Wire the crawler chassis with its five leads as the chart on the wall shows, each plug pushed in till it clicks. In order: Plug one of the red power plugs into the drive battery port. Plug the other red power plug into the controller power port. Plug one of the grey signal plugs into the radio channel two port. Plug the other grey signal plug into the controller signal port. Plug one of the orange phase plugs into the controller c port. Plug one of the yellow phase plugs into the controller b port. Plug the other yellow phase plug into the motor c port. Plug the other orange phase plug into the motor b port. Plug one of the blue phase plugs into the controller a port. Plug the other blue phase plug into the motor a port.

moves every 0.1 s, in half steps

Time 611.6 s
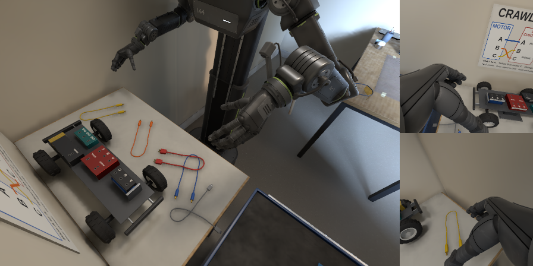C550 R426628446500560420402515511081t513490603i518589604m503590605r489590602l476588586e494593539 L518577324431568525529495595080t513510603i518411604m503411605r489410602l476412586e611582372

R500500502 L500498502
Lm500501500
Li498500500m500516499r500509501l500502501
Li496500500m500537488r500536496l502520506
Li496500500m501546468r502553473l505545497
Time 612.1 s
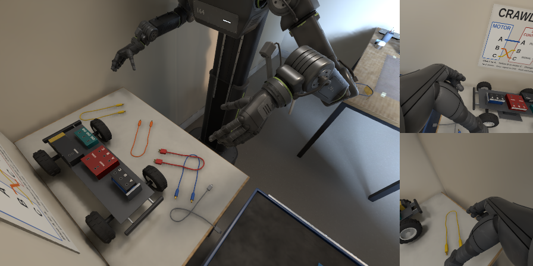C550 R426628446500560420402515511081t513490603i518589604m503590605r489590602l476588586e494593539 L518577324431568525529495595072t513510603i515411604m503440598r489436601l478426591e611582372

Lm502534464r502542457l506551473
Lm501514474r502518463l503530461
Ll502509470
Lm500501495l500500489
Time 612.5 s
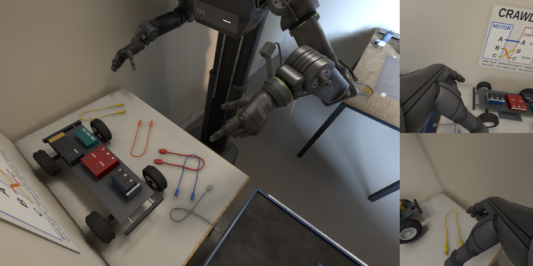C550 R426628446500560420402515511081t513490603i518589604m503590605r489590602l476588586e494593539 L518577324431568525529495595060t513511603i513412604m505463566r491467559l482468553e611582372

Lm500500496r500500496l501500496
Ll500499498 B505500500
Lr500500498 B516501499
Ll500500499 B530503497
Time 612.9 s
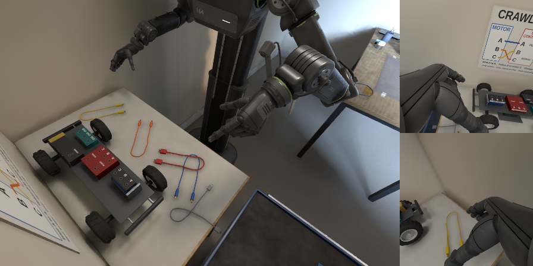C550 R425627444500560420402514511081t513490603i518589604m503590605r489590602l476588586e493593536 L516576322431568525529496595060t513511603i513412604m505463562r491467556l482467550e610582369

B541504496
B546504496
B544503497
B537503497
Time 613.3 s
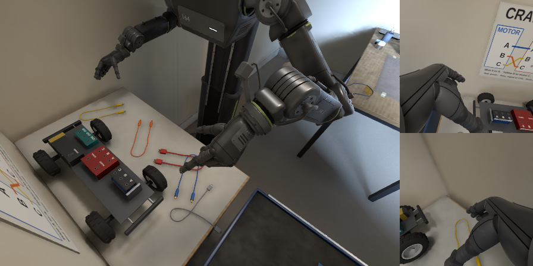C550 R412628427499561421402515512081t513490603i518589604m503590605r489590602l476588586e483593522 L502578303432568526530494595060t513511603i513412604m505463562r491467556l482467550e598582353

B524502498
hold
hold
hold
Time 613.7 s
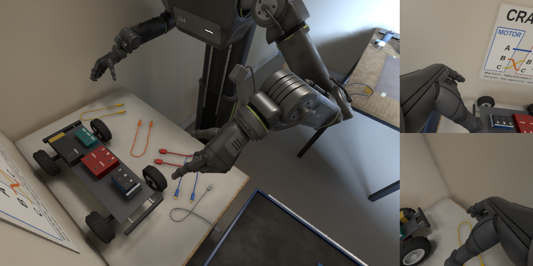C550 R411627425499560420402514513081t513490603i518589604m503590605r489590602l476588586e481593517 L501577302431568526531495595060t513511603i513412604m505463562r491467556l482467550e595582348

hold
hold
hold
hold
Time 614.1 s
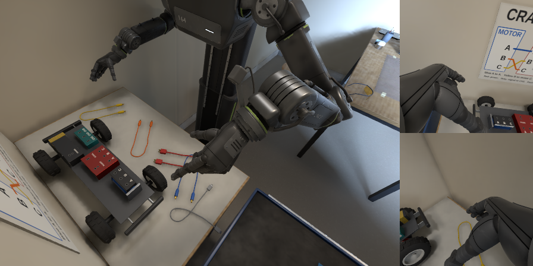C550 R411628425499560420402515513081t513490603i518589604m503590605r489590602l476588586e480593517 L500577301432568526531495595060t513511603i513412604m505463562r491467556l482467550e595582348

hold
hold
hold
hold
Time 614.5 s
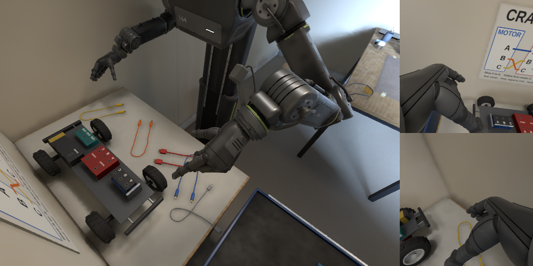C550 R411628425499560420402515513081t513490603i518589604m503590605r489590602l476588586e480593517 L501577302431568526531495595060t513511603i513412604m505463562r491467556l482467550e595582348

hold
L496510511494506501500t500496501i499504501
L492520522488512502500t500492501i499509498
L486534533481522505500t500489497i500512492
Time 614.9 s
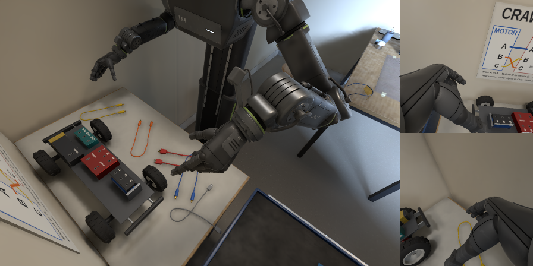C550 R411628425499560420402515513081t513490603i518589604m503590605r489590602l476588586e480593517 L500579303432569526535499594049t513504604i512421605m505463562r491467556l482467550e595583349

L483542540475528507500t500488490i500510488
L481548544471532507500t500488487i501509489
L481548544469534510500t500490490i501510494
L481548544467534510500t501489494i501510497
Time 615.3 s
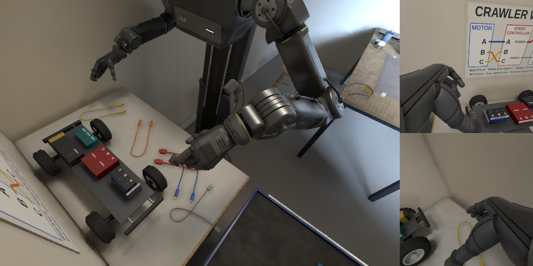C550 R411628425499560420402515513081t513490603i518589604m503590605r489590602l476588586e480593517 L497586310434570527550514586030t513490593i514433592m505463562r492467556l482467550e596587355

L483546540467534510500t500494499i500502499
L483544540469534508500t501485496i502513495m500500498r500499498l500500499
L484540537469534508500t500498500i500502500m501500500r500499500l501500500
L484538535469534508500m500500501
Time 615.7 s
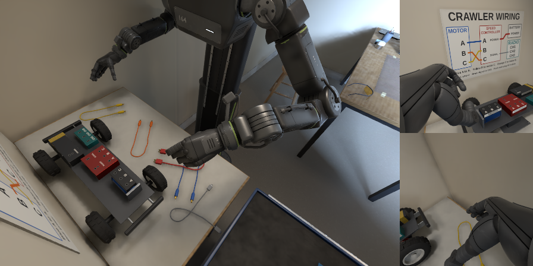C550 R411628425499560420402515513081t513490603i518589604m503590605r489590602l476588586e480593517 L493595317436572526566534567014t514479590i514442590m505463561r492466555l482467550e597590360

L486538533469534508500t500499500i500502500m500500501
L486538533469536508500t500501500i500498500
L486536533467536508500i500498501
L486534533467536510500
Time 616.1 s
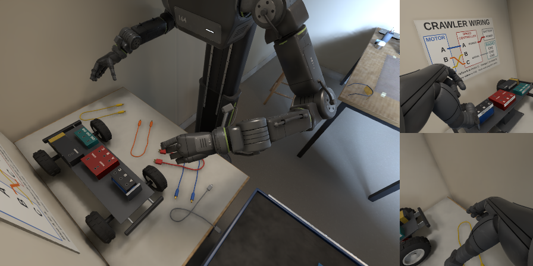C550 R411628425499560420402515513081t513490603i518589604m503590605r489590602l476588586e480593517 L491602323438574526576548544017t514481590i514440591m505463562r492466556l483467550e596592361

L486532533467534510500
L485532531469534508500
L487532531469534508500
L487532531469536508500
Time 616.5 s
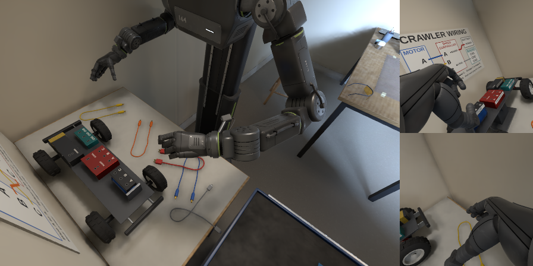C550 R411628425499560420402515513081t513490603i518589604m503590605r489590602l476588586e480593517 L488608328439576524579558518017t514481590i514440592m505463562r492466556l483467550e592596364

L487532531467536508500
L487532529467536508500
L487532529467534508500
L489530528469534508500
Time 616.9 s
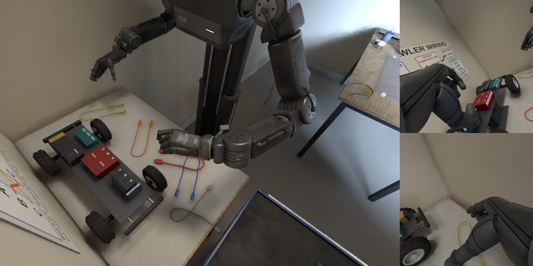C550 R411628425499560420402515513081t513490603i518589604m503590605r489590602l476588586e480593517 L486614333440577522577563489017t514481590i514440592m505463562r492466556l483467550e587600364

L489530528469534508500
L489530528469536508500
L487532531469536508500
L487532531469534508500
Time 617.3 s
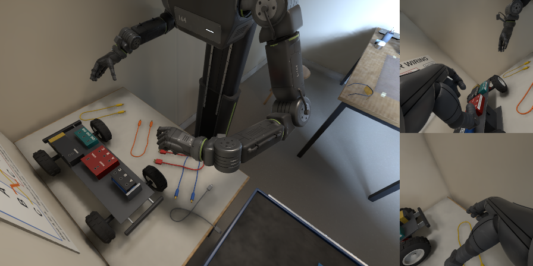C550 R411628425499560420402515513081t513490603i518589604m503590605r489590602l476588586e480593517 L484619338441578520569562462017t514481590i514440592m505463562r492466556l483467550e583602363

L487532531469534508500
L489532530469534508500
L487532531469534508500e481498483
L487534531469534508500e485492474
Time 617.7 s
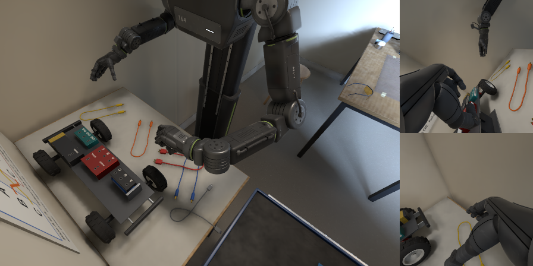C550 R411628425499560420402515513081t513490603i518589604m503590605r489590602l476588586e480593517 L481625343441579517556555438017t514481590i514440592m505463562r492466556l483467550e579603362

L487534531467536508500e490484467
L488534533467536508500e490484467
L488534533469534508500e486490476
L488536535469534508500e480496481
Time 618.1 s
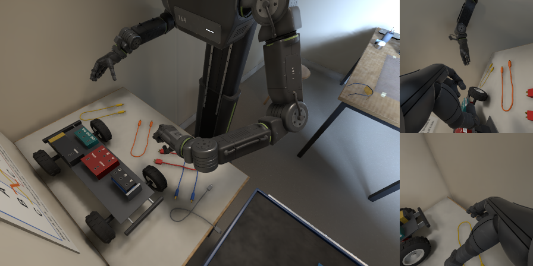C550 R411628425499560420402515513081t513490603i518589604m503590605r489590602l476588586e480593517 L479631348440579514538543418017t514481590i514440592m505463562r492466556l483467550e576600357

L486538535469534508500e480494479
L486540537469534508500e478494482
L486542537469534508500e476500488
L485542539469534508500e474502490
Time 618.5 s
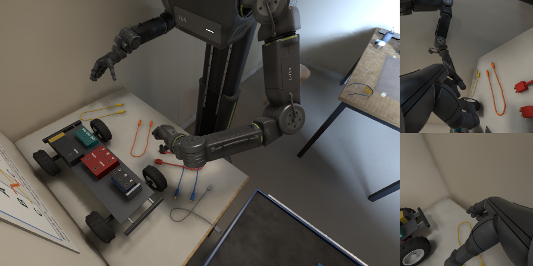C550 R411628425499560420402515513081t513490603i518589604m503590605r489590602l476588586e480593517 L476639354439579512518528406017t514481590i514440592m505463562r492466556l483467550e573600354

L483544542467536510500e473498485
L483546544467536508500e471498487
L483554544469534508500e469504495
L489568543473530507500
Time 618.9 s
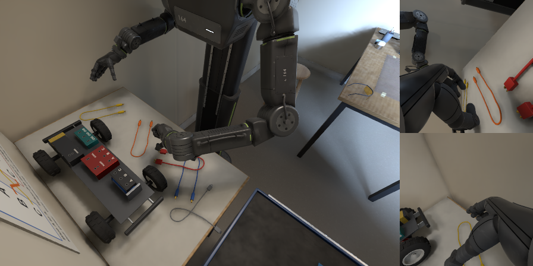C550 R411628425499560420402515513081t513490603i518589604m503590605r489590602l476588586e480593517 L473647361437577510497510401017t514481590i514440592m505463562r492466556l483467550e568600352

L495582538475526507500
L503582526482518503500
L508568513
L509542504
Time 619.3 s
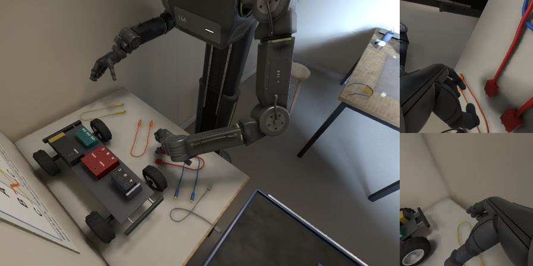C550 R411628425499560420402515513081t513490603i518589604m503590605r489590602l476588586e480593517 L473661365437577509487500401017t514481590i514440592m505463562r492466556l483467550e563603355

hold
L504506501500500500500
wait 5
L502498500
hold
hold
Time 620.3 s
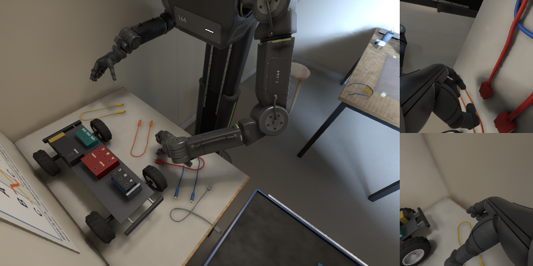C550 R411628425499560420402515513081t513490603i518589604m503590605r489590602l476588586e480593517 L474662365437577509487501401017t514481590i514440592m505463562r492466556l483467550e563603356

hold
L508512501
L516526499498500502500
L520532498
L518530497
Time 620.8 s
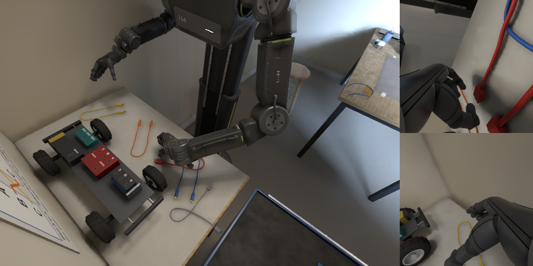C550 R411628425499560420402515513081t513490603i518589604m503590605r489590602l476588586e480593517 L475665365436576509487500401017t514481590i514440592m505463562r492466556l483467550e564604357

L514524498
L510522498
hold
hold
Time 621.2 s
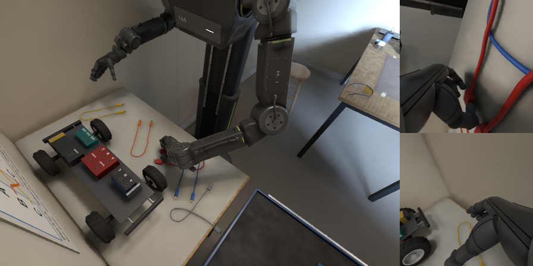C550 R411628425499560420402515513081t513490603i518589604m503590605r489590602l476588586e480593517 L477669365436576509487500401017t513481590i514440592m505463562r492466556l483467550e564605358

hold
hold
hold
hold
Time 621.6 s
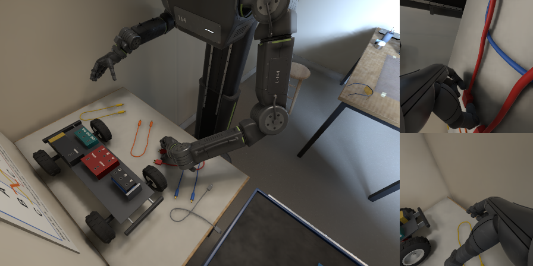C550 R411628425499560420402515513081t513490603i518589604m503590605r489590602l476588586e480593517 L477670365436576508487500401017t514481590i514440592m505463562r492466556l483467550e564605358

L500500502
L500502502
hold
hold
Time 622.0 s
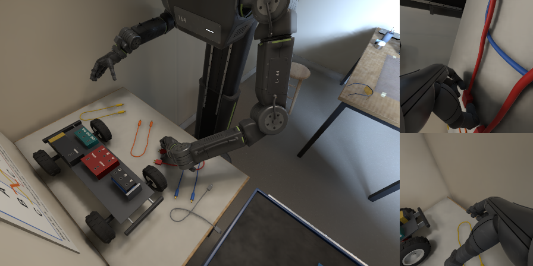C550 R411628425499560420402515513081t513490603i518589604m503590605r489590602l476588586e480593517 L477670365436576509487500401017t514481590i514440591m505463562r492466556l483467550e564605358

hold
Lt500498500i500503500
Lt501495500i501505500
hold
Li501505500
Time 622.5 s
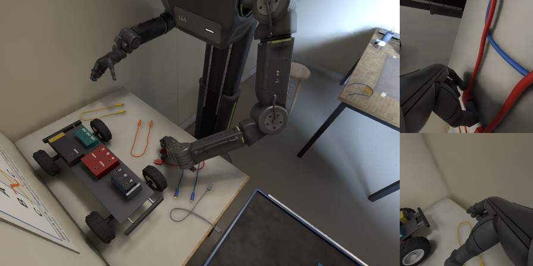C550 R411628425499560420402515513081t513490603i518589604m503590605r489590602l476588586e480593517 L477670365436576509487500401012t514478590i514442592m505463562r492466556l483467550e564605358

Lt500498500i500505500
Li500505500
Lt500498500i501505500
Lt500497500i501506500
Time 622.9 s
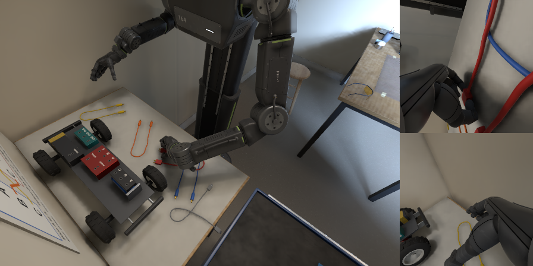C550 R411628425499560420402515513081t513490603i518589604m503590605r489590602l476588586e480593517 L477670365436576509487500401009t514476590i514445592m505463562r492466556l483467550e564605358

hold
L502502498t500500499i500503498
Lt500498498i501505497m500500498r500500498l500500498
Lt500496498i501506497m500500497
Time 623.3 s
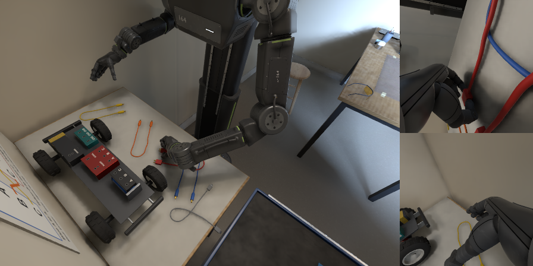C550 R411628425499560420402515513081t513490603i518589604m503590605r489590602l476588586e480593517 L477670365436576509487500401008t514475590i515447592m505463561r492466555l483467550e564605358

Lt501495498r500500498l500500498
Lt501496499m500500497r500500498l501500498
Lr500500498
Lm500500497r500500498l500500498
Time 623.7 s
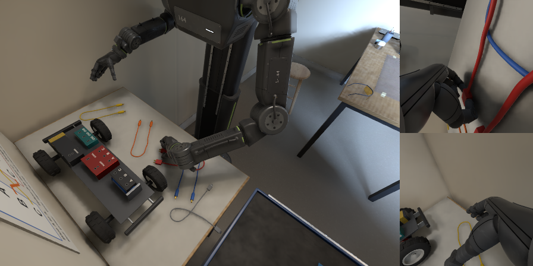C550 R411628425499560420402515513081t513490603i518589604m503590605r489590602l476588586e480593517 L477670365436576508487500401007t515475590i515447591m505463557r492466552l483467547e564605358

Lr500500498l500500498
hold
Lm500500498r500500498l500499498
L500494500t501491496i502510495r500499498l500499499
L500482500t501484492i503516491
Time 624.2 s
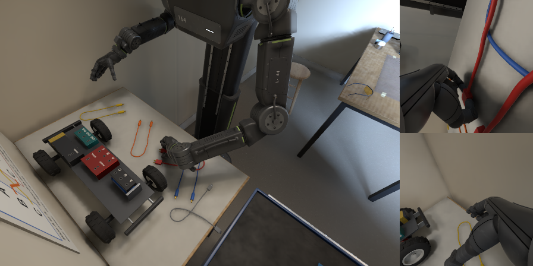C550 R411628425499560420402515513081t513490603i518589604m503590605r489590602l476588586e480593517 L477669365436576508487500401007t515475590i515447591m505463554r492466549l482466544e564605358

L501466504502496500500t502483492i504517491m500499499r500499499l500499499
L502450512508492497500t501488495i502512494m500499499r500499498
L502444522517484493500t501492497i501509496m500499498l500499499
L500446535525476491500t501490496i502510495m500500499
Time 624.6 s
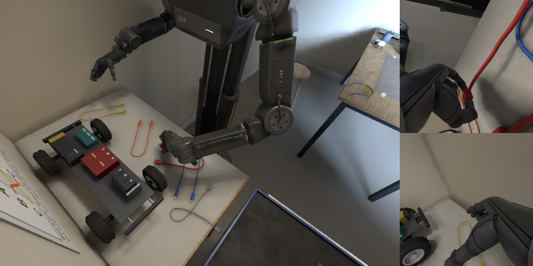C550 R411628425499560420402515513081t513490603i518589604m503590605r489590602l476588586e480593517 L477661367438578509493506400007t515474590i516447592m505462553r492465547l482465543e567603357

L499454541530472488500t501488494i501512493r499499499
L498460545532468488500t501486493i502514492
L496460545532468488500t502484492i503515491
L492458548532466488500t502486493i503514492
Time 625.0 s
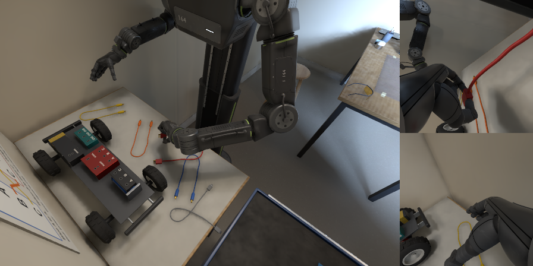C550 R411628425499560420402515513081t513490603i518589604m503590605r489590602l476588586e480593517 L477654375441580512513524404007t515474590i515447592m505462553r491464547l482465543e572604360

L486456549532466486500t502484492i504515491
L480452548530466486500t501486493i503514492
L474448549530466485500t501488494i503512493
L468446550528464485500t501491496i502509495
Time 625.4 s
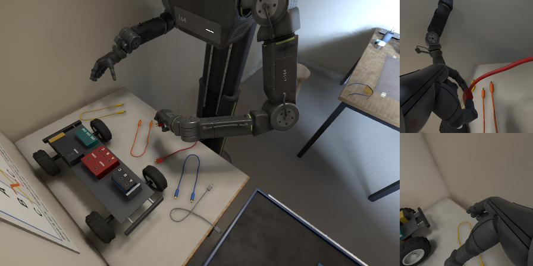C550 R411628425499560420402515513081t513490603i518589604m503590605r489590602l476588586e480593517 L473646383446583515535538414007t515474590i517447592m505462553r491464547l482465543e574605364

L462444551527464483500
L458442550525464483500
L454440551525464481500
L450440552525464481500
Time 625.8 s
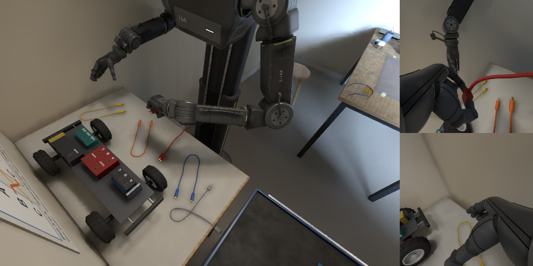C550 R411628425499560420402515513081t513490603i518589604m503590605r489590602l476588586e480593517 L466636392452586517556545430007t515475590i515447592m505462553r491464547l482465543e572608368

L448440552525462479500
L446438550523462480500
L445438546523462480500
L444438540523462482500i501510495
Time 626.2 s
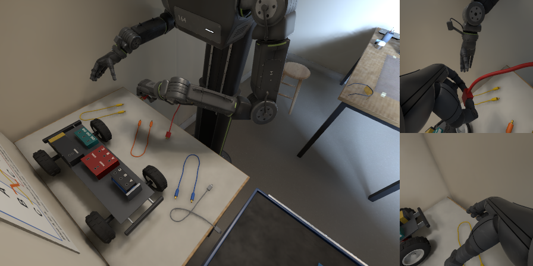C550 R411628425499560420402515513081t513490603i518589604m503590605r489590602l476588586e480593517 L457626400459589519575545451007t515475590i515447592m505462553r491464547l482465543e564613377

L445442534525462481500i501509495e435518558
L446446526525462483500e435510534
L448450515525462483500t500489495i502511494e439502511
L450456505526462485500t501487494i503513493e443498498
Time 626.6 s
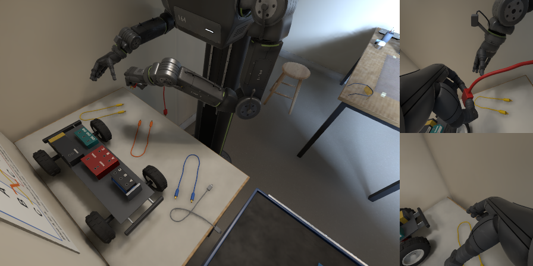C550 R411628425499560420402515513081t513490603i518589604m503590605r489590602l476588586e480593517 L447617405464590524588541477007t515475590i515447592m505462553r491464547l482465543e553615385

L454462492528462487500t501485493i503514492e447496489
L456468481528462489500t501490495i501510494l500500499e454494482
L458472469529464493500t501492496i499509495e463492472
L461478454530464495500i499509495e471490464
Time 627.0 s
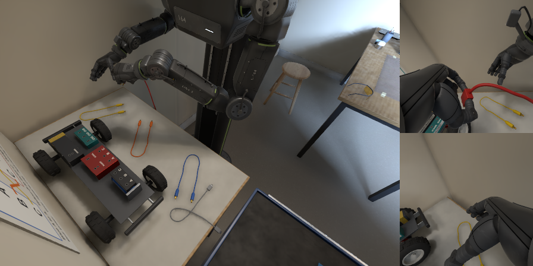C550 R411628425499560420402515513081t513490603i518589604m503590605r489590602l476588586e480593517 L440612402464588530593537500007t515475590i516448592m505462553r491464547l481465542e544614382

L465486441530462497500e480488457
L467492429530462499500e487486451
L469500418530462499500e495484448
L472504412531462501500e497482448
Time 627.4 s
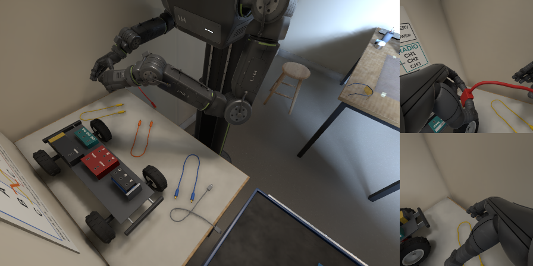C550 R411628425499560420402515513081t513490603i518589604m503590605r489590602l476588586e480593517 L433610391459583537590533527007t515475590i515448592m505462553r491464547l481465542e541612374

L473510407531462501500t501490496l500500501e499480447
L473514405530464499500t501488495i502511494e497478448
L474522399532464498500t501486493i502513492e494480456
L475530393532464496500t502484492i503515491e490484469
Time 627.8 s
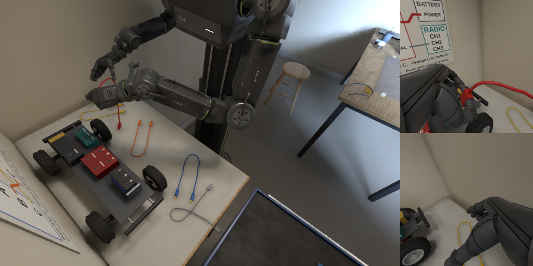C550 R411628425499560420402515513081t513490603i518589604m503590605r489590602l476588586e480593517 L428613375451576543582524551007t515475590i515448592m505462553r491464547l481465543e541608365

L476542387532464494500t502482491i504517490e490482465
L477552384531466492500t502480489i504518488e484480466
L473558385529470493500
L466558388525474493500
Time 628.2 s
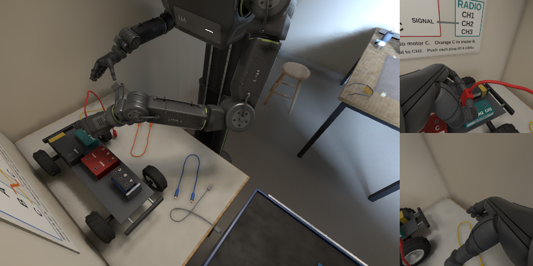C550 R411628425499560420402515513081t513490603i518589604m503590605r489590602l476588586e480593517 L422622353444568547569508572007t515474590i515447592m505462553r491464547l481465543e538604359

L456554404519478495500t502481489
L448544426513484496500
L444532449508490497500
L445522465
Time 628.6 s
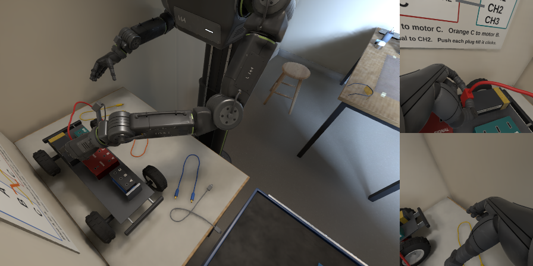C550 R410628425499560420402515513081t513490603i518589604m503590605r489590602l476588586e480593517 L413630340442566548563499578007t515474590i515447592m505462553r491464547l481465543e527600356

L458514479
L476506490
L492502499
Lt502483490i503517489
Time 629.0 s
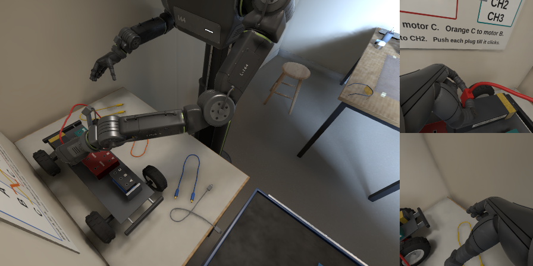C550 R410628425499560420402515513081t513490603i518589604m503590605r489590602l476588586e480593517 L408631338442566547563500578007t515474590i515447592m505462553r491464547l481465543e520596356

Lt501487494i502513493l501500499
Lt500491496i501509495m500500499
hold
hold
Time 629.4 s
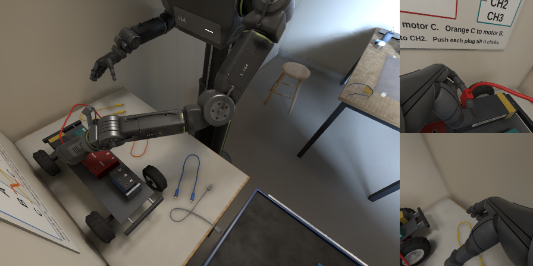C550 R411628425499560420402515513081t513490603i518589604m503590605r489590602l476588586e480593517 L408631338442566547563500578007t515475590i515447592m505462552r491464547l482465542e520596356

Lt501491496m500500501l500500501
hold
hold
hold
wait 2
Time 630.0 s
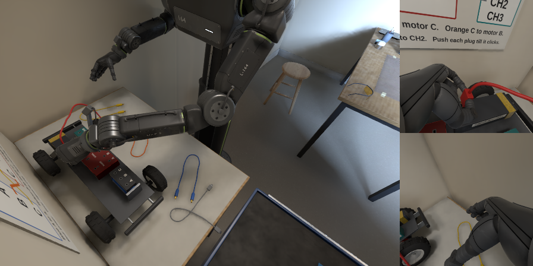C550 R411628425499560420402515513081t513490603i518589604m503590605r489590602l476588586e480593517 L408631338442566547563500578007t515475590i515447592m505462553r491464547l481465543e520596357

L500504502503500504500
L498510502507498507500
L497516505510498510500
L496516503510498510500
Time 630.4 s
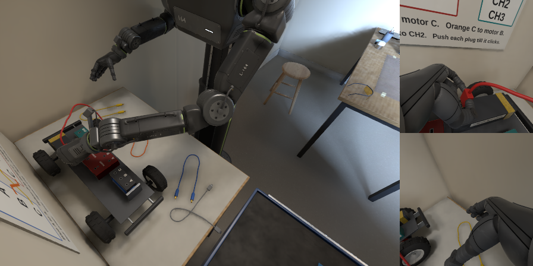C550 R411628425499560420402515513081t513490603i518589604m503590605r489590602l476588586e480593517 L407633339439563549562499578007t515475590i515447592m505462553r491464547l481465543e520596357

L498514502
L500512500505498505500
L502512500
L504510499500500500500
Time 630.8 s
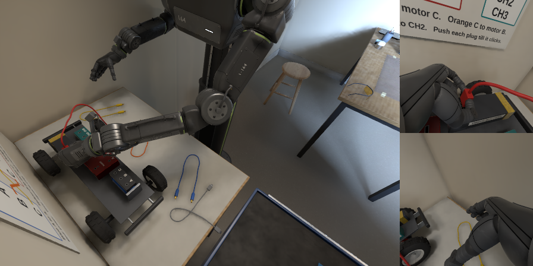C550 R410628425499560420402515513081t513490603i518589604m503590605r489590602l476588586e480593517 L407635339437559551562499579007t515475590i515447592m505462553r491464547l481465543e519596358

L504506499497500496500
L504504499492500491500
L504502499487500484500t501489495i502511495
L506500499484500478500t501487494i503512494
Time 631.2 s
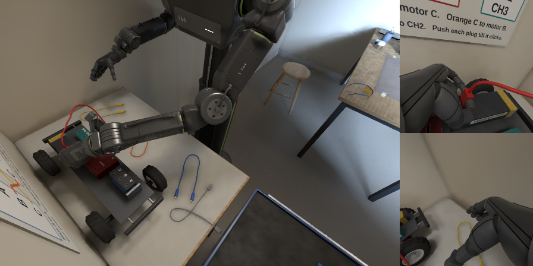C550 R411628425499560420402515513081t513490603i518589604m503590605r489590602l476588586e480593517 L407636339439563548562499579007t516475590i515447592m505462553r491464547l481465543e518596358

L508500497482500477500t501485493i503514492
L508498497482500479500t500483491i502516490
L506500497485502484500t501481490i501517489
L504502497490504492500t501481489i500518488
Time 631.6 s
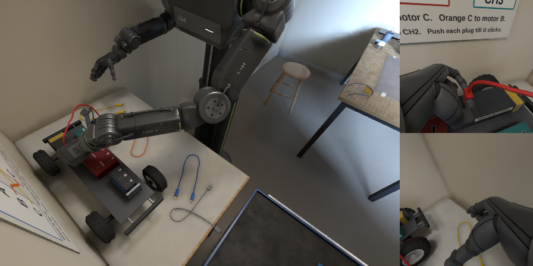C550 R410628425499560420402515513081t513490603i518589604m503590605r489590602l476588586e480593517 L408636338448575541562499579007t516475590i517448592m505462553r491464547l481465543e517595358

L506506497493506497500i502518488
L506508497496506501500
hold
hold
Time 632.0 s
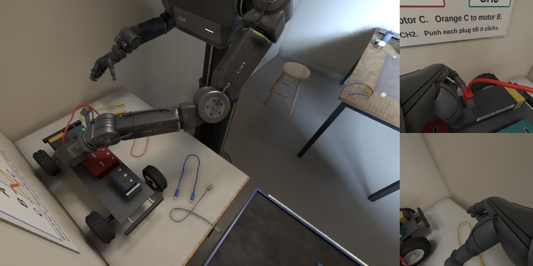C550 R411628425499560420402515513081t513490603i518589604m503590605r489590602l476588586e480593517 L408637338450576541564501577007t517475590i516448592m505462553r491464547l481465543e517595357

L506506499
L506506499500500500500
hold
hold
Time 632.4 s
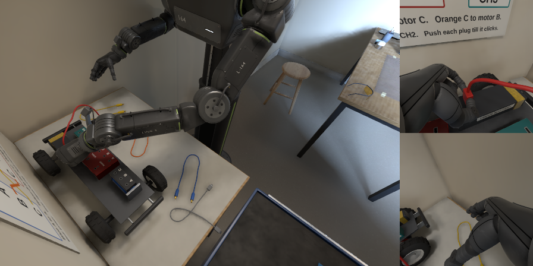C550 R410628425499560420402515513081t513490603i518589604m503590605r489590602l476588586e480593517 L408637338450576540565502576007t517475590i516448592m505462553r491464547l481465543e517595357

L506510499
L506512499
hold
L506510499
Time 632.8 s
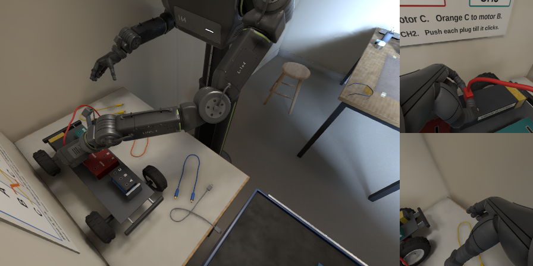C550 R411628425499560420402515513081t513490603i518589604m503590605r489590602l476588586e480593517 L408637338450576540565502576007t517474590i515448592m505462553r491464547l481465543e517595357

hold
hold
hold
hold
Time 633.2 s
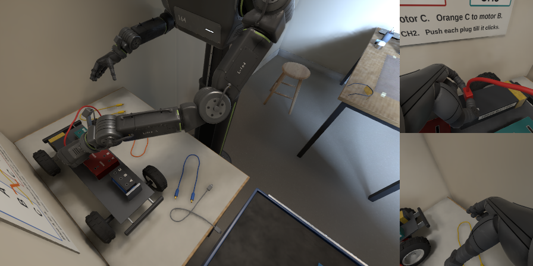C550 R411628425499560420402515513081t513490603i518589604m503590605r489590602l476588586e480593517 L408637338450576540565502576007t517475590i515448592m505462553r491464547l481465543e517595357

hold
hold
L502510502
L501512504
hold
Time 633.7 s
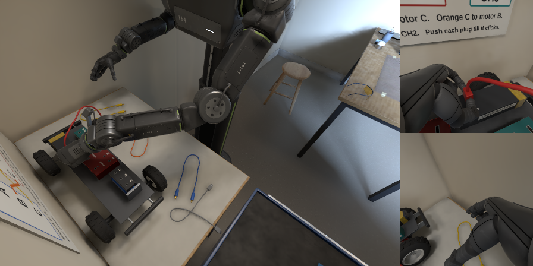C550 R411628425499560420402515513081t513490603i518589604m503590605r489590602l476588586e480593517 L408637338450576540565502576007t517474590i515448592m505462553r491464547l481465543e517595357

hold
hold
L501514504
hold
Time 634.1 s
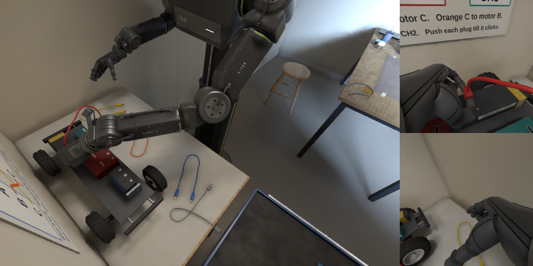C550 R411628425499560420402515513081t513490603i518589604m503590605r489590602l476588586e480593517 L408637338450576540565502576007t517474590i515447591m505462553r491464547l481465543e517595358

hold
Lt498481490
L501512504
hold
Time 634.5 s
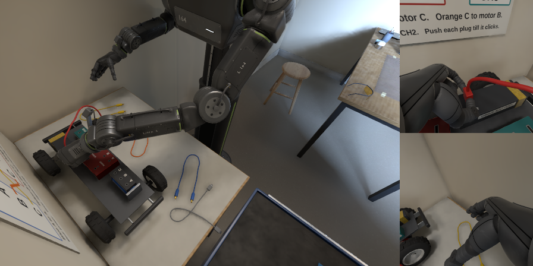C550 R411628425499560420402515513081t513490603i518589604m503590605r489590602l476588586e480593517 L408638338450576540565502576007t517474590i515447591m505462553r491464547l481465543e517595358

hold
L502506502
L502498502t498486493i502514493
Lt500495498i501505498
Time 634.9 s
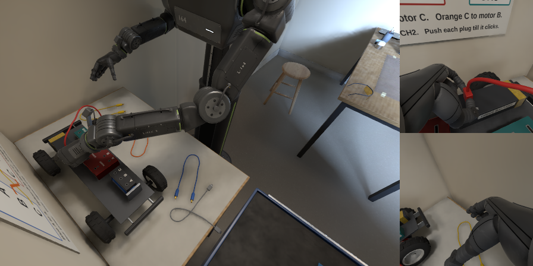C550 R411628425499560420402515513081t513490603i518589604m503590605r489590602l476588586e480593517 L408638338450577540565502576007t516474590i515447591m505462553r491464547l481465543e517595358

Lt501501500i501500500
Lt501501500i501499500
L502498502t500502500i500498500
Lt499503500i499497500
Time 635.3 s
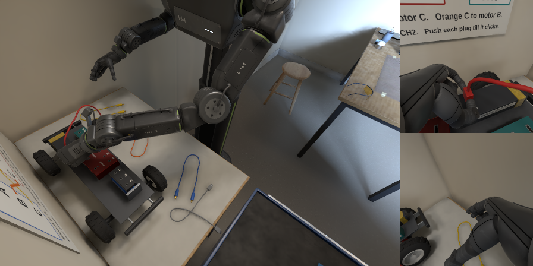C550 R411628425499560420402515513081t513490603i518589604m503590605r489590602l476588586e480593517 L408638338450577541565501576009t517476590i516446592m505462553r491464547l481465543e517595358

Lt499505500i499495500m500500501r500501501l500500501
Lt498504500m500501505l500500502
Lt498502500i499497500m500502506r500502505l500501503
Lm500501506r500501503l501502505
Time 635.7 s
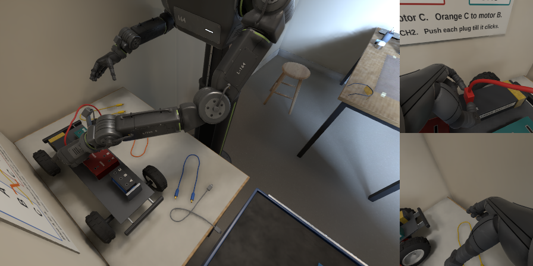C550 R410628425499560420402515513081t513490603i518589604m503590605r489590602l476588586e480593517 L408638338450577541565501576016t515481590i514441592m505464557r491465549l481465545e517595358

Lm500500505r501502503l501501503
L502494502502498500500r500500504l500500502
L502488502502496498500r500500504l500500501
L502478502l500500501
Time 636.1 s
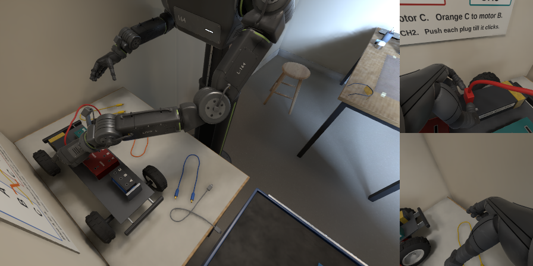C550 R411628425499560420402515513081t513490603i518589604m503590605r489590602l476588586e480593517 L408637338450577541564501577016t514481590i514441592m505464562r491466554l481466548e517595358

L502472502l501500501
L502476502502500500500r500500501
L500486502
hold
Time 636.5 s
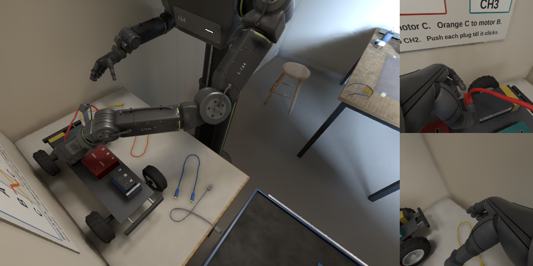C550 R411628425499560420402515513081t513490603i518589604m503590605r489590602l476588586e480593517 L408633338450577541563499577016t514481590i514441592m505464562r491466555l482466549e518595357

Ll500501501
hold
Lt500498501i501503500
Lt500492500i501508500
Lt500494500i500503499
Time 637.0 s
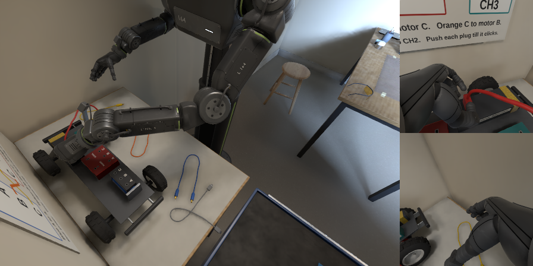C550 R410628425499560420402515513081t513490603i518589604m503590605r489590602l476588586e480593517 L408633338450576541563499577012t514478591i515444592m505464562r491466556l482467550e517595357

Lt500494498i500506498m500500499r500500498l501500499
Lt501500500i500504500m500500501r501500500l501500500
Lt500500501m500500501r500500501
Lt500499501i500503501r500500501
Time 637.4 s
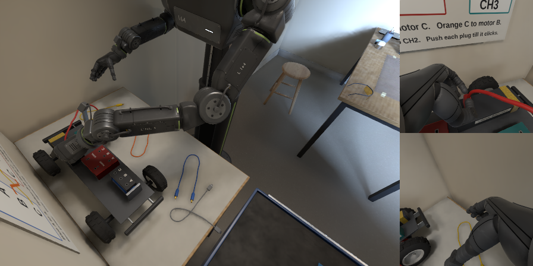C550 R410628425499560420402515513081t513490603i518589604m503590605r489590602l476588586e480593517 L408633338450576541563499577005t515474590i515449591m505464562r492466555l482467550e517595357

Lt499497500
Lt500497500i500501500
Lt500497498i501505498m500500499r500500499
Lt501493496i502509495m500500497r500500497l500500498
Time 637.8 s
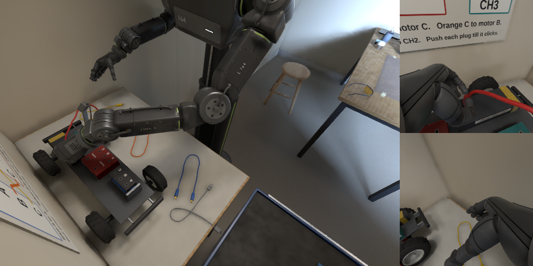C550 R411628425499560420402515513081t513490603i518589604m503590605r489590602l476588586e480593517 L408633338450576541563499577002t515472590i515450592m505464562r492466556l483467550e517595357

hold
L502498502498500500500i501508496m500500497l501500498
L502498502495500495500m500500497r500500498l501500498e497494494
L502500502490500488500r500500498
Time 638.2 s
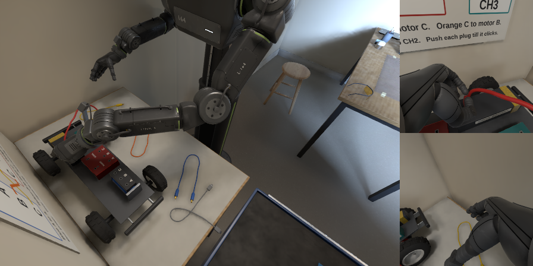C550 R410628425499560420402515513081t513490603i518589604m503590605r489590602l476588586e480593517 L408633338451577540563500577001t515471590i515452591m505464558r492466553l483467547e517595357

L502502502485500482500t500493497m500500497r500500498l500500498
L502506502484500478500r500500498l500500498
L502512502487500484500m500500497r500500498
L502516502492500489500r500500498l500499498
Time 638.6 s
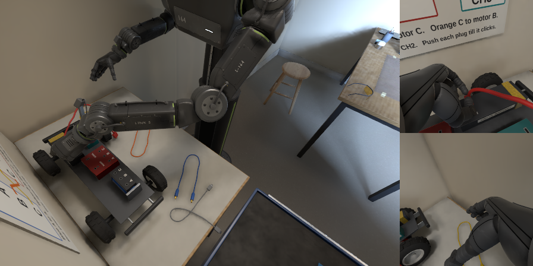C550 R411628425499560420402515513081t513490603i518589604m503590605r489590602l476588586e480593517 L408633338459585533563500577001t515471589i515452591m505464555r492467550l483467545e515593357

L504522501t501492497i502509496m500499498r500499498
L504526501t500490496i502511494
L504526501t500487495i503515491m500499499l500499499
Lt499487495i503516490r499499499
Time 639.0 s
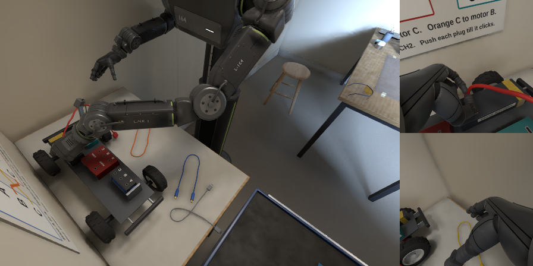C550 R411628425499560420402515513081t513490603i518589604m503590605r489590602l476588586e480593517 L407634339460586532564501577000t518469587i516450592m505463553r492466548l482466543e513592357

Li503517489
Ll500499500
Lr500499499
Li503517490
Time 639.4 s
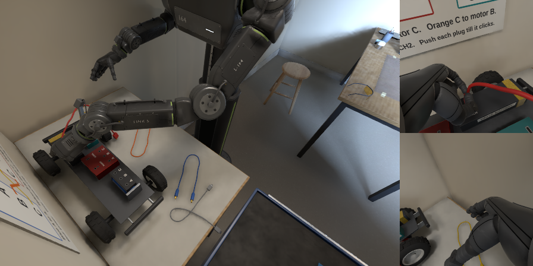C550 R411628425499560420402515513081t513490603i518589604m503590605r489590602l476588586e480593517 L407635338460586532564501577000t519467587i516450592m505462553r491465547l482465543e513592357

L508516499
L509510494
L509508494
Lt498491497i503515491
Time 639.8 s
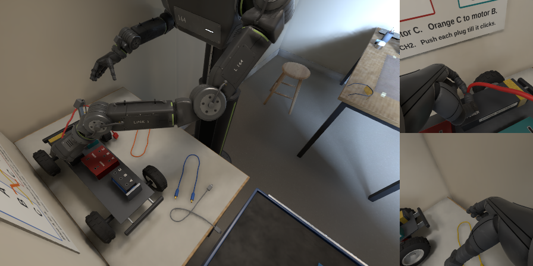C550 R411628425499560420402515513081t513490603i518589604m503590605r489590602l476588586e480593517 L408635338461586532564501577000t519467587i516451593m505462553r492464547l482465543e514592357

Lt497492497i502514491
L506508499t497494499i502512493
Lt497496500i502511494
Lt497497500i500510495
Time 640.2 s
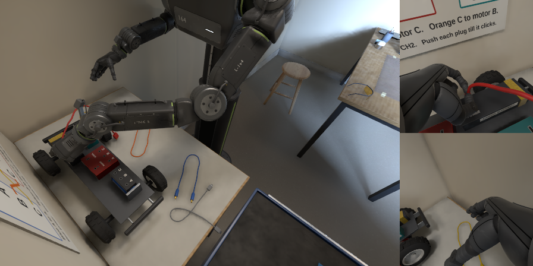C550 R411628425499560420402515513081t513490603i518589604m503590605r489590602l476588586e480593517 L408634338461586532563500577000t518468588i517451593m505462553r492464547l482465543e514592357

Lt497498500i499508495
Lt497498500i500508496
Lt497499501i500507497
L508512499
L509516496t498498500i501507496
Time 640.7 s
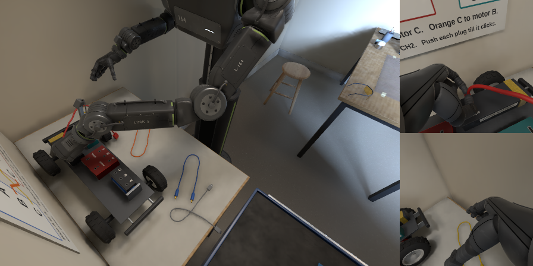C550 R411628425499560420402515513081t513490603i518589604m503590605r489590602l476588586e480593517 L408634338461586532564500577000t518469588i516451593m505462553r492464547l482465543e514592357

L509520496
L508522497t498497501i501508496
L506522499t498494500i501510495
Lt498490498i502514492
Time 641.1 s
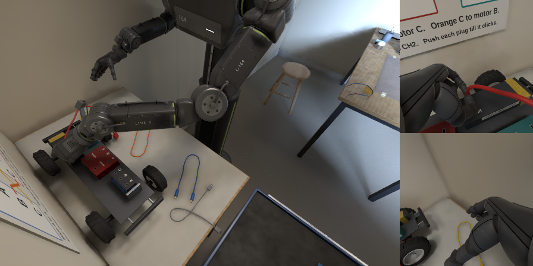C550 R411628425499560420402515513081t513490603i518589604m503590605r489590602l476588586e480593517 L409635337461586532564501577000t518469587i515450593m505462553r492464547l482465543e515593357

hold
hold
L500514502
L498508502
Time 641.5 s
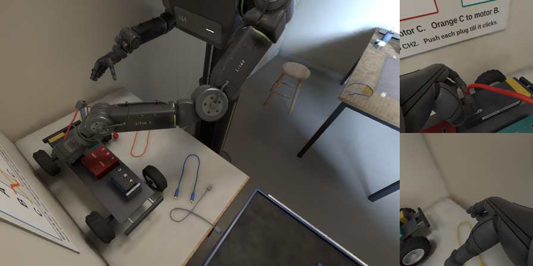C550 R411628425499560420402515513081t513490603i518589604m503590605r489590602l476588586e480593517 L409635337461586532564501577000t518468587i516450593m505462553r492464547l482465543e515593357

L497502505
L495498505t498492498i502514492
L496498503t498496500i501509494m500500502r500500501l500500501
L500498502t498504501i500499497m500500505r500501503l501503503
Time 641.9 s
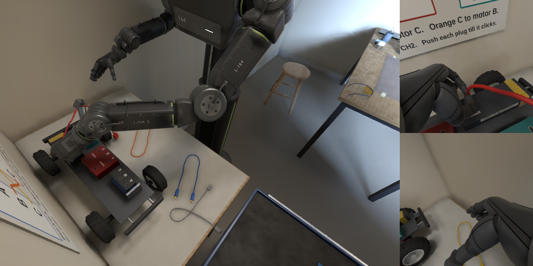C550 R410628425499560420402515513081t513490603i518589604m503590605r489590602l476588586e480593517 L408634338461587532564500577000t517468588i515451593m505462553r492464547l482465543e514592357

Lt498510503i499492498m500502507r500502507l501502506
Lt498510503i499491499m500501507r500501504l500501503
Lt498510503l500500502
Lt497507502r500500502l500500501
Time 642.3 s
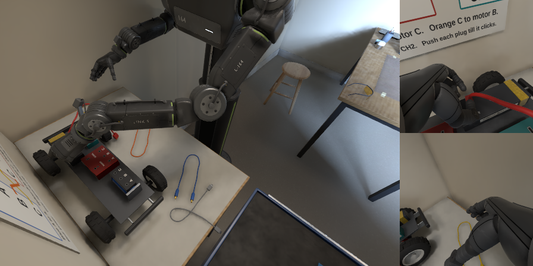C550 R411628425499560420402515513081t513490603i518589604m503590605r489590602l476588586e480593517 L408634338461587532564500577012t516478590i514442591m505464561r492466553l482467548e514592357

Lt497506501
Ll500500502
L504500499505500507500t498501500i500501500r500500501
L506496499510500512500t498499500r500500501
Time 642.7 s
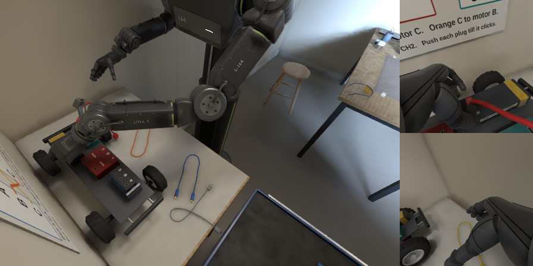C550 R410628425499560420402515513081t513490603i518589604m503590605r489590602l476588586e480593517 L408634338461586533564500577017t514483591i514442591m505464562r492466555l482467550e514592357

L508492499513500518500
L508490501513500518500t499498500
L506492501510500512500t500498500
Lt501497500
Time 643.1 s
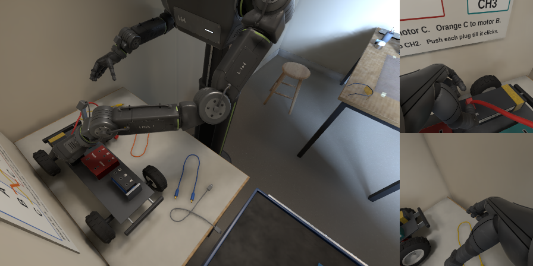C550 R411628425499560420402515513081t513490603i518589604m503590605r489590602l476588586e480593517 L408632338453579539564500577015t512481591i514442591m505464562r492466555l482467550e517594357

hold
Lt502498500
L504498499t502498499
hold
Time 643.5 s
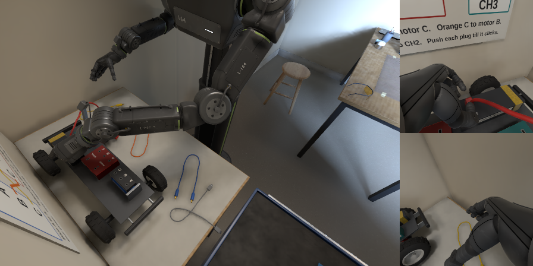C550 R410628425499560420402515513081t513490603i518589604m503590605r489590602l476588586e480593517 L409632338453579540564500577013t514479591i514442591m505464562r492466555l482467550e518595357

hold
hold
hold
L502500502495500505500t500503500i500497500
L505500505488500510500t500504500
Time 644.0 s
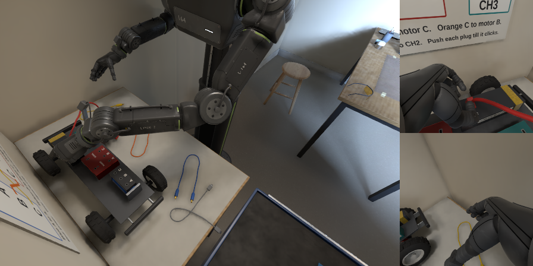C550 R410628425499560420402515513081t513490603i518589604m503590605r489590602l476588586e480593517 L409632338452579539564500577013t515479590i514442591m505464562r492466555l482467550e518595357

L505500507482500515500
L506498509481500518500t499501500
L508500509481500518500
L508500511479500518500
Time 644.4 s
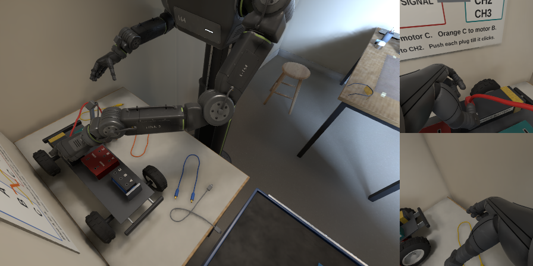C550 R411628425499560420402515513081t513490603i518589604m503590605r489590602l476588586e480593517 L409633339445578531563515576017t514481590i514440591m505464562r492466555l482467550e521599359

L506500509479500518500
L506502509481500518500
L503508506486502513500
L500514502
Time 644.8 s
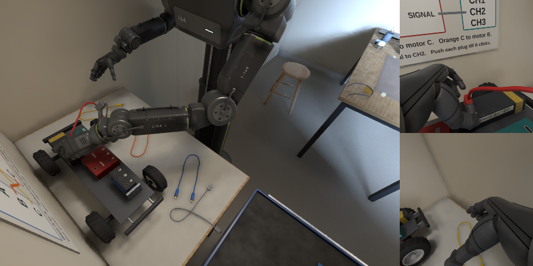C550 R411628425499560420402515513081t513490603i518589604m503590605r489590602l476588586e480593517 L409633340438575522561529574017t514481590i514440591m505464562r492466555l482467550e524602363

L498518498497500505500
L497518496
L500512498
hold
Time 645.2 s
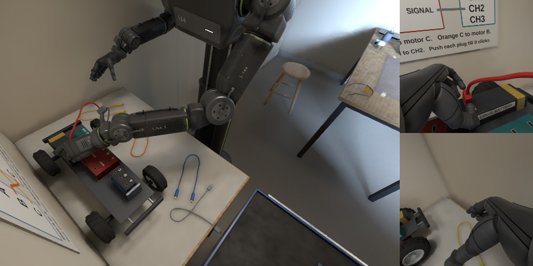C550 R410628425499560420402515513081t513490603i518589604m503590605r489590602l476588586e480593517 L408636339436574521561531573017t514481590i514440591m505464562r492466555l482467550e523602364

L502500500
hold
Lt501496500i500504500
hold
Li500504500
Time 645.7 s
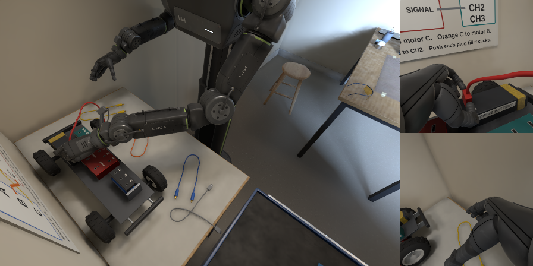C550 R411628425499560420402515513081t513490603i518589604m503590605r489590602l476588586e480593517 L408636339436574521561531573013t514479590i514442591m505464562r492466555l482467550e523602364

Lt500498500i500504500
Lt500498500i501504500
Lt500498500i501504500
Lt500502500i501504500
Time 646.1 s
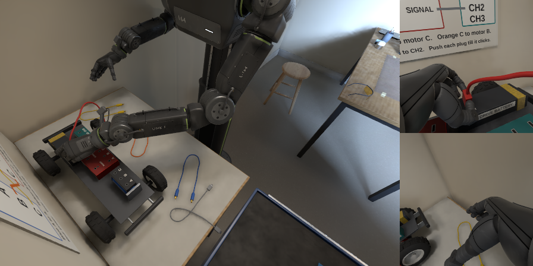C550 R411628425499560420402515513081t513490603i518589604m503590605r489590602l476588586e480593517 L408636339436574521561531573009t514477590i515447591m505464562r492466555l482467550e523602364

Lt500501500i499500500
Lt500497499i500502499r500500499l500500499
Lt501492498i501504498m500500497r500500497l501500498
Lt501491497i502507497
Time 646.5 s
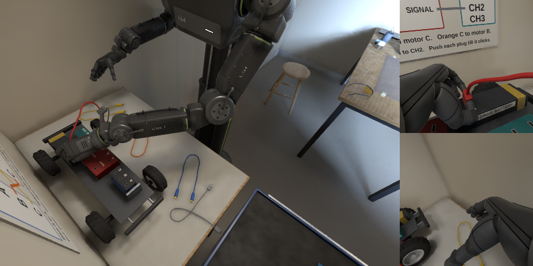C550 R410628425499560420402515513081t513490603i518589604m503590605r489590602l476588586e480593517 L408636339436574521561531573008t515476590i515448591m505464561r492466554l482467549e523602364

Lr500500498l501500498
Li501509496m500500497r500500498l500500498
Lt500492497r500500498
Lm500500497r500500498l500500498
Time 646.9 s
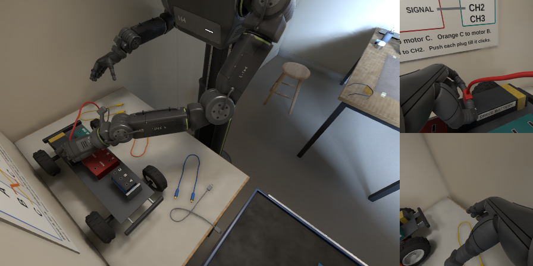C550 R411628425499560420402515513081t513490603i518589604m503590605r489590602l476588586e480593517 L408636339436574521560531573007t515475590i515448591m505463557r492466551l482467547e523602364

Lm500500497r500500498
hold
Lm500500498r500500498l500499498
Lt501489495i502511494m500499499r500499498
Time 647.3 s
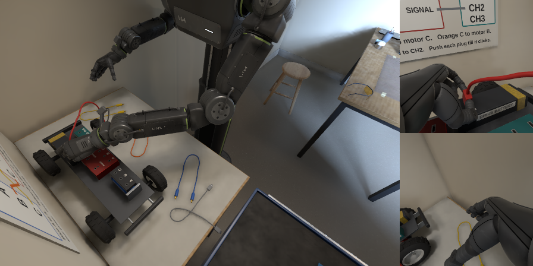C550 R411628425499560420402515513081t513490603i518589604m503590605r489590602l476588586e480593517 L408636339436574521560531573007t515475590i515448592m505463554r492466549l482466544e523602364

L502500500505502495500t502481490i503518488r500499499
L500500498513502492500t503475484i505523482l500499499
L499500494516502487500r500499499
L499500494520502486500t504474484i505524482m500500499e487470464
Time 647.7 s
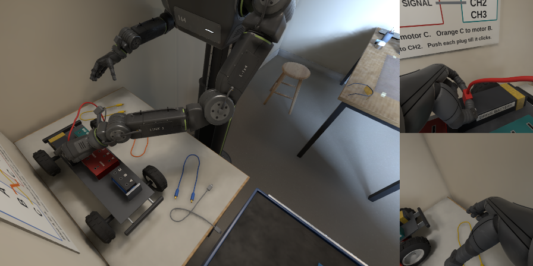C550 R411628425499560420402515513081t513490603i518589604m503590605r489590602l476588586e480593517 L408636339440576526563523574007t515475590i515448592m505462554r492465548l482465543e522600362

L499500494520502486500
L499500494520502486500t503475484i505525481r499499499
L499502494520504486500
L497502494518504487500
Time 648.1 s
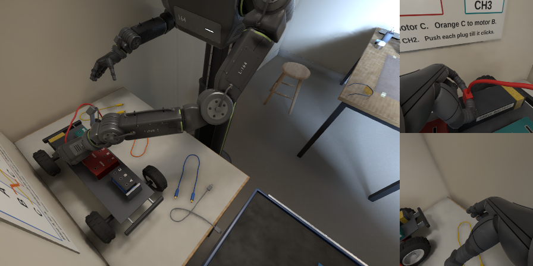C550 R411628425499560420402515513081t513490603i518589604m503590605r489590602l476588586e480593517 L408636339446577535565511575007t515475591i515448592m505463553r491464547l482465543e519595356

L499506494514502489500
L499510496
hold
hold
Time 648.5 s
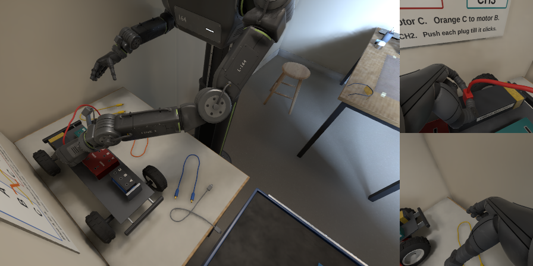C550 R411628425499560420402515513081t513490603i518589604m503590605r489590602l476588586e480593517 L408637338450577540566503575007t516475590i516448592m505463553r491464547l482465543e517592355

hold
L502512498t502474483i505525480
L502516498t502473482i506526479
L502518498
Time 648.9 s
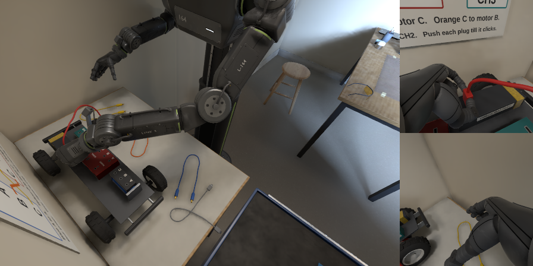C550 R411628425499560420402515513081t513490603i518589604m503590605r489590602l476588586e480593517 L408637338450576540566503575007t517474590i515448592m505463553r491464547l482465543e517592354

L502520498
hold
L504516497
hold
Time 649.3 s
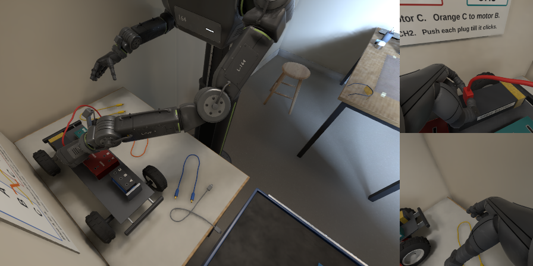C550 R411628425499560420402515513081t513490603i518589604m503590605r489590602l476588586e480593517 L408638338450576541566503575007t518475591i515448591m505463553r491464547l482465543e517592355

hold
hold
hold
hold
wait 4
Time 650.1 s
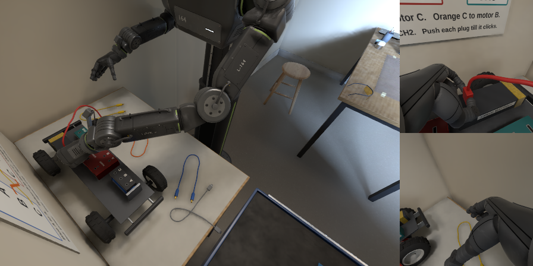C550 R411628425499560420402515513081t513490603i518589604m503590605r489590602l476588586e480593517 L408638338450576541566503575006t518474590i515448591m505463553r491464547l482465543e517592355

hold
L504504499t498476485i505523483
L504498499t499482490i504518489
Lt499494497i501507497
Lt501500500i499500500
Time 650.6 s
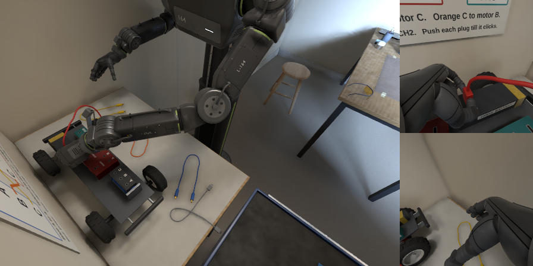C550 R410628425499560420402515513081t513490603i518589604m503590605r489590602l476588586e480593517 L408638338450577541566503575006t518475591i515448591m505463553r491464547l482465543e517593355

Lt501501500i500499500
Lt500502500i500498500
Lt500502500i500498500
Lt499504500i499496500
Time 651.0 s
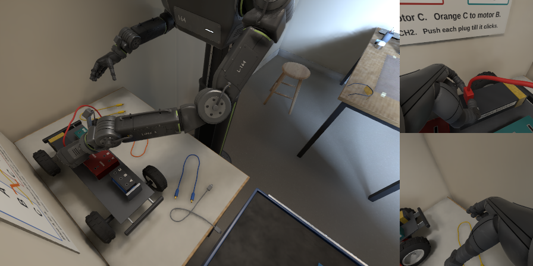C550 R411628425499560420402515513081t513490603i518589604m503590605r489590602l476588586e480593517 L408638338450577540566503575010t518477591i515446591m505463553r491464547l482465543e517593355

Lt499504500
Lt499503499
Lt499500500m500501503r500500501l500501502
L502498502t498499500m500500505r500502505l500501503
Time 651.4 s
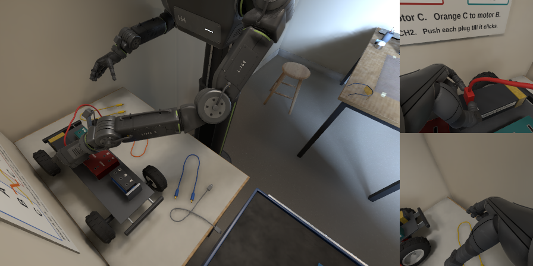C550 R411628425499560420402515513081t513490603i518589604m503590605r489590602l476588586e480593517 L408638338450577540566503575015t517481590i514443592m505463553r491464547l482465543e517593355

L502494502502498498500t497499500m500500506r500501504l501502503
L502492502501496494500t498499500m500500505l501501504
L502486502501496494500m500500504r501502503
L504482501501496494500m500500503r501502503l500500503
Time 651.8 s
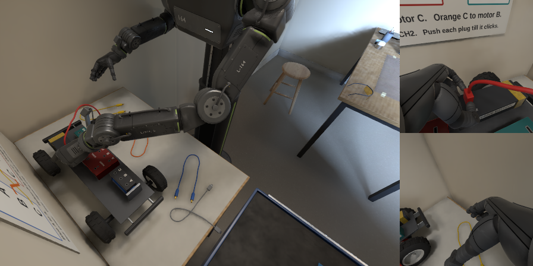C550 R411628425499560420402515513081t513490603i518589604m503590605r489590602l476588586e480593517 L408637338451578540565501576014t515479590i514443592m505463560r491466552l482467548e517593355

L506474501499496496500t499500500
L506470501r500500501
L504478501r499499502
hold
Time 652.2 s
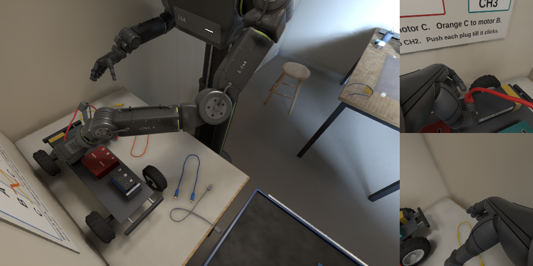C550 R411628425499560420402515513081t513490603i518589604m503590605r489590602l476588586e480593517 L408633338452579539563500578014t514479590i514443592m505463562r492467554l482467550e518593354

L502494500r500499501
hold
hold
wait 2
L502500502497500496500
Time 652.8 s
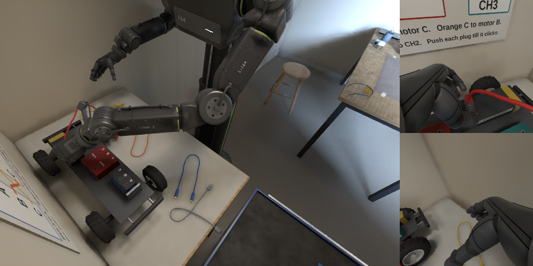C550 R411628425499560420402515513081t513490603i518589604m503590605r489590602l476588586e480593517 L408632338452579539563500577014t514479590i514443592m505463562r492466555l482467550e518593354

L502500502494500491500
L501500504490500488500
L501498504490500488500
L501498504490500488500
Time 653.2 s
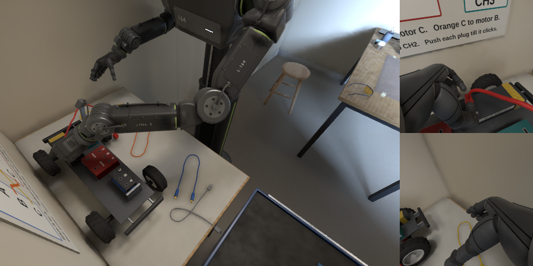C550 R410628425499560420402515513081t513490603i518589604m503590605r489590602l476588586e480593517 L408633338457583535563500578014t514479590i514443592m505463562r492466555l482467550e516592354

L501498504490500490500
hold
hold
hold
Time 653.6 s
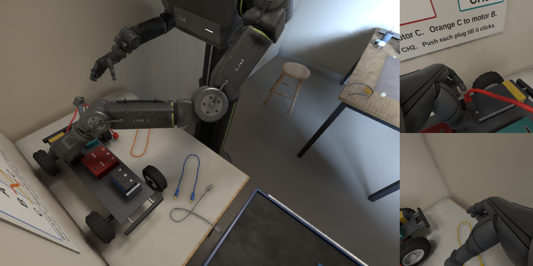C550 R410628425499560420402515513081t513490603i518589604m503590605r489590602l476588586e480593517 L408633339461586532563500578014t514479590i514443592m505463562r492466555l482467550e515591355

Lt500497500i500503500
Lt501492500i501505500
Lt501490500
Lt500497500i500505500
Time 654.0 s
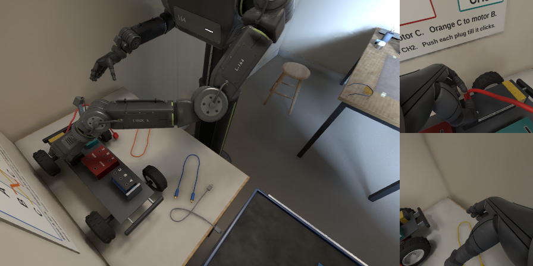C550 R410628425499560420402515513081t513490603i518589604m503590605r489590602l476588586e480593517 L408633339461587532563500578005t515473591i515447592m505463562r492466555l482467550e515591355

Li500505500
Lt500501500
Lt500499500
Lt500497500i500501500
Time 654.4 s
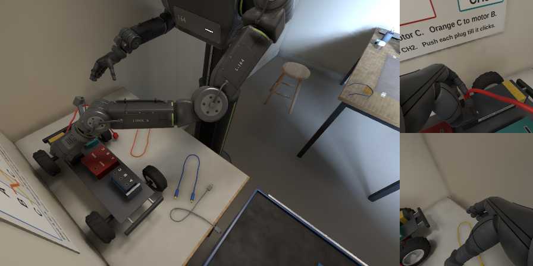C550 R410628425499560420402515513081t513490603i518589604m503590605r489590602l476588586e480593517 L408633339461586532563500578002t514472591i515451592m505463562r492466555l482467550e515591355

Lt501497498i501504498
Lt500499500i500501500
L504500499t500497498i500503498
L504506499t500499501i500499501
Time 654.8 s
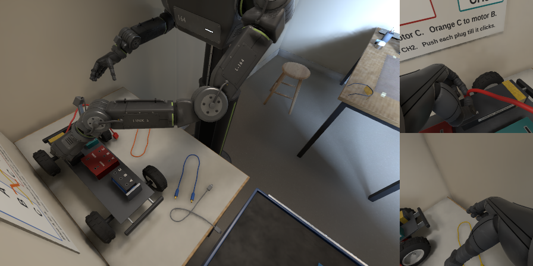C550 R410628425499560420402515513081t513490603i518589604m503590605r489590602l476588586e480593517 L408633339461586532563500578000t515470590i516453591m505463562r492466555l482467550e515591355

L506510499
L504510499i500498501
Li499498501
Lt499501501
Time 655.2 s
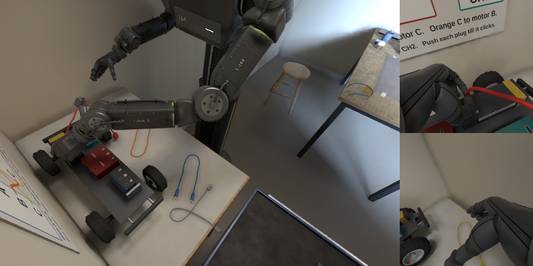C550 R411628425499560420402515513081t513490603i518589604m503590605r489590602l476588586e480593517 L408633338461586532563501577000t515468590i516453591m505463562r492466555l482467550e515591355

Li499498502
hold
hold
L504514497t499502502
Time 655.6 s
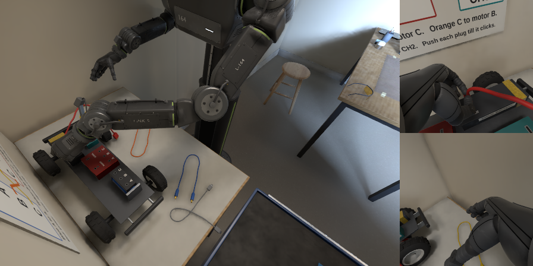C550 R411628425499560420402515513081t513490603i518589604m503590605r489590602l476588586e480593517 L408633338461586532563501577000t515468590i516453591m505463562r492466555l482467550e515591355

L503518495i499497503
L505524495t498502502
L504528497
Lt498503502
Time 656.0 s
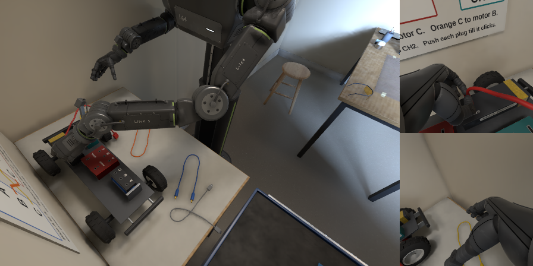C550 R411628426499560420402515512081t513490603i518589604m503590605r489590602l476588586e480593517 L409634338460586531563501577000t516468589i516453591m505463562r492466555l482467550e515591355

L502526500i499496503
Lt497503503
Lt497503503
hold
Lt496504503i498496504
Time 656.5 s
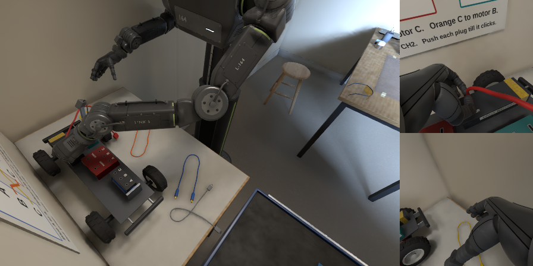C550 R411628425499560420402515513081t513490603i518589604m503590605r489590602l476588586e480593517 L408635338460586531563501577000t516468590i516453591m505463562r492466555l482467550e515591355

L502512500
L502504500i498495504
L502500500502500498500t496511503i497488503
L502500500t495519502i496480502
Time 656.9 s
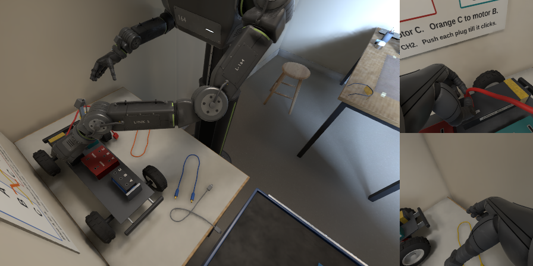C550 R411628425499560420402515513081t513490603i518589604m503590605r489590602l476588586e480593517 L408634338461586532563500577005t513473591i515447593m505463562r492466555l482467550e515591355

Lt496521502i496480500
Lt498515500i499492498
Lt502500499i501503498
Lt503494499i501507499
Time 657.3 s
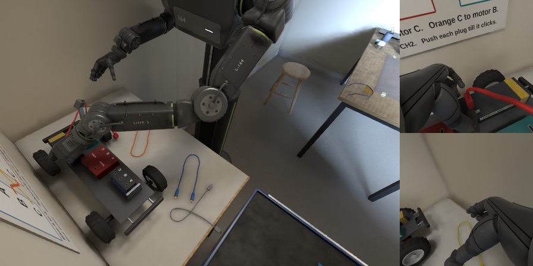C550 R410628425499560420402515513081t513490603i518589604m503590605r489590602l476588586e480593517 L408635338461586532563500577027t511489592i513435592m505463562r492466555l482467550e515591355

Lt503493499
hold
hold
hold
hold
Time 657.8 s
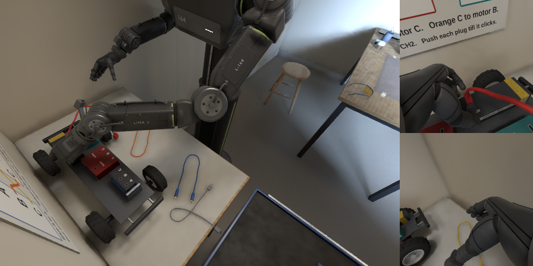C550 R411628425499560420402515513081t513490603i518589604m503590605r489590602l476588586e480593517 L408635338461586532563500577018t514482591i514439592m505463562r492466555l482467550e515591355

hold
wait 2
L516486489
L529472481i501503500e528498473
L538452475498502500500t500498500e538496463
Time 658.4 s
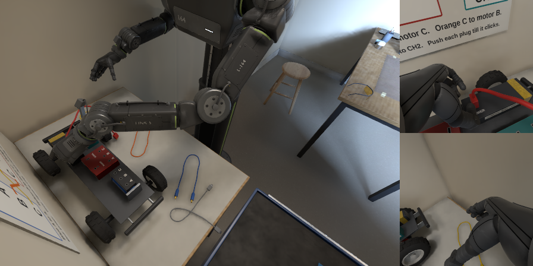C550 R410628425499560420402515513081t513490603i518589604m503590605r489590602l476588586e480593517 L411632336461587532563500577017t514482591i514441592m505463562r492466555l482467550e517591353

L537438479494504499500t500497500i500502500e536490461
L528442495483512497500t500497499i500505499
L518456511473520495500t500499500i499500500
L510472525464526494500i500499500
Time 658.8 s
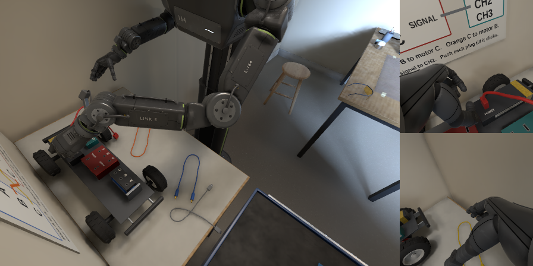C550 R411628425499560420402515513081t513490603i518589604m503590605r489590602l476588586e480593517 L415623335465590525569507572012t514479590i514444592m505463562r492466555l482467550e522590348

L508482531462526493500
L506488533462526493500
L506490533462526493500
L508494535462528493500
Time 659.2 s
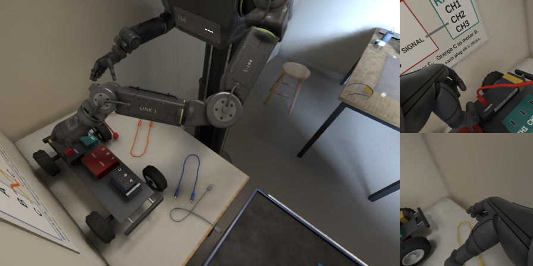C550 R411628425499560420402515513081t513490603i518589604m503590605r489590602l476588586e480593517 L416622340472596508580519557013t514479591i514442592m505463562r492466555l482467550e523589346

L511498539464528492500
L513502540464528492500
L516504542464528492500
L518508542464528490500
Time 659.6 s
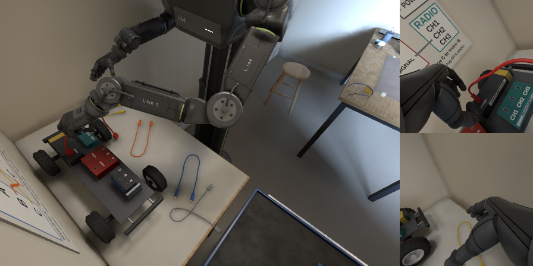C550 R411628425499560420402515513081t513490603i518589604m503590605r489590602l476588586e480593517 L418622346477597491589525538013t514479591i514442592m505463562r492466555l482467550e524589346

L520514543464526490500
L523518547464526490500
L523522551463528488500
L523524551463528488500e502500498
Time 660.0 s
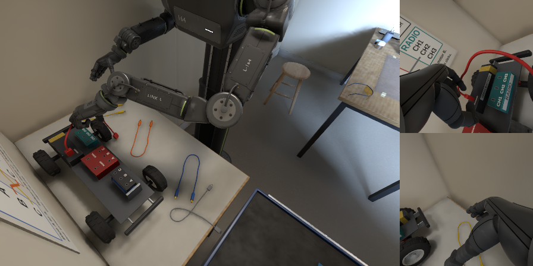C550 R411628425499560420402515513081t513490603i518589604m503590605r489590602l476588586e480593517 L422625354480594473595525517013t514479591i514442592m505463562r492466555l482467550e525590346

L525526550465528488500
L525528550466526490500
L526532552466526490500
L524534555464528490500
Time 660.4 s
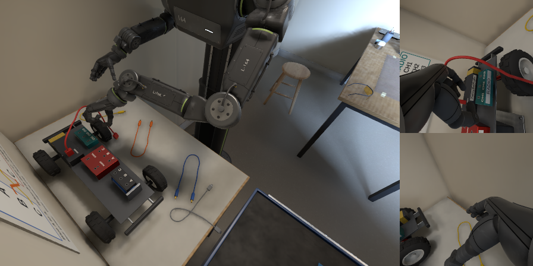C550 R411628425499560420402515513081t513490603i518589604m503590605r489590602l476588586e480593517 L426630362480588456598521497013t514479591i514442592m505463562r492466555l482467550e525591347

L522536555464528490500
L518538556462528493500
L518542556462528495500
L516546558463528496500e490512522
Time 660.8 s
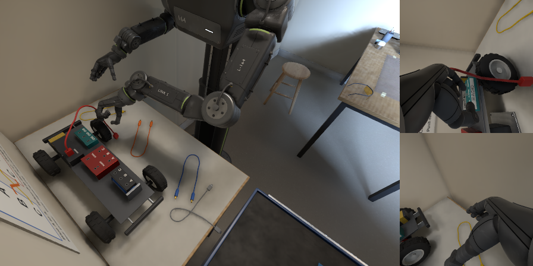C550 R410628425499560420402515513081t513490603i518589604m503590605r489590602l476588586e480593517 L428637371475577441596513476014t514479591i514442592m505463562r492466555l482467550e524593350

L514548558465528496500
L512548557463528496500
L512552555463528496500
L508564547465528498500
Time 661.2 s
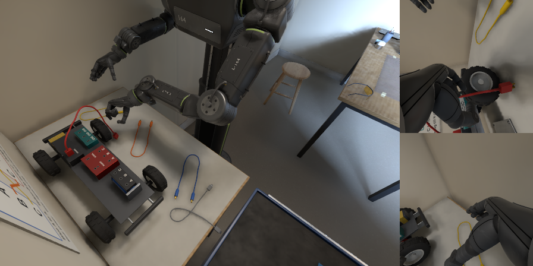C550 R410628425499560420402515513081t513490603i518589604m503590605r489590602l476588586e480593517 L430646380466563430591504459014t514479591i514442592m505463562r492466555l482467550e522595355

L505576538469524499500
L499576516480516500500
L496564501e488510526
L497538494498504498500e490502514
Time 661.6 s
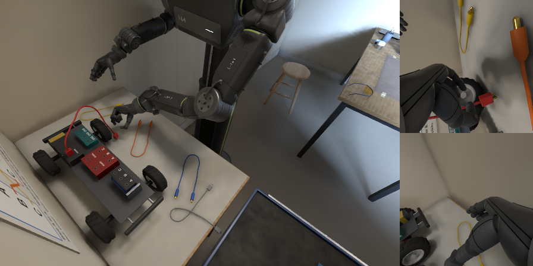C550 R410628425499560420402515513081t513490603i518589604m503590605r489590602l476588586e480593517 L429658383459554427587498451014t514479591i514442592m505463562r492466555l482467550e520599361

L501518496
hold
hold
L502498500
hold
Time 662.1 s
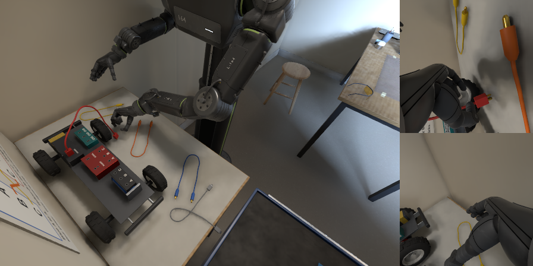C550 R411628425499560420402515513081t513490603i518589604m503590605r489590602l476588586e480593517 L429659383459555427587498450014t514479591i514442592m505463562r492466555l482467550e519599362

L497502492498498500500
L491508483497494496500
L488512476497492494500
L487514474497492492500
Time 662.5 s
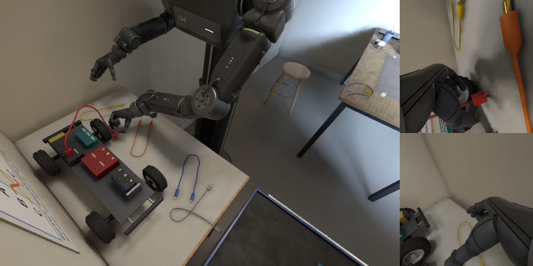C550 R410628425499560420402515513081t513490603i518589604m503590605r489590602l476588586e480593517 L427660380462555425588496452014t514479591i514442592m505463562r492466555l482467550e518599363

L490516475
L493516481
L498514488
L501508494
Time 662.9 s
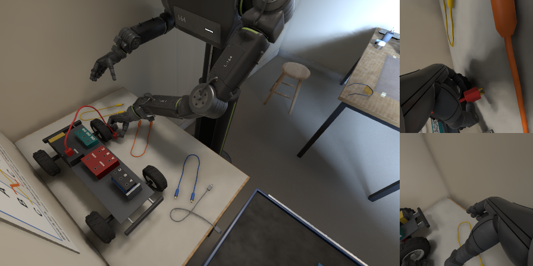C550 R410628425499560420402515513081t513490603i518589604m503590605r489590602l476588586e480593517 L425663376465555424589493454014t514479591i514442592m505463562r492466555l482467550e516598365

hold
hold
hold
Lt500495500i500505500
hold
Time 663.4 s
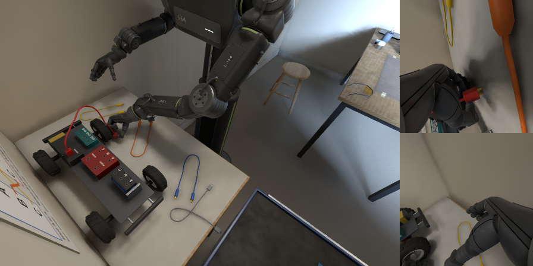C550 R410628425499560420402515513081t513490603i518589604m503590605r489590602l476588586e480593517 L425664376465555424589493454010t514477591i514445592m505463562r492466555l482467550e516599365

Li501505500
Li501505500
Lt501499500i501505500
Lt500498500i500505500
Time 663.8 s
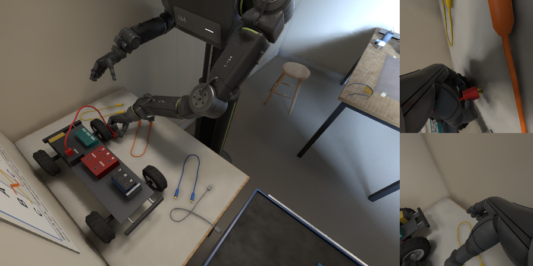C550 R410628425499560420402515513081t513490603i518589604m503590605r489590602l476588586e480593517 L425664376465555424589493454004t515474591i516451592m505463562r492466555l482467550e516599365

Lt500497500i500505500
Lt500501499i500501499
Lt501499498i501503498r500500499
Lt501496497i501504497m500500497r500500497l501500498
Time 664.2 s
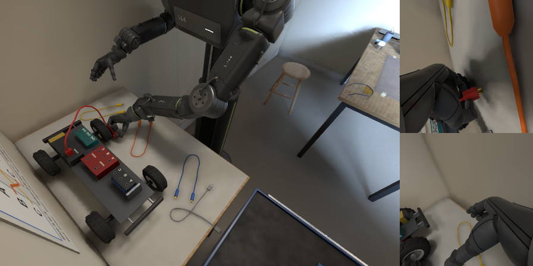C550 R410628425499560420402515513081t513490603i518589604m503590605r489590602l476588586e480593517 L425664376465555424589493454003t515474590i516453591m505463562r492466555l482467550e516599365

hold
Lt500495498i500505498
Lm500500497r500500498l500500498
Lt500495498i501505498r500500498
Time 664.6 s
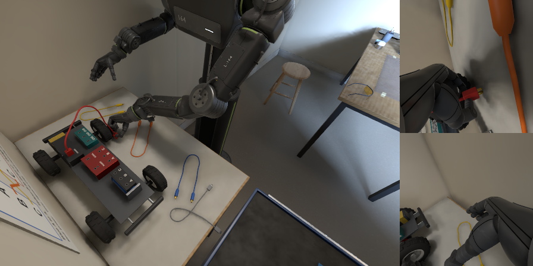C550 R410628425499560420402515513081t513490603i518589604m503590605r489590602l476588586e480593517 L425664376465555424589493454002t515474590i516454591m506463558r492466552l482467547e516599365

Lm500500497r500500498l500500498
hold
Lt501493497i501506497m500500498r500500498l500499498
L505488503t501486494i502511493r500499498
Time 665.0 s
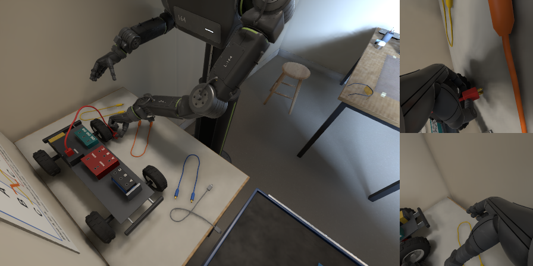C550 R410628425499560420402515513081t513490603i518589604m503590605r489590602l476588586e480593517 L425664376465555424589493454002t515474590i516454591m506463555r492466550l482467545e516599365

L509476504t503480489i504517488
L515458505498500500500t503480488m500499498l500499499
L525442502496502501500t503479488i504519487r499499499e515486457
L539422489494506501500t503479487l500499499e527476436
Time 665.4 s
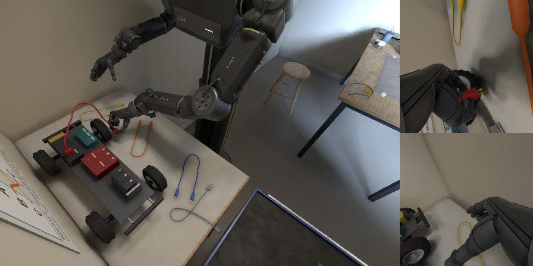C550 R410628425499560420402515513081t513490603i518589604m503590605r489590602l476588586e480593517 L428656377464554424588493453002t514473591i516454592m506462553r492465548l482465544e518597361

L550408471491510504500r500499499e542466417
L554402450487512506500e554456407
L551404432485514509500e558448406
L535414414486516511500e559440412
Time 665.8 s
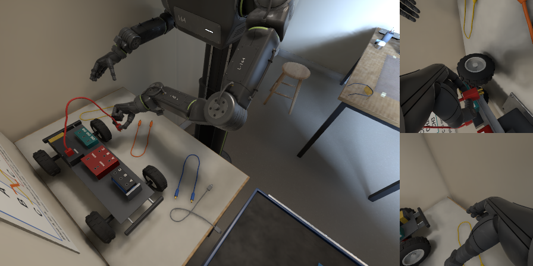C550 R411628425499560420402515512081t513490603i518589604m503590605r489590602l476588586e480593517 L436640368456547423585493447002t514473591i516454592m506462553r492464548l482465543e526591346

L518424397488516512500e557436423
L502438386490516514500e553438434
L491448380495514515500
L486456377497514515500
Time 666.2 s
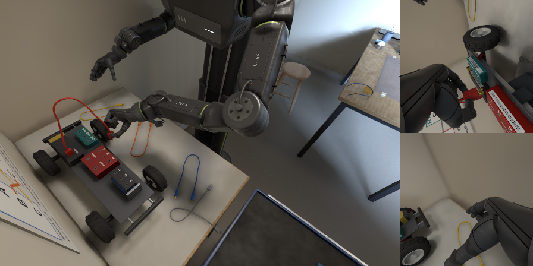C550 R411628425499560420402515513081t513490603i518589604m503590605r489590602l476588586e480593517 L436629349446540426580496440002t514473591i516454592m506462553r492464548l482465543e536580334

L484460375501516516500
L483470381505516515500
L483486393508514513500
L486510421508510509500
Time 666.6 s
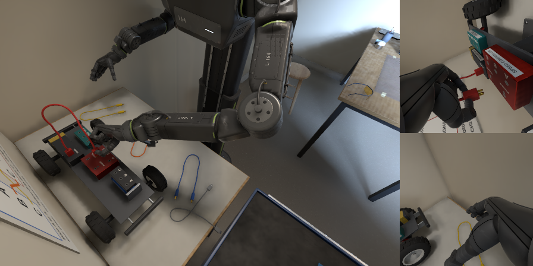C550 R411628425499560420402515513081t513490603i518589604m503590605r489590602l476588586e480593517 L432625329436537432574505433002t514473591i515454593m506462553r492464548l482465543e543577330

L489528451
L496528478
Lt504478486i505520484r499499499e495510507
L500504502500500500500
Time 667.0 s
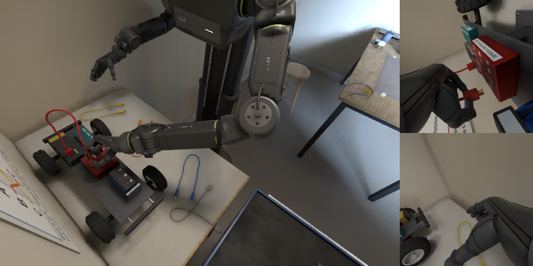C550 R411628425499560420402515513081t513490603i518589604m503590605r489590602l476588586e480593517 L431629325435537434573507432002t514473591i515454593m506462553r491464547l482465543e544582333

hold
L500498502
hold
L502502502502500500500
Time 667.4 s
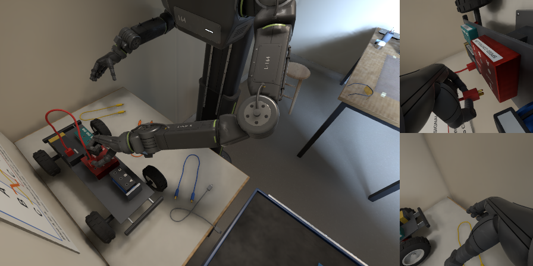C550 R411628425499560420402515513081t513490603i518589604m503590605r489590602l476588586e480593517 L431629325435537434573507432002t514473591i516454593m506462553r491464547l482465543e543581333

L502510502508498501500
L500516502510496500500
L500516502512496500500
L500516502508498501500
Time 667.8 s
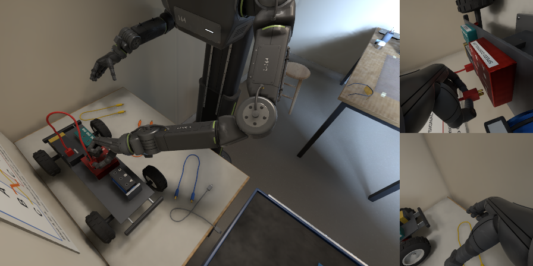C550 R411628425499560420402515513081t513490603i518589604m503590605r489590602l476588586e480593517 L430632325436541435574510434002t514473591i516454593m506462553r491464547l482465543e543583334

L502514502
L500510502504500499500
L502506502505500495500
L500504502510502490500
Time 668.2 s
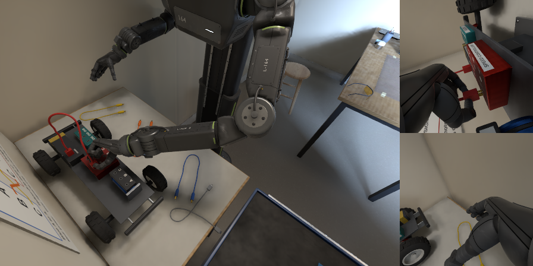C550 R411628425499560420402515513081t513490603i518589604m503590605r489590602l476588586e480593517 L430633325437544436574512434002t514473591i515454593m506462553r491464547l482465543e543584335

L500504500518502485500
L502502500521502482500
L502502500520502484500
L504502499514500489500
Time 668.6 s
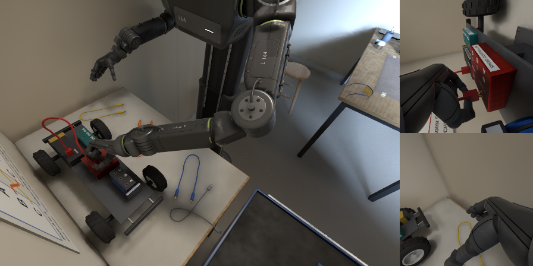C550 R411628425499560420402515513081t513490603i518589604m503590605r489590602l476588586e480593517 L430634325440556443574512434002t512472591i515454593m506462553r491464547l482465543e539577331

L504504499511498496500
L504504501509496503500
L504506501507494505500
L504506501505494505500
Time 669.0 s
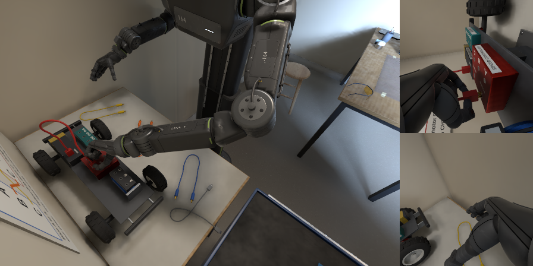C550 R411628425499560420402515513081t513490603i518589604m503590605r489590602l476588586e480593517 L430634325441559444576516437001t512472591i515454593m506462553r491464547l482465543e539576331

L504506501505494505500
L504506501505494505500
L504508501507494507500
hold
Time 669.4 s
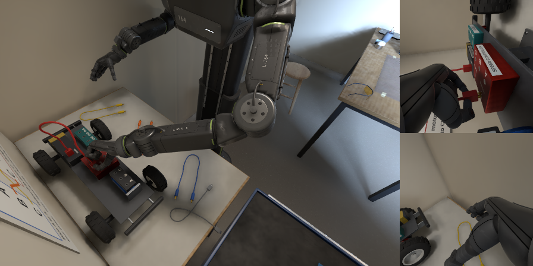C550 R411628425499560420402515513081t513490603i518589604m503590605r489590602l476588586e480593517 L430634325441558444577520440001t511472591i515454593m506462553r491464547l482465543e540579332

hold
hold
hold
hold
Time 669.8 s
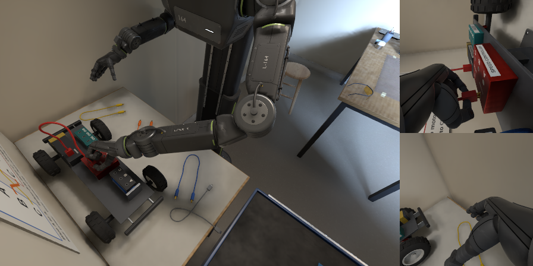C550 R411628425499560420402515513081t513490603i518589604m503590605r489590602l476588586e480593517 L430635325441559444578521441001t511472591i515454593m506462553r491464547l482465543e541581333

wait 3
L503504504
L503506506
L503508508
hold
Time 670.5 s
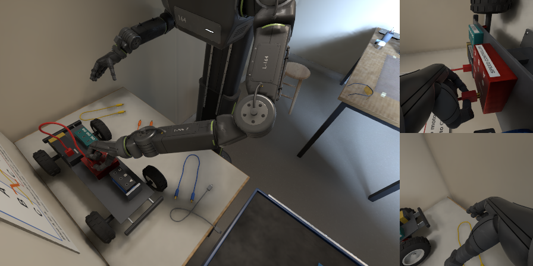C550 R411628425499560420402515513081t513490603i518589604m503590605r489590602l476588586e480593517 L431635325441558444578521441001t510472591i515454593m506462553r491464547l482465543e541581333

hold
hold
L503502504
L502498500t507480488i505520485
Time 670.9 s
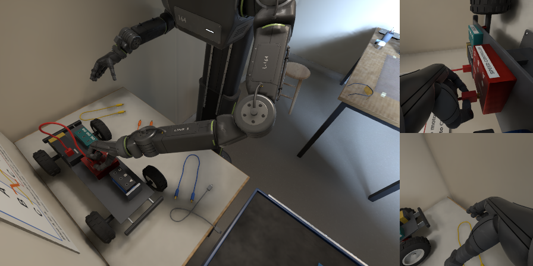C550 R411628425499560420402515513081t513490603i518589604m503590605r489590602l476588586e480593517 L431635325441558444578521441001t510472591i515454593m506462553r491464547l482465543e541581333

L502496500t506485492i503514490m500501502r500500501l500500501
Lt505496497i501501496m500500505r500502505l500501503
Lt504504499i499492498m500502507l501501504
Lt504505500i499491499m500501507l501502505
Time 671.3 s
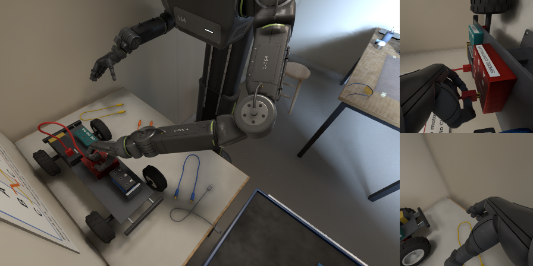C550 R411628425499560420402515513081t513490603i518589604m503590605r489590602l476588586e480593517 L431635325441559444578521441002t513472590i516451591m506463558r491465551l482466546e541581333

Lt502506501i498492500r500500503
Lt500502501i499497501
Lr500500502l500500501
Li500501500r500500502l500500501
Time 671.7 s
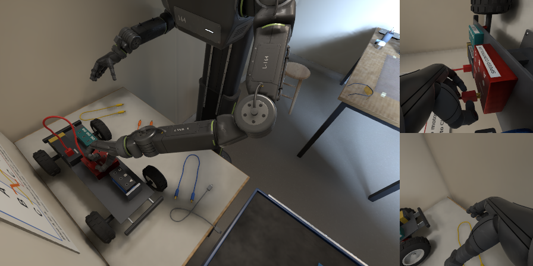C550 R411628425499560420402515513081t513490603i518589604m503590605r489590602l476588586e480593517 L431635325441559444578521441010t514477591i514444592m506464562r491466554l482467549e541581333

L500498502499500496500
L503498504497500494500
L503498504496502491500r500501501
L505500503496502491500
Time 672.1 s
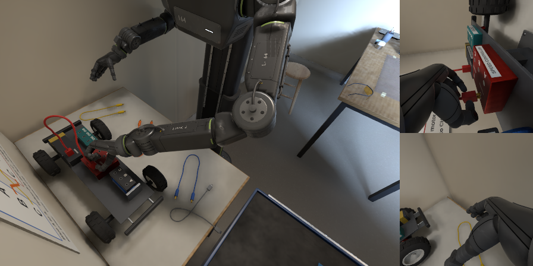C550 R411628425499560420402515513081t513490603i518589604m503590605r489590602l476588586e480593517 L431635326443560444578518440009t514477591i514445592m506464562r491466556l482467550e540578331

L505498503496502489500
L505498503496502489500
L505498503496502489500
L505498503496502489500
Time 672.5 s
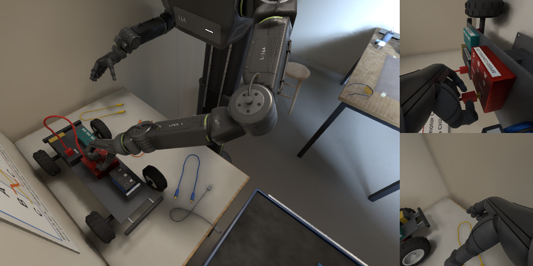C550 R411628425499560420402515513081t513490603i518589604m503590605r489590602l476588586e480593517 L431635326446562443578511439009t514476591i514445592m506464562r491467556l482467550e537572329

L505498503496502491500
L505498503494504491500
L505498503494504489500
L505498503496502489500
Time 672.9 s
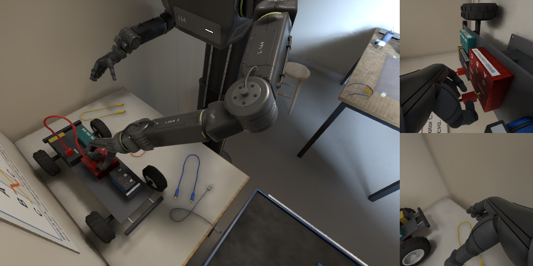C550 R411628425499560420402515513081t513490603i518589604m503590605r489590602l476588586e480593517 L432635326449563442577504437009t514476591i514445592m506464562r491467556l482467550e534566327

L505492503496502491500
L505486503497502492500
L504478501
L502474500500500498500
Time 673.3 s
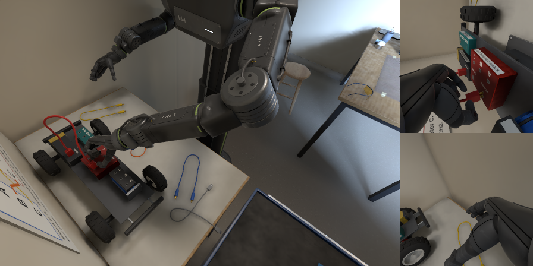C550 R411628425499560420402515513081t513490603i518589604m503590605r489590602l476588586e480593517 L432632327451564441577500436009t514476591i514445592m506464562r491467556l482467550e531561326

L499480496
L494488491
L492498489
L492502489
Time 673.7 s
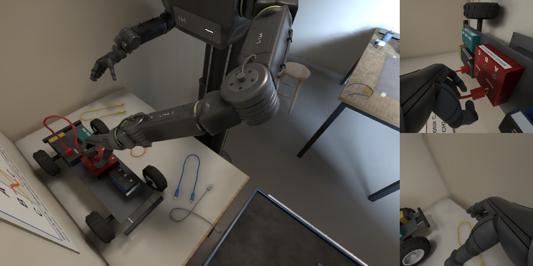C550 R411628425499560420402515513081t513490603i518589604m503590605r489590602l476588586e480593517 L431630325451564441577500436009t514476591i514445592m506464562r491467556l482467550e530558325

hold
hold
hold
Lt500498500i500503500
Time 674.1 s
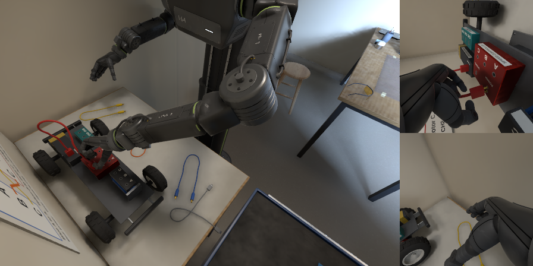C550 R411628425499560420402515513081t513490603i518589604m503590605r489590602l476588586e480593517 L431631325451564441577500436009t514476591i514445592m506464562r491467556l482467550e530559326

Lt500495500i500505500
hold
Li500505500
Li500505500
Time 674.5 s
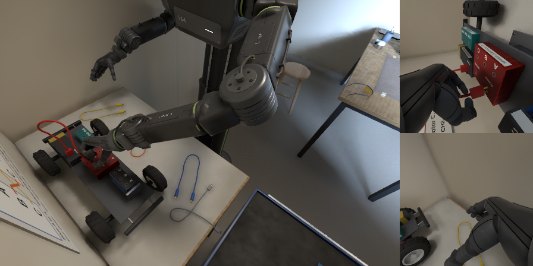C550 R411628425499560420402515513081t513490603i518589604m503590605r489590602l476588586e480593517 L431631325451564441577500436002t514472591i515450592m506464562r491467556l482467550e530559326

Lt500499500i501505500
Lt500498500i501506500
Lt500496500i501506499
Lt500496500i501506499
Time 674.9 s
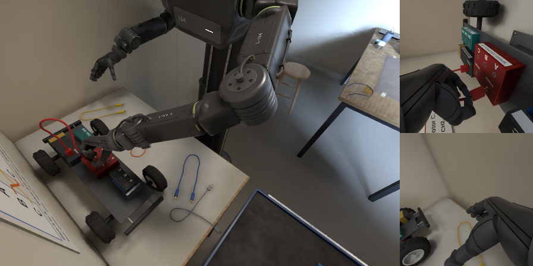C550 R411628425499560420402515513081t513490603i518589604m503590605r489590602l476588586e480593517 L431631325451564441577500436000t514470591i516456592m506464562r491467556l482467550e530559326

Lt500496499i501505498
L502500500t500495499
L502502500503500495500i500502499
L502502500509500492500t500496497i500505497r500500499
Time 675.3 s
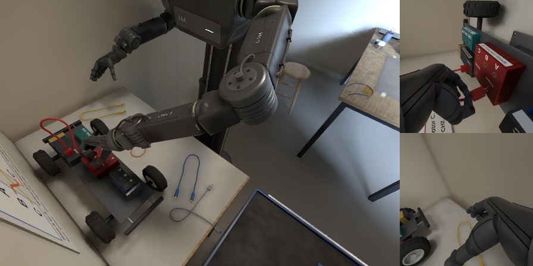C550 R411628425499560420402515513081t513490603i518589604m503590605r489590602l476588586e480593517 L431631325452565442577500436000t514468592i516457593m506464562r491467556l482467550e530558326

L502504500516500487500t502489493i502511492m500500498r500500498l501500498
L500506500521500482500t503484489i504516488m500500497r500500497
L502506500523500480500t503482488i504516487l501500498
L502506498523500480500m500500497r500500498l501500498
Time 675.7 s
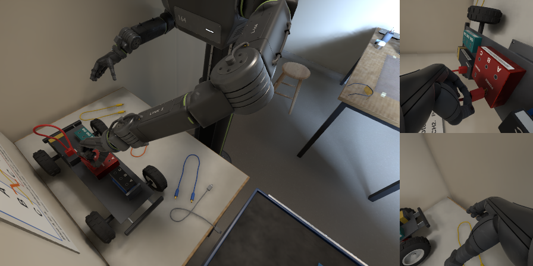C550 R411628425499560420402515513081t513490603i518589604m503590605r489590602l476588586e480593517 L431631325458575449577500436000t514467591i516459591m506464559r491467553l482467548e525552326

L502506500520500484500r500500498
L502506500516500487500m500500497r500500498l500500498
Lr500500498l500500498
Lm500500497r500500498
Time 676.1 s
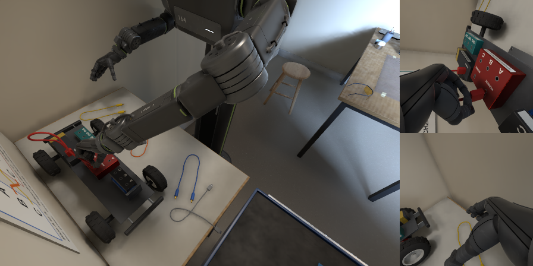C550 R411628425499560420402515513081t513490603i518589604m503590605r489590602l476588586e480593517 L431632325464583457577500436000t514467591i516459591m506464556r492467551l482467545e520546327

Lr500500498l500500498
Lm500500498r500499498l500499498
Lm500499498
Lr500499499
Lr500499499l500499499
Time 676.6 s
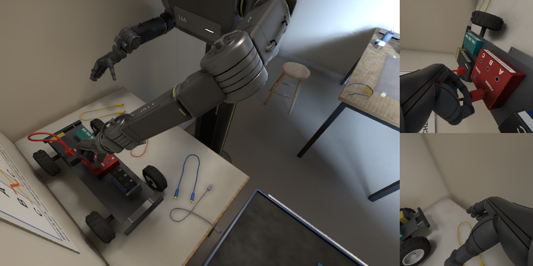C550 R411628425499560420402515513081t513490603i518589604m503590605r489590602l476588586e480593517 L431632325464583457577500436000t514467591i516459591m506463553r492466548l482466543e520546327

hold
Lr500499499
Lr500499499
L505508505
L508510509r500499500
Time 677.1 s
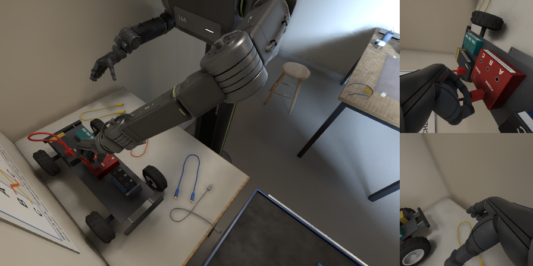C550 R411628425499560420402515513081t513490603i518589604m503590605r489590602l476588586e480593517 L431632325464583457577500436000t514467591i516459591m506463553r492465547l482465543e520546327

L508510509
hold
hold
hold
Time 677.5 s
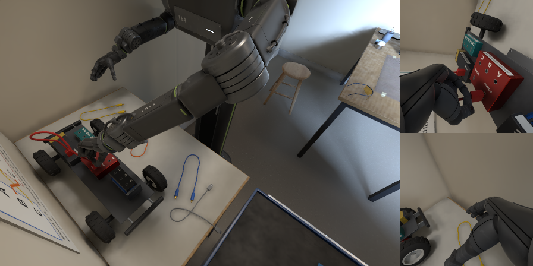C550 R411628425499560420402515513081t513490603i518589604m503590605r489590602l476588586e480593517 L432632326464583457577500436000t514467590i516459591m506463553r492464547l482465543e520546327

L504512501
L504518501
L504522501
L502524502
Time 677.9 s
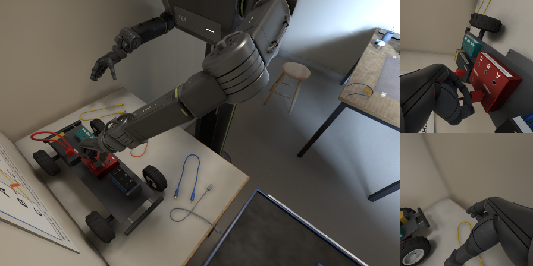C550 R411628425499560420402515513081t513490603i518589604m503590605r489590602l476588586e480593517 L432632326464583457577500436000t514467590i516459590m506463553r492464547l482465543e520547327

L502524500
hold
hold
hold
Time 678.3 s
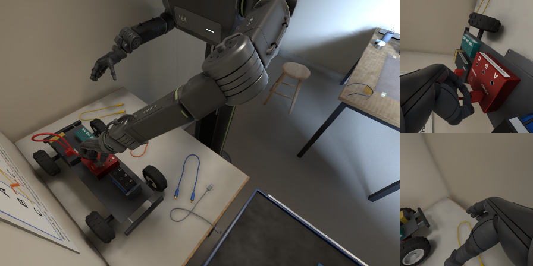C550 R411628425499560420402515513081t513490603i518589604m503590605r489590602l476588586e480593517 L432633326464583457577500436000t513467590i516459590m506463553r492464547l482465543e520548327

hold
L502506500
L502498500t503484491i503514490
Lt503490494i502508494m500500502r500501501l500500501
L502498500t501502499i499495499m499501506r500503503l500501503
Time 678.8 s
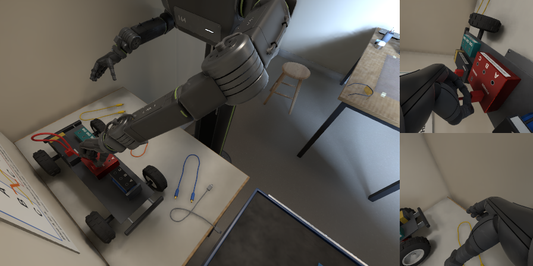C550 R411628425499560420402515513081t513490603i518589604m503590605r489590602l476588586e480593517 L432633326464583457577500436000t513467590i516459591m506463553r492464547l482465543e520547327

Lt501510501i498485501r500502507l501502506
Lt501513502i498484501m500500507l500501504
Lt500509501i498488501r500500505l500500502
Li499496501m500500502r500500503l500500501
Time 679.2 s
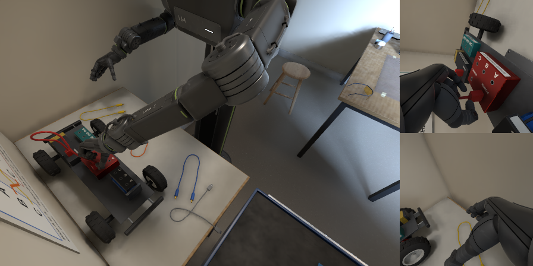C550 R411628425499560420402515513081t513490603i518589604m503590605r489590602l476588586e480593517 L432633326464583457577500436011t514477591i514444591m505463561r492467554l482467548e521547327

Lm500500501r500499503l501500502
L503496504i500501500
L510488512r499499502
L520476523
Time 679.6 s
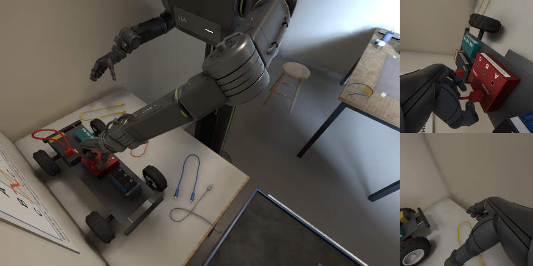C550 R411628425499560420402515513081t513490603i518589604m503590605r489590602l476588586e480593517 L432633327464583457577500436011t514478590i514443592m505463562r492466557l482467550e521546327

L532456531500498500500
L544444531498494502500
L570450516497484507500r500500499e566464474
L598464501494474511500
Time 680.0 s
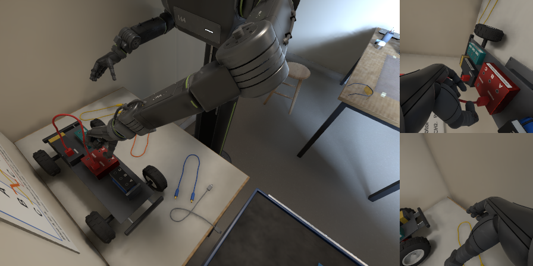C550 R410628425499560420402515513081t513490603i518589604m503590605r489590602l476588586e480593517 L438626331465582456578500438011t514478590i514444591m505463562r491466558l482467550e528539323

L616482487490464514500
L622494480489460516500r501500499
L622500478489460516500e635558492
L624504476489460516500e635562504
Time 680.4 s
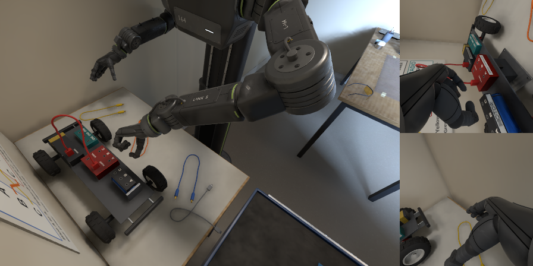C550 R411628425499560420402515512081t513490603i518589604m503590605r489590602l476588586e480593517 L459622328469576443590505458011t514478590i514444591m505463562r492466556l482467550e549545320

L624504476489458516500e628554514
L624504476489458516500e618544522
L624504476487458517500e606532526
L624504476487458517500
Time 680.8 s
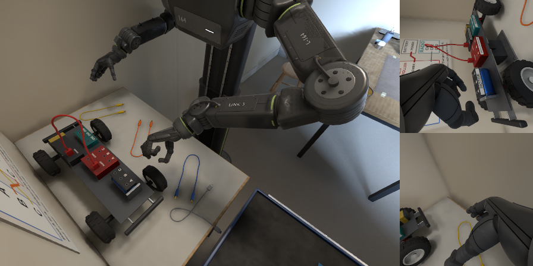C550 R411628425499560420402515512081t513490603i518589604m503590605r489590602l476588586e480593517 L480623323477570432597513480011t514478590i514444591m505463562r492466556l482467550e570553323

L624504476487458517500
L622504478489458516500
L618504479489460516500
L610504478488462514500
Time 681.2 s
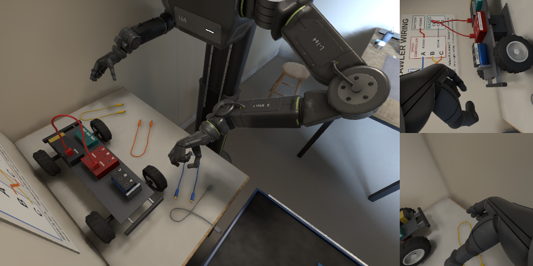C550 R411628425499560420402515512081t513490603i518589604m503590605r489590602l476588586e480593517 L502623319488563423598522503011t514478590i514444591m505463562r492466556l482467550e586556329

L592504481490468512500e557510535
L571504487492476510500e544510529
L543502492495486505500e528506519
hold
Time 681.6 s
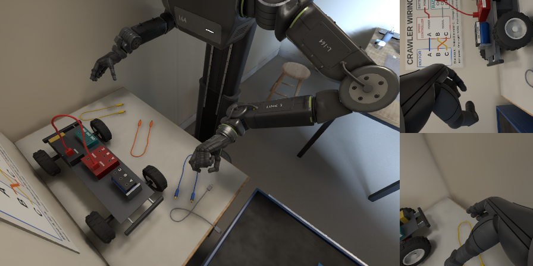C550 R411628425499560420402515513081t513490603i518589604m503590605r489590602l476588586e480593517 L515624316496559419594528517011t514478590i514444591m505463562r492466556l482467550e594557334

hold
hold
hold
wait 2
Ri499500500m500494500r500499500
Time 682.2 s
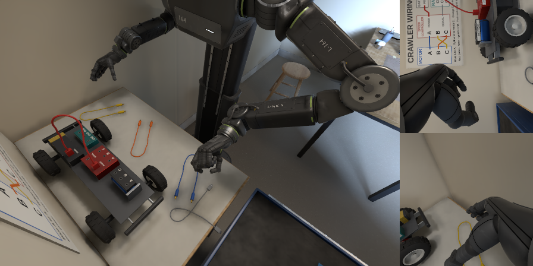C550 R411628425499560420402515513081t513490603i518589604m503590605r489590602l476588586e480593517 L516624316497559419594528517011t514478590i514444591m505463562r492466556l482467550e595557334

Ri497500500m500472495r500483501l501493503
Ri496500500m501453477r501456489l503469505
Ri496500500m502458464r502448464l506449488
Rm502478468r502466456l505456464
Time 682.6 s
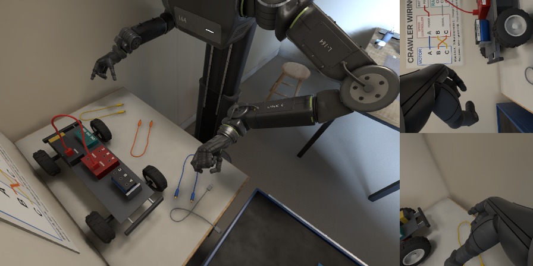C550 R411628425499560420402515513062t513490603i513589604m505539576r491537578l480542583e480593517 L516624316497559419594528517011t514478590i514444591m505463562r492466556l482467550e595557334

Rm501494482l504480461
Rm500498494r500499487l500498478
Rm500500495r500500496l500501493
hold
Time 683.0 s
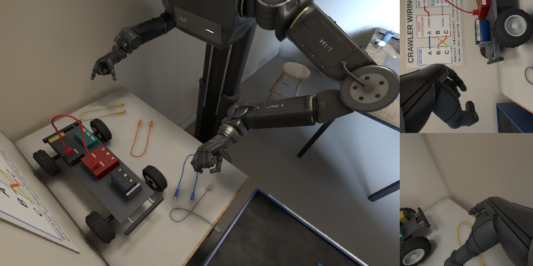C550 R411628425499560420402515513061t513489603i513589604m505537563r492533557l482533551e480593517 L516624316497559419594528517011t514478590i514444591m505463562r492466556l482467550e595557334

Rm500500498r500500499 B499502506
Rl500500499 B498506518
B496511531
B495515542
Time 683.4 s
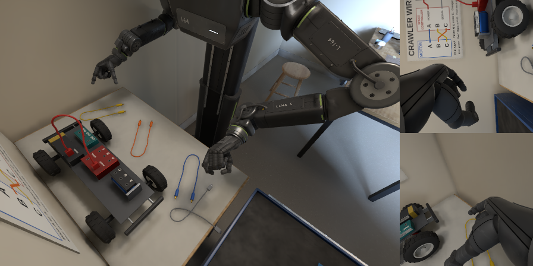C550 R415628417504560420401515506061t513489603i513589604m505536563r492533556l482533550e479593514 L527624315503559419593528523011t514478590i514444591m505463562r492466556l482467550e602557337

B493518553
B492521562
B491523569
B490525573
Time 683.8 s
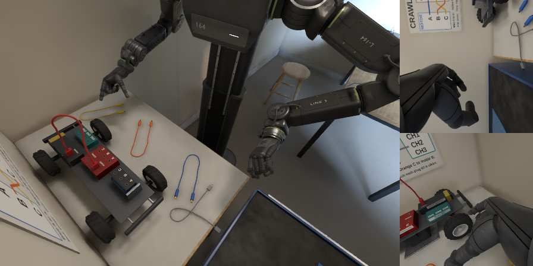C550 R432628393519560423402515487061t513489603i513589604m505536563r492533556l482533550e476593502 L561624315518559421587528541011t514478590i514444591m505463562r492466556l482467550e629557350

B489526576
B489526577
B490526576
B490525572
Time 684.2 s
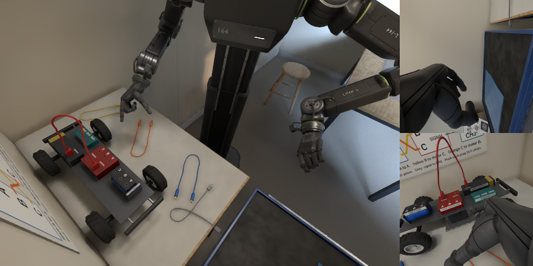C550 R458628371536560429407515465061t513489603i513589604m505536563r492533556l482533550e476593486 L601624324535559427575528559011t514478590i514444591m505463562r492466556l482467550e659557373

B491522566
B492519558
B494516548
B496513537
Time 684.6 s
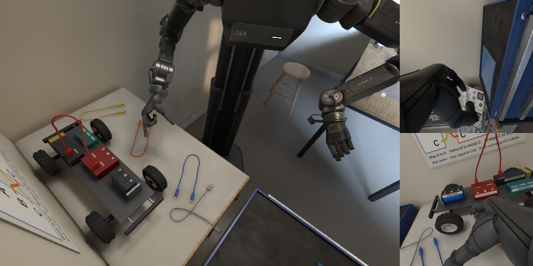C550 R478628359547560436414514451061t513489603i513589604m505536563r492533556l482533550e477593475 L628624336547559434565528571011t514478590i514444591m505463562r492466556l482467550e678557396

B497509525
B498505513
hold
hold
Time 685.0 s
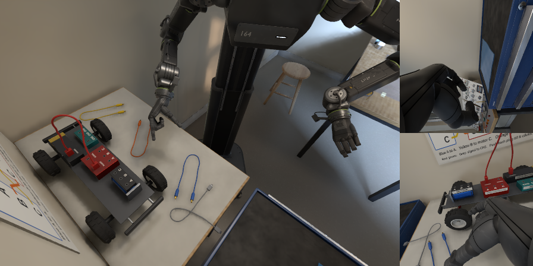C550 R483628357549560437416515448061t513489603i513589604m505536563r492533556l482533550e479593472 L633624339549559435562528573011t514478590i514444591m505463562r492466556l482467550e683557403

hold
hold
hold
hold
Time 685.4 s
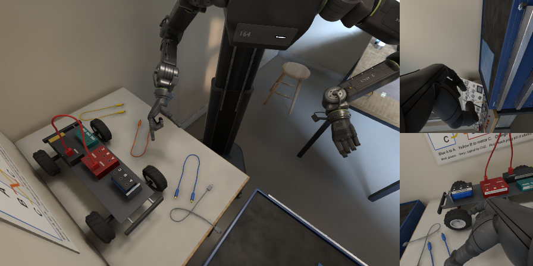C550 R483628357549560437416515448061t513489603i513589604m505536563r492533556l482533550e479593472 L633624339549559436562528573011t514478590i514444591m505463562r492466556l482467550e683557402

R504502499500498500500
R515510491502492500500e498508488
R535522478504482497500e493520471
R560534461508470497500e489534449
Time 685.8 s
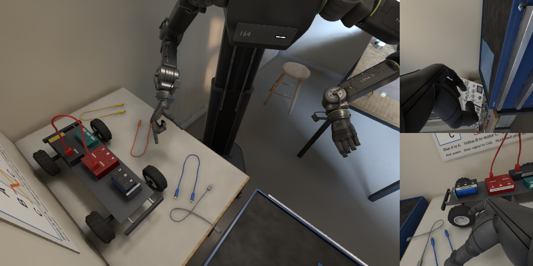C550 R487630355554561441420516443061t513489603i513589604m505536563r492533556l482533550e478595470 L633624339549559435562528573011t514478590i514444591m505463562r492466556l482467550e683557402

R588544448510456498500e483542426
R613550437510440500500e476548403
R634550433509424504500e473546381
R645544434506410509500e467542362
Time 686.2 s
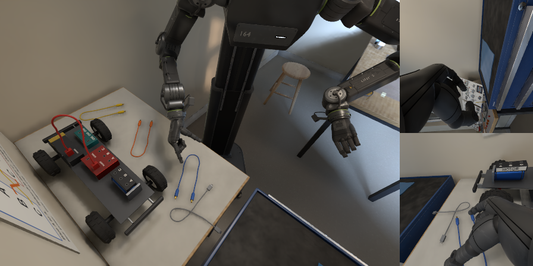C550 R508639345570564468445519419061t513489603i513589604m505536563r492533556l482533550e476603455 L633624339549559436562528573011t514478590i514444591m505463562r492466556l482467550e683557402

R646536439500398514500e464530346
R633530448495390519500e462514334
R610522456490386522500e461496328
R578514462486388523500e460476330
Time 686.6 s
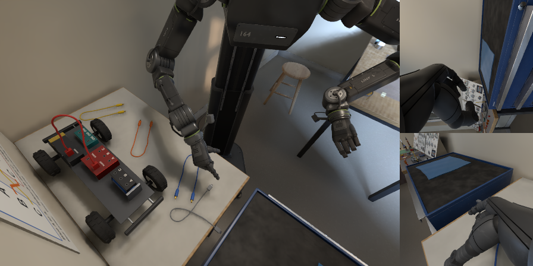C550 R530645337569572511503513401061t513489603i513589604m505536563r492533556l482533550e470607428 L633624339549559436562528573011t514478590i514444591m505463562r492466556l482467550e683557402

R542506462482394524500e461460338
R509498460478404522500e463446350
R480490457475414521500e466436368
R459482454477426516500e469430386
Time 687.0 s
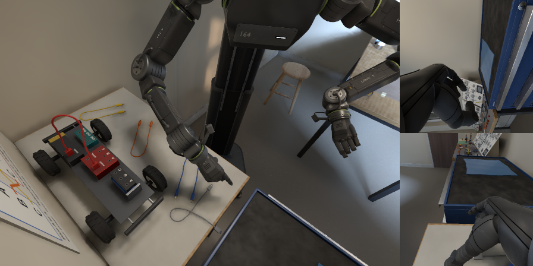C550 R532645330545583534554505416061t513489603i513589604m505536563r492533556l482533550e464599402 L633624339549559436562528573011t514478590i514444591m505463562r492466556l482467550e683557403

R447476453478440514500e473430405
R445474455482454511500e478436425
R451474462483466507500e484448444
R463478472489476504500e489462463
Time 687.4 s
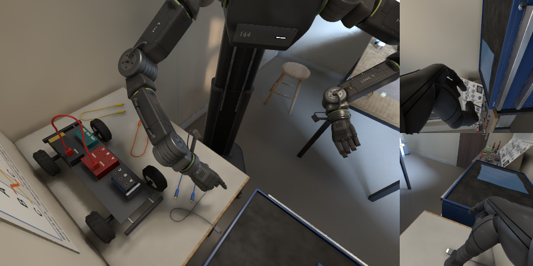C550 R524642324531588535574501432061t513489603i513589604m505536563r492533556l482533550e460588388 L633624339549559436562528573011t514478590i514444591m505463562r492466556l482467550e683557403

R475484484492486503500e494476479
R489492494
hold
hold
hold
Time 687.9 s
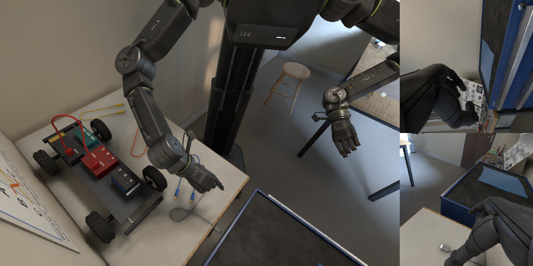C550 R520641321527590534578501437061t513489603i513589604m505536563r492533556l482533550e459585385 L633624339549559436562528573011t514478590i514444591m505463562r492466556l482467550e683557403

hold
hold
R499498504
hold
hold
R500498502
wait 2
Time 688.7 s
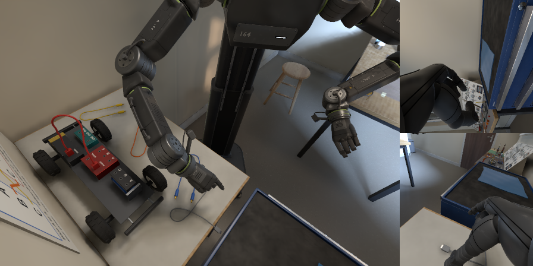C550 R520640321527590534578500437061t513489603i513589604m505536563r492533556l482533550e459585385 L633624339549559436562528573011t514478590i514444591m505463562r492466556l482467550e683557403

R498516502t500502501i500494502
R498534502t500507501i500489497
R501560504500502498500t500510499i500485491
R501576506t500512494i500488487
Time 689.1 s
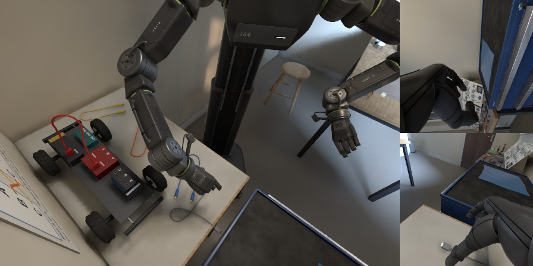C550 R520645321528590534577500437049t512495604i513575602m505536563r492533556l482533550e461587385 L633624339549559436562528573011t514478590i514444591m505463562r492466556l482467550e683557403

R503584508i500491490
R506582509i501490495
R506568511i501490498
R506550511t499496489i501495499
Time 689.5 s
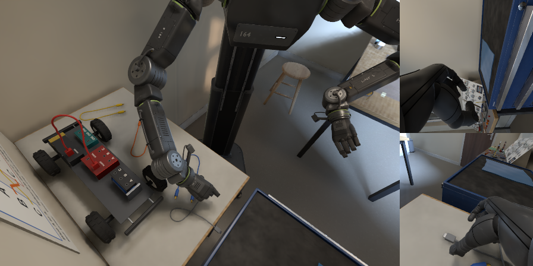C550 R521659322529589534577500436029t514508604i514562591m505536563r492533556l482533550e468593385 L633624339549559436562528573011t514478590i514444591m505463562r492466556l482467550e683557403

R503530508t499500488i501495500
Rt500508491
Rt501511495
Rt501511498
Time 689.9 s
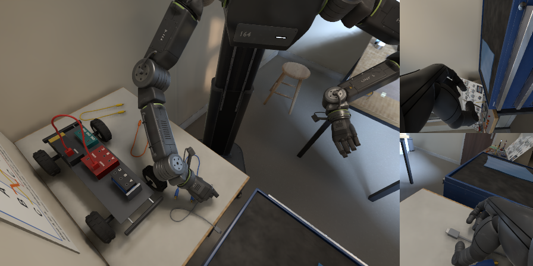C550 R522663323528590534577500436021t513513591i515558591m505536563r492533556l482533550e470594386 L633624339549559436562528573011t514478590i514444591m505463562r492466556l482467550e683557403

Rt501504499
Rt500501500
Rt500501500
Rt500501500i500499500
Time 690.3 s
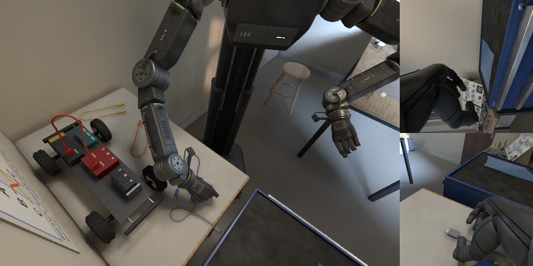C550 R522663323528590534577500436016t514518591i515557591m505536563r492533556l482533550e470594386 L633624339549559436562528573011t514478590i514444591m505463562r492466556l482467550e683557403

Rt500506498i500494498m500500499r500501498l500500499
Rt500502500i499500500m500501500r500501500l500499500
Rm500501500l500500501
Rm500500501l500500501
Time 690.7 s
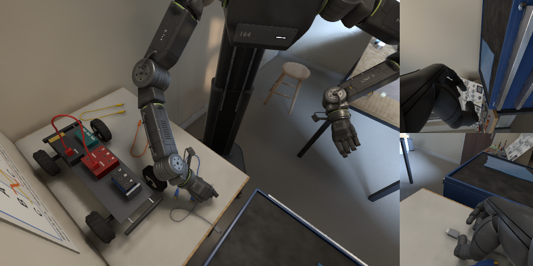C550 R522663323528590534577500436013t514521590i514557591m505537562r492534556l482533550e470594386 L633624339549559436562528573011t514478590i514444591m505463562r492466556l482467550e683557403

Ri500501500
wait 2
R505510507
R508522513498498500500
R511528514
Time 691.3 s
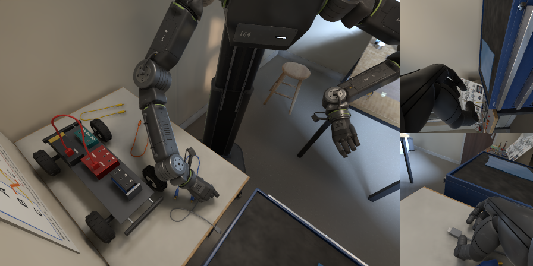C550 R523666324528590534577500437014t514521591i514557591m505537563r492534556l482533551e471595386 L633624339549559436562528573011t514478590i514444591m505463562r492466556l482467550e683557403

R508528513
R508524511
R506520509
R503512506500500502500
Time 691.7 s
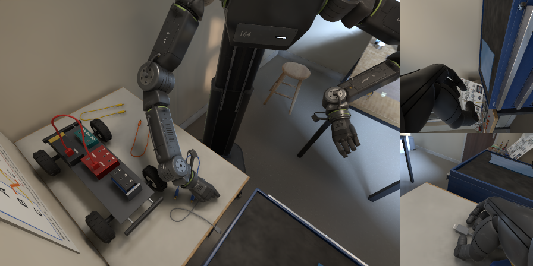C550 R524670326528590534578500437014t514521591i514557591m505537563r492534556l482533551e473597386 L633624339549559436562528573011t514478590i514444591m505463562r492466556l482467550e683557403

hold
hold
Rt500501500
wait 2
R498500502
R498502502
hold
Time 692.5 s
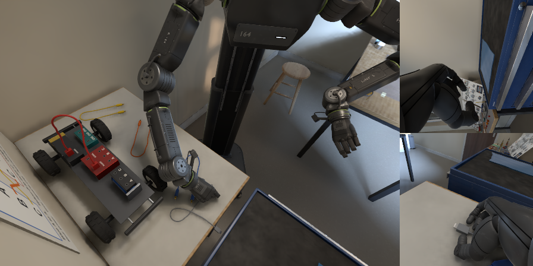C550 R524671326527590534578500437013t514522590i514557591m505537563r492534556l482533551e474597386 L633624339549559436562528573011t514478590i514444591m505463562r492466556l482467550e683557403

hold
R500500502t500499500
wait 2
Ri500501501
Rt500502501i500498501
Rt500504501i500496501
Ri500495500
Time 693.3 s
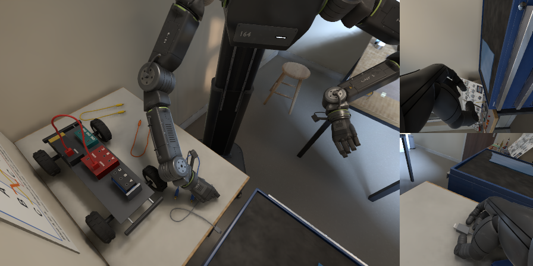C550 R524670326527590534578500437010t515523591i514555592m505537563r492534556l482533551e474597386 L633624339549559436562528573011t514478590i514444591m505463562r492466556l482467550e683557403

Rt500504500i500495500
Ri501495500
Rt500503500i501495500
Rt500503500i501495500
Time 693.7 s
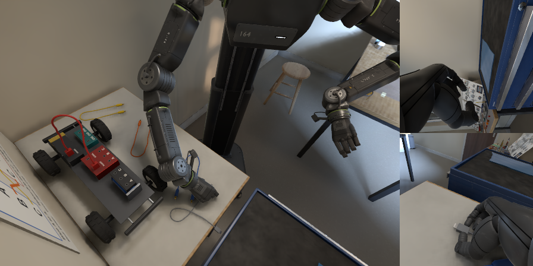C550 R524670326527590534578500437005t515525591i516549592m505537563r492534556l482533551e474597386 L633624339549559436562528573011t514478590i514444591m505463562r492466556l482467550e683557403

Rt500503500i501495500
Rt500501499i500498499m500500499r500500499l501500499
Rt500504498i500496497m500500497r500500498l501500498
Rt500505497r500500497
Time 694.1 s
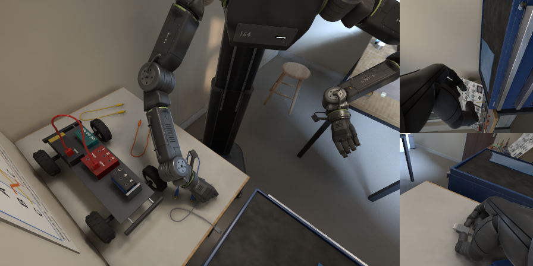C550 R524671326527590534578500437004t515526590i515547592m505537561r492534555l482533549e474597386 L633624339549559436562528573011t514478590i514444591m505463562r492466556l482467550e683557403

Rt500506498i501495498m500500497l501500498
Rt500504499i501496499m500500497r500500498l500500498
Rt500503499i501497499r500500498l500500498
Rt500504499i500496498m500500497r500500498l500500498
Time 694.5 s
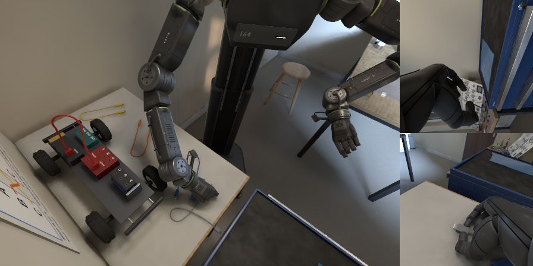C550 R524671326527590534578500437004t515526590i516547592m505537557r492534552l482533546e474597386 L633624339549559436562528573011t514478590i514444591m505463562r492466556l482467550e683557403

Ri500497498r500500498
Rt500503499i500497499r500501498l500501499
R498494502t500506498i501495497
R498482502t500507497i501493496m500501499l500501499
R500460502t500506498i501494497m500501498r500501498l500501498
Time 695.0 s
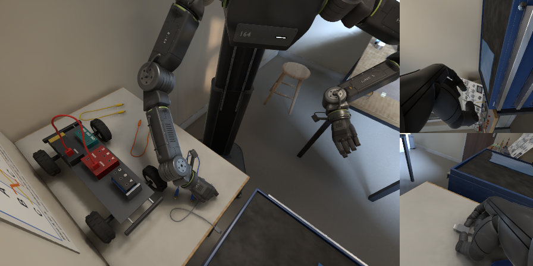C550 R524670326527590534578500437004t514526590i515548592m505537555r492535550l482534545e473597386 L633624339549559436562528573011t514478590i514444591m505463562r492466556l482467550e683557403

R504436501502500498500e462476501
R510410500t501506498m500500498r500501498
R516388499506500497500t501507497i501492496
R520372500508498497500t501509496i502491495
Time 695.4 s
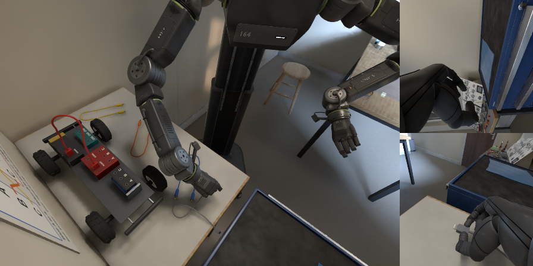C550 R526656326528590535578500437004t515526590i515548592m505538553r492536548l482535543e465592387 L633624339549559436562528573011t514478590i514444591m505463562r492466556l482467550e683557403

R524366500507498495500t501510496i502490494
R526362499507498495500t501511495i502489493
R526362499507498495500t501512494i502488492l500501499
R523360502507498495500t502512494e479454475
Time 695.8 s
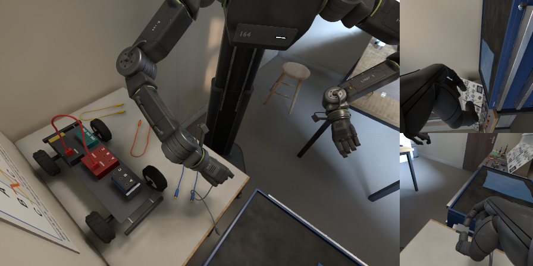C550 R530633325529588538578501438003t515526590i518547592m505537553r492536547l482535543e460585384 L633624339549559436562528573011t514478590i514444591m505463562r492466556l482467550e683557403

R518360509507496495500e478454478
R511362518505496493500e473452485
R503364530501494494500e469456495
R490370546497492492500
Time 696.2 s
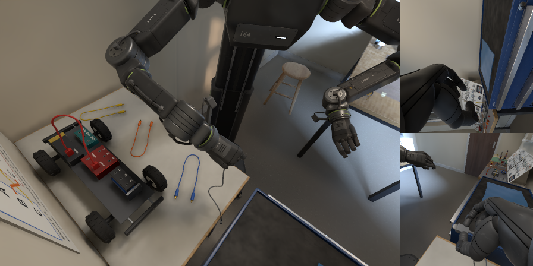C550 R533609328531586541579500439003t515526590i517547592m505537553r492536547l482536543e455577382 L633624339549559436562528573011t514478590i514444591m505463562r492466556l482467550e683557403

R477378563493488493500
R466396573490488492500
R459418576488488492500
R461442568491490494500
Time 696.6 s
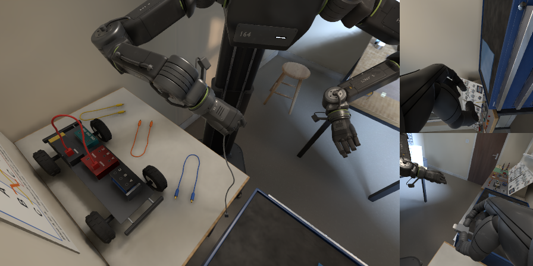C550 R528591339532587537583494444003t515526590i517547592m505537553r492536547l482536543e445569388 L633624339549559435562528573011t514478590i514444591m505463562r492466556l482467550e683557403

R467460555493490495500
R480476534495494497500
R489488518
Rt502510496i500490494
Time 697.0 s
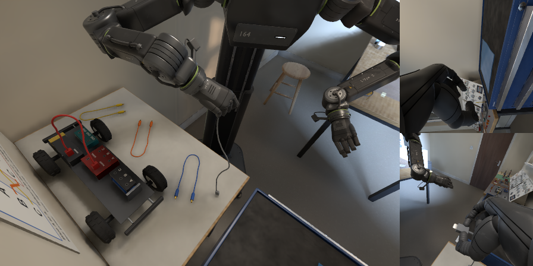C550 R524586346532588535585490448003t515526590i517547592m505537553r492536547l482536543e440565395 L633624339549559436562528573011t514478590i514444591m505463562r492466556l482467550e683557403

Rt502506498i500493496
Rt501505498i498494496
hold
hold
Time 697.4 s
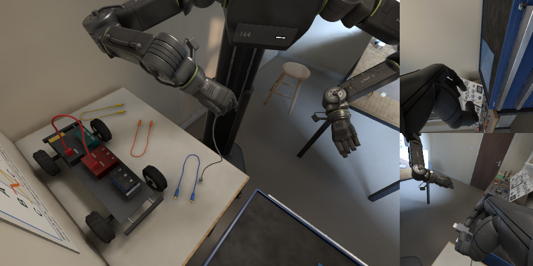C550 R524586346532588535585490448004t516526591i515547592m505537553r492536547l482536543e440565395 L633624339549559436562528573011t514478590i514444591m505463562r492466556l482467550e683557403

Rt501506498i501495497
hold
hold
Re504508499
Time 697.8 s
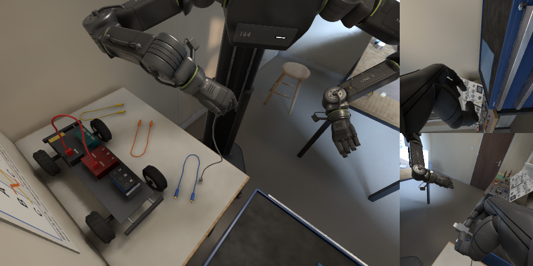C550 R524586346532588535585490448004t516526591i515547592m505537553r492536547l482536543e440565395 L633624339549559436562528573011t514478590i514444591m505463562r492466556l482467550e683557403

Re512526500
Re520544500
Re526554499
R492486512498498500500e519544507
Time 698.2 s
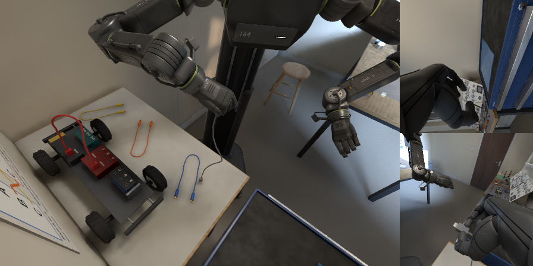C550 R524586346533588535585490448004t516526591i515547592m505537553r492536547l482536543e443571395 L633624339549559436562528573011t514478590i514444591m505463562r492466556l482467550e683557403

R482468524494498501500e501518516
R459460546492498501500
R435466567492500501500t500507497i501493496
R424480573494502503500t500509496i501492495
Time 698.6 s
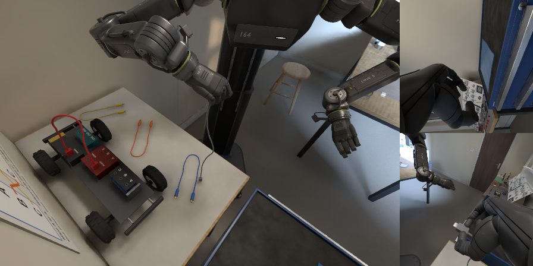C550 R518580352532589532585488449004t516526591i515547592m505537553r492536547l482536543e439570403 L633624338549559436562528573011t514478590i514444591m505463562r492466556l482467550e683557403

R429494568499504504500t500510496i502491495
R439504556501504506500t501511495i502490494e461420590
R444514549501504506500t501513494i503489493e486478582
R434534542502508510500t501512494i501488492e510546581
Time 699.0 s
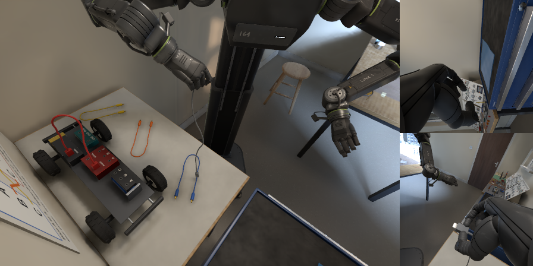C550 R506580362531590530584489446004t516526591i516547592m505537553r492536547l482536543e431557419 L633623339549559435562528573011t514478590i514444591m505463562r492466556l482467550e683557403

R418560541503516516500t501513494i502487492e527580593
R408582533504522524500
R405592525503526528500
R402590518500526533500
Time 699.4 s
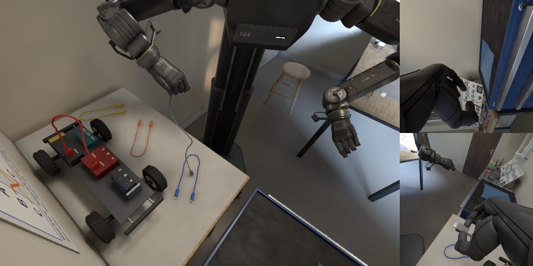C550 R492592367525593528578498437004t516526591i516547592m505537553r492536547l482536543e436570435 L633624339549559436562528573011t514478590i514444591m505463562r492466556l482467550e683557403

R399584514495526538500
R399572514489524541500
R403562513485522543500
R408550510483520544500
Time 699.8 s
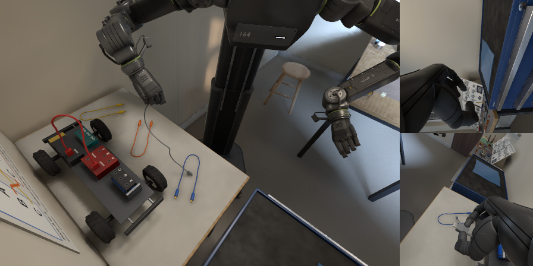C550 R474606369508598520566510426003t516526591i516547592m505537553r492536547l482536543e442575447 L633624339549559436562528573011t514478590i514444591m505463562r492466556l482467550e683557403

R414544507481516542500
R419536504479514542500
R423532502477512543500
R429530499477512543500
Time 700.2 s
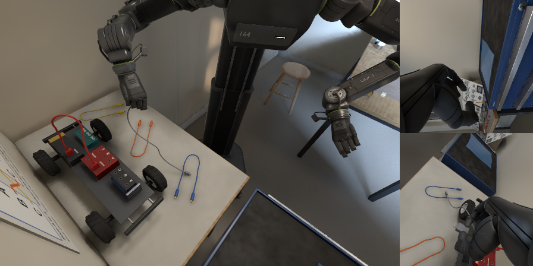C550 R459613369485599509556516419003t516526591i516547592m505537553r492536547l482536543e446577455 L633624339549559436562528573011t514478590i514444591m505463562r492466556l482467550e683557403

R431528498477510543500
R435528497477512543500
R437526497479512542500
R438526497479516542500
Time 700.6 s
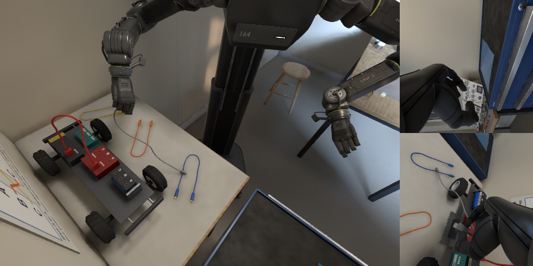C550 R446617368462593498546517413003t516526591i516547592m505537553r492536547l482536543e451579461 L633624339549559436562528573011t514478590i514444591m505463562r492466556l482467550e683557403

R442526494481518542500
R446524493483522540500
R452524492485524539500
R458522491486528537500
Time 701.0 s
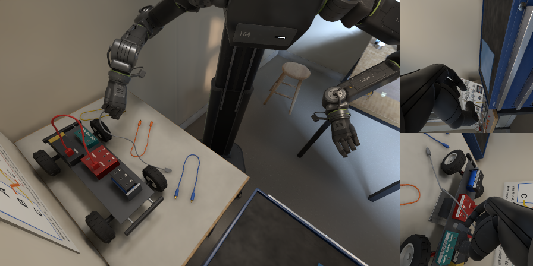C550 R436621367441581495531517406003t516526591i516547592m505537553r492536547l482536543e458585463 L633624339549559436562528573011t514478590i514444591m505463562r492466556l482467550e683557403

R464522492488530537500
R470518491490534534500
R474518490491536530500
R480516489493538528500
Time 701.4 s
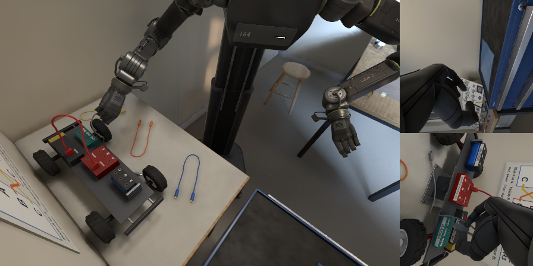C550 R429624366426567504509516402003t516526591i516547592m505537553r492536547l482536543e467595459 L633624339549559436562528573011t514478590i514444591m505463562r492466556l482467550e683557403

R484514489494540525500
R488512490496542523500
R490512490498542523500
R490512490498542521500
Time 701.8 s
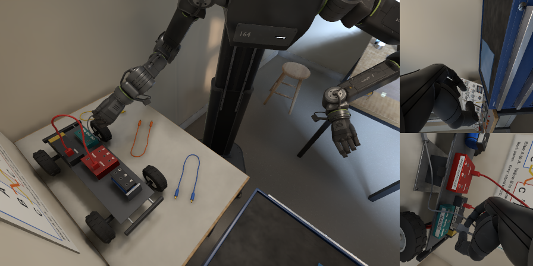C550 R426626365421557521483513402003t516526591i516547592m505537553r492536547l482536543e476605450 L633624339549559436562528573011t514478590i514444591m505463562r492466556l482467550e683557403

R492512487498542521500e571548422
R492510487499544518500e570542416
R492510487499544518500
R483512485501544518500
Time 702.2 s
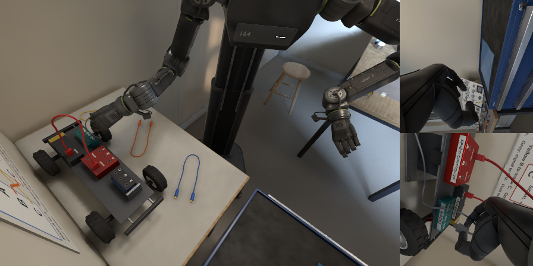C550 R423628364423548542457509410003t516526591i516547592m505537553r492536547l482536543e487612437 L633624339549559436562528573011t514478590i514444591m505463562r492466556l482467550e683557402

R473516483501540516500
R455518478500532514500
R441518474500524510500e491500424
R437518475499514506500e492498434
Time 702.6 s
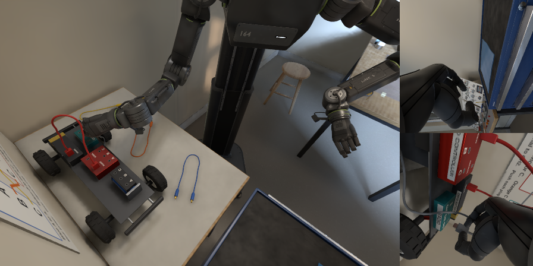C550 R417630361429541558438504421003t516526591i516547592m505537553r492536547l482536543e487613424 L633624339549559436562528573011t514478590i514444591m505463562r492466556l482467550e683557402

R444516480e491496451
R465510486
R482504493
hold
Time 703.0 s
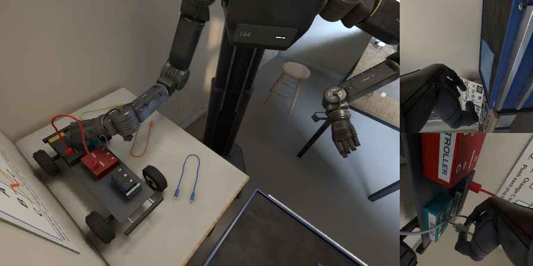C550 R409633358431540560436504423003t516526591i516547592m505537553r492536547l482536543e486613417 L633624339549559436562528573011t514478590i514444591m505463562r492466556l482467550e683557403

Rt500510495i502491495
Rt499507497i501493497
hold
hold
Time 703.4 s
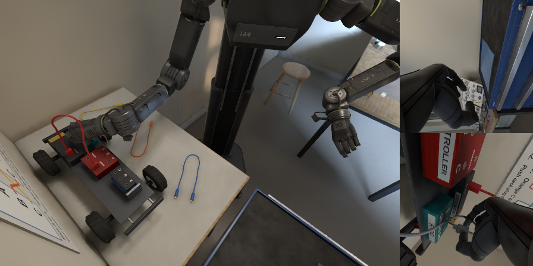C550 R409633358431541559436504423003t514526591i516547593m505537553r492536547l482536543e486613417 L633624339549559436562528573011t514478590i514444591m505463562r492466556l482467550e683557403

Rt501507497
hold
hold
hold
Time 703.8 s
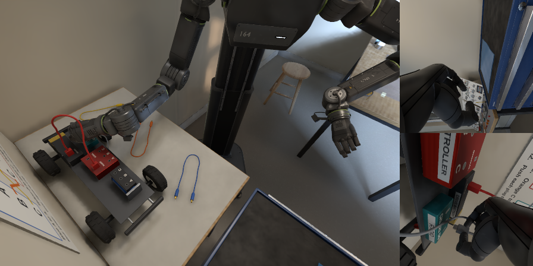C550 R409633358431541559436503423003t514526591i515547593m505537553r492536547l482536543e486613417 L633624339549559436562528573011t514478590i514444591m505463562r492466556l482467550e683557403

hold
hold
hold
hold
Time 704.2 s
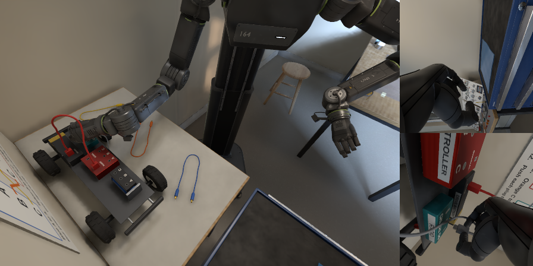C550 R409633358431541559436504423003t514526591i515547593m505537553r492536547l482536543e486613417 L633624339549559436562528573011t514478590i514444591m505463562r492466556l482467550e683557403

hold
hold
hold
hold
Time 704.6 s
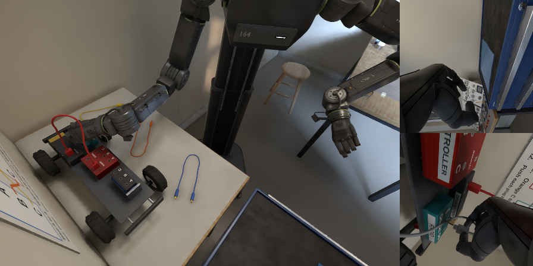C550 R409633358431541559436503423003t514526591i515547593m505537553r492536547l482536543e486613417 L633624339549559436562528573011t514478590i514444591m505463562r492466556l482467550e683557403

hold
hold
hold
hold
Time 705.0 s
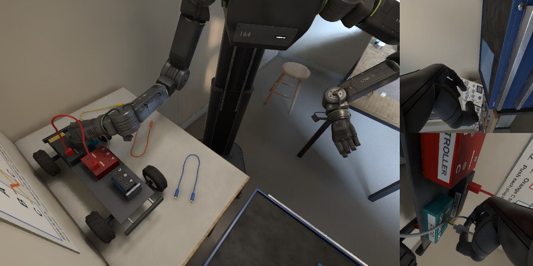C550 R409633358431541559436503423003t514526591i515547593m505537553r492536547l482536543e486613417 L633624339549559436562528573011t514478590i514444591m505463562r492466556l482467550e683557403

hold
hold
hold
hold
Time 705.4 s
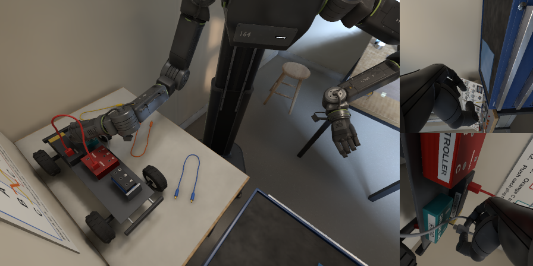C550 R409633358431541559436503423003t514526591i515547593m505537553r492536547l482536543e486613417 L633624339549559436562528573011t514478590i514444591m505463562r492466556l482467550e683557403

hold
hold
hold
R500502502496498503500
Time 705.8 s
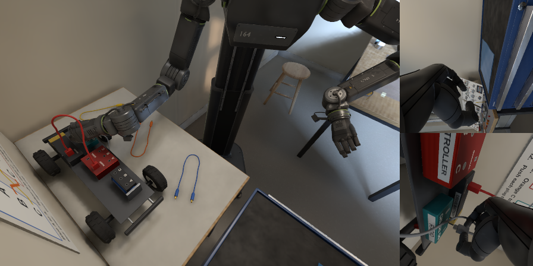C550 R409633358431541559436503423003t514526591i515547593m505537553r492536547l482536543e486613417 L633624339549559436562528573011t514478590i514444591m505463562r492466556l482467550e683557403

R500506502491498506500
R500510502489496508500
R500512502488496510500
R500512502488496510500
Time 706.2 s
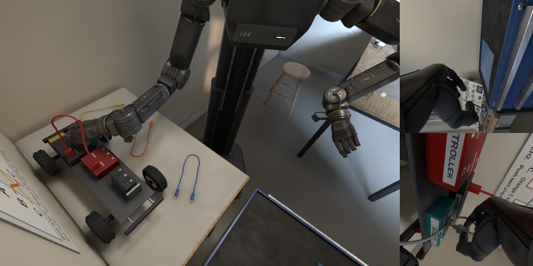C550 R409634358428541556438497422003t514526591i515547593m505537553r492536547l482536543e486613419 L633624339549559436562528573011t514478590i514444591m505463562r492466556l482467550e683557403

R500512502488496510500
R501512504
R499512504495498505500
R498510502
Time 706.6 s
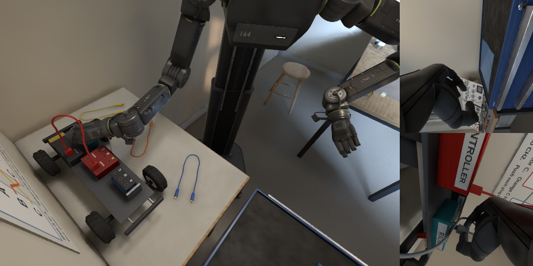C550 R409636358425540552440490421004t514526591i515547593m505537553r492536547l482536543e487613421 L633624339549559436562528573011t514478590i514444591m505463562r492466556l482467550e683557403

R498510502
R500508502495500497500
R500506502490500492500t502508497i502491495
R498504502483500483500t502510496i502490494
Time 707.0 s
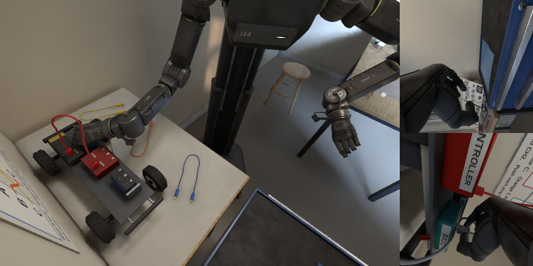C550 R409637358425543551439488421003t513526591i515547593m505537553r492536547l482536543e487613422 L633624339549559436562528573011t514478590i514444591m505463562r492466556l482467550e683557403

R496502503478498478500t502511495i502489493e493498516
R496502503473498474500t503512495i502488493e482496522
R497502505473498474500t503513494i502487491
R499502504478500478500i501486491
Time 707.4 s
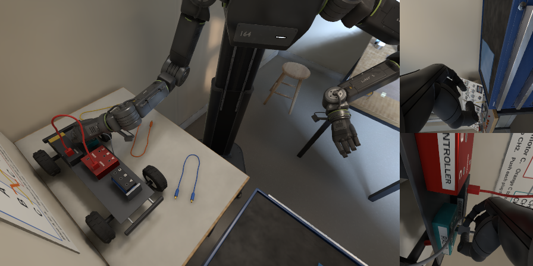C550 R409638358432559543438485423003t512527590i517547593m505537553r492536547l482536543e485613425 L633624339549559435562528573011t514478590i514444591m505463562r492466556l482467550e683557402

R498502502482500481500
hold
hold
R500502500498500498500
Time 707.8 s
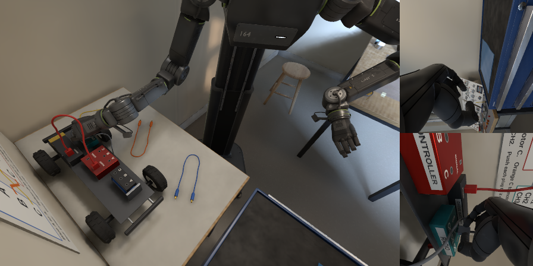C550 R409638358437568538437484424003t512527590i516547593m505537553r492536547l482536543e485613425 L633624339549559436562528573011t514478590i514444591m505463562r492466556l482467550e683557402

hold
hold
R500504502494504503500t505516492i503484489
R500508500489510508500t505519489i503482486
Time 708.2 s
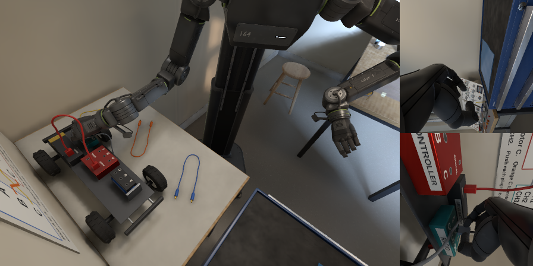C550 R409638358437568538436482425003t511527591i516547593m505537553r492536547l482536543e485613425 L633624339549559435562528573011t514478590i514444591m505463562r492466556l482467550e683557402

R500508500486514511500t505520489i504481486e513502492
R498510500486516511500e503500493
R498512498487512508500e492498499
R496516499e488498502
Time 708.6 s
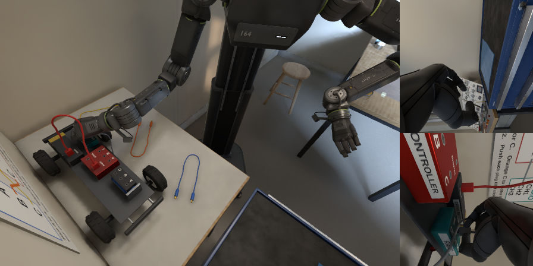C550 R410639358436567537432472432003t510527590i515547593m505537553r492536547l482536543e486613425 L634624339549559435562528573011t514478590i514444591m505463562r492466556l482467550e683557402

R494516499496504501500e490498502
hold
hold
hold
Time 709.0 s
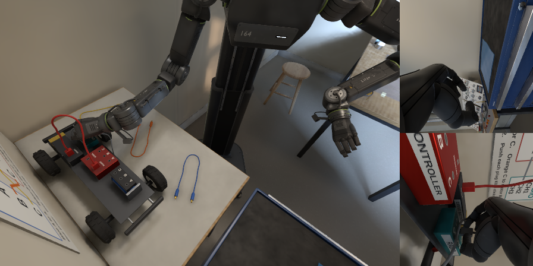C550 R410639358436567537431472433003t508527590i515547593m505537553r492536547l482536543e485613425 L634624339549559435562528573011t514478590i514444591m505463562r492466556l482467550e683557402

hold
R496502499t509521488i505479484
R495498497t509522487i505479483
Ri505478482
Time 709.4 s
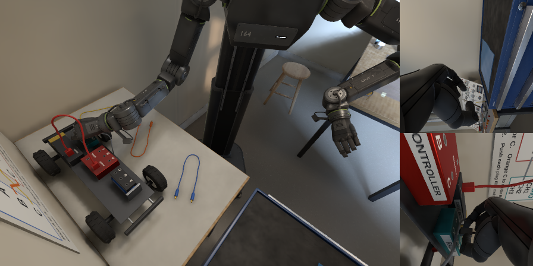C550 R410639357436567538431472433003t509527590i516547593m505537553r492536547l482536543e485613425 L633624339549559435562528573011t514478590i514444591m505463562r492466556l482467550e683557402

R495502497t508523486
R496506499
R496510499
hold
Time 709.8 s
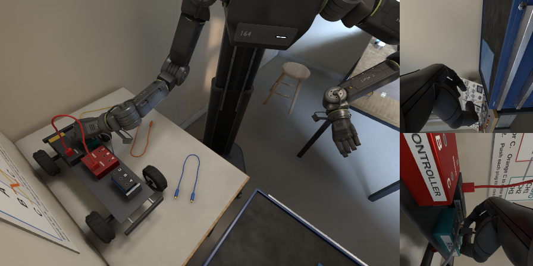C550 R410639357436567538431472433003t508527590i516547593m505537553r492536547l482536543e485613425 L634624339549559435562528573011t514478590i514444591m505463562r492466556l482467550e683557402

hold
hold
R497510496t510525484i506477480
R497512496i506476479
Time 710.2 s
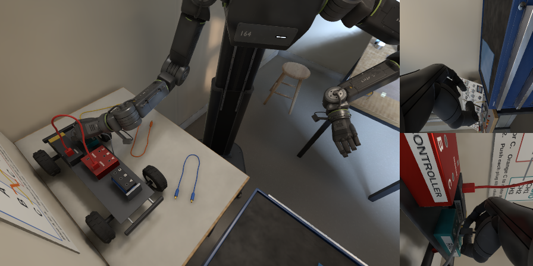C550 R410639357436567538431472433003t507527590i515547594m505537553r492536547l482536543e485613424 L634624339549559435562528573011t514478590i514444591m505463562r492466556l482467550e683557402

R497512496t510526483
R497510496i506476478
hold
hold
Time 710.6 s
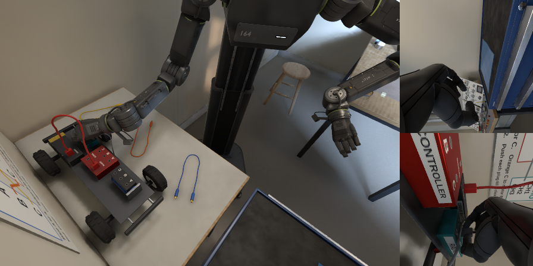C550 R410640357436567538431472433002t507527591i515547594m505537553r492536547l482536543e485613424 L633624339549559435562528573011t514478590i514444591m505463562r492466556l482467550e683557402

R498502498t510525485i506477480
R498498500t510523485i505478481
Rt509518490i504484487m500500502r500499501l501499502
Rt508506498i501498495m500499506r500498503
Rt507496501i499508498m500499507r500498507l501497505
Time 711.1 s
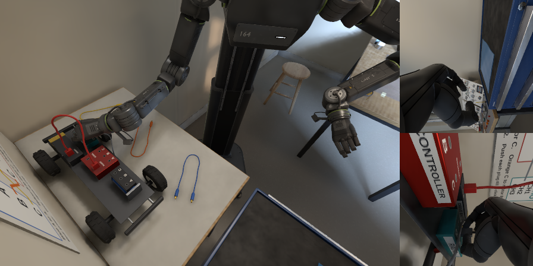C550 R410640357436567538431472433003t508527591i515547593m505537555r492535549l482535544e486613425 L633624339549559436562528573011t514478590i514444591m505463562r492466556l482467550e683557402

Rt507495501i499510498m500500504l500498505
R500500500t504495500i498510500m500500502l500499504
Rt503497499i499504500m500500503r500500502l500500502
hold
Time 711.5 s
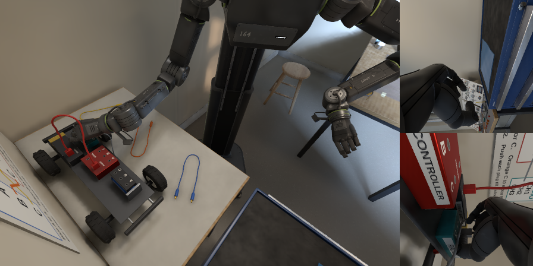C550 R410640357436567538431472433012t514522590i514557591m505536561r492534555l482533549e486613424 L633624339549559436562528573011t514478590i514444591m505463562r492466556l482467550e683557403

Ri500499500l500500501
R498500502502500500500t503498500
R500500502506498497500
R500502502509496496500
R500502502509496494500
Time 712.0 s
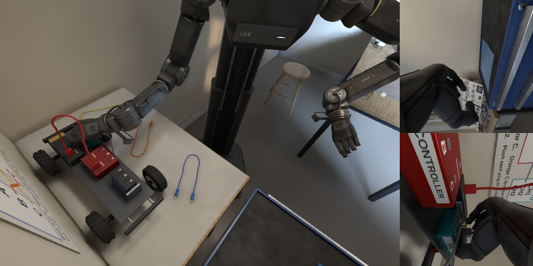C550 R410640357437567538431474432012t515522589i514557591m505536562r492533555l482533550e485613424 L633624339549559436562528573011t514478590i514444591m505463562r492466556l482467550e683557403

R500500502509496494500t501499501
R500500502509496494500
R500500502509496496500
R500500502509496496500t500499502
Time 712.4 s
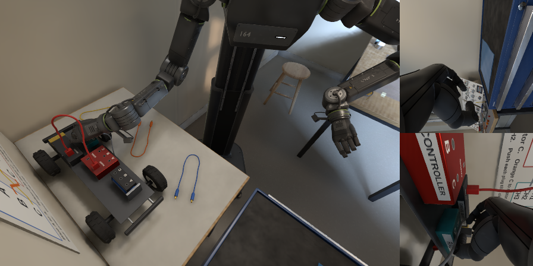C550 R410640357438567541432481429012t516522590i514557591m505536562r492534555l482533550e484613424 L633624339549559436562528573011t514478590i514444591m505463562r492466556l482467550e683557403

R500500502509498494500
R500500502509498494500t499500501
R500500502509496494500
R500498502508496497500
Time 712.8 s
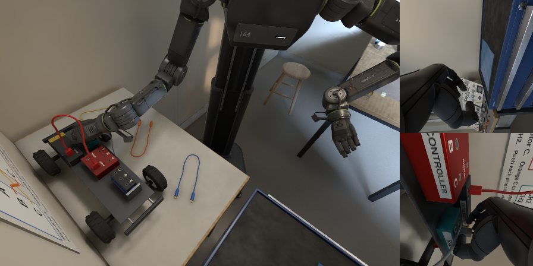C550 R411640357439566544433487427013t515521591i514557591m505536562r492534555l482533550e483612424 L633624339549559436562528573011t514478590i514444591m505463562r492466556l482467550e683557403

R500498502508496497500t499501499
R500498502509496496500
R500498502509496494500
R500498502509496494500
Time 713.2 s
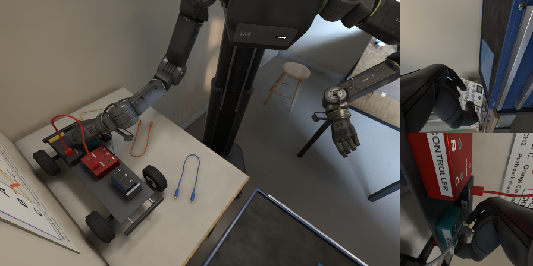C550 R411640357440565546435493425012t514522590i514557591m505536562r492534555l482533550e482612423 L633624339549559436562528573011t514478590i514444591m505463562r492466556l482467550e683557403

R500500502509498494500
R500498502509498494500
R502492502508498497500
R502484502e505502495
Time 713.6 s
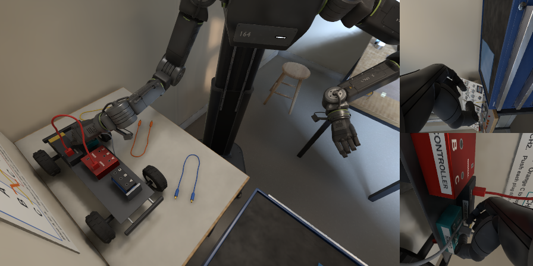C550 R411639357441564548436499423012t514522590i514557591m505536562r492534555l482533550e481612423 L633624339549559436562528573011t514478590i514444591m505463562r492466556l482467550e683557403

R502476502502498500500e511504492
R500472502e516504489
R497476505e516504489
R493482507e514504489
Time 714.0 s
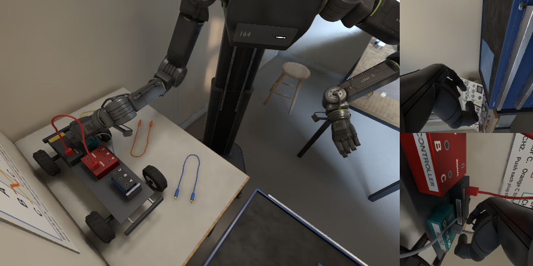C550 R411635357441564548436499423012t514522590i514557591m505536562r492534555l482533550e483612421 L633624339549559436562528573011t514478590i514444591m505463562r492466556l482467550e683557403

R492492510e515504491
R492500510e513504494
R493502507e509502494
hold
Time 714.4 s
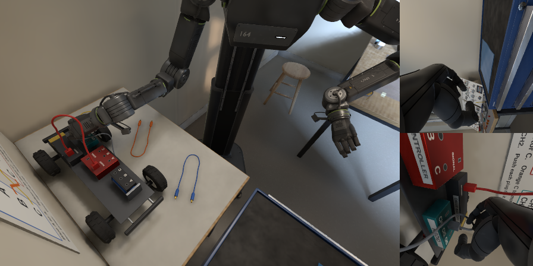C550 R410635358441564549436500423012t514522590i514557591m505536562r492534555l482533550e486613420 L633624339549559436562528573011t514478590i514444591m505463562r492466556l482467550e683557403

R498500502
Rt500502500i500497500
Rt501504500i501495500
hold
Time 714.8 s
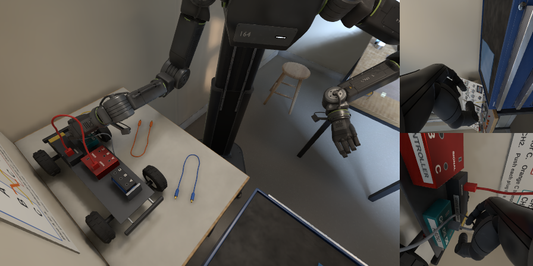C550 R409635358441564549436500423007t515525590i515553592m505536562r492534555l482533550e486613420 L633624339549559436562528573011t514478590i514444591m505463562r492466556l482467550e683557403

Rt500503500i500495500
Rt500502500i500495500
Rt500502500i501495500
Rt500502500i501495500
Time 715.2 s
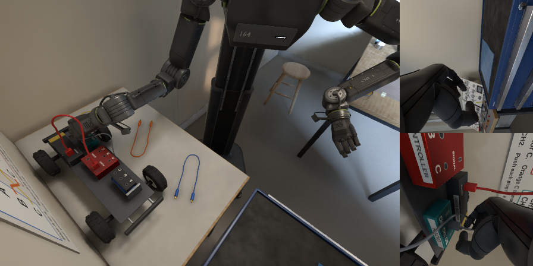C550 R409635358441564549436499423002t515528590i516548592m505536562r492534555l482533550e486613420 L633624339549559436562528573011t514478590i514444591m505463562r492466556l482467550e683557403

Rt500503500i501495500
Rt500503500i500495500
Rt500504500i500495499
R500500502500500498500t500504500i501495499
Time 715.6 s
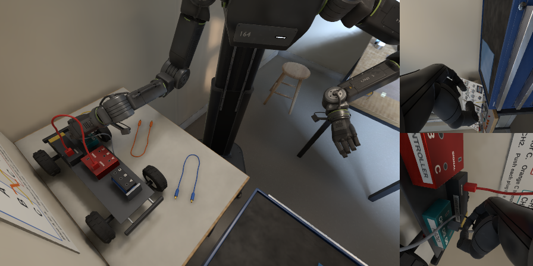C550 R409635358441564549436499423000t515531591i516544592m505536562r492534555l482533550e486613420 L633624339549559436562528573011t514478590i514444591m505463562r492466556l482467550e683557403

R499500504495500493500t500505500i501495498
R499502504490500488500t500505499i500499499
R499504504484500480500t500504498i500496497
R498506502479500475500t501510494i502489493m500500498r500501498l500500498
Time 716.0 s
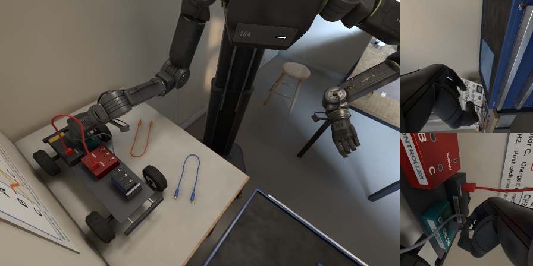C550 R410635358446572544436500423000t514533591i516544592m505536562r492534555l482533550e486613420 L633624339549559436562528573011t514478590i514444591m505463562r492466556l482467550e683557403

R498506502479500473500t503515490i504484488m500500497r500500497
R498506502482500477500t503517489i504483487l501500498
R499510504487500484500m500500497r500500498l501501498
R497514505492500489500r500500498
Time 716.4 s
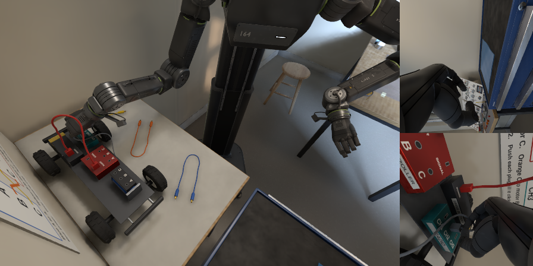C550 R410636358455582536436500423000t515533590i516543592m505537558r492534552l483533547e485613420 L633624339549559436562528573011t514478590i514444591m505463562r492466556l482467550e683557402

R495518505m500500497r500500498l500500498
R493520507r500500498l500500498
R495520507m500500497r500500498
Rr500500498l500500498
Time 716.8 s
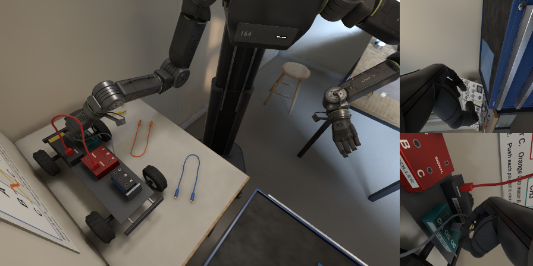C550 R409636359456583535436499423000t515533590i516543591m506537555r492534549l482533545e485613421 L634624339549559435562528573011t514478590i514444591m505463562r492466556l482467550e683557402

Rm500500498l500501498
Rm500501498r499501499
hold
Rr500501499l500501499
R496514503r500501499
R497504505r500501499
R497498505t502514492i503486491m500500501r500501500l500500501
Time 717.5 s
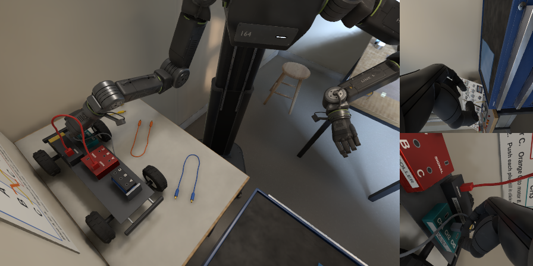C550 R409636359457583535436500423000t515533590i516543591m506538553r492535547l482535543e485613421 L634624339549559435562528573011t514478590i514444591m505463562r492466556l482467550e683557402

Rt501504497i501497497m500498503r500499502l500500502
Rt500492500i499509500m500500505r500499504l501498506
Rt499488501i498514500m500500505r500499507l500499504
Rt500487502i498515501m500500505
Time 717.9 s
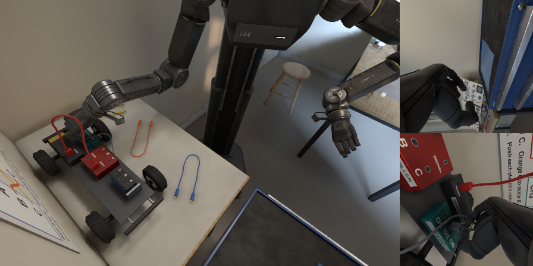C550 R409636359457583536436500423004t514528589i515551591m506537558r492534552l482534547e485613421 L633624339549559436562528573011t514478590i514444591m505463562r492466556l482467550e683557403

R500500502t500492501i499507501m500500505l500500501
Rt500498500r500500502l500500501
Rl500500501
Rt500501500l500500501
Rl501499502
Rm499500500
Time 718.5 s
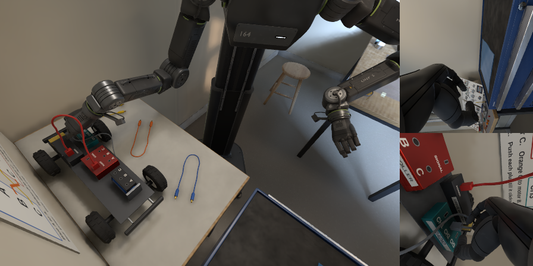C550 R409636359457583536436500423014t514521591i514558592m505537562r492534556l482533550e485613421 L633624339549559436562528573011t514478590i514444591m505463562r492466556l482467550e683557403

hold
hold
R513486494
R528472487m500499501
R547454492
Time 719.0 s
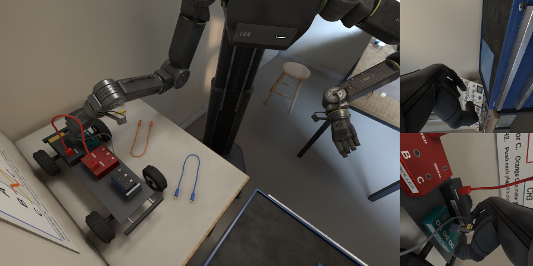C550 R412633358457583536436500423013t514521590i514558592m505536563r492534556l482533550e485613420 L633624339549559436562528573011t514478590i514444591m505463562r492466556l482467550e683557403

R560446504498500500500t500497500i500503500
R570448516489500498500t499491501i499508500m500501499
R575462523480502491500t498487502i498513502
R563486523469502487500t499485508i499516509
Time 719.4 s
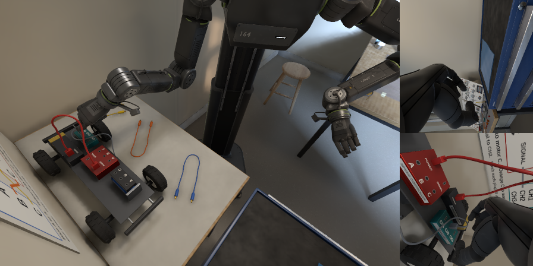C550 R424626359459586529436496423030t513511592i513569594m505537562r492534556l482533550e492614423 L633624339549559436562528573011t514478590i514444591m505463562r492466556l482467550e683557403

R550510519461502485500t499486512i499517513
R543530513458502481500t501483510i500513509e552504552
R548542508457502477500t501487504i500509501e534498567
R561550499461500474500t500493500i501505499e512492581
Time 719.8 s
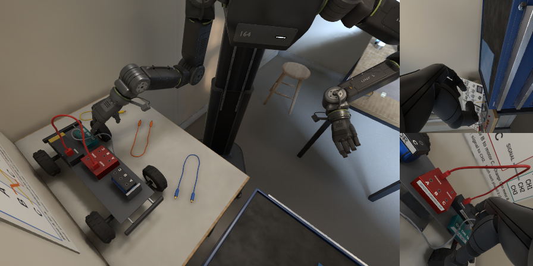C550 R433631360469595507434484426057t514492604i512587604m505537562r492534556l482533550e501615431 L633624339549559436562528573011t514478590i514444591m505463562r492466556l482467550e683557403

R574556493462498470500t499497499e499486587
R583560487465498466500e488482581
R589562484469500461500e482480572
R584560483470502459500t500499500e480482558
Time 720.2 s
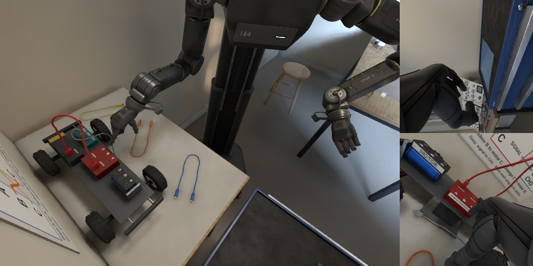C550 R446640358486598490432483429060t512490603i513589604m505537562r492534556l482533550e500613445 L633624339549559436562528573011t514478590i514444591m505463562r492466556l482467550e683557402

R576556484472504458500e480484546
R567550486472508458500e478484538
R556548484475510460500e473486529
R540560477477510463500e464490513
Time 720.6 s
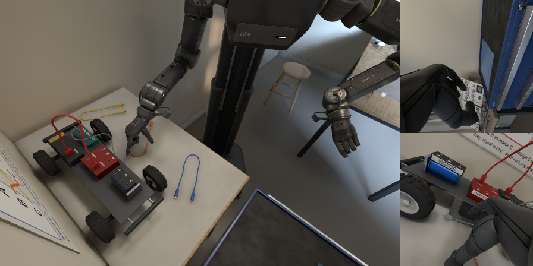C550 R460650354511595472425490435061t512489603i513589604m505537562r492534556l482533550e497610452 L633624339549559436562528573011t514478590i514444591m505463562r492466556l482467550e683557402

R523572468480508467500e454496494
R504570465e451498478
R490558467494502489500e460502471
R486536478
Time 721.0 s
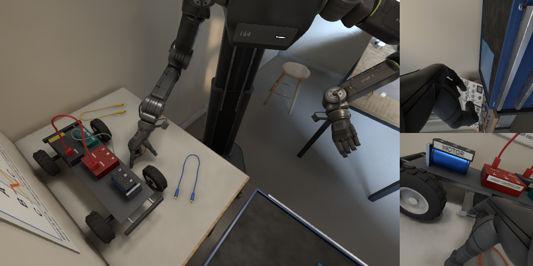C550 R461661347521591465422495438061t512489603i513589604m505537562r492534556l482533550e490610450 L633624339549559436562528573011t514478590i514444591m505463562r492466556l482467550e683557402

hold
hold
hold
hold
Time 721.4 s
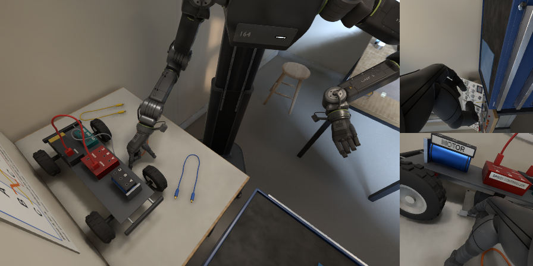C550 R461662347521591465422495438061t513489603i513589604m505537562r492534556l482533550e488610448 L633624339549559436562528573011t514478590i514444591m505463562r492466556l482467550e683557402

hold
R489504486500500498500
R483508471502502498500
R480516465502502498500
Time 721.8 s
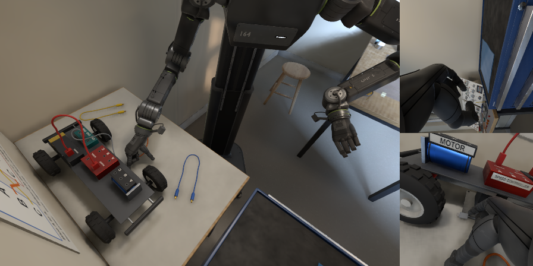C550 R459663343522591466422495438061t513489603i513589604m505537562r492534556l482533550e487610446 L633624339549559436562528573011t514478590i514444591m505463562r492466556l482467550e683557402

R483520473502500498500
R492516487501496496500
R498510502503494495500
R502504512503492495500
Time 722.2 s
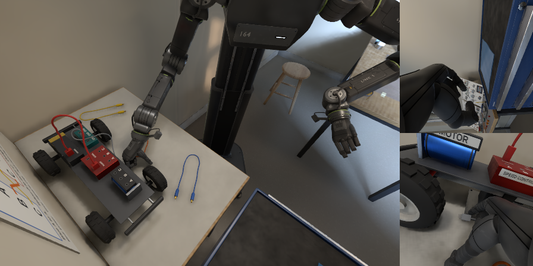C550 R458666341525591468423498436061t513489603i513589604m505537562r492534556l482533550e484611442 L633624339549559436562528573011t514478590i514444591m505463562r492466556l482467550e683557402

R505500515503490495500
R509502517503492495500
R514508522502492498500
R515508530500490498500
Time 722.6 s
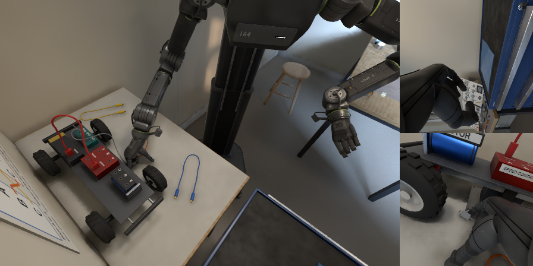C550 R459667344528591470426501433062t512489603i513590603m505537562r492534556l482533550e481609444 L633624339549559436562528573011t514478590i514444591m505463562r492466556l482467550e683557402

R517506536500486498500
R515502540499482496500
R513500540497480496500
R511496537497480496500
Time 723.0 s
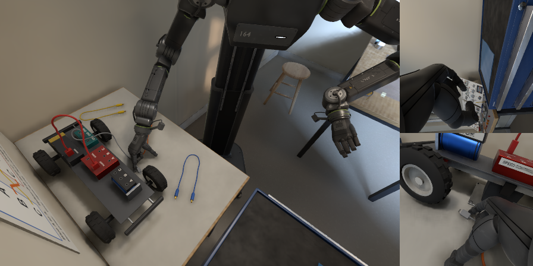C550 R462667351532591473434501425061t512489603i513590604m505537562r492534556l482533550e477605450 L633624339549559436562528573011t514478590i514444591m505463562r492466556l482467550e683557402

R506490532497482496500t500503501i499497501
R495480515497484496500t500508501i499492501
R483476497495486495500t500510498i499489497
R471482483495484493500t500511492i500489492
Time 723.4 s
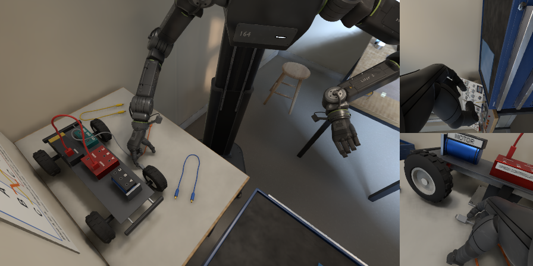C550 R461664353537589474441501419046t513499603i512578603m505537562r492534556l482533550e468600453 L633624339549559435562528573011t514478590i514444591m505463562r492466556l482467550e683557402

R465490476495484493500t500511487i500489487
R465496476495482493500t500510489i501490490
R468498479495484493500t500512493i501490495
R475496486t501511498i501490499
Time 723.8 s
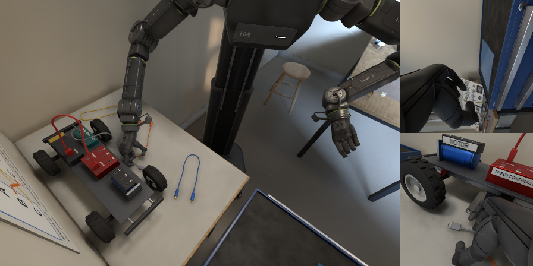C550 R456664348543587475450501414025t513513591i513564592m505537562r492534556l482533550e454591446 L633624339549559436562528573011t514478590i514444591m505463562r492466556l482467550e683557402

R485496495498496498500t501506499i501495500
R496498501i501495500
hold
hold
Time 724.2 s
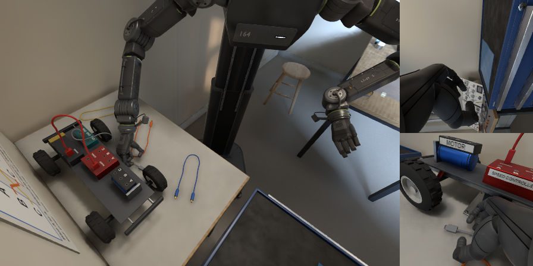C550 R455663348544586475450500413017t514518590i514558592m505537562r492534556l482533550e450588443 L633624339549559436562528573011t514478590i514444591m505463562r492466556l482467550e683557402

Rt500502500
Rt501503500
Rt500501500i500499500
Rt500503499i500494498m501500499r500500499l500500499
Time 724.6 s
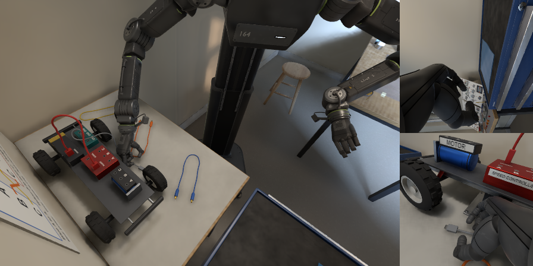C550 R455664348544586475450500413015t514520590i514557592m505537562r492534556l482533550e450588443 L633624339549559436562528573011t514478590i514444591m505463562r492466556l482467550e683557402

Rt500501500i499500500m501500500l500500499
Ri500501500l499500500
Rl500500501
Ri500501500
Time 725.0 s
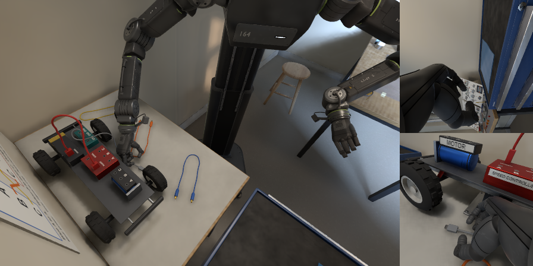C550 R455664348544586475450500413013t514521590i514557591m506537562r492534555l482533550e450588443 L633624339549559436562528573011t514478590i514444591m505463562r492466556l482467550e683557402

hold
hold
hold
hold
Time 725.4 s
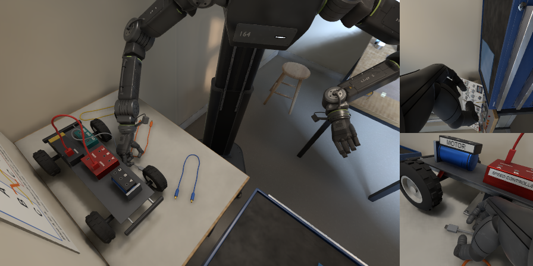C550 R455664348544586475450500413014t514521590i514557591m506537562r492534555l482533550e450588443 L633624339549559436562528573011t514478590i514444591m505463562r492466556l482467550e683557402

hold
hold
hold
hold
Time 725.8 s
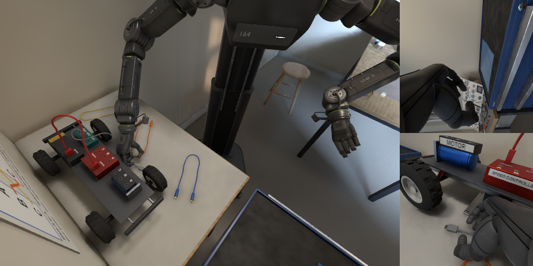C550 R455664348544586475450500413014t514521590i514557591m506537562r492534555l482533550e450588443 L633624339549559436562528573011t514478590i514444591m505463562r492466556l482467550e683557402

hold
R508496490501496506500
R519492480504490511500
R524490473504488513500
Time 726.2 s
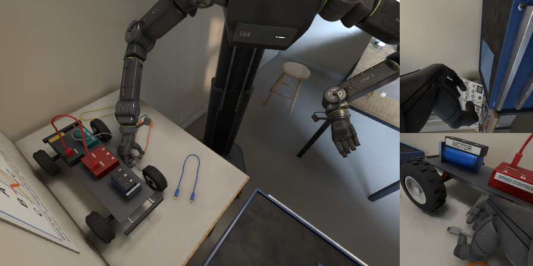C550 R457663346541588478453499412014t514521590i514557591m506537562r492534555l482533550e451590443 L633624339549559436562528573011t514478590i514444591m505463562r492466556l482467550e683557402

R524490475504488513500
R517492483
hold
hold
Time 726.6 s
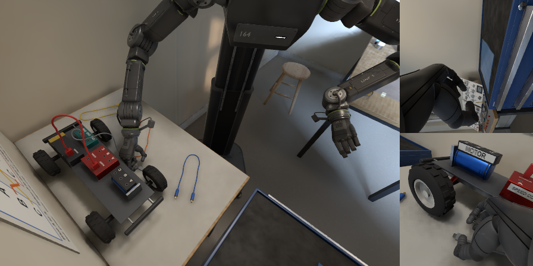C550 R459662343538591481457499410014t514521590i514557591m506537562r492534555l482533550e453592441 L633624339549559436562528573011t514478590i514444591m505463562r492466556l482467550e683557402

hold
R496516503
R496530503500500502500
R494536503
R496532503
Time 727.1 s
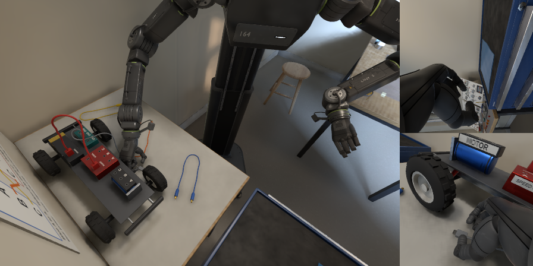C550 R459666343537591481457499410014t514521590i514557591m506537562r492534555l482533550e454593439 L633624339549559436562528573011t514478590i514444591m505463562r492466556l482467550e683557402

R496528503
R498524502
hold
hold
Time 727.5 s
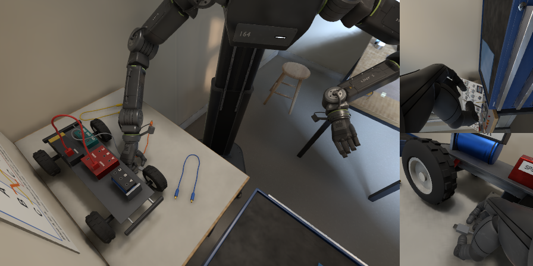C550 R458670343537591481457498410014t514521590i514557591m506537562r492534555l482533550e454594437 L633624339549559436562528573011t514478590i514444591m505463562r492466556l482467550e683557402

R500502502
Rt500503500i500498500
Rt500505500i500495500
hold
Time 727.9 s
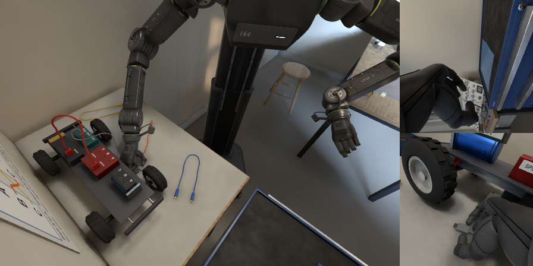C550 R458671343537591481457499410012t515522590i514555591m506537562r492534555l482533550e454594437 L633624339549559435562528573011t514478590i514444591m505463562r492466556l482467550e683557402

Ri501495500
Ri501495500
Rt500503500i501495500
Ri500495500
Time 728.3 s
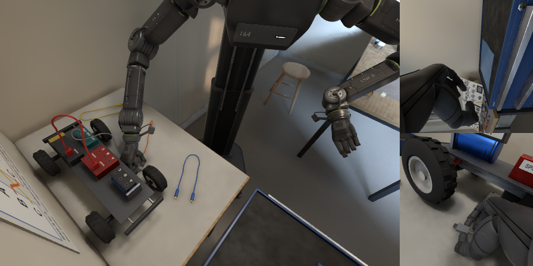C550 R458671343537591481457499410005t515525590i516549592m506537562r492534555l482533550e454594437 L633624339549559436562528573011t514478590i514444591m505463562r492466556l482467550e683557402

Ri500499500
Ri500498498l500500499
Rt500504498i501496497m500500497r500500498l500500498
Rl501500498
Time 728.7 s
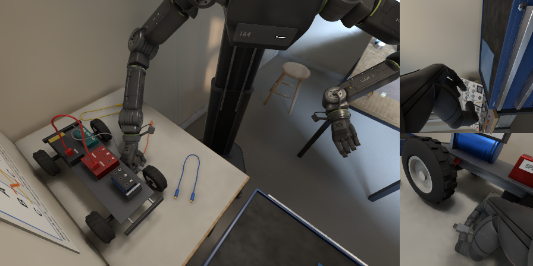C550 R458671343537591481457499410004t515526590i515548591m506537560r492534554l482533549e454594437 L633624339549559436562528573011t514478590i514444591m505463562r492466556l482467550e683557402

Rt500505498i501495498r500500498l501500498
Rt500504499i501496499m500500497r500500498l501500498
Ri501495498r500500498l500500498
Rt500505499m500500497r500500498l500500498
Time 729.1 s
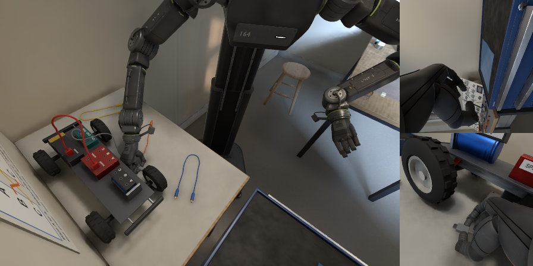C550 R458671343537591481457499410004t515526590i516548592m506537557r492534551l483533547e454594437 L633624339549559436562528573011t514478590i514444591m505463562r492466556l482467550e683557402

R500500502m500500497r500500498l500500498
Rr500500498
R503494504t500508497i501492496m500500498r500501498l500501498
R505484507t501511495i502489494
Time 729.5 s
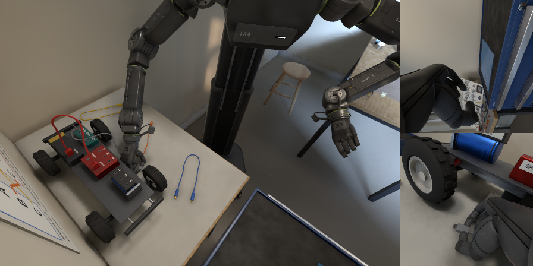C550 R458670343537591481457499410003t515526590i515548592m506537554r492534549l482534544e454594437 L633624339549559436562528573011t514478590i514444591m505463562r492466556l482467550e683557402

R508468511498500502500t501510496i502490495m500501499r499501498
R511450516499500508500t500506498i501494497l500501499
R512440520504502520500t500504498i500495497r500501499
R509438519506504532500t501506497i499494496r500501499
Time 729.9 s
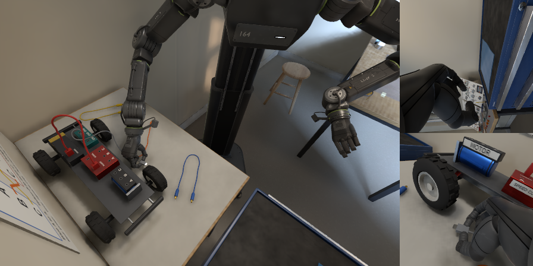C550 R460662346531593482457497410004t514526590i516547592m506538553r492535547l482535543e457595444 L633624339549559436562528573011t514478590i514444591m505463562r492466556l482467550e683557403

R505442517507506541500t502507497i501493496r500501499
R503446516508506545500t502509496i502492495
R502448514508506547500t501510496i501491494
R502448514508506547500t501511495i501490493
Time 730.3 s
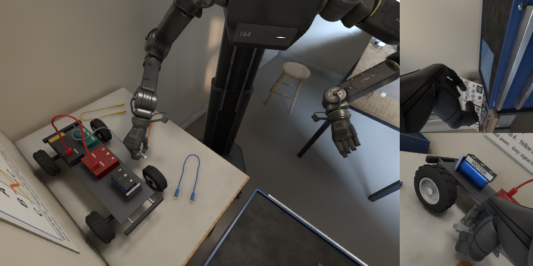C550 R460653348505599486456489411004t515526590i515547592m506538553r492536547l482535543e466600450 L633624339549559436562528573011t514478590i514444591m505463562r492466556l482467550e683557402

R500450514510508547500i502489493e536520506
R498450513511508549500
R494450509511508549500
R491452506512508547500
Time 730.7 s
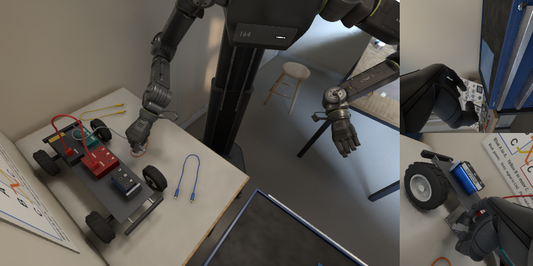C550 R459644351476597492456482412004t515527590i518547592m506538553r492536547l482535543e472603450 L633624339549559436562528573011t514478590i514444591m505463562r492466556l482467550e683557402

R484452503514510546500
R476454502516510544500
R467454498518512544500e524522463
R456456492520514541500e541530456
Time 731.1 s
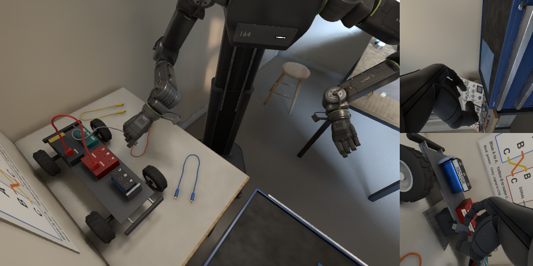C550 R453636351451587503456479413003t515527590i518547592m506538553r492536547l482535543e474606446 L633624339549559436562528573011t514478590i514444591m505463562r492466556l482467550e683557402

R447458485522516541500e553536444
R438462481523518539500e553534432
R433464477527518536500t503511495e549530422
R434470473528520534500e547524412
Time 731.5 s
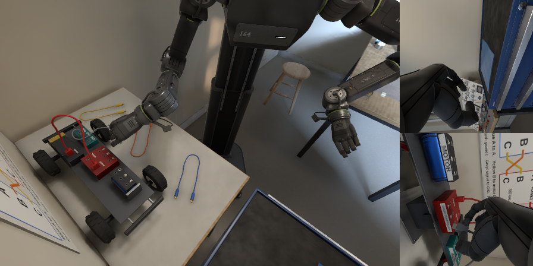C550 R442629348435573521451481415004t515526590i518547592m506538553r492536547l482535543e483611435 L633624339549559436562528573011t514478590i514444591m505463562r492466556l482467550e683557402

R444478471532520531500e549518408
R458486469534518529500e552512403
R468494467537518526500e549506402
R473506462538516522500e541498401
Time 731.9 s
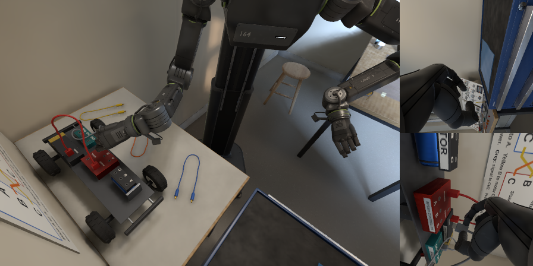C550 R434626343428555542444489418004t516526590i518547592m506538553r492536547l482535543e491614419 L633624339549559436562528573011t514478590i514444591m505463562r492466556l482467550e683557403

R467512461533514516500e528490406
R452518460526510512500e506484418
R441520464518506507500
R438520472t500513494i500488493
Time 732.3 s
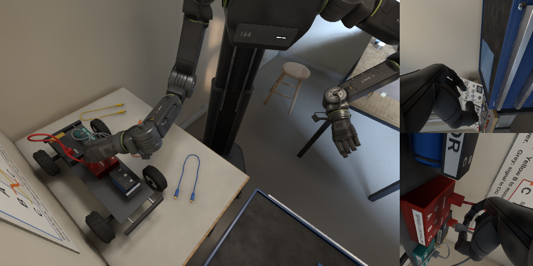C550 R427629336427542554439498421004t516526590i518547592m506538553r492536547l482535543e493612404 L633624339549559436562528573011t514478590i514444591m505463562r492466556l482467550e683557403

R448516483t499511495i499490494m500500499
R466510492t500510496i500491495
Rt500506498i500494497
hold
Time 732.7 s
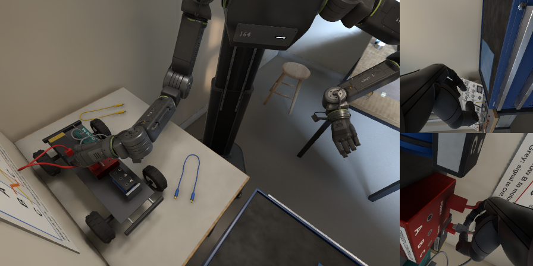C550 R421630335427542554439498421004t514526590i516547592m506538552r492536547l482535543e490610401 L633624339549559436562528573011t514478590i514444591m505463562r492466556l482467550e683557403

hold
hold
R498508500494502501500
R498518500490502502500
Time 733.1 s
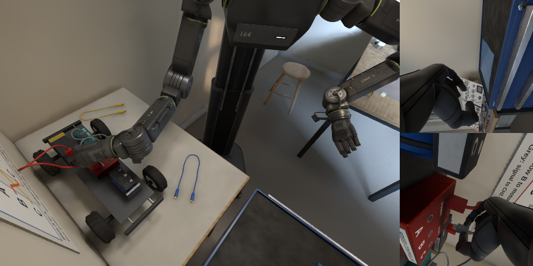C550 R421631335427543554439496421004t514526590i516547592m506538552r492536547l482535543e490610401 L633624339549559436562528573011t514478590i514444591m505463562r492466556l482467550e683557403

R498522500488502502500
R498520500
R498518500496500501500t501508497i501492496
R498514502498500500500t501509496i501491495
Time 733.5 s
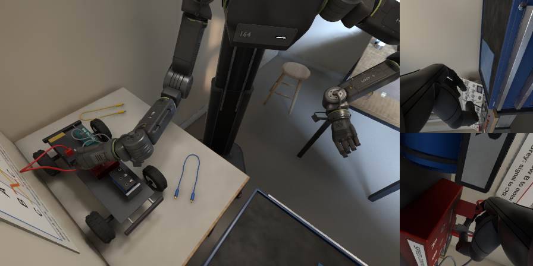C550 R421634334427544552439492421004t514526590i516547592m506538552r492536547l482535543e490610401 L633624339549559436562528573011t514478590i514444591m505463562r492466556l482467550e683557403

R498510502496500499500t501511496i501490494
R498508502493500495500t502512495i502489493
R496506503488500488500t502513494i503488492
R496504503480502481500i503487492
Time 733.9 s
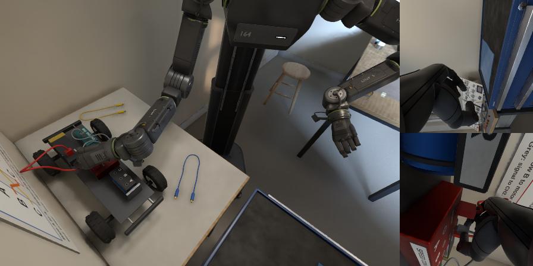C550 R421635334429550549439490422003t513527590i515547592m506538552r492536547l482535543e490611402 L633624339549559435562528573011t514478590i514444591m505463562r492466556l482467550e683557403

R496504503477502476500
R496502503475502476500t503513494
R496502503478502478500
R496504503481502483500
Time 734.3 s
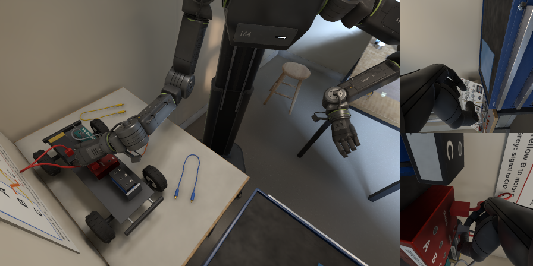C550 R421636334437566542436488424003t513527590i515547593m506538552r492536547l482535543e491611403 L633624339549559435562528573011t514478590i514444591m505463562r492466556l482467550e683557403

R498504502488500490500
R498504502495500495500
hold
hold
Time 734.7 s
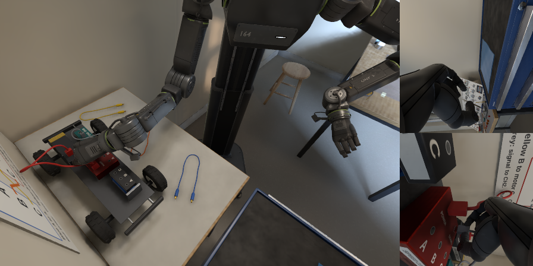C550 R421636334439569540436487424003t513527590i515547593m506538552r492536547l482535543e492611404 L633624339549559436562528573011t514478590i514444591m505463562r492466556l482467550e683557402

hold
R500506500494502503500t504518491i504483488
R502508500489506508500t504519490i504482487
R500510500486512511500i504481486
R498512500486514511500t505519489
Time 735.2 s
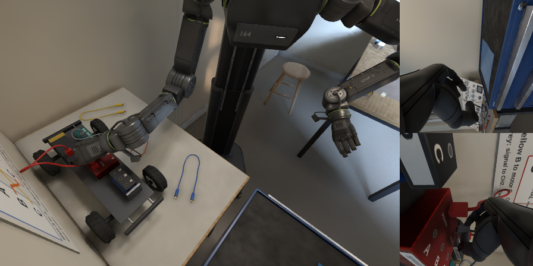C550 R422636334438569538434481427003t511527590i515547593m506538552r492536547l482535543e493612404 L633624339549559435562528573011t514478590i514444591m505463562r492466556l482467550e683557402

R498514500489512508500
R498516500492508503500
R496516501
hold
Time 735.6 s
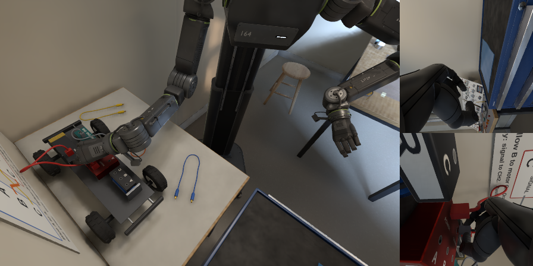C550 R422637334438569538431474432003t510528589i516548593m506538552r492536547l482535543e493612403 L634624339549559435562528573011t514478590i514444591m505463562r492466556l482467550e683557402

hold
R496508499
hold
hold
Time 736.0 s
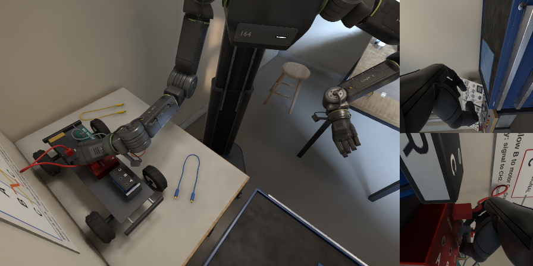C550 R422637334438569538431474433003t510528590i516548593m506538552r492536547l482535543e494612403 L634624339549559435562528573011t514478590i514444591m505463562r492466556l482467550e683557402

R496504499
R496500501
Rt506513494i503487490m500499503r500500501l500500501
R496500501t505503499i500500496m500499505r500498505l501499504
Rt504495501i499509498m499499508l500499504
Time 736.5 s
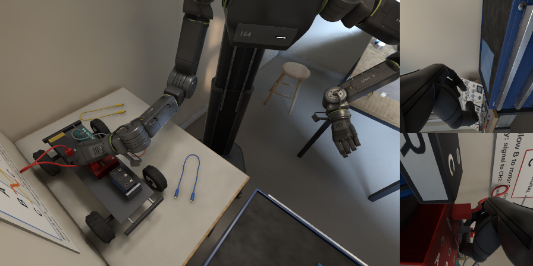C550 R422637334438569538431475432003t511527590i515548592m506537555r492535549l482534544e494612403 L633624339549559436562528573011t514478590i514444591m505463562r492466556l482467550e683557403

Rt504493501i499510499m499500505r500499506l500499505
Ri499510500m500500505
Rt501497500i499507500m500500502l501499502
Rt500500499m500500503r500500502l500500501
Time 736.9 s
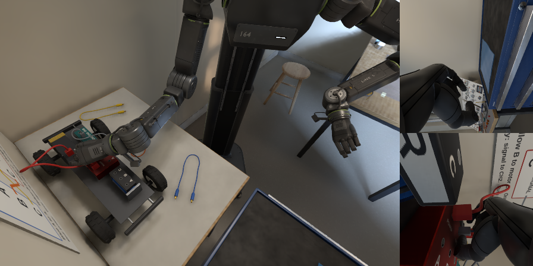C550 R421637334438569538431475432015t514520591i514559591m505536561r492534554l482533549e494612403 L633624339549559436562528573011t514478590i514444591m505463562r492466556l482467550e683557403

Rt500501500l500500501
Ri500500501
Ri500499501m500501502
Ri500498501
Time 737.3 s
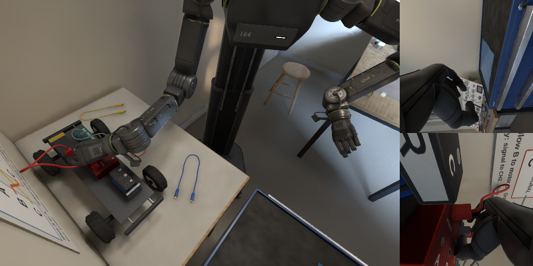C550 R422637334438569538431475432015t514521591i514561592m505536563r492534556l482533550e494612403 L633624339549559436562528573011t514478590i514444591m505463562r492466556l482467550e683557403

Ri500498500
Ri500498500
Ri500498500m500500501
R506492497
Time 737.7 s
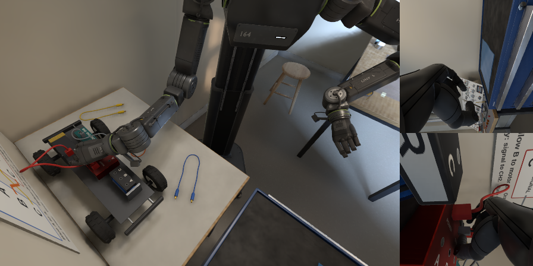C550 R421637334438569538431475433014t514521591i514558592m505537563r492534556l482533550e494612403 L633624339549559436562528573011t514478590i514444591m505463562r492466556l482467550e683557403

R516480489
R534462486
R547444490i500499499m500500499
R549432512500496500500t500501500
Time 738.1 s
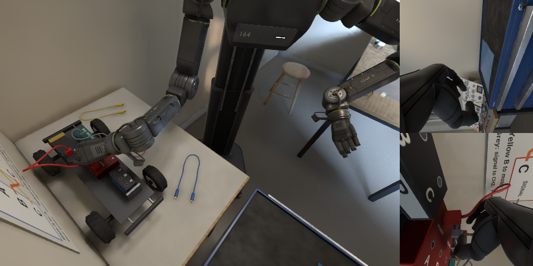C550 R426632332438569538431475433013t514521591i514557592m505537564r492534556l482533550e496612402 L633624339549559436562528573011t514478590i514444591m505463562r492466556l482467550e683557403

R540430544501486496500
R514442581502476489500i500499500
R483460609501468484500
R459476623501462482500e460508637
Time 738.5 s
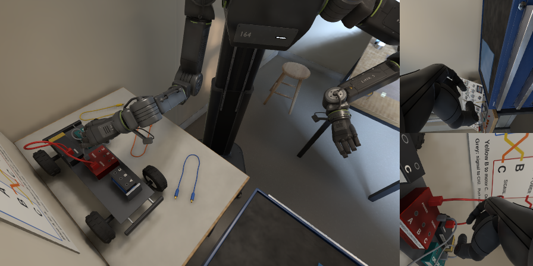C550 R430622342438572530438478425012t515522591i514557591m505537563r492534556l482533550e499615414 L633624339549559436562528573011t514478590i514444591m505463562r492466556l482467550e683557403

R450486627503458481500e438494653
R458494619503456483500e418472667
R476502606505454483500e422456664
R496510592507454481500
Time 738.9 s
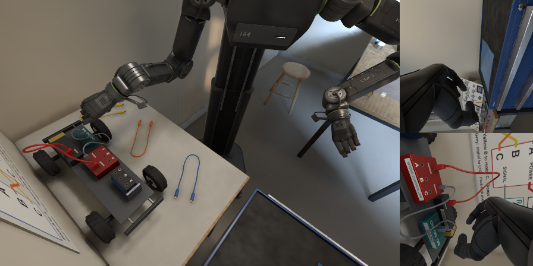C550 R423621362440578516457485411011t514522591i514556591m505537563r492534556l482533550e487612441 L633624339549559435562528573011t514478590i514444591m505463562r492466556l482467550e683557403

R516520578511456480500
R534530565513458481500
R548540552515458483500
R562550540517458483500
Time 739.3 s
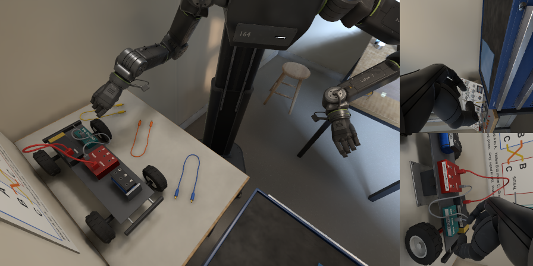C550 R428626373445583507481495402011t514522591i514556591m505537563r492534556l482533550e482602461 L633624339549559435562528573011t514478590i514444591m505463562r492466556l482467550e683557403

R574556529519458482500e498462555
R581558522519458482500e497468541
R582558518519458482500e490470532
R578554515519458482500e474470525
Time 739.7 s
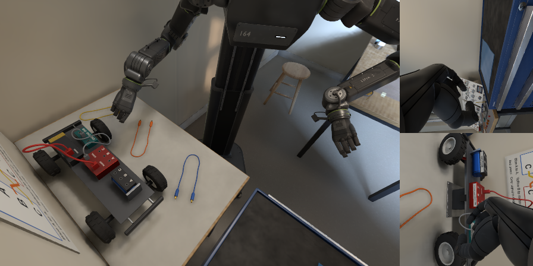C550 R442635377452588504506507400011t514522591i514556591m505537563r492534556l482533550e481596469 L633624339549559435562528573011t514478590i514444591m505463562r492466556l482467550e683557402

R572552516521458480500
R562546515521460480500
R552540517521460480500
R542534517520460478500
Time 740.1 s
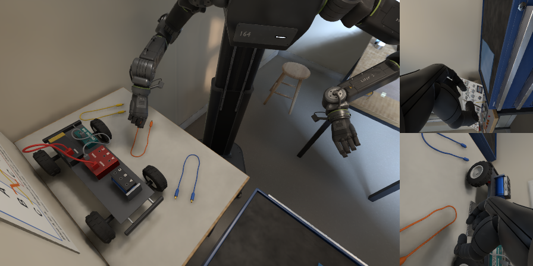C550 R453643380460592504531517406011t514522591i514556591m505537563r492534556l482533550e474591471 L633624339549559435562528573011t514478590i514444591m505463562r492466556l482467550e683557402

R534530518520460478500
R526524518520462478500
R517520517520462478500
R511516516522462476500
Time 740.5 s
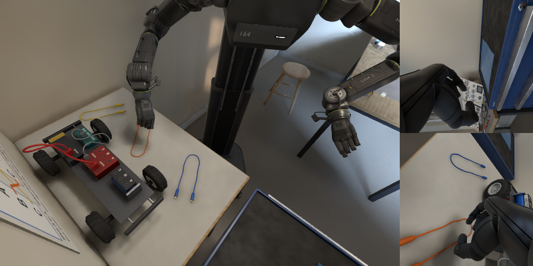C550 R459648382469595507551522417011t514522591i514556591m505537563r492534556l482533550e463585469 L633624339549559435562528573011t514478590i514444591m505463562r492466556l482467550e683557402

R505510515522462476500
R499508516522462476500e444474459
R497506515520464476500
R497506515520464476500
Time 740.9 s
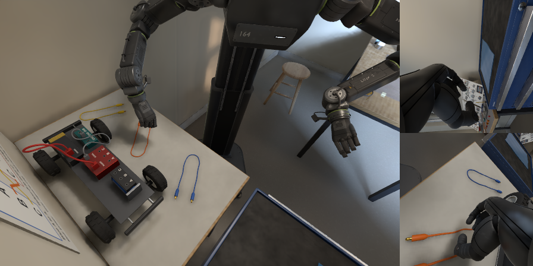C550 R460650386481597514574523436011t514522591i514556591m505537563r492534556l482533550e453580462 L633624339549559436562528573011t514478590i514444591m505463562r492466556l482467550e683557403

R497504515520464476500e452474448
R497504517522464476500e453474443
R497504515522462476500e450468436
R497506515522462476500e449464428
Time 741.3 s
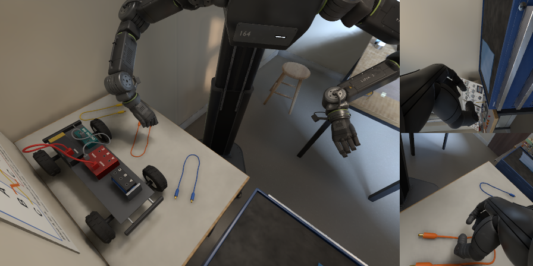C550 R460651388491597523588518457011t514522591i514556591m505537563r492534556l482533550e445576453 L633624339549559435562528573011t514478590i514444591m505463562r492466556l482467550e683557402

R497506515520464478500e447458422
R497506517520464478500e455462419
R497506517520464478500e467472420
R497516519520464478500e485496428
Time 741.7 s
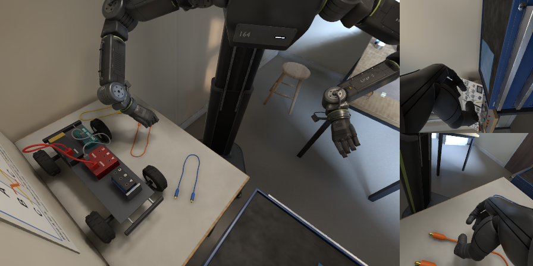C550 R460652391498594534598510480011t514522591i514556591m505537563r492534556l482533550e437569439 L633624339549559436562528573011t514478590i514444591m505463562r492466556l482467550e683557403

R496536523521468480500e503526438
R498552525515474483500e514542453
R502558522508484490500e516540467
R503546516503492495500e513528479
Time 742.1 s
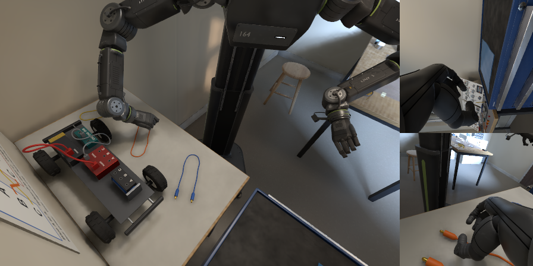C550 R459660395501590543600500497011t514522591i514556591m505537563r492534556l482533550e438575430 L633624339549559436562528573011t514478590i514444591m505463562r492466556l482467550e683557402

R502528510e506514489
Re503506495
hold
hold
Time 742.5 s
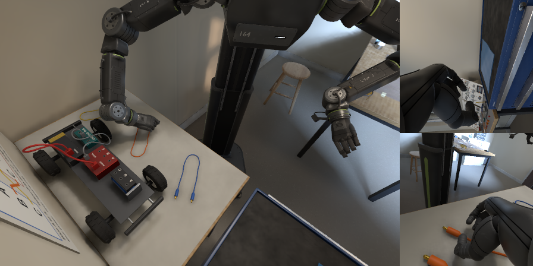C550 R459664396501590544600500498011t514522591i514556591m505537563r492534556l482533550e439576429 L633624339549559436562528573011t514478590i514444591m505463562r492466556l482467550e683557403

hold
R501512508e500500498
R503524516e501502494
R503528518e503504491
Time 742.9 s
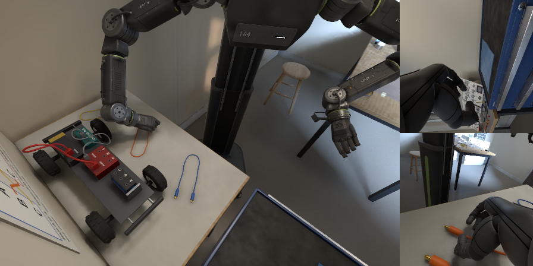C550 R460666397501590544600500498011t514522591i514556591m505537563r492534556l482533550e439577428 L633624339549559436562528573011t514478590i514444591m505463562r492466556l482467550e683557402

R503526516e503504493
R502522512e503506493
R502520510e503506495
hold
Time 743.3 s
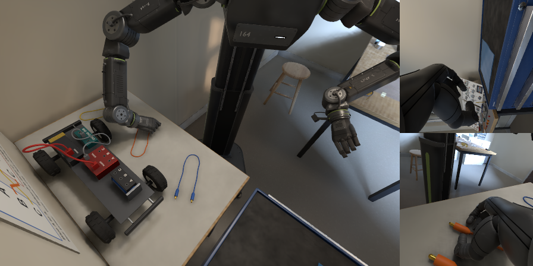C550 R460670399501590544600500498011t514522591i514556591m505537563r492534556l482533550e440578427 L633624339549559436562528573011t514478590i514444591m505463562r492466556l482467550e683557402

R501506506
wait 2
Rt500504500i501495500
hold
Ri500495500
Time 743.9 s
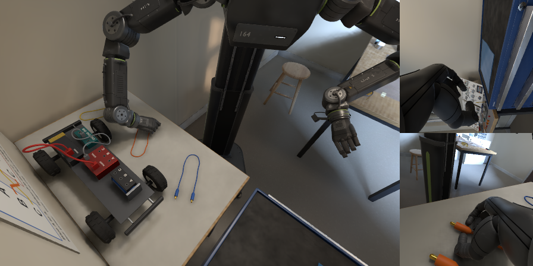C550 R460670399501590544600500498008t515524590i515553591m505537563r492534556l482533550e440578427 L633624339549559436562528573011t514478590i514444591m505463562r492466556l482467550e683557402

Rt500503500i500495500
Rt500503500i501495500
Rt500503500i501495500
Rt499503500i500497500
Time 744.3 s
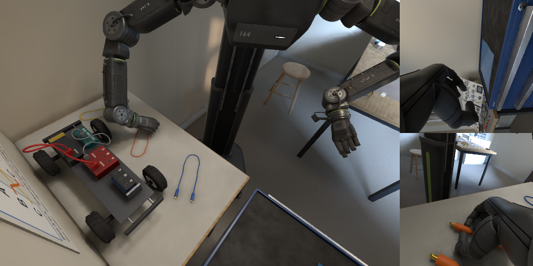C550 R460671399501590544600500498004t515526591i516548592m505537563r492534556l482533550e440578427 L633624339549559436562528573011t514478590i514444591m505463562r492466556l482467550e683557402

Rt500501499i500498499m500500499r500500499
Rt500504498i501496497m500500497r500500497l500500498
Rl501500498
Rt500505498i500496498m500500497l501500498
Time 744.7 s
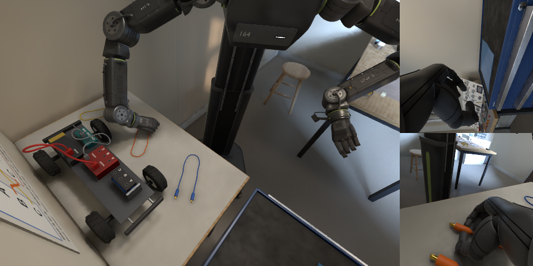C550 R460671400501590544600500498003t515526590i516547591m505537560r492534553l482533549e440578427 L633624339549559436562528573011t514478590i514444591m505463562r492466556l482467550e683557402

Rt500503499i500497499m500500497r500500498l501500498
Rr500500498l500500498
Rm500500498
Rr500501499l500501499
hold
Rt500504499
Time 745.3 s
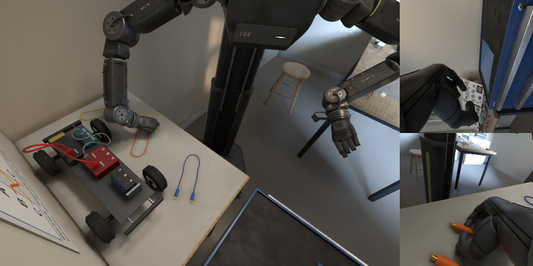C550 R460671400501590544600500498003t515526590i516547591m505537557r492535551l482534546e440578427 L633624339549559436562528573011t514478590i514444591m505463562r492466556l482467550e683557402

Ri501496498m500500499r500501499l500500499e494490489
Rt500505499m500501498r500501498l500500498e490482479
Ri501495498e487478474
R500498502t500506498m500500498r499500498e488478476
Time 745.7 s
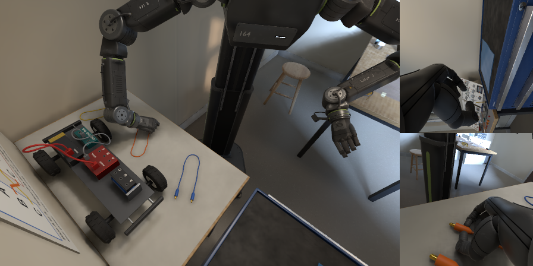C550 R460671399501590544600500498003t515527590i516547592m505538555r492535549l482534544e439576424 L633624339549559436562528573011t514478590i514444591m505463562r492466556l482467550e683557402

R500490502t500505499m500500499l500501499e487476484
R500476500500502502500m500500499r500501499
R499450496497504505500
R500426488493506507500t501505498
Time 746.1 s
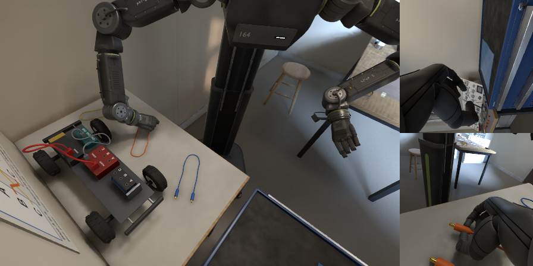C550 R460665399500590543600502497002t515527591i516547592m505537554r492536548l482535543e436570423 L633624339549559436562528573011t514478590i514444591m505463562r492466556l482467550e683557403

R501402473488512512500
R503386461483518519500t501506497i501494496
R504374453480522524500t501507497i501493496m500500499r500500499
R505372448478524526500t501508496i501492495l500500499
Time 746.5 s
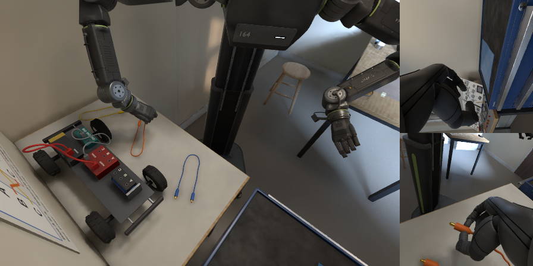C550 R460646392492594534598513486002t515527590i516546592m505537553r492536547l482535543e430548422 L633624339549559436562528573011t514478590i514444591m505463562r492466556l482467550e683557403

R510374443476524525500t501509496i501491495
R517378438476524525500t501510495i502490494
R528386428476524523500
R539394420476522523500
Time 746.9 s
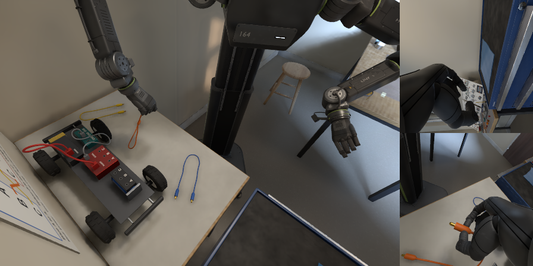C550 R462626380481596522592525470002t515528590i517546591m505537553r492536547l482535543e431522417 L633624339549559436562528573011t514478590i514444591m505463562r492466556l482467550e683557403

R549408412475520521500
R560420406477518518500e538420438
R570434402477516516500
R577446399478516514500
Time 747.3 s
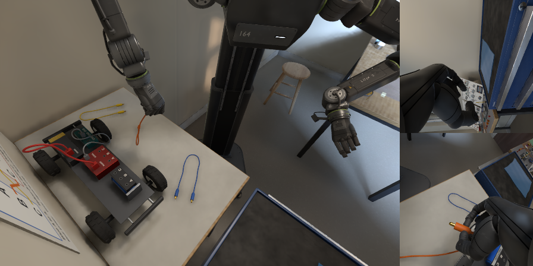C550 R472612363471595512584531456002t515528590i517546591m505537553r492536547l482535543e438507407 L633624339549559436562528573011t514478590i514444591m505463562r492466556l482467550e683557402

R588458399478514512500e588432379
R592468400479512510500e555480409
R582480404477514510500e516528440
R559490408472522513500
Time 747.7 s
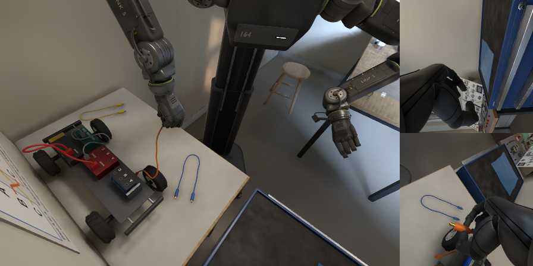C550 R485607348465594505579532448002t515528590i517546591m505537553r492536547l482535543e449501390 L633624338549559436562528573011t514478590i514444591m505463562r492466556l482467550e683557403

R513508437469530518500
R468528471469534518500
R426546509473534517500
R403556538478534516500
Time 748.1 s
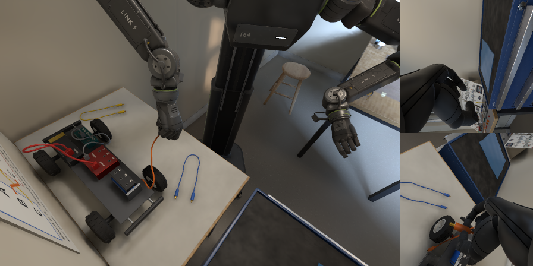C550 R481612341455589497563530428002t515528590i517546591m505537553r492536547l482535543e442514390 L633624338549559436562528573011t514478590i514444591m505463562r492466556l482467550e683557403

R390558554480532516500t503510495
R387558561481532518500
R393554558480532522500
R399550549479532528500
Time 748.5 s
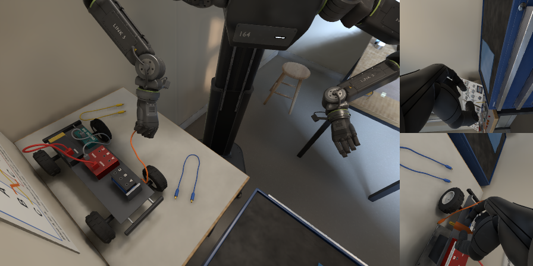C550 R463622350446584496546526415002t516527590i517546591m505537553r492536547l482535543e431531408 L633624339549559435562528573011t514478590i514444591m505463562r492466556l482467550e683557403

R413540536477532532500e485610596
R425530526478530534500e499628598
R440520515478528534500e513640595
R448512507478528536500e524632575
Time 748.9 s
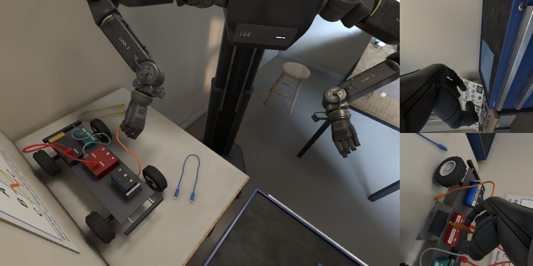C550 R450626353431572496526520406002t516528590i517546591m505537553r492536547l482535543e430550424 L633624339549559436562528573011t514478590i514444591m505463562r492466556l482467550e683557403

R460508501476526539500
R470502493476524539500
R476500488476524539500
R477498484476524539500e559616524
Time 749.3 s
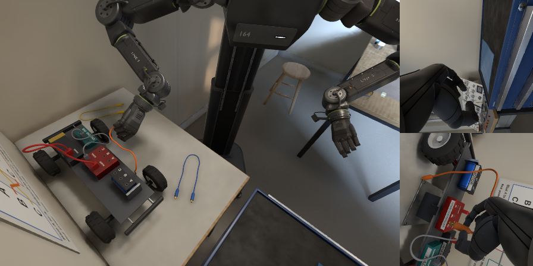C550 R444626351417555498509510401002t516527590i517546591m505537553r492536547l482535543e435569431 L633624339549559436562528573011t514478590i514444591m505463562r492466556l482467550e683557402

R470500481476524537500e569616524
R461504476478522536500e570606518
R448510473483518529500e564584507
R439514466488514523500e557568500
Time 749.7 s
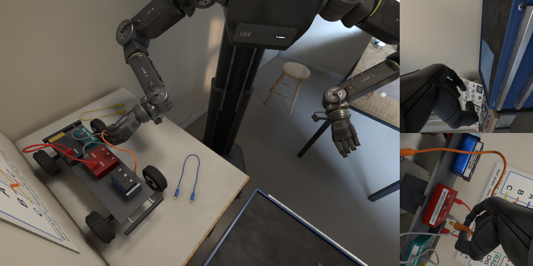C550 R437626346408539503496498400002t516527590i517546591m505537553r492536547l482535543e446587434 L633624339549559436562528573011t514478590i514444591m505463562r492466556l482467550e683557403

R437516467e546552496
R444518471497504507500e536538496
R462512482e522522496
R481508493500500502500e512510498
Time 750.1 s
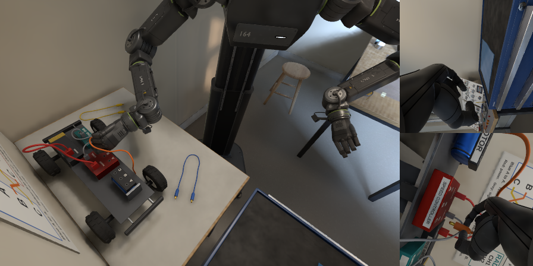C550 R428628341407535505493495400002t516527590i517546591m505537553r492536547l482535543e453594433 L633624339549559436562528573011t514478590i514444591m505463562r492466556l482467550e683557402

Rt500508497i500492496e504504499
Rt500505498i500495497
Rt500504499i500496498
Rt499505498i501495498
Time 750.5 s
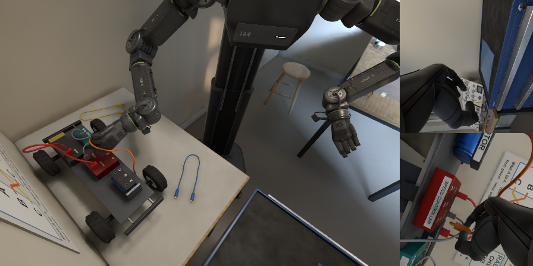C550 R428628341406535505493496400002t516527590i516546592m505537553r492536547l482535543e453594433 L633624339549559436562528573011t514478590i514444591m505463562r492466556l482467550e683557402

Rl500500501
Rm500500501
hold
hold
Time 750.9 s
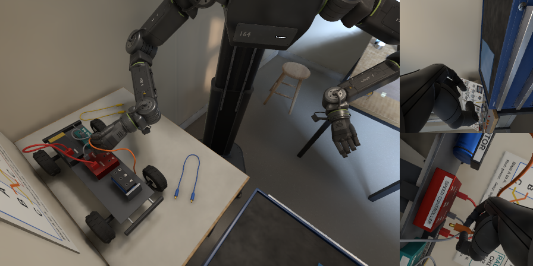C550 R428628341406535505493496400002t514527590i516547592m505537554r492536547l481535543e453594433 L633624339549559436562528573011t514478590i514444591m505463562r492466556l482467550e683557402

hold
R498506502497500496500
R498512502495498493500
R498516502492498489500
R500516502492498489500
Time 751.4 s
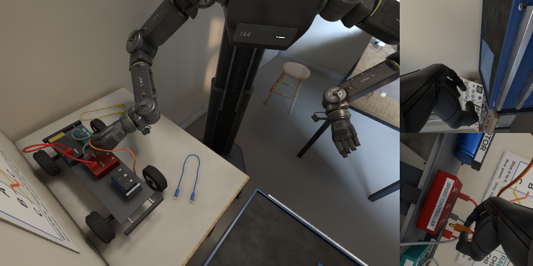C550 R427630341408538503494494400002t514527590i516547592m505537554r492536547l481535543e454594434 L633624339549559436562528573011t514478590i514444591m505463562r492466556l482467550e683557402

R501516504492500491500
R500514502
R500512502
R500510502500500498500
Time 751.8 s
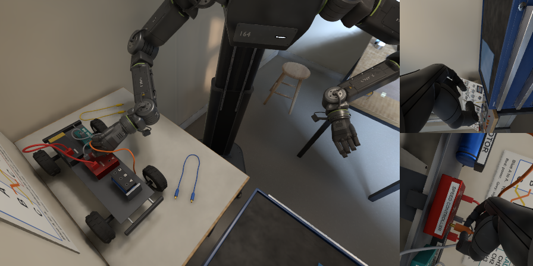C550 R427633341409542502494491401002t514527590i516547592m505537554r492536547l481535543e455595434 L633624339549559436562528573011t514478590i514444591m505463562r492466556l482467550e683557402

R500506502499500492500
R498504502498500486500t501506498i501493497
R498502502494500477500t501507497i501492496
R496500503493500471500t502508497m500500499
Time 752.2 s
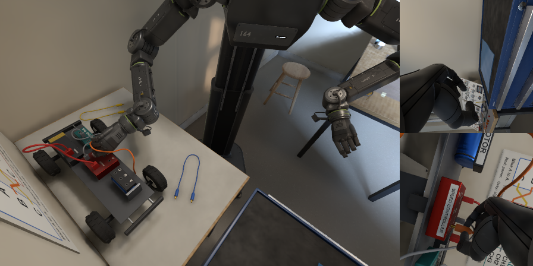C550 R428634341412548501493490401002t513527590i515546592m505537554r492536547l481535543e454595435 L633624339549559436562528573011t514478590i514444591m505463562r492466556l482467550e683557402

R496500503492500465500t502509496i502491494l501500499
R496500503492500465500t502510496i502490494
R498500502492500469500t502511495i502489493
R500500502494500477500i502489494
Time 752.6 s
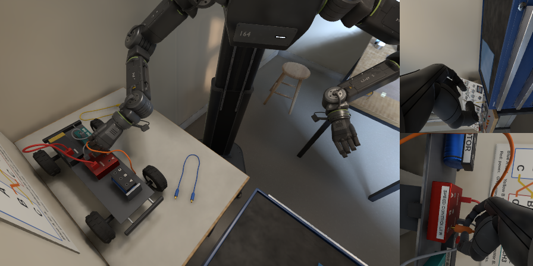C550 R427634341423564499490487401002t513528590i517546592m506537553r492536547l482535543e452592437 L633624339549559436562528573011t514478590i514444591m505463562r492466556l482467550e683557402

R500500502497500484500t503511495
hold
R500500502
hold
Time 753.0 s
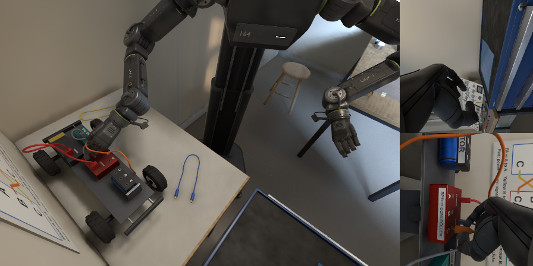C550 R428634341428569498489486402002t512528590i515546592m506537553r492536547l482535542e451591438 L633624339549559436562528573011t514478590i514444591m505463562r492466556l482467550e683557402

hold
R502504502496496501500t504516491i503484489l500500501
R505506503494494501500t505520488i505481486
R503510504490498502500
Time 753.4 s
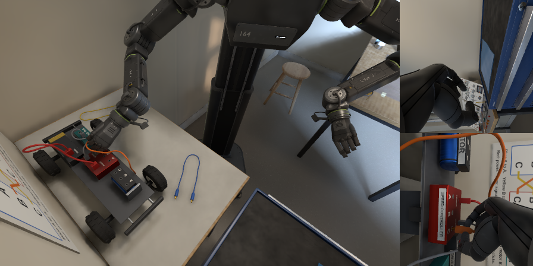C550 R428635341428569496491485402001t512528590i516546592m506537553r492536547l482535543e451591439 L633624339549559436562528573011t514478590i514444591m505463562r492466556l482467550e683557402

R503512504488506500500t505521488
R501514504486512499500l500500499
R500516502486514499500
R500518502
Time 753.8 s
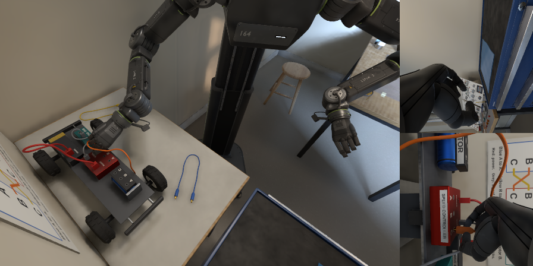C550 R428636341427569494486477404001t510529590i515546592m506537553r492536547l482535543e455595440 L633624339549559435562528573011t514478590i514444591m505463562r492466556l482467550e683557402

R500520502494506499500
hold
hold
hold
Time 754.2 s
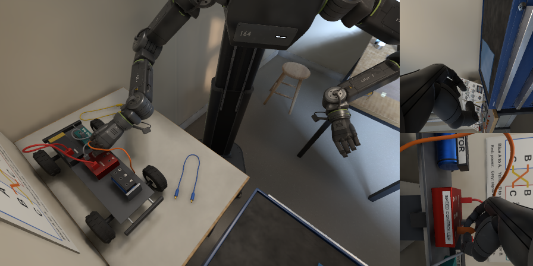C550 R428637341427569494484474405000t509529590i515546592m506537553r492536547l482535542e457597440 L633624339549559435562528573011t514478590i514444591m505463562r492466556l482467550e683557402

R498510502
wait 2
R498504502
R498500502
R498498502t507514492i503487490m500500502r500499501l500500501
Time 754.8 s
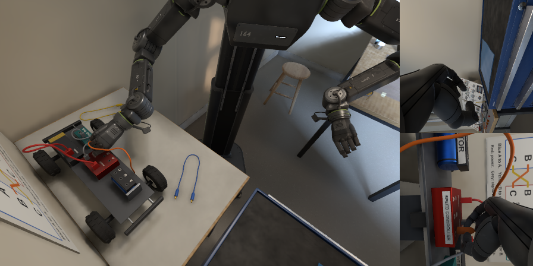C550 R428637341428569494484474405000t509529590i515546592m506537553r492536547l481535542e457596440 L633624339549559436562528573011t514478590i514444591m505463562r492466556l482467550e683557402

Rt506503498i500500497m500499506r500499503l500499502
Rt505494501i499510499m500500507r500497506l501497505
Rt505493501i499511500m500500507r500498507l501498506
Rt504493501i499510500r500499506
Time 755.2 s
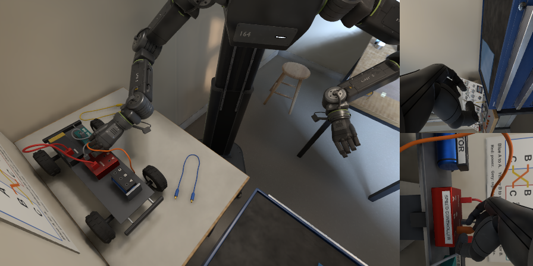C550 R428637341428569494484474405011t514523591i515556591m506537561r492533553l482532548e457596440 L633624339549559436562528573011t514478590i514444591m505463562r492466556l482467550e683557402

Rt501497500i499503501m500500503r500501505
Rl500500501
R500498502t499501500l500500501
R515488503i500499500m499500501r499500501e496496501
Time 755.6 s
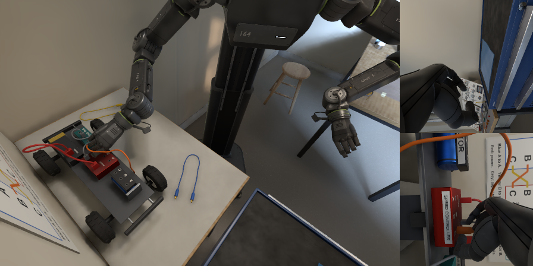C550 R428637341427569494484474405013t514522591i514557592m506537562r492534557l482533550e457596440 L633624339549559436562528573011t514478590i514444591m505463562r492466556l482467550e683557402

R531474505
R543454513
R549442524r500500499
R552446554
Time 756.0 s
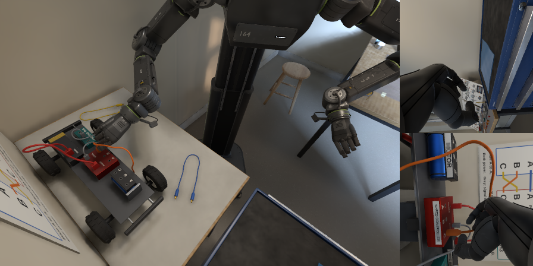C550 R436629344428569494484474405012t514522591i514557592m505536563r491534557l482533550e457595442 L633624339549559436562528573011t514478590i514444591m505463562r492466556l482467550e683557402

R555460580
R546478585r500500499e511480571
R535488571
R518496544
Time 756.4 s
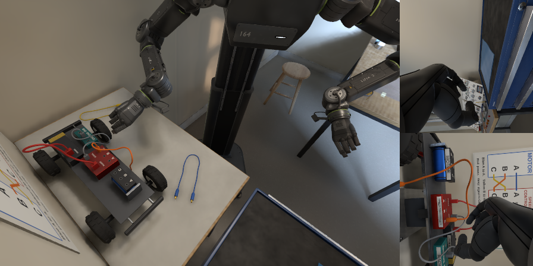C550 R443625355428569493484474405012t514522591i514557592m505536563r491534556l482533550e458592453 L633624339549559436562528573011t514478590i514444591m505463562r492466556l482467550e683557403

hold
hold
R500500502
hold
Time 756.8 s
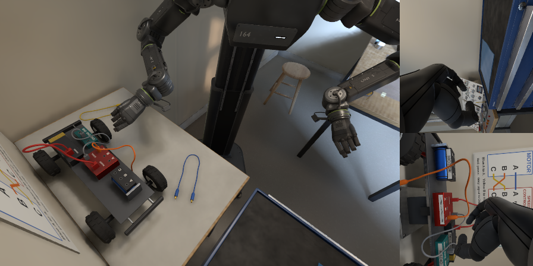C550 R444625358428569494484474405012t514522591i514557592m505536563r491534556l482533550e459592455 L633624339549559436562528573011t514478590i514444591m505463562r492466556l482467550e683557403

hold
hold
Rt500499500i500501501
Rt501494507i499508508
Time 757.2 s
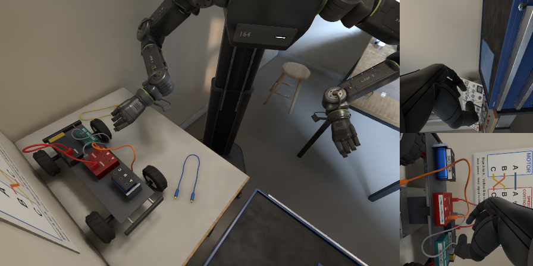C550 R444625358428569494484474405013t514522591i514558593m505536563r491534556l482533550e459592455 L633624339549559436562528573011t514478590i514444591m505463562r492466556l482467550e683557403

Rt500483513i498519513
Rt501475512i499525510m501500500
Rt499476505i500520503
Rt498485500i500512499
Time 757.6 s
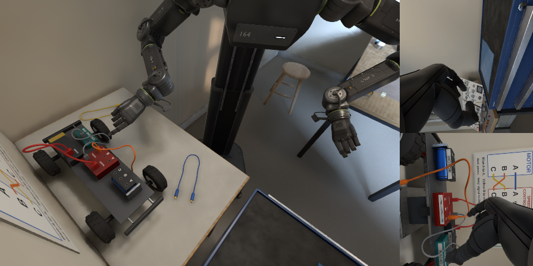C550 R444625358428569494484474405054t514495604i513585605m506537563r491534556l482533550e459592455 L633624339549559436562528573011t514478590i514444591m505463562r492466556l482467550e683557403

Rt498492499i500505499
hold
hold
R510504498503496506500t500509501i500495501
R519510493504492511500t500513501i500489501
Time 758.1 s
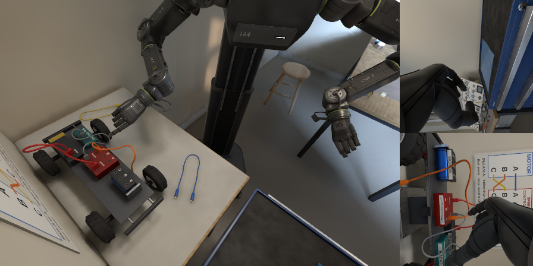C550 R444625358426567494485475404053t513495604i512585605m506537563r491534556l482533550e459592455 L633624339549559436562528573011t514478590i514444591m505463562r492466556l482467550e683557403

R528512489505488515500t500514501i500488501
R530514488505486517500t500512500i500487500
R532514488505486517500t500512500i500488500
R532516488505484517500t500512500i500488500
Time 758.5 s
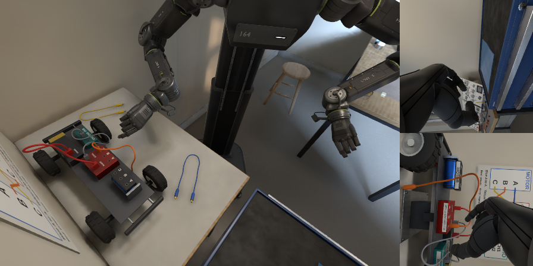C550 R450628355421560490495477403029t513511605i513568605m506537563r491534556l482533550e460594453 L633624339549559436562528573011t514478590i514444591m505463562r492466556l482467550e683557403

R532516488505484517500t500511500i500489500
R532514488507484517500t500506499i501492499m500500499r500500499l500500499
R532514488507486517500t500498500i500499500l501500500
R532514486507486517500t500501500i500499500
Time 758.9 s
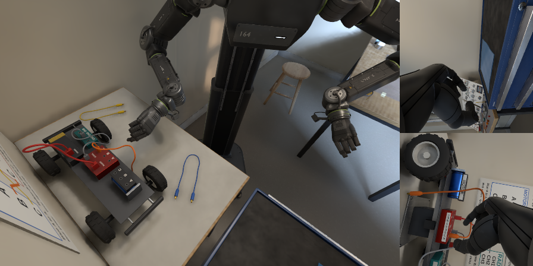C550 R454630353416553485505480402017t513518604i513560605m506537562r491534555l482533550e462596451 L633624339549559436562528573011t514478590i514444591m505463562r492466556l482467550e683557403

R530514485505486517500t501509498i501491498
R527512483505486517500t502523493i503478493m500500497r500500498l500500498
R527510481505484517500t500503500i500498500m499500500r501500500l500501500
R525510479507484517500t499492502i498509503r500500501l500500501
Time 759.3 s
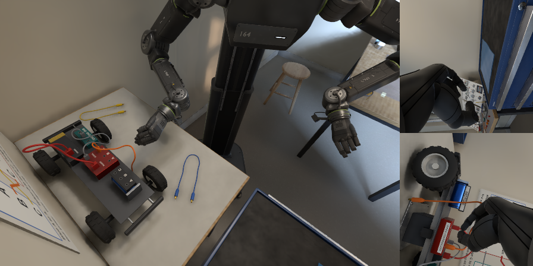C550 R460632349412543479517486402001t514529602i514549603m505536561r492534555l482533549e463599448 L633624339549559436562528573011t514478590i514444591m505463562r492466556l482467550e683557403

R522508476507484517500m500500502e495504474
R520508474505486517500e495506472
R519506470505486515500i500502500e497506470
R517506469505486515500
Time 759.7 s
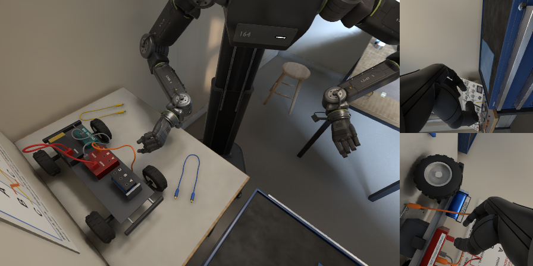C550 R464633344410534472526491404015t513520604i513558605m505537562r491534556l482533550e463600443 L633624339549559436562528573011t514478590i514444591m505463562r492466556l482467550e683557402

R516504467507484517500
R514502465507484517500
R511502461505486515500
R505504460504488513500
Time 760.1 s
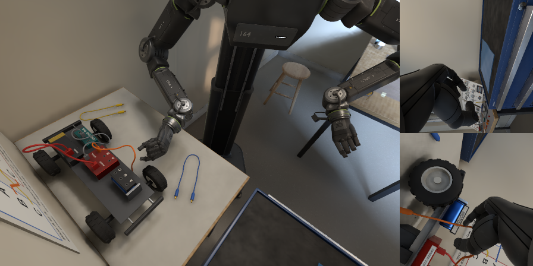C550 R466634337410526466535498406015t513520604i513559605m505537562r491534556l482533550e463601438 L633624339549559436562528573011t514478590i514444591m505463562r492466556l482467550e683557402

R501506459
R496506464503494504500
R496504476
hold
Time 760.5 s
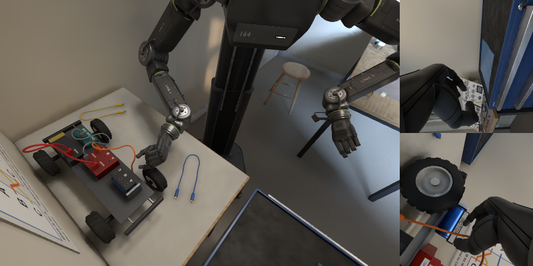C550 R466635331410524463538501407015t513520604i513559605m505537562r491534556l482533550e464602433 L633624339549559436562528573011t514478590i514444591m505463562r492466556l482467550e683557402

hold
hold
R485502497498500500500
R474504490
R465506488
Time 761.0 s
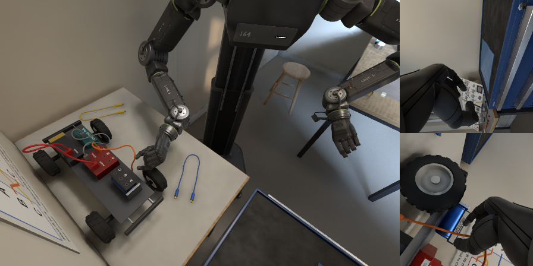C550 R464635330410524463538500408015t513520604i513559605m505537562r491534556l482533550e463602432 L633624339549559436562528573011t514478590i514444591m505463562r492466556l482467550e683557403

R465506488
R477504494
R487502498
hold
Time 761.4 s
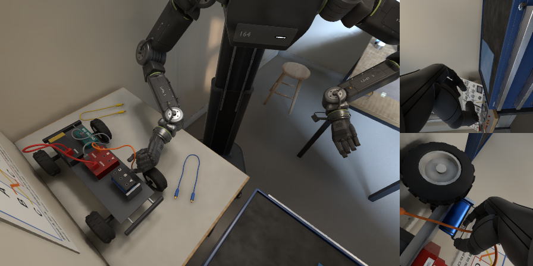C550 R459636328410524463538500408015t513520604i513559605m505537562r491534556l482533550e462601431 L633624339549559436562528573011t514478590i514444591m505463562r492466556l482467550e683557402

Rt500503500i500498500
Rt500505500i500495500
hold
Rt500504500i500495500
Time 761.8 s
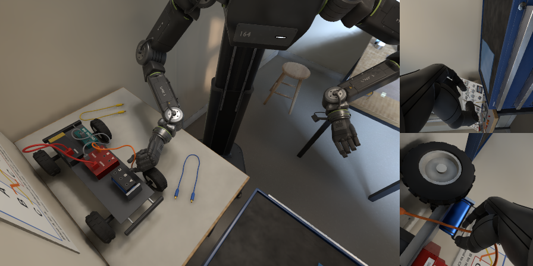C550 R459636328410524463538500408009t513524604i513555605m505537562r491534556l482533550e462601431 L633624339549559436562528573011t514478590i514444591m505463562r492466556l482467550e683557403

Rt500503500i500495500
Rt500503500i501495500
Rt500504500i501495500
Rt500504500i501495500
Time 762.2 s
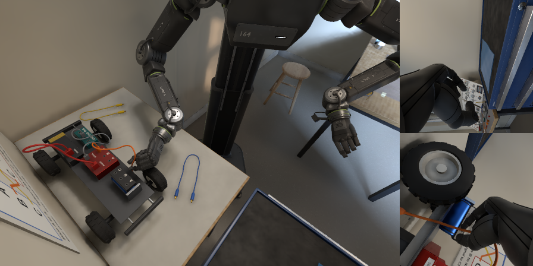C550 R459636328410524463538500408002t513528604i514548606m505537562r491534556l482533550e462601431 L633624339549559436562528573011t514478590i514444591m505463562r492466556l482467550e683557403

Rt500504500i500495500
Rt499504500i500495499
R498498502t500504500i501495499
Rt500504500i501495499
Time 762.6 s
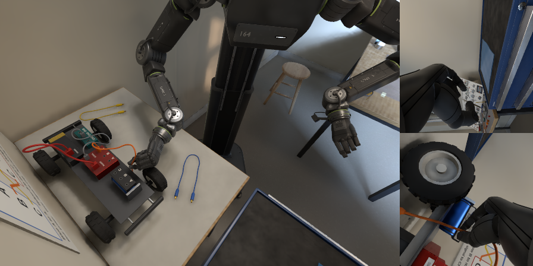C550 R459636328410524463538500408000t513532605i514544606m505537562r491534556l482533550e462601431 L633624339549559436562528573011t514478590i514444591m505463562r492466556l482467550e683557403

Rt500505500
Rt500506500
Rt500507499i501495498
Rt500507498i501493498
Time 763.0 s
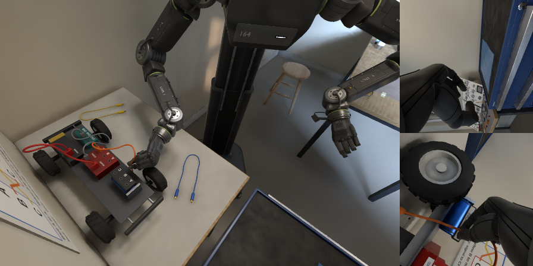C550 R459636328410524463538500408000t513533606i514545606m505537562r491534556l482533550e461601431 L633624339549559436562528573011t514478590i514444591m505463562r492466556l482467550e683557402

Rt501511496i502488496m500500498r500500498l500500498
Rt501515494i502483494m500500497
Rr500500497l501500498
Rm500500497l501501498
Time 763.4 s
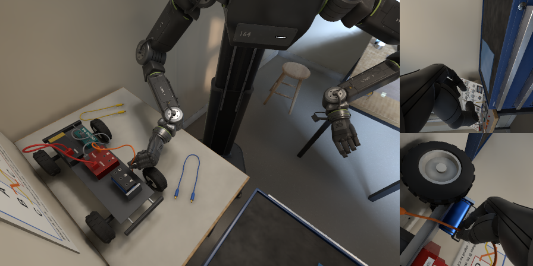C550 R459636328410524463538500408000t514533605i517543606m505537560r492533553l482533548e461601431 L633624339549559436562528573011t514478590i514444591m505463562r492466556l482467550e683557402

Rr500500498
Rm500500497r500500498l500500498
Rr500500498l500500498
Rm500500497r500500498
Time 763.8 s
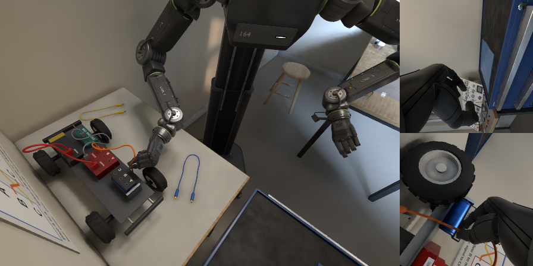C550 R459636328410524463538500408000t514533605i517543606m505537556r492533551l482533546e461601431 L633624339549559436562528573011t514478590i514444591m505463562r492466556l482467550e683557402

Rr500500498l500501498
Rm500500498r500501498
Rm500501498r500501498l500501498
hold
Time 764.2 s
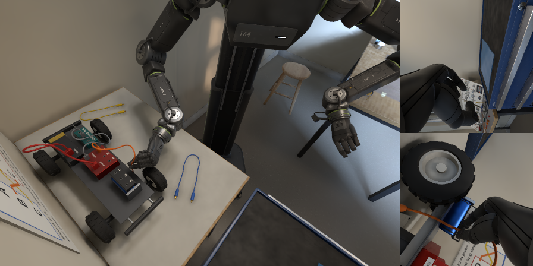C550 R459636328410524463538500408000t514533605i517543606m505537553r492534548l482535543e461601431 L633624339549559436562528573011t514478590i514444591m505463562r492466556l482467550e683557402

Rr500501499l500501499
hold
Rr500501499
Rr500501499
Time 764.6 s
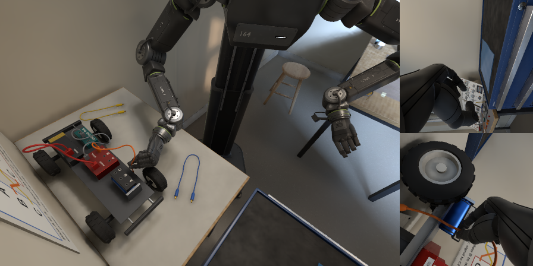C550 R459636328410524463538500408000t514533605i517543606m505538553r492535547l482535543e461601431 L633624339549559436562528573011t514478590i514444591m505463562r492466556l482467550e683557403

R501498508
R507494525
R510490545500500498500
R513488563501500494500
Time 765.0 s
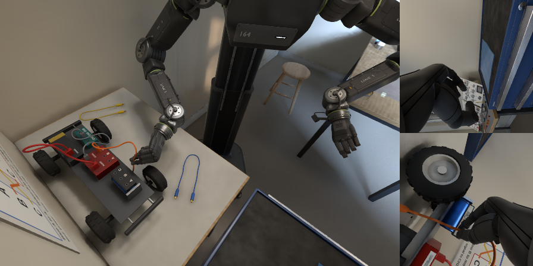C550 R461635333410525463538500408000t514533605i517543606m505538553r492536547l482535543e461600434 L633624339549559436562528573011t514478590i514444591m505463562r492466556l482467550e683557402

R516488568504500489500
R518492564509500482500e475470543
R516496554512498476500
R512500545511498472500
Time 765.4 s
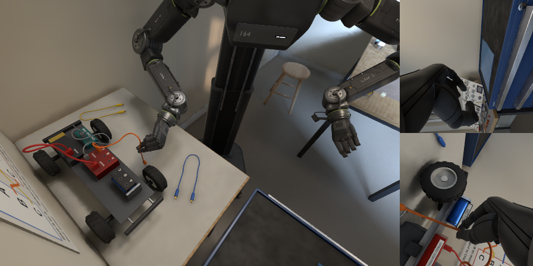C550 R464634343414537464539500408000t514533605i517543606m505538553r492536547l482535543e457596442 L633624339549559436562528573011t514478590i514444591m505463562r492466556l482467550e683557402

R511502539513498469500
R511502537513498469500
R510502535513498471500
R510502535513498471500
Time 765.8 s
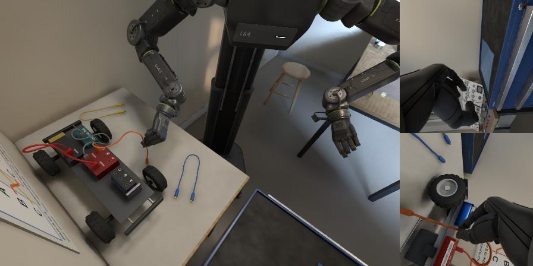C550 R466635349423554466540500409000t514533605i517543606m505538553r492536547l482535543e452590446 L633624339549559436562528573011t514478590i514444591m505463562r492466556l482467550e683557402

R510504535513498471500
R510504535513498469500
R510504535513498469500
R508502535513498469500
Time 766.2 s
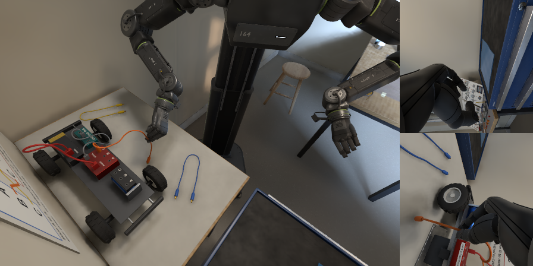C550 R468637355435569470542500409000t514533605i517543606m505538553r492536547l482535543e448583448 L633624339549559436562528573011t514478590i514444591m505463562r492466556l482467550e683557402

R508502535513498471500
R508502531512498476500
R507502525509498480500
hold
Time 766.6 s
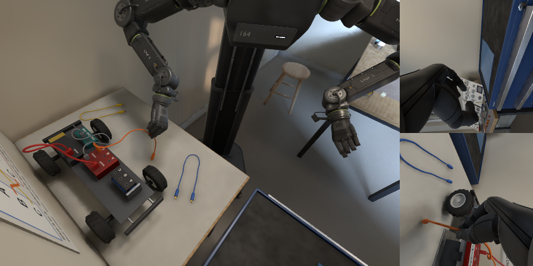C550 R469637360446580474543499410000t514533605i517543606m505538553r492536547l482535543e443576450 L633624339549559436562528573011t514478590i514444591m505463562r492466556l482467550e683557402

R501500508503500493500
hold
hold
hold
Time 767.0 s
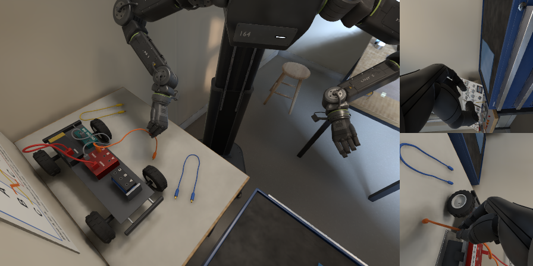C550 R470638361447581475543499410000t514533605i517543606m505538553r492536547l482535543e442574450 L633624339549559436562528573011t514478590i514444591m505463562r492466556l482467550e683557402

hold
hold
hold
hold
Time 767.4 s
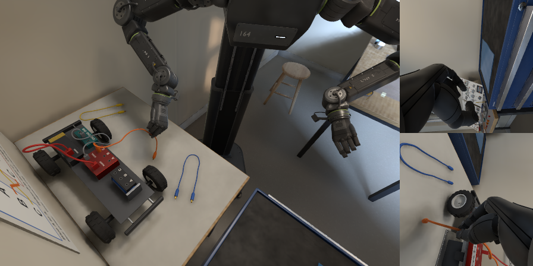C550 R470637361447581475543500410000t514533605i517543606m505538553r492536547l482535543e442574450 L633624339549559436562528573011t514478590i514444591m505463562r492466556l482467550e683557402

hold
hold
hold
R503502504501504494500
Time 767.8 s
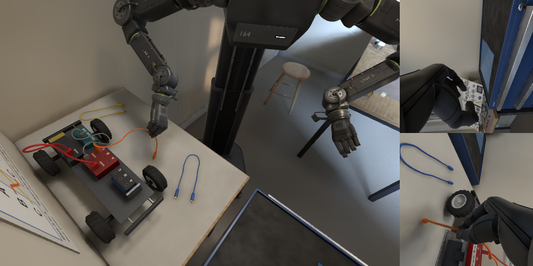C550 R470638361447581475543500410000t514533605i517543606m505538553r492536547l482535543e442574450 L633624339549559436562528573011t514478590i514444591m505463562r492466556l482467550e683557402

R505504505504508489500
R505506505507512482500
R505506507508514478500e494496491
R505508507508516476500e492494491
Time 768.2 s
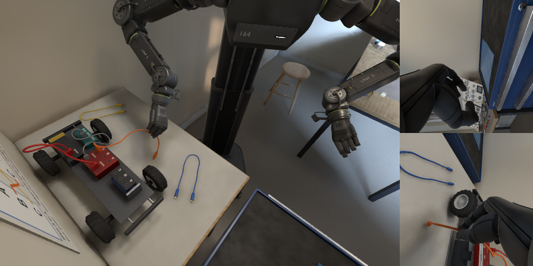C550 R471639362455587481536499407000t514533605i517543606m505538553r492536547l482535543e442574449 L633624339549559436562528573011t514478590i514444591m505463562r492466556l482467550e683557402

R506508509508516476500e495494493
R501512508508516478500e497498496
R495514507508516478500e500498500
R485522507506516479500e500498502
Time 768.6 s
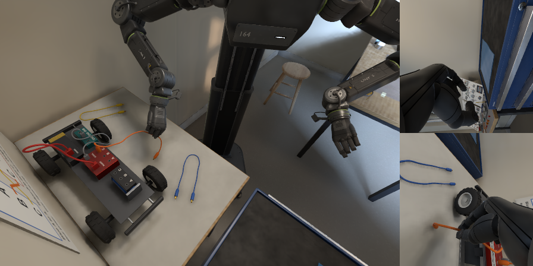C550 R471641363465593490527499404000t514533605i517543606m505538553r492536547l482535543e442574449 L633624339549559436562528573011t514478590i514444591m505463562r492466556l482467550e683557403

R475528507507516481500
R465536506505518481500
R456542506503518483500
R450544505501518484500
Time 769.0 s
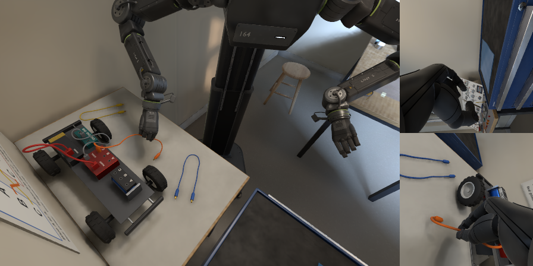C550 R465648364475597496517500401000t514533605i517543606m505538553r492536547l482535543e442573449 L633624339549559436562528573011t514478590i514444591m505463562r492466556l482467550e683557403

R448544505501516486500
R448542505502514487500
R448542503502514489500
R452540503501512492500
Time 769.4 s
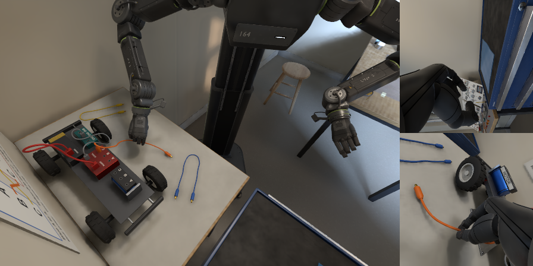C550 R456656364483598499508500400000t514533605i517543606m505538553r492536547l482535543e442574449 L633624339549559436562528573011t514478590i514444591m505463562r492466556l482467550e683557403

R458534501501510492500
R472522503
R486510502500504498500
hold
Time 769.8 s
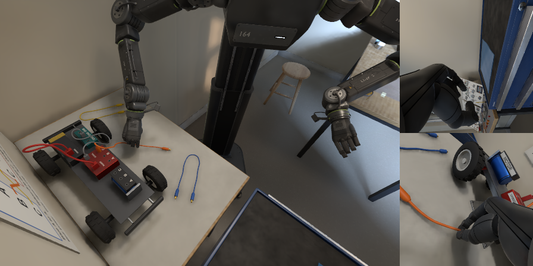C550 R452660364486599499504500400000t514533605i517543606m505538553r492536547l482535543e442574448 L633624339549559436562528573011t514478590i514444591m505463562r492466556l482467550e683557403

hold
hold
hold
hold
Rt500514495i499488495
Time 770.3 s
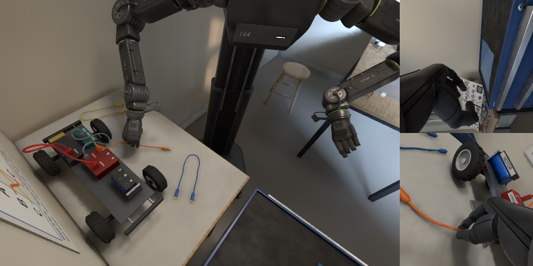C550 R452660364486599499504500400000t514533605i517543606m505538553r492536547l482535543e442575448 L633624339549559436562528573011t514478590i514444591m505463562r492466556l482467550e683557403

Rt499503499i498501500m500500501
Rt498482502i496525503m500499504r500499501l500499501
Rt500465500i498537501m500499507r500499505l500500502
Rt501465499i498536498m500499507r500497505l501497504
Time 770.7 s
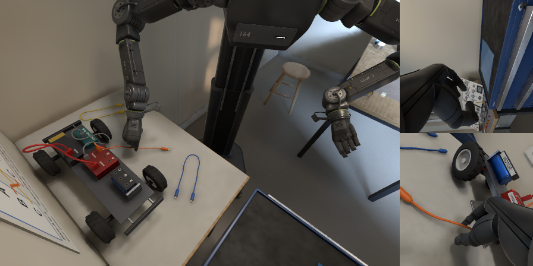C550 R452660364486599499504500400022t512517607i513565608m505537557r492535549l481535544e442575448 L633624339549559436562528573011t514478590i514444591m505463562r492466556l482467550e683557403

Rt501473496i500522496m500500505r500499506l500499503
Ri500512497
Rr500501503l500500501
Rl500500502
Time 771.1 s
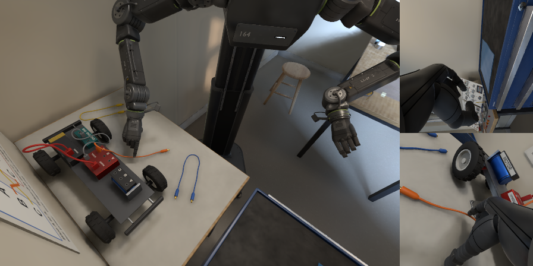C550 R452660364486599499504500400059t513491604i513588604m505537562r492534555l481534547e442575448 L633624339549559436562528573011t514478590i514444591m505463562r492466556l482467550e683557403

hold
Rt500499500
Rl501499502
hold
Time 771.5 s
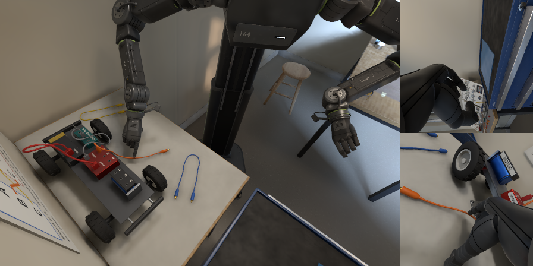C550 R452660364486599499504500400061t513489603i513589604m505537562r492534555l482533549e442575448 L633624339549559436562528573011t514478590i514444591m505463562r492466556l482467550e683557403

hold
hold
hold
hold
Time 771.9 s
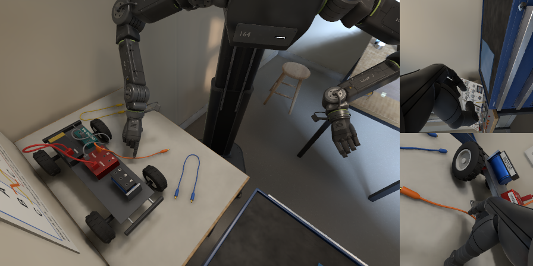C550 R452660364485599499504500400061t513489603i513589604m505537562r492534555l482532550e442575448 L633624339549559436562528573011t514478590i514444591m505463562r492466556l482467550e683557403

hold
hold
hold
hold
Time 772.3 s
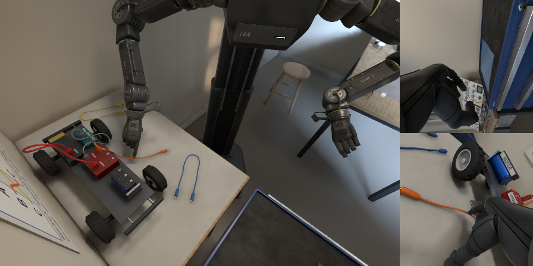C550 R452660364485599499504500400061t513489603i513589604m505537562r492534555l482532550e442575448 L633624339549559436562528573011t514478590i514444591m505463562r492466556l482467550e683557403

hold
hold
hold
hold
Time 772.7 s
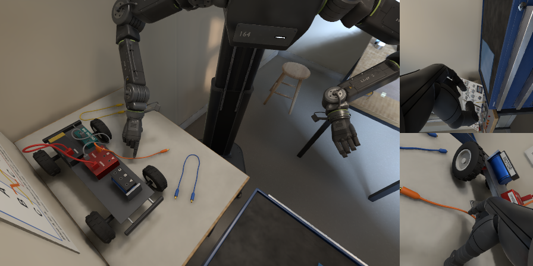C550 R452660364486599499504500400061t513489603i513589604m505537562r492534555l482532550e442575448 L633624339549559436562528573011t514478590i514444591m505463562r492466556l482467550e683557403

hold
hold
R501482518t500502501i500499501
R498466537502500498500t500507501i500493501
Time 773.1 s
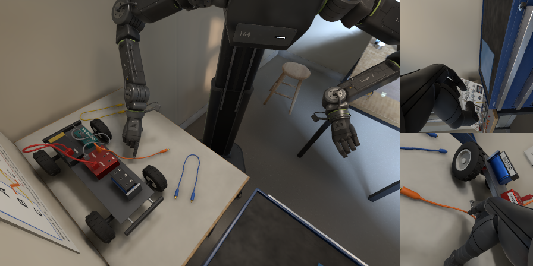C550 R452659365486599499504500400061t513490603i513589604m505537562r492534555l482532550e442574449 L633624339549559436562528573011t514478590i514444591m505463562r492466556l482467550e683557403

R487456561503496495500t500510499i500489497
R473456574506494491500t500512494i500488491e480414536
R461462578510492488500i500491488e507442562
R452472574512492488500i500491489e537486581
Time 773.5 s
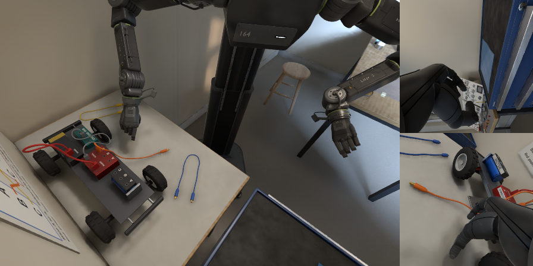C550 R448652376490599502507503400034t516508603i513572597m505537562r492534555l482532550e440562456 L633624339549559435562528573011t514478590i514444591m505463562r492466556l482467550e683557402

R448478570512492486500i500490494e556518584
R444484571511490482500t499496489i501490497e551520568
R436492574512486474500t499500488i501495500e540522544
R428504574510480468500t500508491i501495500e516518511
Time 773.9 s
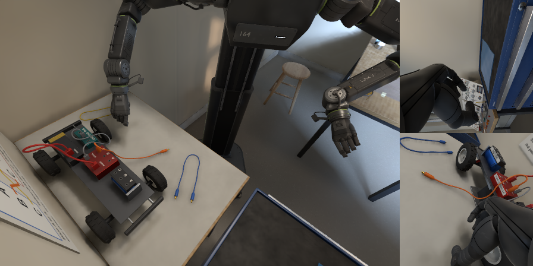C550 R439649389500600510513510401030t513506595i514561591m505537562r492534555l482532550e448565468 L633624339549559435562528573011t514478590i514444591m505463562r492466556l482467550e683557403

R426516564509478460500t501511495i501496500
R427522556509478458500t501511498
R425522558511480459500t500504499i500498500
R427522568514480463500t500501500
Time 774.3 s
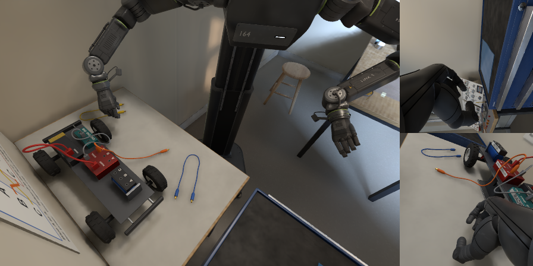C550 R427652400522596517528511405016t514518591i515557591m505537562r492534555l482532550e447570463 L633624339549559436562528573011t514478590i514444591m505463562r492466556l482467550e683557403

R434532577517482469500t500501500e469526416
R450542574516484475500t501504500e470522412
R471550556512490486500t500501500i500499500e480522424
R490548532t500503499i500496499m500500499r500500499l500501499e493524448
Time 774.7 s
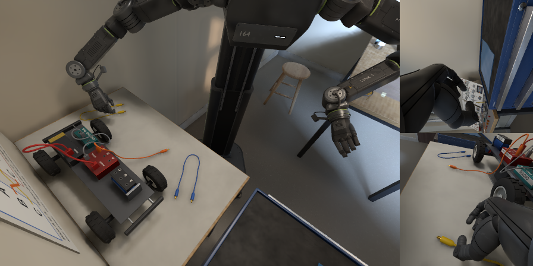C550 R418659412536589526538512408014t514520591i514557591m505537562r492534555l482532550e442575449 L633624339549559436562528573011t514478590i514444591m505463562r492466556l482467550e683557402

R499532514t500502500i500501500m500500501r499500500l500501500
Rt500501500m500500501
R502504502502498502500t500501500i500502500r500500501l500500501
hold
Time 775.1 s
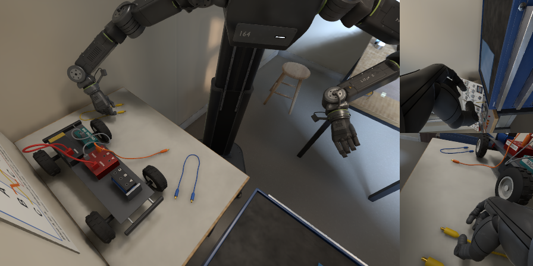C550 R418663414536589528539513409012t514522590i514557591m505537563r491534556l482533550e443577446 L633624339549559436562528573011t514478590i514444591m505463562r492466556l482467550e683557402

R500500502
hold
hold
R507508505
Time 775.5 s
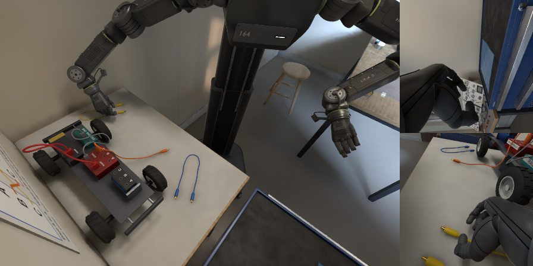C550 R418663414536589529539514409012t514522590i515557591m505537563r492534556l482533550e442577446 L633624339549559436562528573011t514478590i514444591m505463562r492466556l482467550e683557402

R514518510500500502500
R519526513
R517528513
R514526510
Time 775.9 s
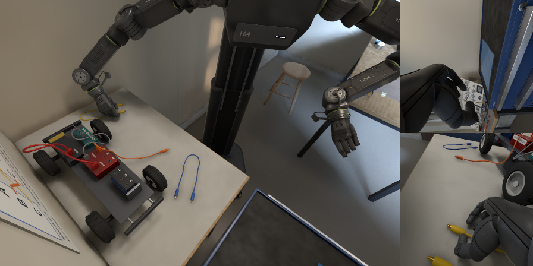C550 R420668416535589529539514409012t514522590i515557591m505537563r492534556l482533550e444579446 L633624339549559436562528573011t514478590i514444591m505463562r492466556l482467550e683557402

R509522506
R507516505
hold
Ri500500501
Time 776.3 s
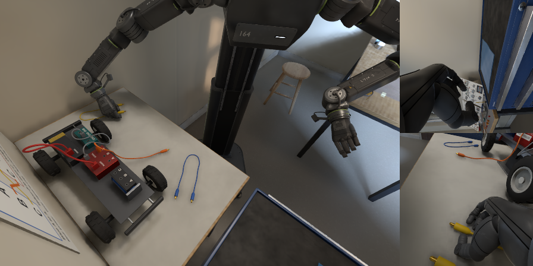C550 R421670416535589529539514409011t514522590i515556590m505537563r492534556l482533550e445581445 L633624339549559436562528573011t514478590i514444591m505463562r492466556l482467550e683557402

hold
Rt500504500i500498501
Rt500505500i500496501
hold
Ri500496500
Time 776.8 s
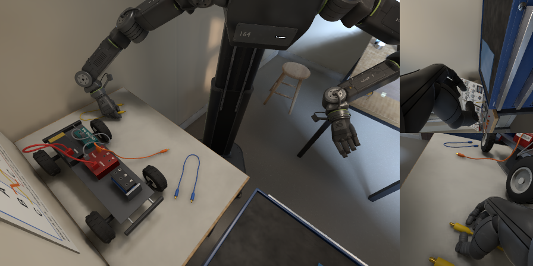C550 R421670416535589529539514409006t514526590i515554591m505537563r492534556l482533550e445581445 L633624339549559436562528573011t514478590i514444591m505463562r492466556l482467550e683557402

Ri500495500
Rt500501500
Rt500502500i500496500
Ri500496500
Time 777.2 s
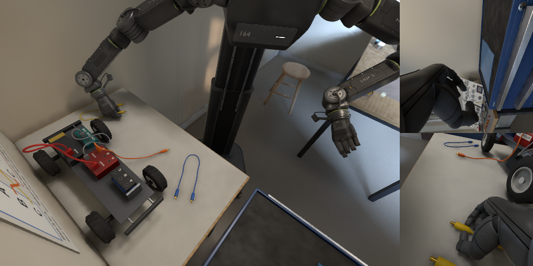C550 R421670416535589529539514409003t514528590i515550591m505537563r492534556l482533550e445581445 L633624339549559436562528573011t514478590i514444591m505463562r492466556l482467550e683557402

Rt500499500i500499500
Rt500502499i500498499m500500499r500500498l500500499
Rt501504498i501496498m500500497l500500498
Rr500500497l501500498
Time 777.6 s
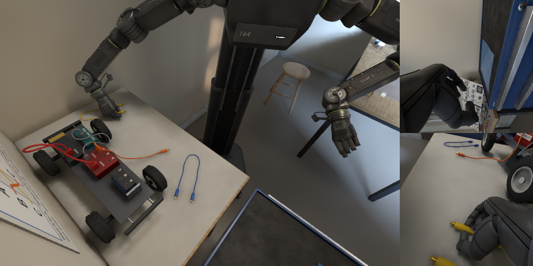C550 R421670416535589529539514409002t514528590i515549591m506537561r492534555l482533549e445581445 L633624339549559436562528573011t514478590i514444591m505463562r492466556l482467550e683557402

Rm500500497l501500498
Rt500502499i500498499m500500497r500500498l501500498
Ri500498500r500500498l500500498
Rm500500498r500500498
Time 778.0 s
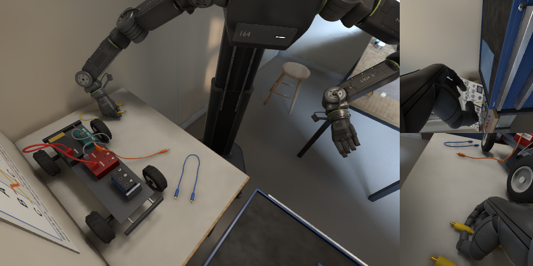C550 R421670416535589529539514409002t514528590i515549591m506537558r492534552l483533547e445581445 L633624339549559436562528573011t514478590i514444591m505463562r492466556l482467550e683557402

Rr500501498l500501499
hold
Rt500503499i500497499
R500492502t501506498i501495498l500500499
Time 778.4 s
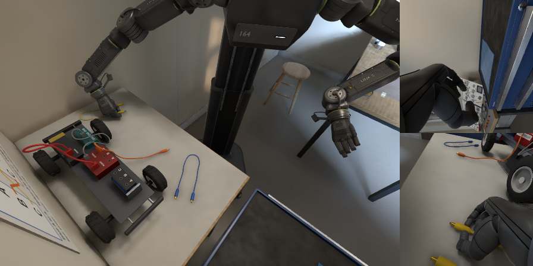C550 R421670416535589529539514409002t514528590i515549591m506537556r492535550l482534546e445581445 L633624339549559436562528573011t514478590i514444591m505463562r492466556l482467550e683557402

R500480502t501508496i501492496m500501498r500501498l500500498
R507464495497500507500t501506497i501494497m500500498
R520454484494500513500t501503499i501496498m500500498
R537454469488500523500m500500498r499500499l500501499
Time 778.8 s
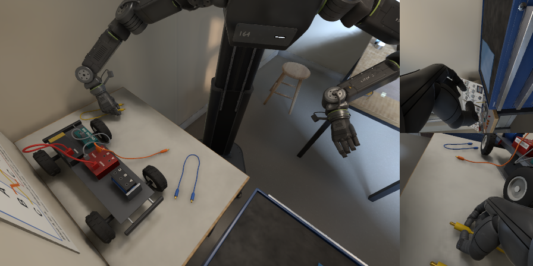C550 R422665415530591528539515409001t515529590i515548591m506537554r492536548l482534544e444576452 L633624339549559435562528573011t514478590i514444591m505463562r492466556l482467550e683557402

R553464456483502531500t501504498i501495497e519454584
R562472448478502538500t500506498i501494497m500501499r500501499e535474583
R563476444477502543500t500507497i501493496e539484572
R563478442475500543500t501508497i502492496e530482556
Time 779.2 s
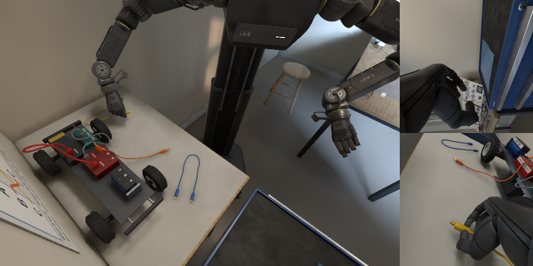C550 R432660406509598517535513407001t515529590i515548591m506538553r492536547l482535543e448569466 L633624339549559436562528573011t514478590i514444591m505463562r492466556l482467550e683557402

R564480440475500543500t501509496i502491495e517476538
R568482439475500543500e515484530
R576480436475500543500t501510496i501490494e539518534
R583478432477500543500t501509496e585572542
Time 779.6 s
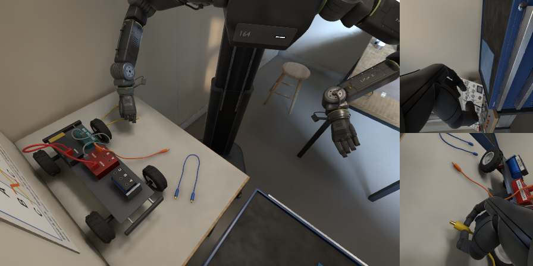C550 R443657395483598504533510406001t515530590i516548592m506538553r492537547l482535543e452567472 L633624339549559436562528573011t514478590i514444591m505463562r492466556l482467550e683557402

R587474428478502545500t500506497i500493496l500500499
R589474427480504546500t501504498i500495497
R592472425482506548500
R598472422484506548500t501505498i501494497e661610477
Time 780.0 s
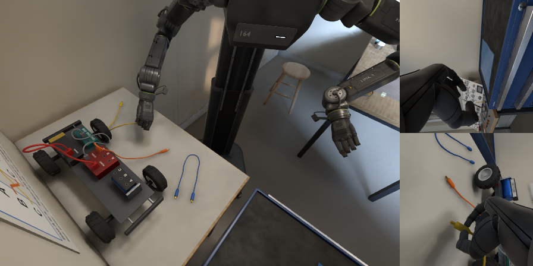C550 R458653382457590494528507404001t515529590i516548592m506538553r492537547l482535542e476587477 L633624339549559436562528573011t514478590i514444591m505463562r492466556l482467550e683557402

R601472417486506547500t500504498i501495497e639590461
R601468415486506547500l500500501e613572451
R595464416486506547500e591560443
R577458417486508547500e568552437
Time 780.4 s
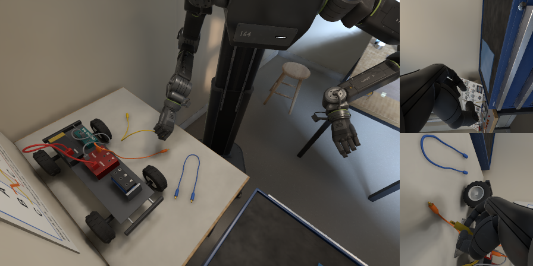C550 R474647367434575490523506403001t515529590i516548591m506538553r492537547l481535543e497601469 L633624339549559436562528573011t514478590i514444591m505463562r492466556l482467550e683557402

R555454419484508548500e545544431
R517446422484510546500r500499500e499538429
R477438427481512544500e452530427
R435434432483512540500e416520428
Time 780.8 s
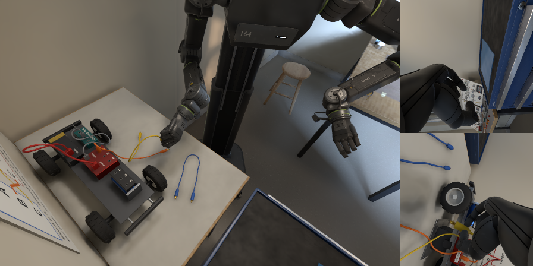C550 R476637354416553488515502401001t515529590i516548591m506538553r492536547l481535543e500609457 L634624339549559436562528573011t514478590i514444591m505463562r492466556l482467550e683557402

R408436439484510533500e415512436
R392448440487506527500e424506440
R387460439492502522500e431502443
R388476443497498515500t500505498i500494497e432494447
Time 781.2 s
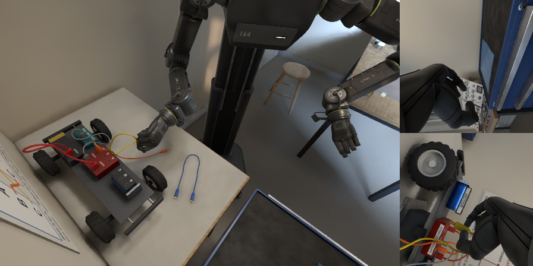C550 R458628343408538488511497401001t515529590i516548591m506538553r492536547l481535543e486610446 L633624339549559436562528573011t514478590i514444591m505463562r492466556l482467550e683557402

R394490450500496510500t501506498i501494497e431488455
R400500465503494504500t501508497i502493496e436482471
R405506480t501509496i502492495e444480484
R418506494t501509496i501490495r500501499e455478496
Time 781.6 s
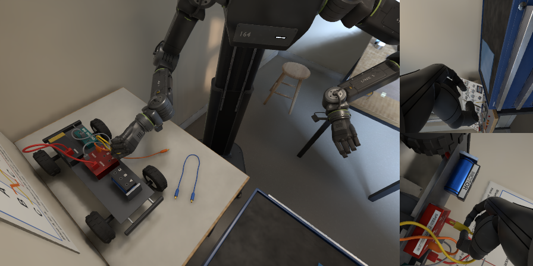C550 R441628336408536487514499401001t515529590i517548591m506538553r492536547l481535543e475608440 L633624339549559436562528573011t514478590i514444591m505463562r492466556l482467550e683557403

R429506502500498500500t501510495i501490494e464480500
R450504507e474486503
R472502505t500506497i501493496l500500499
Rt500504498i498495497
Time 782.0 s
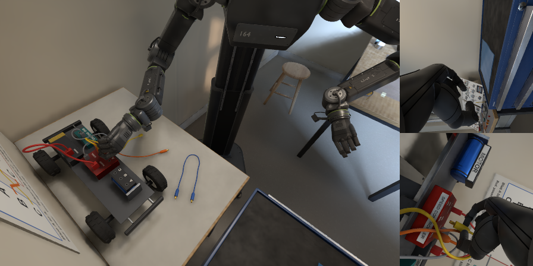C550 R433629337408536486514499401001t515529590i517548592m506538553r492537547l481535543e470605440 L633624339549559436562528573011t514478590i514444591m505463562r492466556l482467550e683557402

Rl501500500
Rr499500501
hold
hold
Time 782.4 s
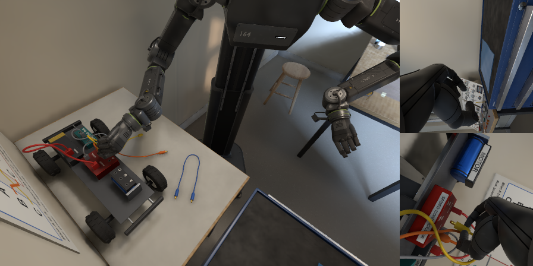C550 R433629337408536486515499401001t515529590i515548592m506538553r491536547l482535543e470605440 L633624339549559436562528573011t514478590i514444591m505463562r492466556l482467550e683557402

hold
hold
hold
hold
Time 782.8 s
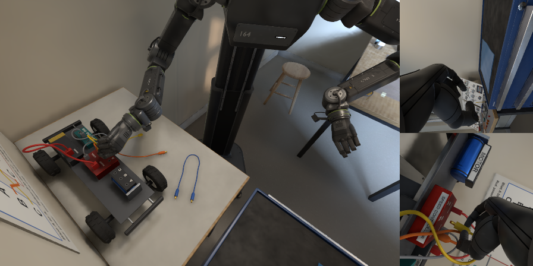C550 R433629337408536486515499401001t515529590i515548592m506538553r491537548l482535543e470605440 L633624339549559436562528573011t514478590i514444591m505463562r492466556l482467550e683557402

hold
hold
hold
hold
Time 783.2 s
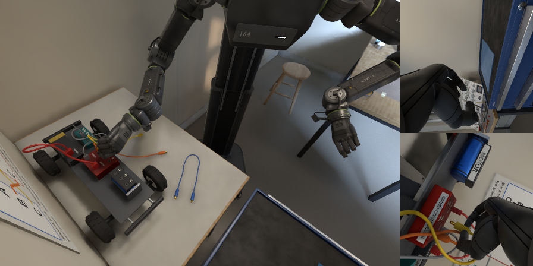C550 R433629337408536486515499401001t515529590i515548591m506538553r491537548l482535543e470605440 L633624339549559436562528573011t514478590i514444591m505463562r492466556l482467550e683557402

R500508502501500504500
R502518502501500508500
R502522502502500510500
R502520502
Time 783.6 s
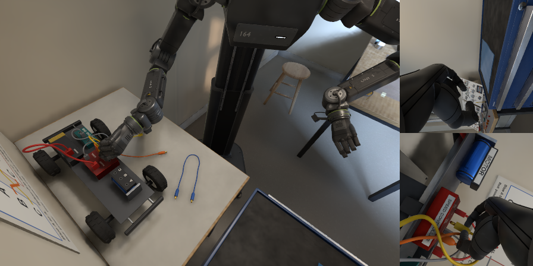C550 R433631336406532486514500401001t515529590i515548591m506538553r491537548l482535543e472606439 L633624339549559436562528573011t514478590i514444591m505463562r492466556l482467550e683557402

R501514504
R501512504
R500508502499500496500
R500506502501502492500t501505498
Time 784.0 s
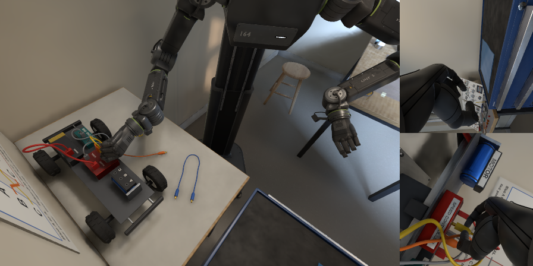C550 R434633337406531486515500401002t514529590i515548592m506538553r491537548l482535543e473607439 L633624339549559436562528573011t514478590i514444591m505463562r492466556l482467550e683557402

R498504502501502484500t501507497i501494497
R496502503500502476500t502508497i502493497
R496500501499502470500t502509496i502492496r500500499
R496500503500502465500t502509496i501490495
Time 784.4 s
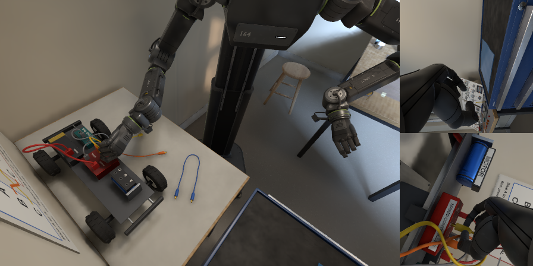C550 R433634336411545487513498401001t513530590i516548592m506538553r491536547l482535543e471606439 L633624339549559436562528573011t514478590i514444591m505463562r492466556l482467550e683557402

R498502502500502464500t502510495i501489494
R498500502500502465500
R498500502501502471500i502490494
R498500502500502478500t503511495i502489493
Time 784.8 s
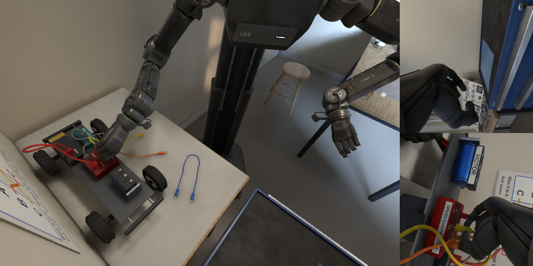C550 R433634337421561489511496401001t512530590i515548593m506538553r491536547l482535543e466603439 L633624339549559436562528573011t514478590i514444591m505463562r492466556l482467550e683557402

R500500502500502486500
hold
hold
hold
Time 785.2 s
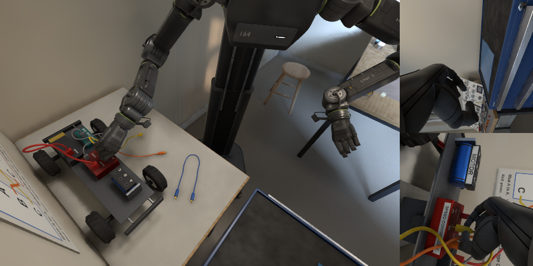C550 R434634337424564489510495401001t512530590i515548593m506538553r491536547l482535543e465602439 L633624339549559436562528573011t514478590i514444591m505463562r492466556l482467550e683557402

R500504502496496499500t504513493i503487491
R503506504489492498500t505519489i504481487
R503510504486498499500t505520488i504481486
R501512504483504497500i505480485
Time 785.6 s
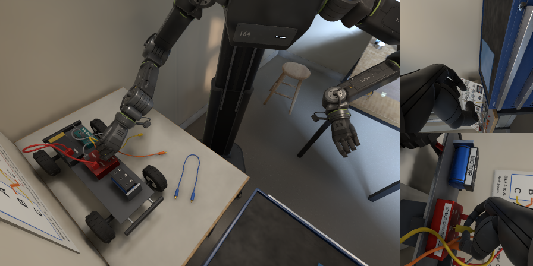C550 R434635337425564484512489401001t511530590i515549593m506538553r491536547l482535543e466602441 L633624339549559435562528573011t514478590i514444591m505463562r492466556l482467550e683557402

R501514504483510497500
R500516502485512497500
R500520502489510498500
R498522500
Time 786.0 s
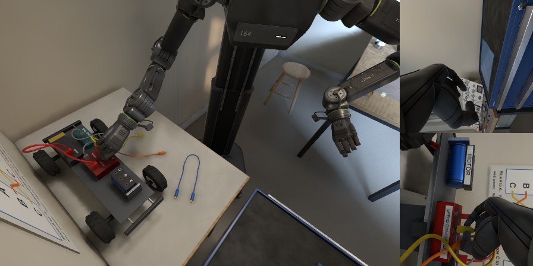C550 R434636337425564483506481402000t510530590i515549593m506538553r491536547l482535543e472606441 L633624339549559435562528573011t514478590i514444591m505463562r492466556l482467550e683557402

hold
hold
hold
hold
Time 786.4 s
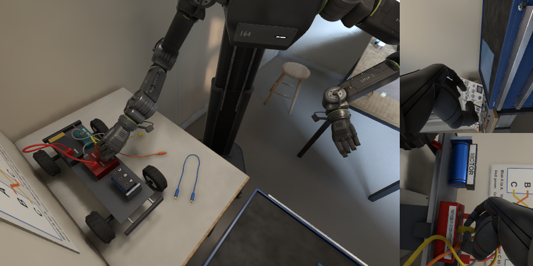C550 R434637337425564483506481402000t510530590i515549593m506538553r491536547l482535543e474607441 L633624339549559435562528573011t514478590i514444591m505463562r492466556l482467550e683557402

R498508500
hold
hold
hold
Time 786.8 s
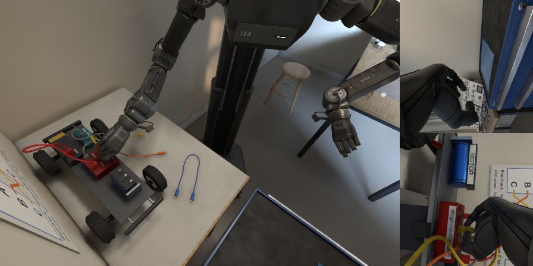C550 R434637337425564483506481402000t510531590i515549593m506538553r491536547l482535543e474607441 L633624339549559435562528573011t514478590i514444591m505463562r492466556l482467550e683557402

hold
hold
hold
R498504500
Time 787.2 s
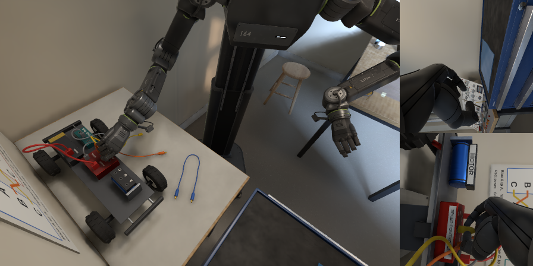C550 R434637337425564483506481402000t510531590i515549593m506538553r491536547l482535543e474607441 L633624339549559435562528573011t514478590i514444591m505463562r492466556l482467550e683557402

R498500500l499500500
R498498500t506513493i503485489m500499502r500500501l500499501
Rt505501499i501498496m500498506r500498505l500499503
Rt504492502i499507498m500500506l501498505
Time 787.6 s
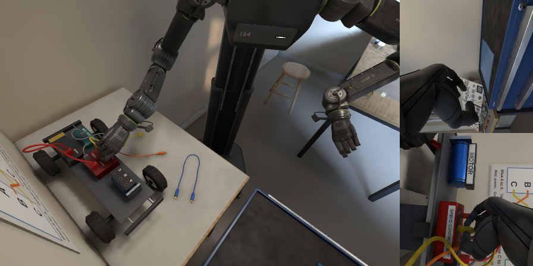C550 R434637337425564483505481402001t512530590i516549592m506536557r491535550l481534545e473607441 L633624339549559436562528573011t514478590i514444591m505463562r492466556l482467550e683557402

Rt504491501i499509499m500500505l501499505
Rt502491501i498508500m500500505r500500503
Rt500496500i499503500r500500503l501500502
Rt500499500r500500504l500500501
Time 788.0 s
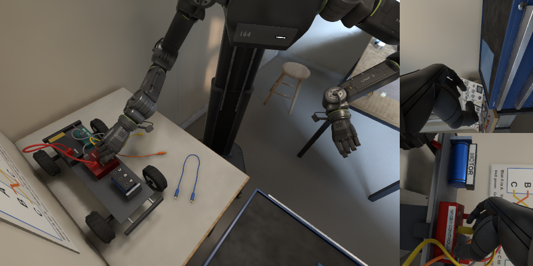C550 R434637337425564483506481402014t515521591i514558591m506536563r491534554l482533549e474607441 L633624339549559436562528573011t514478590i514444591m505463562r492466556l482467550e683557403

Rt500501500i500499500r500500504l500500501
Rt500501500r501499504
hold
hold
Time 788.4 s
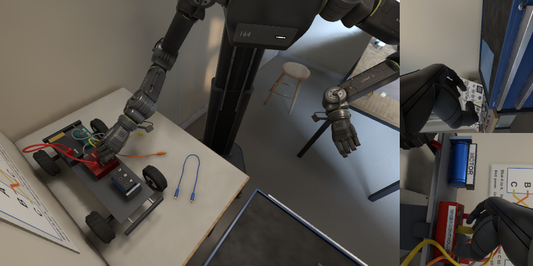C550 R434637337425564483506481402012t515522591i514557591m506536563r492533558l482533550e474607441 L633624339549559436562528573011t514478590i514444591m505463562r492466556l482467550e683557402

hold
hold
R515490503500502500500t500503500i500498500r499501498
R529480505500504498500t500504499i501496499m500500499r499500497
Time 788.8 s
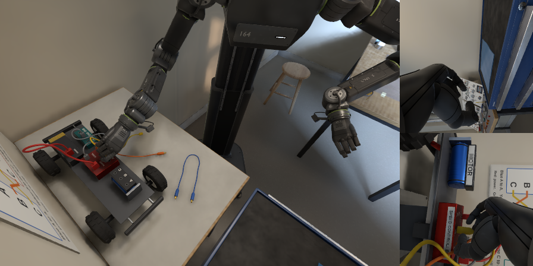C550 R435636337425564484505481402010t515523591i514556591m506536563r492534557l482533550e474607441 L633624339549559436562528573011t514478590i514444591m505463562r492466556l482467550e683557402

R530476497504514497500t500501499i500498500r500500498
R520480484507524495500t500501499i500498499r500500499
R507484472511534494500t500508497i501492497m500500498r500500498l500500498
R502488465513538494500t500500501i500499500m500500501r500501500l501500500e528520408
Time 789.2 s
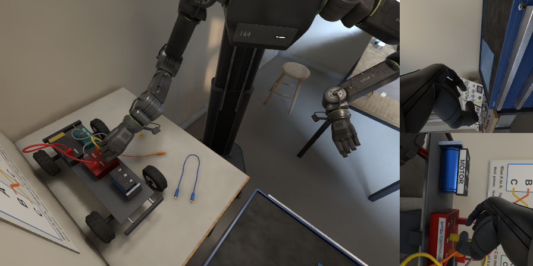C550 R438633335425567498490485402002t515528589i515550589m506536561r492534555l482533549e479610435 L633624339549559436562528573011t514478590i514444591m505463562r492466556l482467550e683557402

R497488462515542493500t501505499i501495499m500500499r500500499l500500499
R497486462515542491500t500497502i499504502m500500501r500500501l500500501
R498486464515542491500e545506388
R496486466513538492500e552500391
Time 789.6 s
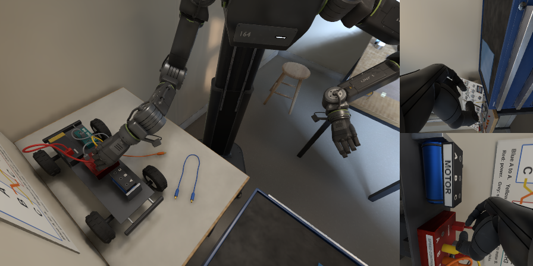C550 R438631329431569522465495406006t515526591i515553591m506536562r492534555l482533550e484612417 L633624339549559436562528573011t514478590i514444591m505463562r492466556l482467550e683557402

R489492473511530494500e539494412
R478498482508522497500
R468504493504514497500
R464506502
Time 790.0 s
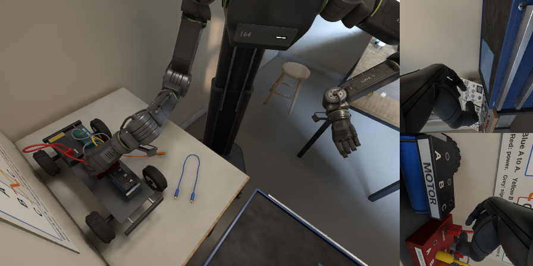C550 R434631326436570533453500411007t514526591i515553591m506536562r492534556l482533550e489611405 L633624339549559436562528573011t514478590i514444591m505463562r492466556l482467550e683557403

R467506510500502500500
R474504513
hold
R493500505
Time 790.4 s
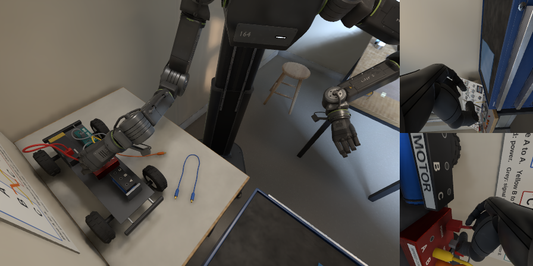C550 R430632327436569534453500412007t514526591i515553591m506536562r492534556l482533550e487611405 L633624339549559436562528573011t514478590i514444591m505463562r492466556l482467550e683557403

hold
Rt500504500i500498500
Rt500503499
Rt501508496i501494497m500500499r500500498l500500499
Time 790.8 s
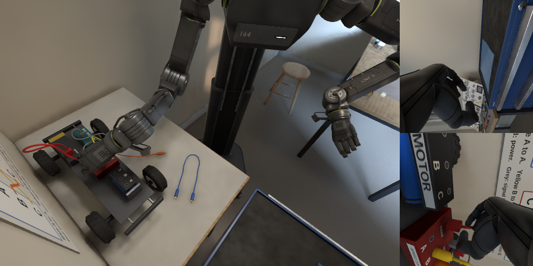C550 R430632327436569534453500412003t515529590i515552591m506536562r492534556l482533550e487611405 L633624339549559436562528573011t514478590i514444591m505463562r492466556l482467550e683557403

Rt500502500i500497500m499500500r500501500l501500500
Rt501503498i501495498m500500499r500500499
Rt500497502i500500501m500500501r500500501l500500501
Rt500501500i501497499
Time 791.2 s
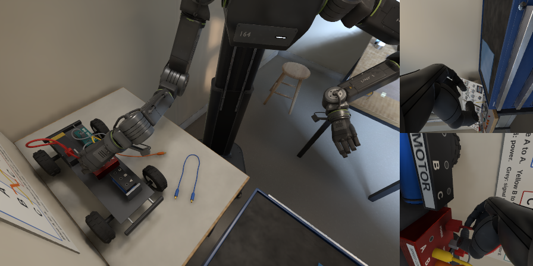C550 R430632327436569534453500412000t515531589i515549591m506536562r492534555l482533550e486611405 L633624339549559436562528573011t514478590i514444591m505463562r492466556l482467550e683557403

Rt501507497i502491496m500500498r500500498l500500498
Rt500502499i500497499m500501500r500500499l500500499
R500500502497500494500t499497502i499502502m500500501r500500501l500500501
R500502502494500487500i498503502l500500501
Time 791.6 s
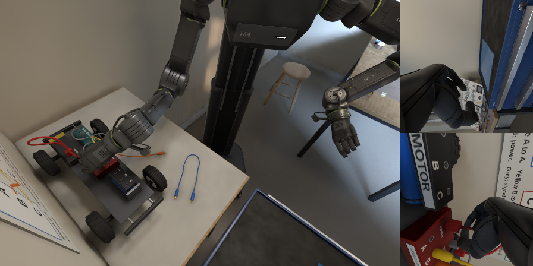C550 R430632327437571533453500412000t515531590i516548591m506536562r492534555l482533550e487611405 L633624339549559436562528573011t514478590i514444591m505463562r492466556l482467550e683557403

R498504502489500482500t499497502
R496506503488500478500
R498506502489500482500t500500499
R498508502493500485500
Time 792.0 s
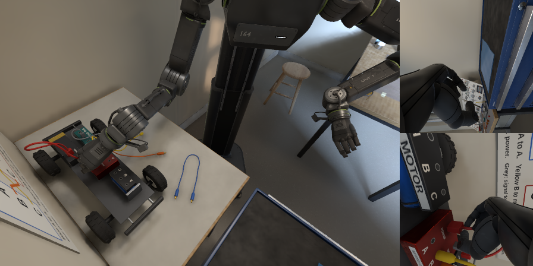C550 R430633327446579528453500412001t514530590i515549592m506536562r492534556l482533550e486611405 L633624339549559435562528573011t514478590i514444591m505463562r492466556l482467550e683557403

R498514502
R496518503i500499500
Rt500500501
Rt501503499i501497499m500500499r500500499
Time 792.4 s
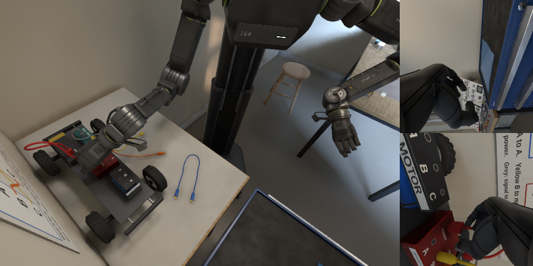C550 R430633327448581527453499412000t514530589i515549590m506536562r492534556l482533550e486610405 L633624339549559435562528573011t514478590i514444591m505463562r492466556l482467550e683557402

R499516504t502508497i502492497m500500498r500500498l500500498
Rt503513493i503488494m500500497r500500497
Rt503512493i502489495m500500497l501500498
Rt503510495i502491497m500500497r500500498l501501498
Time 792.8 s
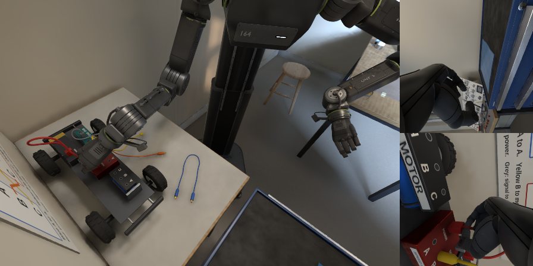C550 R430634327448581527453499412000t514533588i516546588m506537559r492534553l482533548e486611406 L633624339549559435562528573011t514478590i514444591m505463562r492466556l482467550e683557402

Rt502509496i501492497r500500498
Rt502508497i501493498m500500497r500500498l500500498
R499512504t502507497i501494498m500500498l500500499
R498506502t501502499i500499500m500500501r500500501l501500500
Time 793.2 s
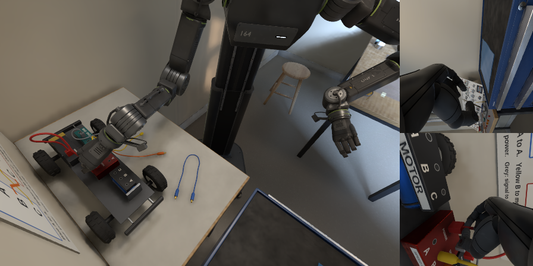C550 R430634327448581527453499412000t514533588i516546589m506537556r492534551l482534546e486611406 L633624339549559435562528573011t514478590i514444591m505463562r492466556l482467550e683557402

R498502502t501494501i499505502m500500504l500499503
Rt500490503i498509503r500500502
Rt500490503i498510503m499501503r500500502l500500503
Rt501491502i499509503m500500502l500500502
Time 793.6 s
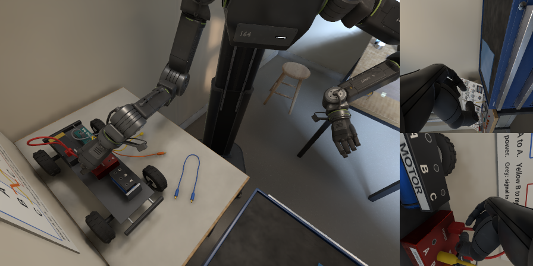C550 R430634327448581528453500412008t513526589i515555591m505537560r492534554l482533549e486611405 L633624339549559436562528573011t514478590i514444591m505463562r492466556l482467550e683557403

Rt501493502i499505502m500500502r500500502
Rt502494502i500501500
R499500504t501499500i500499499m500500502
Rt500502499
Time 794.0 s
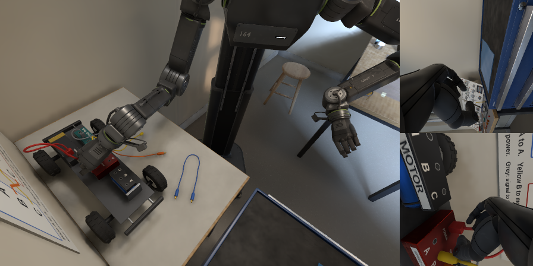C550 R430634327448581528453500412014t515520591i514557591m505537562r492534555l482533550e486611406 L633624339549559436562528573011t514478590i514444591m505463562r492466556l482467550e683557403

Rt499503499i500499500
hold
hold
Rt500501500m499500500e487498504
R498500500498500500500e452490517
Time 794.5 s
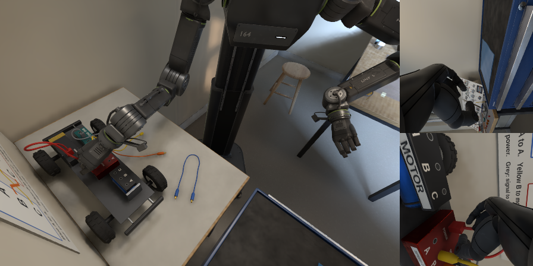C550 R430634327448581528453500412011t514523590i514556592m505537563r492534555l482533550e486611406 L633624339549559436562528573011t514478590i514444591m505463562r492466556l482467550e683557403

Re415476527
R498500502e393462529
Re387450524
Re389438516
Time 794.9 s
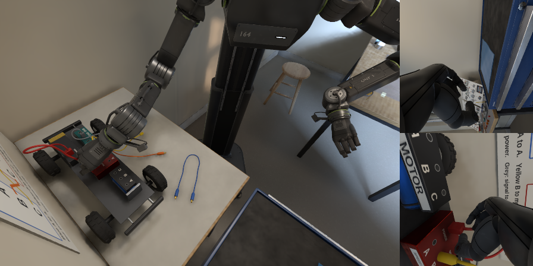C550 R430634327447581527453499412011t514523590i514556592m505536562r492534555l482533550e470605410 L633624339549559435562528573011t514478590i514444591m505463562r492466556l482467550e683557403

Re396430506
Re404422499
Rm501500500e413418489
Re422416483
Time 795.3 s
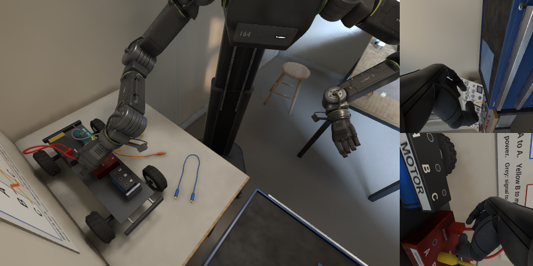C550 R430634327447580527453499411011t514523590i514556592m505536562r492534555l482533550e453593411 L633624339549559436562528573011t514478590i514444591m505463562r492466556l482467550e683557403

R499500504e431414478
R509496496499498496500e441408464
R525486490m500500501e445388443
R537474491502496498500e454374433
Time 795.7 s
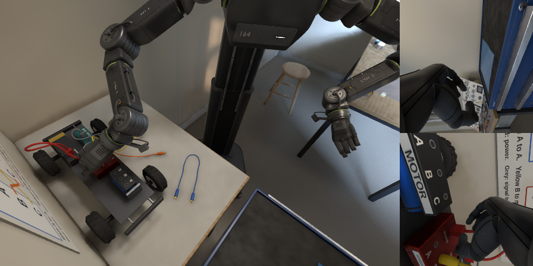C550 R433633326447581526455499411010t514523590i514556592m506536562r492534555l482533550e443577405 L633624339549559436562528573011t514478590i514444591m505463562r492466556l482467550e683557403

R548464508503492495500e462374444
R556458529505484493500m500500499e467392475
R564460550508472488500e469418510
R562468562510462488500
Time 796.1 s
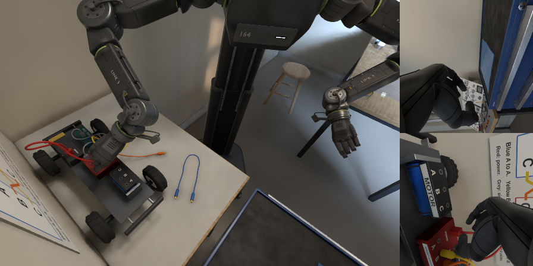C550 R442627328447582523463502407010t514523590i514556592m506536562r492534555l482533550e436559399 L633624338549559436562528573011t514478590i514444591m505463562r492466556l482467550e683557403

R548482565512458486500
R534494563510456486500
R523502561510456486500
R521506561510456486500
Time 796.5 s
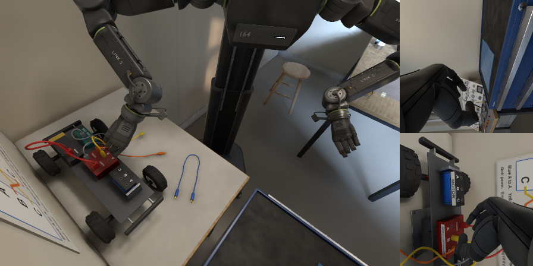C550 R448626339448584514488510401010t514523590i514556592m506536562r492534555l482533550e432551409 L633624339549559435562528573011t514478590i514444591m505463562r492466556l482467550e683557403

R519506562510454486500
R519504562510454486500
R517504562510454486500
R517506560510454486500
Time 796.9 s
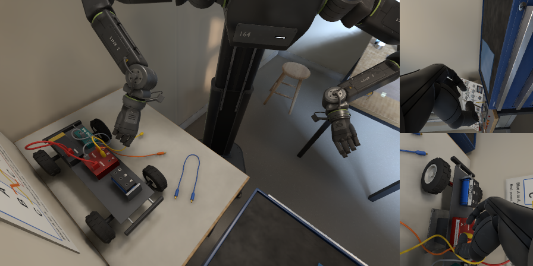C550 R452627349452587506515515402010t514523590i514556592m506536562r492534555l482533550e429544419 L633624339549559435562528573011t514478590i514444591m505463562r492466556l482467550e683557403

R517508560510454486500
R516508558510454486500
R514512558510456486500
R512514555508456486500t500499500i500501500
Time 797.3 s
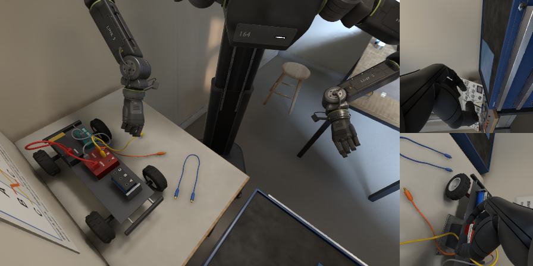C550 R454629359458591499542519411010t514523590i514556592m506536562r492534555l482533550e429537427 L633624339549559436562528573011t514478590i514444591m505463562r492466556l482467550e683557403

R508520554508454488500
R505522552508454488500
R503526550510454486500
R500528547510458486500
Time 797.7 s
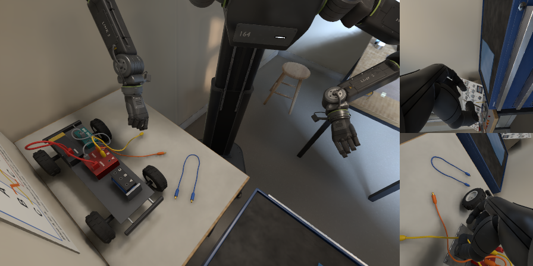C550 R455632366464593494563519425012t514523590i514557592m506536562r492534555l482533550e429532430 L633624339549559436562528573011t514478590i514444591m505463562r492466556l482467550e683557402

R499526539508464488500
R498524533506468491500e501482469
R497522527505472493500e503486461
R494522523505476495500e501500482 Le500502500
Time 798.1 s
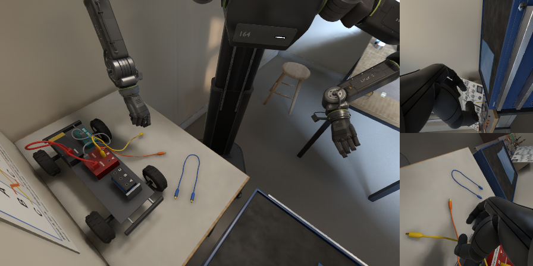C550 R455637373473596492580518443012t514522590i514557592m506536562r492534555l482533550e430529425 L633624339549559436562528573011t514478590i514444591m505463562r492466556l482467550e683557402

R495520519503480495500
R499516518503480493500
R501516518503480493500
R500518520505478493500
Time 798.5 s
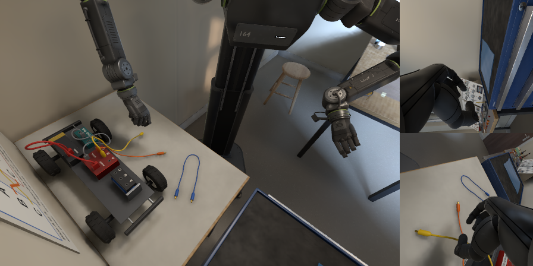C550 R455641376477597491587517453012t514522590i514557592m506536562r492534555l482533550e429532427 L633624339549559435562528573011t514478590i514444591m505463562r492466556l482467550e683557403

R497528527506470491500
R493542532506464489500
R493562532506462489500
R493576528506466491500
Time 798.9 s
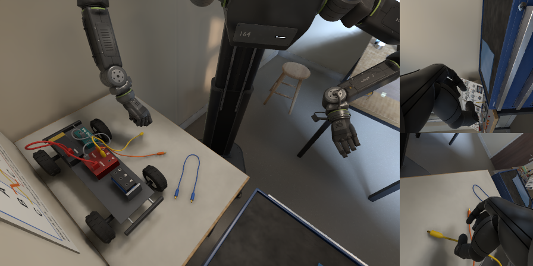C550 R454648381484598491595513471012t514522590i514557592m506536562r492534555l482533550e429538426 L633624339549559436562528573011t514478590i514444591m505463562r492466556l482467550e683557403

R493576518
R496562509502488498500
R498538502
R500516502
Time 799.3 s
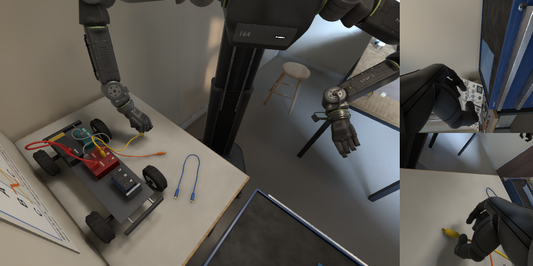C550 R453659383488599491598510481012t514522590i514557592m506536562r492534555l482533550e430547421 L633624338549559436562528573011t514478590i514444591m505463562r492466556l482467550e683557403

hold
hold
hold
R498514498502502502500
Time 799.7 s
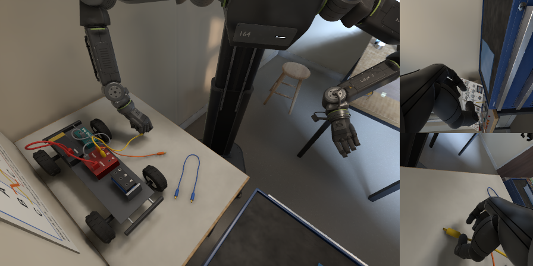C550 R453660383488599491598510481012t514522590i514557592m506536562r492534555l482533550e430548420 L633624339549559436562528573011t514478590i514444591m505463562r492466556l482467550e683557403

R497526496504504501500
R497534496506504501500
R497530496504504499500
R498526498
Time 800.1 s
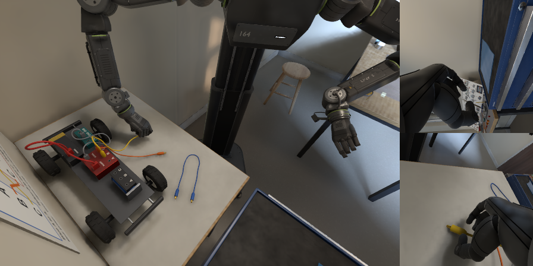C550 R452665382487599495597511480012t514522590i514557592m506536562r492534555l482533550e430552418 L633624339549559436562528573011t514478590i514444591m505463562r492466556l482467550e683557403

R498520500
R500514500
hold
hold
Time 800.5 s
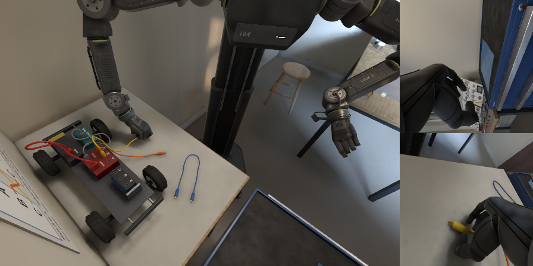C550 R452668382488599495597511479012t514522590i514557592m506536562r492534555l482533550e431555417 L633624339549559436562528573011t514478590i514444591m505463562r492466556l482467550e683557403

hold
Rt501505500i501495500
hold
Rt500504500i500495500
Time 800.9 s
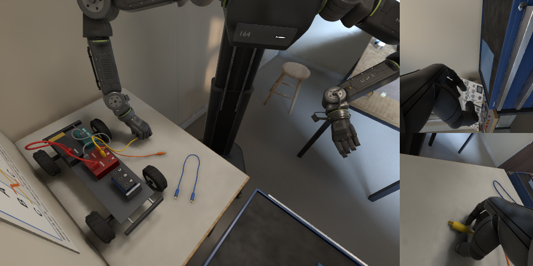C550 R452668382487599495597511479006t515526590i515553592m506536562r492534555l482533550e431555417 L633624339549559436562528573011t514478590i514444591m505463562r492466556l482467550e683557403

Ri500495500
Ri501495500
Rt500501500i501495500
Rt500498500i500499499
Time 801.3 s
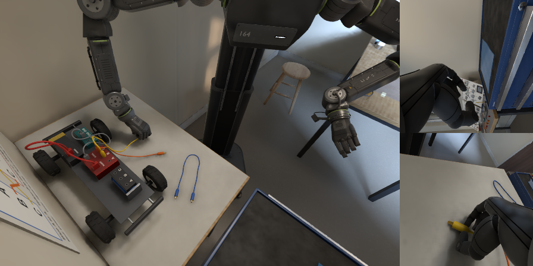C550 R452668382487599495597511479003t514527591i516549592m506536562r492534555l482533550e431555417 L633624339549559436562528573011t514478590i514444591m505463562r492466556l482467550e683557403

Rt500501499i500497498m500500499r500500499l500500499
Rt501504498i501496497m500500497r500500497l501500498
hold
Rt501505498i501495498m500500497r500500498l501500498
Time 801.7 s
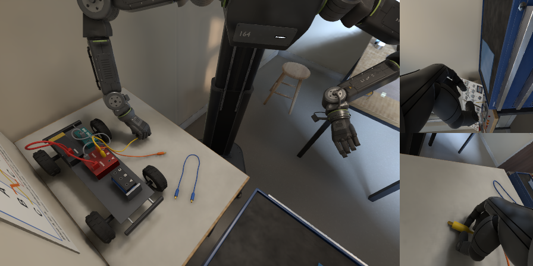C550 R452668382487599495597511479002t515527590i516547591m506536559r492534553l483533548e431555417 L633624339549559436562528573011t514478590i514444591m505463562r492466556l482467550e683557403

Rm500500497r500500498l500500498
Rr500500498l500500498
Rm500500497r500500498l500500498
Rr500500498l500500498
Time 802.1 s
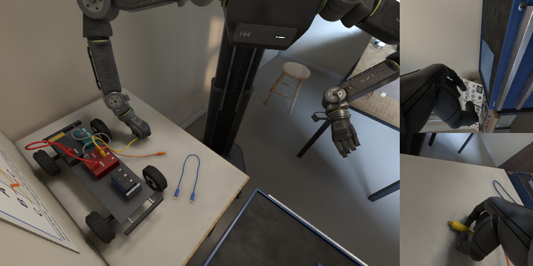C550 R452668382487599495597511479002t515527590i516547591m506536556r492533550l483533546e431555417 L633624339549559436562528573011t514478590i514444591m505463562r492466556l482467550e683557403

hold
Rt500504499i500496498m500500499
Rt500501500i500499500
Rt500499500i500501500m500500501r500500501l500500501
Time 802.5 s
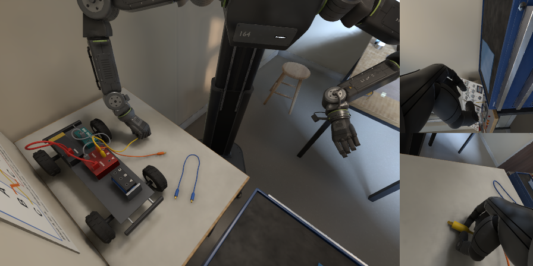C550 R452668382487599495597511479003t515527590i515548592m506536554r492533549l482533545e431555417 L633624339549559436562528573011t514478590i514444591m505463562r492466556l482467550e683557403

Rt500499500i500501500
Rt500498499i500502499
Rt500498500
Rt500498500
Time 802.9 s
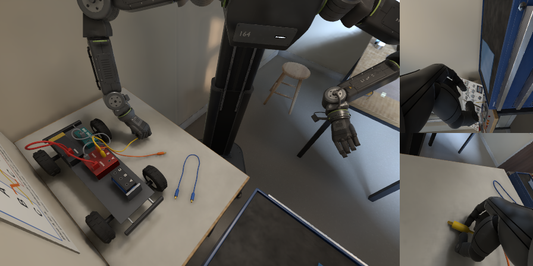C550 R452668382487599495597511479006t515525590i515550591m506536556r492533550l482533546e431555417 L633624339549559436562528573011t514478590i514444591m505463562r492466556l482467550e683557403

Rt500500501i500503500m500500503r500500502l500500501
Rt500502500m500500504r500500503l500500502
R501500506t500502500m500500505l500500503
R502500510i499501501r499501503l500500503
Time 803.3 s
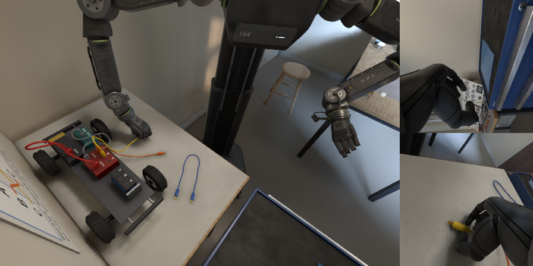C550 R452668382487599495597511479006t515526590i515552591m506536560r492533553l482533548e431555417 L633624339549559436562528573011t514478590i514444591m505463562r492466556l482467550e683557403

R502500510m500500502r499500502
Rm500500501
R501500504r500500501
hold
Rt500504500i501494499
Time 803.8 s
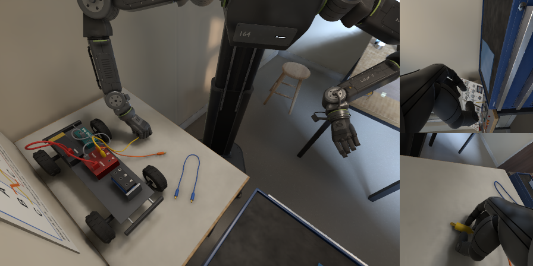C550 R452668383487599495597511479006t515526590i515553592m506536562r492534555l482533550e431555417 L633624339549559436562528573011t514478590i514444591m505463562r492466556l482467550e683557403

hold
Rt500504500i501495500
Rt500500499i500499499
Rt500502498i500497498m500500499r500500499l500500499
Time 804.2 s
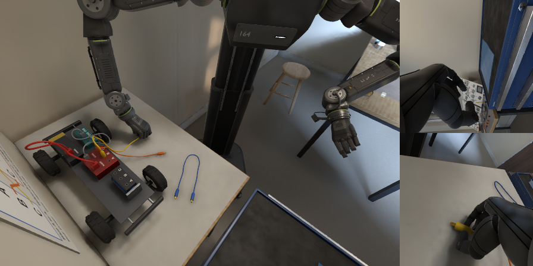C550 R452668383487599495597511479002t515528591i515549592m506536562r492534555l482533550e431555417 L633624339549559436562528573011t514478590i514444591m505463562r492466556l482467550e683557403

Rt501504498i501495497m500500497r500500497l501500498
Rt501505498
Ri501495498m500500497r500500498l501500498
Rm500500497r500500498l501500498
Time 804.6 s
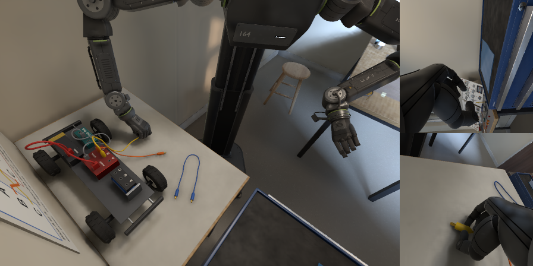C550 R452668383487599495597511479001t515528590i516548591m506536559r492534553l482533548e431555417 L633624339549559436562528573011t514478590i514444591m505463562r492466556l482467550e683557403

Rr500500498
Rm500500497r500500498l500500498
hold
Rt500506498i501494497m500500498r500500498l500500498
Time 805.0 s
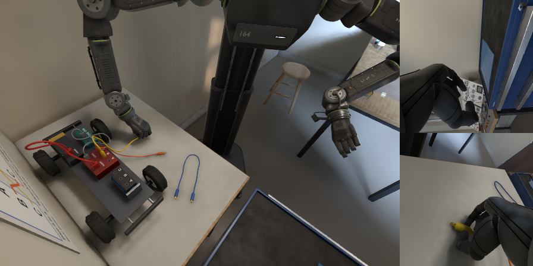C550 R452668383487599495597511479001t515528590i516548591m506536555r492533550l482533545e431555417 L633624339549559436562528573011t514478590i514444591m505463562r492466556l482467550e683557403

Rt501509496i502491495m500501499r500501498l500501499
Rt501510496i502490495m500501499l500501499e500506512
Rm500501499l500501499
Rt501510495r500501499e500510524
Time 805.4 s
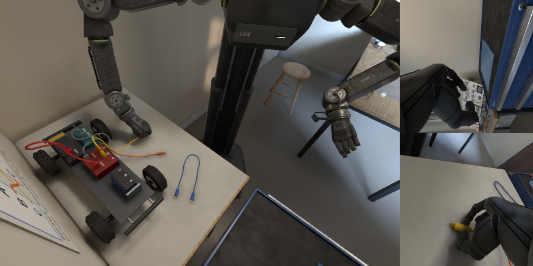C550 R452668383488599495597511479001t515529590i518547592m506537554r492534548l482534544e431555418 L633624339549559436562528573011t514478590i514444591m505463562r492466556l482467550e683557403

Rt501511495l500501499
Re502516524
Re503514526
Ri499490494r499501499e503516530
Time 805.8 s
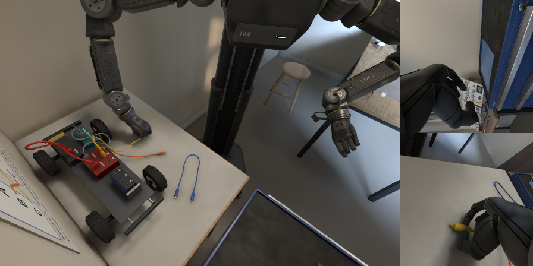C550 R452668383488599495597511479001t514529590i518547592m506538553r492535548l482535543e431557422 L633624339549559436562528573011t514478590i514444591m505463562r492466556l482467550e683557403

Re503516530
Re506520532
Re509524537
Re512530543
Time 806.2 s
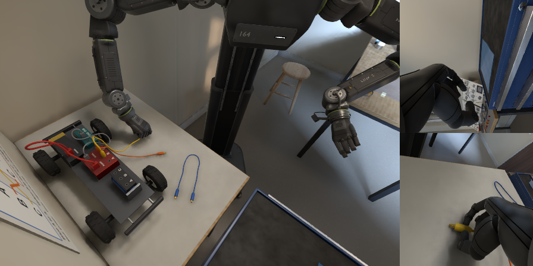C550 R452668383488599495597511479001t514529590i518547592m506538553r491536547l482535543e432560428 L633624339549559436562528573011t514478590i514444591m505463562r492466556l482467550e683557403

Re517540550
R500498500e522546557
Re531554561
Re540562562
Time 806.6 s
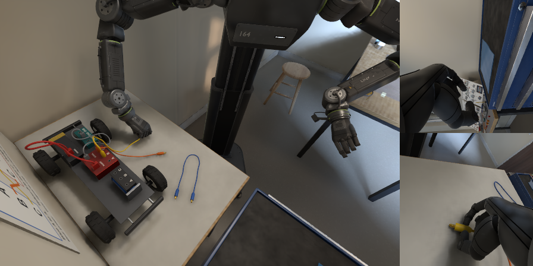C550 R452668383488599495597511479001t514529590i518547592m506538553r491536547l482535543e436568437 L633624339549559436562528573011t514478590i514444591m505463562r492466556l482467550e683557403

R498492502e536550553
R498480502e520524535
R507460495498498502500e500488520
R518442485496494501500e487470508
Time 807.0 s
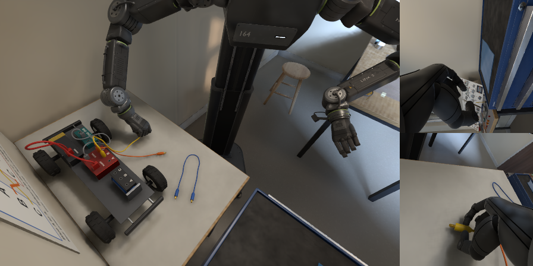C550 R452665383487599494597511479001t514529590i518547592m506538553r491536547l482535543e440573444 L633624339549559436562528573011t514478590i514444591m505463562r492466556l482467550e683557403

R537428467490488500500e482462499
R554420450484480499500
R565418433476480500500
R566420423470482501500
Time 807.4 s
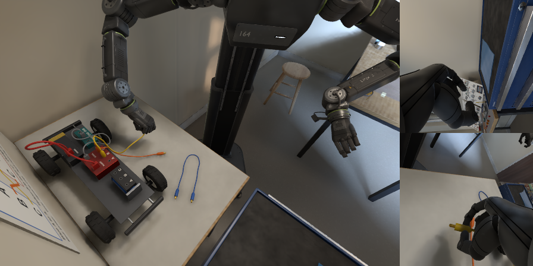C550 R460652375488598485599510487001t514529590i518547592m506538553r491536547l482535543e437567443 L633624339549559436562528573011t514478590i514444591m505463562r492466556l482467550e683557403

R553428419462490505500
R541438424458498505500
R528448428454506506500
R519458434455510508500
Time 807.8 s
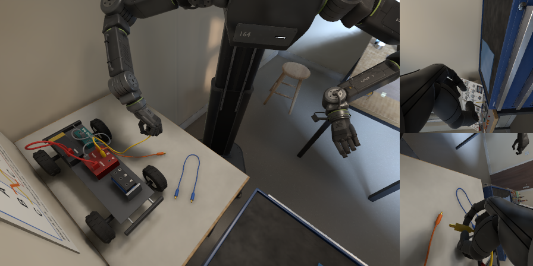C550 R468641360485592463599511488001t514529590i518547592m506538553r491536547l482535543e437567443 L633624339549559436562528573011t514478590i514444591m505463562r492466556l482467550e683557403

R511464439453512508500
R506468442453516508500
R502470443454518506500
R498470443454518506500
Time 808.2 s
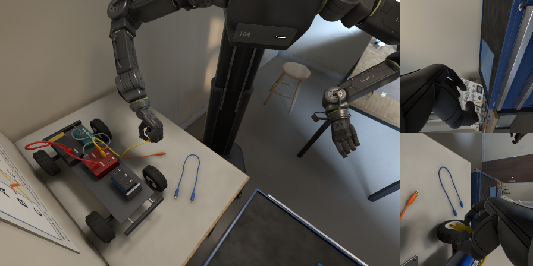C550 R469635349477578442597511476001t514529590i518547592m506538553r491536547l482535543e440573446 L633624339549559436562528573011t514478590i514444591m505463562r492466556l482467550e683557403

R490470445456520506500
R484470444456522506500
R474466446458526503500
R464464447460528503500
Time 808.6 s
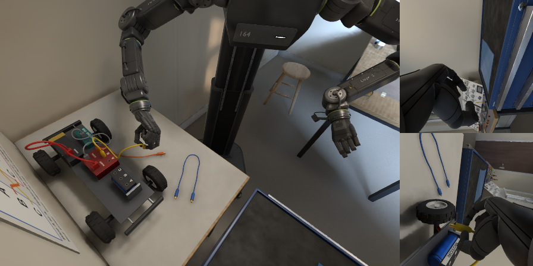C550 R466628338467560428592506462001t514529590i518547592m506538553r491536547l482535543e447583448 L633624339549559436562528573011t514478590i514444591m505463562r492466556l482467550e683557403

R452464446464528500500
R441466442467528498500
R436478438473524499500
R438492438482518499500
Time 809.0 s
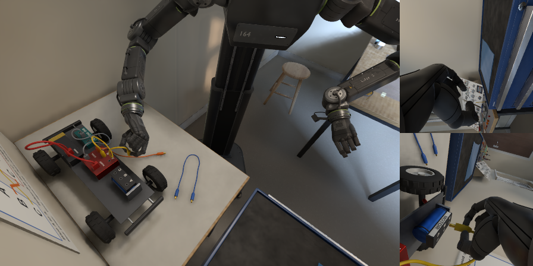C550 R457622328455546423585497448001t514529590i518547592m506538553r491536547l482535543e453591445 L633624339549559436562528573011t514478590i514444591m505463562r492466556l482467550e683557403

R447504442490510500500
R456510449
R469510465498502500500
R483506483
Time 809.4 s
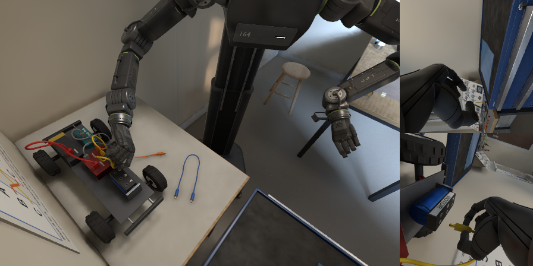C550 R449623319452542423583494445001t514529590i518547592m506538553r491536547l482535543e449589436 L633624339549559436562528573011t514478590i514444591m505463562r492466556l482467550e683557403

hold
hold
hold
hold
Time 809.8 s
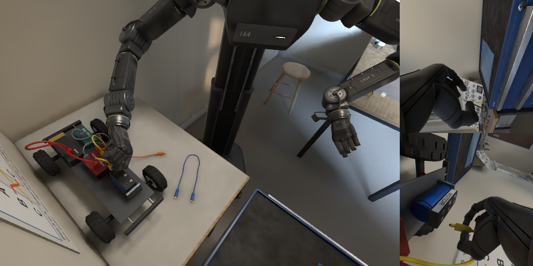C550 R448624317452542423583494444001t514529590i518547592m506538553r491536547l482535543e448589435 L633624339549559436562528573011t514478590i514444591m505463562r492466556l482467550e683557403

R500500502497500494500
R502500502492500491500
R502502502489500486500
R500502502487500482500e444426469
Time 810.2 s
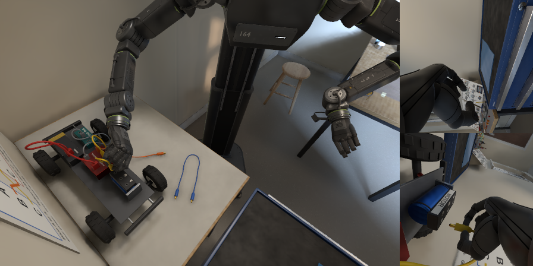C550 R449624317454542422582488445001t514529590i518547592m506538553r491536547l482535543e445585435 L633624339549559436562528573011t514478590i514444591m505463562r492466556l482467550e683557403

R499502504489500482500
R495502505491500485500
hold
R500500502497498496500
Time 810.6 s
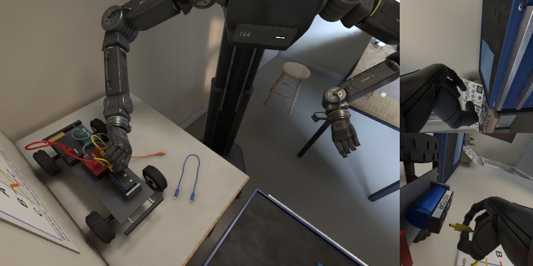C550 R448624317457541420581478446001t513529590i518547592m506538553r491536547l482535543e438575430 L633624339549559436562528573011t514478590i514444591m505463562r492466556l482467550e683557403

R502498502
hold
hold
hold
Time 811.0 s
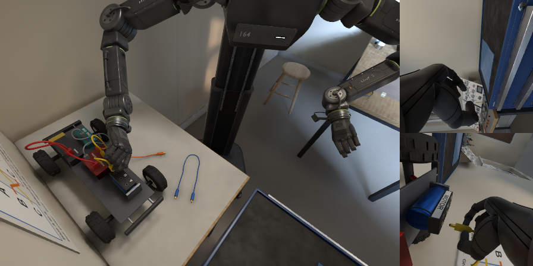C550 R448624317458541419581477446001t513529590i518547592m506538553r491536547l482535543e438574429 L633624339549559436562528573011t514478590i514444591m505463562r492466556l482467550e683557403

R500508502
R501516504
R501518504
R500514502500502500500
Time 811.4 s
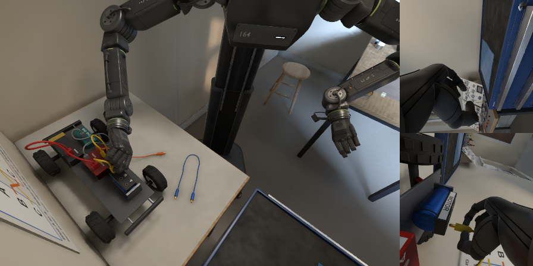C550 R448627317458541419581477446001t513529590i518547592m506538553r491536547l482535543e438575429 L633624339549559436562528573011t514478590i514444591m505463562r492466556l482467550e683557403

R500510502
R500508502502500498500
R500506502507498493500
R500502502512498488500
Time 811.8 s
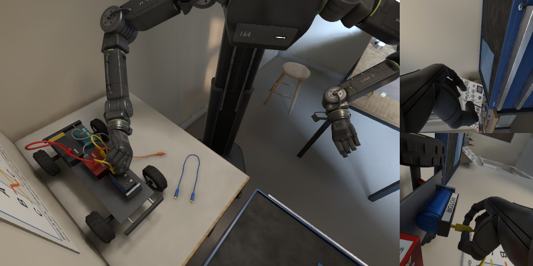C550 R448628317459544420581476446000t512529590i518547591m506538553r491536547l482535543e438575428 L633624339549559436562528573011t514478590i514444591m505463562r492466556l482467550e683557403

R500502502520496484500
R500502502523496480500
R498500502524496477500
R498500502524496477500
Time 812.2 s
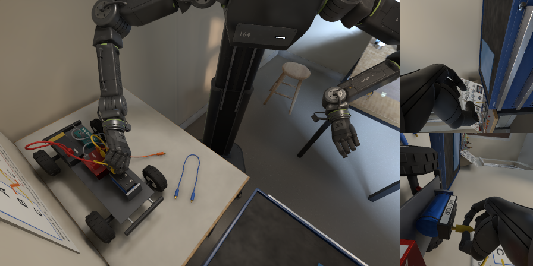C550 R449629317467558426579474444000t511530590i518547591m506538553r491536547l482535543e435569424 L633624339549559436562528573011t514478590i514444591m505463562r492466556l482467550e683557403

R498500502523496482500
R499500504518496485500
hold
hold
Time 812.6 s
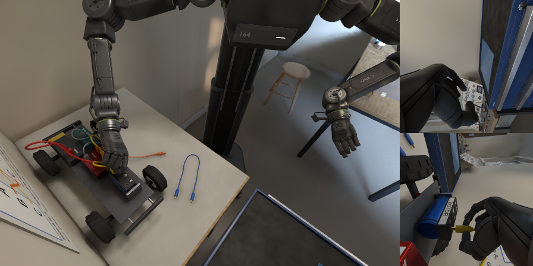C550 R449629317473567431578473443000t511530590i518547591m506538553r491536547l482535543e432561419 L633624339549559436562528573011t514478590i514444591m505463562r492466556l482467550e683557403

R501500506502500500500
hold
hold
hold
R503504506498496498500t505516491i500485491
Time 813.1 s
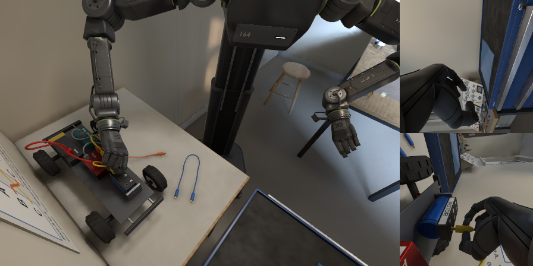C550 R448629317473568431578473443000t511530590i518547592m506538553r491536547l482535543e432561419 L633624339549559436562528573011t514478590i514444591m505463562r492466556l482467550e683557403

R503508508498494498500t506519488i501482487
R503510506497498494500t507520488
R501512506496506491500i503481487
R501514504496510489500
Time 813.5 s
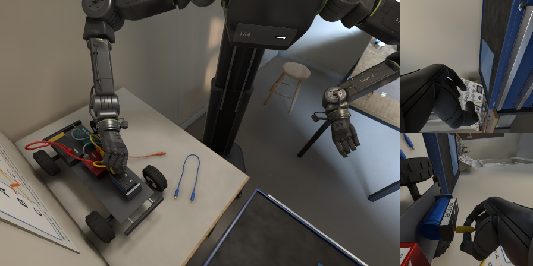C550 R449630318476567430577470444000t509530590i516547591m506538553r491536547l482535543e433561419 L633624339549559436562528573011t514478590i514444591m505463562r492466556l482467550e683557403

R501516504496510489500
R501518504496508491500
R501520504
hold
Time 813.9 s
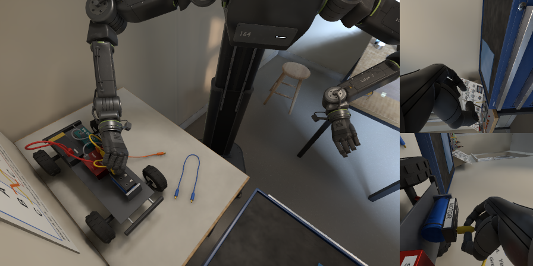C550 R449631318476567430572464441000t508531590i516547591m506538553r491536547l482535543e433564420 L633624339549559435562528573011t514478590i514444591m505463562r492466556l482467550e683557403

hold
hold
hold
R499504504
R499498504i504482487
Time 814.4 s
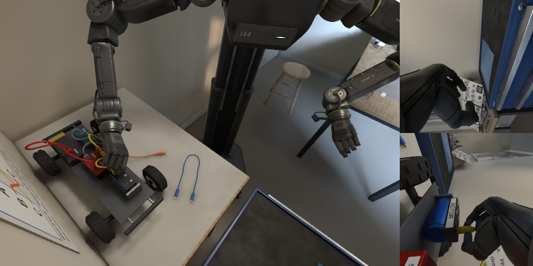C550 R449631318476567429572464441000t508531590i516547591m506538553r491536547l482535543e434564420 L633624339549559436562528573011t514478590i514444591m505463562r492466556l482467550e683557403

Rt508513493i502488492m500500502r500500501l500500501
R501498504t507501498i500500498m500499506r500499503l500499503
Rt506492501i499509500m500499507r500498507l501497505
Rt506491502i498510501m499499506r500499505l501498505
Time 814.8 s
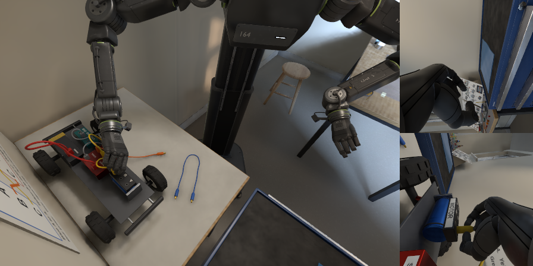C550 R449631318476567430572464441003t512528590i516550591m506536558r491534550l482534546e433564420 L633624339549559436562528573011t514478590i514444591m505463562r492466556l482467550e683557403

R500498502t504492502i498509501m499500505r500500503
Rt501497499i499503500r500500504l500500502
Rm500501503
Rt499501499i500499500r501500504l500500501
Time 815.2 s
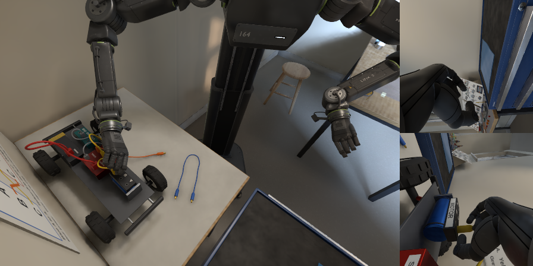C550 R449631318476567430572464441013t515521590i514558591m505536563r491534555l482533549e433564420 L633624339549559436562528573011t514478590i514444591m505463562r492466556l482467550e683557403

hold
hold
R505488515
R509474529m500501501
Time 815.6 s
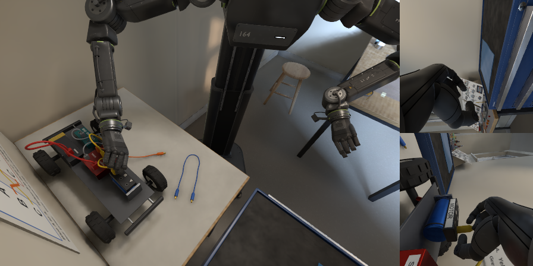C550 R449630319476567430572464441012t514522590i514557592m505537564r492534558l482533550e433563421 L633624339549559436562528573011t514478590i514444591m505463562r492466556l482467550e683557403

R513454538r499500500
R515436540m500500499r499500498
R514418532
R512404520
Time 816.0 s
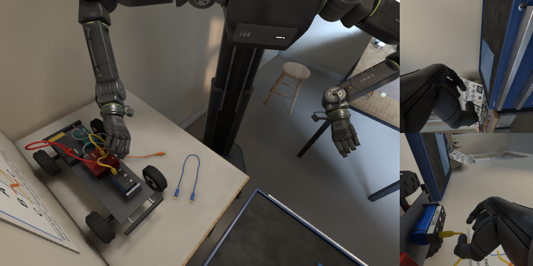C550 R451619325476567430572464441012t514522590i514557592m505537563r491534556l482533550e430549422 L633623339549559435562528573011t514478590i514444591m505463562r492466556l482467550e683557403

R508412511m500500499e500370457
R505430505e507400468
R501456504e506444487
hold
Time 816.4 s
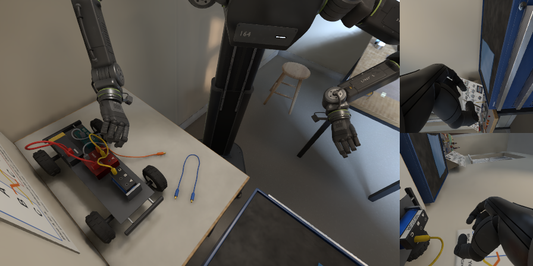C550 R452608326476567430572464441012t514522590i514557592m505537562r491534556l482533550e430530416 L633624338549559436562528573011t514478590i514444591m505463562r492466556l482467550e683557403

hold
hold
hold
hold
R518502501501500492500
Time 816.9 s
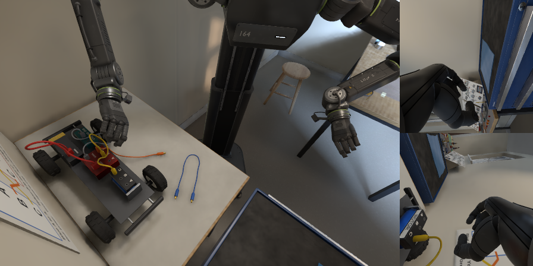C550 R451608326476567430572464441012t514522590i514557592m505537562r491534556l482533550e430529416 L633624339549559436562528573011t514478590i514444591m505463562r492466556l482467550e683557403

R537508502501500482500
R562514503501502469500
R578518504499502460500
R588516503498502454500
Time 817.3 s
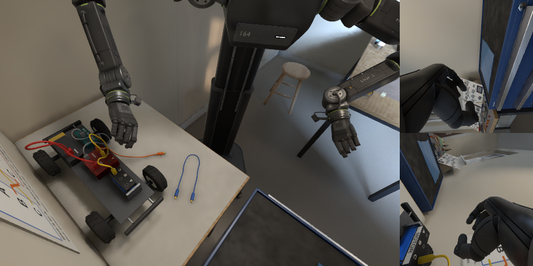C550 R460610326486570430565454440012t514522590i514557592m505537562r491534556l482533550e429537418 L633624339549559436562528573011t514478590i514444591m505463562r492466556l482467550e683557403

R592514502497500452500
R589506500497500452500
R587500501497502452500
R584492501497502452500
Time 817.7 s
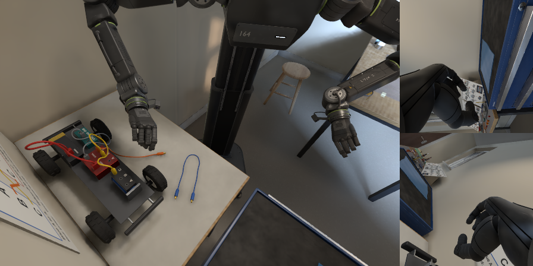C550 R476612326505571429549436440012t514522590i514557592m505537562r491534556l482533550e430553422 L633624339549559436562528573011t514478590i514444591m505463562r492466556l482467550e683557403

R579486500495504450500
R573478499493504450500
R565474501494506452500
R557468500494506452500
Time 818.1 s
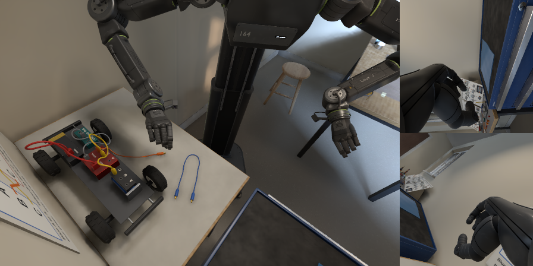C550 R490609326523564427526424441012t514522590i514557592m505537562r491534556l482533550e434565425 L633624339549559436562528573011t514478590i514444591m505463562r492466556l482467550e683557403

R551464501494506452500
R547468504495504452500
R546476508502500457500
R546500516515490469500
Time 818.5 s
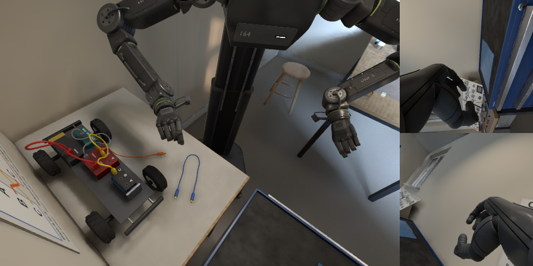C550 R499603326538555425503419442012t514522590i514557592m505537562r491534556l482533550e437573426 L633624339549559436562528573011t514478590i514444591m505463562r492466556l482467550e683557403

R541526525525478483500
R528548532532472494500
R506562535537472502500
R476572537542478507500
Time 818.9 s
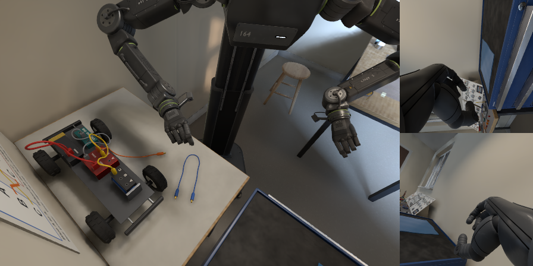C550 R505610331551563441506429430012t514522590i514557592m505537562r491534556l482533550e437572426 L633624339549559436562528573011t514478590i514444591m505463562r492466556l482467550e683557403

R450580539545482512500
R430580541545488514500
R421580545545490514500
R415574550547492514500
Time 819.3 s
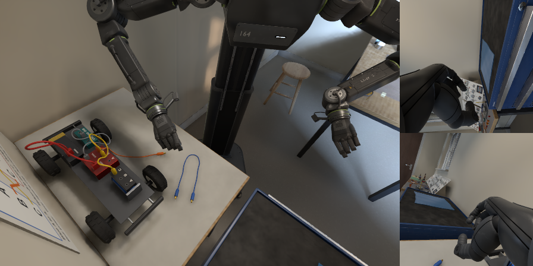C550 R495625338550579465517451415012t514522590i514557592m505537562r491534556l482533550e433562424 L633624339549559436562528573011t514478590i514444591m505463562r492466556l482467550e683557403

R412568554547494512500
R411562559549496512500
R412558565548500510500
R417564568548502508500
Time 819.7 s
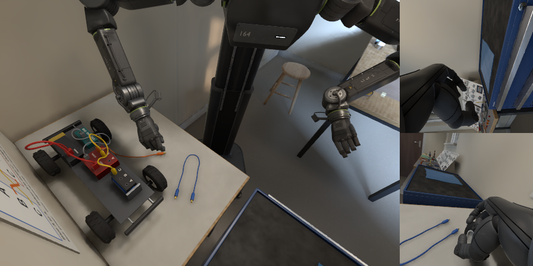C550 R480637348546588490523477405012t514522590i514557592m505537562r491534556l482533550e430551420 L633624339549559436562528573011t514478590i514444591m505463562r492466556l482467550e683557403

R427578568544502506500
R453598555533500504500
R478612538521500502500
R496602521511500502500
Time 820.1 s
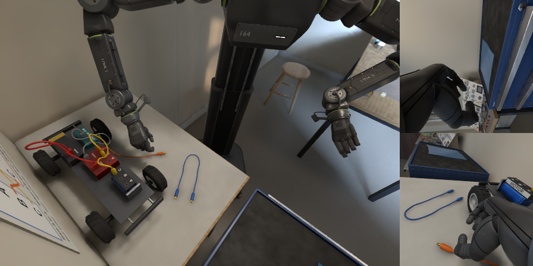C550 R470652358544590508522498402012t514522590i514557592m505537562r491534556l482533550e431555418 L633624339549559436562528573011t514478590i514444591m505463562r492466556l482467550e683557403

R504580511
R505546505
R505520503
hold
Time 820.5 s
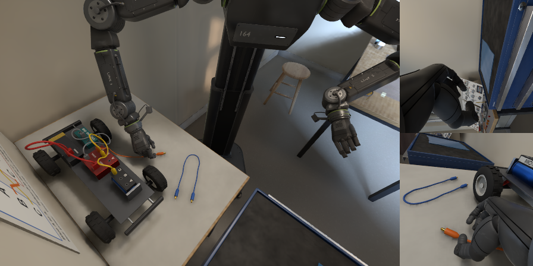C550 R470663359543590510522500402012t514522590i514557592m505537562r491534556l482533550e433563417 L633624339549559436562528573011t514478590i514444591m505463562r492466556l482467550e683557403

hold
hold
R509512503
R517526505
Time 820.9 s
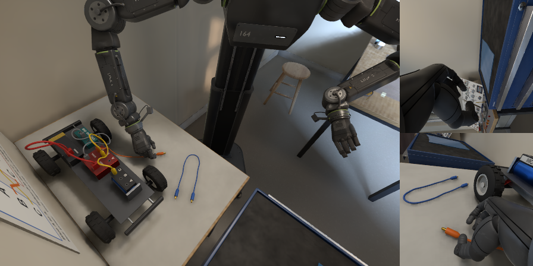C550 R471664359543590510522500402012t514522590i514557592m505537562r491534556l482533550e434564417 L633624339549559436562528573011t514478590i514444591m505463562r492466556l482467550e683557403

R519532507
R518530507500500502500
R513524506
R511520504
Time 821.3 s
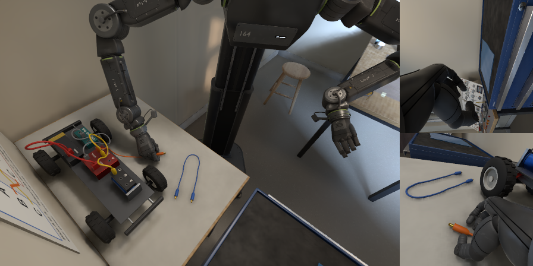C550 R474670360542590510522500402012t514522590i514557592m505537562r491534556l482533550e436569416 L633624339549559436562528573011t514478590i514444591m505463562r492466556l482467550e683557403

R507514503
R502506502
hold
Rt500502500i500498500
Rt500505500i500495500
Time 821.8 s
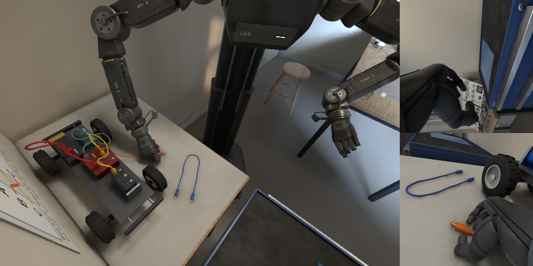C550 R474671360542590510522500402012t514522590i514557591m505537562r491534556l482533550e436570416 L633624339549559436562528573011t514478590i514444591m505463562r492466556l482467550e683557403

hold
Ri501495500
Ri501495500
hold
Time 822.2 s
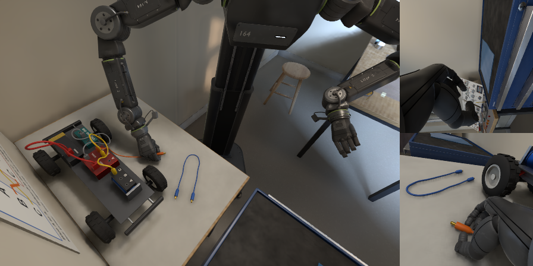C550 R474671361542590510522501402005t515526590i515550591m505537562r491534556l482533550e436570416 L633624339549559436562528573011t514478590i514444591m505463562r492466556l482467550e683557403

Rt499503500i500495500
Ri500495500
Rt500499500i500499500
Rt500502498i500498498m500500499r500500499l500500499
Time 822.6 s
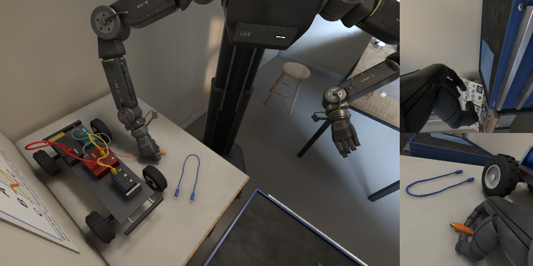C550 R474671360542590510522500402004t515526590i515548592m505537562r491534556l482533550e436570416 L633624339549559436562528573011t514478590i514444591m505463562r492466556l482467550e683557403

Rt500504498i501496497m500500497r500500497l501500498
hold
Rt500504499m500500497l501501498
Ri500497499m500500497r500500498l501500498
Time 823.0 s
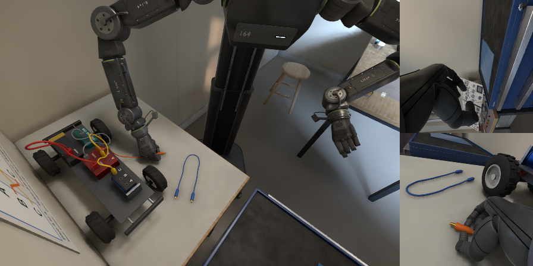C550 R474671360542590510522500402003t515527590i516547591m505537558r491534553l483533547e436570416 L633624339549559436562528573011t514478590i514444591m505463562r492466556l482467550e683557403

Rt500502500i500498500r500500498l500500498
Rm500500498r500500498l500500498
Rr500501498l500501499
R500494502t500505498i501496498
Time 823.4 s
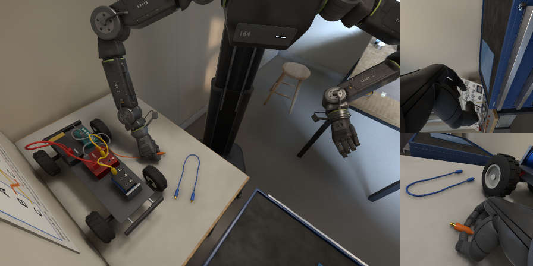C550 R474671360542590510522500402003t515527590i515547591m505537556r492534551l482534545e436570416 L633624339549559436562528573011t514478590i514444591m505463562r492466556l482467550e683557403

R500484502t500507497i501493496m500500499r500501498l500501499
R502464498498500502500i501494497m500500498
R501442492496500509500t501504498i501497498r500501498l500501498
R500424480493502519500i501496498m500501498r500501498
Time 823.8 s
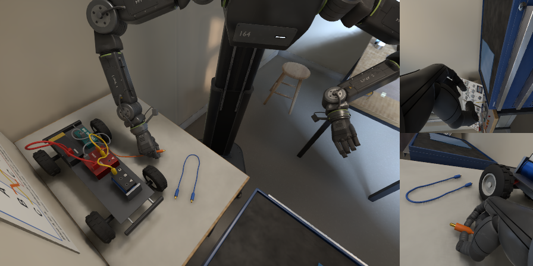C550 R474664359539592509522500402002t514527590i516547591m505537554r492535549l482535544e434566417 L633624339549559436562528573011t514478590i514444591m505463562r492466556l482467550e683557403

R501416469489504530500t501506498
R501414459489506539500i501494497
R500418457487506543500t501508497i501493496
R500424457488504545500i501492496
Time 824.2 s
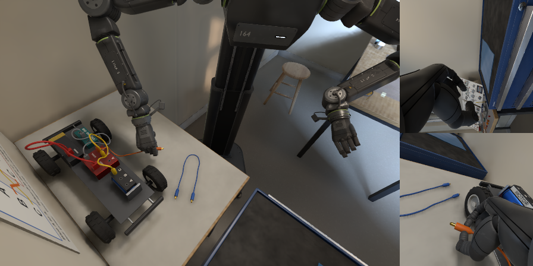C550 R473650352517598501519498402002t515527590i516546591m505538553r492536548l482535543e431556418 L633624339549559436562528573011t514478590i514444591m505463562r492466556l482467550e683557403

R499430458488504545500t501509496r500501499
R497436460488504545500t501506497i501495497
R497442460488502545500t501503499i501497499
R495448462488502547500t501505498i501496498
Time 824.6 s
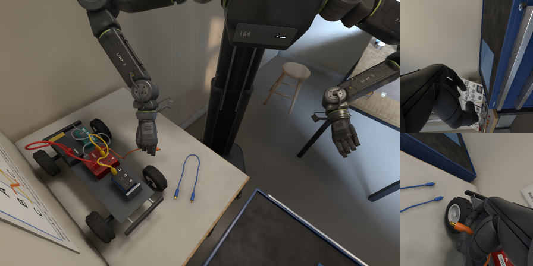C550 R472639344490599494518496402003t515527590i516547591m505538553r492537547l482535543e431553417 L633624339549559436562528573011t514478590i514444591m505463562r492466556l482467550e683557403

R493454463490502546500i501495497
R491458463492502546500t501507497i501494496
R492462465492502546500t501508496i501493496
R492464465492502548500t501509496i501492496e514534467
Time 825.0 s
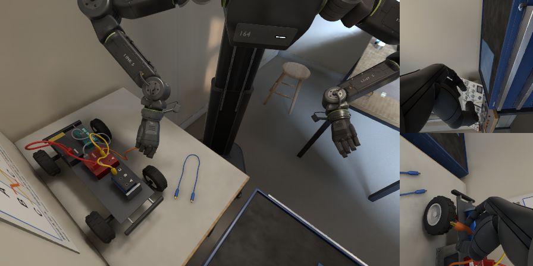C550 R469632337464593489518496402002t515527590i516546591m505538553r492537547l482535543e432558414 L633624339549559436562528573011t514478590i514444591m505463562r492466556l482467550e683557403

R492466467492502548500t501510496
R492470467492502548500i502491496
R492472469492502546500t501510496
R493478473493502542500
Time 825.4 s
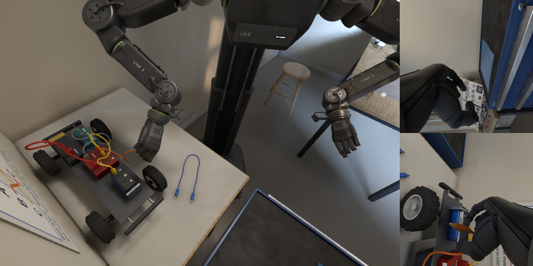C550 R467627331440578486518496402002t514528590i518546591m505538553r492537547l482535543e435564408 L633624339549559436562528573011t514478590i514444591m505463562r492466556l482467550e683557403

R495482481493502532500
R498488486496502523500
R500490490495502519500t502508496i499492495e515530491
R517490483495496517500t502505498i498495497m500500499e531572515
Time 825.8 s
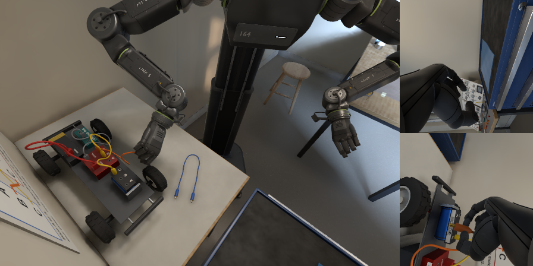C550 R466624328429568485518496402002t514528590i517546591m505538553r492537547l482535543e438569404 L633624339549559436562528573011t514478590i514444591m505463562r492466556l482467550e683557403

R508492486495500517500t502504499i498496498e555618555
R490492490497504527500t502505498e573634568
R474492492495510538500t501507497i501495497e581622557
R471492483494508546500t501508496i501494496e576592527
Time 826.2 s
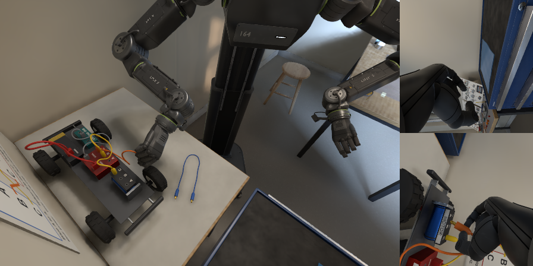C550 R465622325419556484517497401003t516527590i516546591m505538552r492537547l482535543e448588413 L633624339549559436562528573011t514478590i514444591m505463562r492466556l482467550e683557403

R473494472494508546500t501509496i502493496e563566503
R463500462495504538500t501510496i502492496e552546495
R453506454495502527500t501511495i502491495e544536494
R448512457497500517500i500490494e536526496
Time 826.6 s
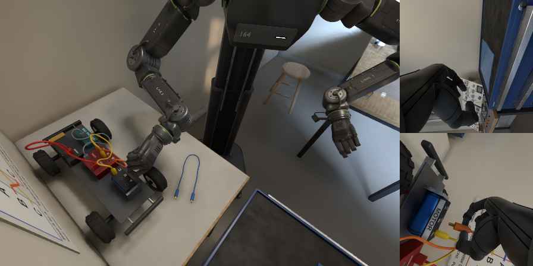C550 R458622318408538486514497401001t515528590i521546591m505538552r492537547l482535543e458598413 L633624338549559436562528573011t514478590i514444591m505463562r492466556l482467550e683557403

R451512464497500509500e528520497
R466510478e518512497
hold
hold
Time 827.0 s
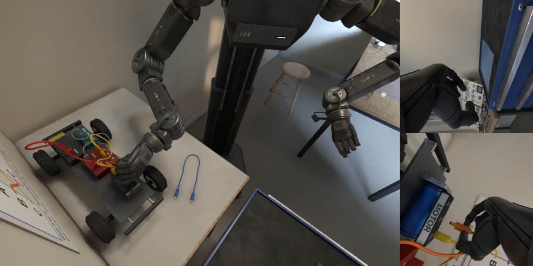C550 R453624314407535486514497401002t515528590i517546591m505538552r492537547l482535543e462601413 L633624339549559436562528573011t514478590i514444591m505463562r492466556l482467550e683557403

R498498500t502507497i500493496
Rt502504498i500496498
Ri500496498m500500501
hold
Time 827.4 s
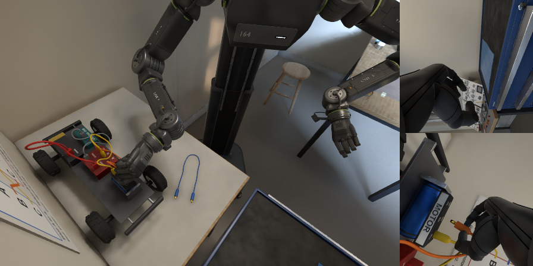C550 R453623314408535486514497401003t516527590i516547591m505538553r492537547l482535543e462601413 L633624339549559436562528573011t514478590i514444591m505463562r492466556l482467550e683557403

Rr500499500
hold
R500500502
R500504502505500503500
R500508502509500504500
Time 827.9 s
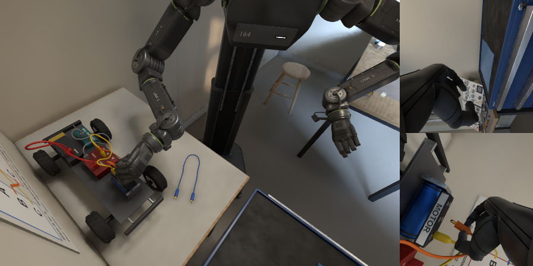C550 R453624314407535486514498401003t517527590i516547591m505538553r492536547l482535543e462601413 L633624339549559436562528573011t514478590i514444591m505463562r492466556l482467550e683557403

R498510500511500506500
R498512500512500508500
R498512500511498506500
R498512502509498506500
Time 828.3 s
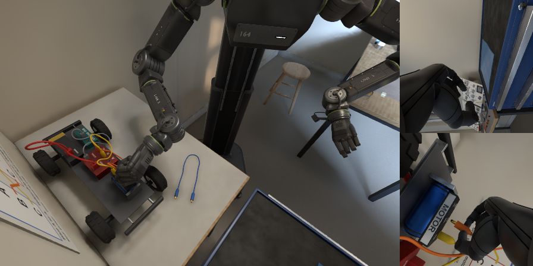C550 R453626314406532488515505401003t517527590i516547591m505538553r492536547l482535543e462601411 L633624339549559436562528573011t514478590i514444591m505463562r492466556l482467550e683557403

R498510502
R500510502502500502500
R500508502502502498500t499505498
R500506502501502492500
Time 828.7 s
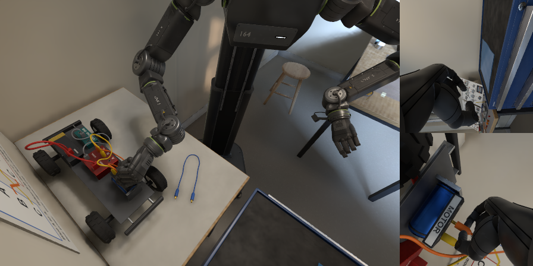C550 R453627314406531488515508401003t516527590i516547591m505538553r492536547l482535543e463601411 L633624339549559436562528573011t514478590i514444591m505463562r492466556l482467550e683557403

R498504502499502484500
R498502502500504478500t500506498i501494497
R496502503501504469500t501507497i501493496
R498500502500504465500t501508497i501492496
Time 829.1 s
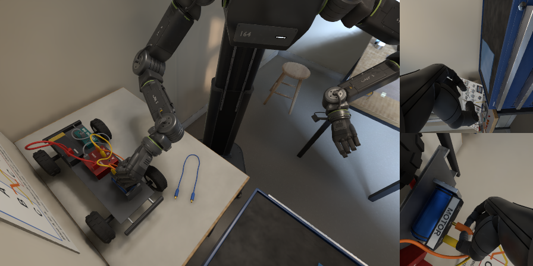C550 R453628314409539490514507401002t515527590i515547591m505538553r492536547l482535543e463601411 L633624339549559436562528573011t514478590i514444591m505463562r492466556l482467550e683557403

R498500502500506464500t502509496i502491495
R496500503500506465500t502510496r499501500
R498500502501504469500i502490494
R498502502500502476500
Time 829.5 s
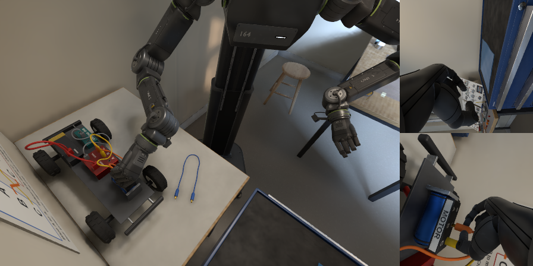C550 R453629314420559493511504401002t515528590i517547592m505538553r491536547l482535543e462600411 L633624339549559436562528573011t514478590i514444591m505463562r492466556l482467550e683557403

R498502502500502486500
hold
hold
hold
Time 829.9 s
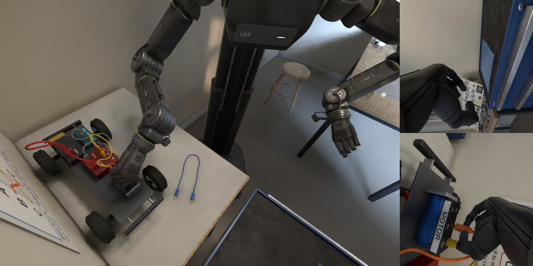C550 R452629314423564494511503401002t515528590i517547592m505538553r491536547l482535543e461600411 L633624339549559436562528573011t514478590i514444591m505463562r492466556l482467550e683557403

R501504504496496499500t503515493i502485490
R499506504489494498500t503518489i503482486
R499510504485498497500t504519489
R499512504483504497500i504481486
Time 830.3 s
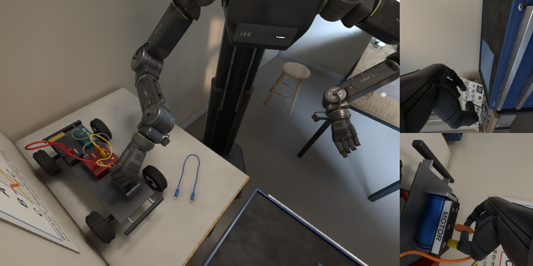C550 R452629314424564489512497401002t514528590i516547591m505538553r491536547l482535543e461600414 L633624339549559435562528573011t514478590i514444591m505463562r492466556l482467550e683557403

R501514504485510497500
R501516504486512499500
R500518502
R498520502494506499500t504519489i504481487
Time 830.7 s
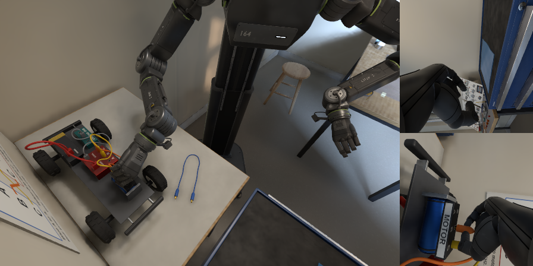C550 R453630315424564488507489401001t512529590i516547591m505538553r491536547l482535543e464602415 L633624339549559435562528573011t514478590i514444591m505463562r492466556l482467550e683557403

R498520502
hold
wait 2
R496504503
R496500503t506519489
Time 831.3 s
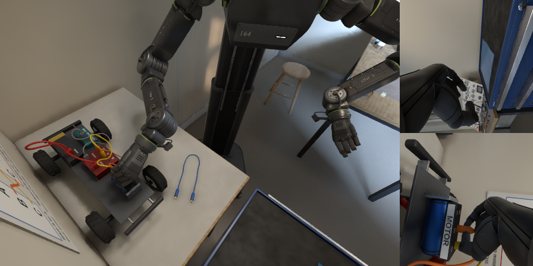C550 R453631315424564488506488401001t511529590i516547592m505538553r491537547l482535543e465603415 L633624339549559435562528573011t514478590i514444591m505463562r492466556l482467550e683557403

R496498503t505514492i503487491m500499502r500499501l500500501
Rt503503498i500500497m500500505r500499503l501498503
Rt503495501i499509500m500498507r500499504l501498506
R498500502t502493502i498511501m500499507r501498507
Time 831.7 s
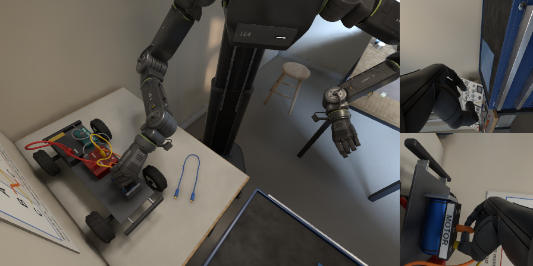C550 R453631315424564488506488401003t513527590i515549590m505537558r491535550l482533546e465603415 L633624339549559436562528573011t514478590i514444591m505463562r492466556l482467550e683557403

Rt502493501i499510501m500500504r501499506
Rt500497499i499504500m500501503r500499505
Rt500500499i500500499r500500504l500500501
R500498502i500499500m500501502
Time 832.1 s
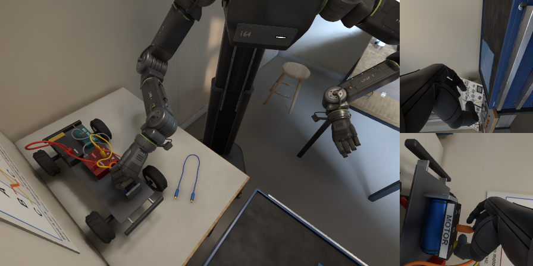C550 R453631315424564488506488401013t514522590i514558591m505536562r492533556l482533549e465603415 L633624339549559436562528573011t514478590i514444591m505463562r492466556l482467550e683557403

R511492504
R525480506
R534466506r499500500
R536452508r499500498
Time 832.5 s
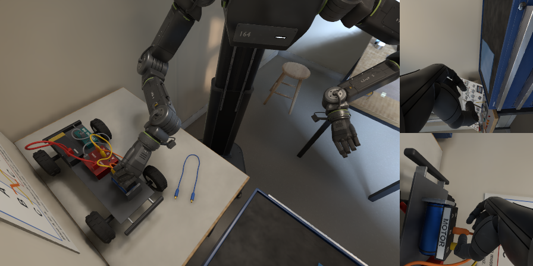C550 R456628315424564488506488401013t514522590i514557591m505537563r492534558l482533550e466604415 L633624339549559436562528573011t514478590i514444591m505463562r492466556l482467550e683557403

R532450507m500499499r500500498
R523454506
R513470504e496496491
hold
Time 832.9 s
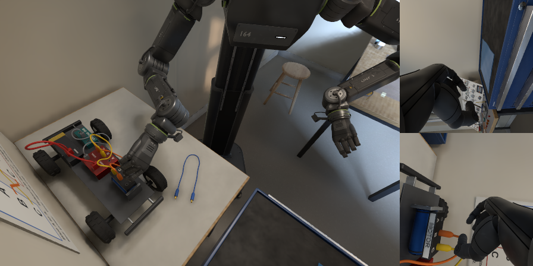C550 R461621316424564488506488401012t514522590i514557591m505536562r492534556l482533550e466604414 L633624339549559436562528573011t514478590i514444591m505463562r492466556l482467550e683557403

hold
hold
B499500500
B490500501
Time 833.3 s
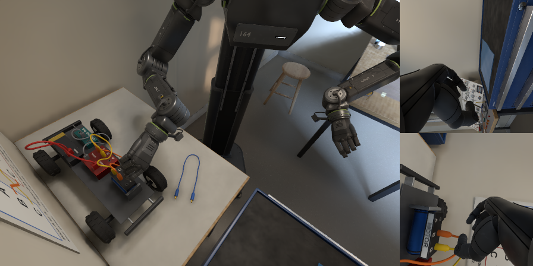C550 R461620316424564488506488401012t514522590i514557591m505536562r492534556l482533550e465603414 L633624339549559436562528573011t514478590i514444591m505463562r492466556l482467550e683557403

B475499502
B462498503
B457497503
B461498503
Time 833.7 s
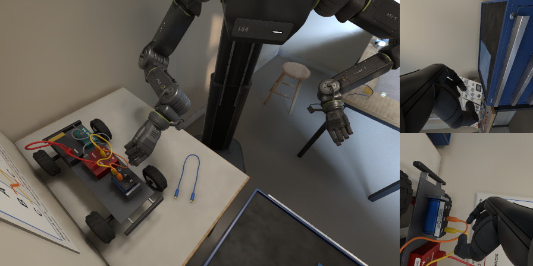C550 R461620330424564488506488401012t514522590i514557591m505536562r492534556l482533550e465603428 L633623354550559436562528574011t514478590i514444591m505463562r492466556l482467550e683557418

R500500498 B474499502
hold
hold
hold
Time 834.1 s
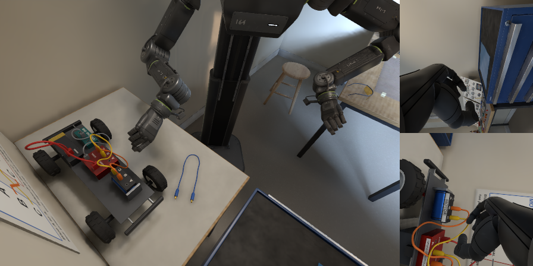C550 R461620336424564487507488401012t514522590i514557591m505536562r492534556l482533550e465603433 L633624360550559436561528574011t514478590i514444591m505463562r492466556l482467550e682557425

hold
hold
hold
hold
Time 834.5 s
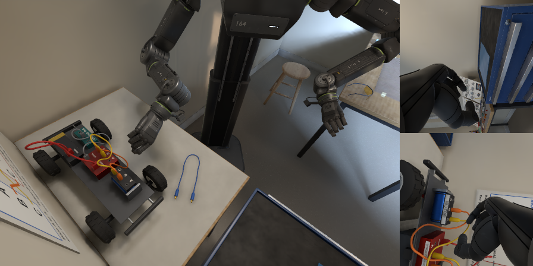C550 R461620336424564487507488401012t514522590i514557591m505536562r492534556l482533550e465603433 L633623361550558436561528574011t514478590i514444591m505463562r492466556l482467550e682557425

hold
hold
hold
R499498504
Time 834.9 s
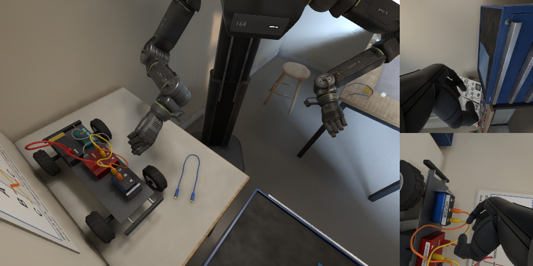C550 R461620335424564488507489401012t514522590i514557591m505536562r492534556l482533550e465603433 L633624359550559436561528574011t514478590i514444591m505463562r492466556l482467550e682557425

hold
R501498504
R519496505497504496500e529518501
R542492509492508489500e566538506
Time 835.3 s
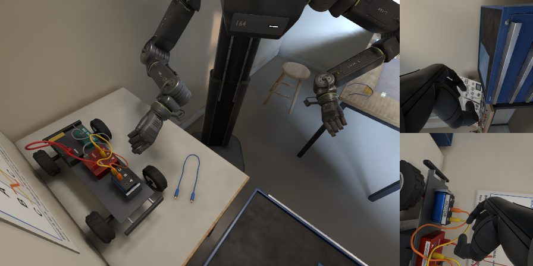C550 R462620336425565487506488401012t514522590i514557591m505536562r492534556l482533550e466604433 L633624360550559436561528574011t514478590i514444591m505463562r492466556l482467550e682557425

R566490517486510480500e600550515
R577488521483510471500e618552524
R577492523481506463500e615542530
R571498524480504459500e593530532
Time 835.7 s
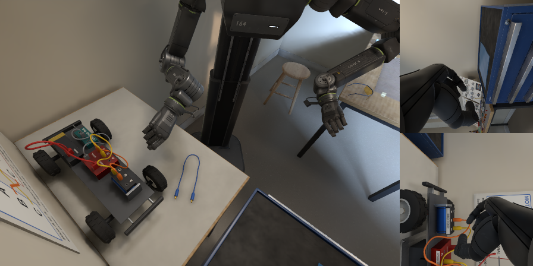C550 R473619338433573486499480402012t514522590i514557591m505536562r492534556l482533550e484612437 L633624360550559436561528574011t514478590i514444591m505463562r492466556l482467550e682557425

R566502519480502457500e562516530
R561508513480504457500e523506524
R557516502480506457500e498500513
R555526490480510457500e497500505
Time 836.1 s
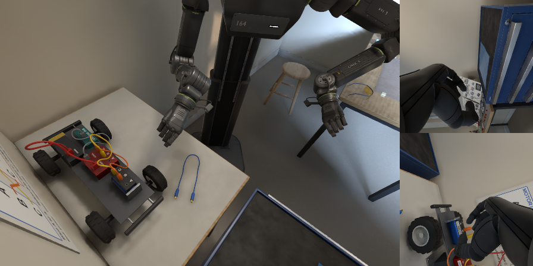C550 R487620340456586477489469406012t514522590i514557591m505536562r492534556l482533550e491614441 L633624360550559436561528574011t514478590i514444591m505463562r492466556l482467550e682557425

R551538479482512456500e501500494
R549546469482516458500e503500483
R546552461485520460500e501498473
R543556454485522460500e502498463
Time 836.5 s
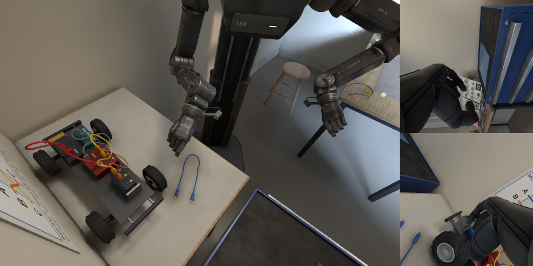C550 R496628335475592470472464411012t514522590i514557591m505536562r492534556l482533550e491614439 L633624360550559436561528574011t514478590i514444591m505463562r492466556l482467550e682557425

R540562448485524460500e504496455
R536564443485526462500e507494448
R534568439487528462500e512490441
R531570437487528464500e515488434
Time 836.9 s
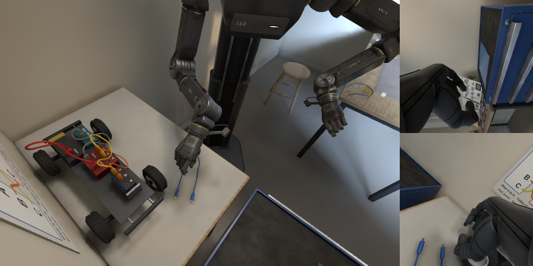C550 R504639325492593465451466420012t514522590i514557591m505536562r492534556l482533550e493613430 L633624360550559436561528574011t514478590i514444591m505463562r492466556l482467550e682557425

R531570437487530464500e518484430
R531568437487530464500e521482425
R530566442487532464500e525478424
R527562446488532466500e534476427
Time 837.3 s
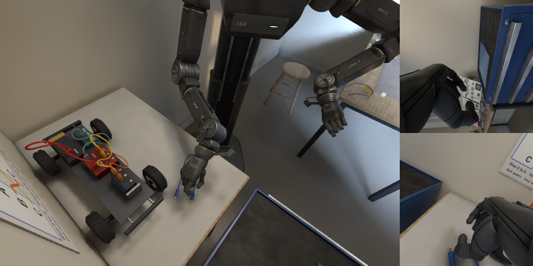C550 R510652313505591459431473433012t514522590i514557591m505536562r492534556l482533550e496610418 L633624360550559436561528574011t514478590i514444591m505463562r492466556l482467550e682557425

R522556455490534467500
R520548462490536469500
R518538476491538471500
R514530489491540475500
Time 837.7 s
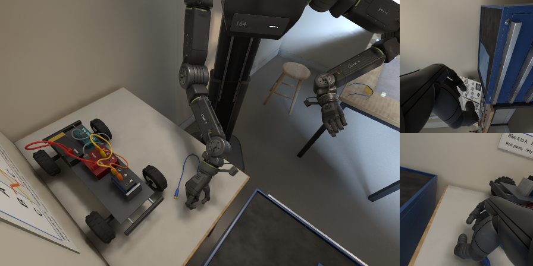C550 R514661306512587451414484451012t514522590i514557591m505536562r492534556l482533550e505606408 L633624360550559436561528574011t514478590i514444591m505463562r492466556l482467550e682557425

R509516504492542479500
R501504518495544483500e522490486
R495490538497544484500e509502504
R485476551498546488500e504512522
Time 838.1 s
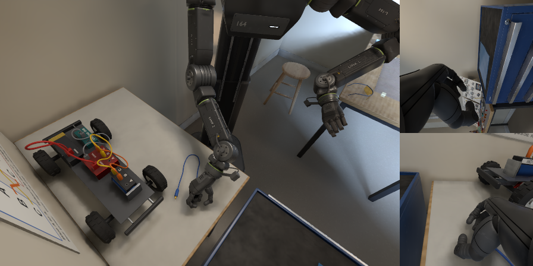C550 R515662308509583445403494475012t514522590i514557591m505536562r492534556l482533550e510605406 L634624360550559436561528574011t514478590i514444591m505463562r492466556l482467550e682557425

R481468562501548492500e502518532
R478462569501548494500e504518532
R479476567503546495500e507512527
R478496559503544495500e528506521
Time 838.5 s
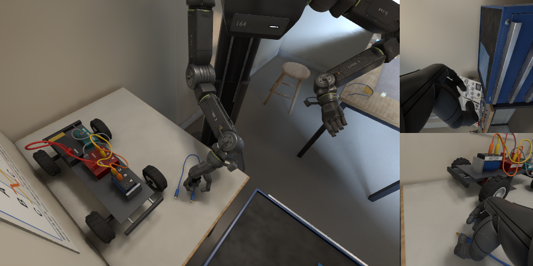C550 R511657318497583444400499502012t514522590i514557591m505536562r492534556l482533550e510608412 L634624360550559436561528574011t514478590i514444591m505463562r492466556l482467550e682557425

R482522538501534496500
R489542516502520498500e516492487
R494536503e502490479
R494520501
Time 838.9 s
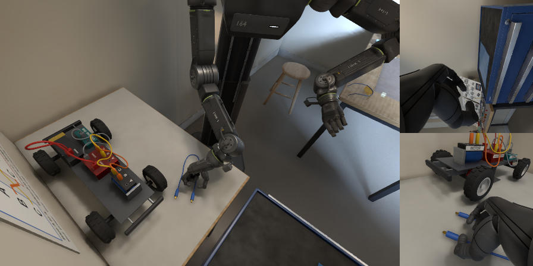C550 R509662322491584446402500517012t514522590i514557591m505536562r492534556l482533550e513608411 L634624360550559436561528574011t514478590i514444591m505463562r492466556l482467550e682557425

R496506503
hold
hold
hold
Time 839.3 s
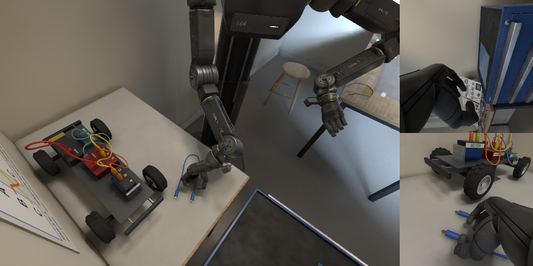C550 R509663323490584446402500518012t514522590i514557591m505536562r492534556l482533550e513607411 L633624360550559436561528574011t514478590i514444591m505463562r492466556l482467550e682557425

R499512492e498490478
R499526484e499480460
R498532480500502500500e501472451
R497530482e504472455
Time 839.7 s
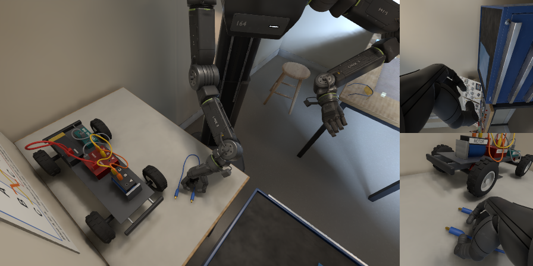C550 R509667320490584446402500518012t514522590i514557591m505536562r492534556l482533550e513605406 L633624360550559436561528574011t514478590i514444591m505463562r492466556l482467550e682557425

R496524489e505476462
R497520492e507480470
Re504486479
hold
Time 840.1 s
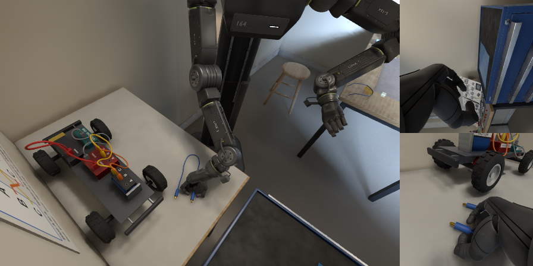C550 R509670318490584446402500518012t514523590i514557591m505536562r492534556l482533550e514601401 L634624360550559436561528574011t514478590i514444591m505463562r492466556l482467550e682557425

hold
R498502500
Ri500499501
Rt500504501i500496501
hold
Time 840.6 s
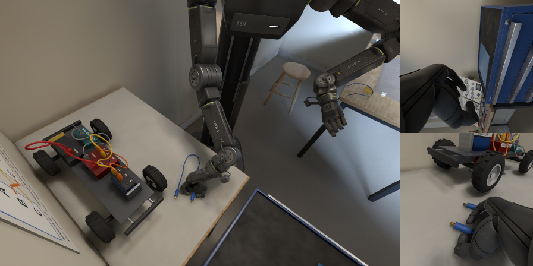C550 R509670318490584446402500518010t515524591i514556592m505536562r492534556l482533550e514601400 L633624360550559436561528574011t514478590i514444591m505463562r492466556l482467550e682557425

Rt500504500i501495500
Ri501495500
Ri501495500
R496502503i500495500
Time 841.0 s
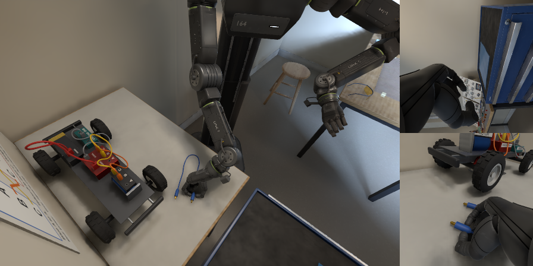C550 R509670318490584446402500518005t515526590i515550592m505536562r492534556l482533550e514601400 L634624360550559436561528574011t514478590i514444591m505463562r492466556l482467550e682557425

Rt500503500i500495500
Ri501495500
Rt500499500i500499500
Rt500503499i501496498r500500499
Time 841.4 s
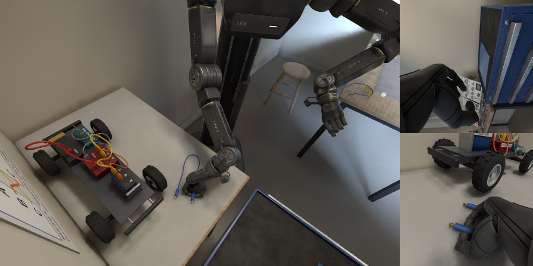C550 R509670318490584446402500518003t515526590i516548592m505536562r492534556l482533550e514601400 L633624360550559436561528574011t514478590i514444591m505463562r492466556l482467550e682557425

Rt500506498i501494497m500500497r500500497l500500498
Rl501500498
Rt500505498m500500497r500500497l501500498
Rm500500497l501500498
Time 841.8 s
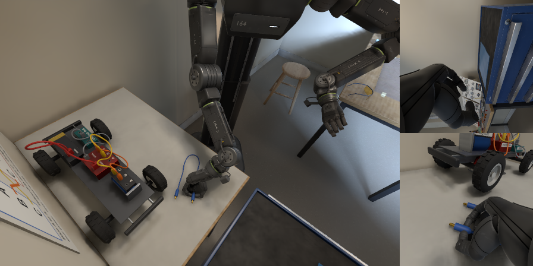C550 R509671318490584446402500518002t515527590i516547592m506536559r492534553l483533548e514601400 L634624360550559436561528574011t514478590i514444591m505463562r492466556l482467550e682557425

Rr500500498l500500498
hold
Rm500500497r500500498l500500498
hold
R498498502t500506498i501494497r500500498l500501498
R496488503t500510496i501491495m500501499r500501498
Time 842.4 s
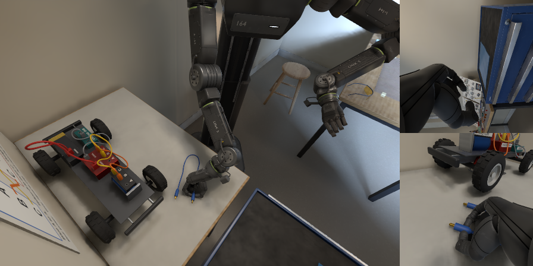C550 R509671318490584446402500518002t515527590i516547592m506536554r492533550l482533545e514601400 L634624360550559436561528574011t514478590i514444591m505463562r492466556l482467550e682557425

R497476505i501490494m500501499e480512514
R495460515496492501500t501507497i501493496m500501499l500501499e462530539
R491452528491484504500t501504498i500495498m500501499r499501499
R486456549485474505500t501506498i499494497
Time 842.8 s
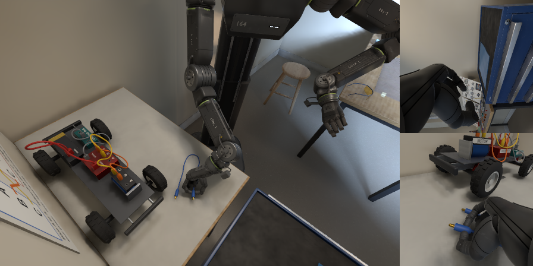C550 R508665320492583445401500515002t514527590i516547592m506538553r492534548l482535543e508605407 L634624360550559436561528574011t514478590i514444591m505463562r492466556l482467550e682557425

R483464562479466508500t501507497
R480474573477460508500t501508497i501492496r500501499
R481478575475458510500t501509496i501491495e426528619
R478478579477458510500t501510495i502490494e431518624
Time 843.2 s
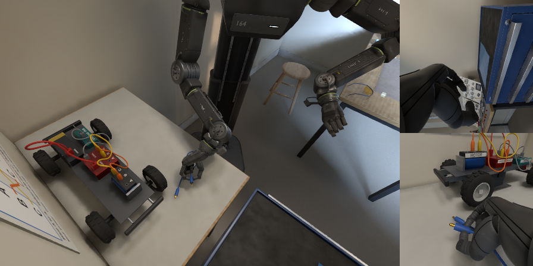C550 R506660330501575434400496494002t515528590i515546592m506538553r491535547l482535543e494612425 L633624360550559436561528574011t514478590i514444591m505463562r492466556l482467550e682557425

R472476584480458514500t501511495
R463474598485458517500r500501500
R453472610494458521500
R444472618505464526500e383450598
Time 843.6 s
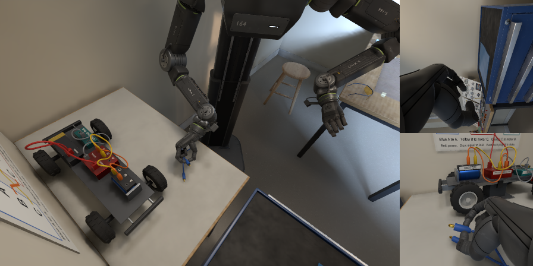C550 R500655346511570430406486470002t514528590i518546592m506538553r492536547l482535543e479611446 L634624360550559436561528574011t514478590i514444591m505463562r492466556l482467550e682557425

R438472619515472530500e389438585
R435474615524480532500e405434572
R432476610530488533500e435442579
R429476604533492535500e465450590
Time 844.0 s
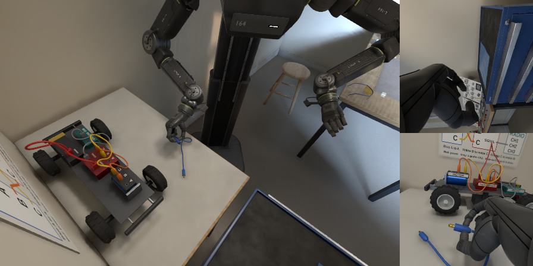C550 R489651366507580440414474455002t514528590i518546592m506538553r492536547l482535543e462601460 L633624360550559436561528574011t514478590i514444591m505463562r492466556l482467550e682557425

R425476603533496537500e489456597
R418474598531500537500t503511495e504458601
R413474595531502539500e516460599
R406472590531504539500e521460594
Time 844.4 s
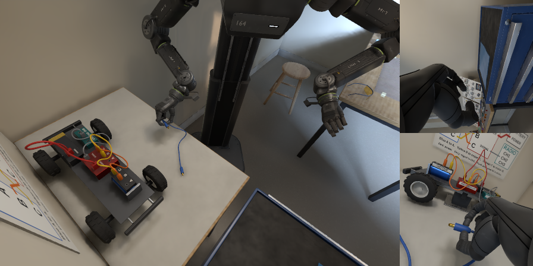C550 R476647383490590457421467448002t515528590i518546592m506538553r492536547l482535543e461593476 L633624360550559436561528574011t514478590i514444591m505463562r492466556l482467550e682557424

R400472587532506541500e521458584
R397472581530508541500e519460572
R397472573528506542500e528468564
R404472556528504542500e533482551
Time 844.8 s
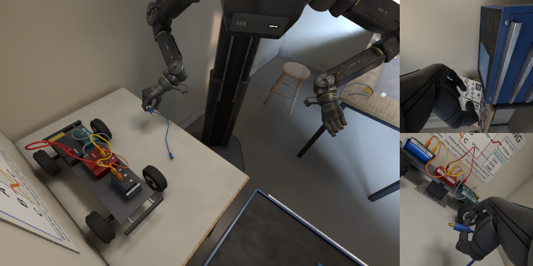C550 R458643398469591474429459443002t515528590i518546592m506538553r492536547l482535543e464586490 L633624360550559436561528574011t514478590i514444591m505463562r492466556l482467550e682557425

R415472536528500544500e526492530
R433474512528494544500e522508508
R451478488528490542500e508516488
R469480465527484538500e499526474
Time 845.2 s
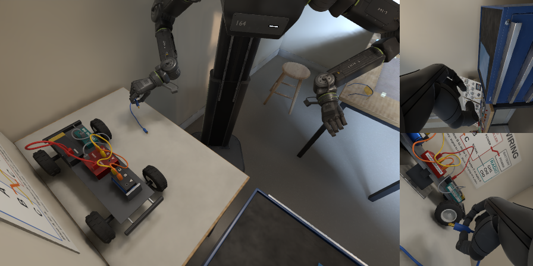C550 R445638401447584487441453434002t515528590i518546592m506538553r492536547l482535543e467586493 L633624360550559436561528574011t514478590i514444591m505463562r492466556l482467550e682557425

R483480450529480536500e500534464
R497482436528478532500t503509496i500491495e494536452
R507484426528474532500t503508496i500492496e481532440
R515486416526472530500t502507497i498493496e478532433
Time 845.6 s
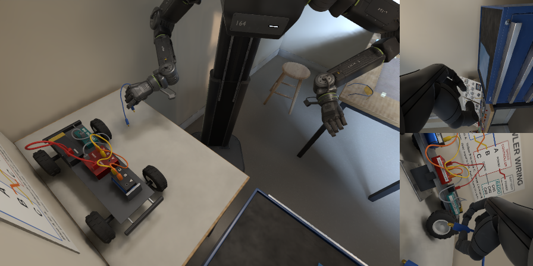C550 R443635393434575493457455422002t516528591i520546592m506538553r492536547l482535543e466592485 L633624360550559436561528574011t514478590i514444591m505463562r492466556l482467550e682557425

R519486411525470528500t501506497e490538433
R522486409527470526500t501507497e492536430
R526486406527470526500t501508496e484528424
R526486406527468526500t501510495i502492495
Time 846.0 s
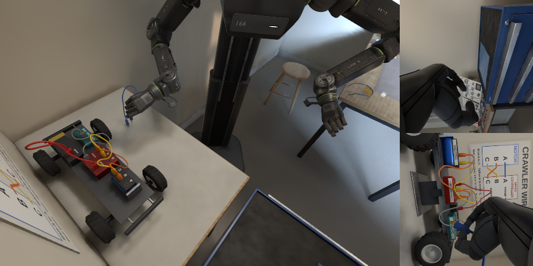C550 R447632375422562491482465408002t517528590i515546592m506538553r492536547l482535543e464598472 L633624360550559436561528574011t514478590i514444591m505463562r492466556l482467550e682557425

R526488406527468526500i502491495
R526488406527468526500t500511495i502490494
R526488404527470524500
R519488399527470524500
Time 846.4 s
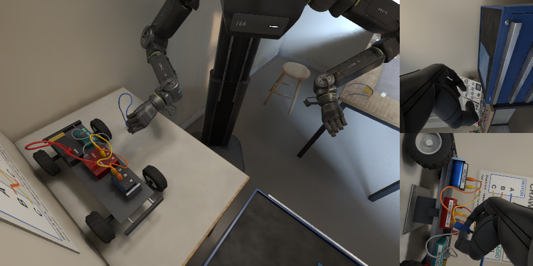C550 R451630358415551486504479402002t517528590i515546592m506538553r492536547l482535543e461600457 L633624360550559436561528574011t514478590i514444591m505463562r492466556l482467550e682557425

R508490395526472522500
R491494402519476517500
R476498413514482510500
R464502433507490505500
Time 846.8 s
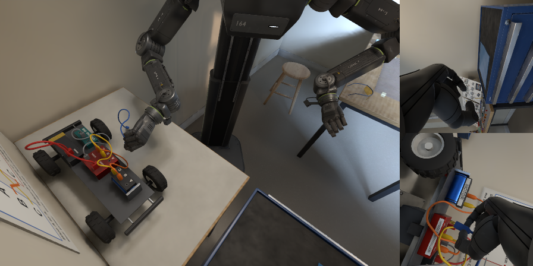C550 R450629341412543480519494402002t517528590i515547592m506538553r492536547l482535543e459600442 L633624360550559436561528574011t514478590i514444591m505463562r492466556l482467550e682557425

R463504450e488488457
R472504470
hold
Rt500508496i502491495
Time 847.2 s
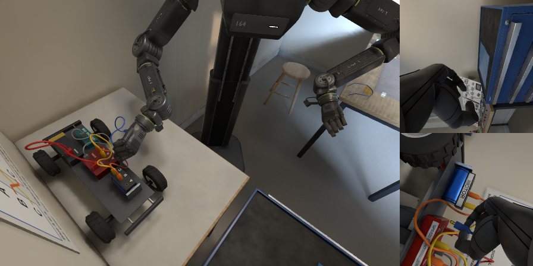C550 R445629334412542479521495402002t517528590i515547592m506538553r492536547l482535543e458599436 L633624360550559436561528574011t514478590i514444591m505463562r492466556l482467550e682557425

R498498502t499505498i501494497
Rt499504498i500495497
hold
hold
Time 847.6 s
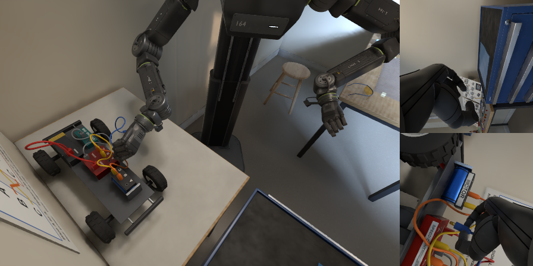C550 R445629334412542479521495402002t516527590i515547592m506538553r492536547l482535543e457599437 L633624360550559436561528574011t514478590i514444591m505463562r492466556l482467550e682557425

hold
hold
hold
hold
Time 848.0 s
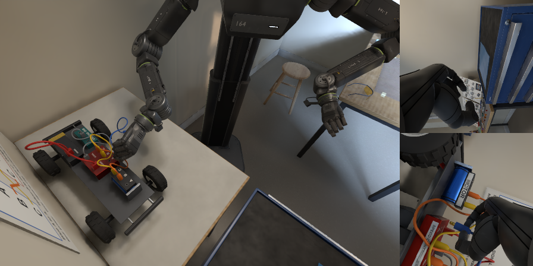C550 R445629334412542479521495402003t516527590i515547592m506538553r492536547l482535543e457599437 L633624360550559436561528574011t514478590i514444591m505463562r492466556l482467550e682557425

hold
hold
hold
hold
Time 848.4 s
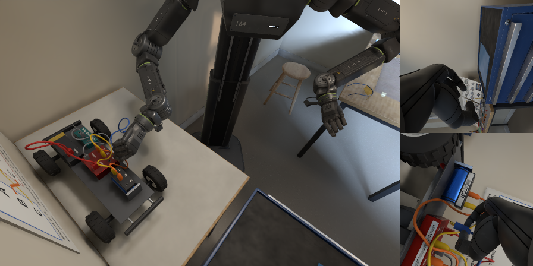C550 R445629334412542479521495402003t516527590i515547592m506538553r492536547l482535543e457599437 L633624360550559436561528574011t514478590i514444591m505463562r492466556l482467550e682557425

hold
hold
hold
hold
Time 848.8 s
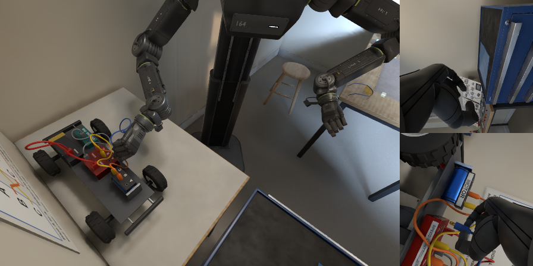C550 R445629334412542479521495402003t516527590i515547592m506538553r492536547l482535543e457599437 L633624360550559436561528574011t514478590i514444591m505463562r492466556l482467550e682557425

hold
hold
hold
hold
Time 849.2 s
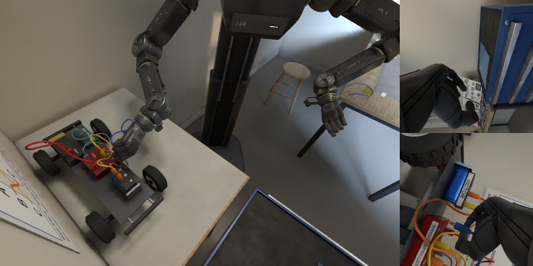C550 R445629334412542479521495402003t516527590i515547592m506538553r492536547l482535543e457599437 L633624360550559436561528574011t514478590i514444591m505463562r492466556l482467550e682557425

hold
hold
Rt499505499m500500501
hold
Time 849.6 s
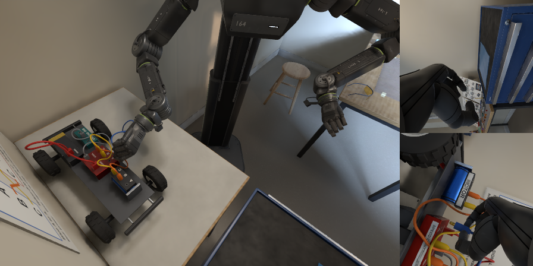C550 R445629334412542479521495402003t516527590i515547592m506538553r492536547l482535543e457599437 L633624360550559436561528574011t514478590i514444591m505463562r492466556l482467550e682557425

hold
hold
hold
hold
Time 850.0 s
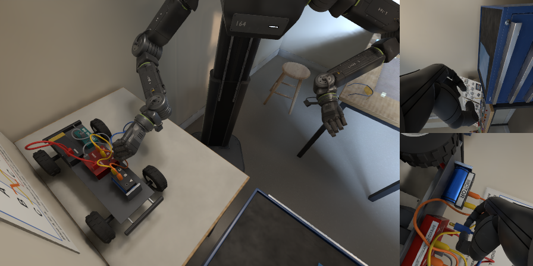C550 R445629334412542479521495402003t515527591i515547592m506538554r492536547l482535543e457599437 L633624360550559436561528574011t514478590i514444591m505463562r492466556l482467550e682557425

hold
hold
hold
hold
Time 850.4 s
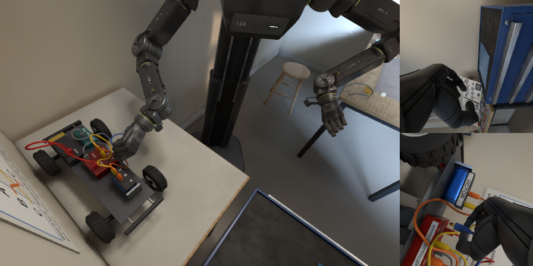C550 R445629334412542479521495402003t515527591i515547592m506538554r492536547l482535543e457599437 L633624360550559436561528574011t514478590i514444591m505463562r492466556l482467550e682557425

hold
hold
hold
hold
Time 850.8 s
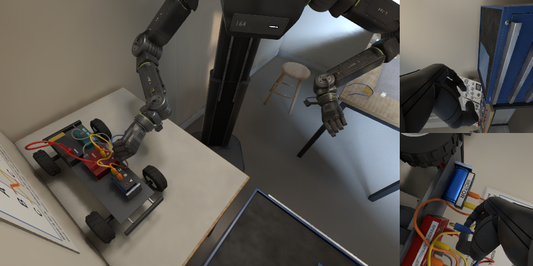C550 R445629334412542479521495402003t515527591i515547592m506538554r492536547l482535543e457599437 L633624360550559436561528574011t514478590i514444591m505463562r492466556l482467550e682557425

hold
hold
hold
hold
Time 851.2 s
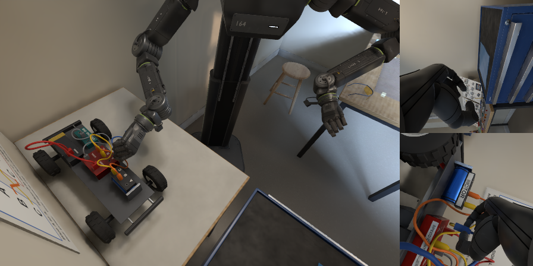C550 R445629334412542479521495402003t515527591i515547592m506538554r492536547l482535543e457599437 L633624360550559436561528574011t514478590i514444591m505463562r492466556l482467550e682557425

hold
hold
hold
hold
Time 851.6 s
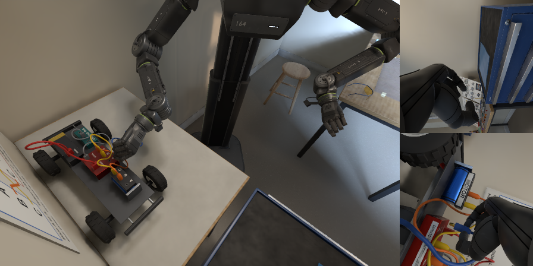C550 R445629334412542479521495402003t515527591i515547592m506538554r492536547l482535543e457599437 L633624360550559436561528574011t514478590i514444591m505463562r492466556l482467550e682557425

hold
hold
hold
hold
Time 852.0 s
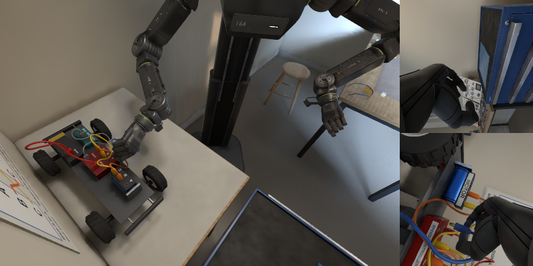C550 R445629334412542479521495402003t515527591i515547592m506538554r492536547l482535543e457599437 L633624360550559436561528574011t514478590i514444591m505463562r492466556l482467550e682557425

hold
hold
hold
hold
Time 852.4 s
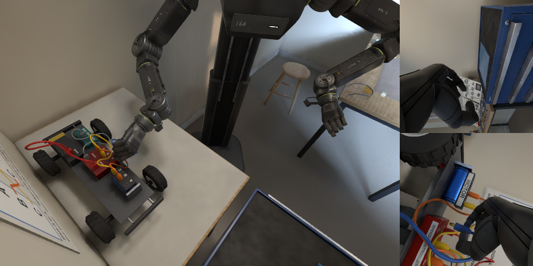C550 R445629334412542479521495402003t515527591i515547592m506538554r492536547l482535543e457599437 L633624360550559436561528574011t514478590i514444591m505463562r492466556l482467550e682557425

hold
hold
hold
hold
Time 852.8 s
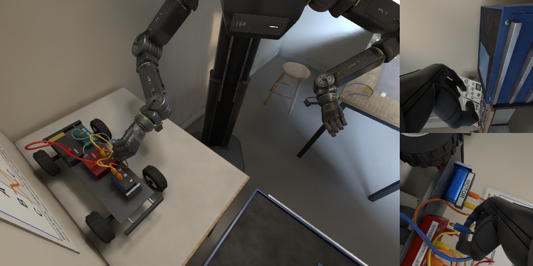C550 R445629334412542479521495402003t515527591i515547592m506538554r492536547l482535543e457599437 L633624360550559436561528574011t514478590i514444591m505463562r492466556l482467550e682557425

hold
hold
hold
hold
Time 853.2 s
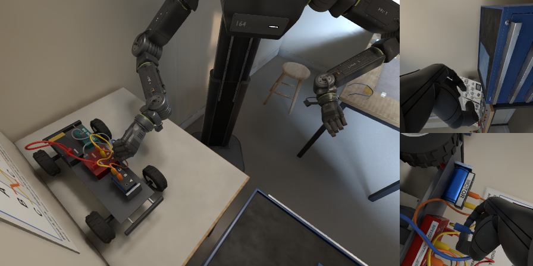C550 R445629334412542479521495402003t515527591i515547592m506538554r492536547l482535543e457599437 L633624360550559436561528574011t514478590i514444591m505463562r492466556l482467550e682557425

hold
hold
hold
hold
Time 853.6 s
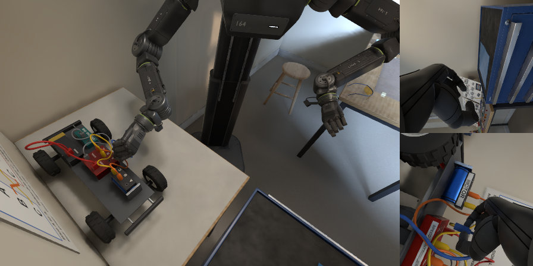C550 R445629334412542479521495402003t515527591i515547592m506538554r492536547l482535543e457599437 L633624360550559436561528574011t514478590i514444591m505463562r492466556l482467550e682557425

hold
hold
hold
hold
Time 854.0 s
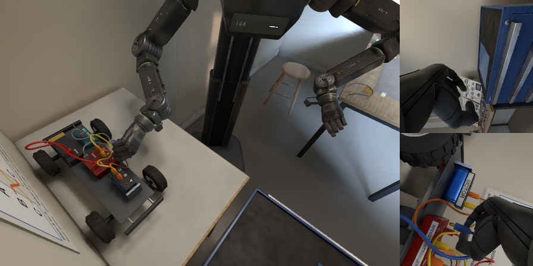C550 R445629334412542479521495402003t515527591i515547592m506538554r492536547l482535543e457599437 L633624360550559436561528574011t514478590i514444591m505463562r492466556l482467550e682557425

hold
hold
hold
hold
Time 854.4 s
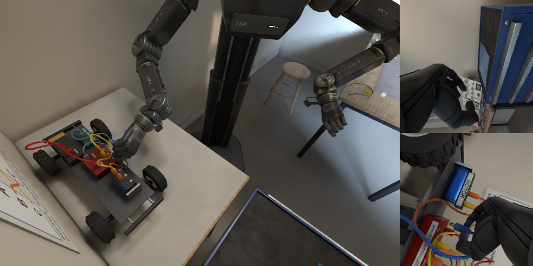C550 R445629334412542479521495402003t515527591i515547592m506538554r492536547l482535543e457599437 L633624360550559436561528574011t514478590i514444591m505463562r492466556l482467550e682557425

hold
hold
hold
hold
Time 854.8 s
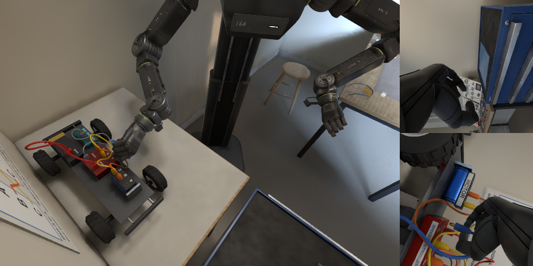C550 R445629334412542479521495402003t515527591i515547592m506538554r492536547l482535543e457599437 L633624360550559436561528574011t514478590i514444591m505463562r492466556l482467550e682557425

hold
hold
hold
R496500501501500496500
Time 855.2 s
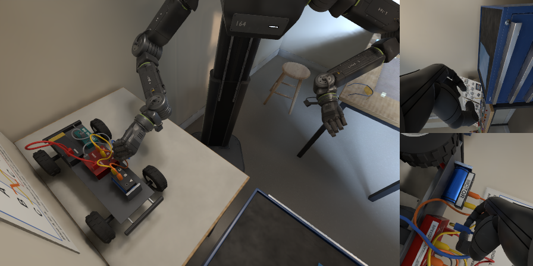C550 R445629334412542479521495402003t515527591i515547592m506538554r492536547l482535543e457599437 L633624360550559436561528574011t514478590i514444591m505463562r492466556l482467550e682557425

R492502499505500493500
R489504498506500491500
R487504498506500491500
R488504500506500491500
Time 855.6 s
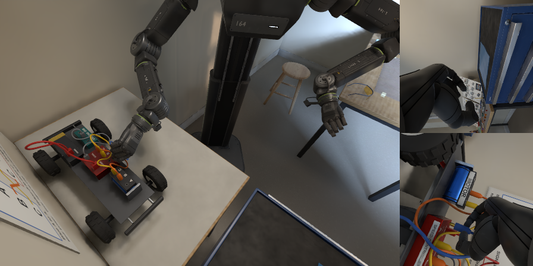C550 R444630333414547480521497402003t515527591i515547592m506538554r492536547l482535543e456597436 L633624360550559436561528574011t514478590i514444591m505463562r492466556l482467550e682557425

R488504500506498491500
R488504500508498488500
R487504498508500488500
R483502497506500491500
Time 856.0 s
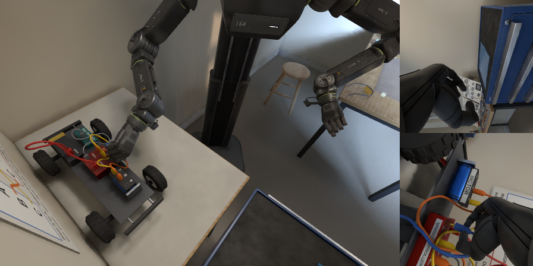C550 R442631333417553482521500402003t515527591i515547592m506538554r492536547l482535543e454596435 L633624360550559436561528574011t514478590i514444591m505463562r492466556l482467550e682557425

R481502497505500493500
R477502498
R477500498
R484500499
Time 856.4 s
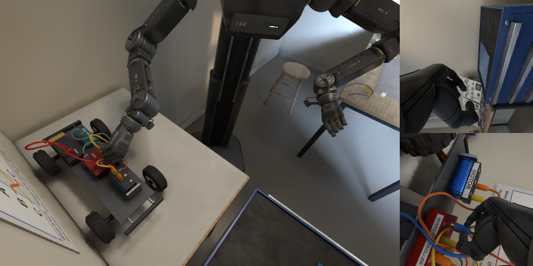C550 R438632332419556483522502402003t515527591i515547592m506538554r492536547l482535543e453594434 L633624360550559436561528574011t514478590i514444591m505463562r492466556l482467550e682557425

hold
hold
hold
R500500502496500499500
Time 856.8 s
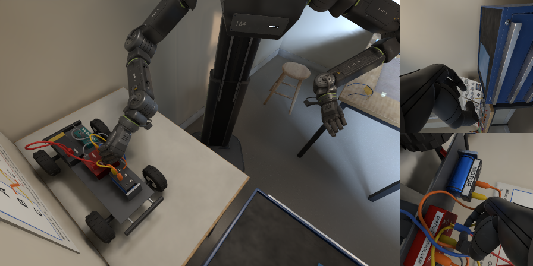C550 R437632332419556483522502402003t515527591i515547592m506538554r492536547l482535543e452594434 L633624360550559436561528574011t514478590i514444591m505463562r492466556l482467550e682557425

R500502502491500496500
R500504502491500496500
R500506502493500497500
R500508502
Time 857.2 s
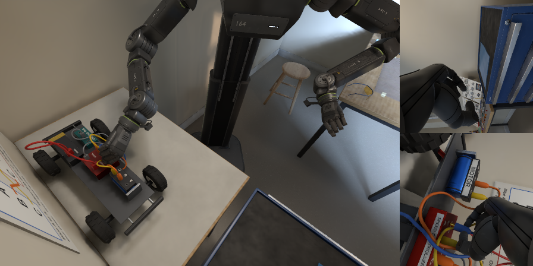C550 R437633332420557481521497402003t515527591i515547592m506538554r492536547l482535543e453595435 L633624360550559436561528574011t514478590i514444591m505463562r492466556l482467550e682557425

R500508502
R500506502499502496500
R500506502499502492500
R502504502499504484500t501506497i501494497
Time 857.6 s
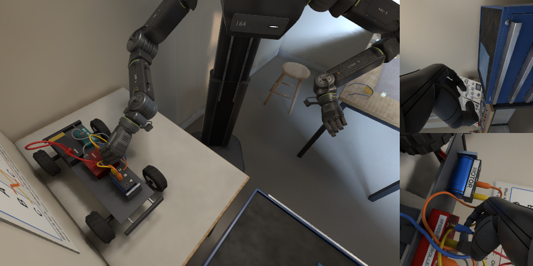C550 R437634332421558481521496402003t514527591i515547592m506538554r492536547l482535543e454595435 L633624360550559436561528574011t514478590i514444591m505463562r492466556l482467550e682557425

R502502502498504478500t501507497i501493497m500500499
R502500502498504476500t502508497i502492496
R500500502498502480500t502509496i502491495
R501502504500502486500t502510495i502490494
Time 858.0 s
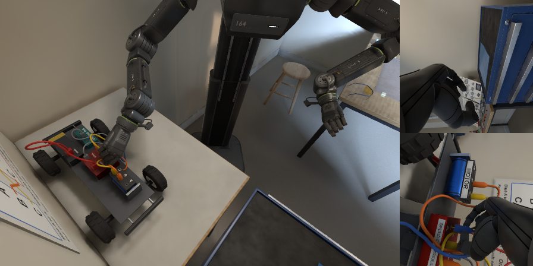C550 R438634332428567482518492402002t513528590i517547592m506538553r492536547l482535543e453594435 L633624360550559436561528574011t514478590i514444591m505463562r492466556l482467550e682557425

R501502504t502511495i501489493
hold
hold
R503502504494496499500t503513494i503487492
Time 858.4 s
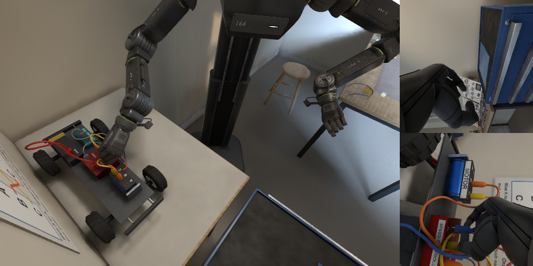C550 R438634332431570482517492402002t513528590i515546592m506538553r492536547l482535543e452594435 L633624360550559436561528574011t514478590i514444591m505463562r492466556l482467550e682557425

R505504505486494499500t504519489i504482487
R505508505481498497500t504520488i504482486
R503510506481504495500
R503514504482510493500t505520488i504481486
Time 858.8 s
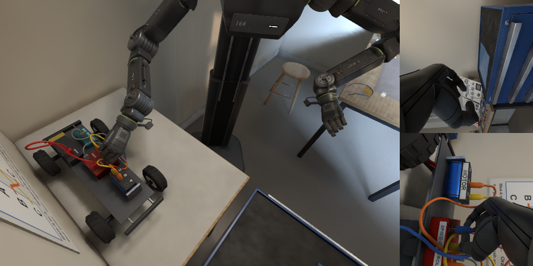C550 R439635332432569475518483403001t512528590i516546592m506538553r492536547l482535543e454596439 L633624360550559436561528574011t514478590i514444591m505463562r492466556l482467550e682557425

R503516504485512495500
R501518504489510496500
R501520504493508497500
R499520504
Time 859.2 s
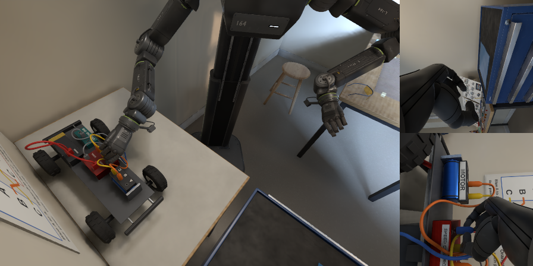C550 R439636332432568474512475404001t509529590i516547592m506538553r492536547l482535543e459600440 L634624360550559436561528574011t514478590i514444591m505463562r492466556l482467550e682557425

hold
R498516502
hold
hold
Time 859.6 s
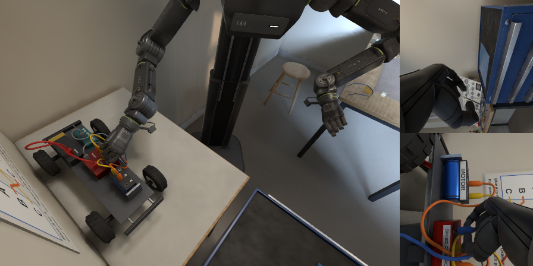C550 R439636332432568474511474404000t508529589i516547592m506538553r492537547l482535543e460601440 L634624360550559436561528574011t514478590i514444591m505463562r492466556l482467550e682557425

R496518501t509521487i505479483
R494520501t509522487i505478483
hold
R494512501500500500500t509522486
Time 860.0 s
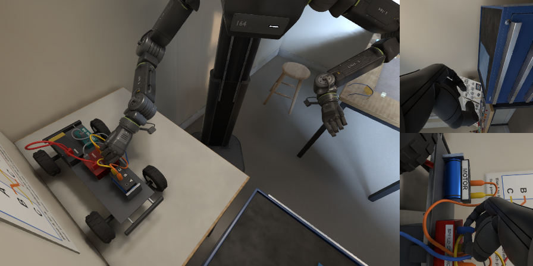C550 R439637332432569474511474404000t508530589i516547592m506538553r492537547l482535543e460601440 L634624360550559436561528574011t514478590i514444591m505463562r492466556l482467550e682557425

hold
R496512501
hold
hold
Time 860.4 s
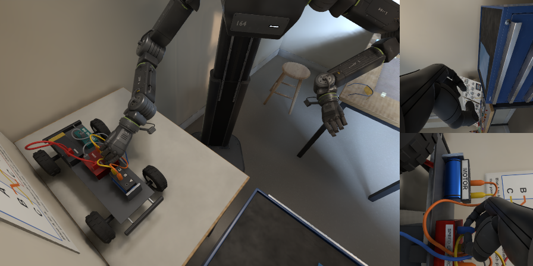C550 R439637332432569474511474404000t508530589i516547592m506538553r492537547l482535543e460601440 L634624360550559436561528574011t514478590i514444591m505463562r492466556l482467550e682557425

R496504501
R496498501
Rt508516491i503485488m500499502r500499501l500500501
R498498502t506503498i500499496m500498506r500497503l501499504
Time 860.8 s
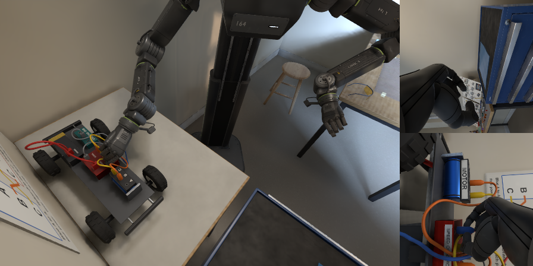C550 R439637332432569474511474404000t509529590i516546592m506537554r492536548l482535544e459601440 L633624360550559436561528574011t514478590i514444591m505463562r492466556l482467550e682557425

Rt505494500i498509499m500500506r500499505l500499504
R498500502t505492501i498511500m500500508r500499504l500499505
Rt504492501i498510501m500500503r500500504
Ri499504501m499500506r500500504l501499502
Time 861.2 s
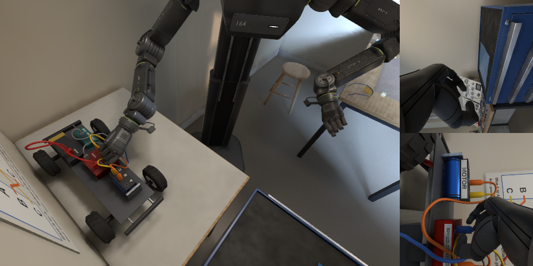C550 R439637332432569474511474404013t515521590i514558591m506536560r492534553l482533549e459601440 L633624360550559436561528574011t514478590i514444591m505463562r492466556l482467550e682557425

Rt502497500m499501505r500500504l500500501
R502500502t501499500i500499500m499501505r500500504l500500501
R515494505r500499504
R532484510t499501501
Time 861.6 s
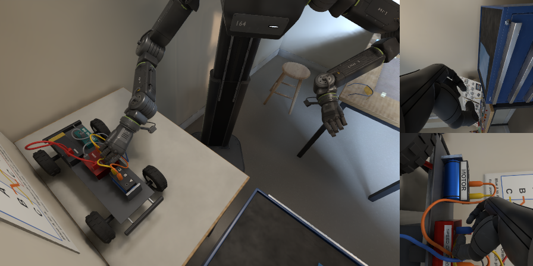C550 R440636333432569474511474404014t516520590i514558592m505536565r492534558l482533550e460601440 L633624360550559436561528574011t514478590i514444591m505463562r492466556l482467550e682557425

R546472516t498502500r500500501
R549460526502498500500m500500499r500500498
R551450546508492499500r500500497e473478533
R548446567515486495500i500499500m501500498e449458546
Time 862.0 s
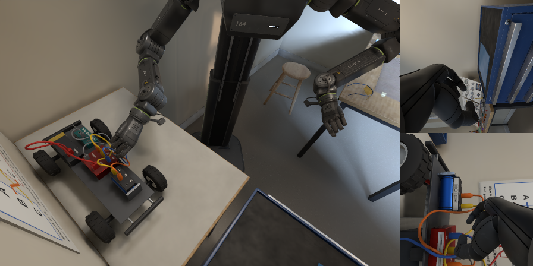C550 R449629338433570474513476404012t514522590i514557592m505536564r492533556l482533550e459600444 L633624360550559436561528574011t514478590i514444591m505463562r492466556l482467550e682557425

R541456580523478494500
R532470586529472493500
R525480583531470492500
R522486577531472492500
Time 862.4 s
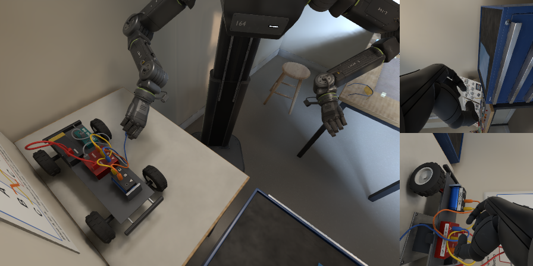C550 R454624352440576476528491404012t514522590i514557592m506536563r492533556l482533550e447589453 L633624360550559436561528574011t514478590i514444591m505463562r492466556l482467550e682557425

R519490564527476493500
R517492548521482494500
R511496528
R505496515506496499500
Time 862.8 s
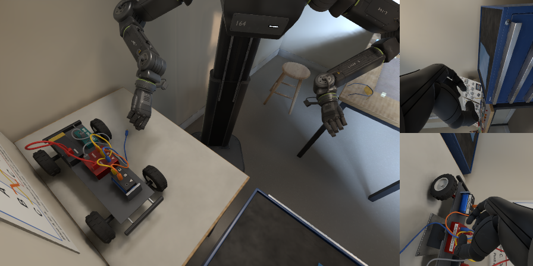C550 R457623359445580479537500407012t514522590i514557592m506536563r492533556l482533550e440578457 L633624360550559436561528574011t514478590i514444591m505463562r492466556l482467550e682557425

hold
hold
hold
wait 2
Re484476491
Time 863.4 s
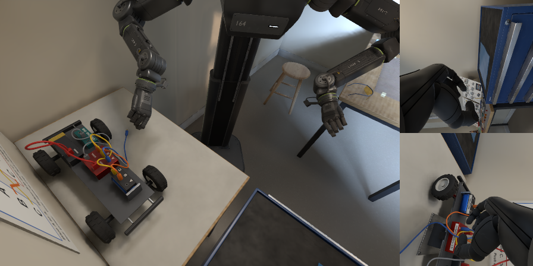C550 R457623360444580479537501407012t514522590i514557592m506536563r492533556l482533550e440577457 L633624360550559436561528574011t514478590i514444591m505463562r492466556l482467550e682557425

Re466442471
Re453412454
Re453400443
Re460398438
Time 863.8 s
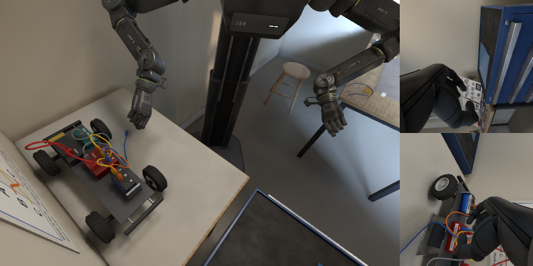C550 R457623360444580479537501407012t514522590i514557592m506536563r492533556l482533550e433565451 L633624360550559436561528574011t514478590i514444591m505463562r492466556l482467550e682557424

R500500502e473410438
Re483428448
R498498502e491446459
Re495460470
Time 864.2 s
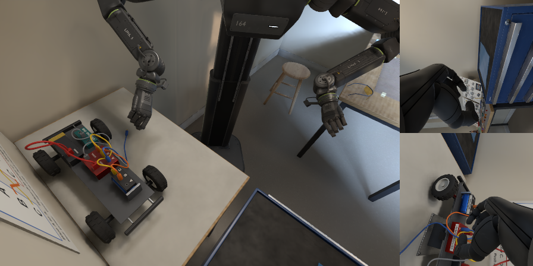C550 R457623360444580479537501407012t514522590i514557592m506536563r492533556l482533550e429552441 L633624360550559436561528574011t514478590i514444591m505463562r492466556l482467550e682557425

hold
Re498480486
hold
hold
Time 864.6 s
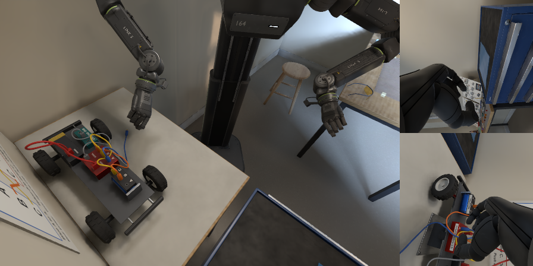C550 R457623360444580479537501407012t514522590i514557592m506536563r492533556l482533550e429548438 L633624360550559436561528574011t514478590i514444591m505463562r492466556l482467550e682557425

Re499490492
hold
hold
R499500504502498500500
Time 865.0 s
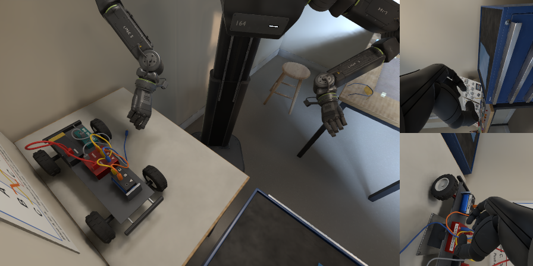C550 R457623360444580479537501407012t514522590i514557592m506536563r492533556l482533550e429547437 L633624360550559436561528574011t514478590i514444591m505463562r492466556l482467550e682557425

R495504507506494499500
R492510512512486498500
R489518516518478497500
R485524519523472494500
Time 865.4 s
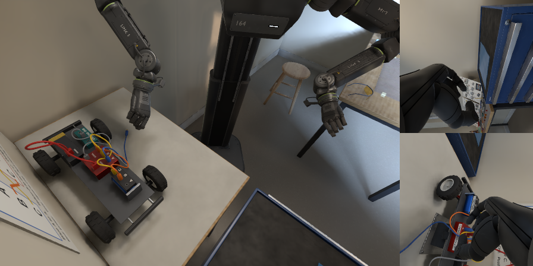C550 R456625361446582480543506410012t514522590i514557592m506536563r492533556l482533550e429545438 L633624360550559436561528574011t514478590i514444591m505463562r492466556l482467550e682557425

R482526522527468493500
R482526522529466493500
R482526522529466493500
R482526522529466493500
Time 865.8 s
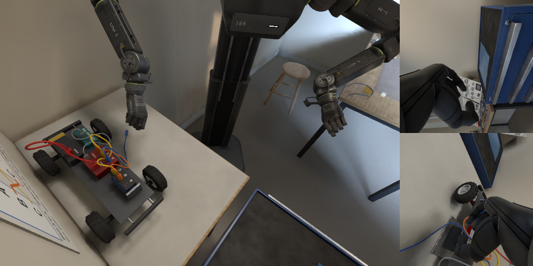C550 R453630365453587485560519422012t514522590i514557592m506536563r492533556l482533550e428541439 L633624360550559436561528574011t514478590i514444591m505463562r492466556l482467550e682557425

R482526522529466493500
R481526520529466493500
R483526519531466492500
R485524519531466492500
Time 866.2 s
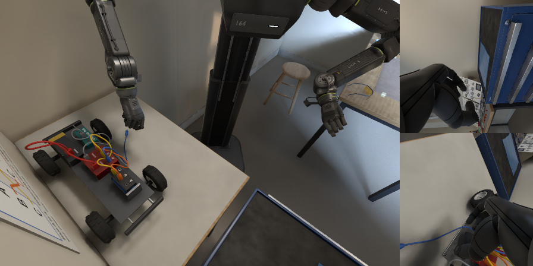C550 R449635368459591492575528440012t514522590i514557592m506536563r492533556l482533550e429543439 L633624360550559436561528574011t514478590i514444591m505463562r492466556l482467550e682557425

R485524519531464492500
R485526521529464491500e502526479
R485526521529464491500e505526473
R485524519529464493500
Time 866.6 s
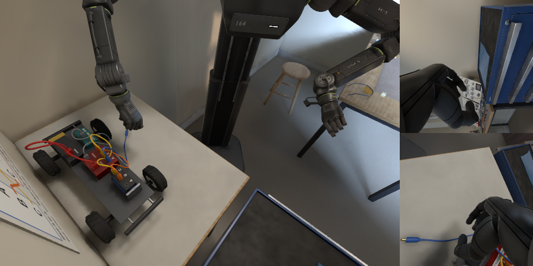C550 R447640372464593500587533463012t514522590i514557592m506536563r492533556l482533550e429547436 L633624360550559436561528574011t514478590i514444591m505463562r492466556l482467550e682557425

R485526521529464493500
R483528521529466493500
R483528521529466493500
R483528519532466494500
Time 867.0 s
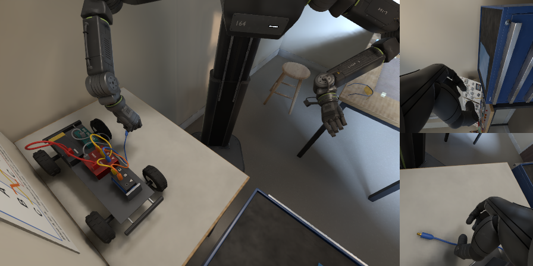C550 R444644375467594508593534485012t514522590i514557592m506536563r492533556l482533550e431553431 L633624360550559436561528574011t514478590i514444591m505463562r492466556l482467550e682557425

R483528521532464494500
R483534521530466495500
R482550524528468495500
R480566524524472496500
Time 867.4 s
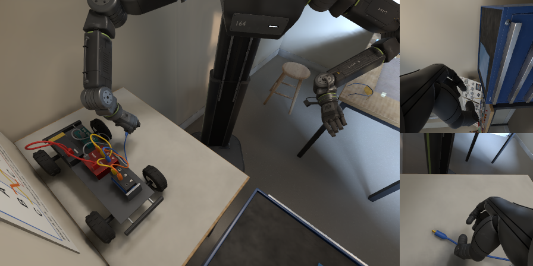C550 R441651379468593520595529513012t514522590i514557592m506536563r492533556l482533550e435561424 L633624360550559436561528574011t514478590i514444591m505463562r492466556l482467550e682557425

R483570521516482497500
R489562516508490501500
R494540511
hold
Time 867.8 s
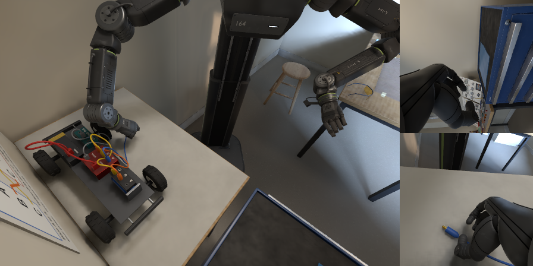C550 R438662382468592524594527523012t514522590i514557592m506536563r492533556l482533550e440569419 L633624360550559436561528574011t514478590i514444591m505463562r492466556l482467550e682557425

hold
hold
hold
R495512505502504500500
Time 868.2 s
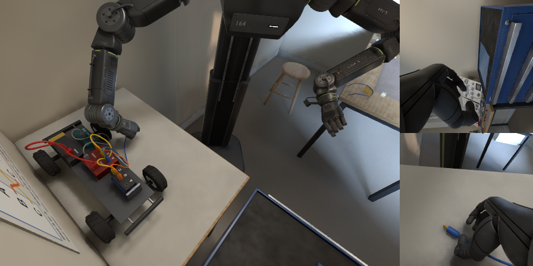C550 R438663382467591524593527523012t514522590i514557592m506536563r492533556l482533550e440570419 L633624360550559436561528574011t514478590i514444591m505463562r492466556l482467550e682557425

R489524508504506497500
R490530510504506497500
R492526510
R496522509
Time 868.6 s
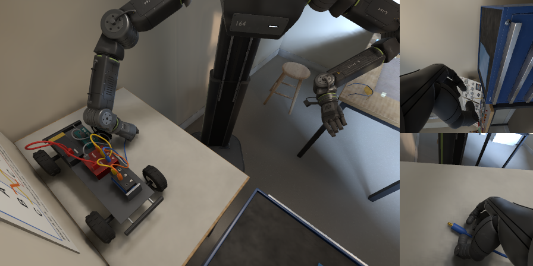C550 R436668383470591527594525521012t514522590i514557592m506536563r492533556l482533550e442573417 L633624360550559436561528574011t514478590i514444591m505463562r492466556l482467550e682557425

R495518507
R497514505
hold
hold
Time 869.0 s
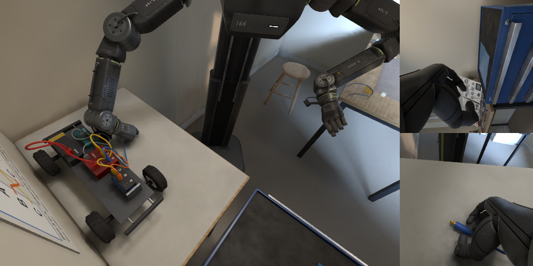C550 R436669384470591526594525521012t514522590i514556591m506536563r492533556l482533550e444575416 L633624360550559436561528574011t514478590i514444591m505463562r492466556l482467550e682557425

hold
hold
Rt500504500i500496501
hold
Rt501504500i501495500
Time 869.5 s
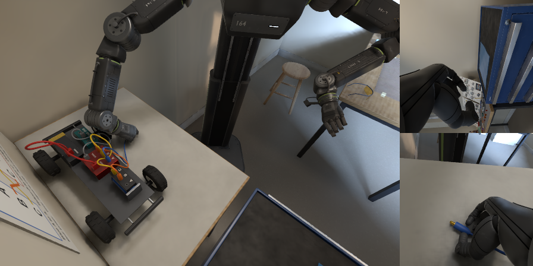C550 R436670384470592526594525521007t514525591i515554592m506536563r492533556l482533550e444575416 L633624360550559436561528574011t514478590i514444591m505463562r492466556l482467550e682557425

Ri501495500
Rt500502500i500495500
Rt500502500i500495500
Rt500502500i501495500
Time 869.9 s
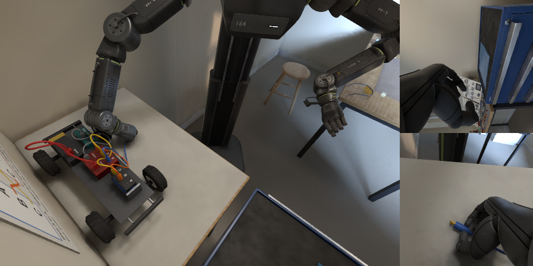C550 R436670384470591526594525521003t515527591i515549592m506536563r492533556l482533550e444575416 L633624360550559436561528574011t514478590i514444591m505463562r492466556l482467550e682557425

R498500502t500498499i500499499
Rt500501499i500497498m500500499r500500499l500500499
Rt501504498i501496497m500500497r500500497l501500498
hold
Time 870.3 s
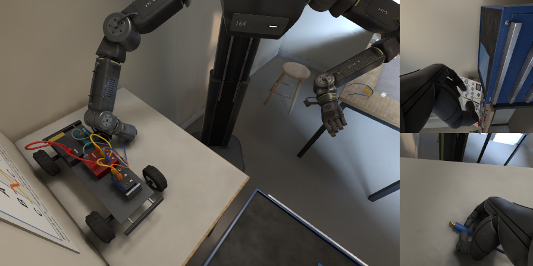C550 R436670384469591526594526521002t515528590i516547591m506536561r492533554l482533549e444575416 L633624360550559436561528574011t514478590i514444591m505463562r492466556l482467550e682557425

Rt501505498i501496499m500500497r500500497l501500498
Rm500500497l500500498
Rt500502499i500498499r500500498l500500498
Ri500498499m500500498r500501498l500500498
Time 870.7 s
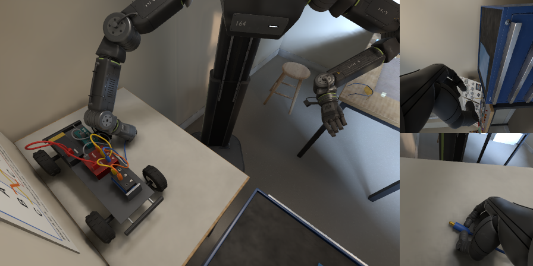C550 R436670384469591526594526521002t515528590i516547592m506537557r492533551l482533546e444575416 L633624360550559436561528574011t514478590i514444591m505463562r492466556l482467550e682557425

Rl500501499
R502498502502502500500
R514496498502508498500e501496492
R527494491503514493500
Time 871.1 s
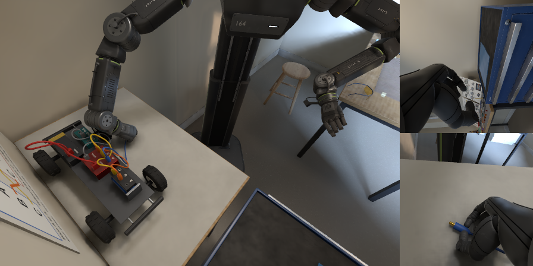C550 R437670383471591528595525519002t515528590i516547592m506537557r492534550l482534546e444575416 L633624360550559436561528574011t514478590i514444591m505463562r492466556l482467550e682557425

R536490487503520491500
R542490486504524489500
R544490486504526487500
R543494488504526487500
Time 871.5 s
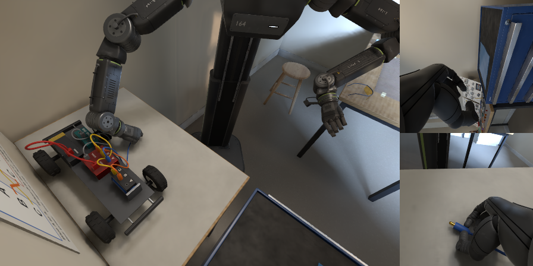C550 R444668381481592534598518506002t515528590i516547592m506537557r492534550l482534546e444575415 L633624360550559436561528574011t514478590i514444591m505463562r492466556l482467550e682557425

R541496489504526487500
R537500489504526487500
R535502490504526487500
R533504490502526489500
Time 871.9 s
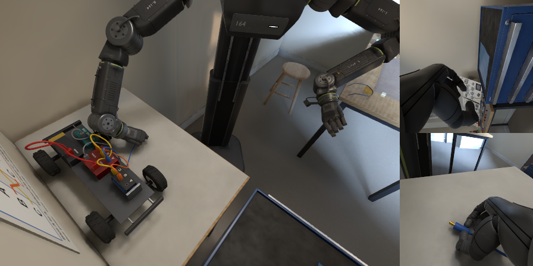C550 R451668379493592538599511491002t515528590i516547592m506537557r492534550l482534546e446577415 L633624360550559436561528574011t514478590i514444591m505463562r492466556l482467550e682557425

R531506490502524489500
R529506493502524489500
R527504493504522489500
R523504494502520489500
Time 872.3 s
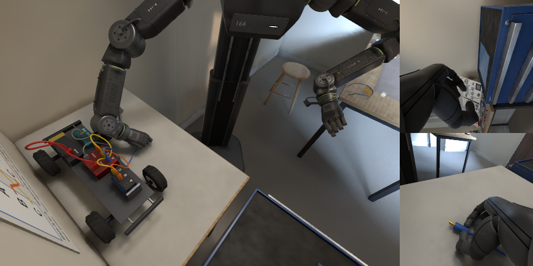C550 R456669377504592540597505477002t515528590i516547592m506537557r492534550l482534546e447580415 L633624360550559436561528574011t514478590i514444591m505463562r492466556l482467550e682557425

R516502497t500501500i500499500
Rt500499500i500501500
R502498502500502500500t500498500
Rt500498500i500502500
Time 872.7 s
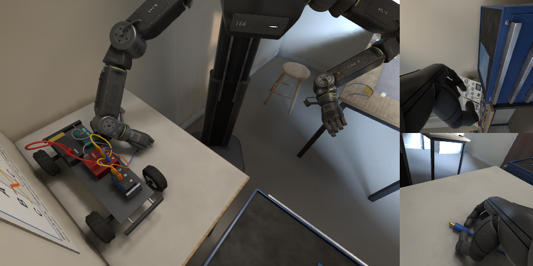C550 R458670377508591540596503473004t515526590i516548592m506537557r492534550l482534546e448581415 L633624360550559436561528574011t514478590i514444591m505463562r492466556l482467550e682557425

Rt500498500i500503500
Rt500499500i499504500m500500502r500500502l500500501
Rt500501500m500500504
R500500502m500500504r500500503l500500501
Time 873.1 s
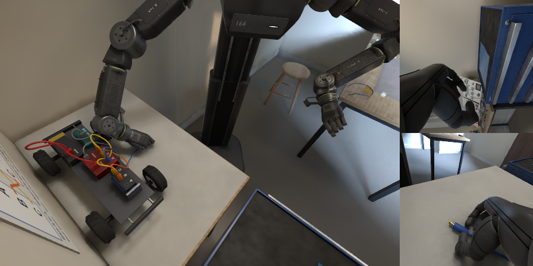C550 R458670377508591540596503473006t515526590i515552592m506536559r492534552l482534546e448581415 L633624360550559436561528574011t514478590i514444591m505463562r492466556l482467550e682557425

R501504504m500500503l500500501
R503506506l500500501
R503506506r500500501l500500501
Rl500499502
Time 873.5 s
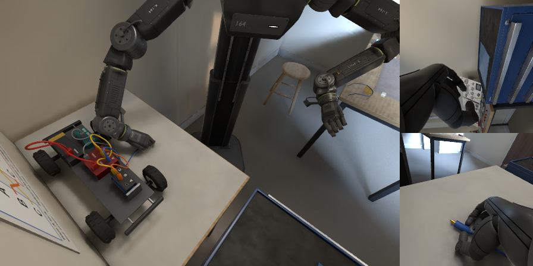C550 R458670377508591540596503473006t515526590i515552591m506536561r492534554l482534548e448581415 L633624360550559436561528574011t514478590i514444591m505463562r492466556l482467550e682557425

Rr500500501
Rt500502500i500498500m500500501r500500501l501499502
Rt500504500i501496500
Ri501496500
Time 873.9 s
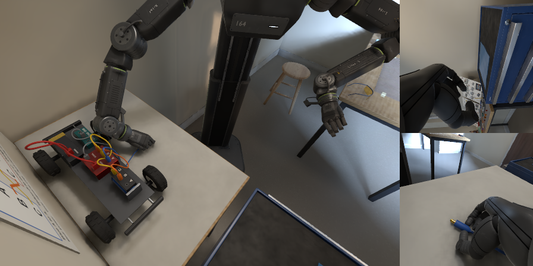C550 R458671377508591540596503473002t515528590i515550591m506536562r492534555l482533550e448581415 L633624360550559436561528574011t514478590i514444591m505463562r492466556l482467550e682557425

Rt500501500i501495500
Rt500500499i500499499
Rt500503498i500497498m500500498r500500498l500500498
Rt500504498i500497498m500500497
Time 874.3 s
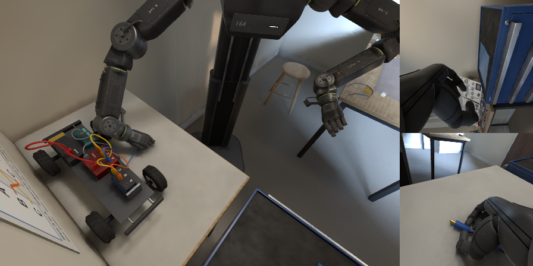C550 R458671377508591540596503473002t515528590i515550591m506536562r492534555l483533549e448581415 L633624360550559436561528574011t514478590i514444591m505463562r492466556l482467550e682557425

Ri500497499r500500497l500500498
Rt500502500i500498500m500500497l500500498
Rr500500498
Rm500500498l500501499
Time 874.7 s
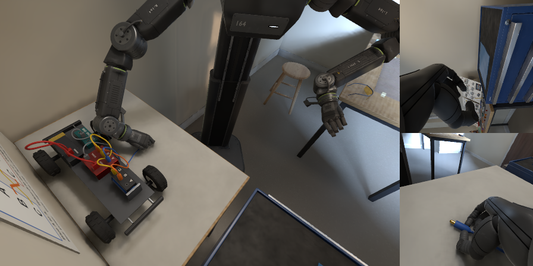C550 R458671377508591540596503473002t514528590i515549591m506536558r492534552l482533547e448581415 L633624360550559436561528574011t514478590i514444591m505463562r492466556l482467550e682557425

Rr499501499l500501499
Rt501503499m500501499r499501499l500501499
R500494502t501506497i501495497m500501498r500501498
R500484502t501509496i501492496l500500498
R500468498498502502500t501508496m500500498r500501498
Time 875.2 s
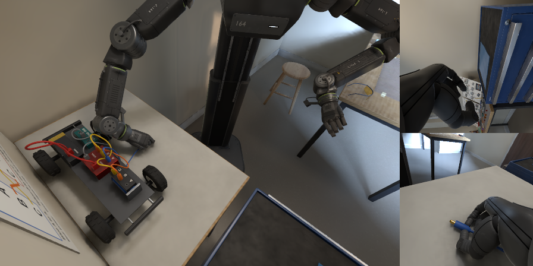C550 R458670377508591540596504473001t515530590i515549591m506537556r492535550l482534545e448581416 L633624360550559436561528574011t514478590i514444591m505463562r492466556l482467550e682557425

R503450491493504507500t501504498i501496498m500500498r500501498l500501498
R505442481488510514500t501502499i501497499
R509444470482514522500
R511452461476518527500t500504498i500496498e461440523
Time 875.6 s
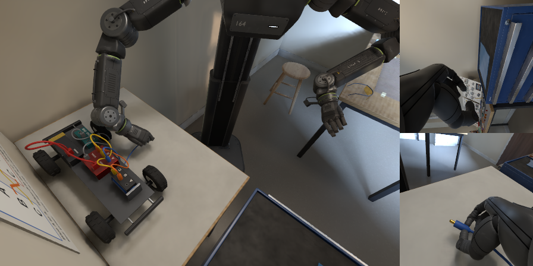C550 R458662375504593536595508470002t515529590i516549591m506537554r492536548l482535543e440572421 L633624360550559436561528574011t514478590i514444591m505463562r492466556l482467550e682557425

R513456457473520529500t500504499m500500499
R515458457471520530500
R515460457471520530500t500503499
R515460457471520530500
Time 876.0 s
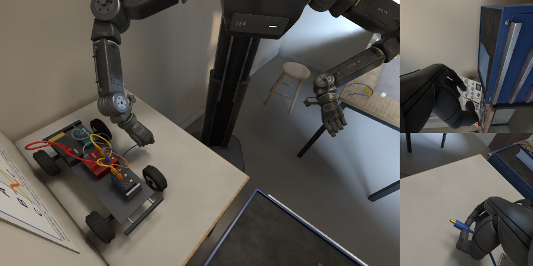C550 R460654366487597519587520455002t515529590i515549591m506537553r492536548l482535543e435563424 L633624360550559436561528574011t514478590i514444591m505463562r492466556l482467550e682557425

R514462455471518530500
R514460455471518530500
R514462455471520532500
R514462455471520532500
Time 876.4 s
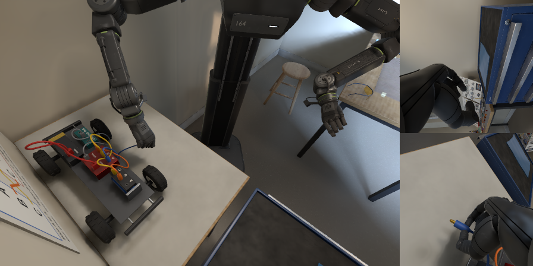C550 R462648357471595505577527442002t515529590i515549591m506537553r492536548l482535543e434559425 L633624360550559436561528574011t514478590i514444591m505463562r492466556l482467550e682557425

R514462455471520532500t501504498i501496498
R514462453471520532500t500505498i501495498
R514462451471520532500t500504498i501496498
R512464451469520532500t500505498i501495497r499500499
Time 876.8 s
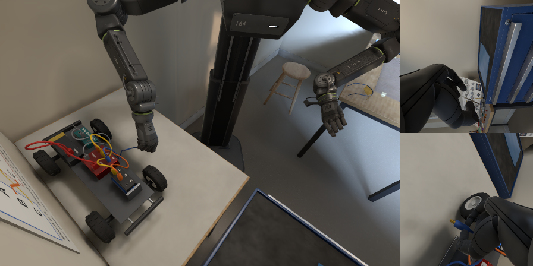C550 R464642349454588495564529429001t515529590i515549591m506537553r492536548l482535543e435560423 L633624360550559436561528574011t514478590i514444591m505463562r492466556l482467550e682557425

R512464453469520532500t501506498i501494497
R512464453469520534500t501507497i501493496
R512464453471520534500t501508496
R514464453471520534500t501509496i502492496
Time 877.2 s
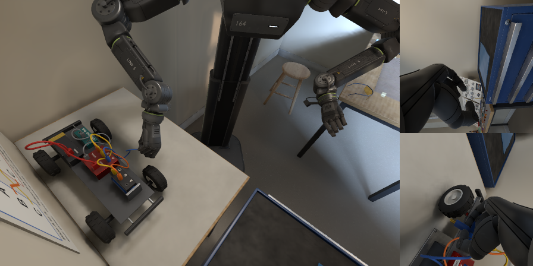C550 R465635340437576487550527417001t515530590i515549591m506537553r491536547l482535543e438566419 L633624360550559436561528574011t514478590i514444591m505463562r492466556l482467550e682557425

R512464453471520534500
R512464453471520534500i502491495
R512466453471520534500
R511470457475518531500
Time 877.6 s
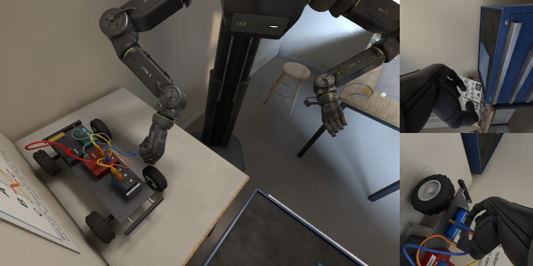C550 R467628331422560483535520408000t515530589i517549591m506537553r491536547l482535543e444572412 L633624360550559436561528574011t514478590i514444591m505463562r492466556l482467550e682557425

R508474466478514526500
R509478472483512521500
R515480471483508517500e549568501
R502482467483512519500t501507497i499492496e566594517
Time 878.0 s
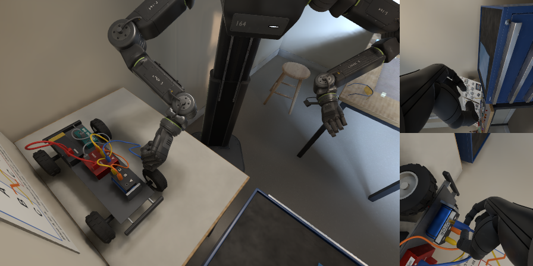C550 R469624325414547483526512404000t515530590i518549591m506537553r491536547l482535543e451578407 L633624360550559436561528574011t514478590i514444591m505463562r492466556l482467550e682557425

R487484460480516524500t501506498i499493497e575590511
R470488455480518526500t502507497i500492496e568562496
R458496449483512521500t502508496i502491495e559542487
R453504452490506514500t502509496e540526487
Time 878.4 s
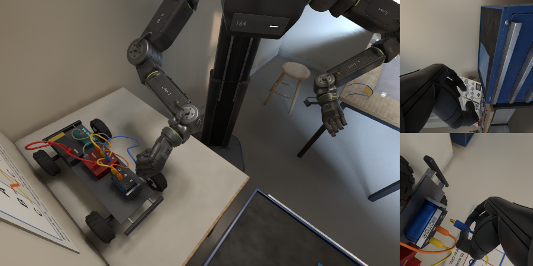C550 R465621317407534487516504401001t516530590i515549591m506537553r491536547l482535543e463591408 L633624360550559436561528574011t514478590i514444591m505463562r492466556l482467550e682557425

R448510460t501510496i502490495
R459510473499500504500
hold
hold
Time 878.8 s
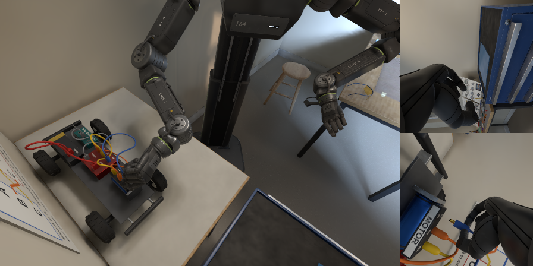C550 R458622311406531487514503401000t516530590i516549592m506537553r491536547l482535543e465592406 L633624360550559436561528574011t514478590i514444591m505463562r492466556l482467550e682557425

Rt501506497i501493496
Rt501503498i500495497
hold
hold
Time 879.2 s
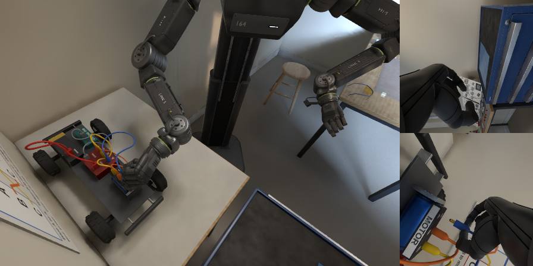C550 R458622311406531487514503401001t516529590i516549592m506537553r491536547l482535543e465592406 L633624360550559436561528574011t514478590i514444591m505463562r492466556l482467550e682557425

hold
hold
hold
R498510502504500501500
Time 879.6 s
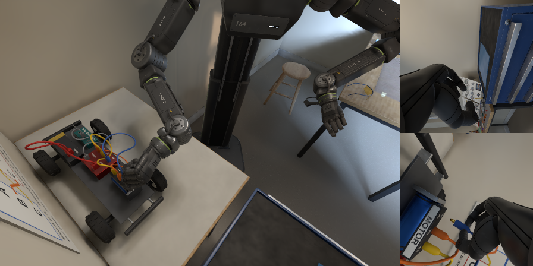C550 R458623311406531487514503401001t516529590i515548591m506537553r491536547l482535543e465592406 L633624360550559436561528574011t514478590i514444591m505463562r492466556l482467550e682557425

R498520500508500501500
R498524500508500501500
R498520500
R500514502
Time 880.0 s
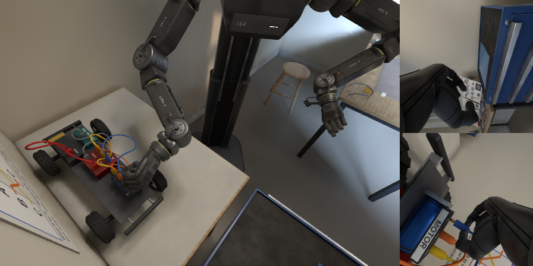C550 R458626310406531488514507401001t516529590i515548591m506537553r491536547l482535543e467592405 L633624360550559436561528574011t514478590i514444591m505463562r492466556l482467550e682557425

R500510502502500498500
R498506502502502489500
R498502502501502482500t500506498i501495497
R498500502499504472500t500507498i501494497
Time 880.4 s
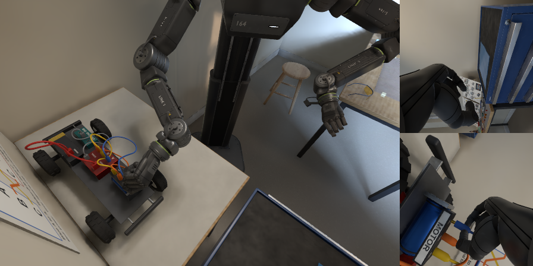C550 R458627310408537489514507401001t515529590i515549591m506537553r491536547l482535543e467592405 L633624360550559436561528574011t514478590i514444591m505463562r492466556l482467550e682557425

R496500503500506465500t500508497i501493496
R496500501499506462500t501509497i501492496
R496500501499506462500t502509496i502491495
R496500503500504465500t502508497
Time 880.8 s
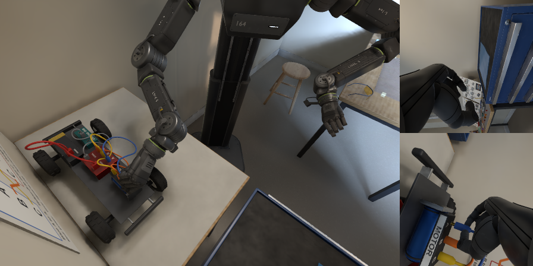C550 R458628310418556493512504401001t514530590i515549592m506537553r491536547l482535543e465592406 L633624360550559436561528574011t514478590i514444591m505463562r492466556l482467550e682557425

R496500503501504473500t502509496
R498500502501502484500i502490494
hold
hold
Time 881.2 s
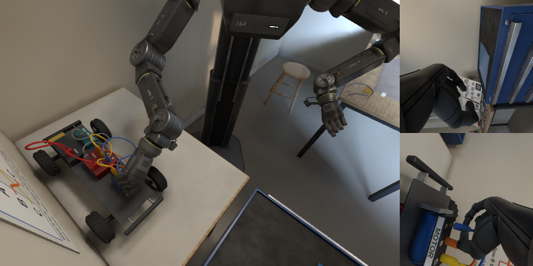C550 R458628310424564494511503401001t515530590i519549592m506537553r491536547l482535543e464591407 L633624360550559436561528574011t514478590i514444591m505463562r492466556l482467550e682557425

hold
hold
R499504506492496499500t502512495i499487492
R499506508486494499500t504518490i501482487
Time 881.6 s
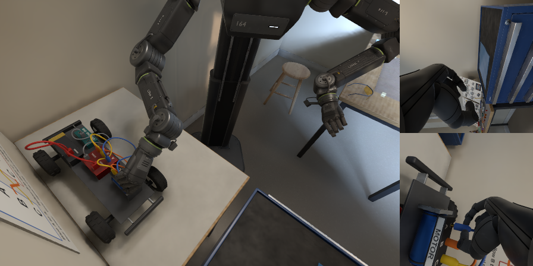C550 R458628310424564492512501401000t514530590i517549592m506537553r491536547l482535543e464591407 L633624360550559436561528574011t514478590i514444591m505463562r492466556l482467550e682557425

R499508508481498497500t504518489i501481486
R499510506479502496500t505519489
R498514502479508496500
R498516502481512497500
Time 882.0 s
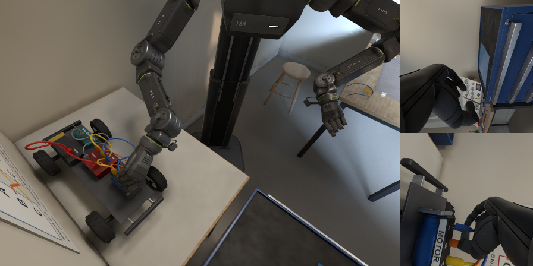C550 R458629311425565485510488401000t513530590i516549592m506537553r491536547l482535543e463593411 L633624360550559436561528574011t514478590i514444591m505463562r492466556l482467550e682557425

R500520502487510498500
R500520502492508499500
R498518502t505518489i504481487
R498516502
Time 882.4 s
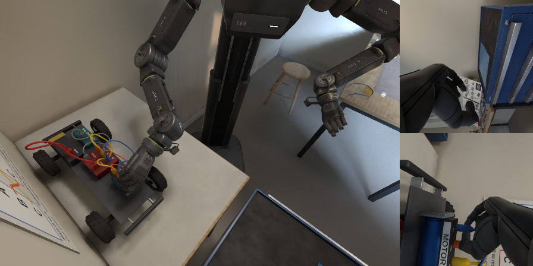C550 R458631311425564485505483402000t512530590i515549591m506537553r491536547l482535543e465595411 L634624360550559436561528574011t514478590i514444591m505463562r492466556l482467550e682557425

hold
hold
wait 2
R498502502
R498500502i504482488
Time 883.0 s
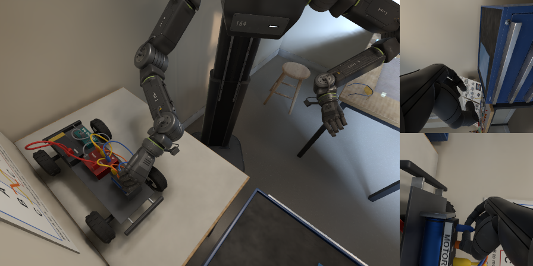C550 R458631311425564485505483402000t511531590i515549592m506537553r491536547l482535543e465595411 L633624360550559436561528574011t514478590i514444591m505463562r492466556l482467550e682557425

R498498502t505513493i503487492m500500502r500500501l500500501
Rt503501498i500499497m500499506r500499503l500499503
Rt503493501i499507500m499499508r501498507l501499504
Rt503491502i499509501l501498505
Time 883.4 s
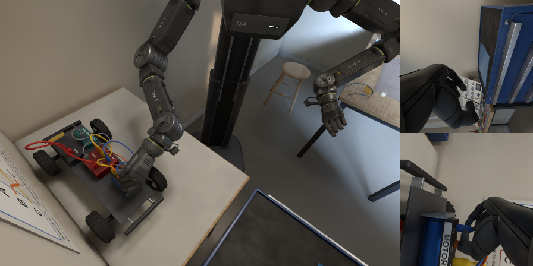C550 R458631311425564485505483402005t514527590i515553591m505536559r492534552l482534547e465595411 L633624360550559436561528574011t514478590i514444591m505463562r492466556l482467550e682557425

Rt502491502i499508501m500500504r500499505
Rt500496500i499503500r500500504l500499502
Rt500500499m500501503r500500504l500500501
R500498500i500499500l500500501
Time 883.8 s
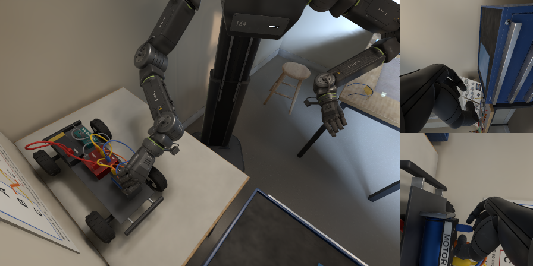C550 R458631311425564485505483402013t515522591i514558592m505536562r492533557l482533549e465595411 L633624360550559436561528574011t514478590i514444591m505463562r492466556l482467550e682557425

R513488504t500501500
R527476505
R541462511r500501500e501498496
R550450517t499497500i500503500m500500499r500500498
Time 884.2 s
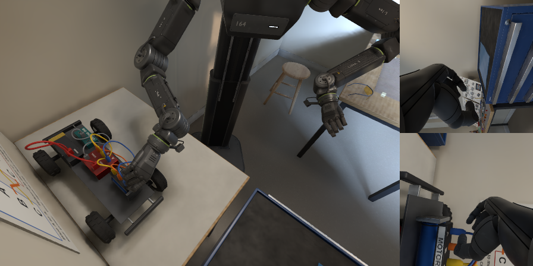C550 R463626312425564485505483402013t515522591i514557592m505537564r492534557l482533550e466595411 L633624360550559436561528574011t514478590i514444591m505463562r492466556l482467550e682557425

R555438535t499491501i499508500
R557434555t498489501i499510500e502512520
R556436577t498492500e518534544
R555440592500500500500t499496499e561568568
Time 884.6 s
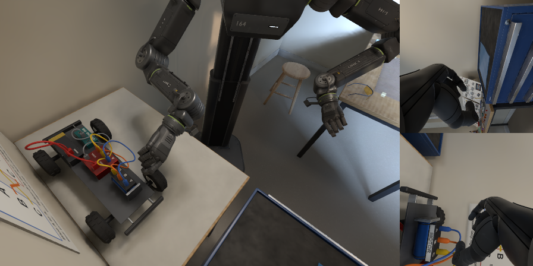C550 R473616321425565484506483402028t512511591i513567592m505537563r492533556l482533550e466597414 L633624360550559436561528574011t514478590i514444591m505463562r492466556l482467550e682557425

R553444604e609590588
R546446610e639590595
R542448610e644570592
R537452603e634548580
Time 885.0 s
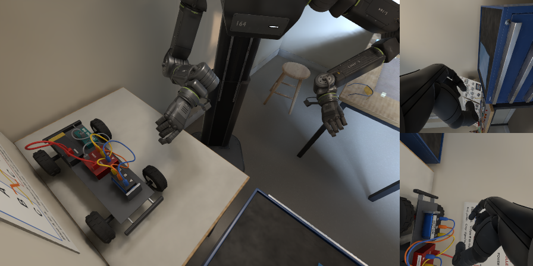C550 R482606339426565484507483402029t513511591i513568592m505537563r492533556l482533550e485612430 L633624360550559436561528574011t514478590i514444591m505463562r492466556l482467550e682557425

R530460586e609528562
R520472566e583516546
R511484539e551506525
hold
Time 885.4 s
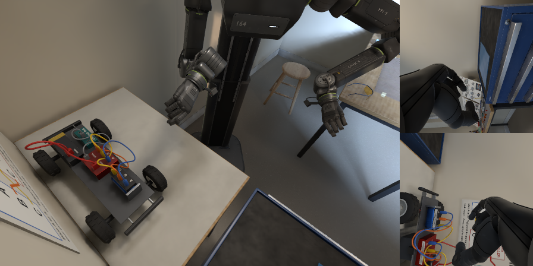C550 R486602349425565484506483402029t513511591i513568592m505537563r492533556l482533550e500615439 L634624360550559436561528574011t514478590i514444591m505463562r492466556l482467550e682557425

hold
hold
hold
hold
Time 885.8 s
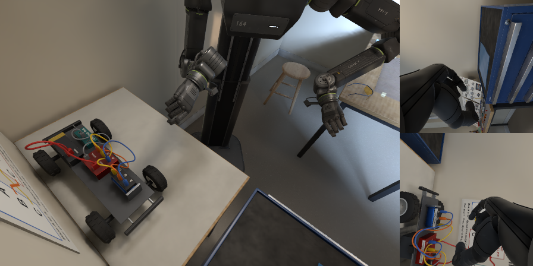C550 R486602349425564485505483402029t513511591i513568592m505537563r492533556l482533550e501615440 L633624360550559436561528574011t514478590i514444591m505463562r492466556l482467550e682557425

hold
R496500503
hold
hold
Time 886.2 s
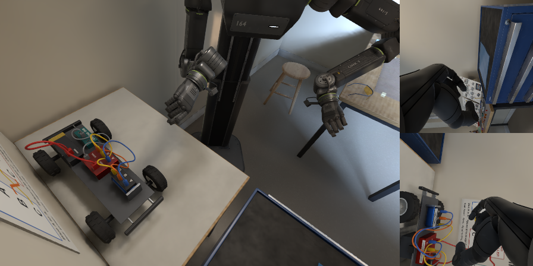C550 R486602349425564485505483402029t513511591i513568592m505537563r492533556l482533550e501615440 L633624360550559436561528574011t514478590i514444591m505463562r492466556l482467550e682557425

hold
hold
hold
hold
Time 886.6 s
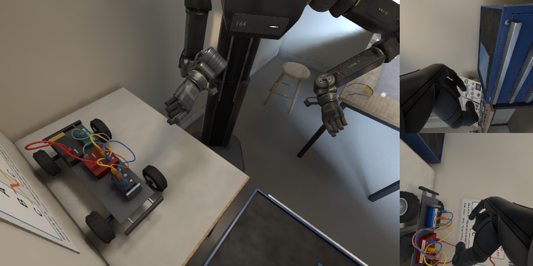C550 R486602349425564485505483402029t513511591i513568592m505537563r492533556l482533550e501615440 L633624360550559436561528574011t514478590i514444591m505463562r492466556l482467550e682557425

done
